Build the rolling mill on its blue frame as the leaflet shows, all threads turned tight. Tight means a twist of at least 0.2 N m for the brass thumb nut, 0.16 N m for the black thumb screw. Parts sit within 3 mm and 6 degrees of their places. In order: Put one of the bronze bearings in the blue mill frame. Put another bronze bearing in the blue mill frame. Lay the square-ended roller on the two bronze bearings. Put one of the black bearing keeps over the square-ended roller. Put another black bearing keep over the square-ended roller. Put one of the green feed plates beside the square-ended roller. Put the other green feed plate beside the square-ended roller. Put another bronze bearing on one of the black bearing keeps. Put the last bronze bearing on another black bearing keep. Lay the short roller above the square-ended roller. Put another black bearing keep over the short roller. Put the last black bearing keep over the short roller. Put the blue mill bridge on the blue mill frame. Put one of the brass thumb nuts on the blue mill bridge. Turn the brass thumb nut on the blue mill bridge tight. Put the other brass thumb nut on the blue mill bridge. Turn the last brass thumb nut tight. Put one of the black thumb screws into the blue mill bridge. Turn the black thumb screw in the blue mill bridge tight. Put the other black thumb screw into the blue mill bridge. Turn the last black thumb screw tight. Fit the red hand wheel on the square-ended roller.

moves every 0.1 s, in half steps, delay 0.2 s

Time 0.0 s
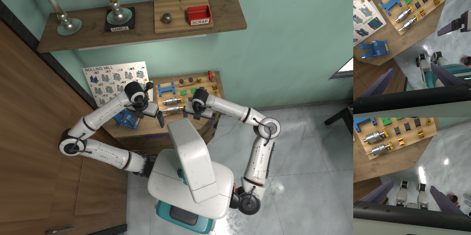C565 R515737351500600500594500467128e581682319 L453707342500600500594500467128e392659303

hold
R508500496
R518500491
R538500482
R562500471
R582500463
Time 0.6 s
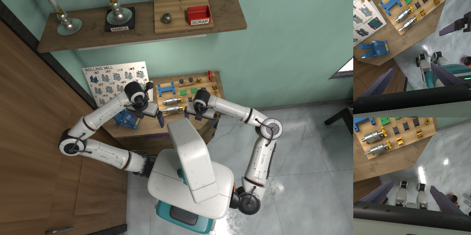C565 R519737349500600500594500467128e586683317 L453707342500600500594500467128e392659303

R590500460
R591500458
R589500457e576510441
R592500457e573512436
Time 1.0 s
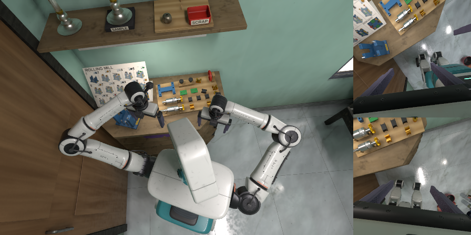C565 R538737341500600501594501467128e604685307 L453707342500600500594500467128e392659303

R592500457e568516432
R591500458e563520430
R591500458e558524426
R591500458e553522419
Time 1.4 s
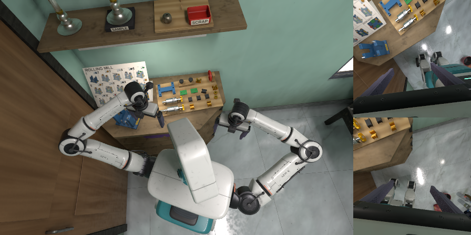C565 R558737331499600501594501467128e620689292 L453707342500600500594500467128e392659303

R591500458e543508409
R588498458e536512411
R581498460e529524423
R565500471e518520443
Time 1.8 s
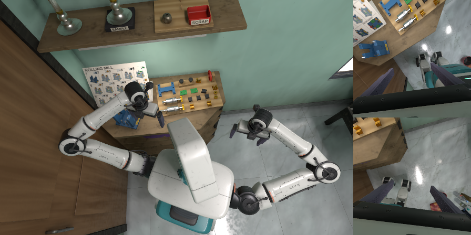C565 R578737322499600501594501467128e630693272 L453707342500600500594500467128e392659303

R544500481e509514466
R522500489e505510484
R508500496e501502496
hold
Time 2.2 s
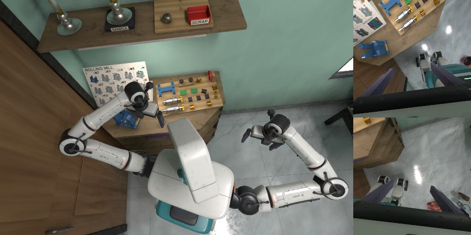C565 R589737317500600500594501467128e633697263 L453707342500600500594500467128e392659303

hold
hold
R500498500
R500492500e500492500 L500502500e497496500
R500484500e500482500 Le495488503
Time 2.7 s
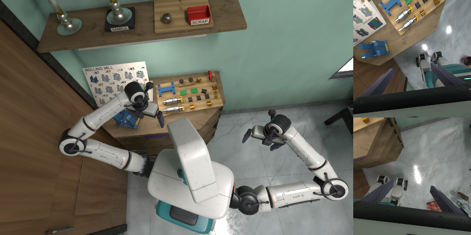C565 R589737317500600500594500467128e633697263 L453707342500600500594500467128e392658303

R500478500e500476500 Le492484504
R500472500e500470500 Le491480505
R500468500e500466500 Le491476505
R498464499e500462500 Le489474507
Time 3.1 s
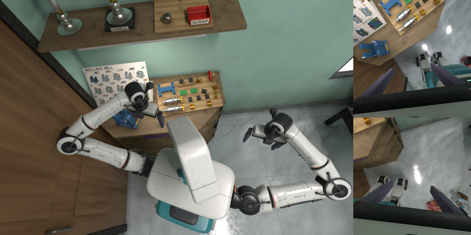C565 R589732317500600500594500467128e633692263 L454707342500600500594500467128e391655304

R498462499e500462500 Le489474507
R500462500e500462500 Le491472505
R500464500e500462500 Le492474506
R500468500e500466500 Le492476506
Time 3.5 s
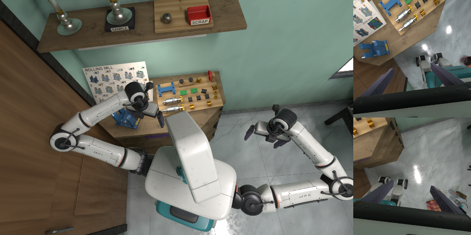C565 R589724317500600500594500467128e633683263 L453707342500600500594500467128e389649305

R500472500e500472500 Le493480505
R500478500e500478500 L500498500e496484505
R500486500e500486500 Le497490503
R500492500
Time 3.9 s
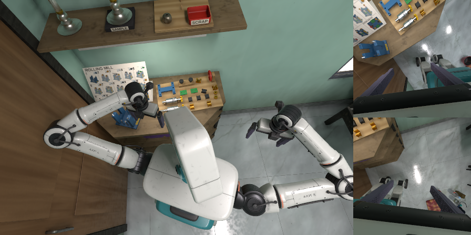C565 R589717317500600500594500467128e633677263 L453707342500600500594500467128e388644306

hold
hold
hold
hold
L499498502501498498500
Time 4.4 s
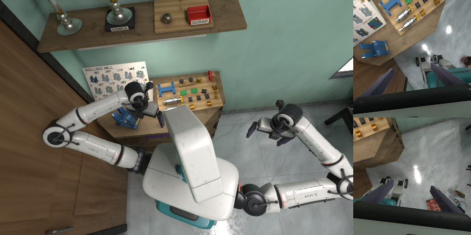C565 R589716317500600500594500467128e633676263 L453707342500600500594500467128e387644306

L495498503500496497500
L489500507499494494500
L487500510500490490500e478524492
L484502513502486488500e473530489
L483504515500486487500e469540490
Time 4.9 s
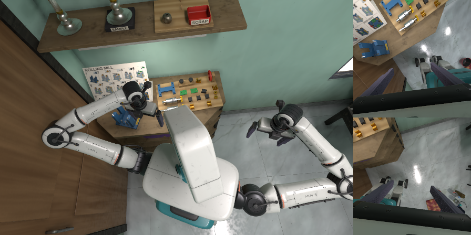C565 R589716317500600500594500467128e633676263 L452707343504600500596497471128e384648305

L482506516500484484500e467550493
L480508518498484483500e466558498
L485514516495484481500e467566502
L490518518495486481500e471572510
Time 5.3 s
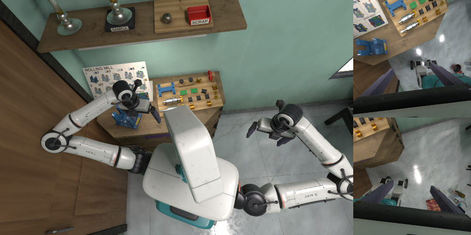C565 R589716317500600500594500467128e633676263 L448708347515599501597485482128e376659304

L498522519494488482500e476574519
L506526518491492482500e483578533
L515530517491496482500e490580538
L525530517491498485500e501574550
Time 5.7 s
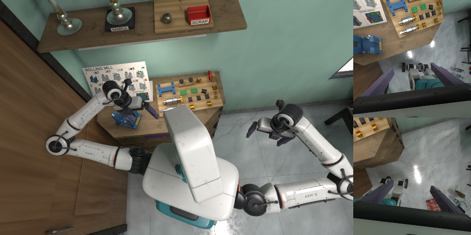C565 R589716317500600500594500467128e633676263 L447712351530595499595470493128e371676309

L534530515490502490500e509566562
L543530514491506492500e520562568
Re500502500 L551528513493510496500e529552575
L554526510496514502500e536540579
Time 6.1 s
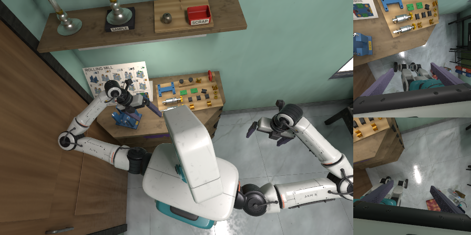C565 R589716317500600500594500467128e633676263 L453719354540591491591459495128e373691321

Re500500500 L556522510499516507500e546520579
L556520507500514510500e547506575
L552516506503514513500e550494569
R500500500 L546514507507514516500e553484564
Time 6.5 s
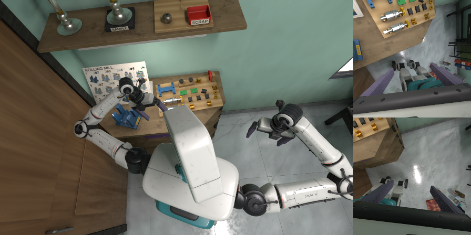C565 R589716317500600500594500467128e633676263 L465724356536592485591462487128e383697338

Re500498500 L539510506508512519500e554474557
L533508507510512519500e552470547
L526506509512510520500e548464539
L521504509513508519500e544462531
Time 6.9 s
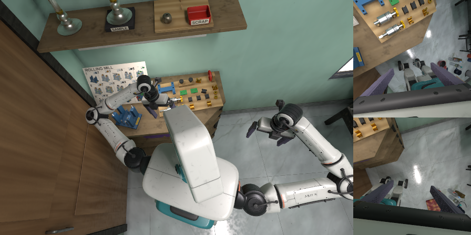C565 R589716317500600500594500467128e633676263 L475727358522597486594475476128e395692351

L515504510512506517500e539466524
L512502510511504514500e535466518
L508500509510504513500e528470513
L504500508510502510500e519478508
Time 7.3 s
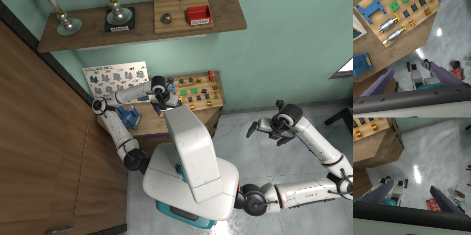C565 R589716317500600500594500467128e633676263 L479728360507600494595491469128e404684357

L503500505506502505500e512488504
L502498501503502503500e506492502
hold
hold
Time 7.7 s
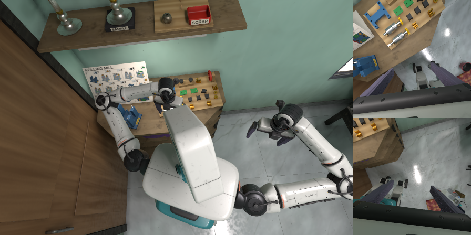C565 R589716317500600500594500467128e633676263 L480728361500600500594499467128e407680358

hold
B500500496
B500500487
B500500474
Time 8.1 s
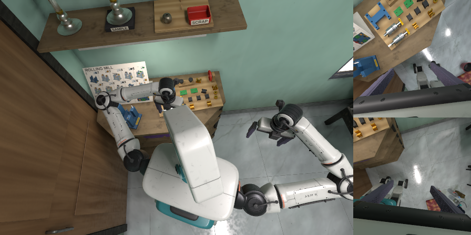C565 R589716317500600500594500467128e633676262 L480728361500600500594500466128e408680359

L502500501 B500500462
B500500451
R501500498 L503500500 B500500443
B500500435
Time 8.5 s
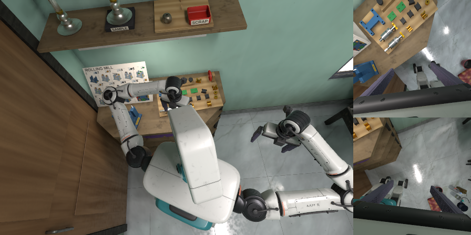C565 R594716306500600500590500456128e633676247 L492728363500600500590500456128e419680368

R501500498 B500500430
B500500426
L500500500 B500500424
B500500425
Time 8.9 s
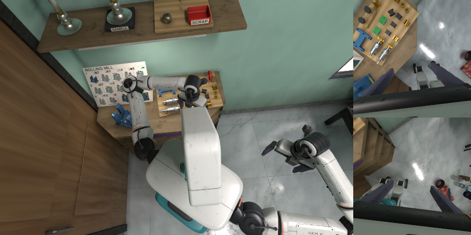C565 R602717285500600500579500439128e627676219 L514728362500600500579500438128e444680382

B500500428
B500500432
B500500438
B500500447
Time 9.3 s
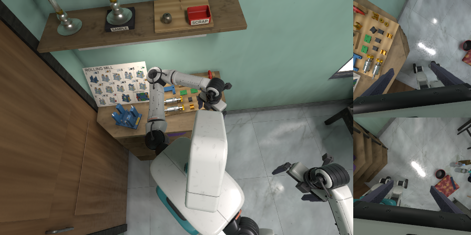C565 R605717261500600500563500423128e615676191 L536728355500600500563500422128e472680391

B500500457
L499500502 B500500467
B500500479
R500500503 B501500491
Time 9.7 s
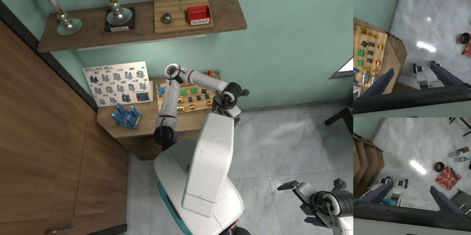C565 R604717246500600500552500414128e604676175 L549728349500600500552500414128e491680393

L499500502 B507500499
B518500501
B532500500
B545500500
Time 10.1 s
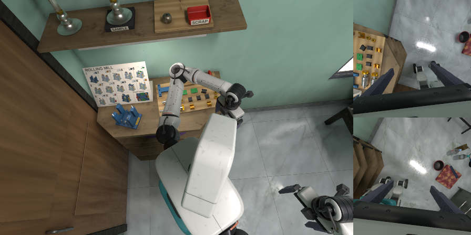C565 R606716246500600500551500414128e606676176 L552727350501600500550500414128e495680395

B554500500
L502502501 B559500500
B560500499
B558500500
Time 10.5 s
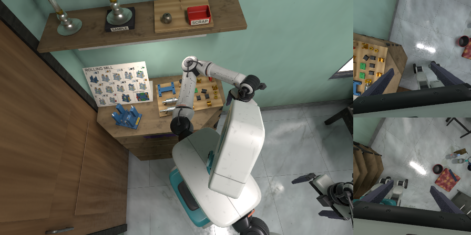C565 R626716257500600500551500414128e625676187 L572728362500600500550500414128e515680406

B551500500
B541500500
B529500500
B516500500
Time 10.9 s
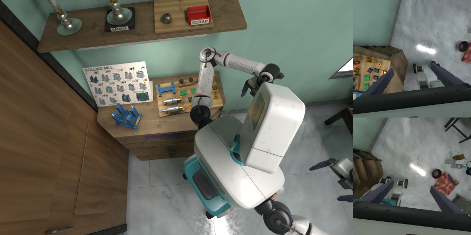C565 R646717269500600500550500414128e645676199 L592728374500600500550500414128e535680418

B504500503
B498500512
B498500525
R500500503 L499500502 B500500538
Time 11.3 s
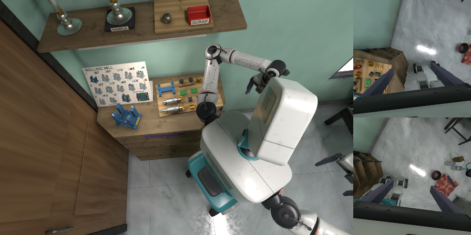C565 R650717272500600500552500414128e649676202 L594728376500600500552500414128e536680420

R502500504 B501500550
L499500502500498500500 B501500559
B501500566
R499500502 L499500502 B500500571
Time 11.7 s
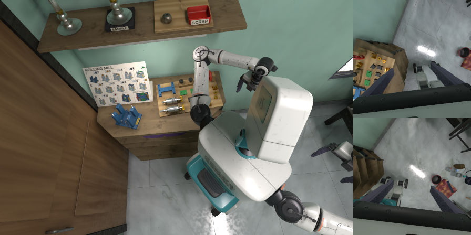C565 R650717288500600500564500423128e661676219 L580728382500600500564500423128e517680417

B500500574
B500500574
L498500499 B500500571
B500500565
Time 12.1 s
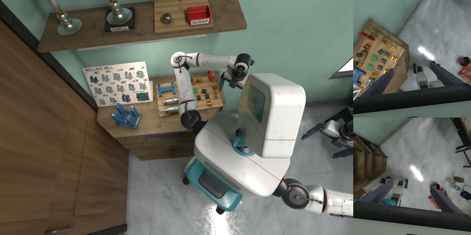C565 R647716312500600500579500439128e673676247 L558728389500600500580500439128e488680408

B500500558
B500500549
B500500538
R501500498 L503500500 B500500525
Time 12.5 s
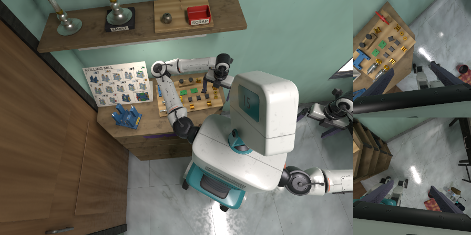C565 R641717331500600500589500454128e678676271 L539728389500600500589500455128e467680396

B500500512
R503500497 L503500500
hold
hold
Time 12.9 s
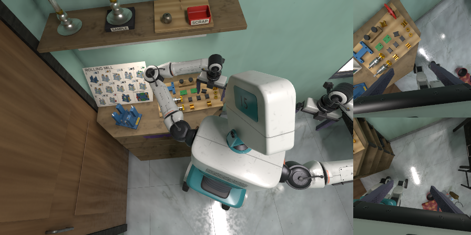C565 R639717335500600500591500459128e678676277 L534728389500600500591500459128e462680393

hold
L498508512500494500460
L497520526500486500460
L493536546500470500460
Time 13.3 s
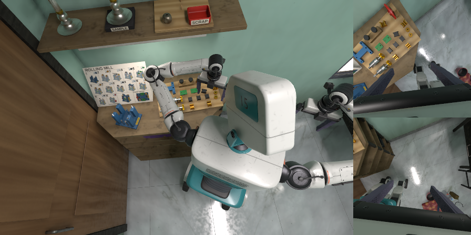C565 R639716335500600500591500459128e678676277 L535728390500600500592500461128e462680393

L490546566500452500500
L487550582500438500460
L486548590501430498460
L488542591503428500460
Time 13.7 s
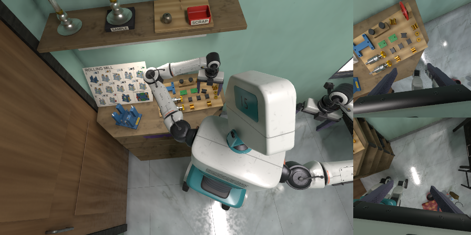C565 R639716335500600500591500459128e678676277 L533738404500600499600500493088e460685393

L488538591502428501460
L488534588502428501463e515502507
L488530588503426500500e515504507
L488528591503426500500e521510509
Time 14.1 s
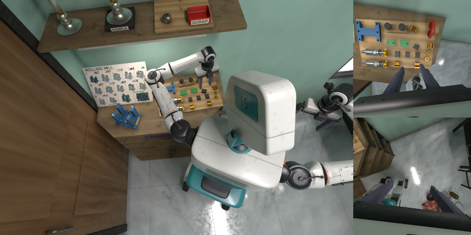C565 R639717335500600500591500459128e678676277 L530747423499600499588501547048e462688394

L489530592503428500500e533508514
L488532594503432500500
L488534596503436500500
L489542589503444500500
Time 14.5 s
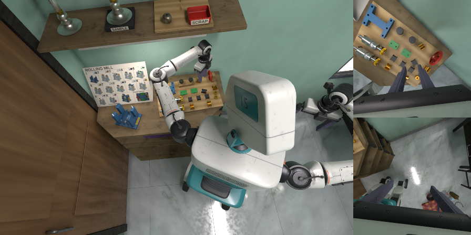C565 R639717335500600500591500459128e678676277 L527753444500600499551501586039e469690397

L492550576503456500500
L494558549503476500500
L498560524503492500500
L502550510
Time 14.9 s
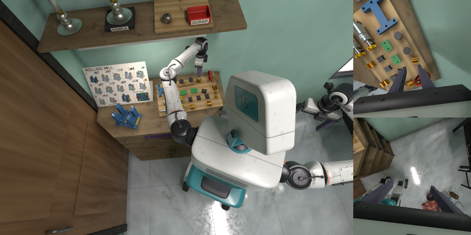C565 R639717335500600500591500459128e678676277 L524764459500600499520501598039e480695399

L503536503
L502520501
hold
hold
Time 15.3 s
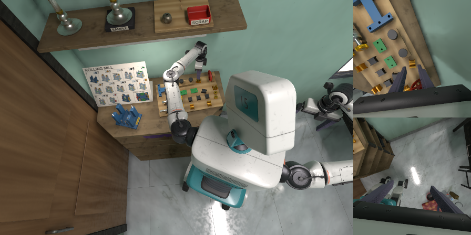C565 R639716335500600500591500459128e678676277 L524773461500600500520500598039e481699400

hold
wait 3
L500508500
L500520500498502499500
L498532499498504499500
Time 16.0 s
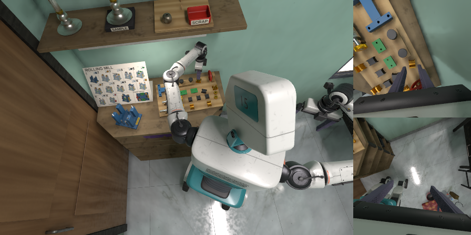C565 R639716335500600500591500459128e678676277 L524773461500600500520500598039e481699399

L499540502500504500500
L499540502
L500538500
L501532498
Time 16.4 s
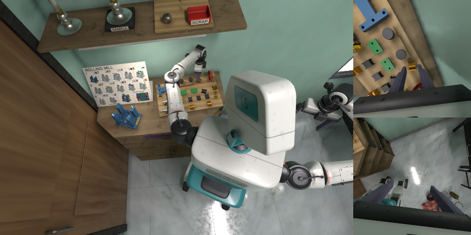C565 R639716335500600500591500459128e678676277 L524781461500600500522500597039e482703399

L500522500
L499512502
hold
hold
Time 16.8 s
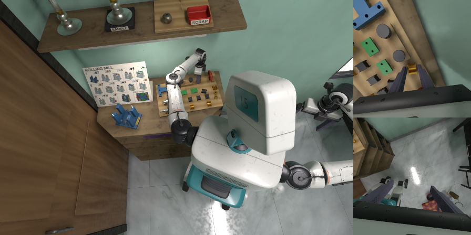C565 R639716335500600500591500459128e678676277 L524786461500600500522500597039e483705399

L500498500500502500461
hold
L500500500
hold
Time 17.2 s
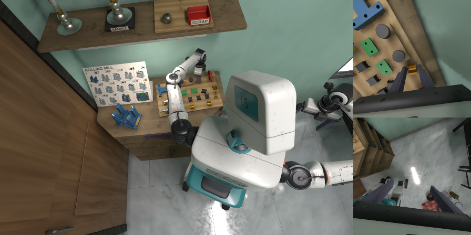C565 R639716335500600500591500459128e678676277 L524786461500600500523500597029e483705399

hold
hold
L500484500
L498466499500498500500
L491440495500494500500
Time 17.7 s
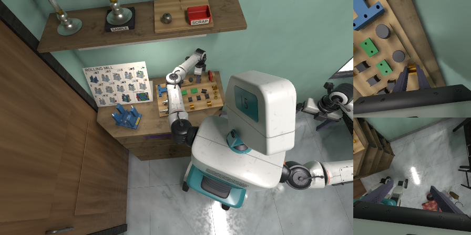C565 R639717335500600500591500459128e678676277 L524785461500600500523500597027e483704399

L479424488500490500500
L455426479500484500500
L431442467498476499500
L416458457498476499500
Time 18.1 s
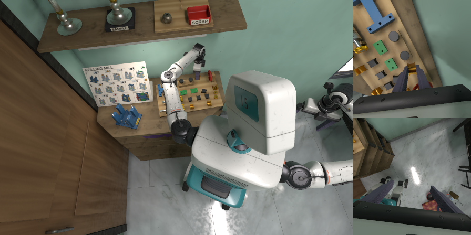C565 R639717335500600500591500459128e678676277 L519771458500600501516500599027e474698398

L407468453498478499500
L403474452498476499500
L401478450497472500500
L403480452499470502500
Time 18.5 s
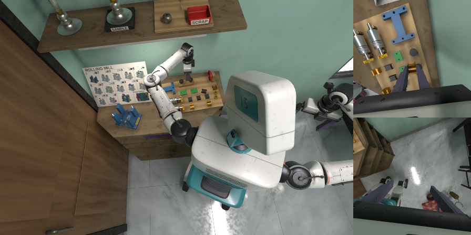C565 R639716335500600500591500459128e678676277 L499763448501600501497499600027e452695389

L403480452499468502500
L403480452497466500500
L403480452498466499500
L404480450500466500500
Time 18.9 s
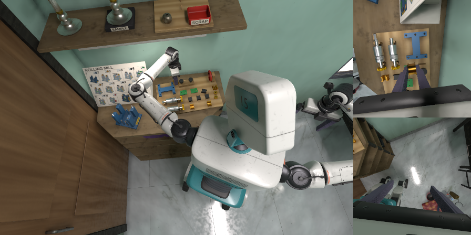C565 R639716335500600500591500459128e678676277 L477759438501600500473500596027e435694375

L404478450499464502500
L403478452499464502500
L403480452499464502500
L403480452500464500500
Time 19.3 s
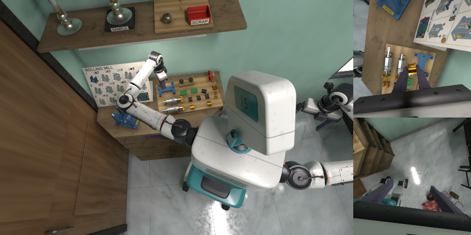C565 R639716335500600500591500459128e678676277 L456754427500600500448500585027e424693359

Re500500500 L403480452500466500500e476510434
L403480452499468502500
L403480452497470500500
L403482452499472502500
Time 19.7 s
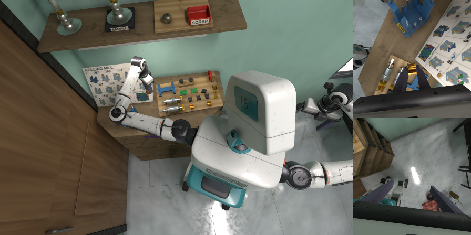C565 R639716335500600500591500459128e678676277 L434750416501600501427500569027e418695343

L403484452500472500500
L401486450499468502500
L400492452499466502500
L401500453500470503500
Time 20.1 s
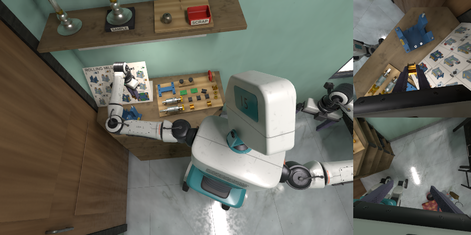C565 R639716335500600500591500459128e678676277 L412746406501600500414501550027e416695332

L403506452500476503500
L409516454500480500500
L419524460500484500500
L445530473500490503500
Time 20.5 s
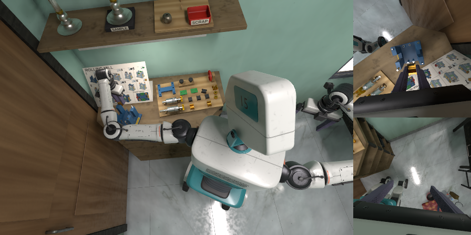C565 R639716335500600500591500459128e678676277 L391748395501600500405501532027e415694325

L473528489500496503500
L494516498
L500504500
hold
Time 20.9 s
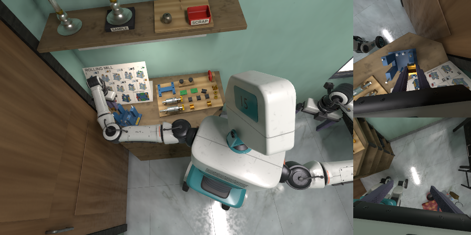C565 R639716335500600500591500459128e678676277 L383754391500600500404500528027e415694324

hold
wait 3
L500508500
L498518499
L498522499
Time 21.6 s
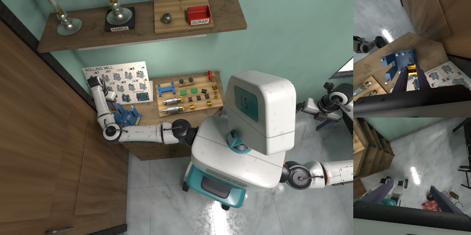C565 R639716335500600500591500459128e678676277 L383754391500600500404500528027e415694324

L500522500
L500532500
L500544500e500512500
L500558500e500520503
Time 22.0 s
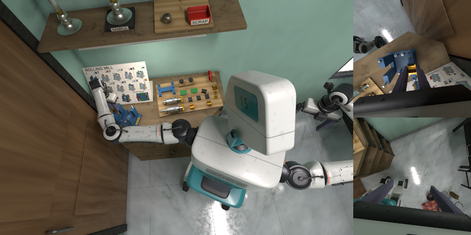C565 R639716335500600500591500459128e678676277 L383760391500600500404500528027e415695323

L502566501
L500560500
L500546500
L502528501
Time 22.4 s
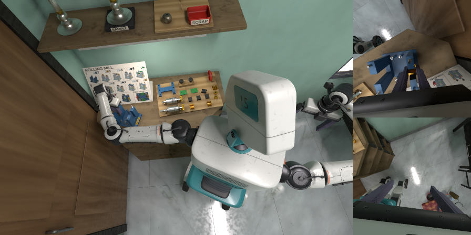C565 R639716335500600500591500459128e678676277 L383774391500600500404500528027e416698324

L500516500
L500506500
hold
L500500500
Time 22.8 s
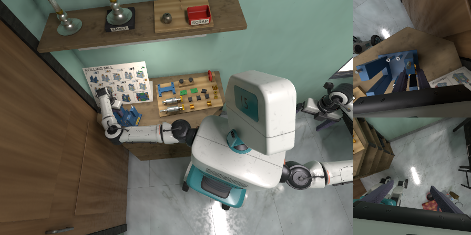C565 R639716335500600500591500459128e678676277 L383778391500600500404500528027e416699324

hold
L500500500500500500510
L500500500500500500508
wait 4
L500498500
L500486500
L500468500
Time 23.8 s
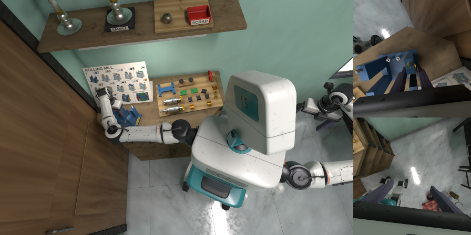C565 R639716335500600500591500459128e678676277 L383778391500600500404500528035e416699324

L500440500e499496494
L500414500
L503404500
L513408500
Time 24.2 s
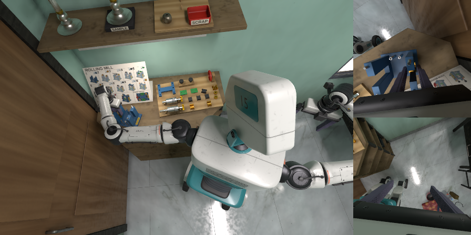C565 R639717335500600500591500459128e678676277 L383768392500600501404500528035e416697323

L543428504498498499500
L573452508498494499505e502502488
L595474510500492500500e500504484
Re500500500 L605490513500492500500e500486487
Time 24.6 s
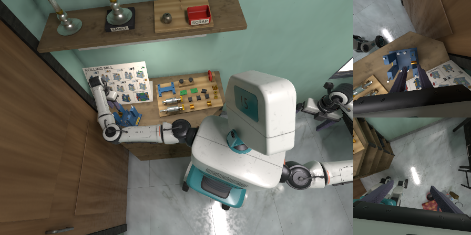C565 R639716335500600500591500459128e678676277 L390751392500600500404500527035e415694322

L609500512498492499500
L609504512498490499500
L609508512500488497500
L609514512500488497500
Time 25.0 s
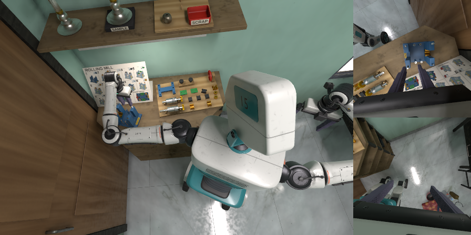C565 R639716335500600500591500459128e678676277 L412748394499600500402499520040e416692320

L608518513500488497500e498508527
L608522513500488497500
L605526513500488497500
L605528511500488500500
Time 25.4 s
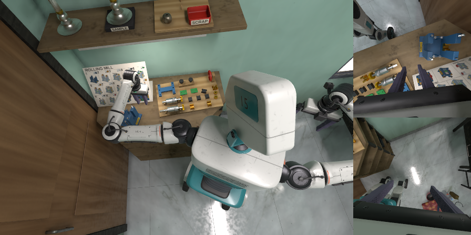C565 R639717335500600500591500459128e678676277 L436752397499600500401499511040e416693326

L602530511500486500500
L604532512500486497500
L604532512500488497500
L604532512501488498500
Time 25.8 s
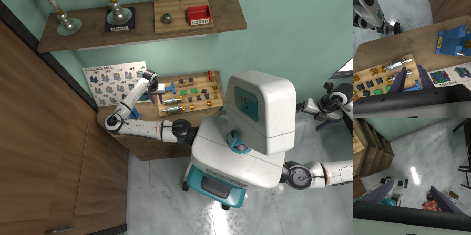C565 R639716335500600500591500459128e678676277 L459758400499600500400499501040e417692340

L602532511501488498500
L602530511501488498500
L604530512500490500500
L604532512500492500500
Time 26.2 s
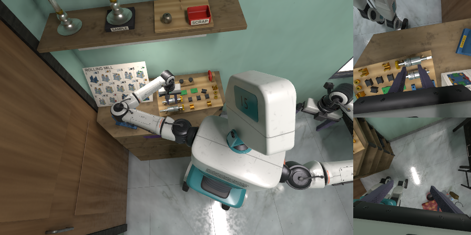C565 R639716335500600500591500459128e678676277 L482765402500600500400500492040e424694358

L595536510501492498500e556510580
L582538510501494498500e553508564
L556534507e538514542
L529530503500498497500
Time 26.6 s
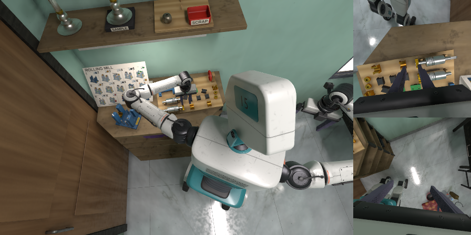C565 R639717335500600500591500459128e678676277 L503773404499600500401499486040e437697376

L509516502
L502506501
hold
hold
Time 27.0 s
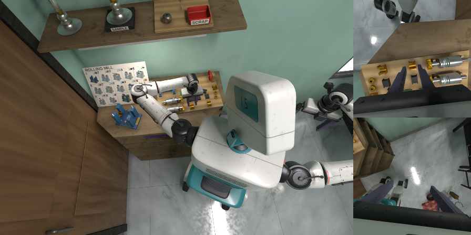C565 R639716335500600500591500459128e678676277 L509778405500600500401500485040e440699379

hold
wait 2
L498508499
L498518499502502501500
L497528500
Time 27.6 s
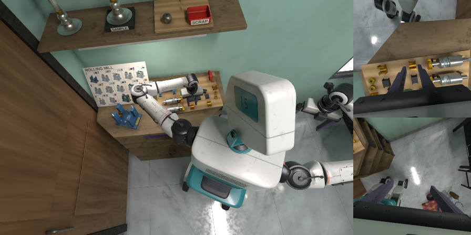C565 R639716335500600500591500459128e678676277 L509779405501600500401501485040e439699379

L498532499
L500530500
L500522500
L500512500
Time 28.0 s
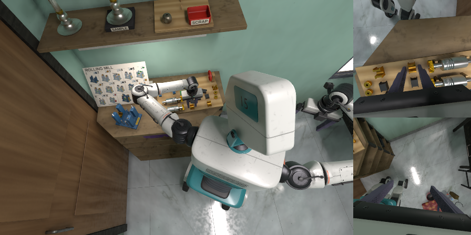C565 R639716335500600500591500459128e678676277 L509785405500600500401500486040e440701379

hold
hold
L500500500499500502460
hold
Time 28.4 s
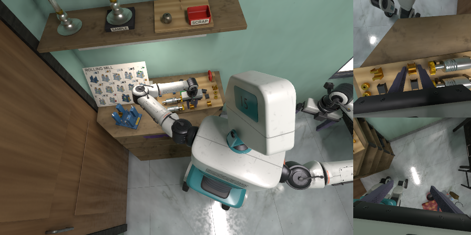C565 R639716335500600500591500459128e678676277 L509786405500600501401500486040e440701379

L500500500500500500500
hold
hold
hold
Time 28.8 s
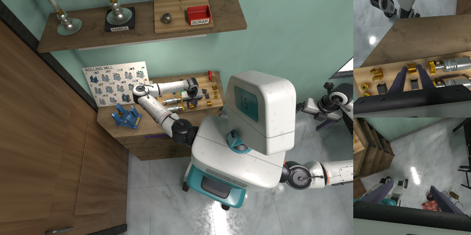C565 R639716335500600500591500459128e678676277 L509786405500600500401500486027e441702380

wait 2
L500484500
L497466500
L487440503500502500500
L473422504500506500500
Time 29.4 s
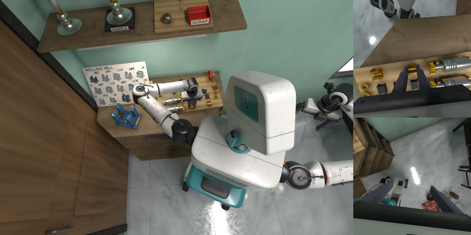C565 R639717335500600500591500459128e678676277 L509784405500600500401500486027e440701379

L445424504500508500500
L418440505500510500500
L402458506500510500500
L395468505499512502500
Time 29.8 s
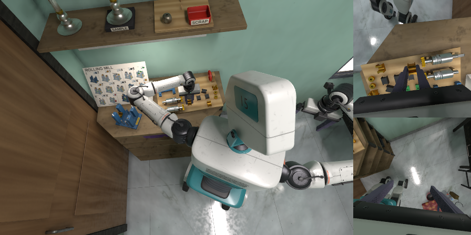C565 R639717335500600500591500459128e678676277 L500769406500600501400500490027e431696370

L393470501499512502500
L396470495500512500500
L397470491500514500500
Re501500498 L395470487499514502500e475500426
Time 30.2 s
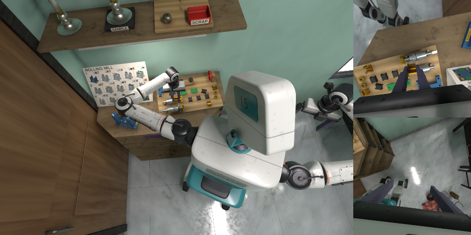C565 R639717335500600500591500459128e678676277 L477762406500600500400500499027e421693352

L396468482499514502500
L398466479500514500500
L401464473502514501500
L403464470500514503500
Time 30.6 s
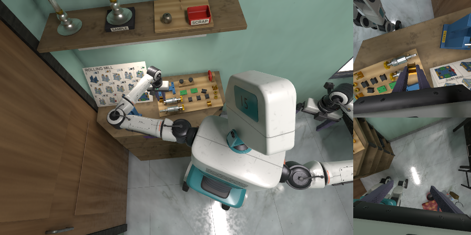C565 R639716335500600500591500459128e678676277 L454755403501600500400501510027e417693336

L401470466499512502500e496504442
L402478462499512502500
L402486456500512500500e502486440
L404494453499510502500
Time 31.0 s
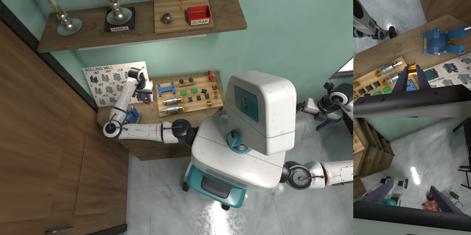C565 R639717335500600500591500459128e678676277 L432748396501600501402501519027e415693322

L415510456499508502500
L428528462500506503500
L455534476502504501500
L482532490
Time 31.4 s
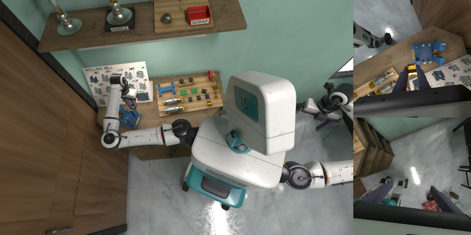C565 R639716335500600500591500459128e678676277 L412748386501600500404501526027e416691311

L496518499
hold
hold
hold
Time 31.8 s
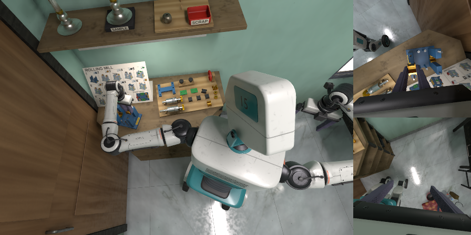C565 R639716335500600500591500459128e678676277 L408754384500600501404500528027e417691309

L500500500
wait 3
L501508498
L501516498
L500520500
L500522500e499508504
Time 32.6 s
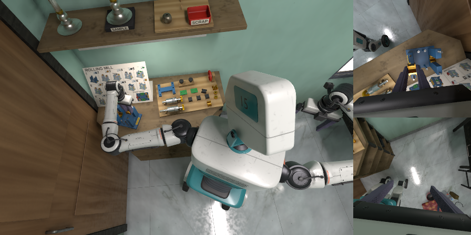C565 R639716335500600500591500459128e678676277 L408755384500600501404500528027e417691309

L500532500e499514502
L500546500500500500500
L500560500
L500566500
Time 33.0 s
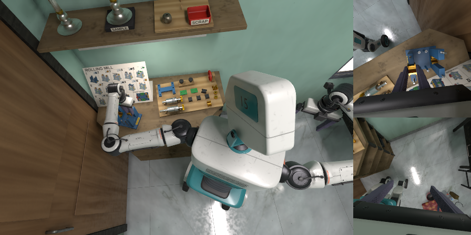C565 R639716335500600500591500459128e678676277 L408762384500600501404500527027e417693309

L500558500
L500544500500500500500e499510507
L500528500e499510507
L500516500e500506500
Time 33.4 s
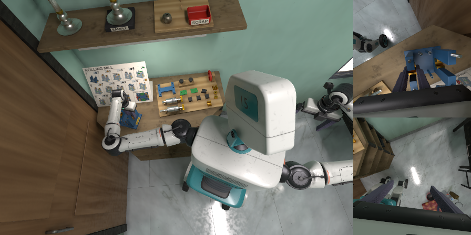C565 R639717335500600500591500459128e678676277 L408775384500600500404500528027e416695311

L500508500
hold
hold
L500500500500500500510
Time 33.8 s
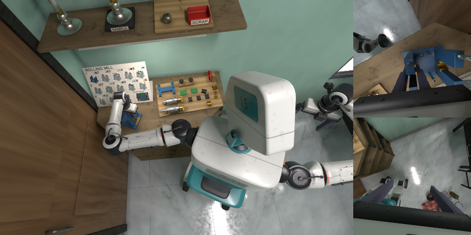C565 R639716335500600500591500459128e678677277 L408779384500600500404500528027e416696311

L500500500500500500508
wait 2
L500498500
L500488500
L500472500
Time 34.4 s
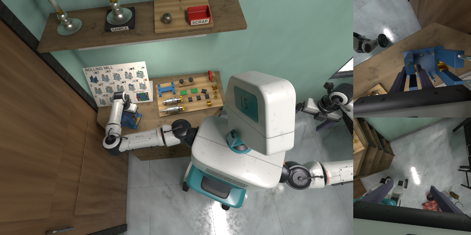C565 R639716335500600500591500459128e678677277 L408779384500600500404500527035e416696311

L501444498
L501422498e499492494
Re500498500 L502408501e500490497
L506406502e500488503
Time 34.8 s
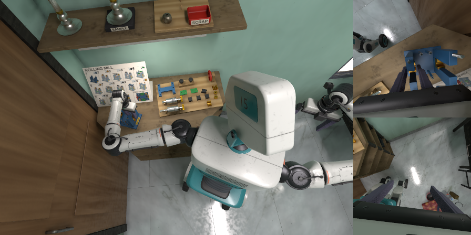C565 R639716335500600500591500459128e678676277 L408769384500600500404500527035e417694309

L528422507498508499500
L555446514500518500517
L579476520500534500500
L592500523498548499500
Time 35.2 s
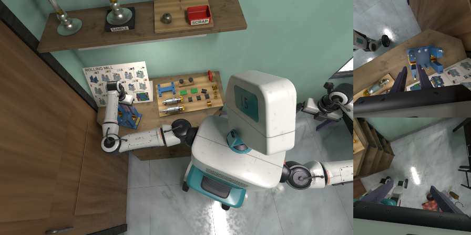C565 R639716335500600500591500459128e678676277 L412751385500600501405500532035e417691311

L596516524498554499500e495506537
L596524524500552500500e496512543
L596528524500550500500
L595532523498548499500
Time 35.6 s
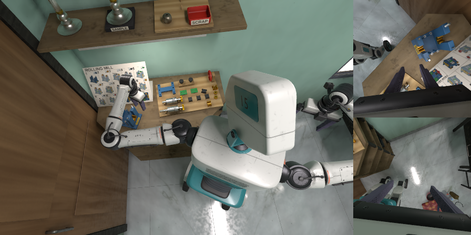C565 R639717335500600500591500459128e678676277 L432752390500600500422500563052e416692318

L593536522500548497500
L592536523501548498500
L593536522501546498500
L590536522501542498500
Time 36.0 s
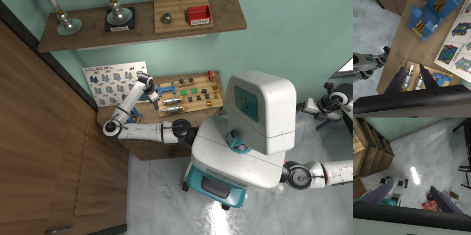C565 R639716335500600500591500459128e678676277 L453759395500600500451500587052e416692332

L584538520500536500500
L574540519500528500500
L550534512500518497500
L523526506500510497500
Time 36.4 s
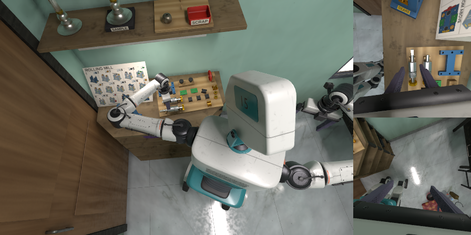C565 R639716335500600500591500459128e678676277 L472767400499600500479500598052e420693349

L509514502501504498500
hold
hold
hold
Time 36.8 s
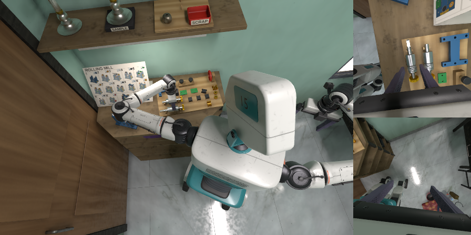C565 R639716335500600500591500459128e678676277 L478772401500600500486500599052e421693352

hold
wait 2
L498514499
L500530497
L500542497
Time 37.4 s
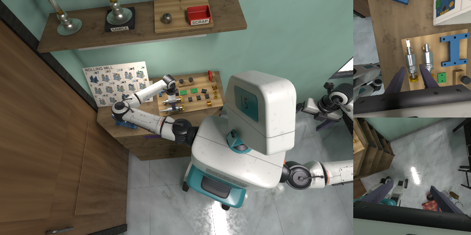C565 R639716335500600500591500459128e678676277 L478772401500600500486500599052e421693352

L498546499
L498542499
L500532500
L501518498
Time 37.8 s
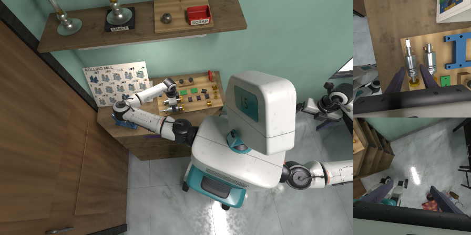C565 R639716335500600500591500459128e678676277 L477781401500600500485500599052e422694354

L500504500
hold
L500500500500500500460
L500500500500500500460
L500500500500500500460
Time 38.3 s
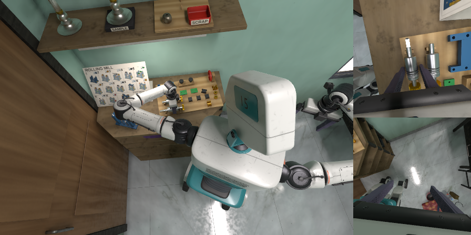C565 R639716335500600500591500459128e678676277 L477785400500600500486500599052e422694355

hold
L500500500500500500460
L500500500500500500490
L500500500500500500490
L500500500500500500490
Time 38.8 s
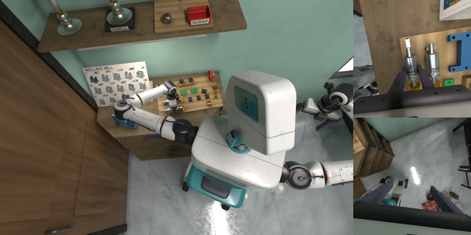C565 R639716335500600500591500459128e678676277 L477785400500600500486500599039e422694355

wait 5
L500486500
L500470500
L497438503
L488410498
L465406495502504501500e483496458
L444416490500508500500e480498440
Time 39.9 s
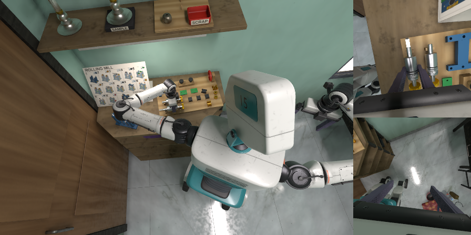C565 R639716335500600500591500459128e678676277 L477776400500600500486500599039e421693351

L428428487500510500500e480500432
L419434485500512500500e486500435
L415440485500514500500e489502437
L413446486500516500500
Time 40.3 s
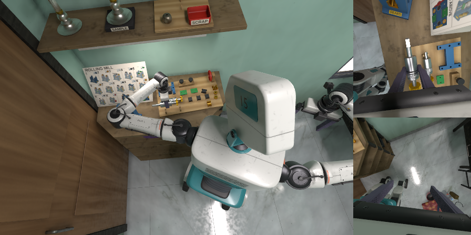C565 R639716335500600500591500459128e678676277 L463759398500600500492500600039e417693337

L409454485500518503500
L407460484500518503500
L403468483500516500500
L403474483500516500500
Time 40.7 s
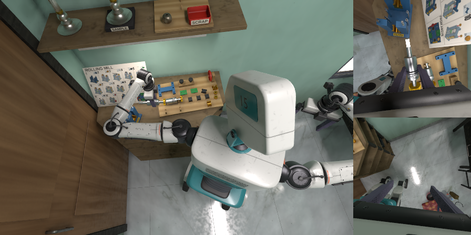C565 R639716335500600500591500459128e678676277 L444749395500600500505500600039e415692325

L400482483500518503500e502484466
L400488483500516503500
L400494483500514500500
L402498484502512501500
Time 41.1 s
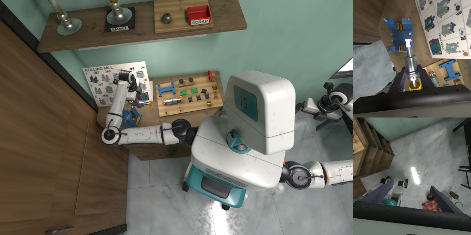C565 R639717335500600500591500459128e678676277 L422746391501600500518500598039e416690317

L412512485500510503500
L428524487500508503500e500508497
L457528493
L484524497499502502500
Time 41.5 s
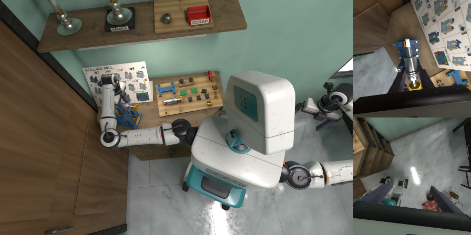C565 R639716335500600500591500459128e678676277 L401748388501600500526500597039e416690315

L500510500
hold
hold
hold
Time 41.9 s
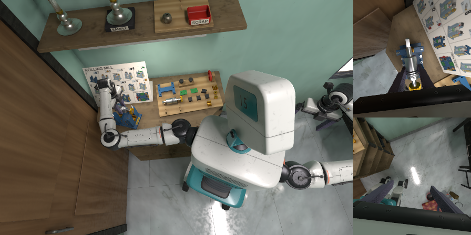C565 R639716335500600500591500459128e678676277 L397753387500600499528501596039e416691315

L500494500
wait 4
L503492500
L503490500
hold
hold
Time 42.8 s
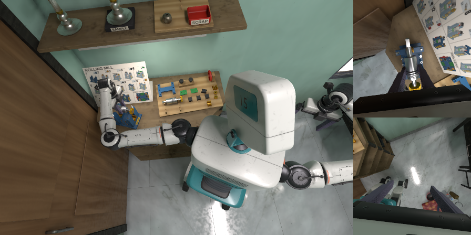C565 R639716335500600500591500459128e678676277 L397753387500600499528501596039e416691315

hold
L501506498
L503520497
L503532497
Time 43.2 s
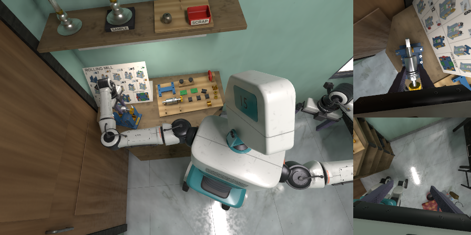C565 R639716335500600500591500459128e678676277 L397754387500600499528501596039e416691315

L500538497503500500500
L498540499
L501540498e499512502
L503540500e498512506
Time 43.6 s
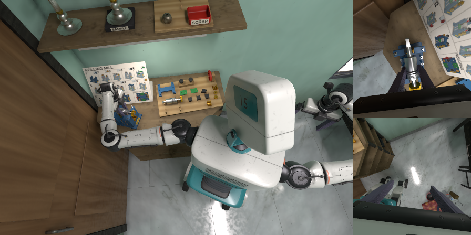C565 R639716335500600500591500459128e678676277 L397764387500600501528499596039e416692314

L500540500e497508503
L500532500e502510504
L501524498e499506504
L503514500e500502503
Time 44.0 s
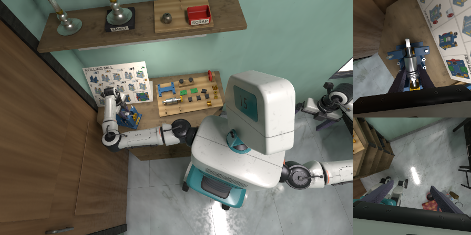C565 R639716335500600500591500459128e678676277 L397774387500600500528500596039e416695315

L501510498
L503508500
L501506498
L500500500
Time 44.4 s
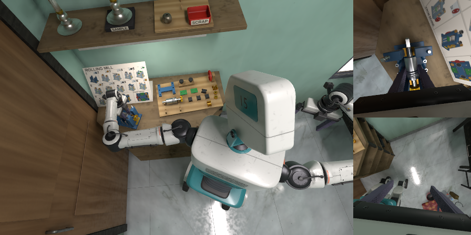C565 R639716335500600500591500459128e678676277 L398778387500600500528499596039e416695315

hold
L501494498
hold
L501500498500500500510
L501500498500500500509
hold
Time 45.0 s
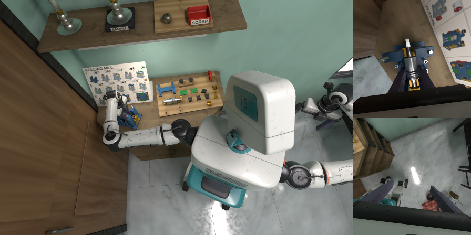C565 R639716335500600500591500459128e678676277 L397779387500600501528499596039e416696315

hold
hold
hold
L500498500
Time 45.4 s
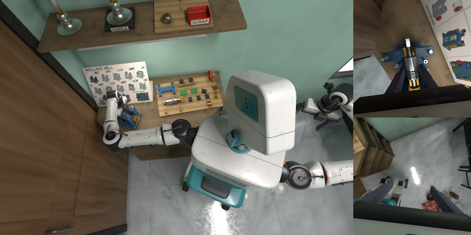C565 R639717335500600500591500459128e678676277 L398779387500600501528499596048e416696315

L500486500
L500470500
L500444500
L500420500e499492492
L502406501
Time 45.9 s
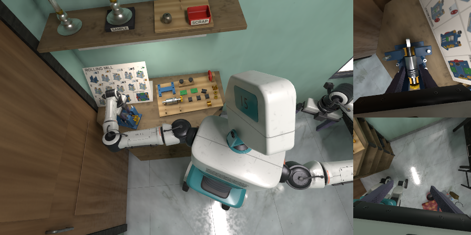C565 R639717335500600500591500459128e678676277 L398772387500600501528499596048e416694314

L506404502500498500500
L531416510497488500500
L557432518497478500491e499494514
L579450526500470500500
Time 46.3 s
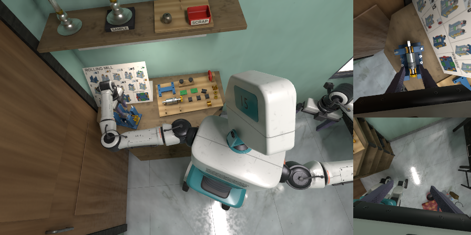C565 R639716335500600500591500459128e678676277 L400752388500600501524499597048e416690314

L591466531500464500500
L597480530498456499500
L598492531498448499500
L598504531501442498500
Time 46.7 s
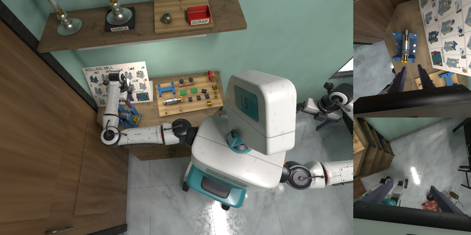C565 R639717335500600500591500459128e678676277 L420744394499600500497500600039e416689320

L597514530501442498500e500506544
L597522530501442498500e504506555
L594528530500442500500e506506562
L592534529501440498500
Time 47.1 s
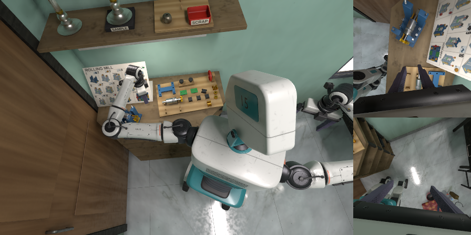C565 R639717335500600500591500459128e678676277 L441746400499600500455499589039e416690330

L592536529501440498500
L592540529501440498500
L592538529501438498500
L591538528501440498500
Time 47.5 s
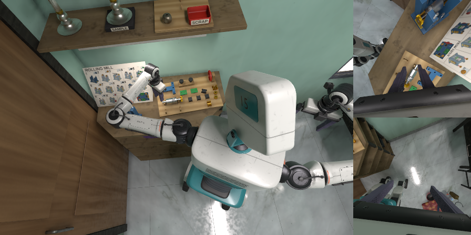C565 R639716335500600500591500459128e678676277 L462754407499600500421499561039e419691346

L592538529501442498500
L591538531500446500500
L591538531500450500500
L590540529501456498500
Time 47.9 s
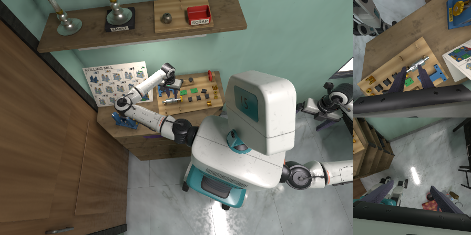C565 R639716335500600500591500459128e678676277 L482763413499600500402499522039e427695363

L589540526501460498500
L581546525501466498500
L568550522501472498500e546516545
L541544513501484498500e530510527
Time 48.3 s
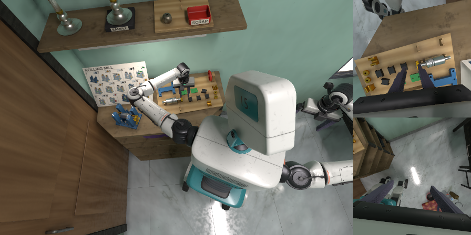C565 R639716335500600500591500459128e678676277 L501772419500600499400500492039e439701378

L518530507e515514510
L504516501e506510502
L500506500
hold
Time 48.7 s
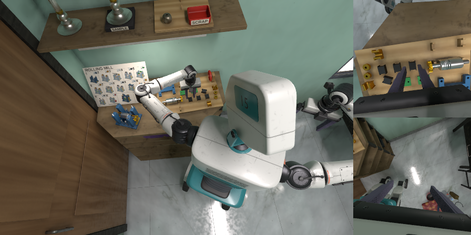C565 R639716335500600500591500459128e678676277 L507779421500600500401500485039e444703382

hold
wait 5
L499502502
hold
hold
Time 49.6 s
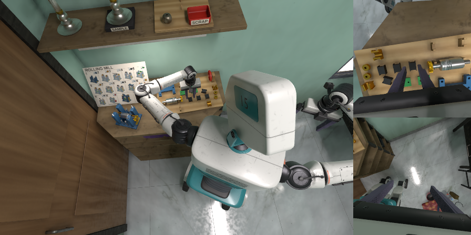C565 R639716335500600500591500459128e678676277 L507780421500600500401500485039e443703382

hold
L498512499
L496526499500502503500
L497530500
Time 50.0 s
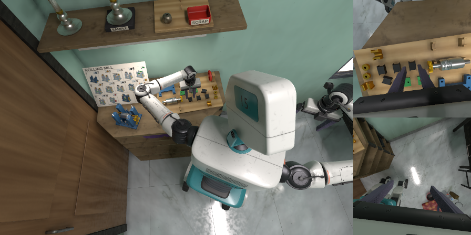C565 R639716335500600500591500459128e678676277 L507781421501600500401501485039e443703382

L499526502500500500500
L500516500
hold
hold
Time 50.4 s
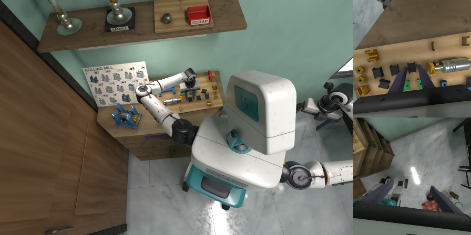C565 R639716335500600500591500459128e678676277 L506786421500600500401500485039e444705382

L500500500500500500461
hold
hold
hold
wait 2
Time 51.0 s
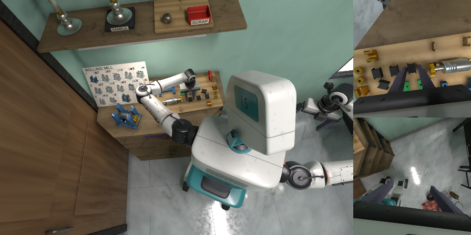C565 R639716335500600500591500459128e678676277 L506786421500600500401500485026e444705382

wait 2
L500484500
L497466500
L488444498500502500500
L477430494500504500500
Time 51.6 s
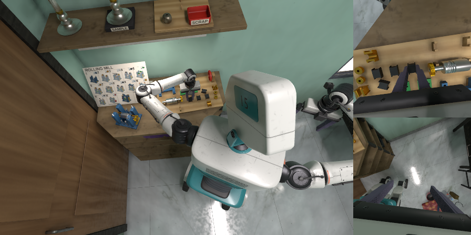C565 R639717335500600500591500459128e678676277 L506784421500600500401500485026e443704382

L450430488500506500500
L427438482500508500500
L411450479500510500500
L404460476499508502500
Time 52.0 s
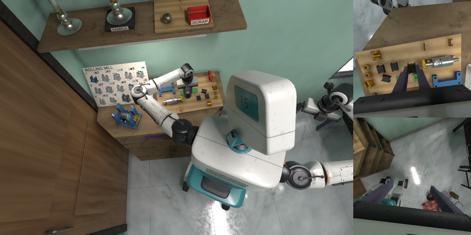C565 R639717335500600500591500459128e678676277 L498770419500600501401500489026e435698374

L402464474497508500500
L399466475499510502500
L398468476500510500500
L399468475500510500500e468488425
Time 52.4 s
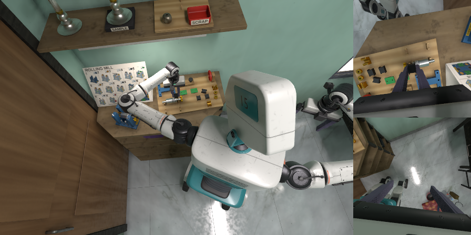C565 R639717335500600500591500459128e678676277 L477761414500600500400500496026e424693357

L401468476499512502500e474494427
L401468476499512502500e480496432
L399468475499512502500
L399468475499512502500
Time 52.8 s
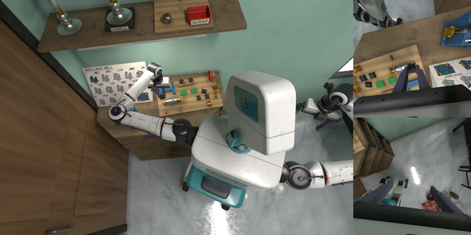C565 R639716335500600500591500459128e678676277 L455754409500600500400500505026e418691341

L399470475500512500500
L398474476500510500500
L397480475499510502500
L397486475499512502500e498502470
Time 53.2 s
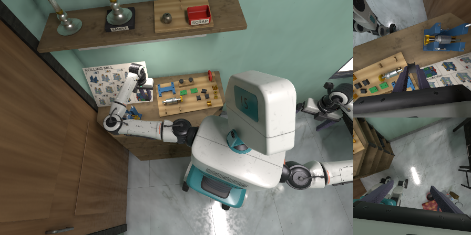C565 R639717335500600500591500459128e678676277 L432747403501600500401501513026e416689329

L397490475502510501500
L395496474500510503500
L395502474500510503500
L397510475499508502500
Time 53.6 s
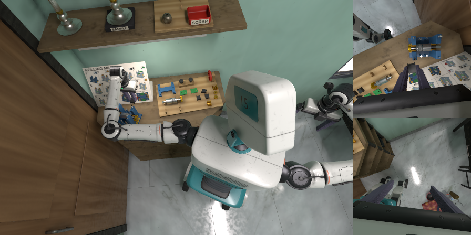C565 R639717335500600500591500459128e678676277 L409744397501600500402501521026e416689323

L407522478499506502500e500504503
L421534482500506503500e498512509
L449536490e499508504
L477530497
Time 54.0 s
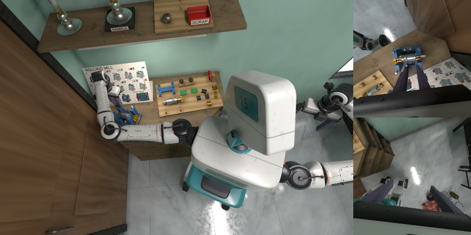C565 R639717335500600500591500459128e678676277 L388748392501600500404501526026e416689323

L496518499
L500506500500500500500
hold
hold
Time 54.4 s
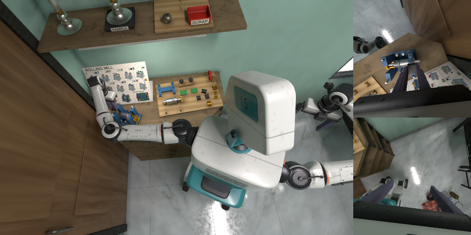C565 R639716335500600500591500459128e678676277 L383753391499600500404500527026e416690323

hold
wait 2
L502508501
L500518503
L500522503
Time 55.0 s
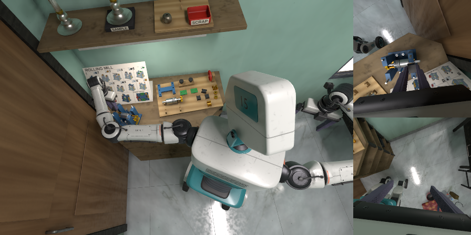C565 R639716335500600500591500459128e678676277 L383754391500600500404500527026e416690324

L500524500
L500536500
L500550500501500498500
L500554500
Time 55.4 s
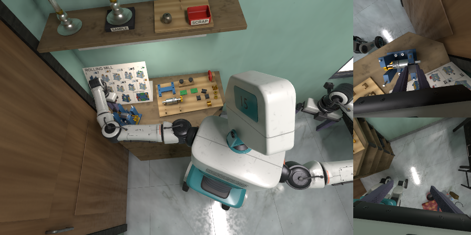C565 R639716335500600500591500459128e678676277 L383759391500600500404500527026e416691324

L500548500e499516502
L502534501
L502520501
hold
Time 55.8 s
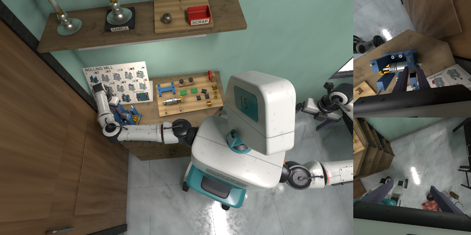C565 R639716335500600500591500459128e678676277 L383770391500600500404500527026e415693324

hold
hold
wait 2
L502498501
hold
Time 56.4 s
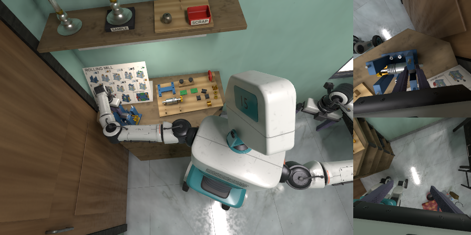C565 R639716335500600500591500459128e678676277 L383772391500600500404500527026e415693324

hold
L502498501500500500510
L502498501500500500509
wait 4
L498494499
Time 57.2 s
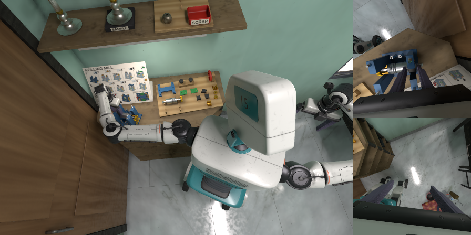C565 R639716335500600500591500459128e678676277 L383772392500600500404500528035e415693325

L498480499
L500454500
L500426500
L510416500
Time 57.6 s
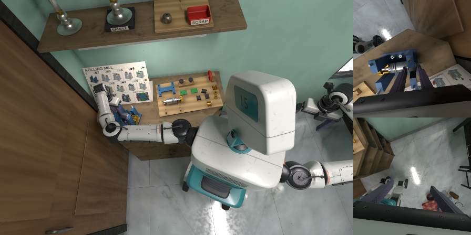C565 R639716335500600500591500459128e678676277 L383766392500600500404500527035e415692324

L527422504500498500500e501490493
L552442512500496500504e501494493
L580468519500496500500e500496497
L598488523498494499500e500500500
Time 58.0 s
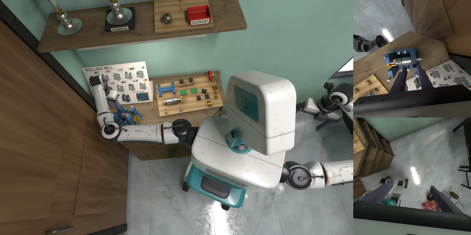C565 R639717335500600500591500459128e678676277 L389750393500600501403500526035e416689322

L605496523498492499500e499504507
L606502525500492500500
L603506525501492498500
L603510525500490497500
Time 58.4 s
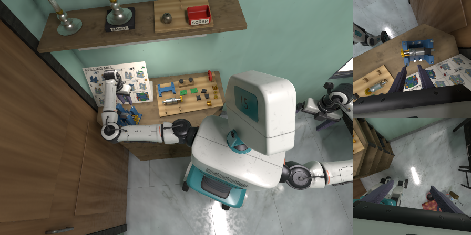C565 R639716335500600500591500459128e678676277 L412749398499600500402499521039e416689323

L603514525500490497500
L603518522498490499500e503508544
L602520524500490500500e505510551
L602522524501490498500e507508552
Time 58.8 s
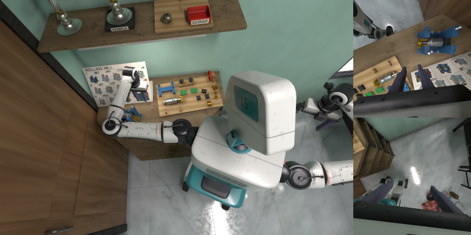C565 R639717335500600500591500459128e678676277 L434751403499600500401499514039e416690331

L602526524501488498500
L599528524501488498500
L599530524500490497500
L600528523498490499500
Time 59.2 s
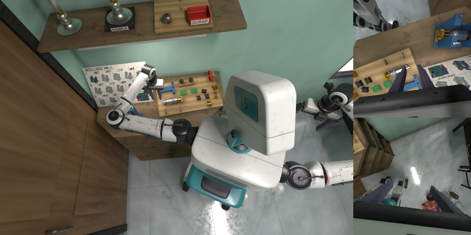C565 R639716335500600500591500459128e678676277 L457757408499600500400499505039e418691344

L600528523500488500500
L599528524501490498500
L599528524501490498500
L599528524501490498500
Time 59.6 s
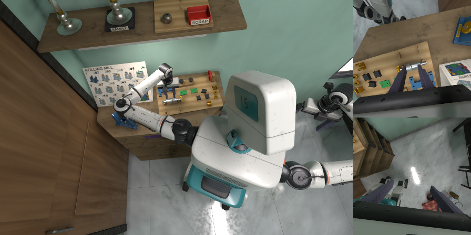C565 R639717335500600500591500459128e678676277 L479763413500600500400500498039e425694361

L600528523500492500500
L600530523500494500500e563514572
L599530524501494498500e568514566
L596528524503492500500
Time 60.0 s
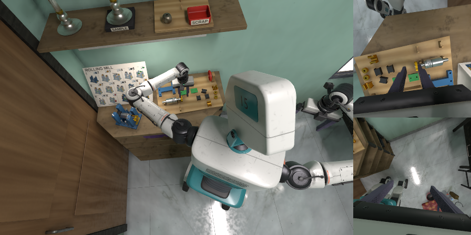C565 R639717335500600500591500459128e678676277 L501770418500600499400499491039e439699378

L592532521501492498500
L570532516
L538530510501498498500
L515522504
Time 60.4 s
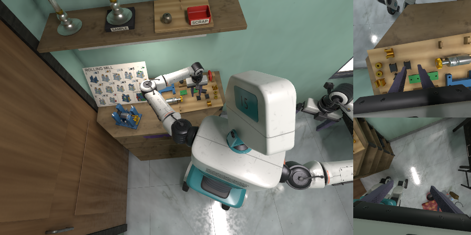C565 R639717335500600500591500459128e678676277 L521777423500600500401500486039e454703389

L504510501
L500502500500500500500
hold
hold
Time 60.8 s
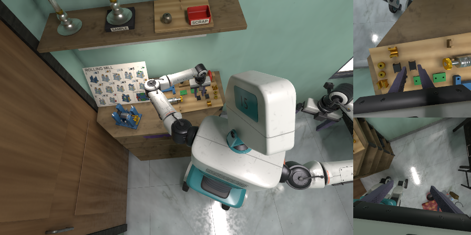C565 R639716335500600500591500459128e678676277 L522780423500600500401500486039e456704390

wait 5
L498500499
hold
hold
L500502500
hold
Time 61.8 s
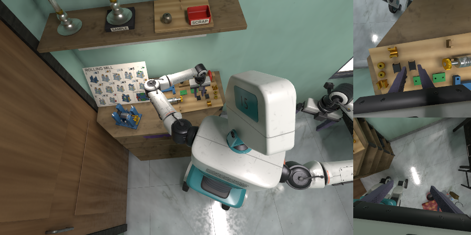C565 R639716335500600500591500459128e678676277 L522780423500600500401500486039e455704390

L500502500
L498512499
L498524499
L498530499
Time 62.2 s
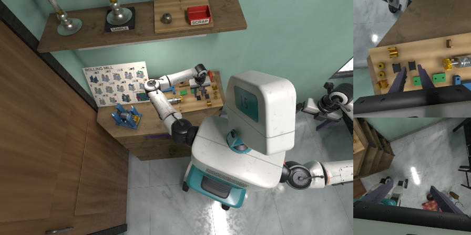C565 R639716335500600500591500459128e678676277 L522781423500600500401500486039e455705390

L500528500
L500516500
L500506500
hold
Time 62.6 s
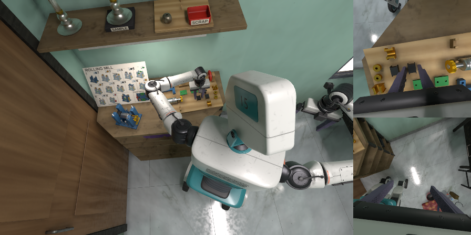C565 R639716335500600500591500459128e678676277 L522786423500600500401500486039e456707390

L500500500500500500461
hold
hold
hold
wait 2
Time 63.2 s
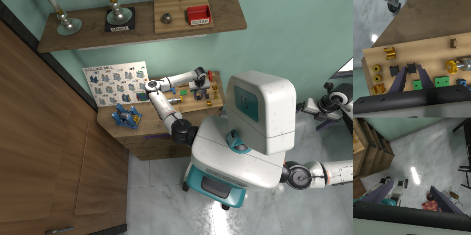C565 R639716335500600500591500459128e678676277 L522786423500600500401500486026e456707390

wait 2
L496486499
L488470496
L466452488500502500500
L441440480500504500500
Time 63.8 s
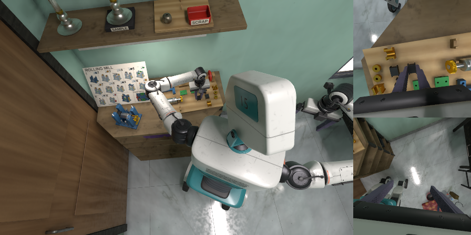C565 R639717335500600500591500459128e678676277 L521784423500600500401500486026e454706389

L423440474500508500500
L412448469500510500500
L407456468499510502500
L404462466499510502500
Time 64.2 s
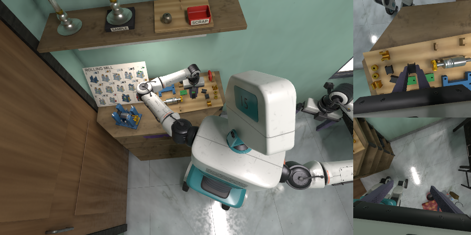C565 R639716335500600500591500459128e678676277 L508772418500600501400500490026e440700379

L404464466499510502500
L403466464497510500500
L403468467497512500500
L403470467500512500500
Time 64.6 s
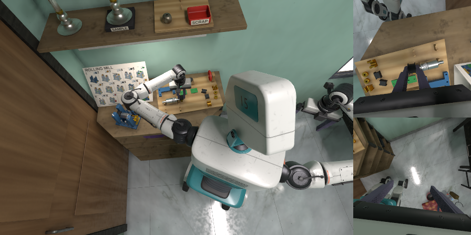C565 R639716335500600500591500459128e678676277 L486764411500600501400500498026e426694361

L401470466500512500500
L401468466499512502500e473492413
L403468467499512502500e480496417
L403470467499514502500e486496422
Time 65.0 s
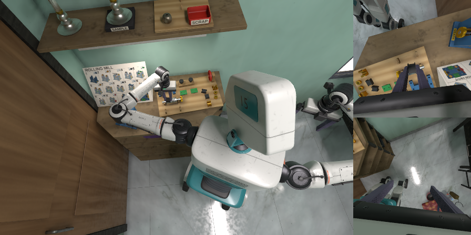C565 R639716335500600500591500459128e678676277 L465757403501600500400501507026e418691341

L403470464499512502500e491496423
L401470466499510502500e496496432
L401472466499510502500e500498440
L401476466499510502500e501498444
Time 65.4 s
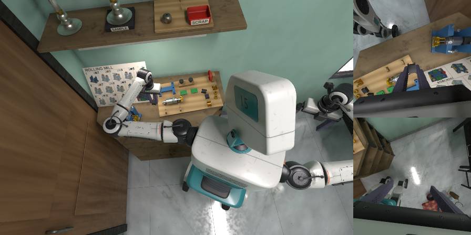C565 R639716335500600500591500459128e678676277 L443750396500600500401500516026e416690324

L401480466500510500500e504496451
L401490466500510500500e504500457
L413512470500508503500e504506467
L429534476500506503500e503504477
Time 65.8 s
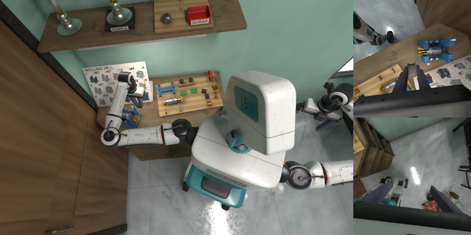C565 R639716335500600500591500459128e678676277 L421745388501600500403501524026e416690313

L457538486e503500484
L482532493e501506493
L498518499e500504500
L502506501
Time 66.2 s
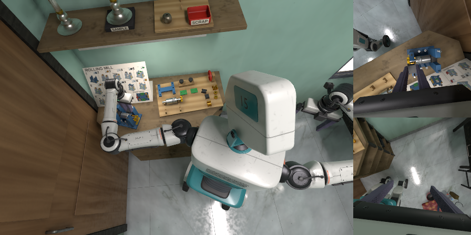C565 R639716335500600500591500459128e678676277 L408752384500600500404500527026e417691309

hold
hold
hold
L500500500
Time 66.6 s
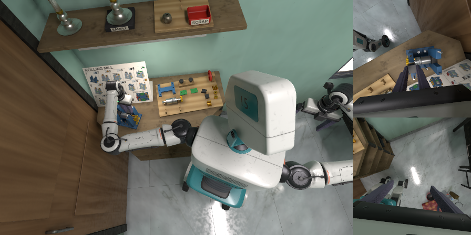C565 R639716335500600500591500459128e678676277 L408754384500600500404500527026e417691309

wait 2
L500508500
L500518500498502499500
L500522500
L500524500
L500536500
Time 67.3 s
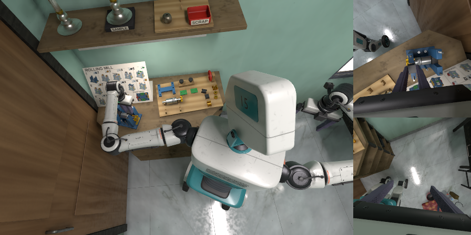C565 R639716335500600500591500459128e678676277 L408756384500600499404501528026e417691310

L500548500
L500550500e499514502
L500546500
L500534500
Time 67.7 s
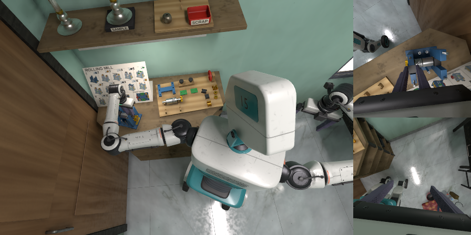C565 R639716335500600500591500459128e678676277 L408765384500600499404500528026e417693310

L500520500
hold
hold
hold
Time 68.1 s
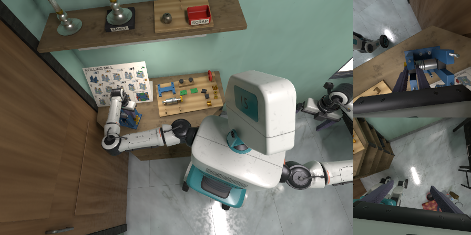C565 R639716335500600500591500459128e678676277 L408772384500600499404501528026e416693310

L500500500500500500510
L500500500500500500509
hold
hold
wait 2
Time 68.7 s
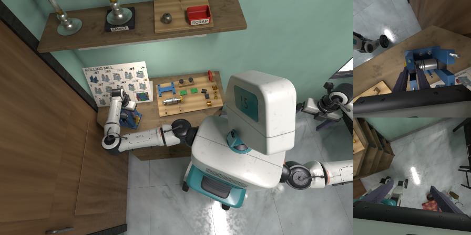C565 R639716335500600500591500459128e678676277 L408772384500600500404501528035e416693310

L500492500
L500478500
L501452498
L500422500e501490498
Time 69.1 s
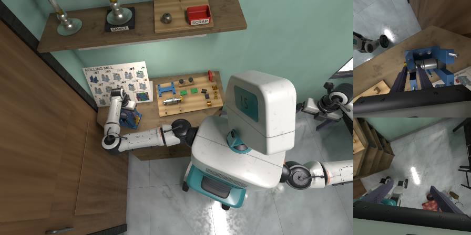C565 R639716335500600500591500459128e678676277 L408769384500600500404500528035e417693310

L511412506500502500500e499492507
L530422517500506500500e498490519
L556446533500516500515e495492537
L577478548499526502500e494500552
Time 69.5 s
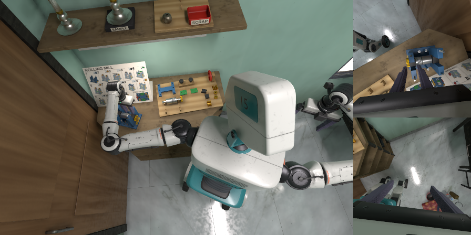C565 R639716335500600500591500459128e678676277 L411752386500600500405500530035e416691311

L591500556500532500500
L594514556498536499500
L592522555498538499500
L594526556501536498500
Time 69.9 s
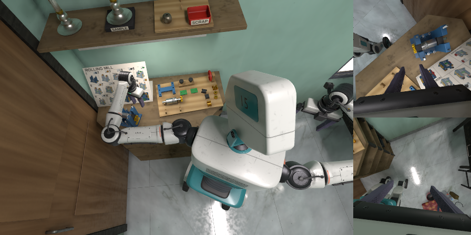C565 R639716335500600500591500459128e678676277 L430750397499600499414500551050e416690324

L592528555501536498500
L591530553501538498500
L589532555501540498500
L591532556501542498500
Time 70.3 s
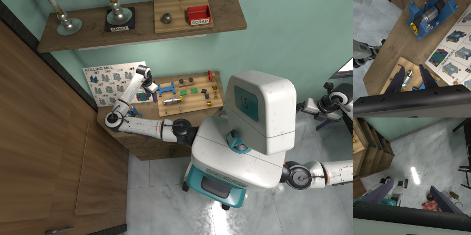C565 R639716335500600500591500459128e678676277 L450757409500600499432500573050e418691341

L592532555500542500500
L591532553500540500500
L591532553501536498500
L589532555503532500500
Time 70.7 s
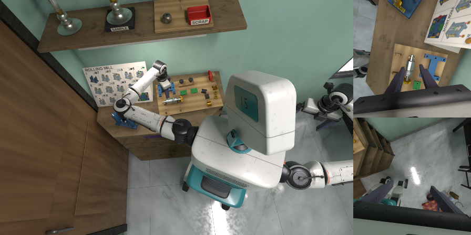C565 R639716335500600500591500459128e678676277 L470764421499600499458501591050e426694361

L588532554503528500500e556512574
L583536550501524498500
L565534540501518498500
L538532523501512498500
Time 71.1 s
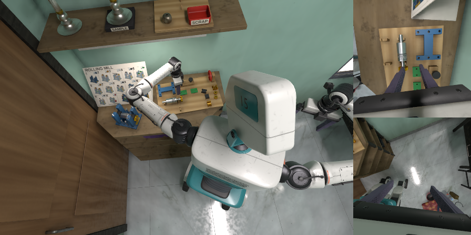C565 R639717335500600500591500459128e678676277 L490771432500600500479500598050e439698378

L517522511
hold
hold
L500500500500500500500
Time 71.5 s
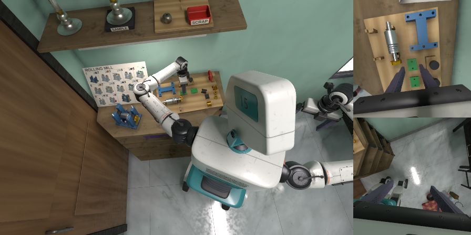C565 R639716335500600500591500459128e678676277 L495776436500600500485500599050e443700382

hold
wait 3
L497510500
L497522500502502501500
L497534500
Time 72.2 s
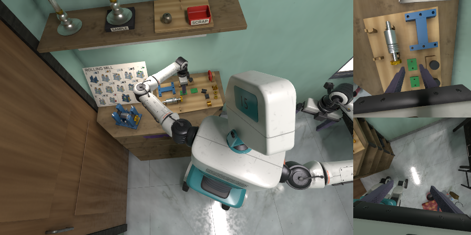C565 R639716335500600500591500459128e678676277 L495777436500600500485500599050e443700382

L500540500
L500536500
L500526500
L500514500
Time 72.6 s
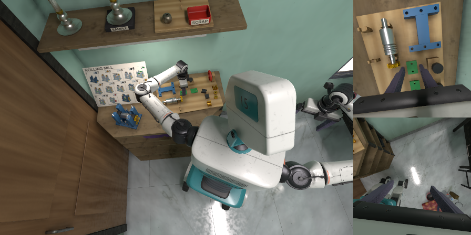C565 R639716335500600500591500459128e678676277 L495785436500600500485500599050e444702382

hold
L500500500
L500500500500500500460
L500500500500500500460
L500500500500500500460
L500500500500500500460
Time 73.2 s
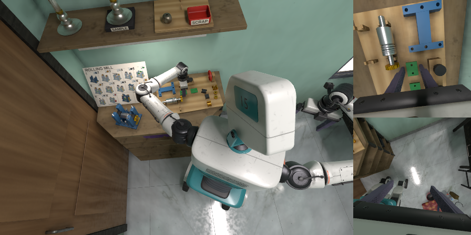C565 R639716335500600500591500459128e678676277 L495787436500600500486500599050e444703382

L500500500500500500490
L500500500500500500490
L500500500500500500490
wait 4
L500486500
L497468500
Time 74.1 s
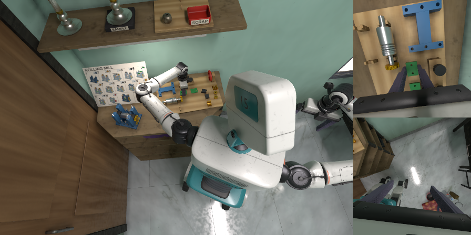C565 R639716335500600500591500459128e678676277 L495787436500600500486500599038e444703382

L490444497
L475428490500502500500
L450430480500504500500
L427442469498506499500
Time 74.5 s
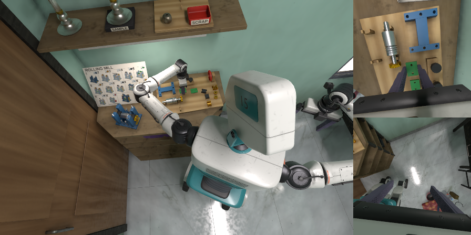C565 R639717335500600500591500459128e678676277 L492775435500600501486499599038e441699380

L416452467498508499500
L413460465499510502500
L413462465499512502500
L411462464499512502500
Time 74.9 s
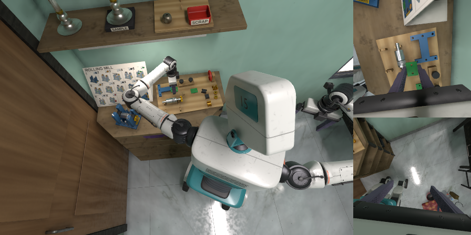C565 R639716335500600500591500459128e678676277 L474764428500600501492499600038e429695367

L410462465499512502500
L410462465499514502500
L410462465498514499500
L410462465500514500500
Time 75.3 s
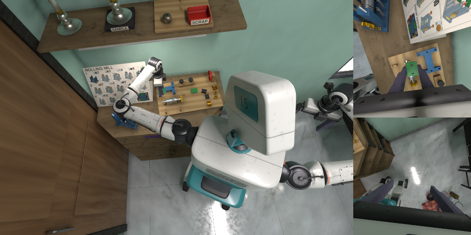C565 R639716335500600500591500459128e678676277 L455756420500600501502499600038e421693352

L410464465499514502500e483500448
L410464465499512502500e487508453
L410470465499512502500e491500454
L407476463499512502500e491500457
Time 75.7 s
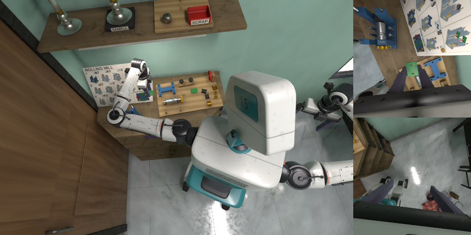C565 R639716335500600500591500459128e678676277 L435748412500600501513499599038e417692340

L405486461499512502500e494500459
L405498464500514500500
L407516465502512501500
L416534467500510503500
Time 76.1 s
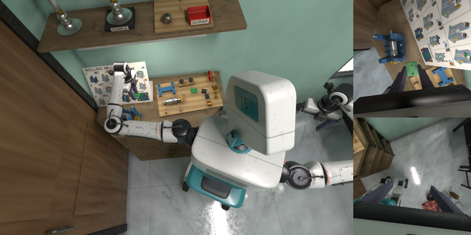C565 R639717335500600500591500459128e678676277 L414745404501600500522500597038e416692330

L436548474
L459558484499504502500
L479564494e499512492
L494562498
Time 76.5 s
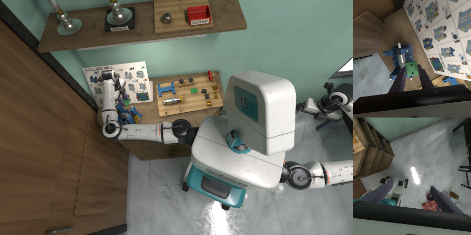C565 R639716335500600500591500459128e678676277 L399755399500600500527500596038e416692325

L500550500
L500534500
L502516501
hold
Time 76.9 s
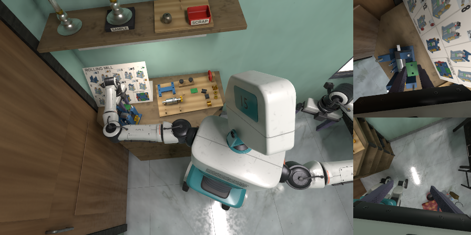C565 R639716335500600500591500459128e678676277 L398766398499600500528500596038e416693325

L501500498
hold
hold
hold
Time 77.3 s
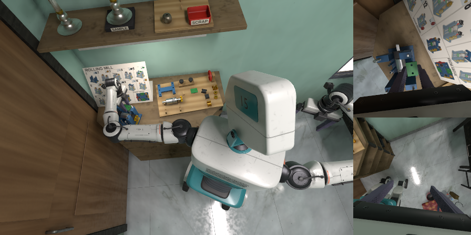C565 R639716335500600500591500459128e678676277 L399767398499600500528500596038e415693325

hold
L499508502
L499518502501500498500
L499522502
L499520502
L500518500
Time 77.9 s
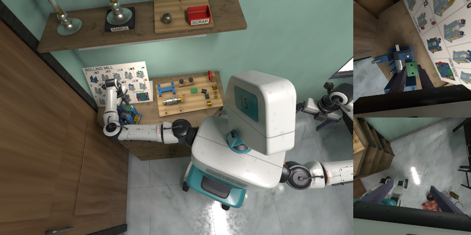C565 R639716335500600500591500459128e678676277 L398769398500600500528500596038e416694326

L500514500
hold
hold
L500500500
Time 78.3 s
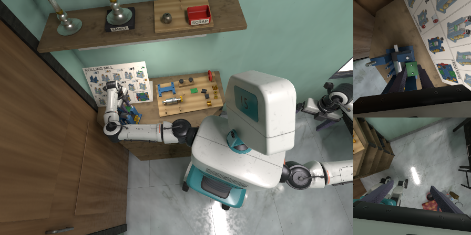C565 R639716335500600500591500459128e678676277 L398773399500600500528500596038e416694326

hold
L500500500500500500510
L502500501500500500505
hold
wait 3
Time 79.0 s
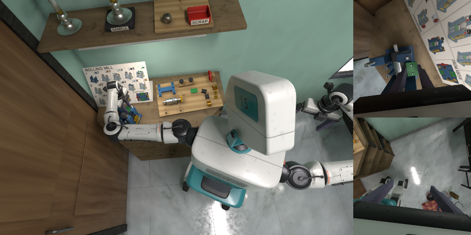C565 R639716335500600500591500459128e678676277 L398773399500600500528500596042e416694326

hold
L500486500
L500466500e499502494
L500440500e499502492
L502418501
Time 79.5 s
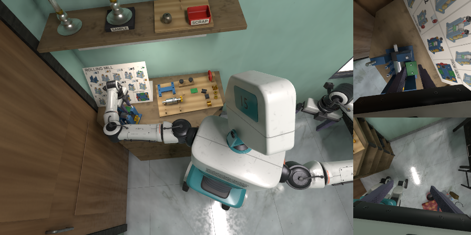C565 R639717335500600500591500459128e678676277 L399770399500600500528499596043e416694326

L512410504500498500500
L531416510500498500508
L559436520500496500500
L583458529499494502500e501502527
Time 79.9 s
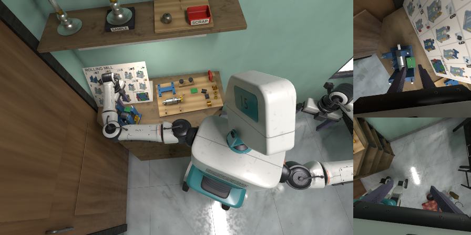C565 R639716335500600500591500459128e678676277 L402751400500600501527499596043e416692326

L596480534497492500500e502508535
L600496535498490499500
L600510535500488497500
L599518534501488498500
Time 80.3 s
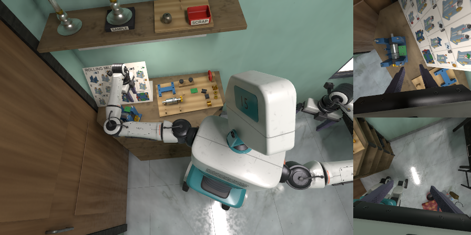C565 R639716335500600500591500459128e678676277 L421746407499600500521500598051e416692333

L599524534500490500500
L597526533498490499500
L596528534500488497500
L597528533501488498500
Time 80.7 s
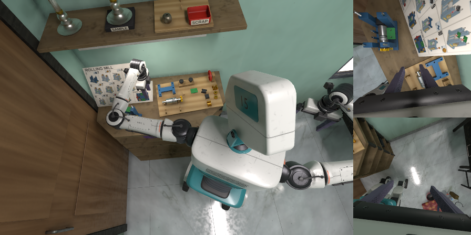C565 R639717335500600500591500459128e678676277 L443750414499600500512500599051e418692344

L597528533501488498500
L596528534500488500500
L596528534500488500500
L596528534501488498500
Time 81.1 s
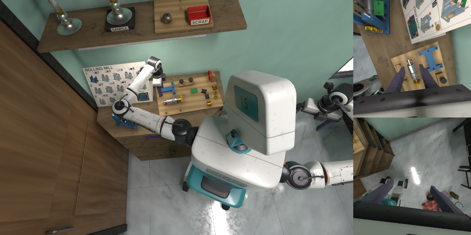C565 R639716335500600500591500459128e678676277 L465757421499600500503500600051e424693359

L596528534501488498500
L596528534501488498500
L596528532501490498500e555510563
L594528533501490498500e562510561
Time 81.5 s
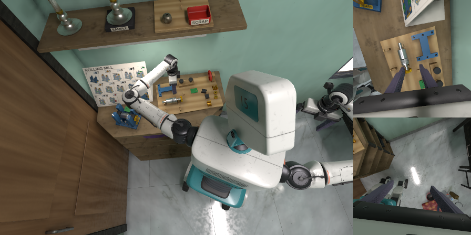C565 R639716335500600500591500459128e678676277 L486763429500600500494500600051e435696374

L596528534500492500500e567512557
L593536532500494500500e572516554
L577546526503494500500e564520542
L556550520503496500500e545518527
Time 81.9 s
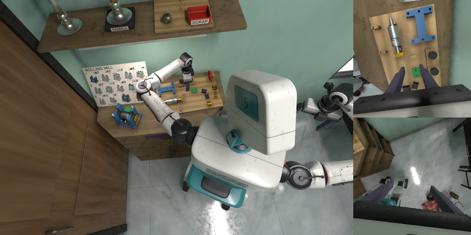C565 R639716335500600500591500459128e678676277 L507770436500600499487501599051e450699387

L530546511501498498500
L511534506
L502518501
hold
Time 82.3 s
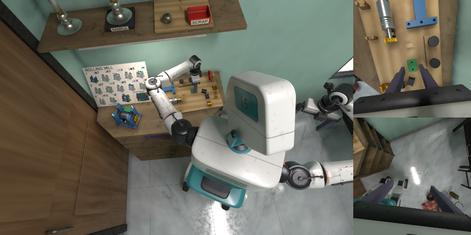C565 R639716335500600500591500459128e678677277 L515779439500600500485500599051e458703391

hold
hold
hold
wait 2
L500512500
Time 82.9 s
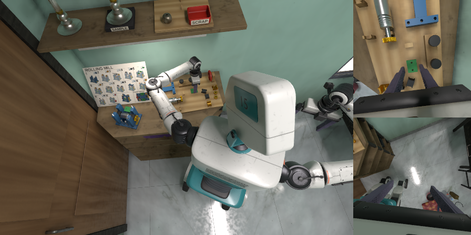C565 R639716335500600500591500459128e678677277 L515780439500600500485500599051e457703391

L497524500
L497528500
L499526502
L500518500
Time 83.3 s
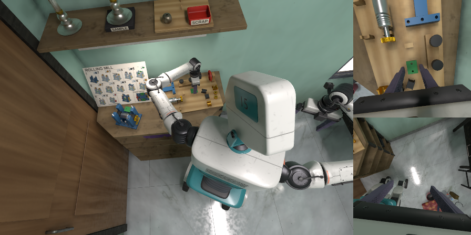C565 R639716335500600500591500459128e678677277 L515784439500600500485500599051e458705391

hold
hold
L500498500500500500460
L500498500500500500460
L500500500500500500460
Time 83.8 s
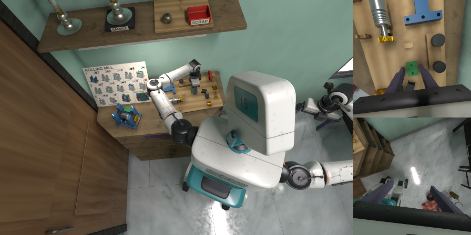C565 R639716335500600500591500459128e678677277 L515787439500600500485500599051e458705391

hold
L500500500500500500462
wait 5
L498486499
L491470495
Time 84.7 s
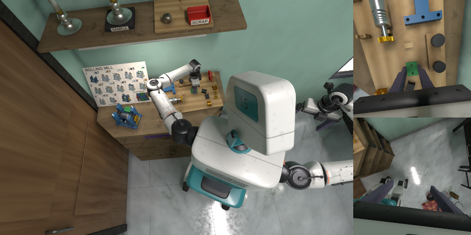C565 R639716335500600500591500459128e678677277 L515786439500600500485500599038e458705391

L470452486500502500500
L449442474500506500500
L431444464500508500500
L419452457498508499500
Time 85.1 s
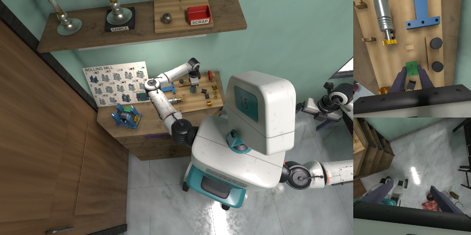C565 R639717335500600500591500459128e678677277 L510779436500600500486500599038e451702388

L411462454497508500500
L410466455499508502500
L410468452499508502500
L410470452499508502500
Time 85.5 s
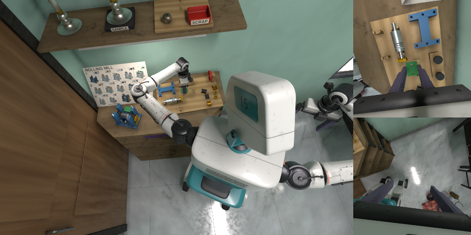C565 R639716335500600500591500459128e678677277 L492769427500600501493499600038e435697374

L409472454497508500500
L409472454497510500500
L409472454500510500500
L410472452500510500500
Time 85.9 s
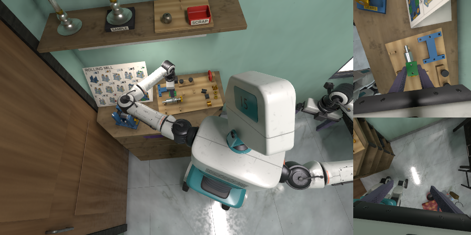C565 R639716335500600500591500459128e678677277 L472762417500600500499500600038e423694356

L410472452499510502500
L411472454499512502500
L410472455499510502500e485500423
L409472454499510502500
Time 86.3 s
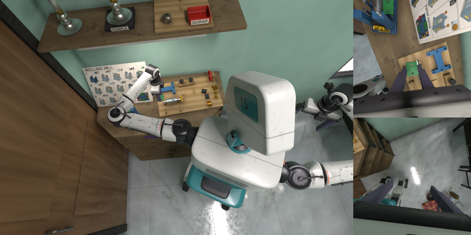C565 R639716335500600500591500459128e678677277 L452756407500600501507499600038e417691337

L409474454500510500500
L409474454499510502500
L409474454499510502500e501500442
L407478453499510502500e503502448
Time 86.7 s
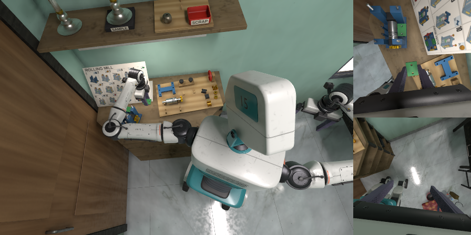C565 R639716335500600500591500459128e678676277 L431750396500600501515499599038e416690321

L407484453500510500500e505500453
L407490453499508502500e506496458
L409506454499508502500e506498464
L415524456499508502500e506502471
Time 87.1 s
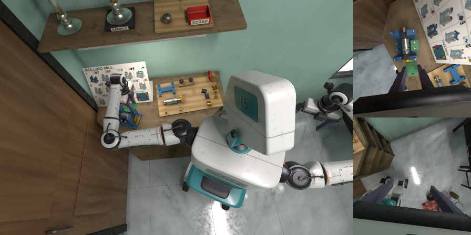C565 R639717335500600500591500459128e678676277 L411746386501600501523499597038e416690311

L433542466e505512475
L454556478500502503500e503514484
L478564489e501512493
L493564496e500514497
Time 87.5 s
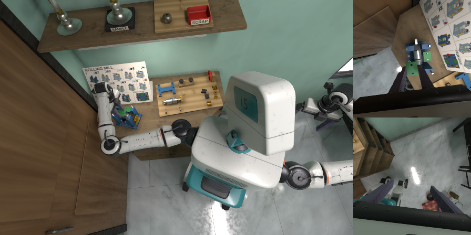C565 R639716335500600500591500459128e678676277 L394753378500600500527500596038e417692306

Re501502498 L498552499500500500500e500514500
L500536500e500510500
L500518500e501508498
Le500504500
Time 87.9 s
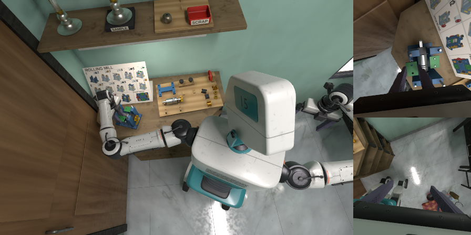C565 R639716335500600500591500459128e678677277 L392765377500600500527500596038e417695306

hold
hold
hold
hold
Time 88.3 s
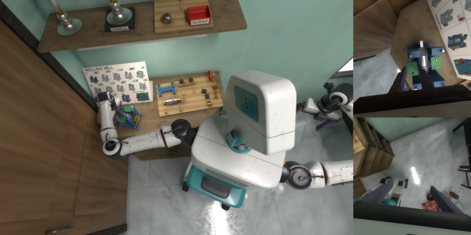C565 R639717335500600500591500459128e678676277 L392767376500600500527500596038e417696306

hold
L500508503
L500518503
L500522503
L500520500
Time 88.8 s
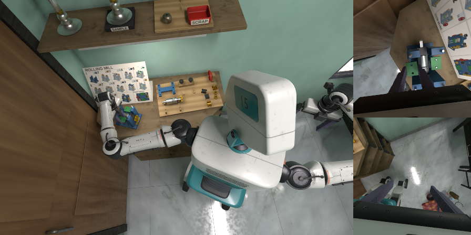C565 R639716335500600500591500459128e678676277 L392769377500600500527500596038e417696306

L500518500
L500514500
L500508500501502498500
hold
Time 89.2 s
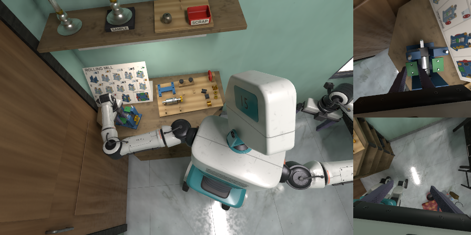C565 R639716335500600500591500459128e678676277 L392773377500600500527500596038e417696307

L500500500500500500500
hold
L500500500500500500510
L500500500500500500505
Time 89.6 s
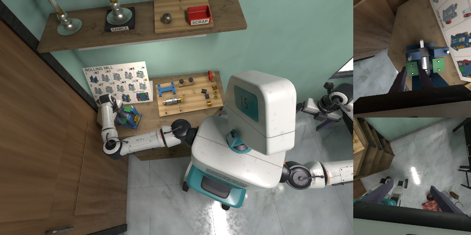C565 R639716335500600500591500459128e678676277 L392773377500600500528500596038e417697307

L500500497
hold
hold
hold
hold
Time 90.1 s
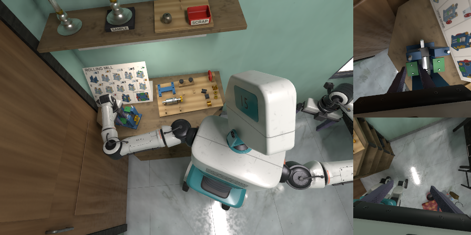C565 R639716335500600500591500459128e678676277 L392773377500600500528500596043e417697306

hold
L500486500
L500466500
L500440500e500488497
L502420501e500488497
L512414504500498500500
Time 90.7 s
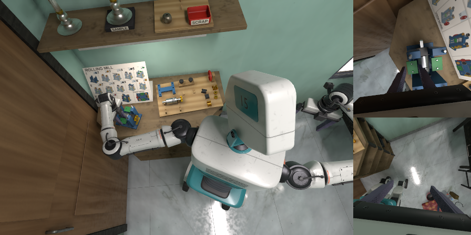C565 R639717335500600500591500459128e678676277 L392766377500600500528500596043e417695306

L527424511500494500497
L557450526500486500500
L582474539500478500500e496494520
L594490543500472500500e494502529
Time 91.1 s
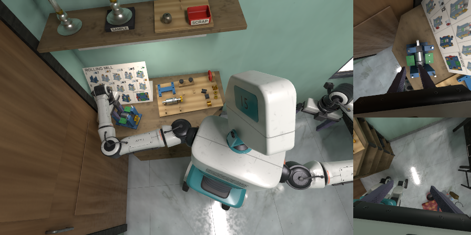C565 R639716335500600500591500459128e678676277 L399750379500600501522499597040e417691307

L597498543498468499500e493504533
L598504541500464497500e494500539
L598508538501460498500e496498543
L599512537500458500500e495504547
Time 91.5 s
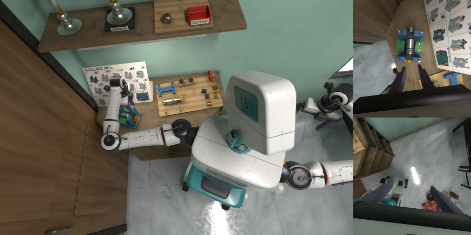C565 R639716335500600500591500459128e678676277 L420749389499600500499500600040e416691314

L600514535501456498500
L599518534501454498500
L598522531500454497500
L600522530500452497500
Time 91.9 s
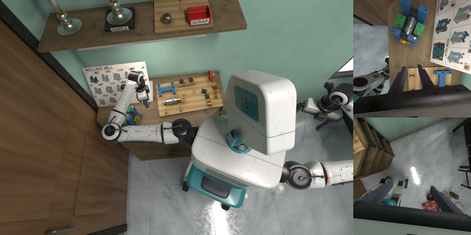C565 R639716335500600500591500459128e678676277 L442752396499600500466499594040e416691326

L599522527501450498500
L599524524501450498500
L600524523501450498500
L602522521500450500500
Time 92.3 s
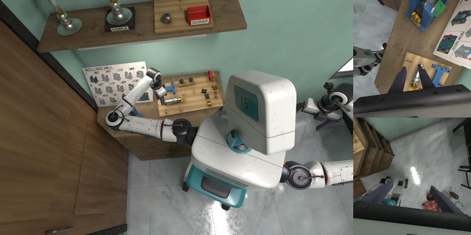C565 R639716335500600500591500459128e678676277 L464757402500600500435500576040e418691343

L602522521500452500500
L600524517501452498500
L602522514501452498500
L602522511501454498500
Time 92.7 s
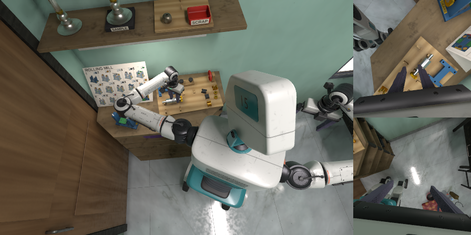C565 R639716335500600500591500459128e678676277 L486762406499600500412500547040e426694362

L602524511501456498500
L600522510501458498500e571512574
L603522507500462500500
L603522507501466498500
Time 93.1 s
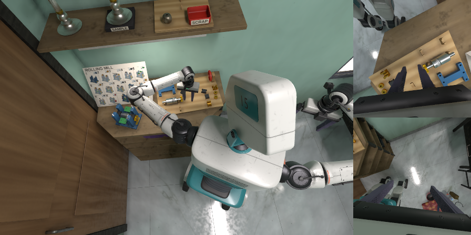C565 R639717335500600500591500459128e678676277 L509768409499600500401500516040e440698380

L603524504501470498500
L596526503501474498500
L586530503501478498500
L558528501501484498500
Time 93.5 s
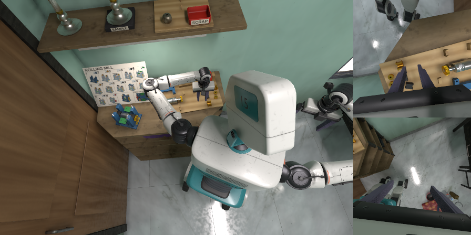C565 R639716335500600500591500459128e678676277 L531773410499600500400499493040e459703392

L530524501501492498500
L510514500
hold
L500500500500500500500
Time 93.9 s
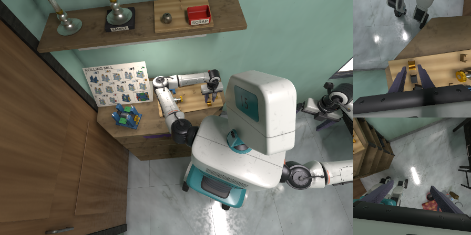C565 R639716335500600500591500459128e678676277 L540778410500600500401500485040e466706395

hold
hold
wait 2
L500508500
L500518500
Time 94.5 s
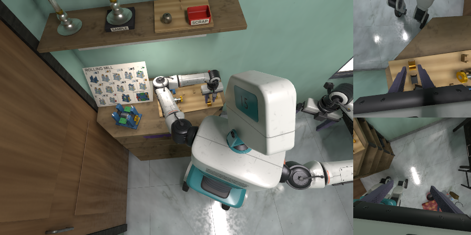C565 R639716335500600500591500459128e678676277 L540778410500600500401500485040e466706395

L498528499
L498534499
L500530500
L500520500
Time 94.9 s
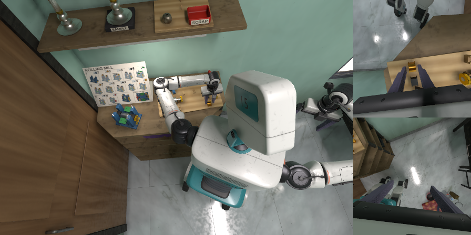C565 R639716335500600500591500459128e678676277 L540784409500600500401500485040e467708395

L500510500
L500504500
hold
L500500500501500498461
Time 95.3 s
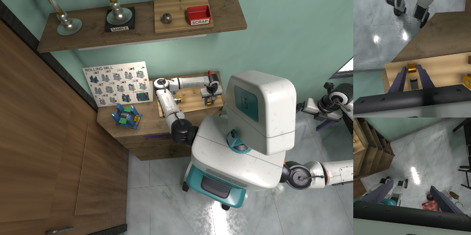C565 R639716335500600500591500459128e678676277 L540787410500600500401500485040e467709394

hold
L500500500500500500500
hold
hold
hold
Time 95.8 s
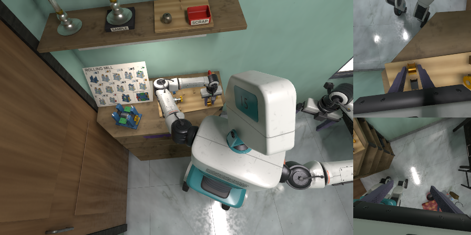C565 R639716335500600500591500459128e678676277 L540787410500600500401500485032e467709394

hold
hold
L497486500e496486502
L490468500
L464452497500502500500
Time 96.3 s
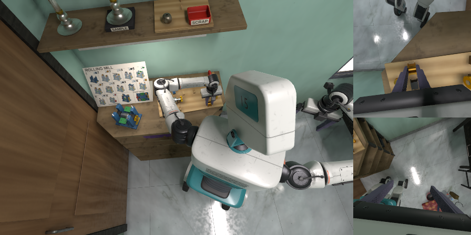C565 R639717335500600500591500459128e678676277 L539786410500600500401500485027e466708394

L437446492500504500500
L414450489500504500500
L404460488499504502500
L398466486497506500500
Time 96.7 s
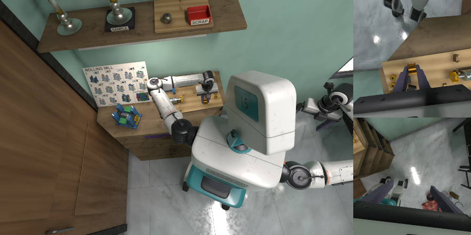C565 R639716335500600500591500459128e678677277 L527775408501600501401501487027e454703389

L398466486499508502500
L398468486499508502500
L399468487499508502500
L398468489500508500500
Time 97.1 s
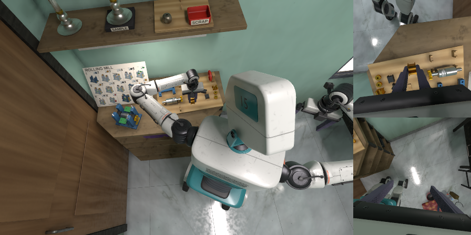C565 R639716335500600500591500459128e678677277 L504768405500600500400501492027e435698375

L396468488499510502500
L398468486499510502500
L399468487499510502500
L398466489500510500500
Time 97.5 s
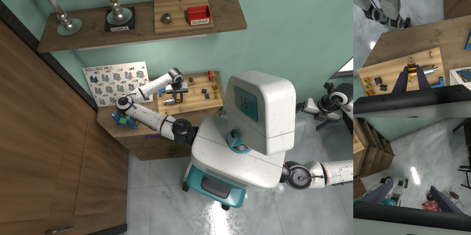C565 R639716335500600500591500459128e678677277 L482761403501600500400501500027e423693356

L398466489500510500500e475498423
L398468489500510503500e483500429
L398470486500510503500e489496437
L398468486499510502500e491498441
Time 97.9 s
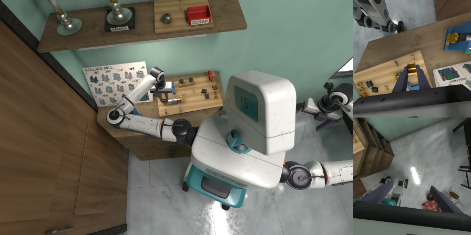C565 R639716335500600500591500459128e678676277 L459753400501600500400501507027e417692338

L398468489500510500500
L396472488502510501500
L395476487500510503500
L394480488499510502500e500498474
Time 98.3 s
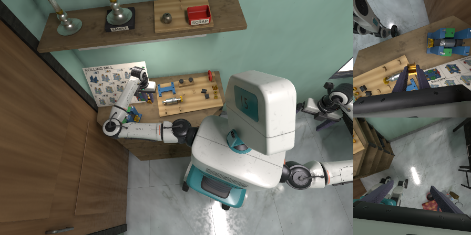C565 R639716335500600500591500459128e678676277 L436747397501600501401501515027e416691326

L394486488499508502500e500502484
L394496488500508503500e500500487
L394502488500508503500e500500490
L394508488500508503500
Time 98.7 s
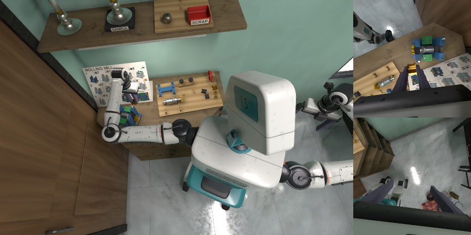C565 R639716335500600500591500459128e678676277 L413744395501600500402501521027e416691321

L396514488502508501500
L404528488
L417536491500504503500
L448538497
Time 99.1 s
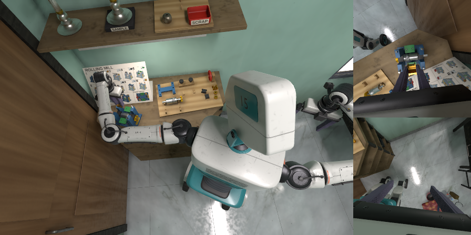C565 R639716335500600500591500459128e678676277 L390747392501600501403501526027e416690322

L477532499
L494518501
hold
hold
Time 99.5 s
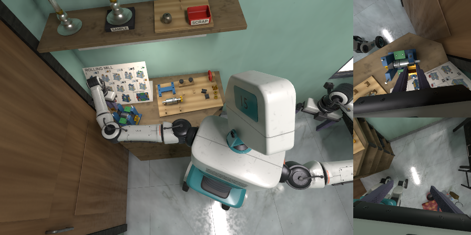C565 R639716335500600500591500459128e678676277 L383754391500600500404500527027e416691323

hold
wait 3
L500508500e499512502
L500516500498502499500e500512503
L502520501
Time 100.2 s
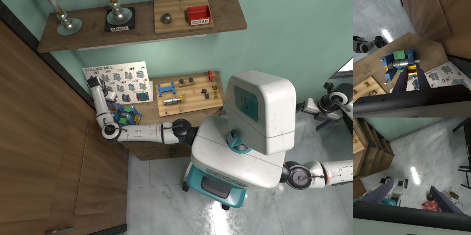C565 R639716335500600500591500459128e678676277 L383755391500600500404500527027e415692323

L500522500
L500528500
L500534500
L500538500
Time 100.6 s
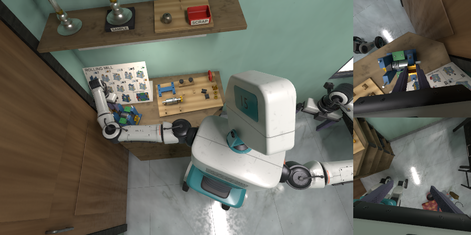C565 R639717335500600500591500459128e678676277 L383760391500600500404500528027e415693324

L500536500
L500526500
L500514500
L502506501
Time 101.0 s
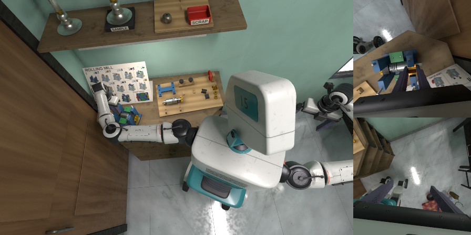C565 R639716335500600500591500459128e678676277 L383768391500600500404500528027e415694324

hold
hold
L500502500500500500510
L500502500500500500508
hold
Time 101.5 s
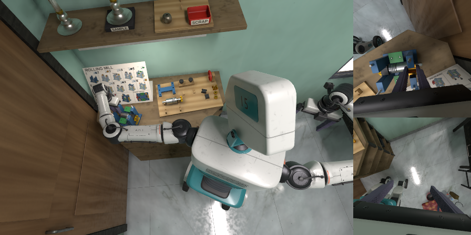C565 R639716335500600500591500459128e678676277 L383768391500600500404500528027e415694324

hold
hold
hold
L500492500
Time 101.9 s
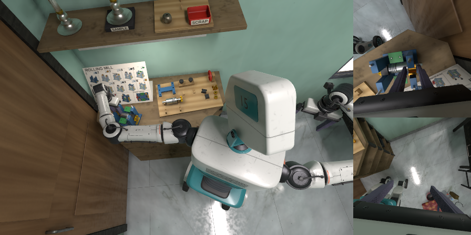C565 R639717335500600500591500459128e678676277 L383769391500600500404500528035e415694324

L500478500
L500456500
L500430500e500494500
L517422504500502500500
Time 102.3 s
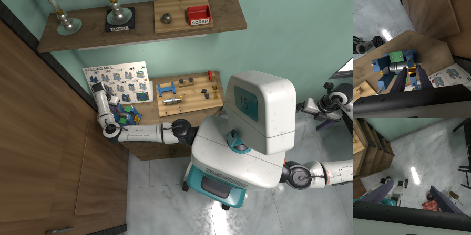C565 R639716335500600500591500459128e678676277 L383764391500600500404500528035e415693324

L544432513500504500500
L569450520500508500505
L588470528498510499500
L598486531498512499500e500502513
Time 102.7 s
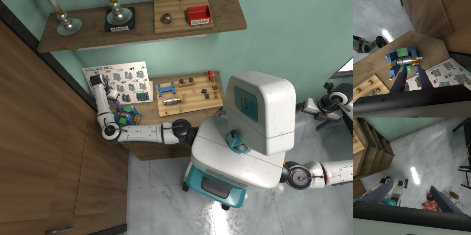C565 R639716335500600500591500459128e678677277 L392749394500600501405500531035e416691323

L601492531498514499500e500506516
L601496531501514498500e500506526
L603498532501516498500
L601502531498516499500
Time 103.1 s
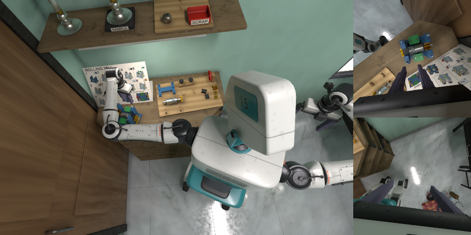C565 R639716335500600500591500459128e678676277 L414746401500600500408500540040e416691326

L601504531498518499500
L601506531501518498500
L601508531501518498500
L601510531500518497500
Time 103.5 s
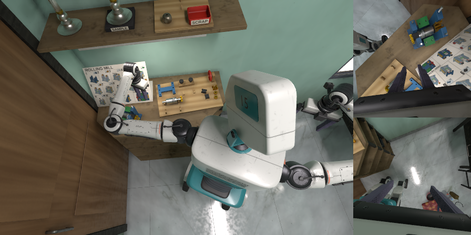C565 R639717335500600500591500459128e678676277 L436747407499600500415499552040e417691336

L600512532500520497500
L600512532500520500500
L601510531500520500500
L601510531501520498500
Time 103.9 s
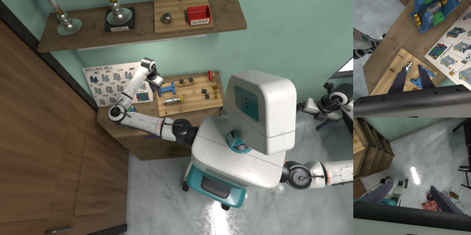C565 R639716335500600500591500459128e678676277 L458750414500600500423500564040e420692350

L600512530501522498500
L600512530500522500500
L600510532500520500500
L600510532501520498500
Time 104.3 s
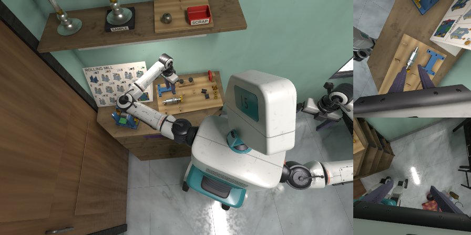C565 R639716335500600500591500459128e678676277 L481752421499600500435500576040e429694367

L601510531501520498500e559504566
L601510531501518498500
L600510532501518498500
L600512530500518500500
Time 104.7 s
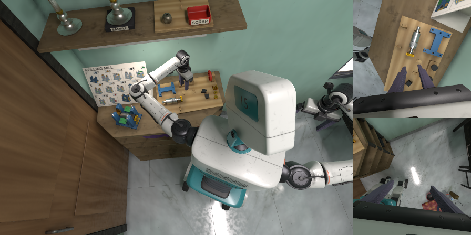C565 R639717335500600500591500459128e678676277 L503754428500600500447500584040e444696383

L600512530500518500500
L600512530501516498500
L598512531501516498500
L600512532501514498500
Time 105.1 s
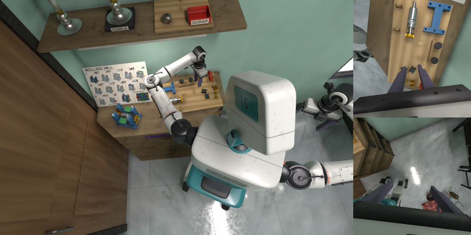C565 R639716335500600500591500459128e678676277 L525757434500600499458501591040e463697394

L601512531503512500500
L595518529503512500500
L585528528501510498500
L563536521501506498500
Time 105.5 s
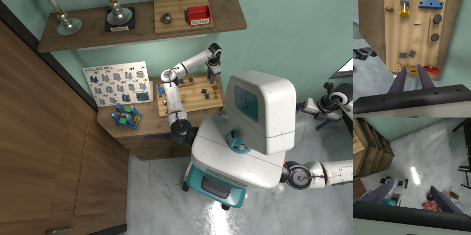C565 R639716335500600500591500459128e678676277 L547760441499600499468500595040e485698400

L532536511
L509526505
hold
hold
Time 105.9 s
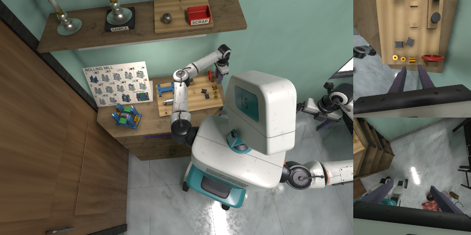C565 R639716335500600500591500459128e678676277 L556767444500600500470500596040e495701400

hold
L500500500
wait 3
L496504499500506500500
L491510498500510500500
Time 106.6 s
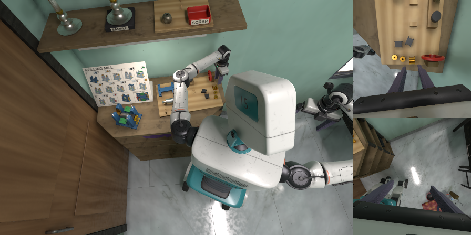C565 R639716335500600500591500459128e678676277 L556767444500600500470500595040e495701400

L487518497500512500500
L486526499500512500500
L490534500
L497542500
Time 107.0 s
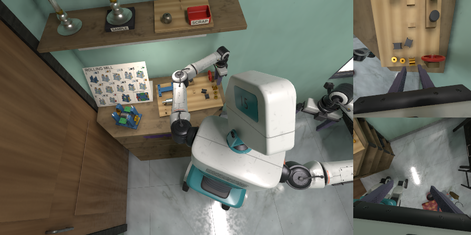C565 R639716335500600500591500459128e678676277 L554770443500600500478500597040e492703400

L500546500
L501544498
L500538500
L500530500
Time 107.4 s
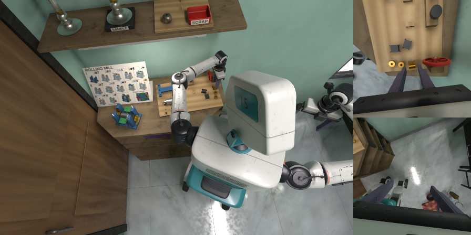C565 R639716335500600500591500459128e678676277 L553779443500600500479500598040e492707399

L500516500
hold
hold
L500500500500500500460
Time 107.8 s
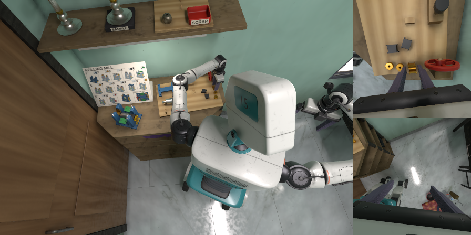C565 R639716335500600500591500459128e678676277 L553785443500600500479500598040e493709399

hold
hold
hold
hold
hold
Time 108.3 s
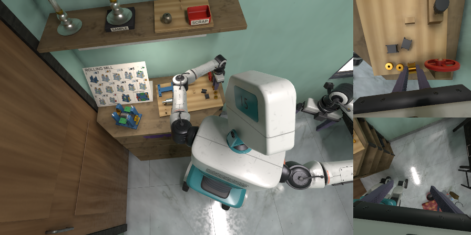C565 R639716335500600500591500459128e678676277 L553785443500600500479500598026e493709399

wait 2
L500484500
L500464500
L502434501
L498412499
L485406493
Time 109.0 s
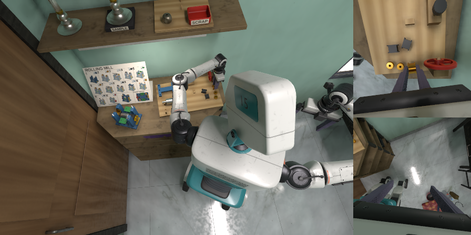C565 R639717335500600500591500459128e678676277 L553780443500600500479500598026e492706400

L465416487499496502500
L436438474499490502500
L413460465500488500500
L401474460498486499500
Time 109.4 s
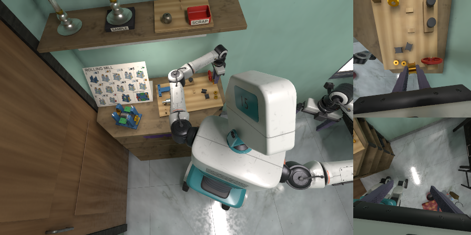C565 R639717335500600500591500459128e678676277 L548760441500600500477500597026e482698400

L399478459497482500500
L399482456499480502500e401488460
L399484456499480502500e404484453
L398482458497478500500e412492446
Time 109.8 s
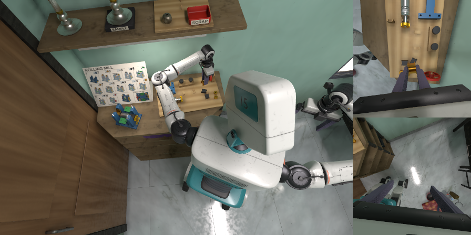C565 R639717335500600500591500459128e678677277 L526754432500600501465499594026e459696393

L399480459497476500500e416492442
L399482459499476502500
L399482459499476502500
L399480459497474500500
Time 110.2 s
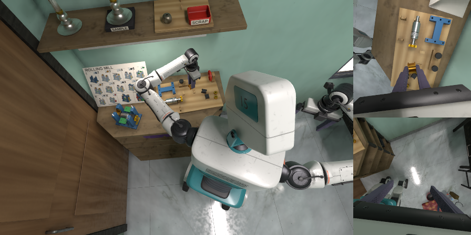C565 R639716335500600500591500459128e678677277 L504750423500600501450500587026e440694380

L400480458498474499500
L400482458500474500500
L399480459499474502500
L401480460499474502500
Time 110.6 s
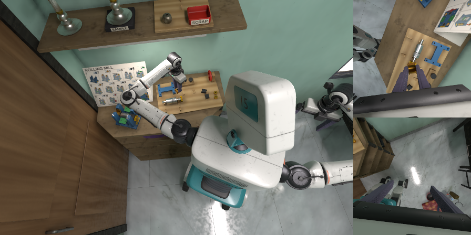C565 R639717335500600500591500459128e678677277 L482746414501600500434500575026e426693361

L401482460499474502500
L399480459499476502500
L399480459499476502500
L402482459500476500500
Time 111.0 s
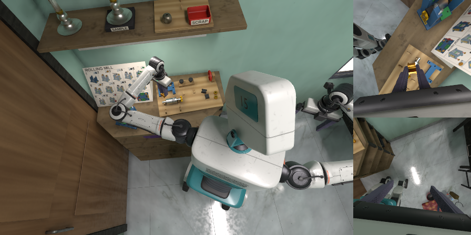C565 R639716335500600500591500459128e678677277 L460742405500600500421500561026e418692342

L400484458500478500500e492478418
L399486459499480502500e498458421
L399492459500482503500e503460430
L401504460500482503500
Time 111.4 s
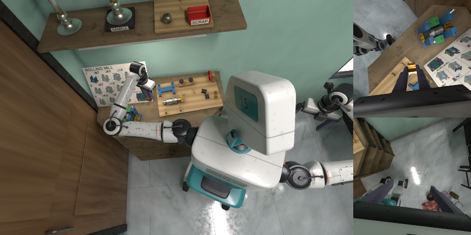C565 R639716335500600500591500459128e678677277 L437739396501600500411501546026e416687324

L404522460500480500500
L417546466500482500500
L433560474499486502500
L459552484
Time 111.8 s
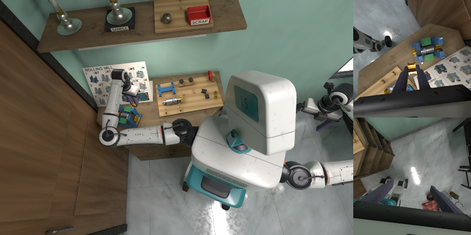C565 R639716335500600500591500459128e678676277 L416742387501600500405501532026e417685312

L481536492502498501500
L494518498502498501500
hold
hold
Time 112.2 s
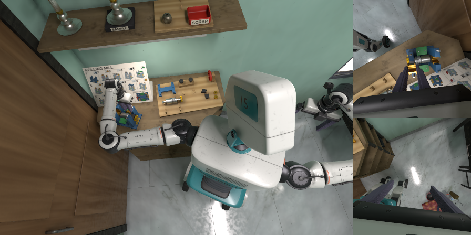C565 R639716335500600500591500459128e678676277 L408752384500600500404500528026e417685309

hold
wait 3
L498508499
L500518497e500508497
L501520498e500510497
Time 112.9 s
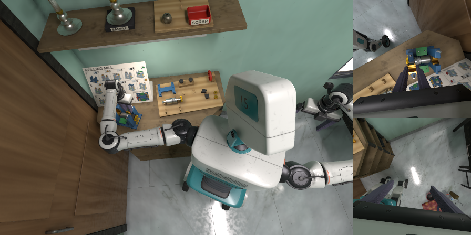C565 R639716335500600500591500459128e678676277 L408752384500600500404500527026e417685310

L500520500
L500528500
L500536500
L500538500
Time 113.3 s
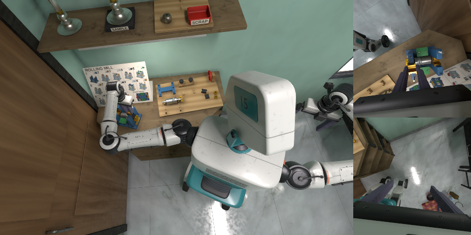C565 R639716335500600500591500459128e678677277 L408757384500600500404500527026e417687309

L500534500
L500526500
L500516500
L500508500
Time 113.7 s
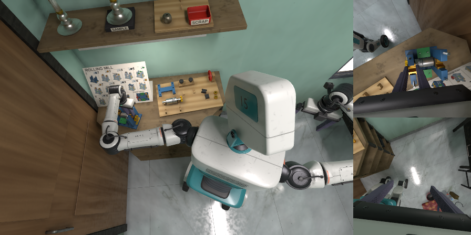C565 R639716335500600500591500459128e678677277 L408765384500600500404500527026e417687310

hold
hold
L500502500500500500510
L500500500500500500509
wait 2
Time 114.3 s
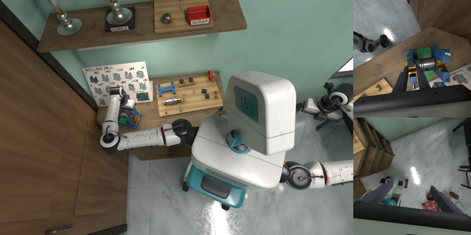C565 R639717335500600500591500459128e678677277 L408767384500600500404500527026e417688310

hold
hold
L500494500
L500480500e500506497
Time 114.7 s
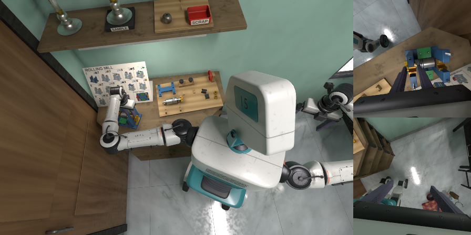C565 R639716335500600500591500459128e678677277 L408767384500600500404500527035e417688310

L502456501
L503432503
L519428508500506500500
L546442522500516500500
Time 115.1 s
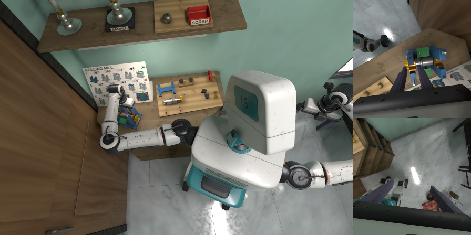C565 R639716335500600500591500459128e678676277 L408757384500600500404500527035e417687309

L571466537498528499517e494504539
L585490544498540499500
L590508548500548500500
L591520546500552500500
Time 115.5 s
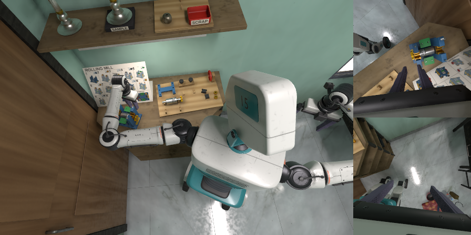C565 R639717335500600500591500459128e678676277 L422749391500600500411500546035e416686316

L591526546500552500500
L590530545500548500500
L588534544501546498500
L588536544500548497500
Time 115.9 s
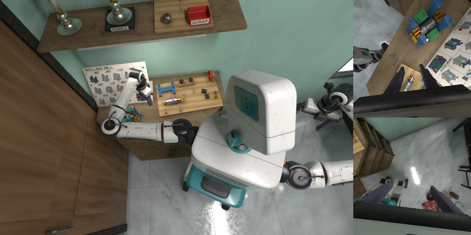C565 R639716335500600500591500459128e678676277 L442754401499600500436500576052e416687331

L588536544498548499500
L587536545500544500500
L582538541501536498500
L576542539501530498500
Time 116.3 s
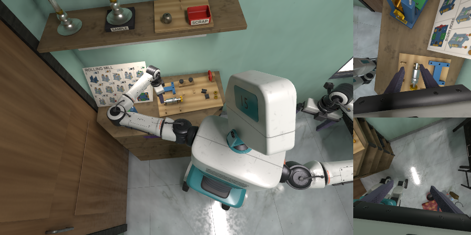C565 R639716335500600500591500459128e678676277 L462762411499600499466501594052e420691349

L560538531501524498500
L535532518503514500500
L515520507503506500500
L504508501500502500500
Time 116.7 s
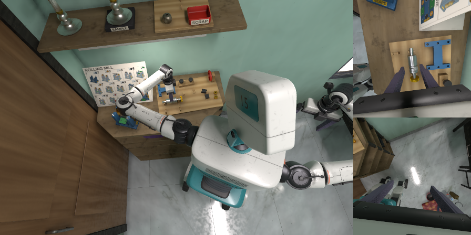C565 R639717335500600500591500459128e678676277 L475771417500600500484500599052e426695361

hold
hold
L499500502
hold
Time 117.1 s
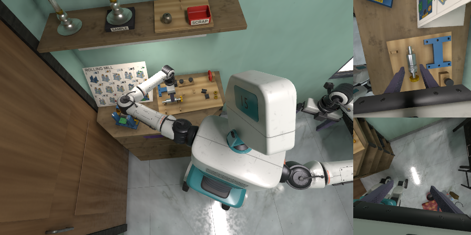C565 R639717335500600500591500459128e678676277 L475772418500600500485500599052e426695362

L500500500
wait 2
L498514499
L498530499501500498500
L498542499
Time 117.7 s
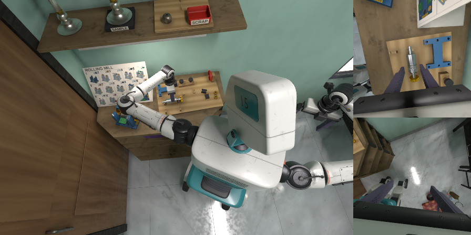C565 R639716335500600500591500459128e678676277 L475772418500600500485500599052e426695362

L498546499
L500542500
L499534502
L500518500
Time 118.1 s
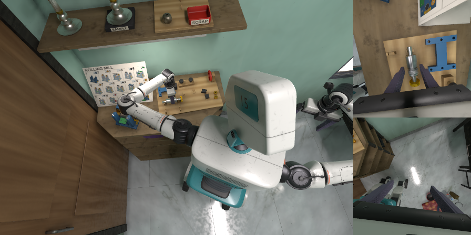C565 R639716335500600500591500459128e678676277 L475781417500600500485500599052e426696363

L500506500
hold
L500500500500500500460
L500500500500500500460
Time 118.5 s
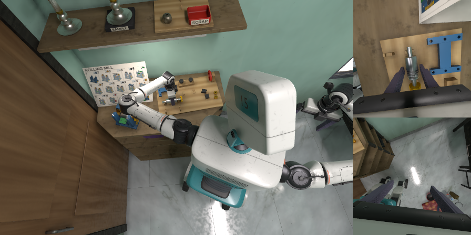C565 R639716335500600500591500459128e678676277 L475785418500600500485500599052e427697363

L500500500500500500460
L500500500500500500460
L501500498500500500490
L501500498500500500490
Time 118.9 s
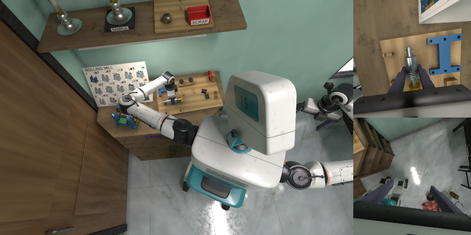C565 R639716335500600500591500459128e678676277 L475785418500600500485500599039e427697363

L501500498500500500490
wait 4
L501486498
L498470499
L487440497500502500500
L474420491502504501500
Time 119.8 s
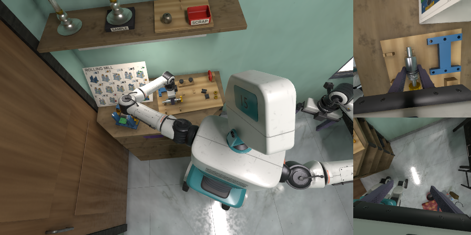C565 R639717335500600500591500459128e678676277 L475783417500600500485500599039e426696363

L454418483502506501500
L438418475500508500500e471480440
L427422472500510500500e472486433
L424432469500512500500e476490431
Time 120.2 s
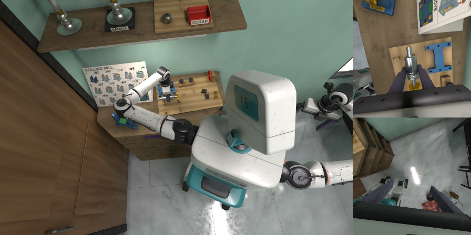C565 R639717335500600500591500459128e678676277 L465767414500600500489500599039e421692353

L423438468500514500500
L420442468500516500500
L416448467500516500500
L414456466500516500500
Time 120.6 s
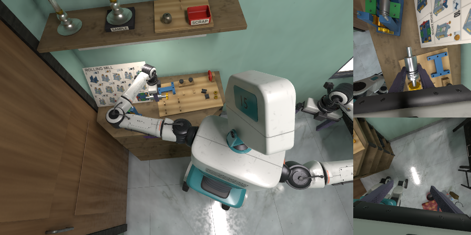C565 R639716335500600500591500459128e678676277 L448753407501600501500499600039e417689338

L411464464499518502500
L409470462499518502500
L408478464502516501500e499498450
L407486463502516501500e500506456
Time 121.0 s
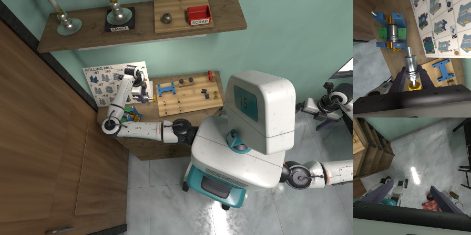C565 R639716335500600500591500459128e678676277 L428746399501600500514500599039e416687325

L406494460499514502500
L409500462499512502500
L418512467499510502500
L433522474500508500500
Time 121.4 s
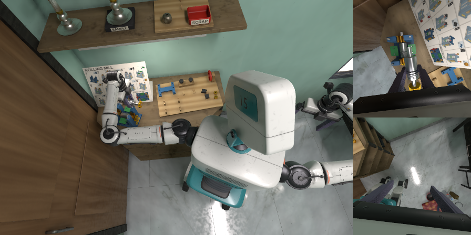C565 R639716335500600500591500459128e678676277 L407746391501600500524500597039e416688317

L460526483
L485522493
L498510499500500503500
hold
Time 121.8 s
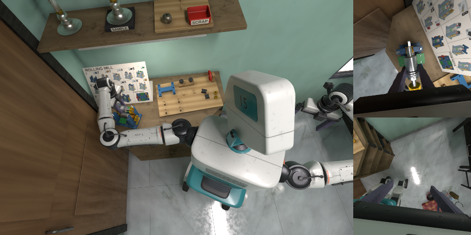C565 R639716335500600500591500459128e678676277 L397753387501600500528500596039e416688314

hold
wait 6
L503492500
hold
hold
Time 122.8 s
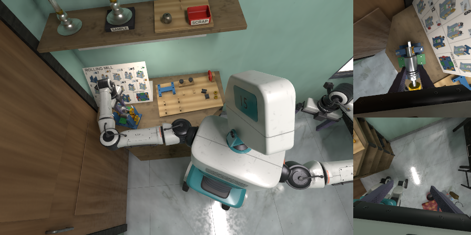C565 R639716335500600500591500459128e678676277 L398753387500600500528500596039e416688314

hold
L501506498
L501520498
L498532499e500514497
L498538499501500498500
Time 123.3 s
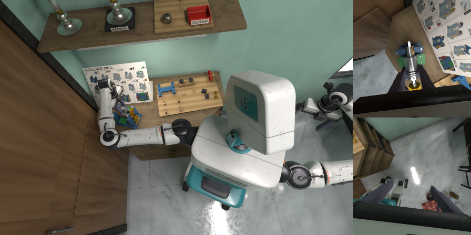C565 R639716335500600500591500459128e678676277 L398755387500600500528500596039e416688314

L500536500
L501528498
L503518500
L503510500
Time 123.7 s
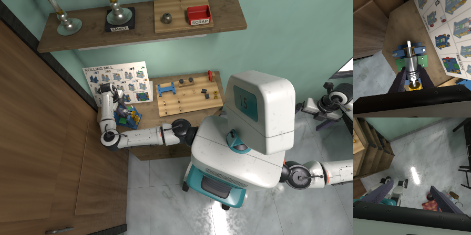C565 R639716335500600500591500459128e678676277 L397764387501600501528499596039e416691314

L501508498
L500506500
L500502500
hold
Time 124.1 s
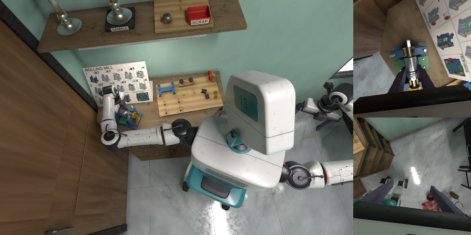C565 R639716335500600500591500459128e678676277 L397769387501600501528499596039e416691314

hold
L501498498500500500510
L501498498500500500509
hold
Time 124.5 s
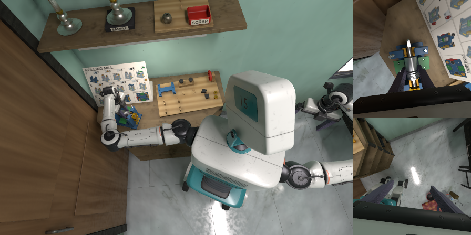C565 R639716335500600500591500459128e678676277 L397769387501600501528499596039e416691314

hold
L500500500
L500486500
L500468500
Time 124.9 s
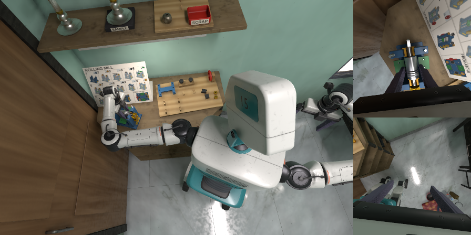C565 R639717335500600500591500459128e678676277 L398769387501600501528499596048e416691314

L501444498e501494496
L507422501500498500500e501494496
L532422508500490500500
L560436515500484500491
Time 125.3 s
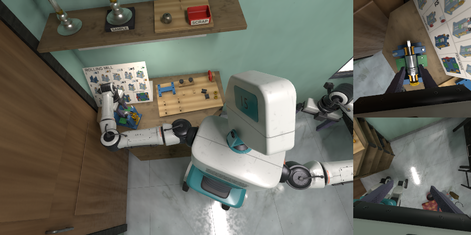C565 R639717335500600500591500459128e678676277 L398757387501600501527499596048e416690314

L582454523498478499500
L594472527498472499500
L601486528500464500500e498502532
L604496528500460500500
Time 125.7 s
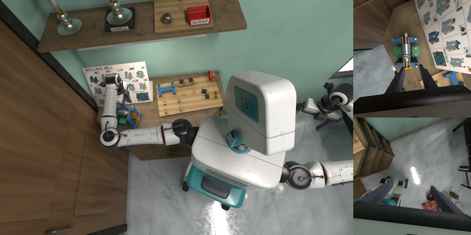C565 R639717335500600500591500459128e678676277 L415746392500600501511499599039e416687317

L602504529500458497500
L602512529500456497500
L601520528500456500500
L601524528500454500500
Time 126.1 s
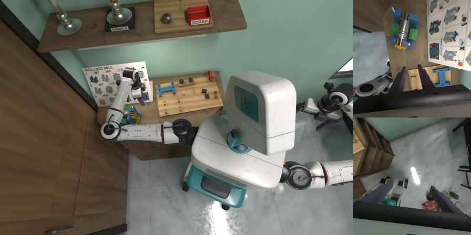C565 R639716335500600500591500459128e678676277 L437747398500600500480500598039e416687326

L598526528501452498500
L598528528501450498500
L598530528501450498500
L598528528501448498500
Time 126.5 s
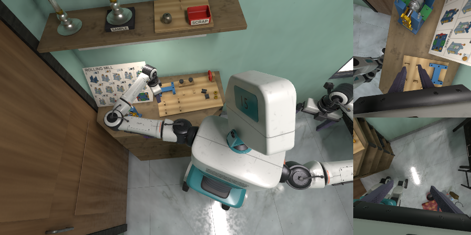C565 R639716335500600500591500459128e678676277 L459753404499600500447499585039e418689342

L598528526500448497500
L597528527501450498500
L598530528500450500500
L599530527500450500500
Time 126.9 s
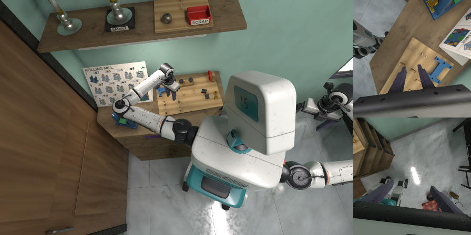C565 R639716335500600500591500459128e678676277 L481759410500600500419500558039e425694360

L598530528501452498500e559522576
L598528528501454498500e566520572
L598526528501456498500e569520567
L598530526501460498500
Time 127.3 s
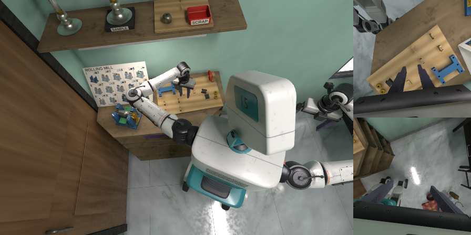C565 R639716335500600500591500459128e678676277 L503765416500600500403500526039e439700378

L598528528503464500500
L597530527501468498500
L592534526501474498500
L582536523500478500500
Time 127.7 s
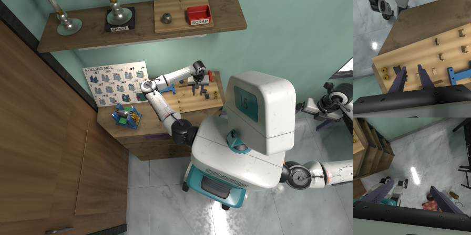C565 R639716335500600500591500459128e678677277 L525772422500600500400500498039e456705391

L555532514500484500500
L528526507503492500500
L510514503
L502504501501498498500
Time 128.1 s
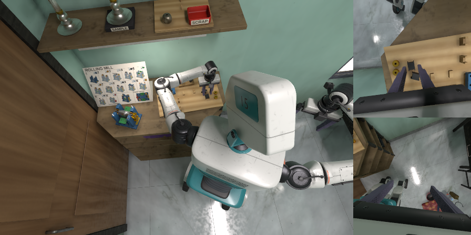C565 R639717335500600500591500459128e678677277 L537779425499600500401499485039e469709395

hold
hold
hold
hold
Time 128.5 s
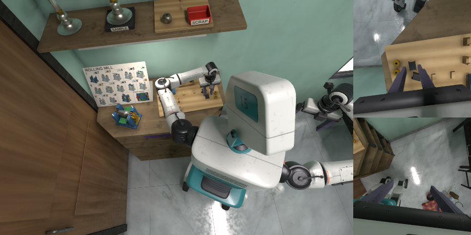C565 R639716335500600500591500459128e678677277 L538780425500600500401500485039e469709395

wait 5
L497514500500502500500
L497526500
L497530500
L500526500
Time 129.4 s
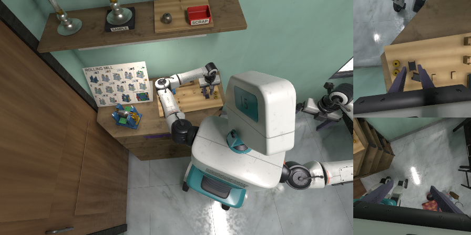C565 R639716335500600500591500459128e678677277 L537782425500600500401500485039e469710395

L501518498
hold
L500500500
L500498500500500500461
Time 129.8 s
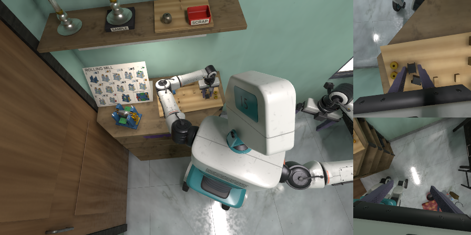C565 R639716335500600500591500459128e678677277 L537786425500600500401500485039e469712395

hold
hold
hold
hold
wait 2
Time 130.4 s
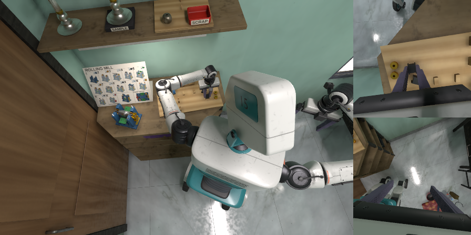C565 R639716335500600500591500459128e678677277 L537786425500600500401500485026e469712395

hold
L497486500
L493470499
L469452493500502500500
L443442487500504500500
L419448483498504499500
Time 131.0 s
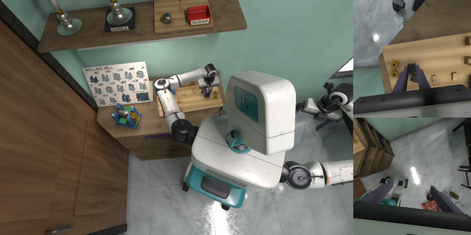C565 R639717335500600500591500459128e678677277 L534780425500600500401500486026e466709394

L405462477497504500500
L400470477499506502500
L400472477499508502500
L398474476499508502500
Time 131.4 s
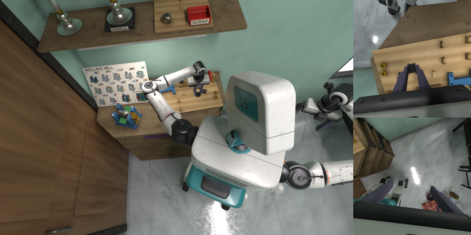C565 R639716335500600500591500459128e678677277 L515771421500600500401500490026e448704385

L398474476500508500500
L400472477500508500500
L400472477499508502500
L400472477499510502500
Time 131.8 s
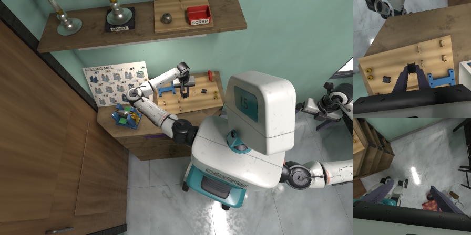C565 R639716335500600500591500459128e678677277 L492765416501600501400501496026e432698370

L400472477499510502500
L397472478499510502500
L397472478500510500500
L400472477500510500500
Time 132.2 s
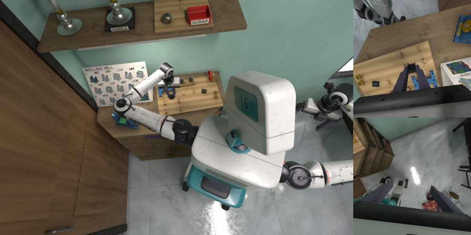C565 R639716335500600500591500459128e678677277 L470759411500600500400500504026e421692353

L400472477499510502500e480488430
L400474477499510502500e487492437
L398474479499508502500e490492443
L397474478499508502500e493492448
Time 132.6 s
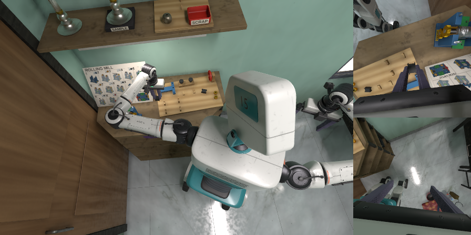C565 R639716335500600500591500459128e678676277 L447753406501600500401500511026e417688337

L398476476500508500500e497492453
L398478476500510500500e497496459
L397482478500510503500
L397490478500508503500
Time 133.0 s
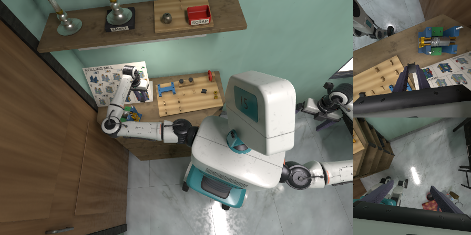C565 R639716335500600500591500459128e678676277 L425747401501600500402501518026e416687326

L395496477499508502500
L395500477500508500500
L397506478502508501500e500504497
L404516478500506503500e499510504
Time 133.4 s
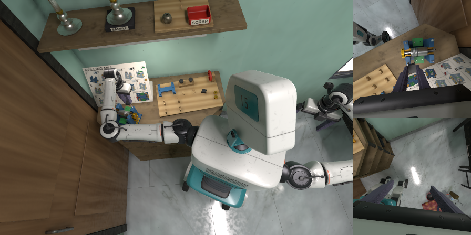C565 R639717335500600500591500459128e679676277 L402746396501600500403501524026e416685322

L417526481500504503500
L446530490500504503500
L475528495
L492516501
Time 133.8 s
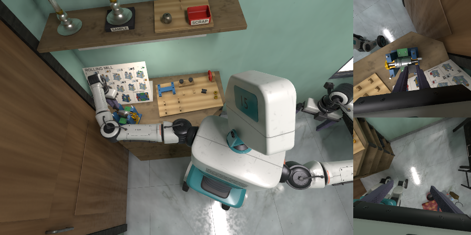C565 R639716335500600500591500459128e678676277 L384751391501600500404501527026e416687323

hold
L502500501
hold
hold
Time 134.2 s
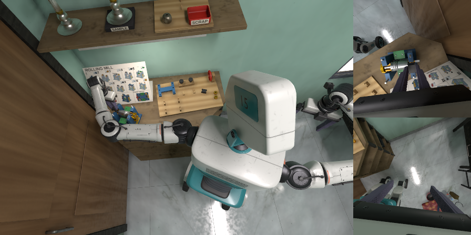C565 R639716335500600500591500459128e678676277 L383754392500600500404500528026e416687324

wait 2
L500508497
L500518497
L501522498
L500520500
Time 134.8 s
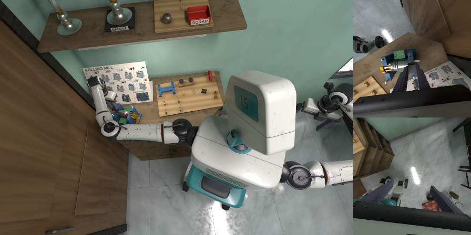C565 R639716335500600500591500459128e678676277 L383755391500600500404500528026e416688323

L500518500
L500518500
L500516500
L500514500
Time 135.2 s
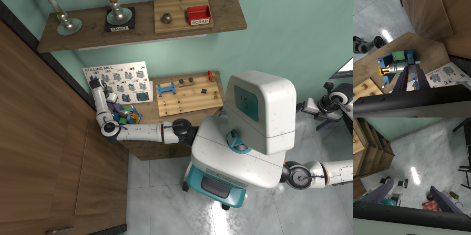C565 R639716335500600500591500459128e678676277 L383759391500600500404500528026e416688324

hold
hold
hold
L501500498500500500510
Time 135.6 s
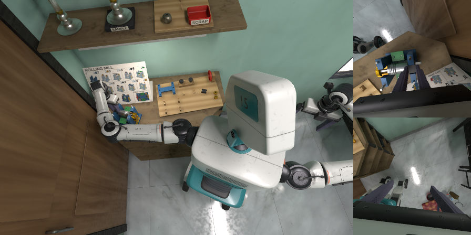C565 R639716335500600500591500459128e678676277 L383762391500600500404500528026e416688324

L501500498500500500509
hold
hold
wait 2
L500500500
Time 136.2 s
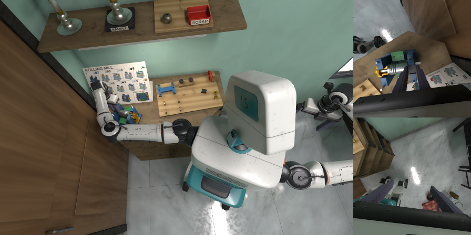C565 R639716335500600500591500459128e678676277 L383762391500600500404500528032e416688323

hold
L500492500
L500478500
L507460504
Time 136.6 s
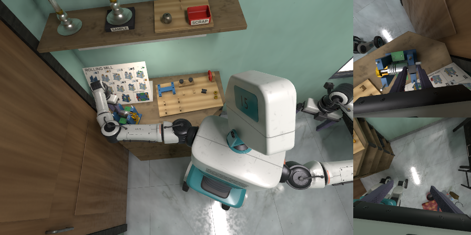C565 R639716335500600500591500459128e678676277 L383761391500600500404500528035e416688323

L522444508500502500500e501496496
L549446516500510500504
L578464525498516499500
L597484530498520499500
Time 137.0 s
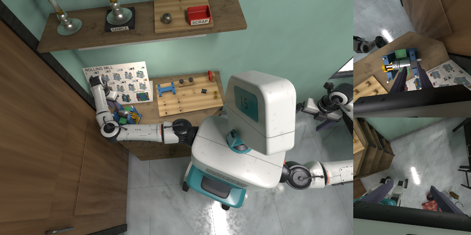C565 R639717335500600500591500459128e678677277 L389751393500600501405500531035e416687323

L603498532500524500500
L603504532501528498500e499508520
L603508532500532497500e499512523
L603510532500534497500
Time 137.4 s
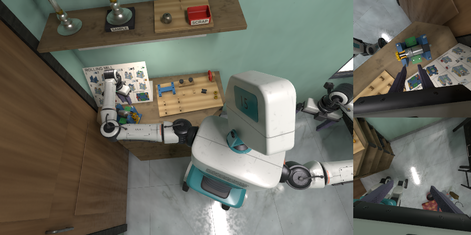C565 R639716335500600500591500459128e678676277 L410749400499600500412499547039e416687325

L603514532498534499500
L603518532500534500500
L603520532501534498500
L601522531500536497500
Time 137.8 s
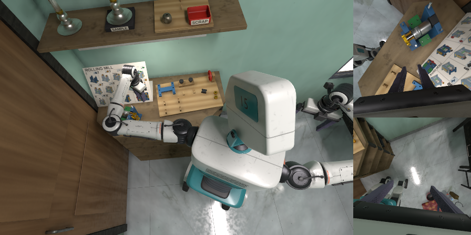C565 R639716335500600500591500459128e678676277 L433752407499600500427500569039e416688334

L601524531500538497500
L600524532501538498500
L600524532500538500500
L600524532500538500500
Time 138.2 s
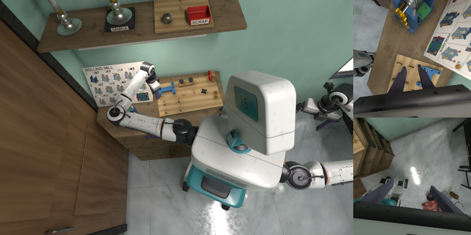C565 R639716335500600500591500459128e678676277 L456757414500600500449500586039e420690348

L601524531501538498500
L600524530501538498500
L600524530500536500500
L600524532500536500500e555516575
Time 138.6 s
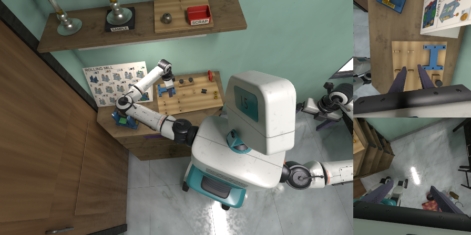C565 R639716335500600500591500459128e678676277 L478763420500600500477500597039e428696365

L600524532501536498500e563512572
L600522532501532498500e566522564
L600526530501530498500e572524561
L600526532501528498500
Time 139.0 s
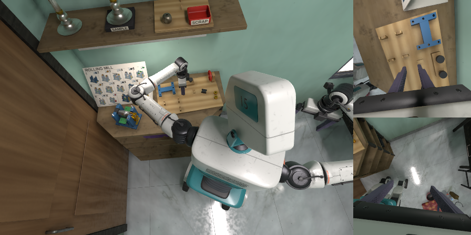C565 R639716335500600500591500459128e678676277 L500768427500600500503500600039e442700381

L600522532501526498500
L597524530500522500500
L591530528500518500500
L572532523501514498500
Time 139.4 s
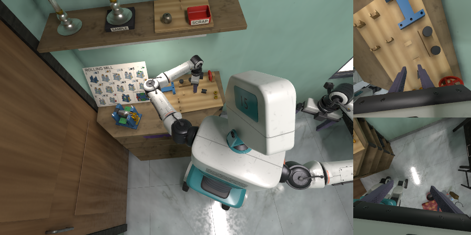C565 R639716335500600500591500459128e678677277 L522773434500600499523501597039e460704392

L543528514503510500500
L518520507
L506510502501502498500
hold
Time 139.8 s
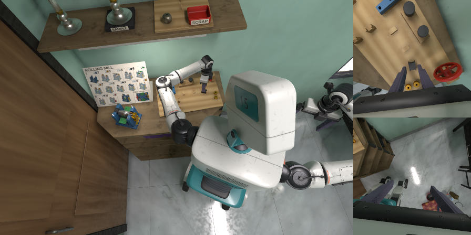C565 R639716335500600500591500459128e678677277 L533779437499600500531501595039e471707396

hold
hold
hold
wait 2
L498510499500496500500
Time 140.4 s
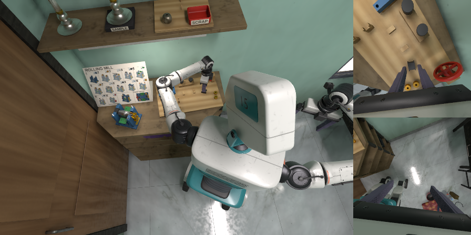C565 R639716335500600500591500459128e678677277 L533780437500600500531500595039e471708396

L497522497500492500500
L497530497
L498528499
L500518500
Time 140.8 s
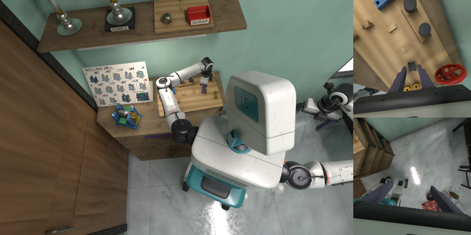C565 R639716335500600500591500459128e678677277 L533784437500600500527500596039e470709396

L500506500
hold
L500500500500500500461
L500500500
hold
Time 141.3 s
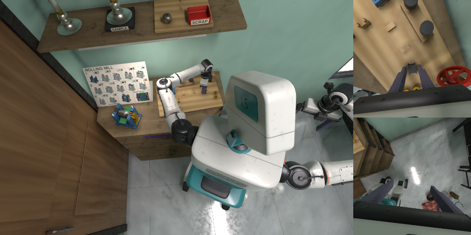C565 R639716335500600500591500459128e678677277 L533786437500600500528500596039e471710395

hold
hold
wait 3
L496486499
L487470494500498500500
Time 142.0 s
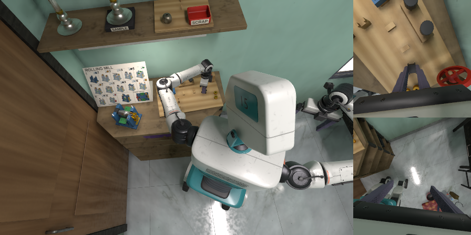C565 R639716335500600500591500459128e678677277 L533786437500600500528500596026e471710395

L461456484500490500500
L436452471500482500500
L417456463500478500500
L408462461500474500500
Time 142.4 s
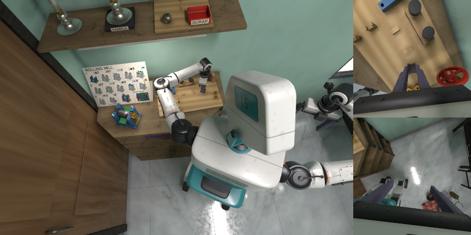C565 R639717335500600500591500459128e678677277 L527779435500600500523500597026e461706393

L405466458497470500500
L403468457497466500500
L405468458497464500500
L405468458499462502500
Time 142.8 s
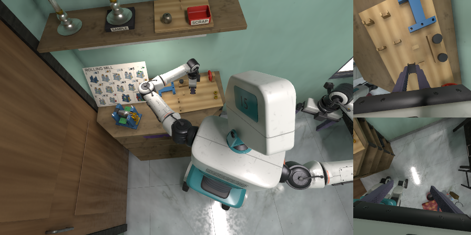C565 R639716335500600500591500459128e678677277 L506771426500600501502499600026e442701381

L405466458499460502500
L404466460500458500500
L404468460498458499500
L405468458497458500500
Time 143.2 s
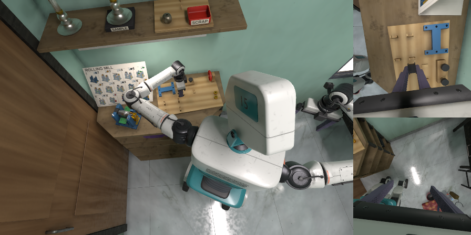C565 R639717335500600500591500459128e678677277 L485763417500600501472499596026e427695364

L405468458499458502500
L405466458499458502500e468482412
L405466458500458500500
L405468458500458500500
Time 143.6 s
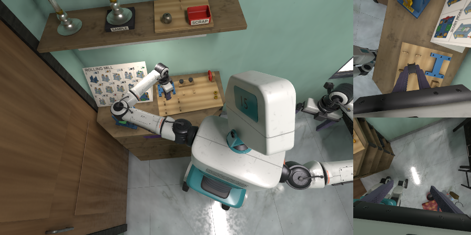C565 R639716335500600500591500459128e678676277 L464756408500600500443500582026e419690344

L404468460499462502500
L404468460499466502500
L404470460499468502500e498496433
L403474457499468502500e501496439
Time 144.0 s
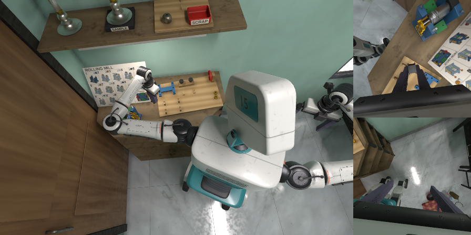C565 R639717335500600500591500459128e678676277 L443749399501600500421500561026e416687326

L403484457499468502500e503496446
L404496460499468502500
L414518463500472500500
L429536470502480501500
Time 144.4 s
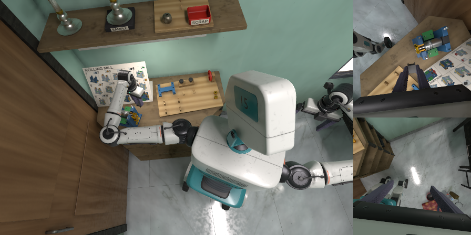C565 R639716335500600500591500459128e678676277 L421745390501600500408501539026e416686314

L456540482500490503500
L482532493
L496518499
hold
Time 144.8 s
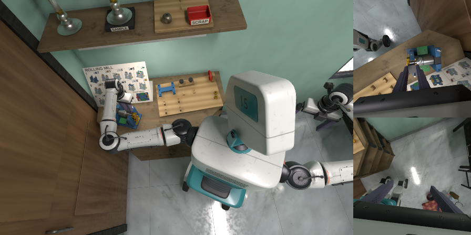C565 R639716335500600500591500459128e678676277 L408752384500600500404500527026e417686309

hold
hold
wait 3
L501508498
L501518498e500508497
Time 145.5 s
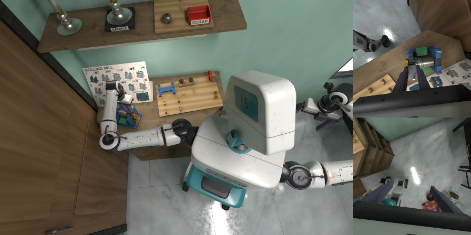C565 R639716335500600500591500459128e678676277 L408753384500600500404500528026e417686309

L500522500e499512502
L500520500
L500518500
L501518498
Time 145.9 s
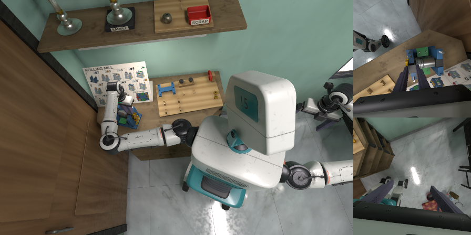C565 R639716335500600500591500459128e678676277 L408757384500600500404500528026e417688309

L500516500
L500512500
L502506501
hold
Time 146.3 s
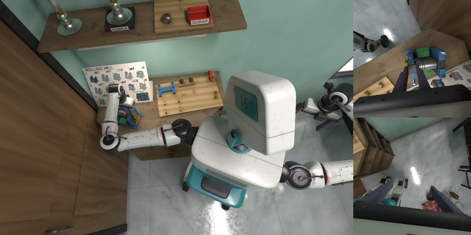C565 R639716335500600500591500459128e678676277 L408761384500600500404500528026e417688309

hold
L501500498501500498510
L501500498501500498509
hold
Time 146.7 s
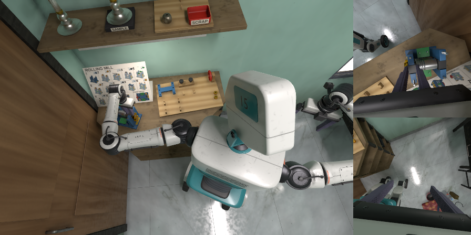C565 R639716335500600500591500459128e678676277 L408762384500600501404500527026e417688309

hold
L500500500
hold
L500498500
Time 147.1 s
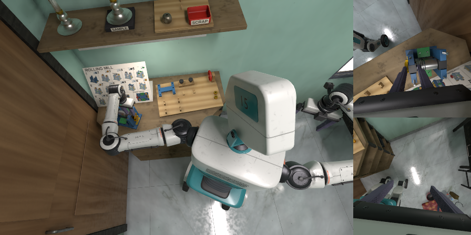C565 R639716335500600500591500459128e678676277 L408762384500600501404500527035e417688309

L500486500
L502472501
L510450510499502502500
L519434524499508502513e497494523
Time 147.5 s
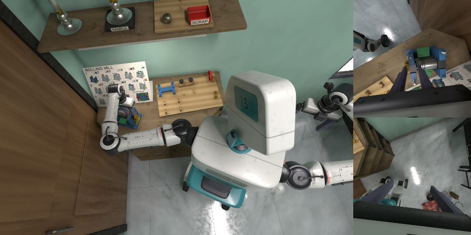C565 R639716335500600500591500459128e678676277 L408758384500600501404500527035e417687309

L539440544498518499500e493502546
L556458561498526499500
L566480572500536500500
L569496577500546500500
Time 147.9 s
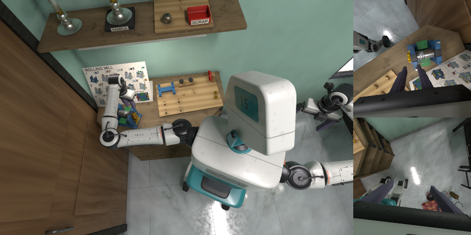C565 R639716335500600500591500459128e678676277 L416746393500600500408500539047e416687318

L569510577500548500500
L569522574500546500500
L567530573501544498500
L564536570501542498500
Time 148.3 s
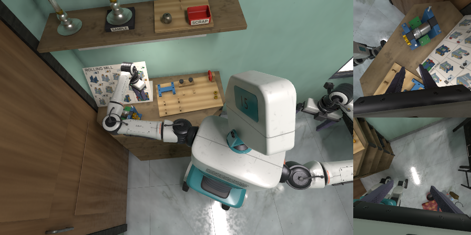C565 R639716335500600500591500459128e678676277 L432748409500600499427500569048e417688336

L564540570503544500500
L564542570503546500500
L562542569500544500500
L562542569500540500500
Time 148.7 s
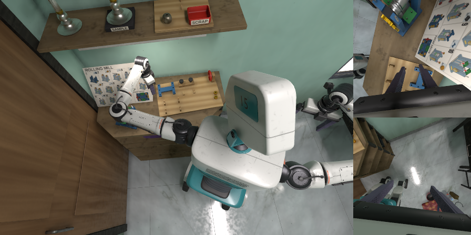C565 R639716335500600500591500459128e678676277 L446756425500600500454500589048e422692354

L561546568502534501500
L558550562502528501500
L545556549503520500500e538518552
L529558534503512500500
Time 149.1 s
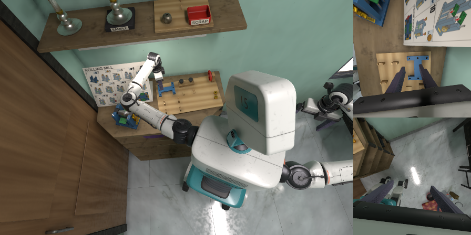C565 R639716335500600500591500459128e678676277 L460767440500600499480501598048e432698370

L515546517
L505534504
L500518500500500500500
hold
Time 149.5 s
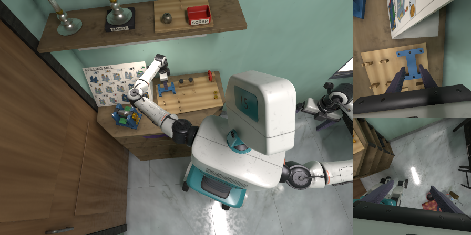C565 R639716335500600500591500459128e678676277 L464777444500600500485500599048e436701375

hold
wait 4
L498508499
L497516500
L497526500
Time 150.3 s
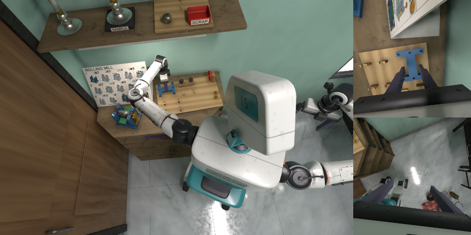C565 R639716335500600500591500459128e678676277 L464778444500600500485500599048e436701375

L498532499
L498528499
L500518500
L500510500
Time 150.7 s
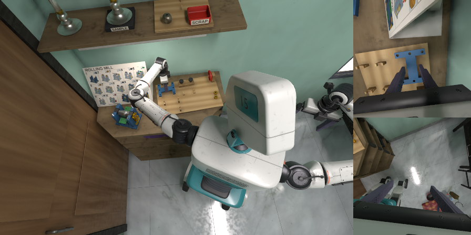C565 R639716335500600500591500459128e678676277 L463784444500600500485500599048e436702375

hold
hold
L500500500501500498460
L500500500501500498460
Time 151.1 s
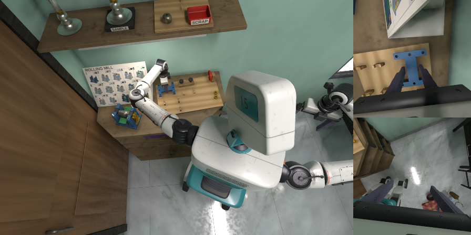C565 R639716335500600500591500459128e678676277 L463786444500600500485500599048e437703375

L500500500500500500460
L500500500500500500464
hold
hold
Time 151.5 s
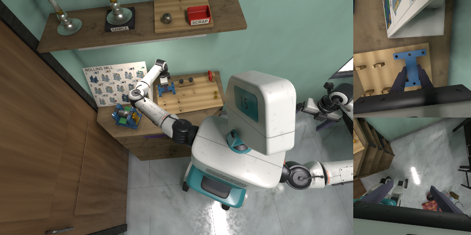C565 R639716335500600500591500459128e678676277 L463786444501600500485500599036e436703375

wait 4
L500486500
L500468497
L499434494502502501500
L497406487500504500500
L495394481500506500500
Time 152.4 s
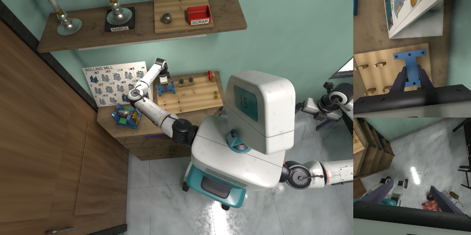C565 R639716335500600500591500459128e678676277 L463779443500600500486500599036e435701374

L490396474500508500500
L484404459500510500500
L479416444498512499500
L467444427498514499500
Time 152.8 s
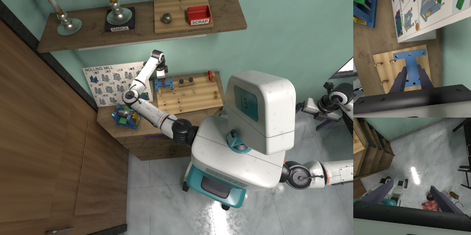C565 R639716335500600500591500459128e678676277 L461758437500600500492500600036e430696368

L456470415500514500500
L445484409500514500500
L440486412498514499500e463486406
L435486418498514499500
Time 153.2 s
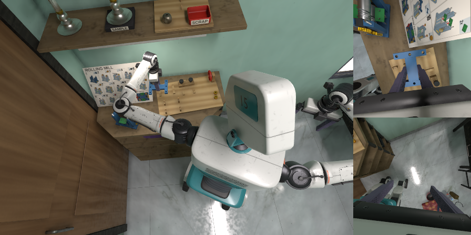C565 R639716335500600500591500459128e678676277 L451750420500600501503499600036e421691351

L428488423498514499500
L420490430497512500500
L417488437499512502500
L412488446500512500500e498498433
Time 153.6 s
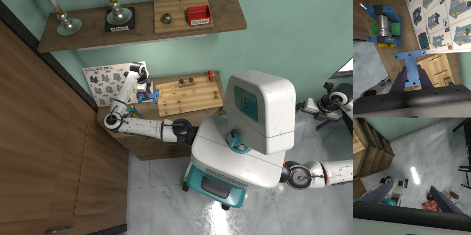C565 R639716335500600500591500459128e678676277 L435748403501600500513500599036e416688331

L407490453500512500500e500502446
L402490462499512502500e502498460
L402492469499510502500e502496476
L405496474499508502500e501498486
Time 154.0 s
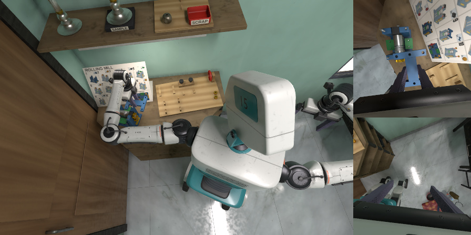C565 R639716335500600500591500459128e678677277 L415747393501600500523500597036e416688318

L414500479502506501500e501498493
L442508486e500502497
L469512493500502503500
L488508498
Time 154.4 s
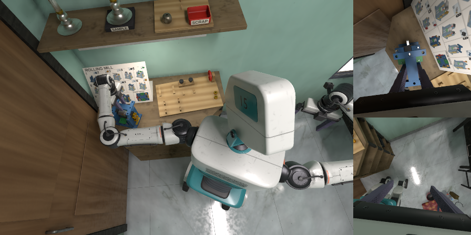C565 R639716335500600500591500459128e678677277 L397748388502600500527499596036e416688316

L498500499
hold
hold
hold
hold
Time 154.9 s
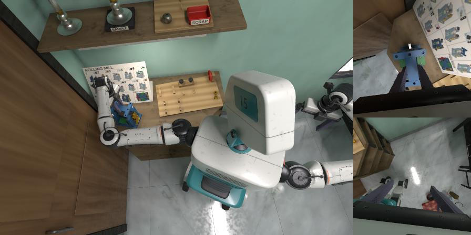C565 R639716335500600500591500459128e678677277 L395750388500600500528500596036e416688316

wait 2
L500504500
L501512498498500499500
L501516498
L500516500
L500520500
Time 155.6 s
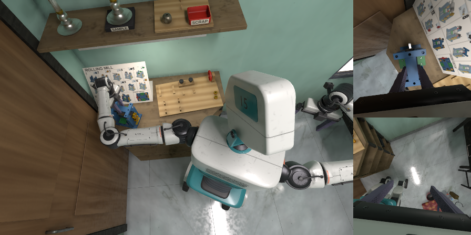C565 R639716335500600500591500459128e678676277 L395753388501600499528500596036e416689316

L501522498
L503518500
L501512498
hold
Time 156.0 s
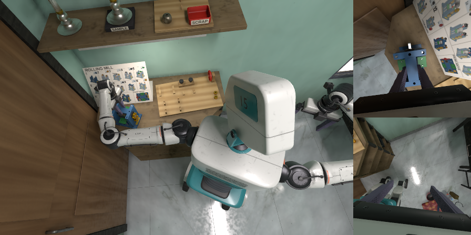C565 R639716335500600500591500459128e678677277 L395758388501600499528500596036e416689316

hold
L500500500500500500500
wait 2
L500496500
hold
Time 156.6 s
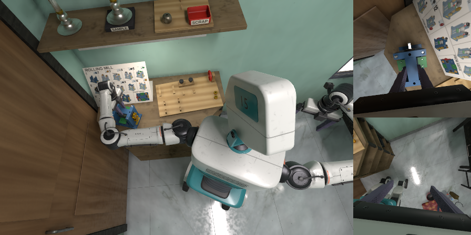C565 R639717335500600500591500459128e678676277 L395759388501600500528500596036e416689316

hold
hold
L500500500500500500510
L500500500500500500508
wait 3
L503490500
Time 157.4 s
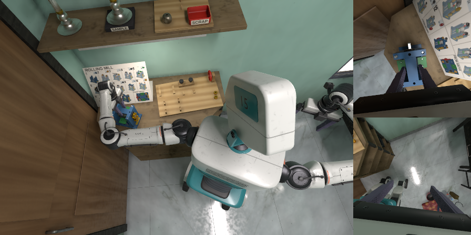C565 R639716335500600500591500459128e678676277 L395759388501600500528500596046e416689316

L504476501
L528460507500496500500
L559452517500492500495
L583462524500488500500
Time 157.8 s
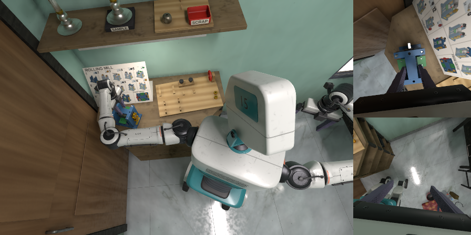C565 R639716335500600500591500459128e678677277 L398754388501600500527500596044e416688316

L600480530500484500500e498504522
L604494531498480499500
L606502532498478499500
L605510529500476500500
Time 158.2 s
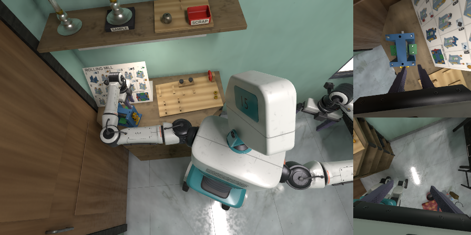C565 R639716335500600500591500459128e678676277 L418748394500600500515500599039e416688320

L605514529501476498500
L604518531501476498500
L602520529501474498500e507512565
L604522531501472498500e510516570
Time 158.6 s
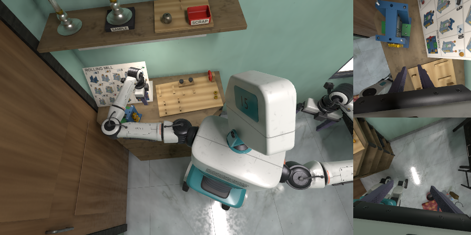C565 R639716335500600500591500459128e678676277 L442751401500600500497500600039e416687330

L602522529501472498500
L602524529500472500500
L602524529498470499500
L602524529501470498500
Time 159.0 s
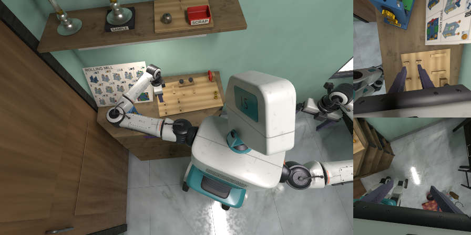C565 R639716335500600500591500459128e678677277 L464756407500600500476500597039e419691347

L601522531501470498500
L602522529501470498500
L602524529501470498500
L602524529500472500500
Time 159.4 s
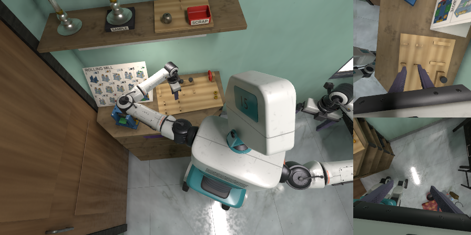C565 R639716335500600500591500459128e678676277 L487761414500600500455500589039e429696366

L602522529500472500500e569516574
L602522529501472498500
L602522529501474498500
L602524529500476500500
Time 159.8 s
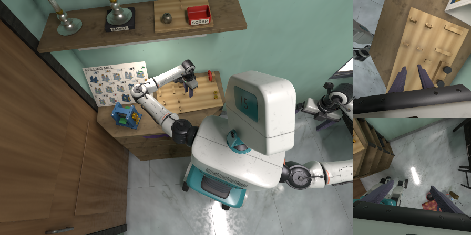C565 R639717335500600500591500459128e678677277 L510766420500600500437500578039e445700383

L602524529503478500500
L602524529503480500500
L602522529501482498500
L598526528501484498500
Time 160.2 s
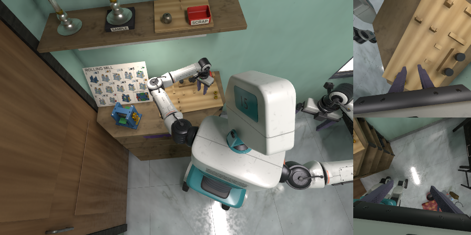C565 R639716335500600500591500459128e678677277 L533772426500600500424500565039e465705395

L589530526501486498500
L566530520501490498500
L535526513
L513516506503498500500
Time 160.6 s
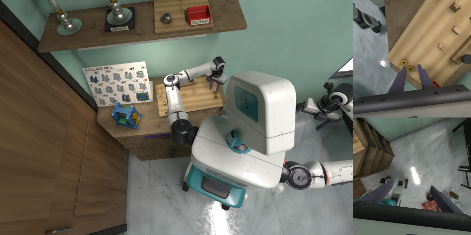C565 R639717335500600500591500459128e678677277 L552778432500600499418500557039e485708399

L503506503
hold
hold
hold
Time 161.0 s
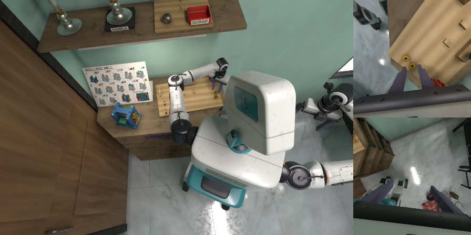C565 R639716335500600500591500459128e678677277 L554780433500600500417500556039e487709399

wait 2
L498508499
L498518499
L497526497
L498532499
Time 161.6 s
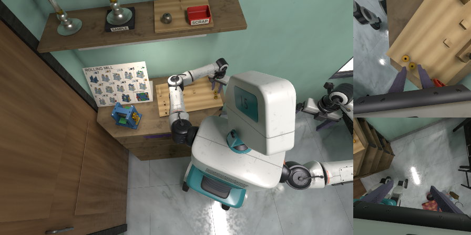C565 R639716335500600500591500459128e678677277 L553782432500600500417500556039e486710399

L500528500
L500520500
L500510500
L500504500
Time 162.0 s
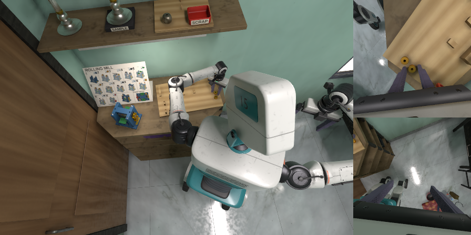C565 R639716335500600500591500459128e678677277 L553787432500600500417500556039e487713398

hold
L500500500498500499461
hold
L500500500500500500500
hold
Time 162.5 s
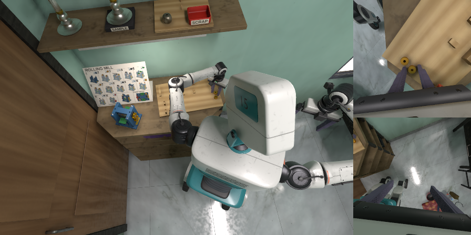C565 R639716335500600500591500459128e678677277 L553788432500600500417501556037e486713398

hold
hold
L498486499
L491470498500498500500
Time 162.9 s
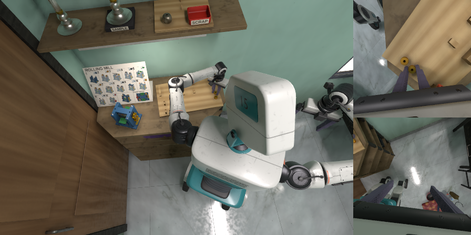C565 R639716335500600500591500459128e678677277 L553788432500600500417500556026e486713398

L469454493500486500500
L443448484500474500500
L420454478500464500500
L407466475497456500500
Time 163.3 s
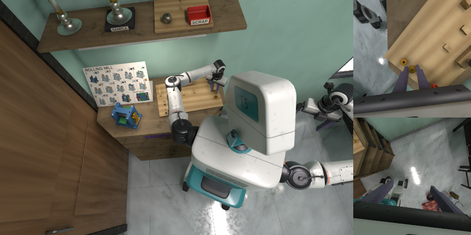C565 R639717335500600500591500459128e678677277 L547779430501600501412500548026e478709398

L402474474497448500500
L399478472499440502500
L401478473499436502500
L402478472497432500500
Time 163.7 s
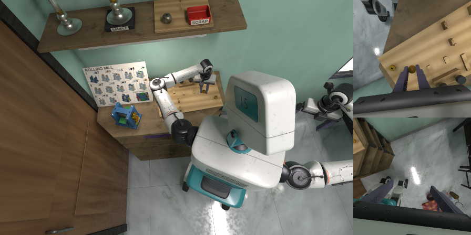C565 R639717335500600500591500459128e678677277 L525773425501600501401501510026e457706391

L403476473497428500500
L405476474499428502500
L407478475499428502500
L408480474499426502500
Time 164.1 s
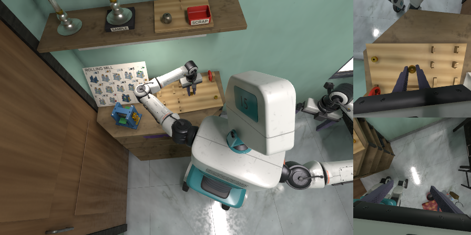C565 R639716335500600500591500459128e678677277 L504767419501600500409501458026e440702379

L411478476499426502500
L411478476499426502500
L411480476500426500500
L412480475500428500500
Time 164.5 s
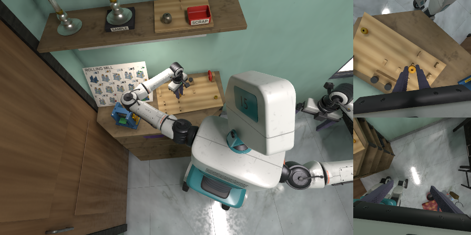C565 R639716335500600500591500459128e678677277 L484763414500600500446500416026e427696364

L411478476499428502500
L411478476499426502500
L408478477499426502500e477482430
L405478474500428500500e483486429
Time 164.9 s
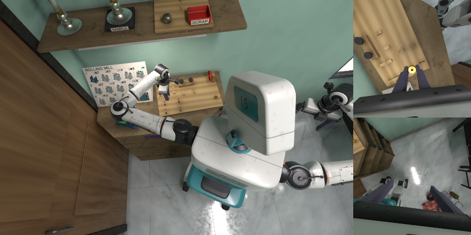C565 R639716335500600500591500459128e678677277 L464758408500600500500500400026e420689347

L403476473500432500500e488486433
L401476473499438502500e491486436
L401476473499444502500e494488441
L402478474499448502500
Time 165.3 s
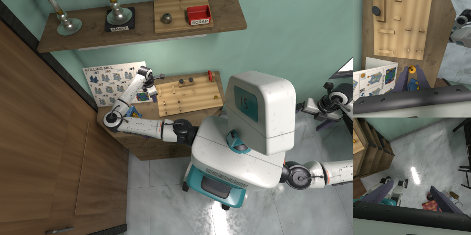C565 R639716335500600500591500459128e678676277 L443753403500600500550500413026e416686332

L405478474500446500500
L409478475500446500500
L421484480499454502500
L436492484499466502500
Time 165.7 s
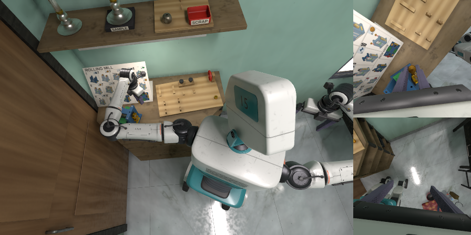C565 R639717335500600500591500459128e678676277 L422748397501600500580499441026e416683322

L458504489500480503500e500504487
L477516494500490503500
L490512497
hold
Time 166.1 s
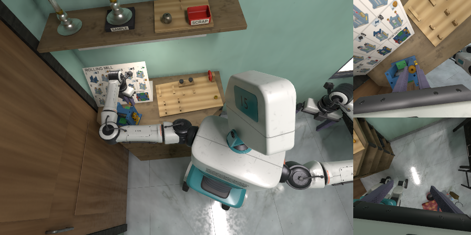C565 R639717335500600500591500459128e678677277 L411749394500600500590500456026e416683319

L500500500500500500500
hold
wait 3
L500508500501500498500
L500516500
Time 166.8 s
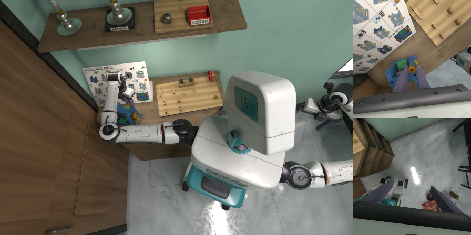C565 R639716335500600500591500459128e678676277 L411749394500600500590500457026e416683319

L500518500
L500516500
L500514500
L500512500
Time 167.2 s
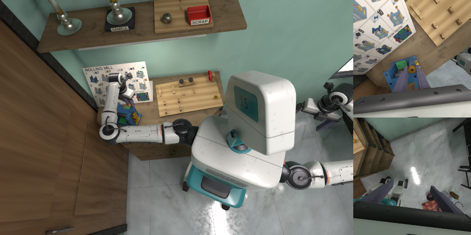C565 R639716335500600500591500459128e678676277 L411753394500600500590500457026e416684319

L500508500
hold
hold
L502504501500550500500
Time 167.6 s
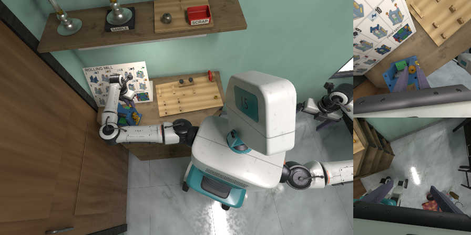C565 R639716335500600500591500459128e678676277 L411754394500600500590500457026e416684319

L502504501500600500500e499508502
L502504501500618500500
L502504501500620500500e499510502
L502504501500620500500
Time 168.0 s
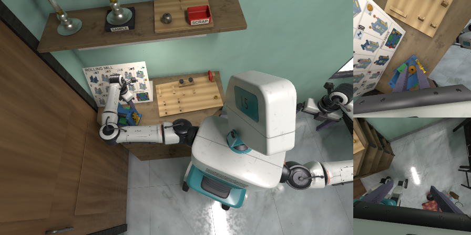C565 R639716335500600500591500459128e678676277 L411754394500600500551500414026e416684319

L502504501500620500500
L502504501500620500500e500508497
L502504501500620500500
L502504501500620500500e499510502
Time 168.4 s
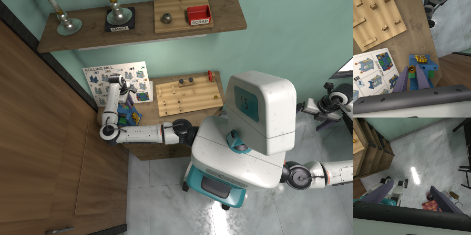C565 R639717335500600500591500459128e678677277 L411754394500600500465500406026e416686319

L502504501501620498500
L502504501501620498500
L502504501500620500500e500506497
L502504501500620500500
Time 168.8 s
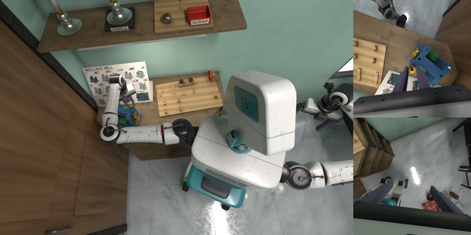C565 R639716335500600500591500459128e678676277 L411754394500600500405500469026e416686319

L502504501501620498500e500508497
L502504501501620498500
L502504501500620500500e499506504
L502504501500620500500
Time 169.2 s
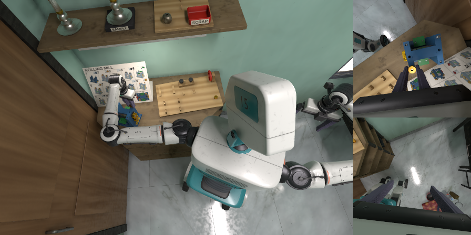C565 R639717335500600500591500459128e678677277 L411754394500600500417500555026e416688319

L502504501500620500500e500504500
L502504501500620500500
L502504501500620500500e500508497
L502504501500620500500
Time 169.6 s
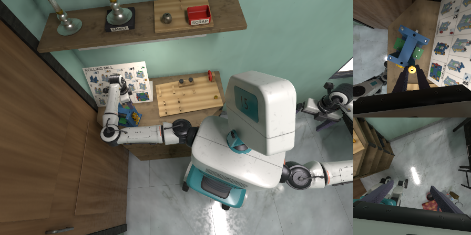C565 R639717335500600500591500459128e678677277 L411754394500600500491500600026e416688319

L502506501500612500510
L502506501500570500508
L502506501500516500500e500508497
L502506501500454500500
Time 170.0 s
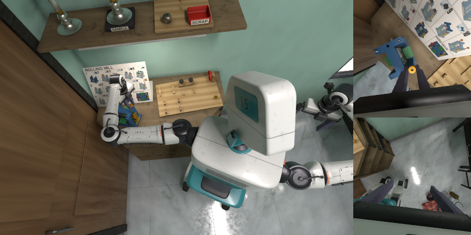C565 R639716335500600500591500459128e678677277 L411755394500600500561500580026e416689319

L502506501498406499500
L500500500500386500500e500496500
L500498500500382500500
L500500500501382498500e500502497
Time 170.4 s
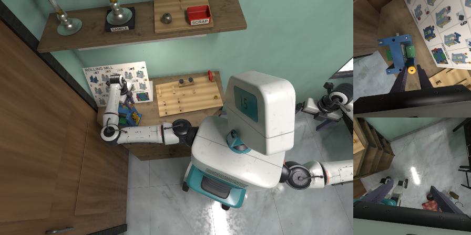C565 R639716335500600500591500459128e678677277 L411755394500600500508500600034e416689319

L500500500500382500500
L500500500500380500500
L500500500500380500500e500498500
L500500500500382500500
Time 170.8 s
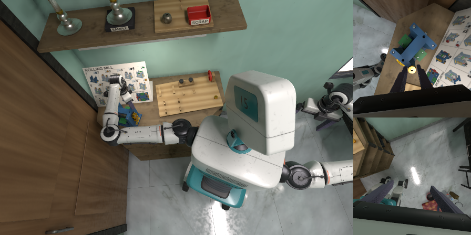C565 R639716335500600500591500459128e678676277 L411755394501600500427500568034e416688319

L500500500500382500500e500500500
L500500500500382500500
L500500500500382500500
L500500500500382500500e500496503
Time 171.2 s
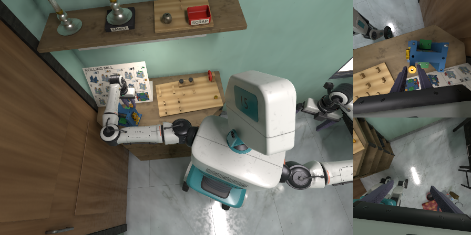C565 R639717335500600500591500459128e678676277 L411755394501600500401501485034e416687319

L500500500500382500500
L500500500500382500500e500498500
L500500500498382499500
L500500500498382499500e500496503
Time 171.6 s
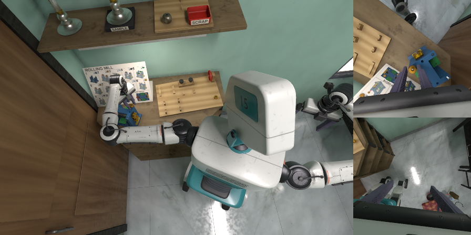C565 R639716335500600500591500459128e678676277 L411755394500600501450501413034e416686319

L500500500500382500500
L500500500499382502500e500496503
L500500500499380502500
L500500500500380500500e500496503
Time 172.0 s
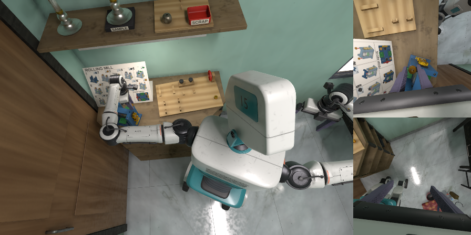C565 R639716335500600500591500459128e678676277 L411755394500600500536500407034e416685319

L500500500500390500466
L500500500500432500500
L500500500500474500500
hold
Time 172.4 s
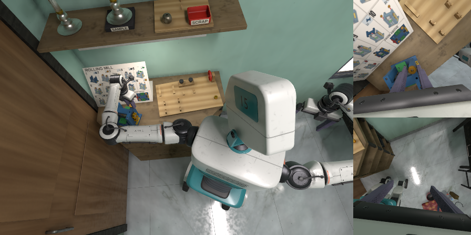C565 R639716335500600500591500459128e678676277 L411755394500600500590500456033e416684319

hold
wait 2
L500500500500550500500e499508502
L500500500500600500500
L500500500501618498500e500506497
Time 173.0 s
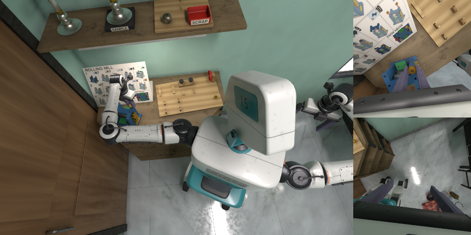C565 R639716335500600500591500459128e678676277 L411755394500600500589500454026e416684319

L500500500500618500500
L500500500500618500500e499510502
L499500502500618500500
L499500502500618500500
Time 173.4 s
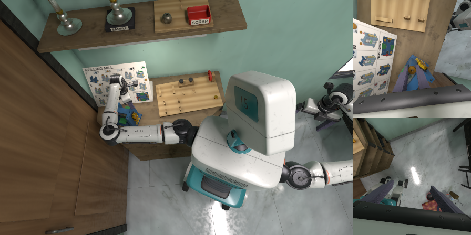C565 R639717335500600500591500459128e678677277 L411755394500600500521500402026e416685319

L499500502500618500500e499510502
L499500502500618500500
L499500502501620498500
L500500503501620498500e500504500
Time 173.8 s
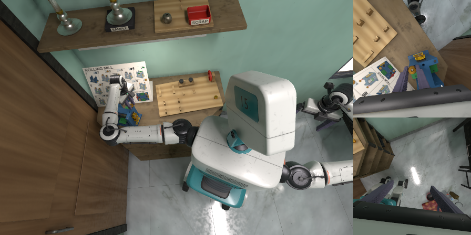C565 R639716335500600500591500459128e678676277 L411755394500600500437500422026e416687319

L499500504500618500500
L500500503501618498500e500508497
L502500504501618498500
L502500504501620498500e500506497
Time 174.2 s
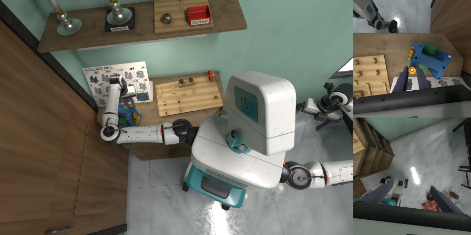C565 R639716335500600500591500459128e678677277 L411755394500600499400500501026e416688319

L502500504501620498500
L502500504501618498500e500506497
L503500503501618498500
L503500503501620498500e500506497
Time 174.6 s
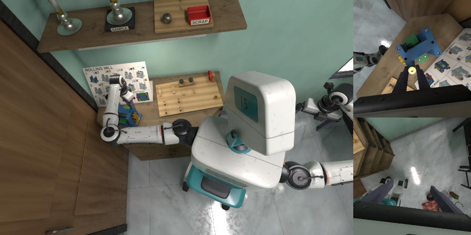C565 R639716335500600500591500459128e678677277 L411755394500600500439500579026e416688319

L503500503501620498500
L504500501501618498500e499506504
L504500501500610500510
L504500501500568500508
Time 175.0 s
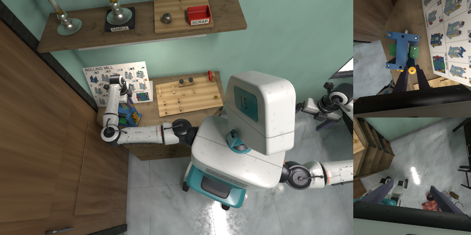C565 R639716335500600500591500459128e678676277 L410755394500600500524500597026e416689319

L504500501501514498500
L503500500501454498500e500502500
L501500498500406500500
L500500500498384499500e500500500
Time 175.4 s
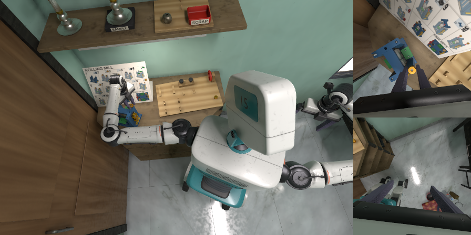C565 R639717335500600500591500459128e678676277 L411755395500600501555499584035e416689319

L500500500498380499500
L500500500500382500500e500498500
L500500500500382500500
L500500500500382500500e500500500
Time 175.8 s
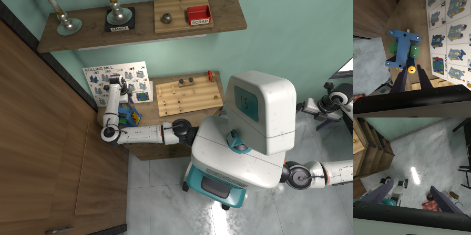C565 R639716335500600500591500459128e678676277 L411755394501600500472500596034e416689319

L498500499500382500500
L500500500500382500500
L500500500500382500500e500496503
L500500500500382500500
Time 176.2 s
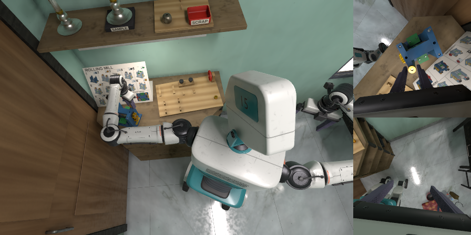C565 R639717335500600500591500459128e678676277 L411755394500600500408500539034e416687319

L500500500500382500500e500498500
L500500500500380500500
L500500500500380500500e500498500
L500500500500382500500
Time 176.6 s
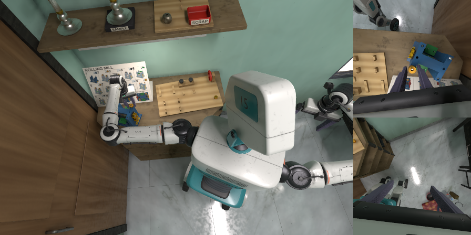C565 R639716335500600500591500459128e678676277 L411755394500600500412500452034e416687319

L500500500500382500500
L500500500500382500500e500496503
L500500500500382500500
L500500500498382499500e500498503
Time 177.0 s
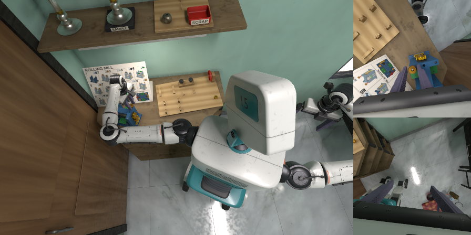C565 R639717335500600500591500459128e678676277 L411755394500600500483501401034e416686319

L500500500498382499500
L500500500500382500500e500496503
L500500500500390500466
L500500500500430500500
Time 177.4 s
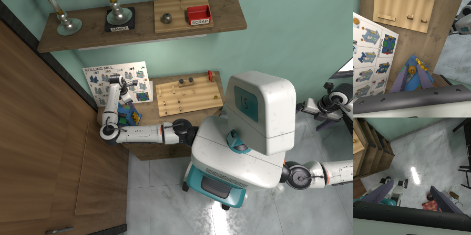C565 R639716335500600500591500459128e678677277 L411755394501600500567500425034e416685319

L500500500500474500500
hold
hold
hold
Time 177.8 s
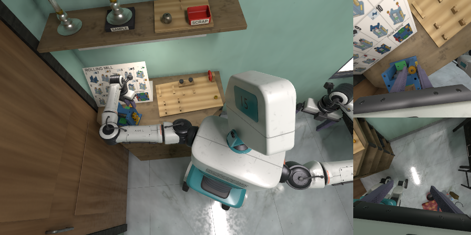C565 R639716335500600500591500459128e678676277 L411755394500600501592500460027e416684319

hold
hold
L500500500500550500500e499508502
L500500500500600500500
L500500500500616500500e499510502
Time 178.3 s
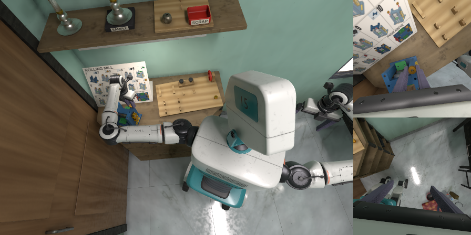C565 R639716335500600500591500459128e678676277 L411755394500600501584500446026e416684319

L500500500500618500500
L500500500500618500500
L499500502500618500500e500506497
L499500502500618500500
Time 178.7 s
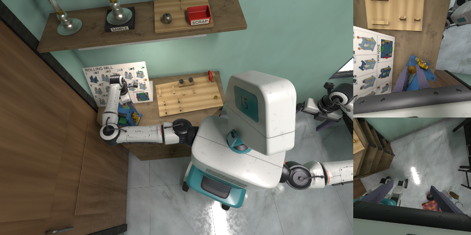C565 R639716335500600500591500459128e678676277 L411756394501600500512500401026e416685319

L499500502500618500500e499510502
L499500502500618500500
L500500503500620500500
L500500503503620500500e500504500
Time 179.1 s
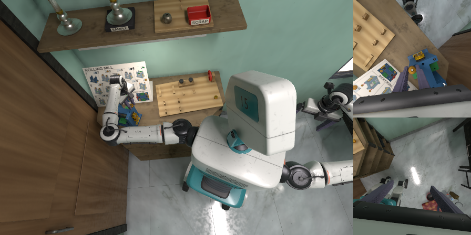C565 R639716335500600500591500459128e678676277 L411756394500600500430500429026e416687319

L500500503501618498500
L500500503501618498500e500508497
L502500504501618498500
L502500504501618498500e500506497
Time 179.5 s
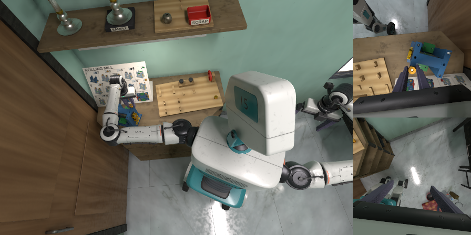C565 R639716335500600500591500459128e678677277 L411756394500600500401500511026e416688319

L502500504501620498500
L502500504501620498500e500506497
L503500503501618498500
L503500503501618498500e499506504
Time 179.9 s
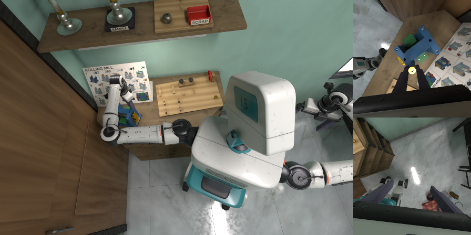C565 R639716335500600500591500459128e678677277 L411756394500600500446500584026e416688319

L503500503501620498500
L504500501501620498500e500504500
L504500501500610500510
L504500501500568500508
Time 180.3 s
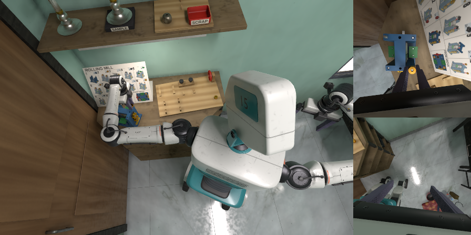C565 R639717335500600500591500459128e678677277 L410756394500600500533500594026e416689319

L504500501501516498500
L503500500501454498500e499508502
L498500499500406500500
L500502500500388500500
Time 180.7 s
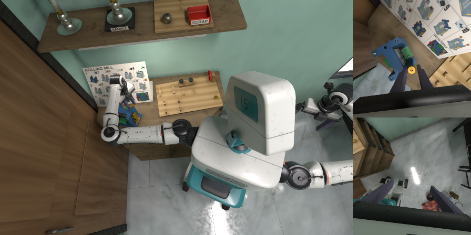C565 R639716335500600500591500459128e678676277 L411756394500600501546499589034e416690319

L500500500498386499500e500498503
L500498500498386499500
L500500500500386500500e500500500
L500500500500386500500
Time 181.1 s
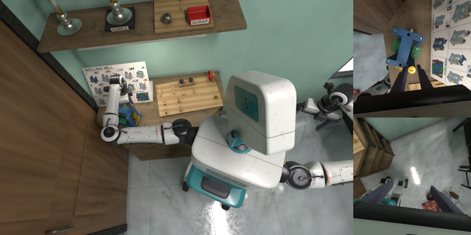C565 R639717335500600500591500459128e678677277 L411756394501600500463500593034e416689319

L500500500500384500500
L500500500500384500500e500498500
L500500500500386500500
L500500500500386500500e500500500
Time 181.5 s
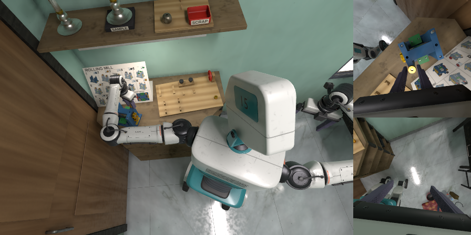C565 R639716335500600500591500459128e678676277 L411756394500600500405500532034e416688319

L500500500500386500500
L500500500500386500500
L500500500500386500500e500496503
L500500500498384499500
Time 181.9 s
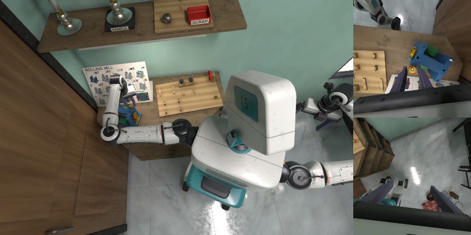C565 R639717335500600500591500459128e678676277 L411756394500600501414501448034e416687319

L500500500498384499500e500500500
L500500500500386500500
L500500500500386500500
L501500498499386502500e500496503
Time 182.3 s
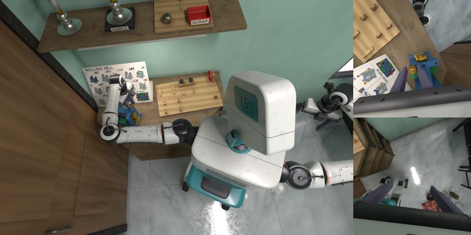C565 R639716335500600500591500459128e678676277 L411756395501600500485501401034e416686319

L500500500499386502500
L500500500500386500500
L498500499500392500466e500496503
L500500500500432500500
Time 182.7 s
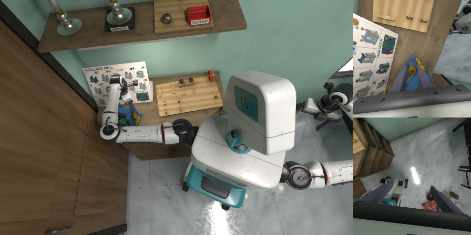C565 R639717335500600500591500459128e678676277 L411756394500600500565500424034e416684319

L500500500500476500500
hold
L500500500
hold
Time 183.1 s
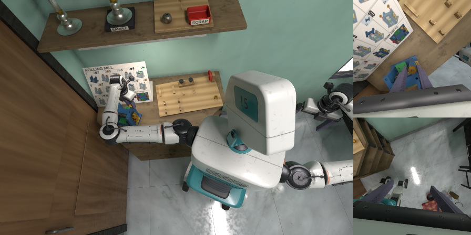C565 R639716335500600500591500459128e678677277 L411756394500600500585500448026e416684319

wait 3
L500500500500548500500
L500500500500596500500e499508502
L500500500500614500500
L500500500500616500500
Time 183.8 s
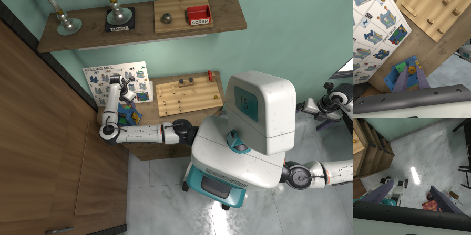C565 R639716335500600500591500459128e678676277 L411756394500600500569500428026e416685319

L500500500500616500500e500506497
L499500502500616500500
L499500502500616500500e499508504
L499500502500616500500
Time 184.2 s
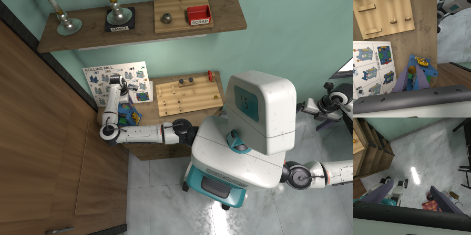C565 R639717335500600500591500459128e678677277 L411756394500600500489500401026e416686319

L500500503500616500500e499506504
L500500503500616500500
L500500503500616500500e500504500
L500500503500616500500
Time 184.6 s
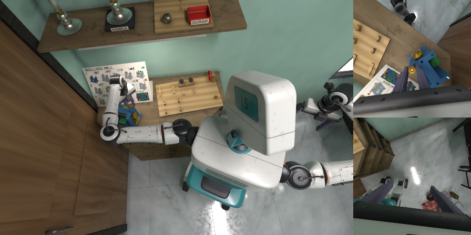C565 R639716335500600500591500459128e678676277 L411756394500600500417500445026e416687319

L500500503500616500500e499508504
L500500503501616498500
L502500504501616498500
L502500504501616498500e500506497
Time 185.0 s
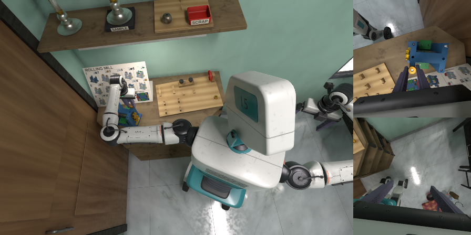C565 R639716335500600500591500459128e678676277 L411756394500600500404500529026e416688319

L503500503501616498500
L503500503501616498500e500508497
L503500503501616498500
L503500503500616500500
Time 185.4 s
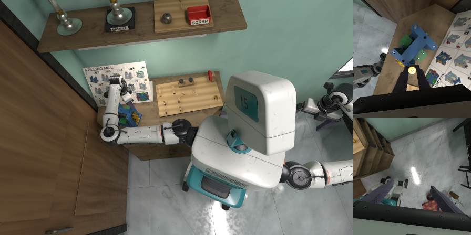C565 R639716335500600500591500459128e678676277 L411756394500600500461500592026e416689319

L503500503500616500500e500506497
L502500501500618500500
L502500501500618500500
L500500503500610500510e500504500
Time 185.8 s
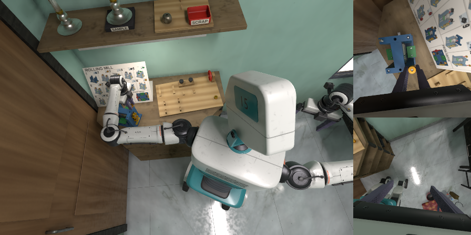C565 R639716335500600500591500459128e678676277 L411756394500600500545500589026e416689319

L502500501500570500507
L502500501500528500500
hold
L500502500500492500500
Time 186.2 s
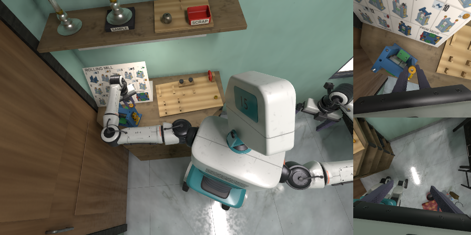C565 R639716335500600500591500459128e678677277 L411756394500600500589500546034e416690319

L500502500500450500500
L500500500500406500500e500498500
L498498499500384500500
L498500499500390500500e500502497
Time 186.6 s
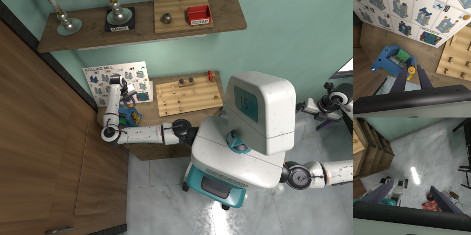C565 R639716335500600500591500459128e678677277 L411756395500600500575500566034e416689319

L500500500500432500500
L502500501500476500466
L500500500
hold
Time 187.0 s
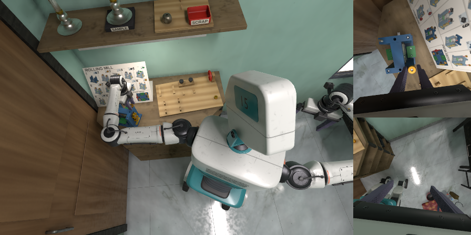C565 R639716335500600500591500459128e678676277 L411756394500600500521500598034e416689319

hold
L500500503501500498500
hold
L499500502501508498500
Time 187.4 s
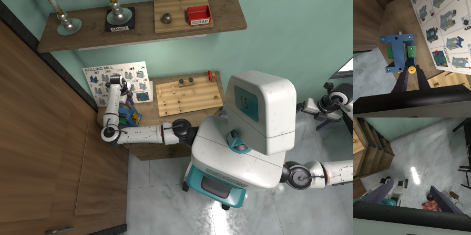C565 R639717335500600500591500459128e678676277 L411756394500600500521500598026e416689319

L499500502500550500500
L500500503502596501500e500502500
L502500501502616501500
L502500501500612500500e500506497
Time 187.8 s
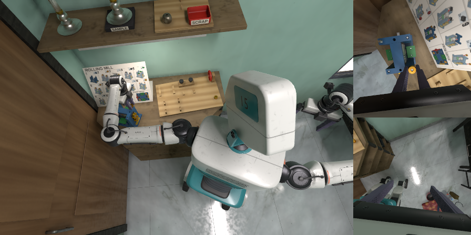C565 R639716335500600500591500459128e678676277 L411756394500600500544500590026e416689319

L502500501500572500500
L502500501501528498500
hold
hold
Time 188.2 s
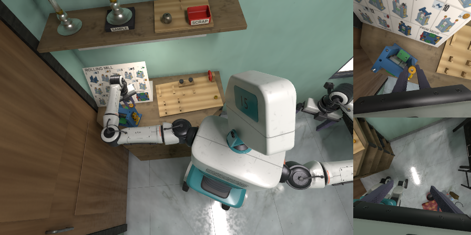C565 R639716335500600500591500459128e678676277 L411756394500600500589500545026e416690319

L502500501500500500510
L502500501500500500509
hold
hold
L498498499
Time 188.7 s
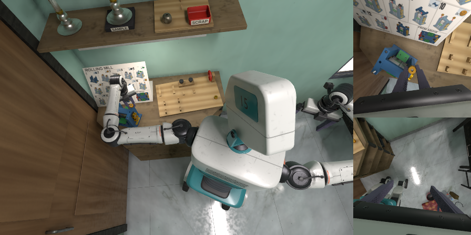C565 R639716335500600500591500459128e678676277 L411756394500600500589499545036e416690319

L500486500
L506472499
L527462504500496500500
L554460510500490500504
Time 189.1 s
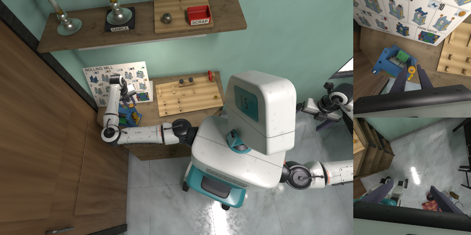C565 R639716335500600500591500459128e678676277 L411754395500600501589499545035e416690319

L580478516500482500500
L597500520498478499500e499508533
L602514521498476499500
L603518522500478500500
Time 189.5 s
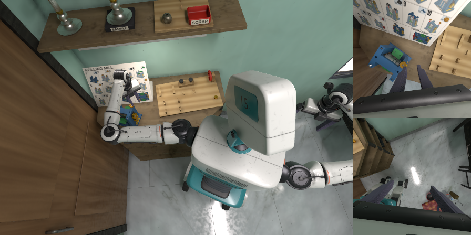C565 R639717335500600500591500459128e678676277 L425748397500600501585500553035e416689324

L602520521500478500500
L602522521500476497500
L602524521500472497500
L602524521500468500500
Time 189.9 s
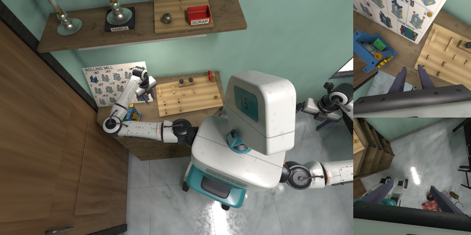C565 R639716335500600500591500459128e678676277 L447752402499600500574500567039e417690335

L602522521500468500500
L602522521501468498500
L602522521501466498500
L602522521501466498500
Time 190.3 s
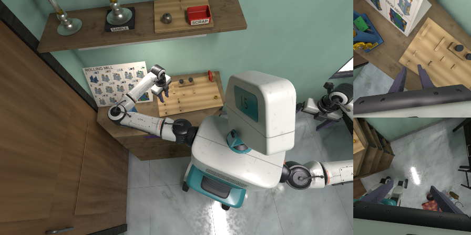C565 R639716335500600500591500459128e678676277 L470757406499600500557501582039e421692352

L602522521501466498500
L602522521501466498500
L600522523501466498500e565518579
L602522521498468499500e569514574
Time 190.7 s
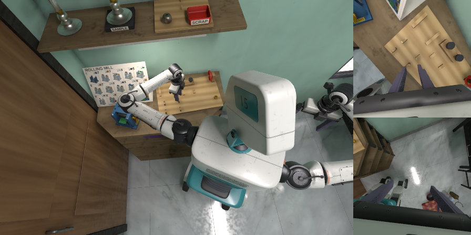C565 R639716335500600500591500459128e678676277 L493762411500600500534500594039e432697371

L602522521501470498500e574514568
L602522521501470498500
L602522521501472498500
L600524520501474498500
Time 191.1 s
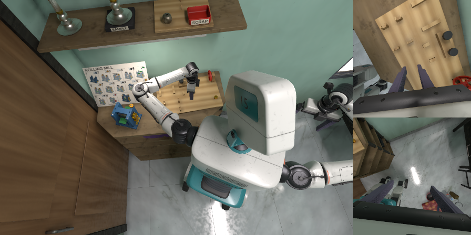C565 R639717335500600500591500459128e678677277 L515767415500600500511500599039e449701386

L600524520501476498500
L602522521501480498500
L596528519501482498500
L581534517501484498500
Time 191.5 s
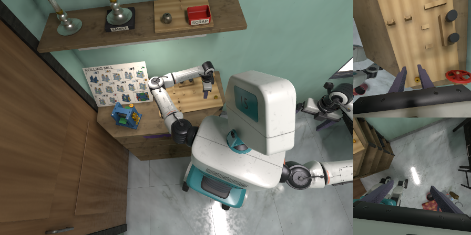C565 R639716335500600500591500459128e678676277 L537772420500600500491500600039e469705396

L552532512
L526528506501496498500
L510516503
hold
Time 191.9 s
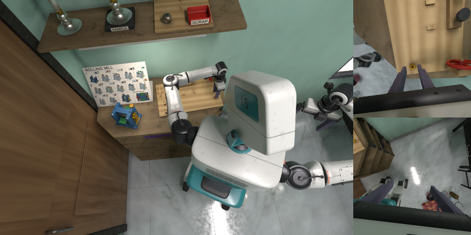C565 R639717335500600500591500459128e678676277 L553779423500600499482501598039e482709398

hold
hold
hold
hold
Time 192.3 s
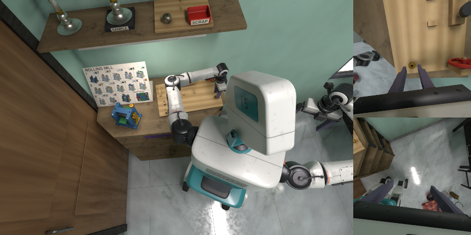C565 R639716335500600500591500459128e678677277 L553780423501600500481500598039e482709398

hold
L497508500500500503500
L496518499
L498526499
L497532500
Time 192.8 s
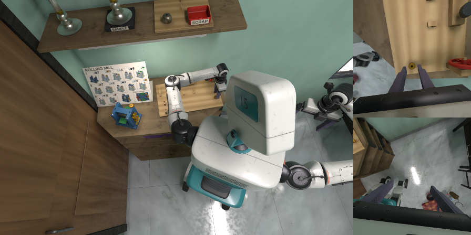C565 R639716335500600500591500459128e678677277 L553782423499600500481500598039e482710398

L497528500
L500520500
L501510498
L500504500
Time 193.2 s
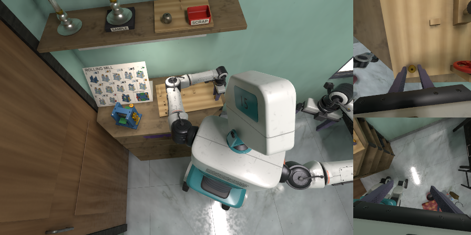C565 R639716335500600500591500459128e678677277 L553788423499600500481500598039e483712398

hold
L499500502500500500461
hold
hold
hold
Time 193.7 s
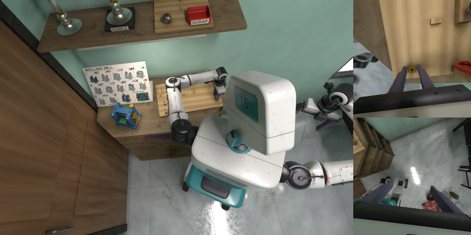C565 R639716335500600500591500459128e678677277 L553788423499600500481500598039e483712398

hold
hold
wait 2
L494486498500498500500
L484472495500492500500
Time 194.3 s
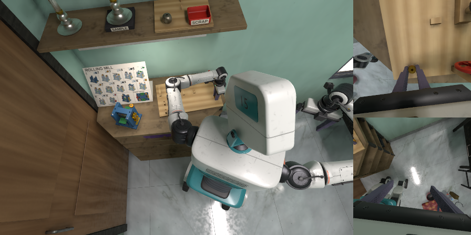C565 R639716335500600500591500459128e678677277 L553788423499600500481500598026e483712398

L458462489500478500500
L430460482500464500500
L410462478498454499500
L401468476497448500500
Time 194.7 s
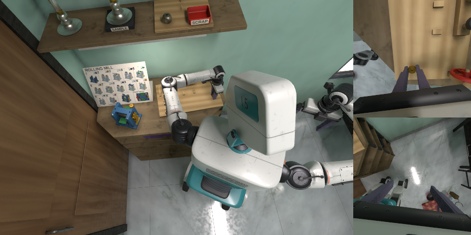C565 R639717335500600500591500459128e678677277 L544781420500600501466499594026e472709396

L399472475499440502500e409474462
L401472476499434502500
L401470476499430502500
L404472476499426502500
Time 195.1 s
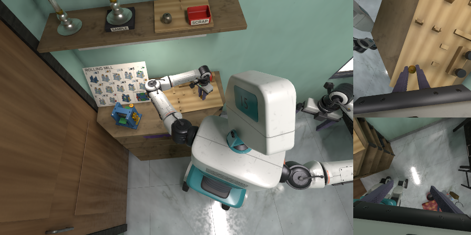C565 R639716335500600500591500459128e678676277 L522774415500600501428500570026e451704388

L408474477500424500500
L410474478497424500500
L413474480497426500500
L416476480499426502500
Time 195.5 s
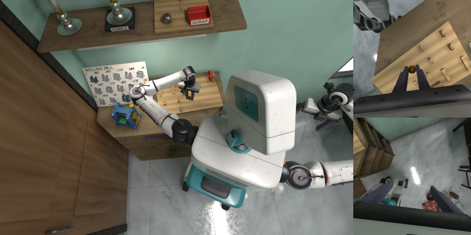C565 R639717335500600500591500459128e678676277 L501768410500600500402500520026e435699374

L418476480500426500500
L420476478500426500500
L421478480499424502500
L420478481499424502500
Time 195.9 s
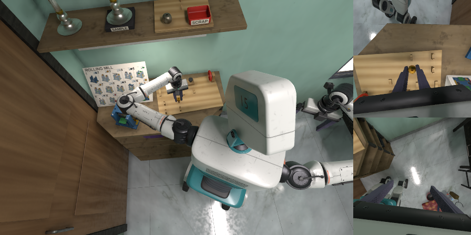C565 R639716335500600500591500459128e678676277 L482762406501600500407501463026e424693358

L420476481499426502500e475490433
L420476481499426502500
L421478482499426502500
L421478480499426502500
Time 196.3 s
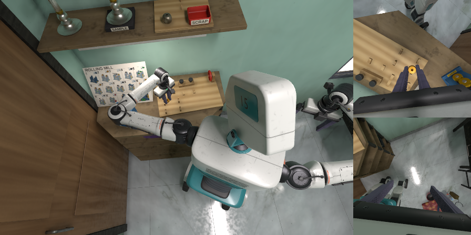C565 R639717335500600500591500459128e678677277 L465757402501600500442500418026e418690342

L421476480500424500500
L420476481500424500500
L417478481499426502500e496494448
L416480480499426502500e500494453
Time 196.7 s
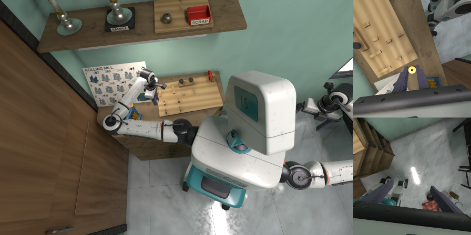C565 R639716335500600500591500459128e678677277 L447752397501600500496500400026e416686329

L414482479499426502500e501490457
L411482479500426503500e502494460
L407486478500426503500
L402488477499426502500
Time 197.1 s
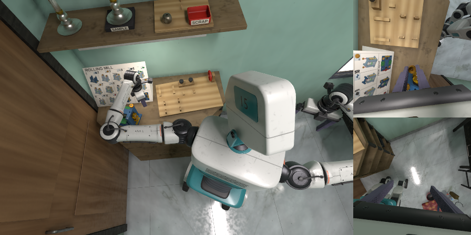C565 R639716335500600500591500459128e678676277 L428748393501600500551500414026e416685319

L401490476500428500500
L397492475502430501500e502498481
L395494474500436503500
L397496475499444502500
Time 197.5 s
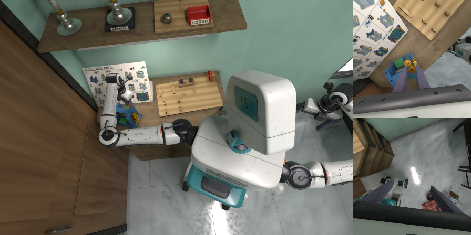C565 R639717335500600500591500459128e678676277 L406746388501600500589499454026e417683313

L401504476499450502500
L411510479499458502500
L439516486500472503500
L469522493500486503500e499512502
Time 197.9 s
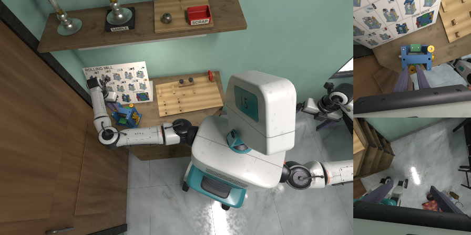C565 R639716335500600500591500459128e678676277 L384746382501600500600499492026e417683315

L490514500
L499504502
hold
hold
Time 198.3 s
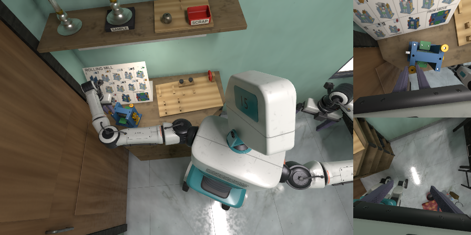C565 R639716335500600500591500459128e678676277 L380749381500600500600500499026e416684316

L500500500500500500500
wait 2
L500508500
L500516500
L500518500
L500516500
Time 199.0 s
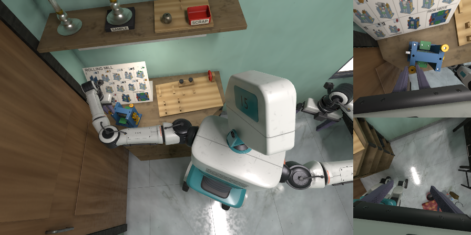C565 R639716335500600500591500459128e678676277 L380751381500600500600500499026e416684316

L500514500
L500512500
hold
L500504500
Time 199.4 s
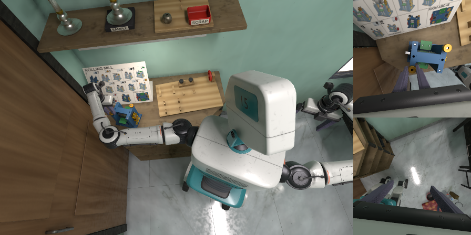C565 R639716335500600500591500459128e678676277 L380754381500600500600500499026e416685316

hold
hold
L500504500500550500500
L500504500500600500500e500510497
L500504500500618500500
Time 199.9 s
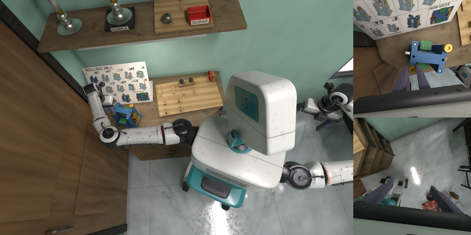C565 R639717335500600500591500459128e678676277 L380754381500600500599500484026e416685316

L500504500500620500500
L499504502500620500500e499508502
L499504502500620500500
L499504502500620500500
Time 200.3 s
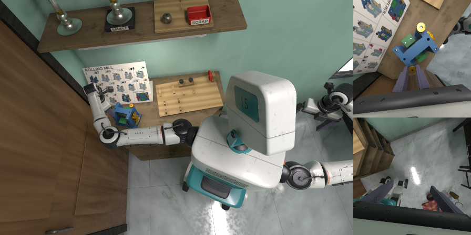C565 R639717335500600500591500459128e678677277 L380754381500600500550500413026e416687315

L499504502500620500500e499506502
L499504502500620500500
L499504502500620500500e499506502
L499504502500620500500
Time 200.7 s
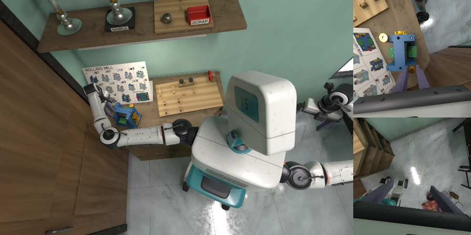C565 R639717335500600500591500459128e678677277 L380754381500600500463500407026e416687315

L499504504500620500500e500506500
L499504504500620500500
L499504504500620500500e500508500
L500504503500620500500
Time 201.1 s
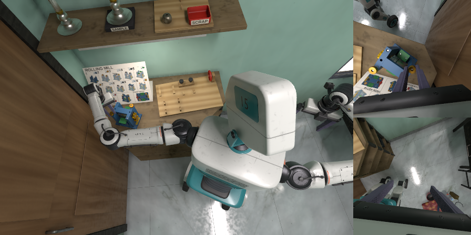C565 R639716335500600500591500459128e678676277 L380754381500600500404500471026e416688315

L500504503500620500500
L500504503500620500500e498504506
L502504504500620500500
L502504504500620500500e499510502
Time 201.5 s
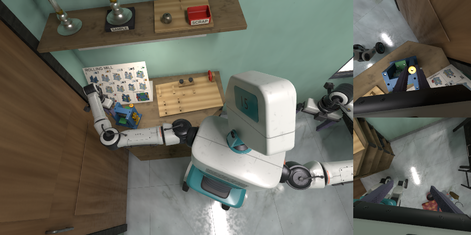C565 R639717335500600500591500459128e678677277 L380754381500600500418500557026e416689315

L502504504498620499500
L502504504500620500500
L503504503500612500510e499506502
L502504501498570499509
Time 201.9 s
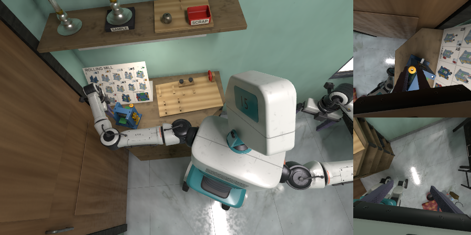C565 R639716335500600500591500459128e678676277 L380755381500600500493500600026e416689315

L502504501498516499500
L502504501500454500500
L502502501500406500500
L500500500500386500500e501496498
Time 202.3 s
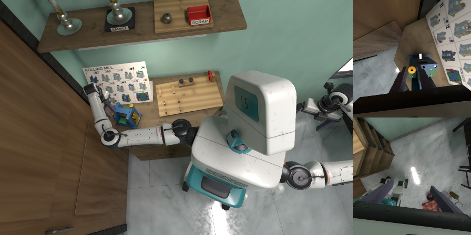C565 R639717335500600500591500458128e678676277 L380755382500600500507500600035e416690315

L500500500500382500500
L500500500500382500500e500500500
L498500499500382500500
L500500500500382500500e500500500
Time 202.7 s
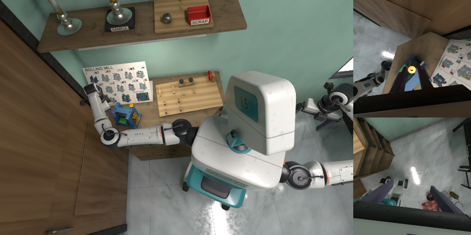C565 R639716335500600500591500459128e678677277 L380755381500600500428500569035e416689315

L500500500500382500500
L500500500500382500500e499502502
L500500500500380500500
L500500500502380501500
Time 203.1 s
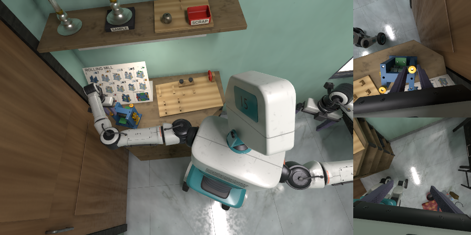C565 R639716335500600500591500459128e678676277 L380755381500600500401500487035e416689316

L500500500499382502500e501498498
L500500500500382500500
L500500500500382500500
L498500499500382500500e500496500
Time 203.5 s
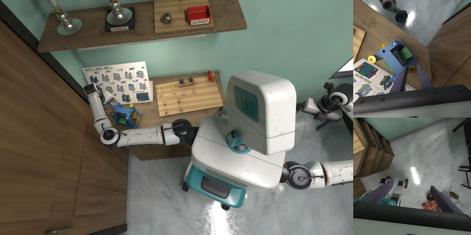C565 R639717335500600500591500458128e678677277 L380755382500600500449500414035e416688315

L500500500500382500500
L502500501500382500500e500498500
L502500501500382500500
L500500500500382500500e500498500
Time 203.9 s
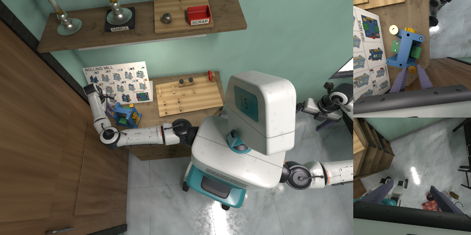C565 R639716335500600500591500459128e678676277 L380755381500600500535500406035e416687315

L498500499500382500500
L500500500500382500500e499494504
L500500500500390500465
L500500500500430500500
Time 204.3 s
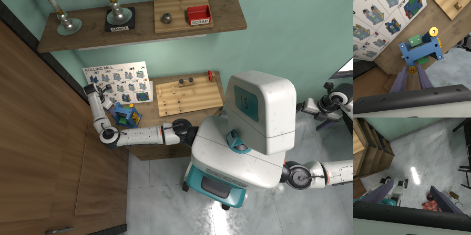C565 R639717335500600500591500459128e678676277 L380755381500600500595500469035e416686315

L500500500500474500500
hold
hold
hold
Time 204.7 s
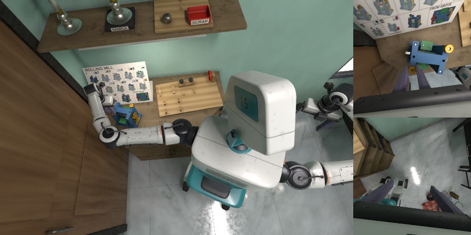C565 R639716335500600500591500459128e678676277 L380755381500600500600500500026e416685315

hold
L500500500500550500500e497508503
L500500500500600500500
L500500500500616500500e500510497
L500500500500618500500
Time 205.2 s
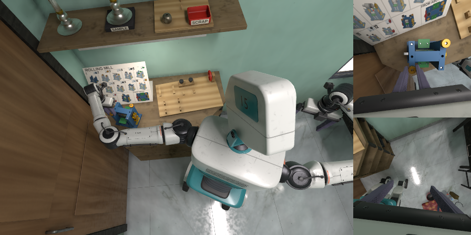C565 R639716335500600500591500459128e678676277 L380755381500600500593500464026e416686315

L500500500500618500500
L499500502500618500500e500506500
L499500502500618500500
L499500502500618500500e500506500
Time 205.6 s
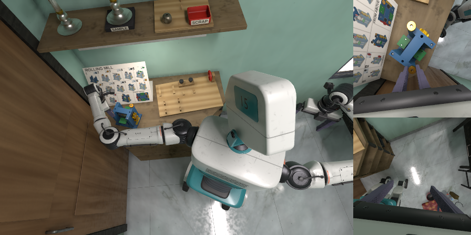C565 R639717335500600500591500459128e678676277 L380755381500600500530500405026e416687315

L499500502500618500500
L499500502500620500500e500506500
L499500502500620500500
L499500504500618500500e499504504
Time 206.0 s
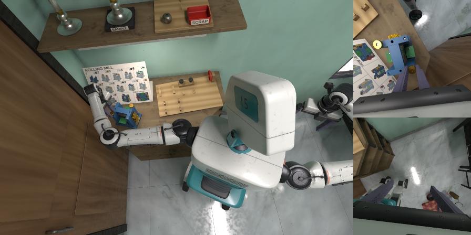C565 R639716335500600500591500459128e678677277 L380755381500600500444500417026e416688315

L499500504500618500500
L499500504500618500500e499506504
L499500504500618500500
L499500504500620500500
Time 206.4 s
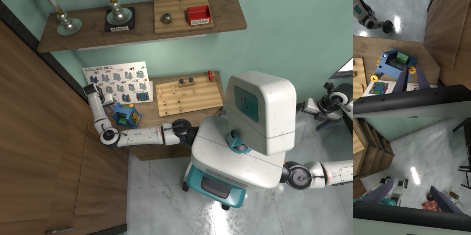C565 R639717335500600500591500459128e678677277 L380755381500600500400500491026e416689315

L502500504503620500500e498508499
L502500504501618498500
L502500504501618498500
L502500504501620498500e500506500
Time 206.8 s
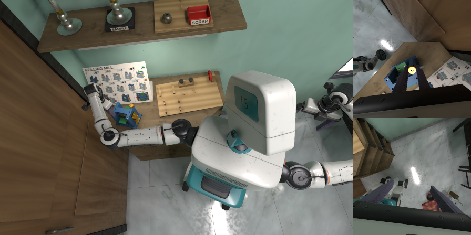C565 R639716335500600500591500459128e678676277 L380755381500600500431500573026e416689315

L502500504500620500500
L503500503500610500510
L503500503500568500508
L503500503500514500500e500506500
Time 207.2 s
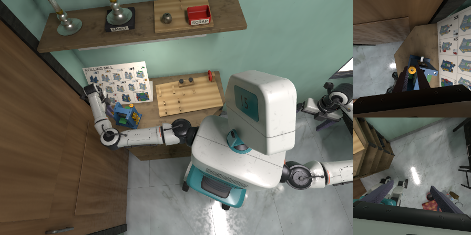C565 R639716335500600500591500459128e679676277 L380755381500600500512500599026e416689315

L503500503501452498500
L502500501501404498500
L498500499498384499500e500498503
L500500500500382500500
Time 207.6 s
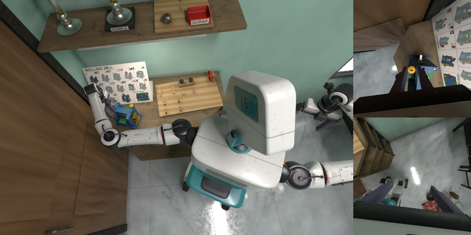C565 R639716335500600500591500458128e678677277 L380755382500600501485500599034e416689315

L502500501500382500500e500498500
L500500500500382500500
L500500500500382500500e500498500
L500500500500382500500
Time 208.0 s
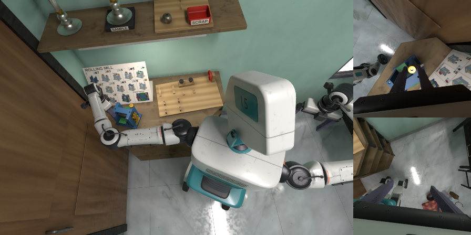C565 R639716335500600500591500459128e678677277 L380755382500600500413500550034e416689315

L500500500500382500500e499504502
L498500499500382500500
L500500500500382500500
L500500500500382500500e500498500
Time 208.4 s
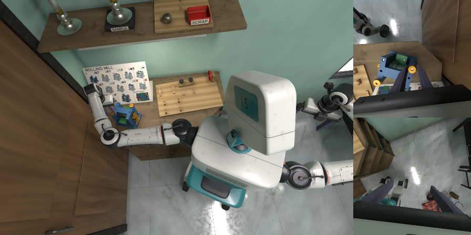C565 R639716335500600500591500459128e678676277 L380755382500600500407500464034e416689315

L500500500500382500500
L500500500499380502500
L500500500499380502500e501496498
L502500501500382500500
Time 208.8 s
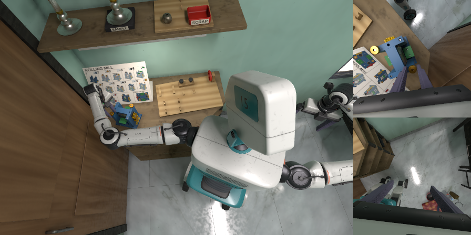C565 R639716335500600500591500459128e678676277 L380755381500600500471500404034e416687316

L500500500500382500500e500502500
L498500499500382500500
L500500500500382500500
L500500500500382500500e501494498
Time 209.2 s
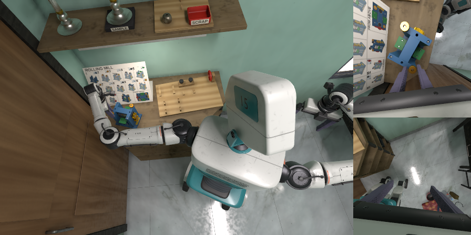C565 R639716335500600500591500459128e678676277 L380755382500600500557500418034e416687315

L500500500500382500500
L501500498500390500466e500496500
L500500500500430500500
L500500500500474500500
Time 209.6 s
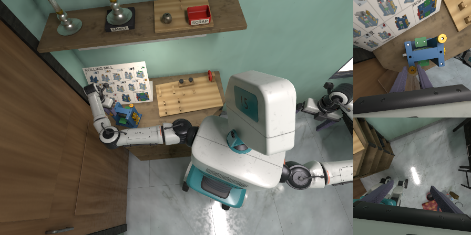C565 R639717335500600500591500459128e678677277 L380755381500600500600500490034e416686315

hold
hold
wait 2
L500500500500550500500
L500500500500600500500e497508503
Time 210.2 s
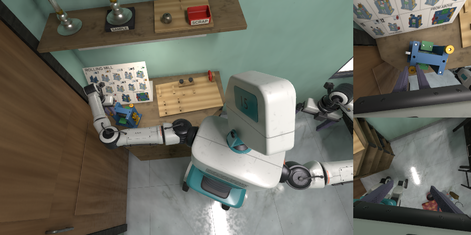C565 R639716335500600500591500459128e678677277 L380755381500600500600500502026e416686315

L500500500500616500500
L500500500500618500500
L500500500500618500500e499506502
L499500502500618500500
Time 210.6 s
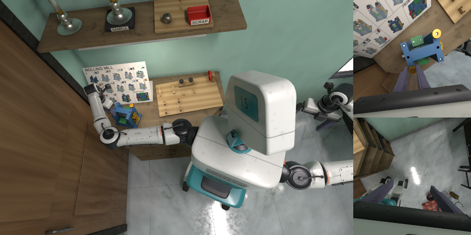C565 R639716335500600500591500459128e678676277 L380755381500600500578500437026e416686315

L499500502500618500500e500506500
L499500502500620500500
L499500502500620500500e500506500
L499500502500618500500
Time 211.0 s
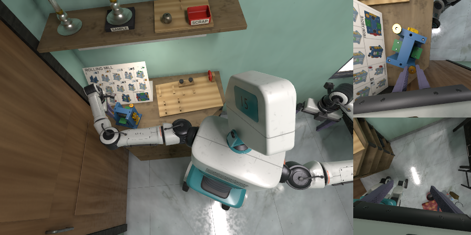C565 R639717335500600500591500459128e678677277 L380755381500600500499500400026e416687315

L497500503500618500500e499504504
L499500504500618500500
L499500504500618500500e499506504
L499500504500620500500
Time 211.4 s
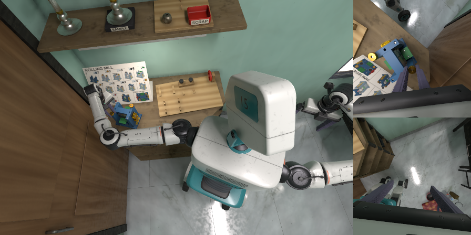C565 R639716335500600500591500459128e678676277 L380755381500600500421500439026e416688315

L499500504500620500500
L499500504501618498500e500508500
L502500504501618498500
L502500504501618498500
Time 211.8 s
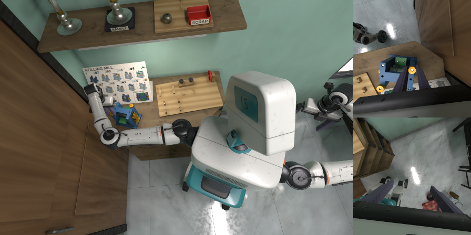C565 R639716335500600500591500459128e678676277 L380756381500600499403500524026e416689315

L502500504501618498500e500504500
L502500504501620498500
L502500504501620498500e500506500
L503500503501610498510
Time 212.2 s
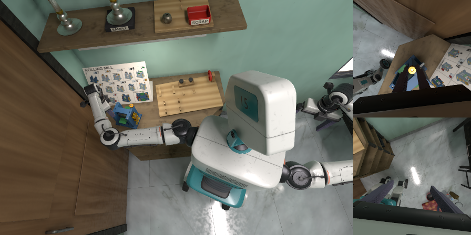C565 R639717335500600500591500459128e678676277 L380756381500600500457500590026e416690315

L503500503500568500508
L503500503500516500500
L503500503501454498500e500504500
L502500501501406498500
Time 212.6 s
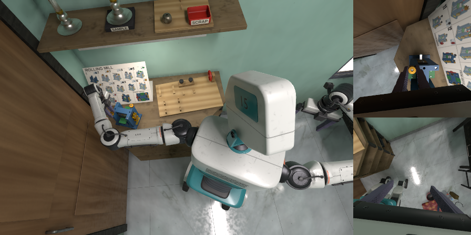C565 R639716335500600500591500459128e678676277 L380756381499600500519500598026e416690315

L500500500498388499500e500500503
L498500499498386499500
L500500500500386500500
L500500500500386500500e500500500
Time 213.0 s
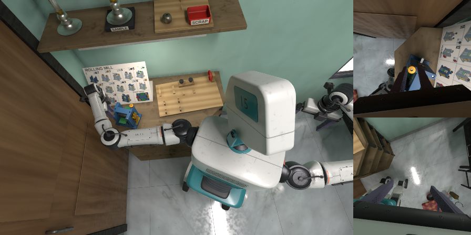C565 R639716335500600500591500459128e678676277 L380756382500600500454500589034e416690316

L500500500500386500500
L500500500500386500500e501502496
L500500500499384502500
L500500500500384500500
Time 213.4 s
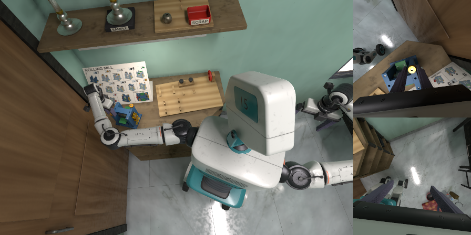C565 R639716335500600500591500459128e678677277 L380756381501600500402501522034e416689315

L500500500500386500500e500498500
L500500500500386500500
L500500500499386502500e501498498
L500500500499386502500
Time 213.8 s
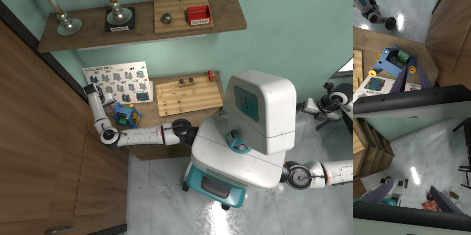C565 R639717335500600500591500459128e678676277 L380756381501600500420501440034e416688316

L500500500500386500500e500500500
L500500500500386500500
L500500500500386500500
L500500500500386500500e500498500
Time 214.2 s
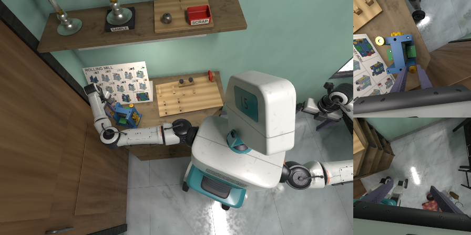C565 R639717335500600500591500459128e678677277 L380756382500600500495500400034e416688316

L500500500500384500500
L500500500499384502500e500500500
L500500500499386502500
L500500500500394500466
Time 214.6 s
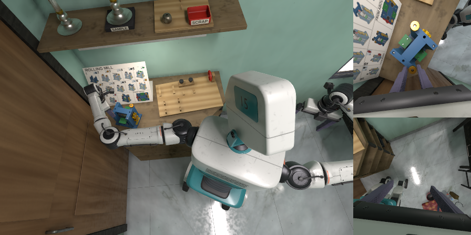C565 R639716335500600500591500459128e678676277 L380756381500600500573500432034e416687315

L500500500500432500500
L500500500500476500500
hold
L500500500500500500500
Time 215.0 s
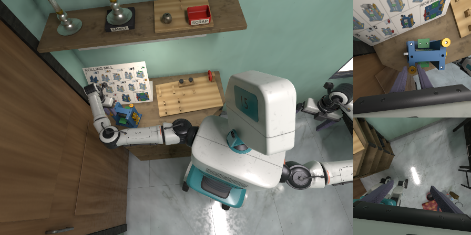C565 R639717335500600500591500459128e678676277 L380756381500600500599500487034e416685316

L500500500
hold
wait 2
L500500500500548500500e501506496
L500500500500598500500
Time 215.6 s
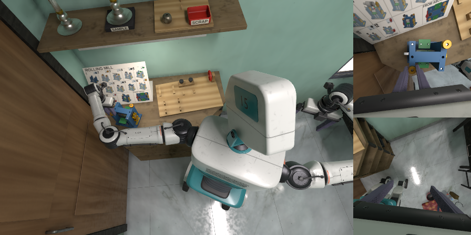C565 R639716335500600500591500459128e678676277 L380756381500600500599500488026e416685316

L500500500500614500500e500510497
L500500500500616500500
L500500500500616500500
L499500502500616500500e499508502
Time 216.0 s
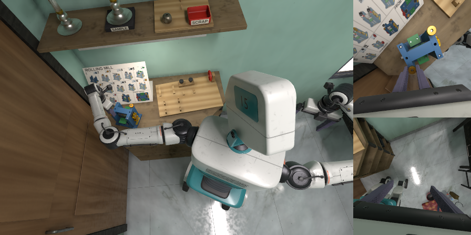C565 R639716335500600500591500459128e678676277 L380756381500600500569500428026e416687315

L499500502500616500500
L499500502500616500500
L499500502500616500500e498502506
L497500503500616500500
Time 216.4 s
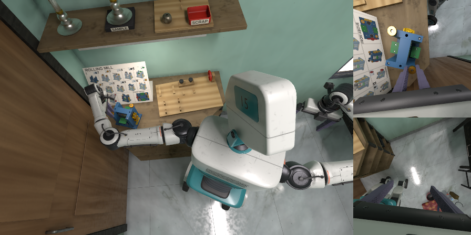C565 R639716335500600500591500459128e678676277 L380756381500600500488500401026e416688315

L497500503500616500500e498510506
L499500504500616500500
L499500504500616500500
L499500504500616500500e499500504
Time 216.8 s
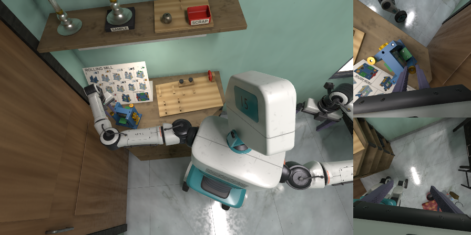C565 R639716335500600500591500459128e678677277 L380756381500600500416500446026e416689315

L499500504500616500500
L501500506500616500500e500508500
L501500506501616498500
L502500504501616498500
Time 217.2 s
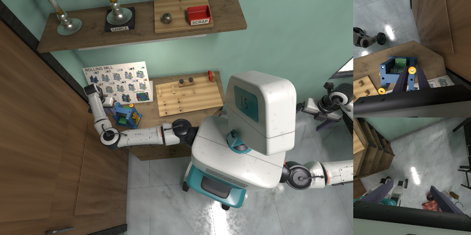C565 R639716335500600500591500459128e678676277 L380756381500600500405500530026e416689315

L502500504500616500500e499502504
L502500504500616500500
L502500504500616500500e500506500
L503500503500618497500
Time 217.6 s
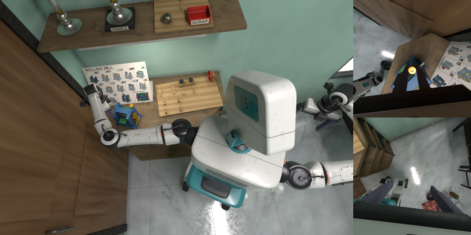C565 R639717335500600500591500459128e678677277 L380756381499600500462500592026e416690315

L502500501498620499500
L500502503500610500508e500506500
L500502503500570500500
hold
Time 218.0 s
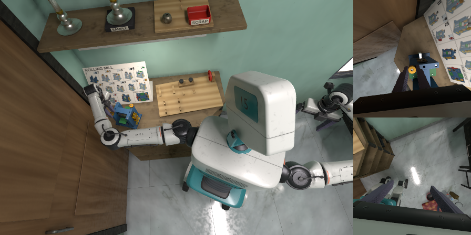C565 R639716335500600500591500459128e678676277 L380756381500600500546500589026e416690315

L502500501500506500500
L500500500500494500500
L500500497500450500500
L500500500500406500500e500500500
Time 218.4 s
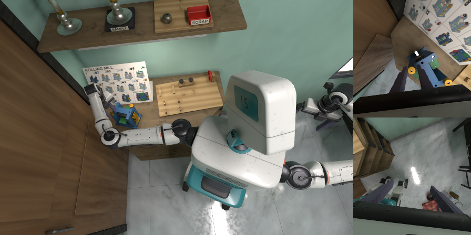C565 R639717335500600500591500459128e678676277 L380756382500600500562500578035e416691316

L500500500500386500500
L500500500500390500500
L500500500500430500500
L500500500500476500466
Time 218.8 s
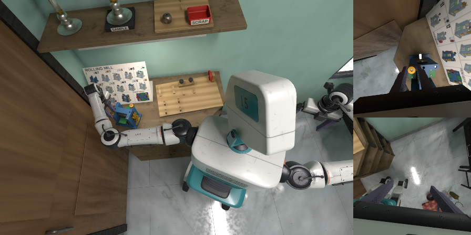C565 R639716335500600500591500459128e678676277 L380756382500600500499500600035e416690316

L500500500
hold
hold
hold
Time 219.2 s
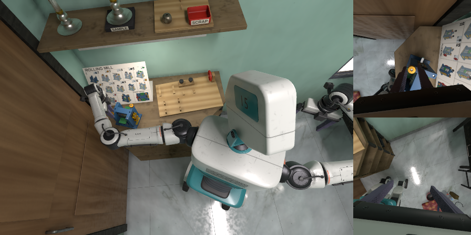C565 R639716335500600500591500459128e678676277 L380756381500600500478500598035e416689316

L499500502502500501500
L499500502502508501500e500508497
L499500502500550500500e500510500
L500500503500596500500
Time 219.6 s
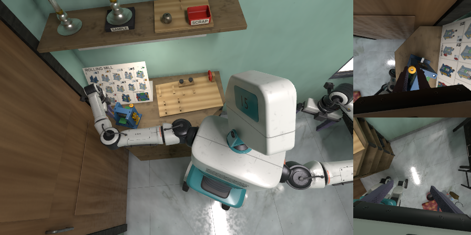C565 R639717335500600500591500459128e678676277 L380756381500600500479500598026e416690315

L500500503500618500500
L500500503501614498500e500506500
L502500501500572500500
L502500501500526500500
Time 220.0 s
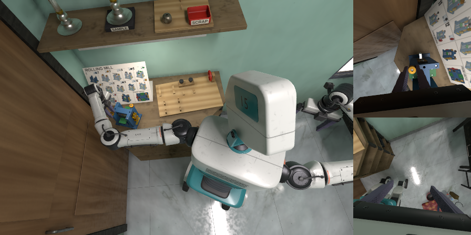C565 R639716335500600500591500459128e678676277 L380756381500600500545500589026e416690315

hold
hold
L502500501500502500510
L502500501500502500509
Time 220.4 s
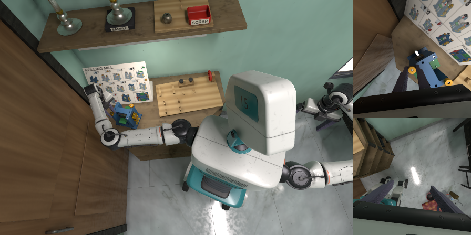C565 R639716335500600500591500459128e678676277 L380756381500600500562500578026e416691315

hold
hold
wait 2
L500498500
L502486501
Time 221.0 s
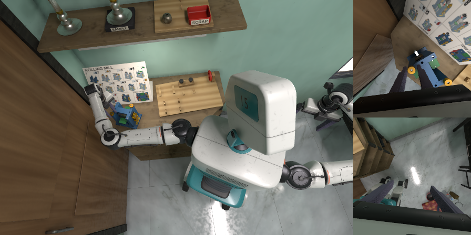C565 R639716335500600500591500459128e678676277 L380756382500600500563500578035e416691315

L506472502500496500500
L530462511500478500500
L553460520500458500503
L564470526500446500500
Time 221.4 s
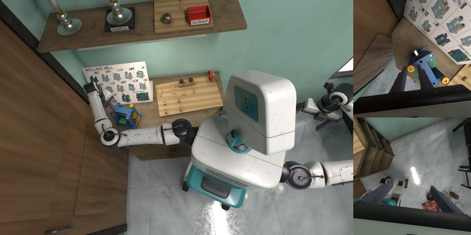C565 R639716335500600500591500459128e678676277 L383751383500600500557500582035e416689315

L565484527500444500500e499500507
L567494529501444498500e498504512
L567496529501444498500e499502514
L565502527500442500500e499502514
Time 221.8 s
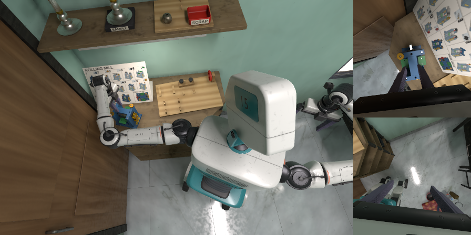C565 R639717335500600500591500459128e678677277 L397746389500600500519500598038e416688316

L561508527501444498500
L544516518501460498500
L524524509498480499500
L509528505498492499500
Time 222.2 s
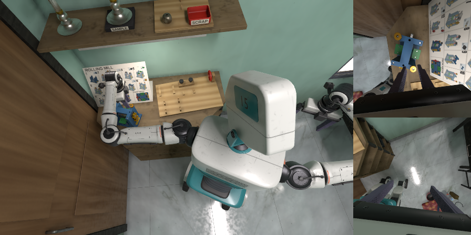C565 R639716335500600500591500459128e678676277 L410748394499600500481500598038e416688319

L502528501501498498500
L500526500
L500522500500500500462
L500514500500500500500
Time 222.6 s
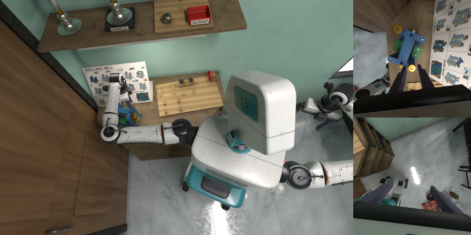C565 R639716335500600500591500459128e678676277 L411754394500600500478500598038e416688319

hold
hold
hold
hold
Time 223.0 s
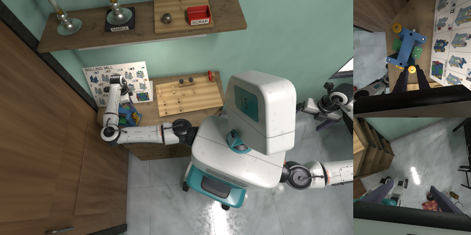C565 R639716335500600500591500459128e678676277 L411756394500600500478500598026e416688319

L500500500500550500500
L500500500500600500500e500506497
L499500502500618500500
L499500502500620500500e500504500
L499500502500620500500
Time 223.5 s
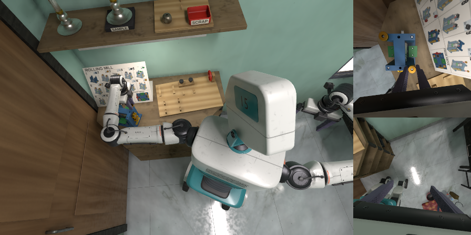C565 R639716335500600500591500459128e678676277 L411756394500600500535500594027e416689319

L502500501500614500500e499506504
L502500501500572500500
L502500501500526500500
hold
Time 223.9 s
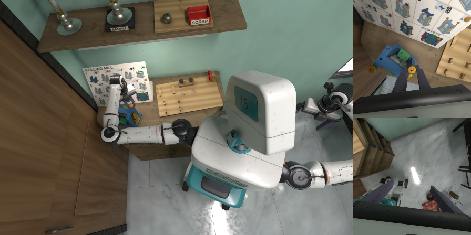C565 R639716335500600500591500459128e678676277 L411756394500600500589500545026e416690319

hold
L502500501500502500510
hold
hold
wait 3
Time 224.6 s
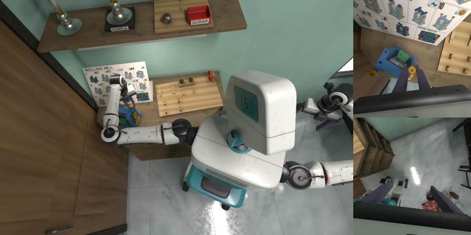C565 R639716335500600500591500459128e678676277 L411756394500600500590500543033e416690319

L498498499
L500486500
L506472505500498500500
L526462519500488500500
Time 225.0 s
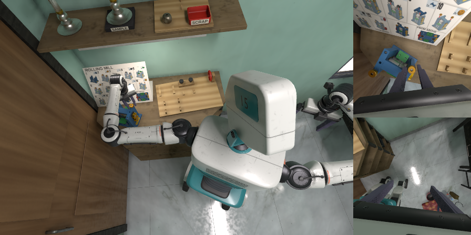C565 R639716335500600500591500459128e678676277 L411754394500600500590500543036e416690319

L549462535500476500508
L569480551500460500500
L582502561498446499500e504508571
L585514564498444499500e508512576
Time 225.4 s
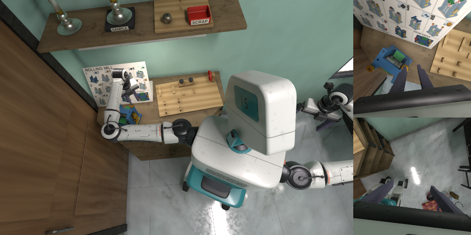C565 R639716335500600500591500459128e678676277 L421747402500600500581500559036e416689327

L585518564500446500500e512510577
L585520564500446500500e516510575
L585522564501442498500
L585522564503438500500
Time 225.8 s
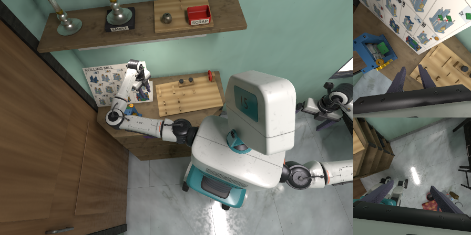C565 R639716335500600500591500459128e678676277 L440751415500600499550501586044e418691344

L583522563502434501500
L583524563500432500500
L583524563501432498500
L583524563503436500500
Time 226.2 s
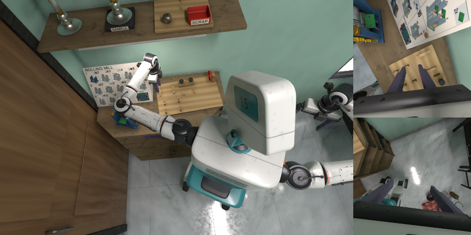C565 R639716335500600500591500459128e678677277 L458756429500600499503501600044e426694362

L583522563502438501500
L584522561500444500500
L583524563503450500500
L578528559503458500500e567508554
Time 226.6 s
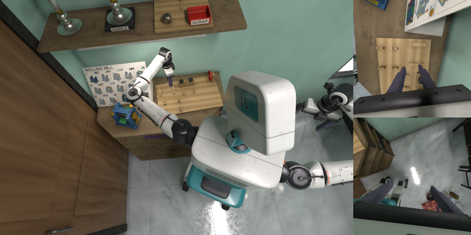C565 R639716335500600500591500459128e678676277 L477761443500600499458501591044e439698379

L568532553503466500500
L545530537503478500500
L523528516500490500500
L508516506
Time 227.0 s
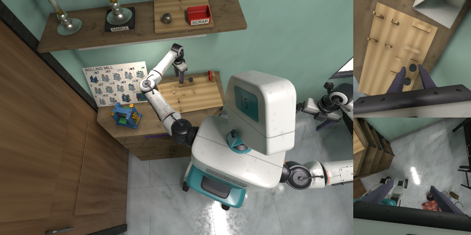C565 R639717335500600500591500459128e678676277 L492768454500600499436500577044e453701389

hold
L498500499503500500500
L498500499
L500500500500500500500
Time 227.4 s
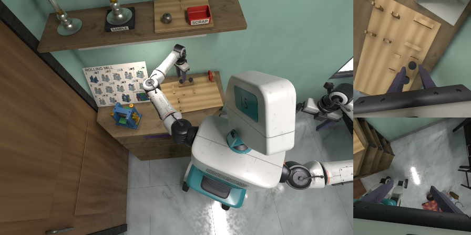C565 R639717335500600500591500459128e678676277 L493770455500600500435500576044e454701390

hold
hold
hold
L497508500
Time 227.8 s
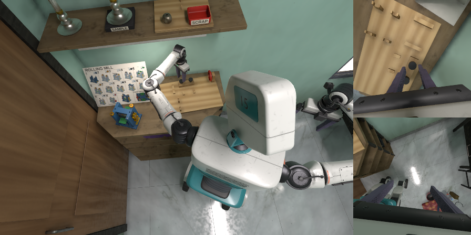C565 R639716335500600500591500459128e678677277 L493770455500600500435500576044e454701390

L497518500
L497528500
L499532502
L498530499
L500522500
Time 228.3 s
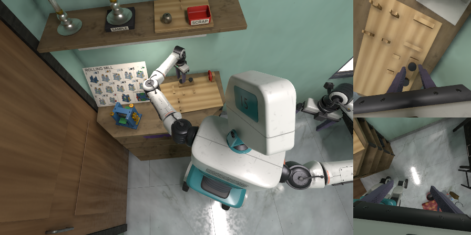C565 R639716335500600500591500459128e678677277 L492774455500600500435500576044e455703390

L500512500
hold
hold
L500500500500500500460
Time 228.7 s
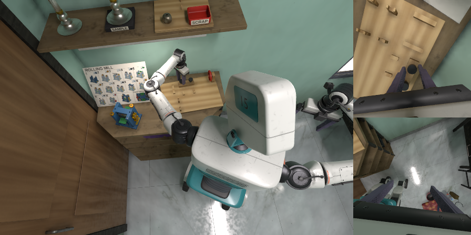C565 R639716335500600500591500459128e678676277 L492779455500600500435500576044e455704390

L500500500500500500460
L500500500500500500460
L500498500500500500460
L500498500500500500490
L500500500500500500490
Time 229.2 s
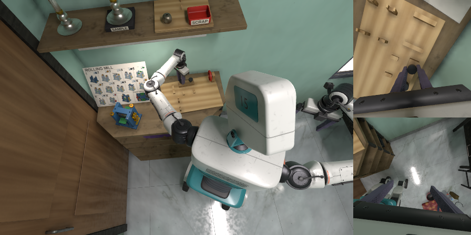C565 R639716335500600500591500459128e678676277 L492779455500600500435500576030e455704390

L500500500500500500490
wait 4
L500490500
L500480500
L500470500
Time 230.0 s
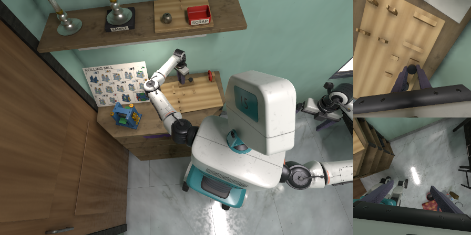C565 R639716335500600500591500459128e678676277 L492778455500600500435500576030e455704390

L498462499
L497462495500498500500
L490466487500492500500
L474464469500472500500
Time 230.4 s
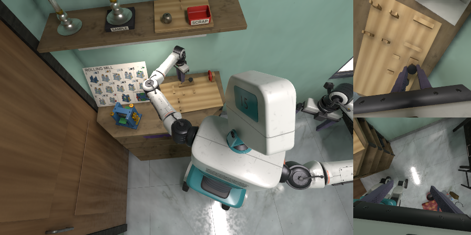C565 R639716335500600500591500459128e678676277 L492770454500600500435500576030e454702389

L458460447500452500500
L448464434500440500500
L446470430498436499500
L448474434498432499500
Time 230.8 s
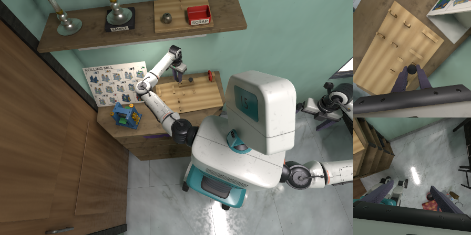C565 R639716335500600500591500459128e678677277 L483762444500600501414499551030e442699381

L448476440497428500500
L450478444497426500500
L452480448498426499500
L454480452498426499500
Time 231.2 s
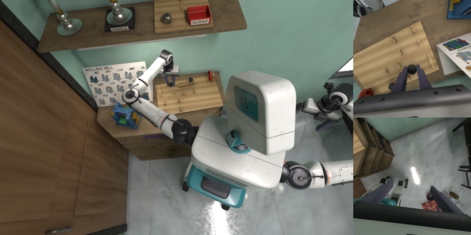C565 R639716335500600500591500459128e678677277 L472757431500600501400500500030e430696368

L454480455500426500500
L454480455499428502500
L453480456497428500500
L453480459498426499500
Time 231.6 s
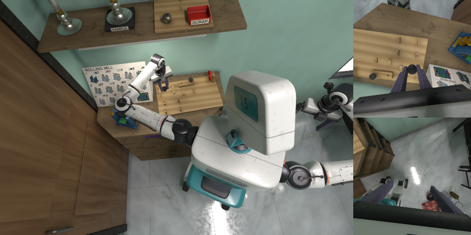C565 R639716335500600500591500459128e678677277 L462752420500600501415500447030e423693356

L453480459500426500500e479498450
L453480459500426500500e485498449
L454480462500428500500e486494450
L454482465497434500500e490492456
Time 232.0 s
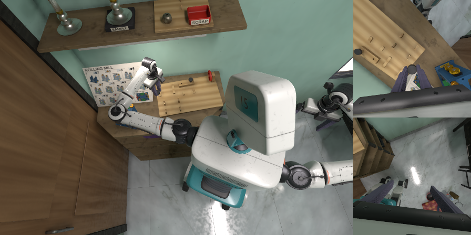C565 R639717335500600500591500459128e678677277 L451748412500600501457501410030e418691344

L457482467497440500500e492496460
L453480466500440500500
L448478463500438500500
L445478460499434502500
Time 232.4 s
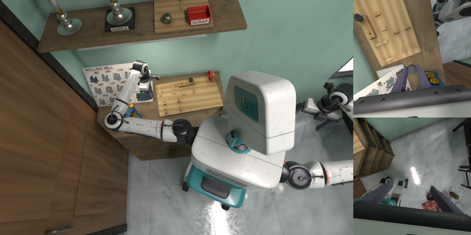C565 R639717335500600500591500459128e678677277 L441744404500600501504501400030e416690334

L444480462499430502500
L448484465500434500500e501478454
L453486469500440500500e503474458
L444488467499438502500e506466458
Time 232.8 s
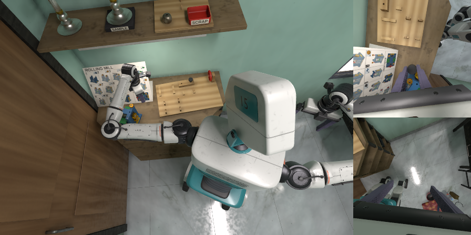C565 R639717335500600500591500459128e678677277 L429740396500600500553500415030e416686323

L432492463500436500500e508468455
L425504462500440500500e507484457
L427516463500446500500e505496465
L451524475499468502500
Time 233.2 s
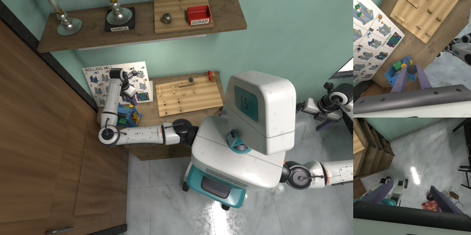C565 R639717335500600500591500459128e678677277 L415739388500600500586500449030e417681313

L479526488
L494516498
hold
L500500500500500500500
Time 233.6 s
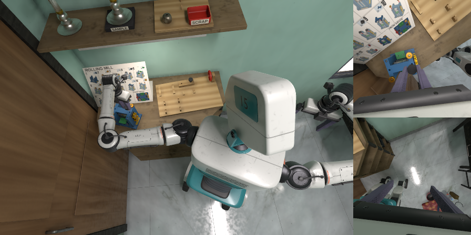C565 R639717335500600500591500459128e678676277 L408743384500600500592500461030e418681310

hold
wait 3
L501510498501500498500
L501518498
L500520500
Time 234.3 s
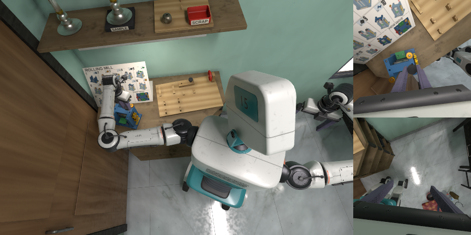C565 R639716335500600500591500459128e678676277 L408744384500600500592500461030e418681310

L500516500
L502516501
L500514500
L500514500
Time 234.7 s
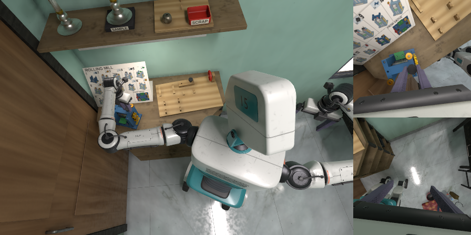C565 R639716335500600500591500459128e678676277 L408748384500600500592500461030e418682309

L500514500
hold
hold
hold
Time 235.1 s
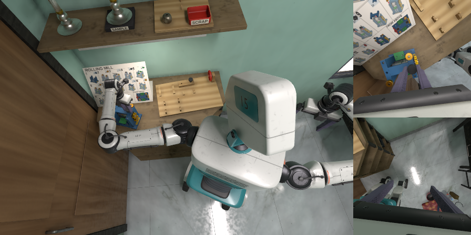C565 R639716335500600500591500459128e678676277 L408750384500600500592500461030e418682309

L502506501501548498500e498512499
L502506501500598500500
L502506501500618500500e499510502
L502506501500620500500
L502506501500620500500e498514499
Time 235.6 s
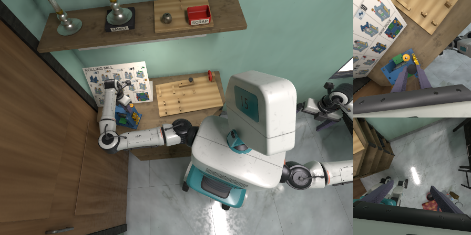C565 R639717335500600500591500459128e678677277 L408750384500600500565500424030e417683309

L502506501500620500500
L502506501500620500500e498514499
L502506501500620500500
L502506501500620500500
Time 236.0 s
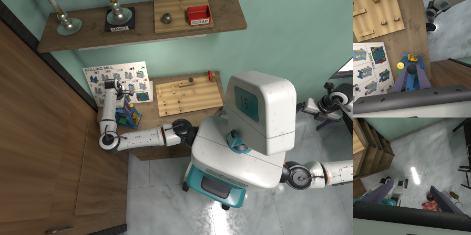C565 R639716335500600500591500459128e678676277 L408750384500600500481500402030e417686309

L502506501500620500500e499512502
L502506501500620500500
L502506501500620500500
L502506501500620500500e499510502
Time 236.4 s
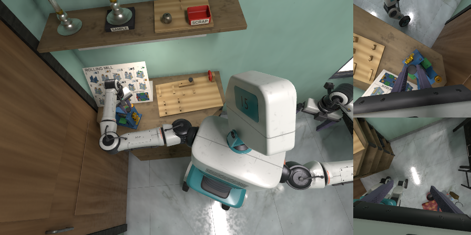C565 R639717335500600500591500459128e678677277 L408750384500600501412500453030e417687309

L502506501500620500500
L502506501500620500500
L502506501500620500500e499508504
L502506501500620500500
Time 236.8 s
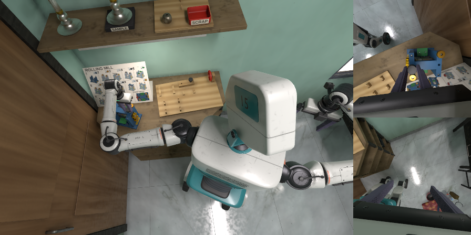C565 R639716335500600500591500459128e678676277 L408750384500600501408500540030e417688309

L502506501500620500500e500508497
L502506501500620500500
L502506501500622500500e500504500
L502506501502622501500
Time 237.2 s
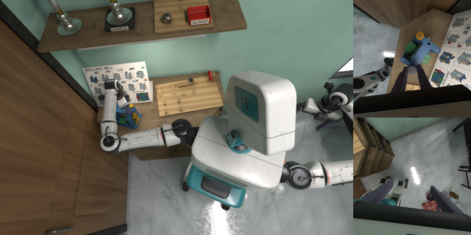C565 R639716335500600500591500459128e678676277 L408750384501600500474500597030e417689310

L502506501500612500510e500510497
L502506501500568500509
L502506501501516498500
L500504500500454500500
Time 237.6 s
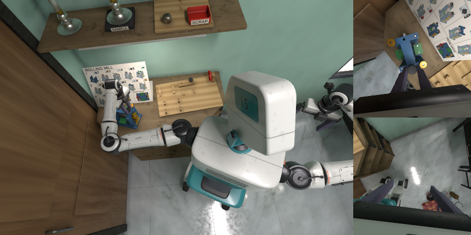C565 R639716335500600500591500459128e678676277 L408750384500600500554500584031e417690310

L500500500500406500500e500500500
L500498500500386500500
L499498502500382500500
L500500500500380500500e500498500
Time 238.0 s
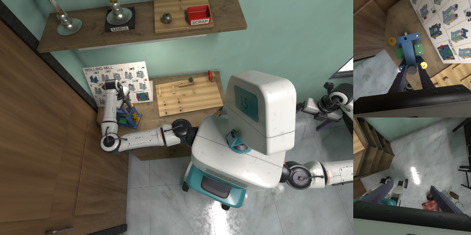C565 R639717335500600500591500458128e678677277 L408751384500600500514500599039e417690310

L500500500501382498500
L500500500501382498500
L500500500500382500500e500498500
L500500500500382500500
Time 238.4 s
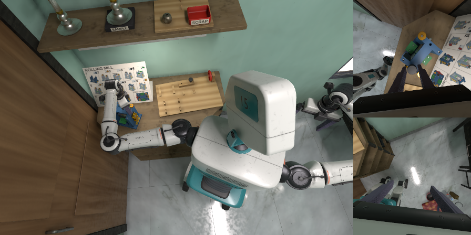C565 R639716335500600500591500459128e678676277 L408751384501600501431500572039e417688309

L500502500500382500500
L500500500500380500500e500494503
L500500500500382500500
L500500500500382500500e500498500
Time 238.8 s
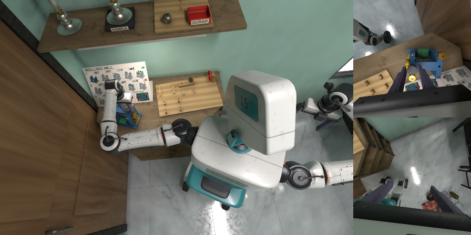C565 R639717335500600500591500459128e678676277 L408751384500600501400500491039e417687309

L500500500500382500500
L500500500500382500500
L500500500498382499500e501492498
L500500500500382500500
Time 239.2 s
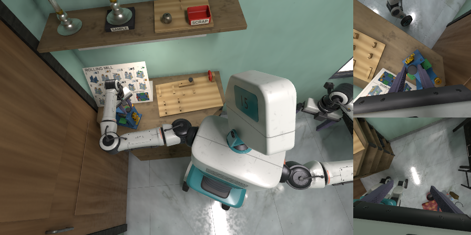C565 R639716335500600500591500459128e678676277 L408751384500600501445500416039e417686309

L500500500500382500500e501494498
L500500500500380500500
L500500500500380500500e500498500
L500500500500382500500
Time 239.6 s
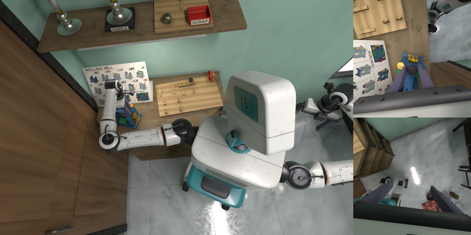C565 R639717335500600500591500459128e678677277 L408751384500600500531500405039e417684309

L500500500500390500461
L500500500500430500500
hold
L500500500500496500500
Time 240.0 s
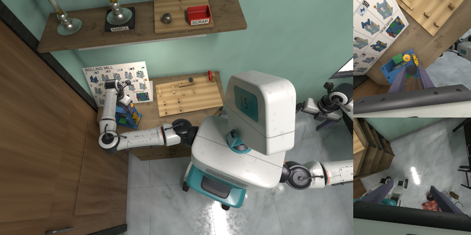C565 R639716335500600500591500459128e678676277 L408751384500600500591500459039e418682309

hold
hold
hold
hold
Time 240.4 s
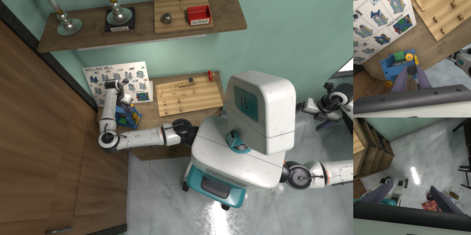C565 R639716335500600500591500459128e678676277 L408751384500600501593500464030e418682309

L501500498498550499500e498512499
L501500498500600500500
L501500498500618500500e498512499
L500500500500618500500
L500500500500618500500e499510502
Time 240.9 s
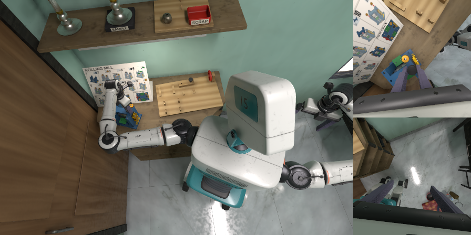C565 R639716335500600500591500459128e678676277 L408751384500600501557500418030e417684309

L500500500500618500500
L500500500500618500500e499510502
L499500502500618500500
L499500502500618500500e499508502
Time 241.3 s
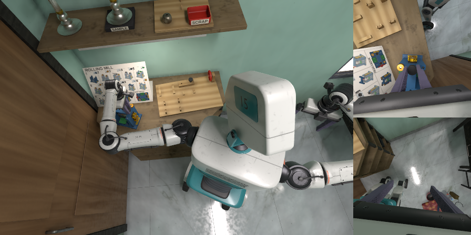C565 R639716335500600500591500459128e678677277 L408751384500600500471501404030e417686309

L499500502500618500500
L499500502500620500500e499510502
L500500503502620501500
L500500503502618501500
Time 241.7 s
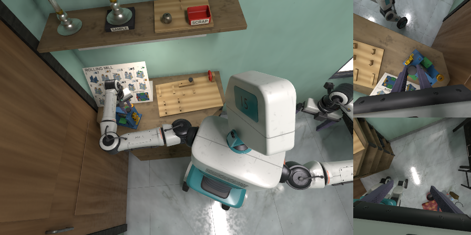C565 R639716335500600500591500459128e678676277 L408751384501600500407500463030e417687309

L500500503500618500500e500508497
L500500503500618500500
L502500504503618500500e500508497
L503500503503620500500
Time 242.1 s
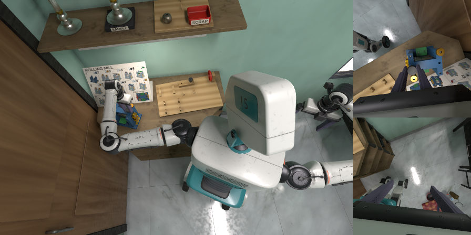C565 R639717335500600500591500459128e678677277 L408751384500600500413500549030e417688310

L503500503500620500500e500504500
L503500503500618500500
L503500503501618498500e500510497
L504500501501620498500
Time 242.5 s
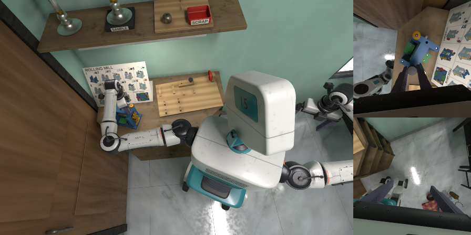C565 R639717335500600500591500459128e678677277 L408751384500600500484500599030e417689310

L504500501501612498510e500506497
L504500501501568498509
L503500500501514498500
L503500500501454498500
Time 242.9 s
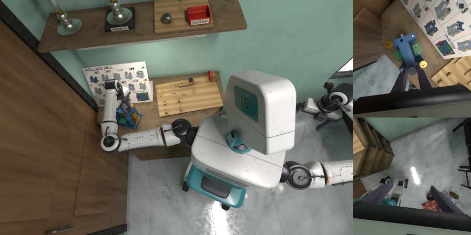C565 R639716335500600500591500459128e679676277 L408751384500600500555500584030e417690310

L503500500501404498500e501500496
L500500500500384500500
L500500500500382500500e500500500
L502500501500382500500
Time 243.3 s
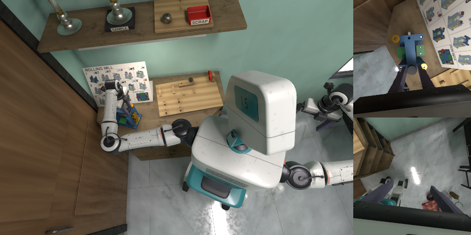C565 R639717335500600500591500459128e678677277 L408751384500600500500500600039e417690310

L500500500500382500500
L500500500500382500500e500498500
L500500500501380498500
L500500500501382498500e501498496
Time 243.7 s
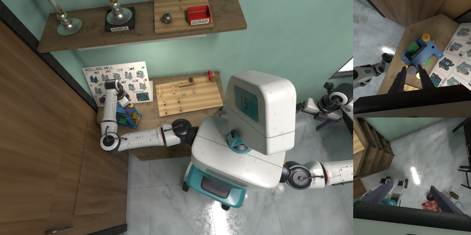C565 R639717335500600500591500459128e678676277 L408751384500600500422500563039e417689310

L498500499500382500500
L500500500500382500500e500498500
L500500500500382500500
L500502500500382500500
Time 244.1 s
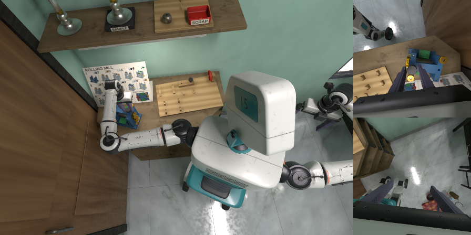C565 R639716335500600500591500459128e678676277 L408751384500600501402500478039e417688309

L500500500498382499500e500494503
L500498500498382499500
L500500500500382500500e501496496
L500500500500380500500
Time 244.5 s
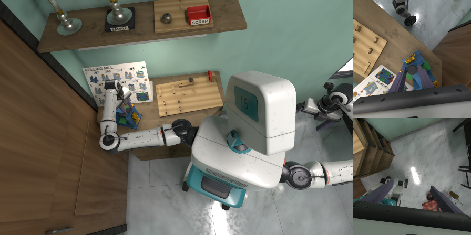C565 R639717335500600500591500459128e678677277 L408751384501600500456500410039e417686310

L500500500500380500500e500494503
L500500500500382500500
L500500500500382500500e501492498
L500500500498382499500
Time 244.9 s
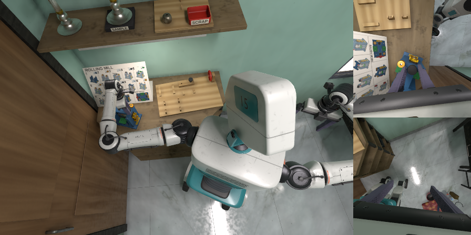C565 R639717335500600500591500459128e678677277 L408752384500600501543501410039e417684309

L500500500498390499461e500494503
L500500500500430500500
L500500500500474500500
hold
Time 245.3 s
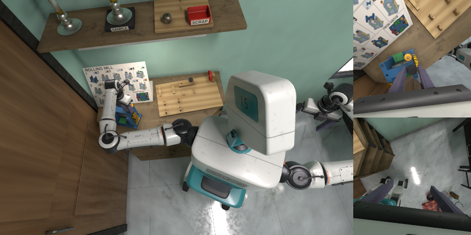C565 R639717335500600500591500459128e678677277 L408752384500600501593500463031e417683309

hold
hold
hold
L501500498500550500500
L501500498500600500500e499508502
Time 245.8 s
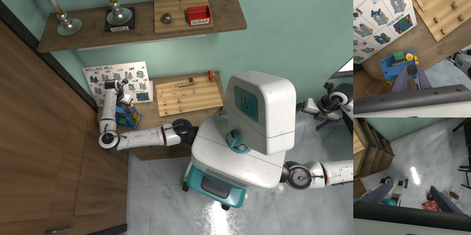C565 R639716335500600500591500459128e678677277 L408752384501600500594500465030e417683309

L500500500500618500500
L500500500502618501500e498514499
L500500500502618501500
L500500500500618500500
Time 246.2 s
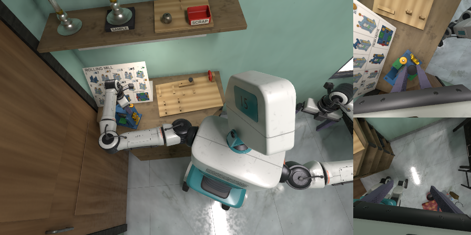C565 R639716335500600500591500459128e678676277 L408752384500600500539500408030e417685309

L500500500502618501500e500508497
L500500500502618501500
L499500502501620498500e499510502
L499500502501620498500
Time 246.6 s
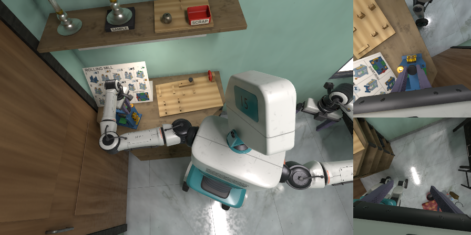C565 R639717335500600500591500459128e678676277 L408752384500600500452500412030e417686309

L500500503503618500500e500508497
L500500503503618500500
L500500503501618498500e499512502
L500500503501618498500
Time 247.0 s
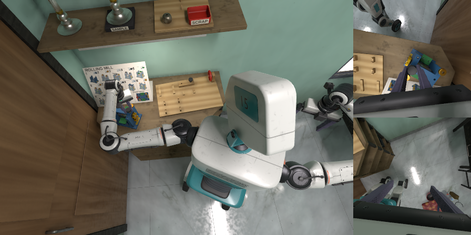C565 R639717335500600500591500459128e678677277 L408752384500600500401500483030e417687309

L502500501501618498500
L502500501501620498500e500508497
L503500503500620500500
L503500503500618500500e499508504
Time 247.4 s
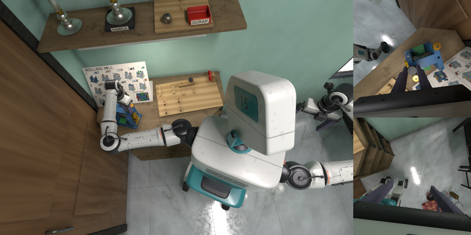C565 R639716335500600500591500459128e678676277 L408752384500600500425500566030e417689309

L503500503501618498500
L503500503501620498500e500504500
L503500500500620500500
L503500500500610500510e500506497
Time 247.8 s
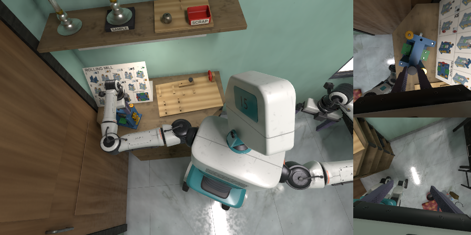C565 R639716335500600500591500459128e678677277 L408752384500600500505500600030e417690309

L503500500500568500509
L503500500500514500500
L501500498500452500500
L500500500498406499500e500500500
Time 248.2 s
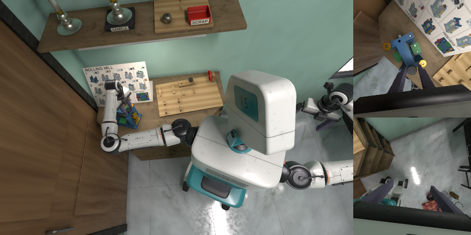C565 R639716335500600500591500459128e678676277 L408752384500600501553500585040e417690309

L500500500500388497500
L499500502501384498500e500500500
L500500500500382500500
L500500500500382500500e500498500
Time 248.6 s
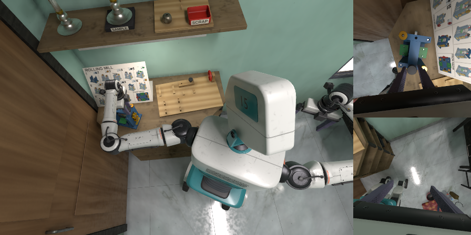C565 R639716335500600500591500459128e678676277 L408752384501600501478500597039e417690309

L500500500500384500500
L500500500500384500500
L500500500500382500500e500496503
L500500500500382500500
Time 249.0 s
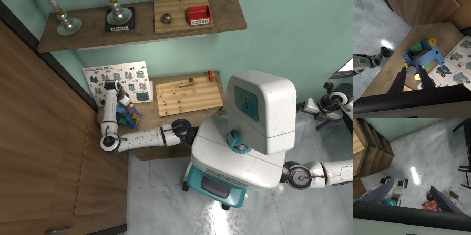C565 R639716335500600500591500459128e678676277 L408752384500600500410500544039e417688309

L500500500500384500500e500498500
L500500500500384500500
L500500500500384500500e500498500
L500500500500384500500
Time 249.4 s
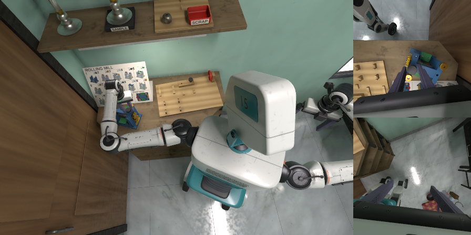C565 R639716335500600500591500459128e678676277 L408752384500600501409500458039e417687309

L500500500500382500500
L501500498500382500500e501492498
L500500500500384500500
L500500500501384498500e500496503
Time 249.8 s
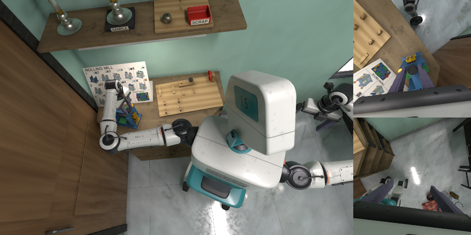C565 R639717335500600500591500458128e678677277 L408752384500600500475500403039e417686309

L500500500500384500500
L500500500500390500461e500496500
L500500500500430500500
L500500500
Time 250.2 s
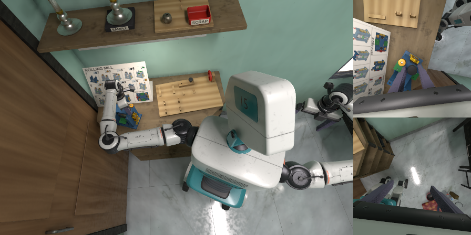C565 R639716335500600500591500459128e678676277 L408752384500600501558500418039e417684309

L500500500500496500500
hold
hold
hold
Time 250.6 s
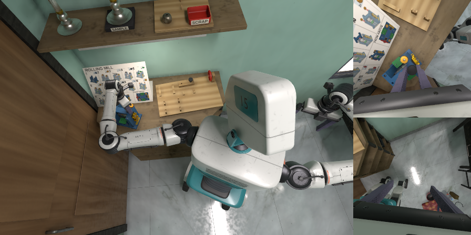C565 R639716335500600500591500459128e678676277 L408752384500600501566500425030e417684309

hold
L500500500500550500500
L500500500500600500500e499510502
L500500500500616500500
L500500500500618500500
L500500500500618500500e499510502
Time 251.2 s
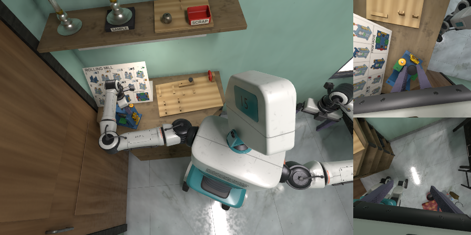C565 R639717335500600500591500458128e678677277 L408752384500600500524500403030e417686309

L500500500500618500500
L499500502500618500500
L499500502500618500500e499510502
L500500503502618501500
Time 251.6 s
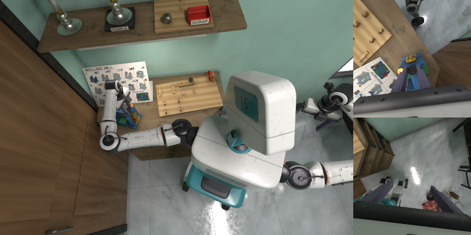C565 R639716335500600500591500459128e678676277 L408752384500600500440500420030e417686309

L500500503502618501500
L500500503500618500500e500506497
L500500503500618500500
L500500503500618500500e500508497
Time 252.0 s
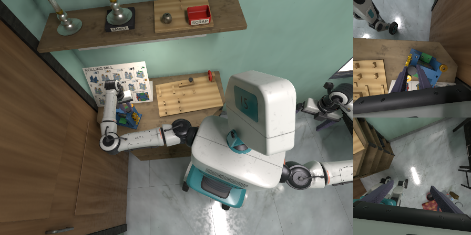C565 R639716335500600500591500459128e678676277 L408752384500600500400500497030e417688309

L502500501501618498500
L503500503501620498500e500506500
L503500503502620501500
L503500503500618500500e500508497
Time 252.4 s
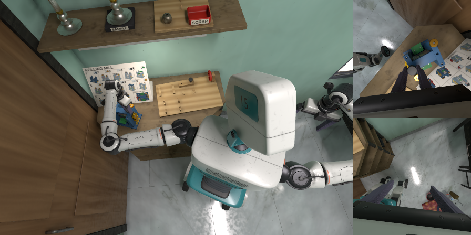C565 R639717335500600500591500459128e678677277 L408752384500600500435500576030e417689309

L503500503501618498500
L503500503501618498500e500506497
L503500500501618498500
L503500500501620498500e500508500
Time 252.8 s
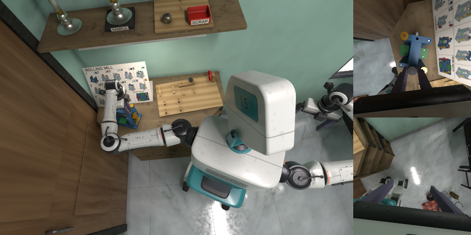C565 R639716335500600500591500459128e678676277 L408752384500600500518500598030e417690310

L502500501502614501508
L500500503502572501500
L500500503500528500500
hold
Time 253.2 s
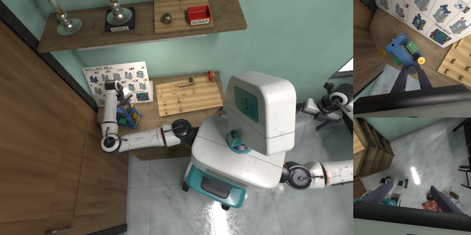C565 R639716335500600500591500459128e678677277 L408752384500600500584500555031e417691309

L500500500500494500500
L498500499500452500500e500506497
L498500499500406500500
L500502500500386500500
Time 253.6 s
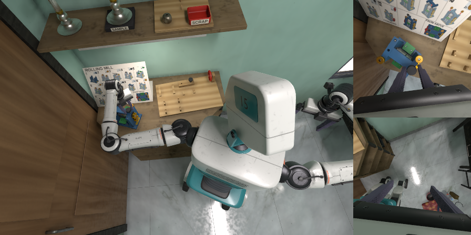C565 R639716335500600500591500459128e678676277 L408752384500600500583499555039e417691310

L501502498500390500500e500500500
L501500498500430500500
L500500500500476500461
hold
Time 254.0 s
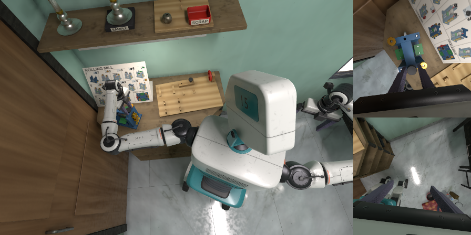C565 R639717335500600500591500459128e679676277 L408752384500600501520499598039e417691309

hold
hold
hold
hold
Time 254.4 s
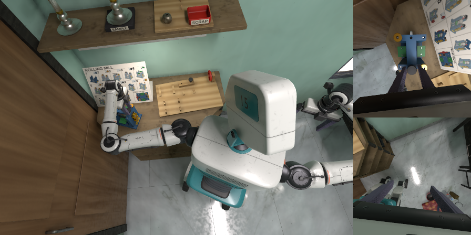C565 R639717335500600500591500459128e679676277 L408752384500600500516500599031e417691309

L500500500500508500500
L500500500500550500500
L500500500500596500500e500504500
L499500502500618500500
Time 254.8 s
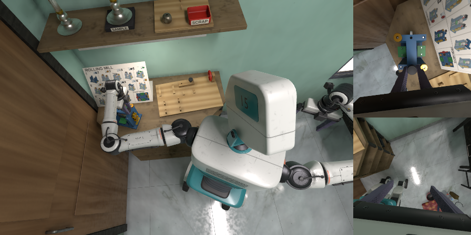C565 R639716335500600500591500459128e679676277 L408752384500600500522500598031e417690309

L500500503500614500500
L502500501500572500500e500502500
L503500500500528500500
hold
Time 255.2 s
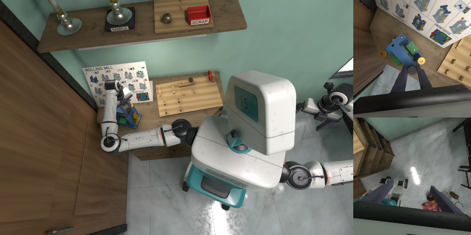C565 R639716335500600500591500459128e678677277 L408752384500600500584500554031e417691310

hold
L502500501500504500510
hold
hold
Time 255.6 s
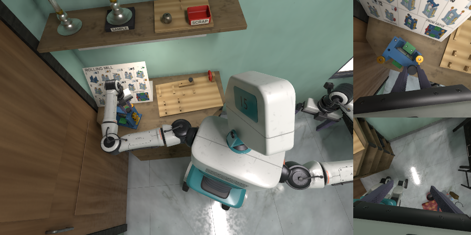C565 R639716335500600500591500459128e678677277 L408752384500600500587500550030e417691310

hold
hold
hold
L498498499
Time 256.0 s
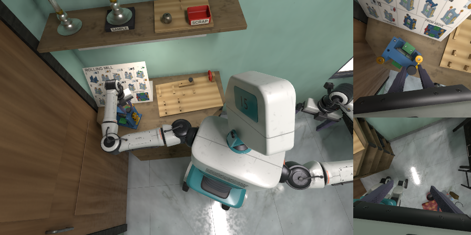C565 R639716335500600500591500459128e678677277 L408752384500600500587500549040e417691310

L500486500
L505470504500498500500
L523458516500492500500
L546456532500484500504
L567476547500472500500
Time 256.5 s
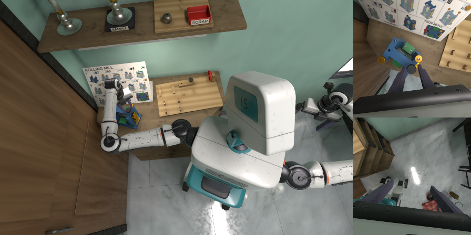C565 R639716335500600500591500459128e678677277 L409747385500600501586500550040e416690311

L581498559500462500500
L586512562498458499500
L587518564498460499500
L586520562501460498500
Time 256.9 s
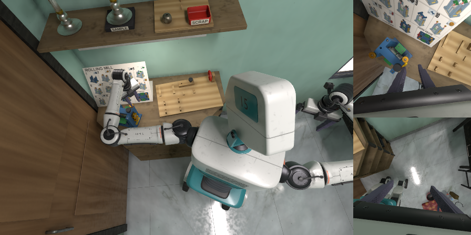C565 R639716335500600500591500459128e678677277 L425744396500600500573500569044e416688324

L586522562503458500500
L586522562500454500500
L586522562500450500500
L586524562501446498500
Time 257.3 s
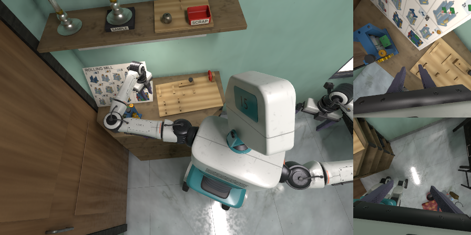C565 R639716335500600500591500459128e678677277 L444748410500600500548500588044e418690343

L586522562501446498500
L586522562503446500500
L586522562503446500500e547520582
L585522564500448500500e554516580
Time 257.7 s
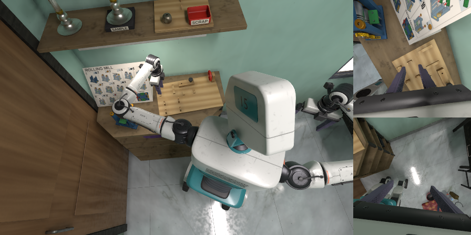C565 R639716335500600500591500459128e678677277 L463753423500600499510501600044e426694362

L585522564500450500500e560516575
L586522562503452500500e567516573
L586522562503454500500
L586522562503458500500
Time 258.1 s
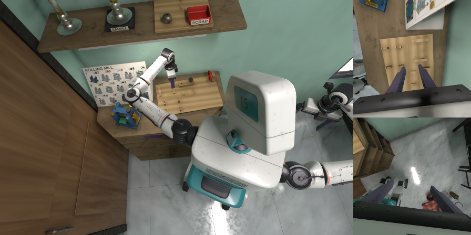C565 R639717335500600500591500459128e678677277 L482758437500600499471501596044e440698379

L584524561502464501500
L580528557500470500500
L569532551501474498500
L546534535503484500500
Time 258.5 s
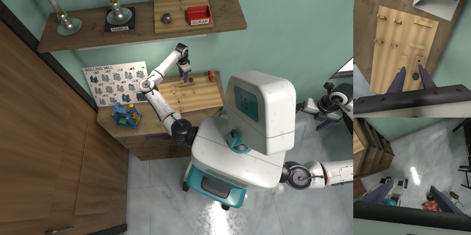C565 R639716335500600500591500459128e678677277 L501763451500600499444501583044e459702392

L523530519503492500500
L506516508
hold
L498500499
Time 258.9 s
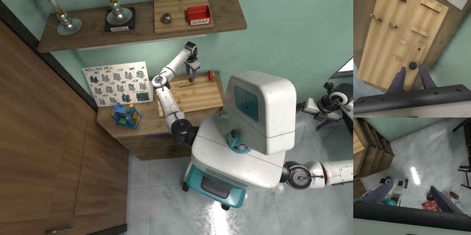C565 R639716335500600500591500459128e678677277 L510770457500600499435500576044e467704396

hold
hold
hold
hold
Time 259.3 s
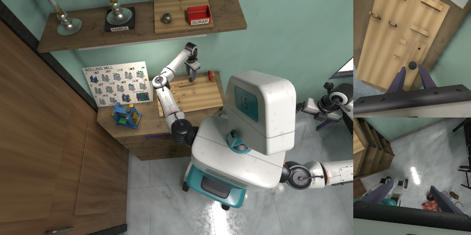C565 R639716335500600500591500459128e678677277 L510770457500600500435500576044e467704395

L499508502
L497518500
L497530500
L497534500
L499530502
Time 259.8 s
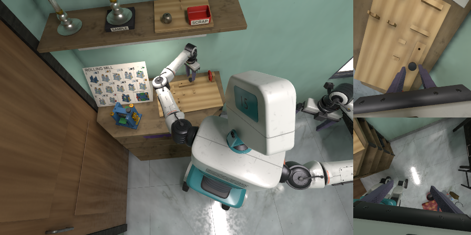C565 R639716335500600500591500459128e678677277 L509774457500600500435500576044e467705395

L500522500
L501512498
L500504500
hold
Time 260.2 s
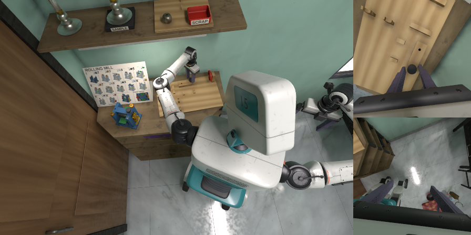C565 R639716335500600500591500459128e678677277 L509779457500600500435500576044e467707395

L500500500500500500460
L500498500499500502460
L500498500499500502460
L500500500500500500460
L500500500
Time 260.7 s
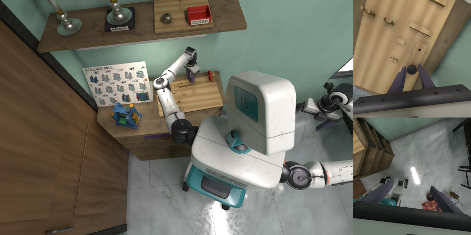C565 R639716335500600500591500459128e678677277 L509778457500600500435500576031e468707395

hold
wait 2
L500492500
L500482500
L500468500
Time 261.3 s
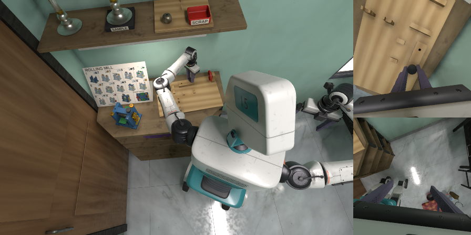C565 R639716335500600500591500459128e678677277 L509778457500600500435500576030e468707395

L500460500
L494462498500498500500
L485468496500492500500
L459466487500476500500
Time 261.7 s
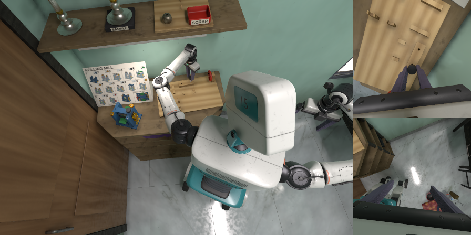C565 R639717335500600500591500459128e678677277 L509770457500600500435500576030e466704395

L433460481500462500500
L414462476500450500500
L406468473498442499500
L408472471498436499500
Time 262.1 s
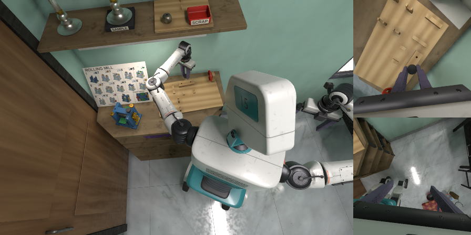C565 R639716335500600500591500459128e678677277 L495762454500600501417500556030e455701390

L410474471499430502500
L415474472499428502500
L419476470500428500500
L423478471500428500500
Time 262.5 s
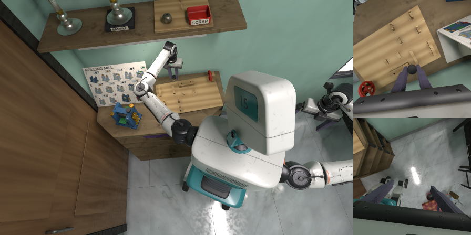C565 R639716335500600500591500459128e678677277 L476756447500600500400500507030e442699381

L426478471500426500500
L429478470499426502500
L430478469499428502500
L433480468500428500500
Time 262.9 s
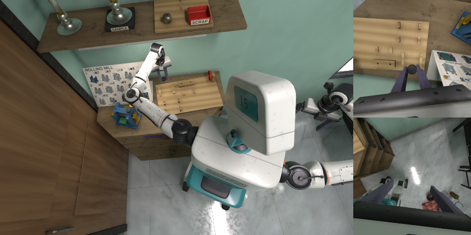C565 R639716335500600500591500459128e678677277 L459752441500600501412500453030e432696371

L433480468500426500500
L434482467498426499500
L434484467498428499500
L435486465499428502500
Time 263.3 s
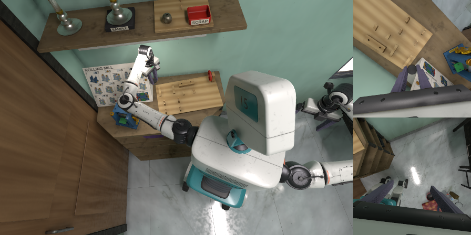C565 R639716335500600500591500459128e678677277 L444747434500600500451501413030e426694362

L437486464499428502500
L435488463500428500500
L435490460500426500500e480496455
L434490457499426502500
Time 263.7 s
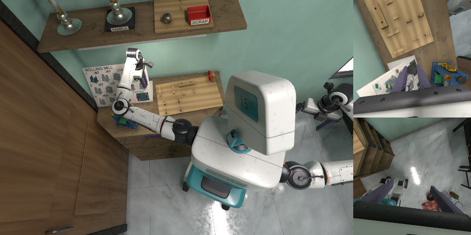C565 R639717335500600500591500459128e678677277 L430744426500600500504500400030e421691352

L433490456499428502500
L431490454500428500500
L428490452500428500500
L425490447500428500500e491496451
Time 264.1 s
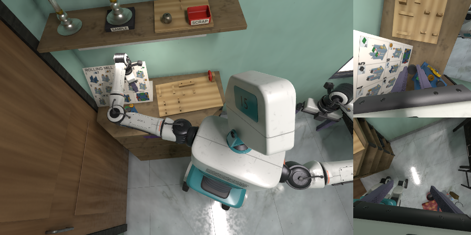C565 R639717335500600500591500459128e678677277 L415742416500600500557500418030e418690342

L424490441499428502500e492496452
L423490437499432502500e494498454
L421490436500438500500
L424500438500446500500
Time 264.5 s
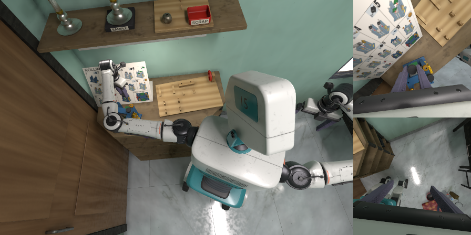C565 R639716335500600500591500459128e678676277 L398740404500600500591500459030e416689332

L433508446499454502500
L457516465499470502500
L480520484499486502500
L494514495
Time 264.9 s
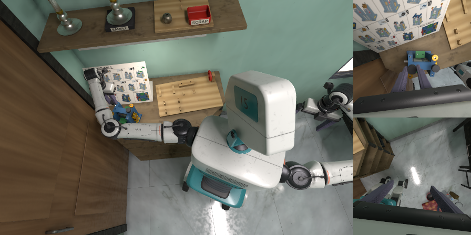C565 R639716335500600500591500459128e678676277 L384742392500600500600500492030e416688325

L498504499
hold
L500500500
hold
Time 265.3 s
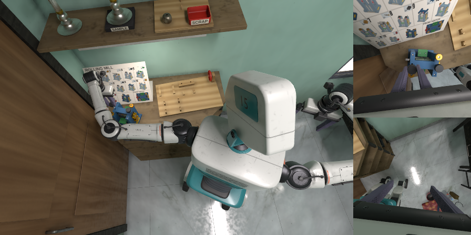C565 R639716335500600500591500459128e678676277 L383744391500600500600500494030e416688325

L502500501501500498500
hold
hold
L500508500
L500518500
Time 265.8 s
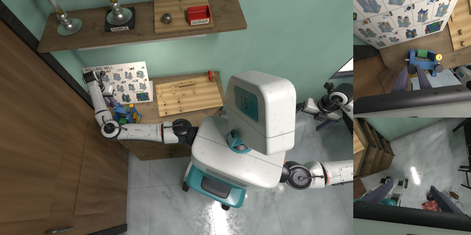C565 R639716335500600500591500459128e678676277 L383744392500600500600500494030e416688325

L500520500
L500516500
L500514500e500512497
L500514500
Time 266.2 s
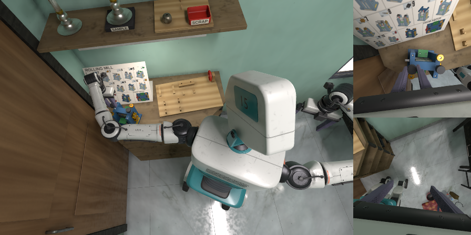C565 R639716335500600500591500459128e678676277 L383748391500600500600500494030e416688324

L500514500
L500512500
L500506500
hold
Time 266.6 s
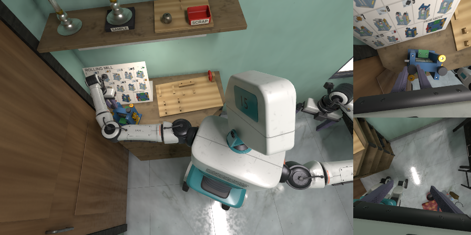C565 R639716335500600500591500459128e678676277 L383750391500600500600500494030e416690324

hold
L500506500500550500500
L500506500500600500500
L500506500499618502500e499504502
L500506500499620502500
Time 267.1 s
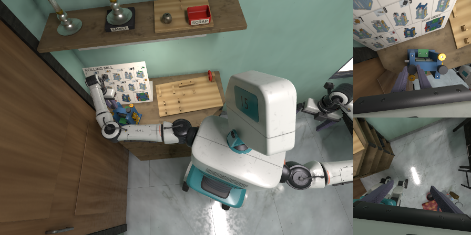C565 R639717335500600500591500459128e678676277 L383750391500600500595500469030e416689324

L500506500500620500500
L500506500500620500500e499500502
L500506500500620500500
L500506500500620500500e500506497
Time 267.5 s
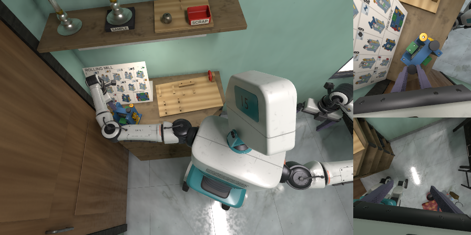C565 R639717335500600500591500459128e678676277 L383750391500600500535500406030e416690324

L500506500500620500500
L500506503500620500500
L500506503500620500500e500500500
L499506502500620500500
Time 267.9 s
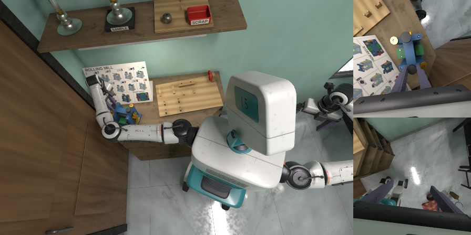C565 R639717335500600500591500459128e678677277 L383750391500600500449500414030e416690324

L499506502500620500500e499504502
L502506501500620500500
L502506501500620500500e499502502
L502506501498620499500
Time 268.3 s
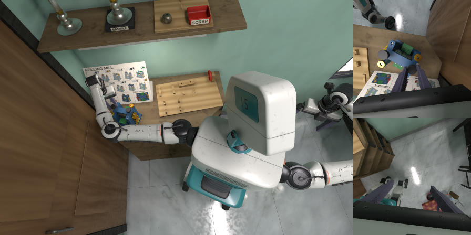C565 R639716335500600500591500459128e678676277 L383750391500600500401500486030e416690324

L500506503497620500500e502502501
L502506501500622500500
L502506501500622500500e500504497
L502506501500620500500
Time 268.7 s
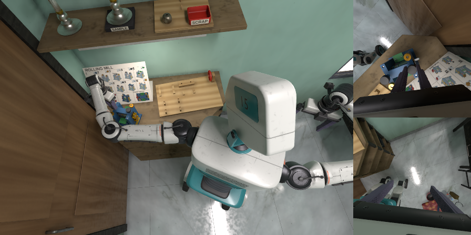C565 R639717335500600500591500459128e678677277 L383750391500600500427500569030e416690324

L502506501498620499500
L502506501498612499510e499504504
L502506501500570500509
L502506501500516500500
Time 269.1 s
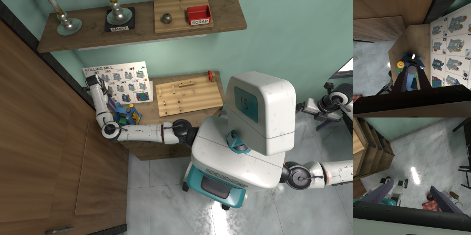C565 R639716335500600500591500459128e678677277 L383750391500600500508500600030e416690324

L500502500498454499500
L498500499498406499500
L500500500500386500500e500502500
L500500500502382501500
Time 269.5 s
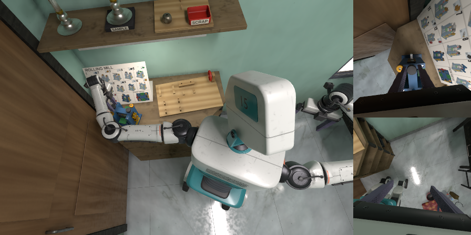C565 R639716335500600500591500459128e678677277 L383751392500600500502500600039e416690324

L500500500500382500500e500502500
L500500500500382500500
L500500500500380500500e500502500
L500500500500380500500
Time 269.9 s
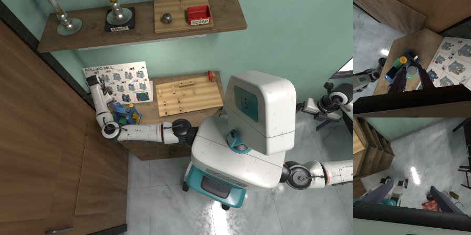C565 R639716335500600500591500459128e678676277 L383751391500600500424500565039e416690324

L500500500500382500500
L500500500502382501500e498504499
L500500500502382501500
L500500500500382500500
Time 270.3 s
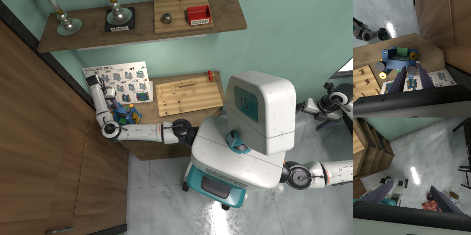C565 R639716335500600500591500459128e678676277 L383751391500600500402500480039e416690324

L500500500500382500500e500500500
L500500500500382500500
L500500500500382500500
L500500500500382500500e500502500
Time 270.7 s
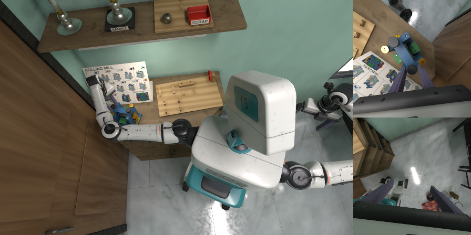C565 R639716335500600500591500459128e678676277 L383751392500600500454500411039e416690324

L500500500500382500500
L500500500500382500500
L500500500500382500500e500498500
L500500500500382500500
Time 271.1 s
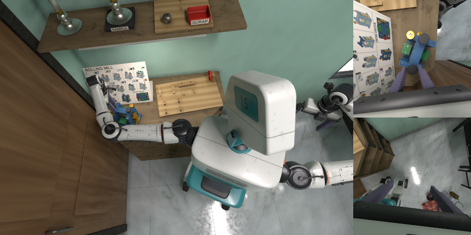C565 R639717335500600500591500459128e678677277 L383751391500600500541500409039e416689324

L500500500500382500500e500504500
L500500500500388500461
L500500500500430500500
L500500500500474500500
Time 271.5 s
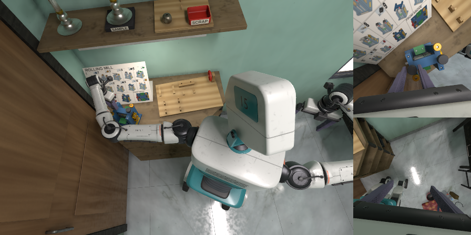C565 R639717335500600500591500459128e678677277 L383751391500600500597500474039e416690324

hold
hold
hold
hold
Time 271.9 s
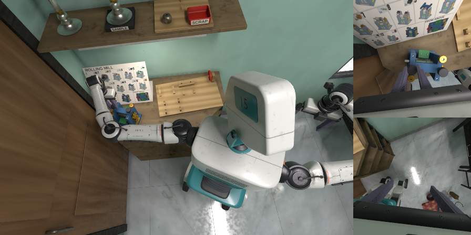C565 R639716335500600500591500459128e678677277 L383751391500600500600500496030e416689324

L500500500500550500500e499506502
L500500500500600500500
L500500500500618500500
L500500500500618500500e500502500
L500500500500618500500
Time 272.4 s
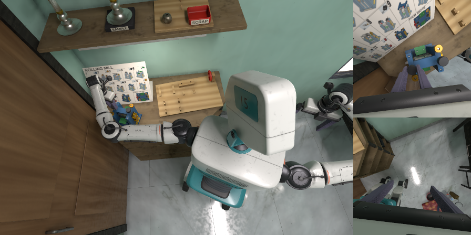C565 R639716335500600500591500459128e678676277 L383751391500600500580500440030e416689324

L500500500500618500500
L500500500500618500500e499504502
L500500500500618500500
L499500502500620500500
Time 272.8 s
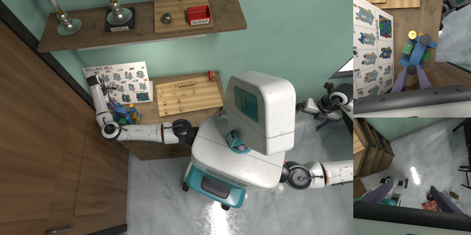C565 R639716335500600500591500459128e678676277 L383751391500600500504500400030e416690324

L499500502499620502500e500502503
L499500502499618502500
L499500502500618500500
L499500502500618500500e499502504
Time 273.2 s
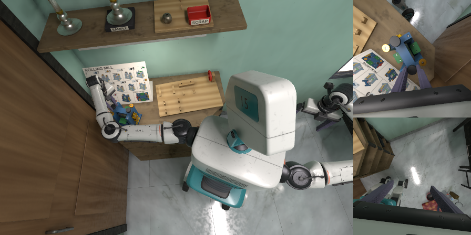C565 R639717335500600500591500459128e678677277 L383751391500600500424500435030e416690324

L500500503499618502500
L500500503500618500500
L500500503500620500500e501500498
L500500503500620500500
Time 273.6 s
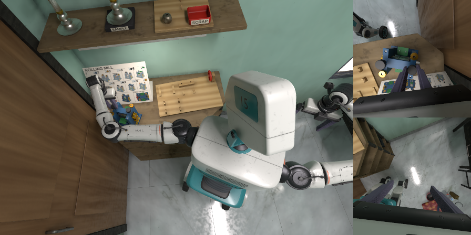C565 R639716335500600500591500459128e678676277 L383751391500600500402500518030e416690324

L500500503500618500500e500506500
L502500501500618500500
L502500501500620500500
L502500501500620500500e499500502
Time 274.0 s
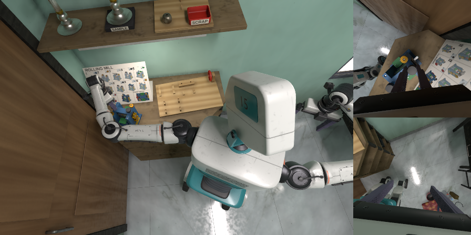C565 R639716335500600500591500459128e678677277 L383751391500600500453500588030e416690324

L502500501500610500510
L502500501500568500509
L502500501498514499500
L502500501500452500500e500506500
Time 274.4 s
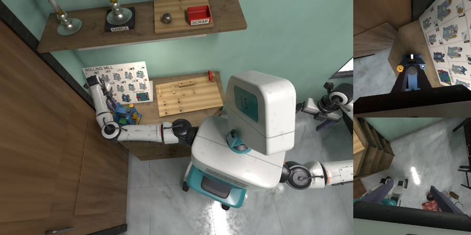C565 R639716335500600500591500459128e678676277 L383751391499600500525500597031e416690324

L498500499500404500500
L498500499500386500500
L500500500500382500500e500504500
L502500501502382501500
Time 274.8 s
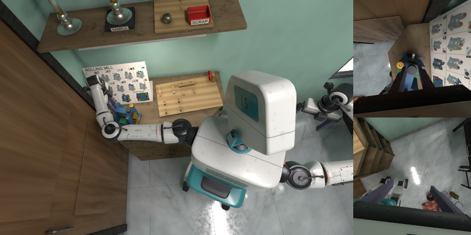C565 R639716335500600500591500459128e678676277 L383751391500600500468500595039e416690324

L500502500502382501500
L498500499500382500500e501498498
L500498500501380498500
L500500500500380500500e500506500
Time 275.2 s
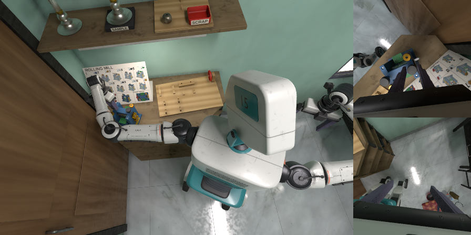C565 R639717335500600500591500459128e678676277 L383752391500600500406500534039e416690324

L500500500500382500500
L500500500500382500500
L500500500500382500500e500500500
L500500500500382500500
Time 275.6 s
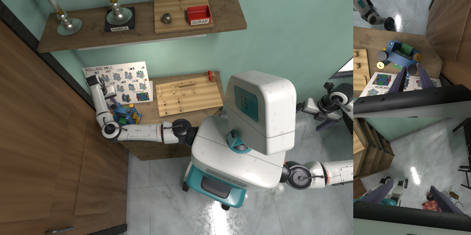C565 R639716335500600500591500459128e678676277 L383751391500600500415500447039e416690324

L500500500500382500500
L500500500499382502500e500502500
L500500500499382502500
L500500500500382500500
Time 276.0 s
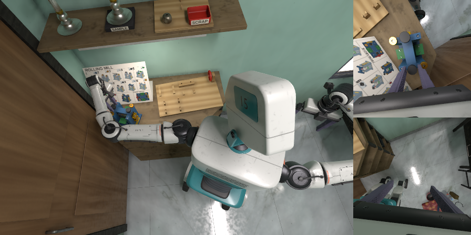C565 R639716335500600500591500459128e678676277 L383751391500600500488500401039e416690324

L500500500500382500500e500502500
L500500500502382501500
L500502500500382500500
L500500500500382500500e500502500
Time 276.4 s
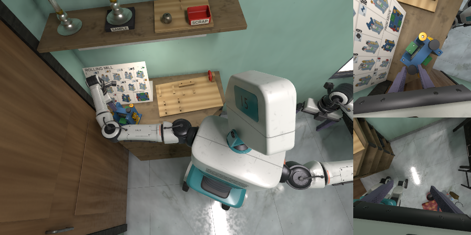C565 R639716335500600500591500459128e678676277 L383751392500600500570500429039e416690324

L500500500500390500461
L500500500500430500500
L500500500500474500500
hold
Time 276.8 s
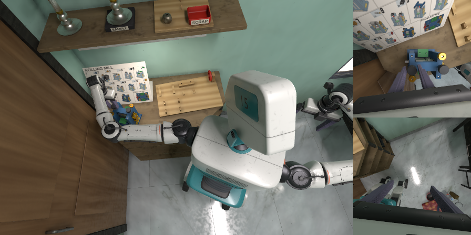C565 R639716335500600500591500459128e678676277 L383752391500600500600500495038e416690324

L500500500500500500500
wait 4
L500500500500550500500
L500500500500600500500e500502500
L500500500500616500500
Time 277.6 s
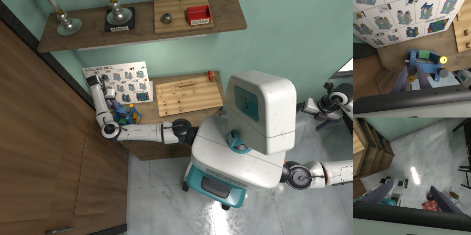C565 R639716335500600500591500459128e678676277 L383752391500600500600500492030e416689324

L500500500500618500500e499506502
L500500500500618500500
L500500500500618500500
L500500500500618500500e500502500
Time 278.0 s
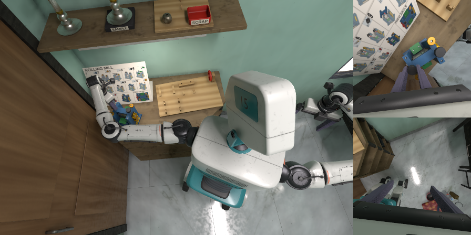C565 R639716335500600500591500459128e678676277 L383752391500600500558500418030e416690324

L499500502500618500500
L499500502500620500500
L499500502500620500500e499504504
L499500502499618502500
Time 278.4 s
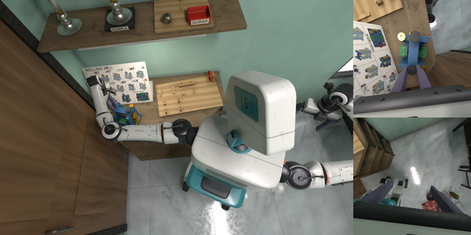C565 R639716335500600500591500459128e678677277 L383752391500600500472500404030e416690324

L499500502500618500500
L499500502500618500500e501500498
L500500503502618501500
L500500503500620500500e501502498
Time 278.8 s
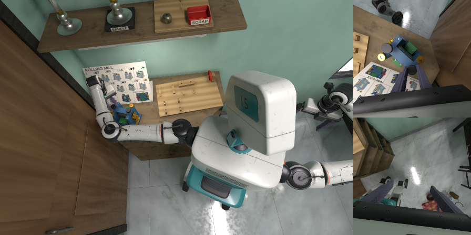C565 R639717335500600500591500459128e678676277 L383752391500600500408500462030e416690324

L500500503500620500500
L500500503500618500500e500506500
L500500503500618500500
L502500501500618500500
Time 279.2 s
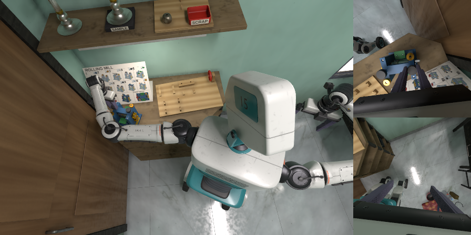C565 R639716335500600500591500459128e678676277 L383752391500600500413500549030e416691324

L502500501500620500500e499504502
L502500501500620500500
L502500501500610500510
L502500501500568500509
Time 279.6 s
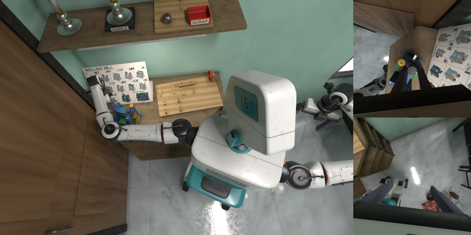C565 R639716335500600500591500459128e678676277 L383752391500600500484500599030e416691324

L502500501500514500500
L502500501500454500500e499504504
L502500501501406498500
L500500500500386500500
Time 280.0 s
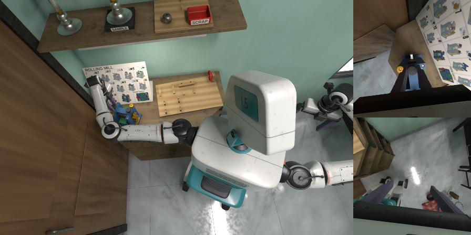C565 R639717335500600500591500459128e678676277 L383752391499600500518500598038e416690324

L498500499500382500500e500502500
L500500500500382500500
L500500500500384500500
L500500500500384500500e500504500
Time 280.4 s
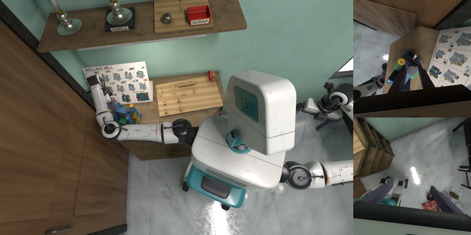C565 R639716335500600500591500459128e678676277 L383752392500600500438500578039e416690324

L500500500502384501500
L500500500502384501500
L501500498500384500500e500498500
L500500500500384500500
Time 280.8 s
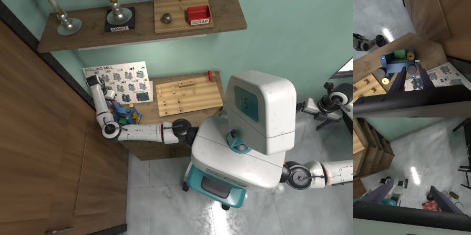C565 R639716335500600500591500459128e678676277 L383752392500600500400500502039e416690324

L500500500500382500500e500502500
L500500500500382500500
L500500500500384500500e500502500
L500500500500384500500
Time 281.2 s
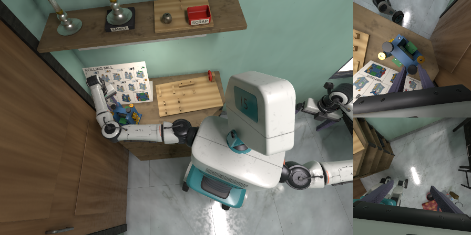C565 R639716335500600500591500459128e678677277 L383752391500600500436500424039e416690324

L500500500500384500500
L498500499500384500500e501502496
L500500500500384500500
L500500500499384502500e501500498
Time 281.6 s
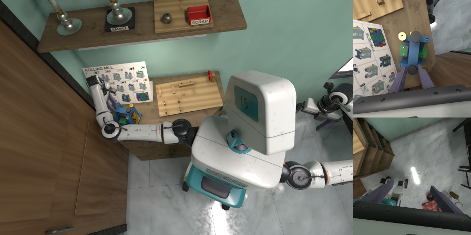C565 R639717335500600500591500459128e678677277 L383752391500600500518500402039e416690324

L500500500499392502461
L500500500500430500500
hold
L500500500500496500500
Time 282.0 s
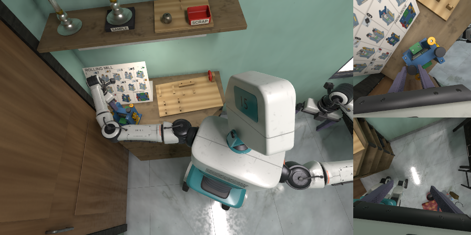C565 R639717335500600500591500459128e678677277 L383752391500600500584500445039e416689324

hold
hold
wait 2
L500500500500550500500e499508502
L500500500500600500500
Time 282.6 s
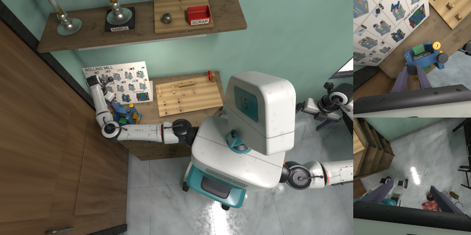C565 R639716335500600500591500459128e678677277 L383752391500600500586500450030e416689324

L500500500500616500500
L500500500500616500500e499504502
L500500500500618500500
L500500500500618500500
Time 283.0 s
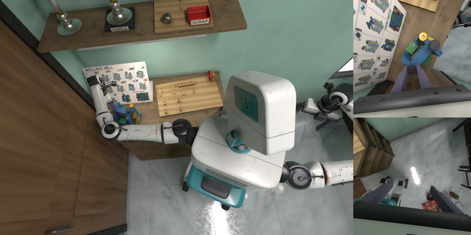C565 R639716335500600500591500459128e678676277 L383752391500600500534500406030e416690324

L499500502500618500500e499500504
L499500502500618500500
L499500502500618500500e499502504
L499500502500618500500
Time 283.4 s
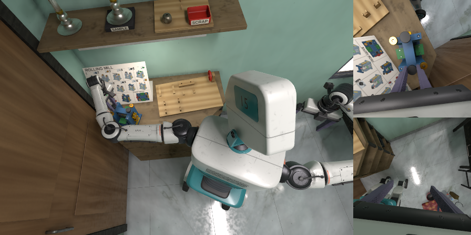C565 R639717335500600500591500459128e678677277 L383752391500600500448500415030e416690324

L500500503500618500500e499502504
L500500503500618500500
L500500503500618500500e501500498
L500500503500620500500
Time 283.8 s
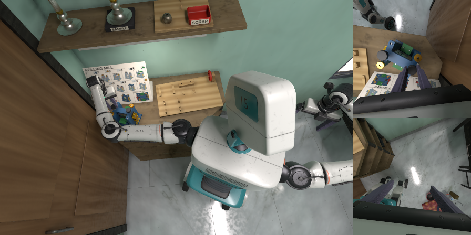C565 R639716335500600500591500459128e678676277 L383752391500600500401500487030e416690324

L500500503500620500500e500504500
L502500501500618500500
L502500501500618500500
L502500501500618500500e500502500
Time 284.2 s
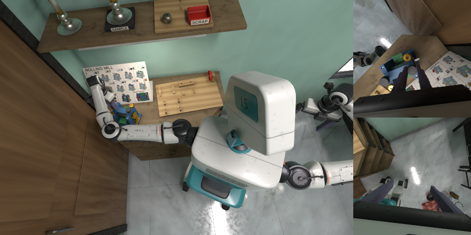C565 R639716335500600500591500459128e678676277 L383752391500600500428500570030e416690324

L502500501500618500500
L502500501500618500500e499506502
L502500501498620499500
L499502502500614500508
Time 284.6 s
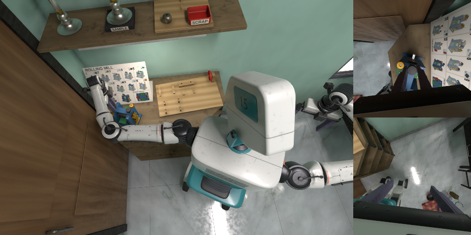C565 R639716335500600500591500459128e678677277 L383752391500600500508500600031e416691324

L499502502500574500500
hold
hold
hold
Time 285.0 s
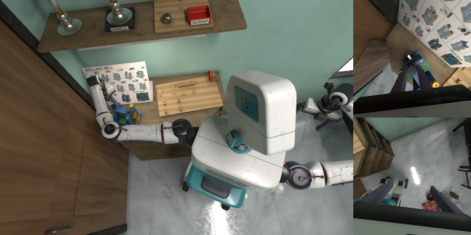C565 R639717335500600500591500459128e678676277 L383752391500600500566500575030e416690324

hold
L500498500500492500500
L500498500500450500500e500506500
L500500500500406500500
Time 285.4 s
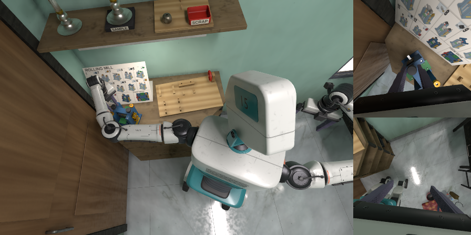C565 R639716335500600500591500459128e678676277 L383752392500600500566500575039e416690324

L500502500500386500500e500500500
L500500500500390500500
L500500500500432500500
L500500500500476500461
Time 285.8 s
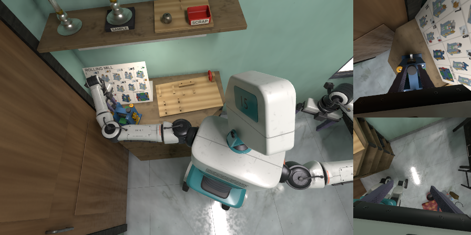C565 R639717335500600500591500459128e678677277 L383752392500600500504500600039e416690324

hold
hold
hold
hold
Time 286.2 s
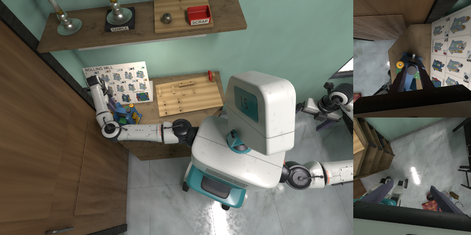C565 R639716335500600500591500459128e678677277 L383752391500600500483500599031e416690324

hold
L500500500502510501500
L500500500500550500500e501506496
L500500500500598500500
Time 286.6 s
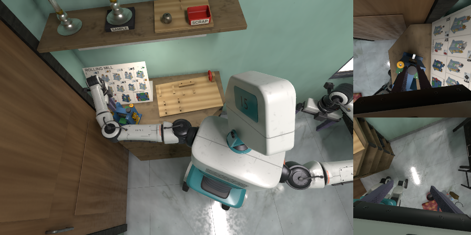C565 R639716335500600500591500459128e678677277 L383752391500600500485500599030e416690324

L499500502500618500500e500504500
L499500502500614500500
L502500501500572500500
L502500501500528500500
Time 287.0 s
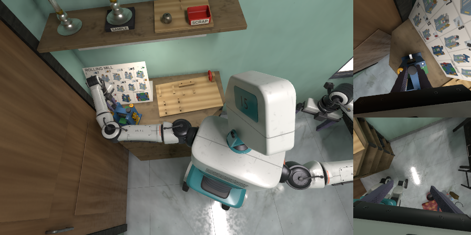C565 R639716335500600500591500459128e678676277 L383752391500600500557500582031e416690324

L502500501500508500500
hold
L502500501500504500510
hold
hold
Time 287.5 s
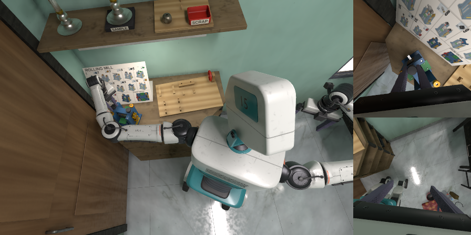C565 R639716335500600500591500459128e678677277 L383752391500600500566500575030e416690324

L500500500500502500500
L498498499
L500486500
L506472502
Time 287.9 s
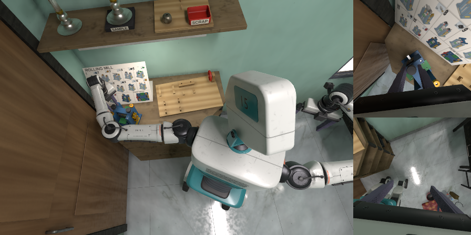C565 R639716335500600500591500458128e678677277 L383752392500600500567500574040e416690324

L530462511500496500500
L558460524500494500540e501498506
L582472536500492500540e500504513
L594490540498490499540e500506518
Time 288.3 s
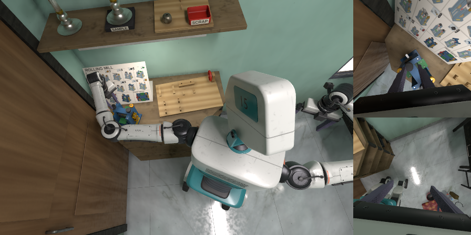C565 R639717335500600500591500459128e678677277 L390744394500600500565500576040e416689324

L597500543498488499540e501506524
L598502541500484500535
L600504542501482498500
L598506544500482497500
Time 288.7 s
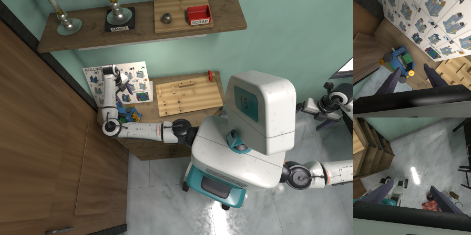C565 R639716335500600500591500459128e678676277 L411743403499600500558501582080e416690330

L598506544500484497500
L600508542501484498500
L598508541501484498500
L597508543500484500500
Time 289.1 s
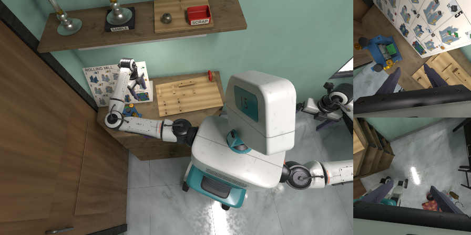C565 R639717335500600500591500459128e678676277 L433745413499600500547500588080e417690340

L598510544500482500500
L598510544501482498500
L597510543501482498500
L597510543501480498500
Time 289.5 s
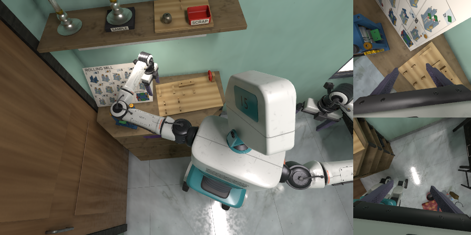C565 R639717335500600500591500459128e678676277 L454747422499600500535500594096e423692355

L598510544501480498500
L600508542500480500500
L598508541500482500500e557506570
L597508543501482498500e559504564
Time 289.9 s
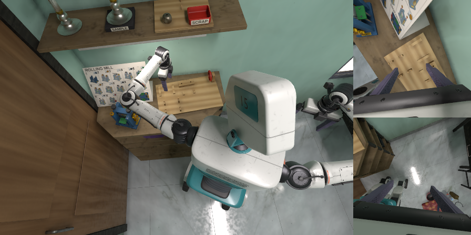C565 R639716335500600500591500459128e678676277 L476749431499600499520501598096e433695372

L597510543501482498500e566506562
L598510544501482498500e573506559
L598508544503484500500
L597510543502484501500
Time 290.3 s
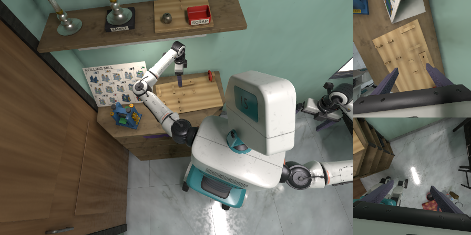C565 R639716335500600500591500459128e678676277 L498751441500600499506501600096e448696386

L597510543500484500500
L600510542501486498500
L598510544503488500500
L597510543503488500500
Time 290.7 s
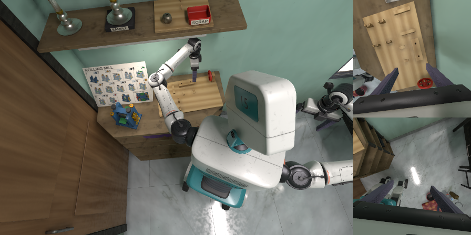C565 R639716335500600500591500459128e678676277 L520753450500600499494501600096e469697397

L592514542503490500500
L583518537503492500500
L557522526
L529522516501498498500
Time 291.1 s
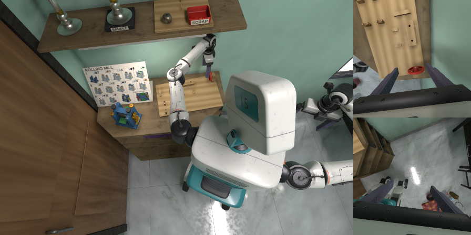C565 R639717335500600500591500459128e678676277 L540756459500600499486501599096e494696401

L511514509501498498500
hold
hold
hold
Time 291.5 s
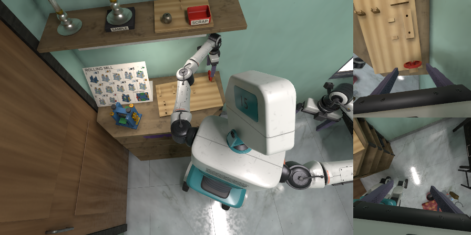C565 R639716335500600500591500459128e678676277 L544759461500600500485500599096e500697400

hold
hold
hold
L497512500
L496526502
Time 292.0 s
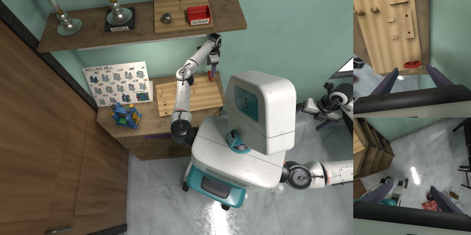C565 R639716335500600500591500459128e678676277 L544759461500600500485500599096e500697400

L496540502
L496548502
L497550500
L500544500
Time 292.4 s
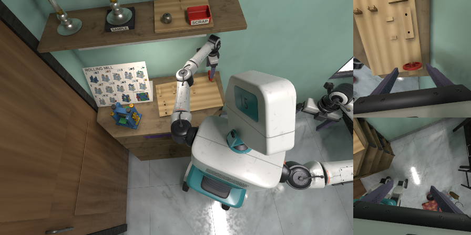C565 R639716335500600500591500459128e678676277 L543765461500600500485500599096e499701400

L502536501
L500528500
L500516500
hold
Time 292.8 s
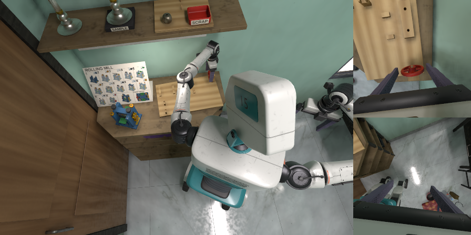C565 R639716335500600500591500459128e678676277 L543774461500600500485500599096e500704400

hold
L500500500500500500460
L500500500500500500460
L500500500500500500460
L500500500500500500460
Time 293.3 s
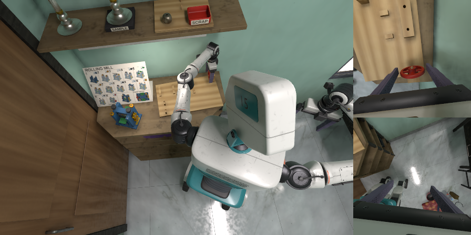C565 R639716335500600500591500459128e678676277 L543776461500600500485500599086e500705400

L500500500500500500490
L500500500500500500490
L500500500500500500490
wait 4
L493500499
L486500499
L474500497
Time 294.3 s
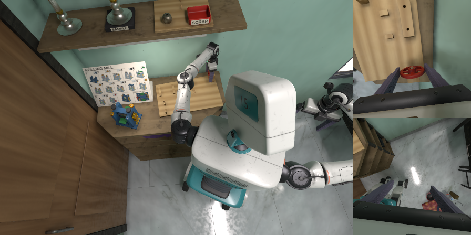C565 R639717335500600500591500459128e678676277 L543776461500600500485500599083e499705400

L468500495
L468500495
L474496494
L485484496
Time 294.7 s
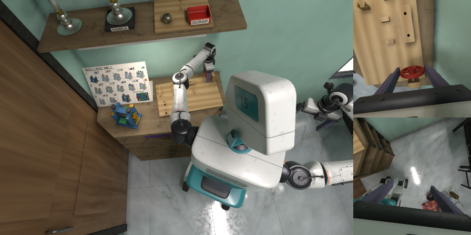C565 R639716335500600500591500459128e678676277 L536776460500600500485500599083e492705400

L496468499
L500440500
L495418493
L476420473500502500500
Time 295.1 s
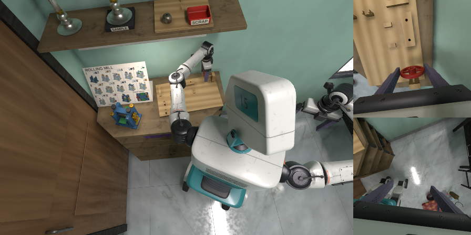C565 R639717335500600500591500458128e678676277 L534769460500600500485500599083e488702400

L454436452497504500500
L435458437497504500500
L427474425496504499500
L422482421496506499500
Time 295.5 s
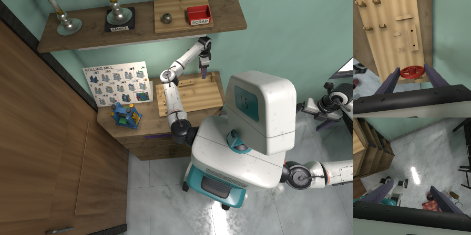C565 R639716335500600500591500459128e678676277 L525754451500600500487500599083e473698398

L421484423494508501500
L421484426494508501500
L417484427494508501500
L415482430494508501500
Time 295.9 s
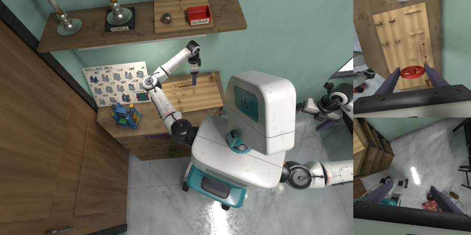C565 R639716335500600500591500459128e678676277 L508750434500600499493501600083e451697388

L413482432494508501500
L412484434494508501500
L411484438494508501500
L409482441494510501500
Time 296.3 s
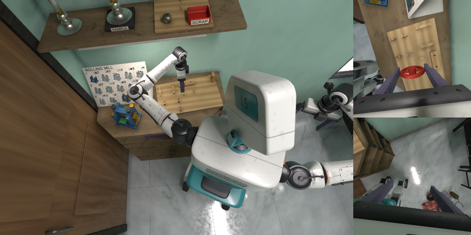C565 R639717335500600500591500459128e678676277 L489746420500600496499504600083e434695374

L406482444494510501500
L405484446494510501500
L405482449494510501500
L403480454496510499500e469494421
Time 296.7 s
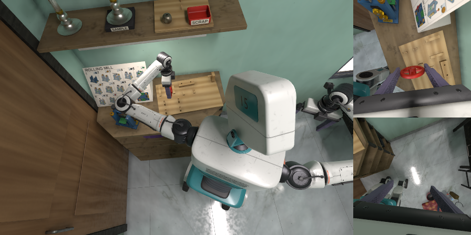C565 R639716335500600500591500459128e678676277 L469743407499600493506507600083e423692355

L402480456497508500500
L401482460496508502500e484484431
L399480462496510502500e490466433
L398480466496510502500e497450438
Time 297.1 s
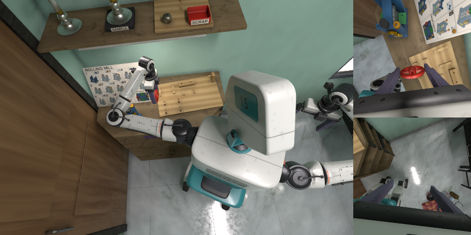C565 R639716335500600500591500459128e678677277 L447738397499600490513510599083e417690338

L396482469496508502500e501446442
L396486472496508502500e508440452
L395490477497508503500e512440463
L393494482499508502500e509462479
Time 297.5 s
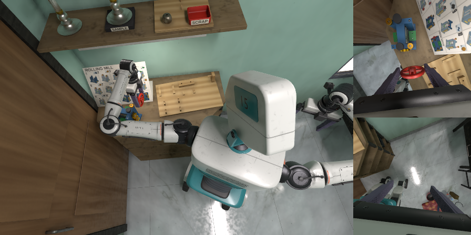C565 R639716335500600500591500459128e678677277 L424735390498599487520513597083e417678325

L392498487499506502500e504486495
L392504497497506503500e499504517
L392506510497506503500
L394506522499506502500
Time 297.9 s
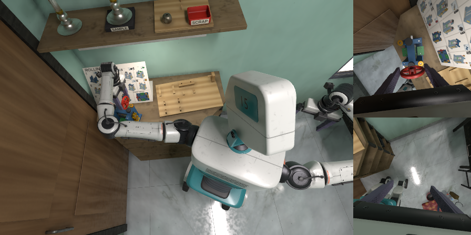C565 R639716335500600500591500459128e678677277 L400734388497599486524514596083e418673324

L396506529
L405512528
L414520526499502504500
L438540519
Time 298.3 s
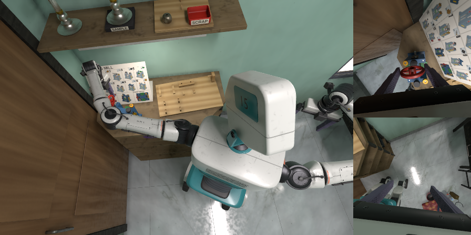C565 R639716335500600500591500459128e678677277 L378736393498599486527514595083e419678339

L464560512
L481566508
L491568505500500500500
L497556503
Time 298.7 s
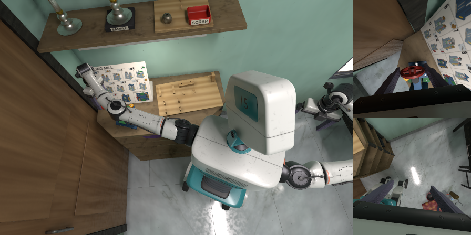C565 R639716335500600500591500459128e678677277 L368747395496599485527516595083e421684349

L500540503
L500520500
hold
hold
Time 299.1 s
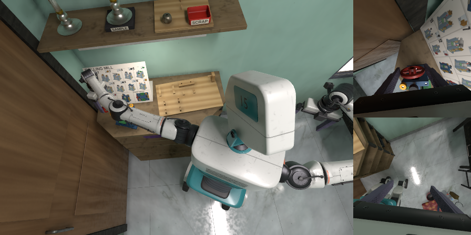C565 R639716335500600500591500459128e678677277 L368756396496599485527515595083e421687350

hold
hold
hold
L500500500
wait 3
L501514498
L501532498503500500500
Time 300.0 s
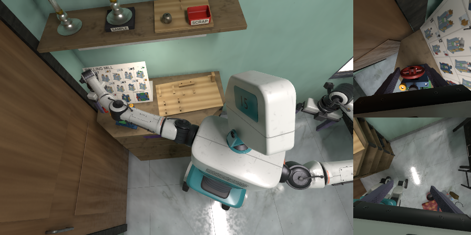C565 R639716335500600500591500459128e678677277 L368756396496599485527515595083e421687350

L498550499504500498500
L498564499504498498500
L500570500
L500564500
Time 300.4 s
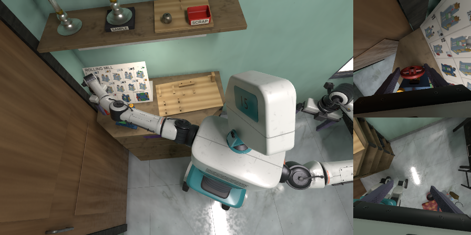C565 R639716335500600500591500459128e678677277 L368767395497599487527513596083e421688350

L503548500
L507530498
L511514496
L514502496
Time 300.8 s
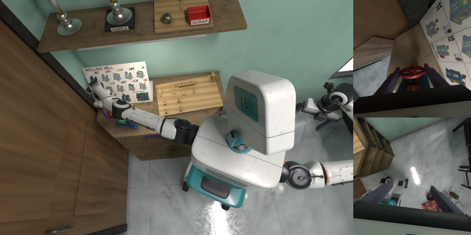C565 R639716335500600500591500459128e678677277 L368778395497599487526513596083e421691352

L518500494
L521498494
L519498495507502498500
L517498495514502496500e489480457
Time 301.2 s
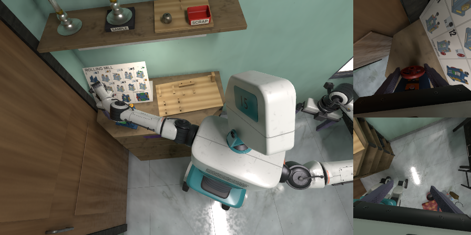C565 R639716335500600500591500459128e678677277 L372779394497599488527513596083e420687348

L514498496515500494500
L513500497512498494500
hold
L503498500
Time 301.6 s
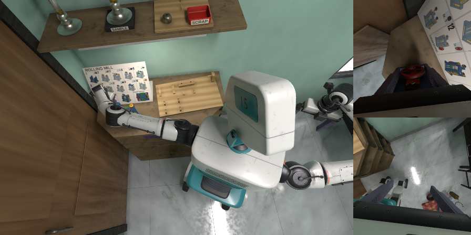C565 R639716335500600500591500459128e678677277 L375779393500600498527502596083e418683340

hold
hold
hold
L500498500502500501513
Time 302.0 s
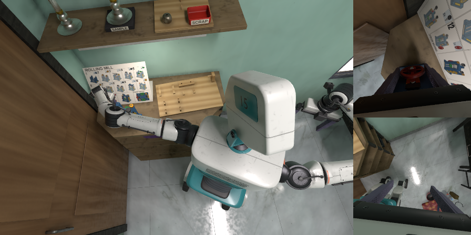C565 R639716335500600500591500459128e678677277 L375779393500600498527502596083e418683340

hold
hold
hold
L500498500
L499486502
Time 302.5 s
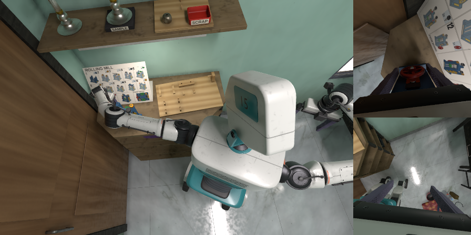C565 R639716335500600500591500459128e678677277 L375779393499600499527502596096e418683339

L497470500
L494440501
L494416501
L499402502
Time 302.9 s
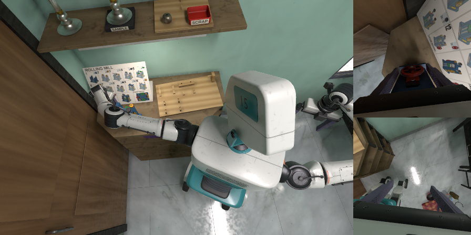C565 R639716335500600500591500459128e678677277 L375774394500600498527502596096e418680337

L498398499
L497402487498502499500
L492414472498504499500
L483440442501508498500
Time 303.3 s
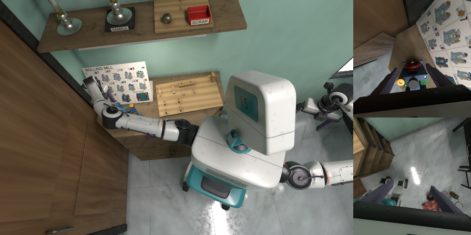C565 R639717335500600500591500459128e678677277 L374752393499600498527502596096e419674334

L476466416503514500500
L473482406503516500500
L475490410501514498500
L482496434501510498500e501504454
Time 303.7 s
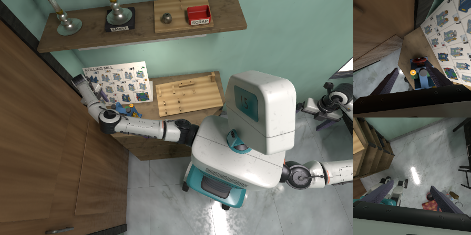C565 R639716335500600500591500459128e678677277 L370740379499600500534501594096e420668321

L489498460
L495498481
hold
hold
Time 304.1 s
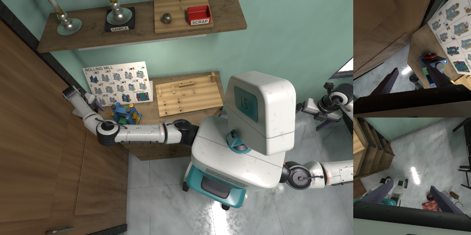C565 R639716335500600500591500459128e678677277 L366739366500600501540499592096e421668313

hold
hold
hold
hold
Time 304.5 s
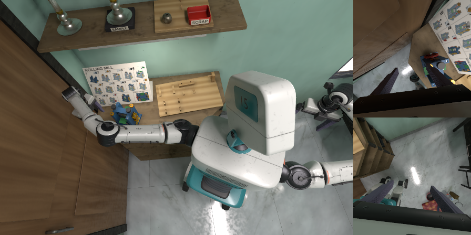C565 R639716335500600500591500459128e678677277 L367739366500600500540500592096e420668314

hold
hold
hold
hold
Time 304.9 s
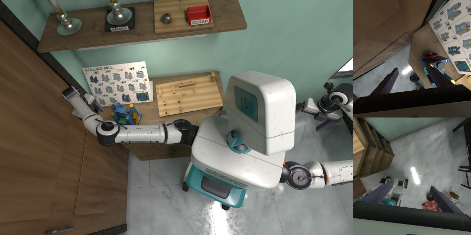C565 R639716335500600500591500459128e678677277 L367739366500600500540500592096e420668314

hold
hold
hold
hold
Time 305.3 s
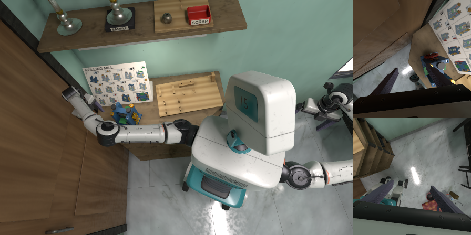C565 R639716335500600500591500459128e678677277 L366739366500600500540500592096e420668314

done
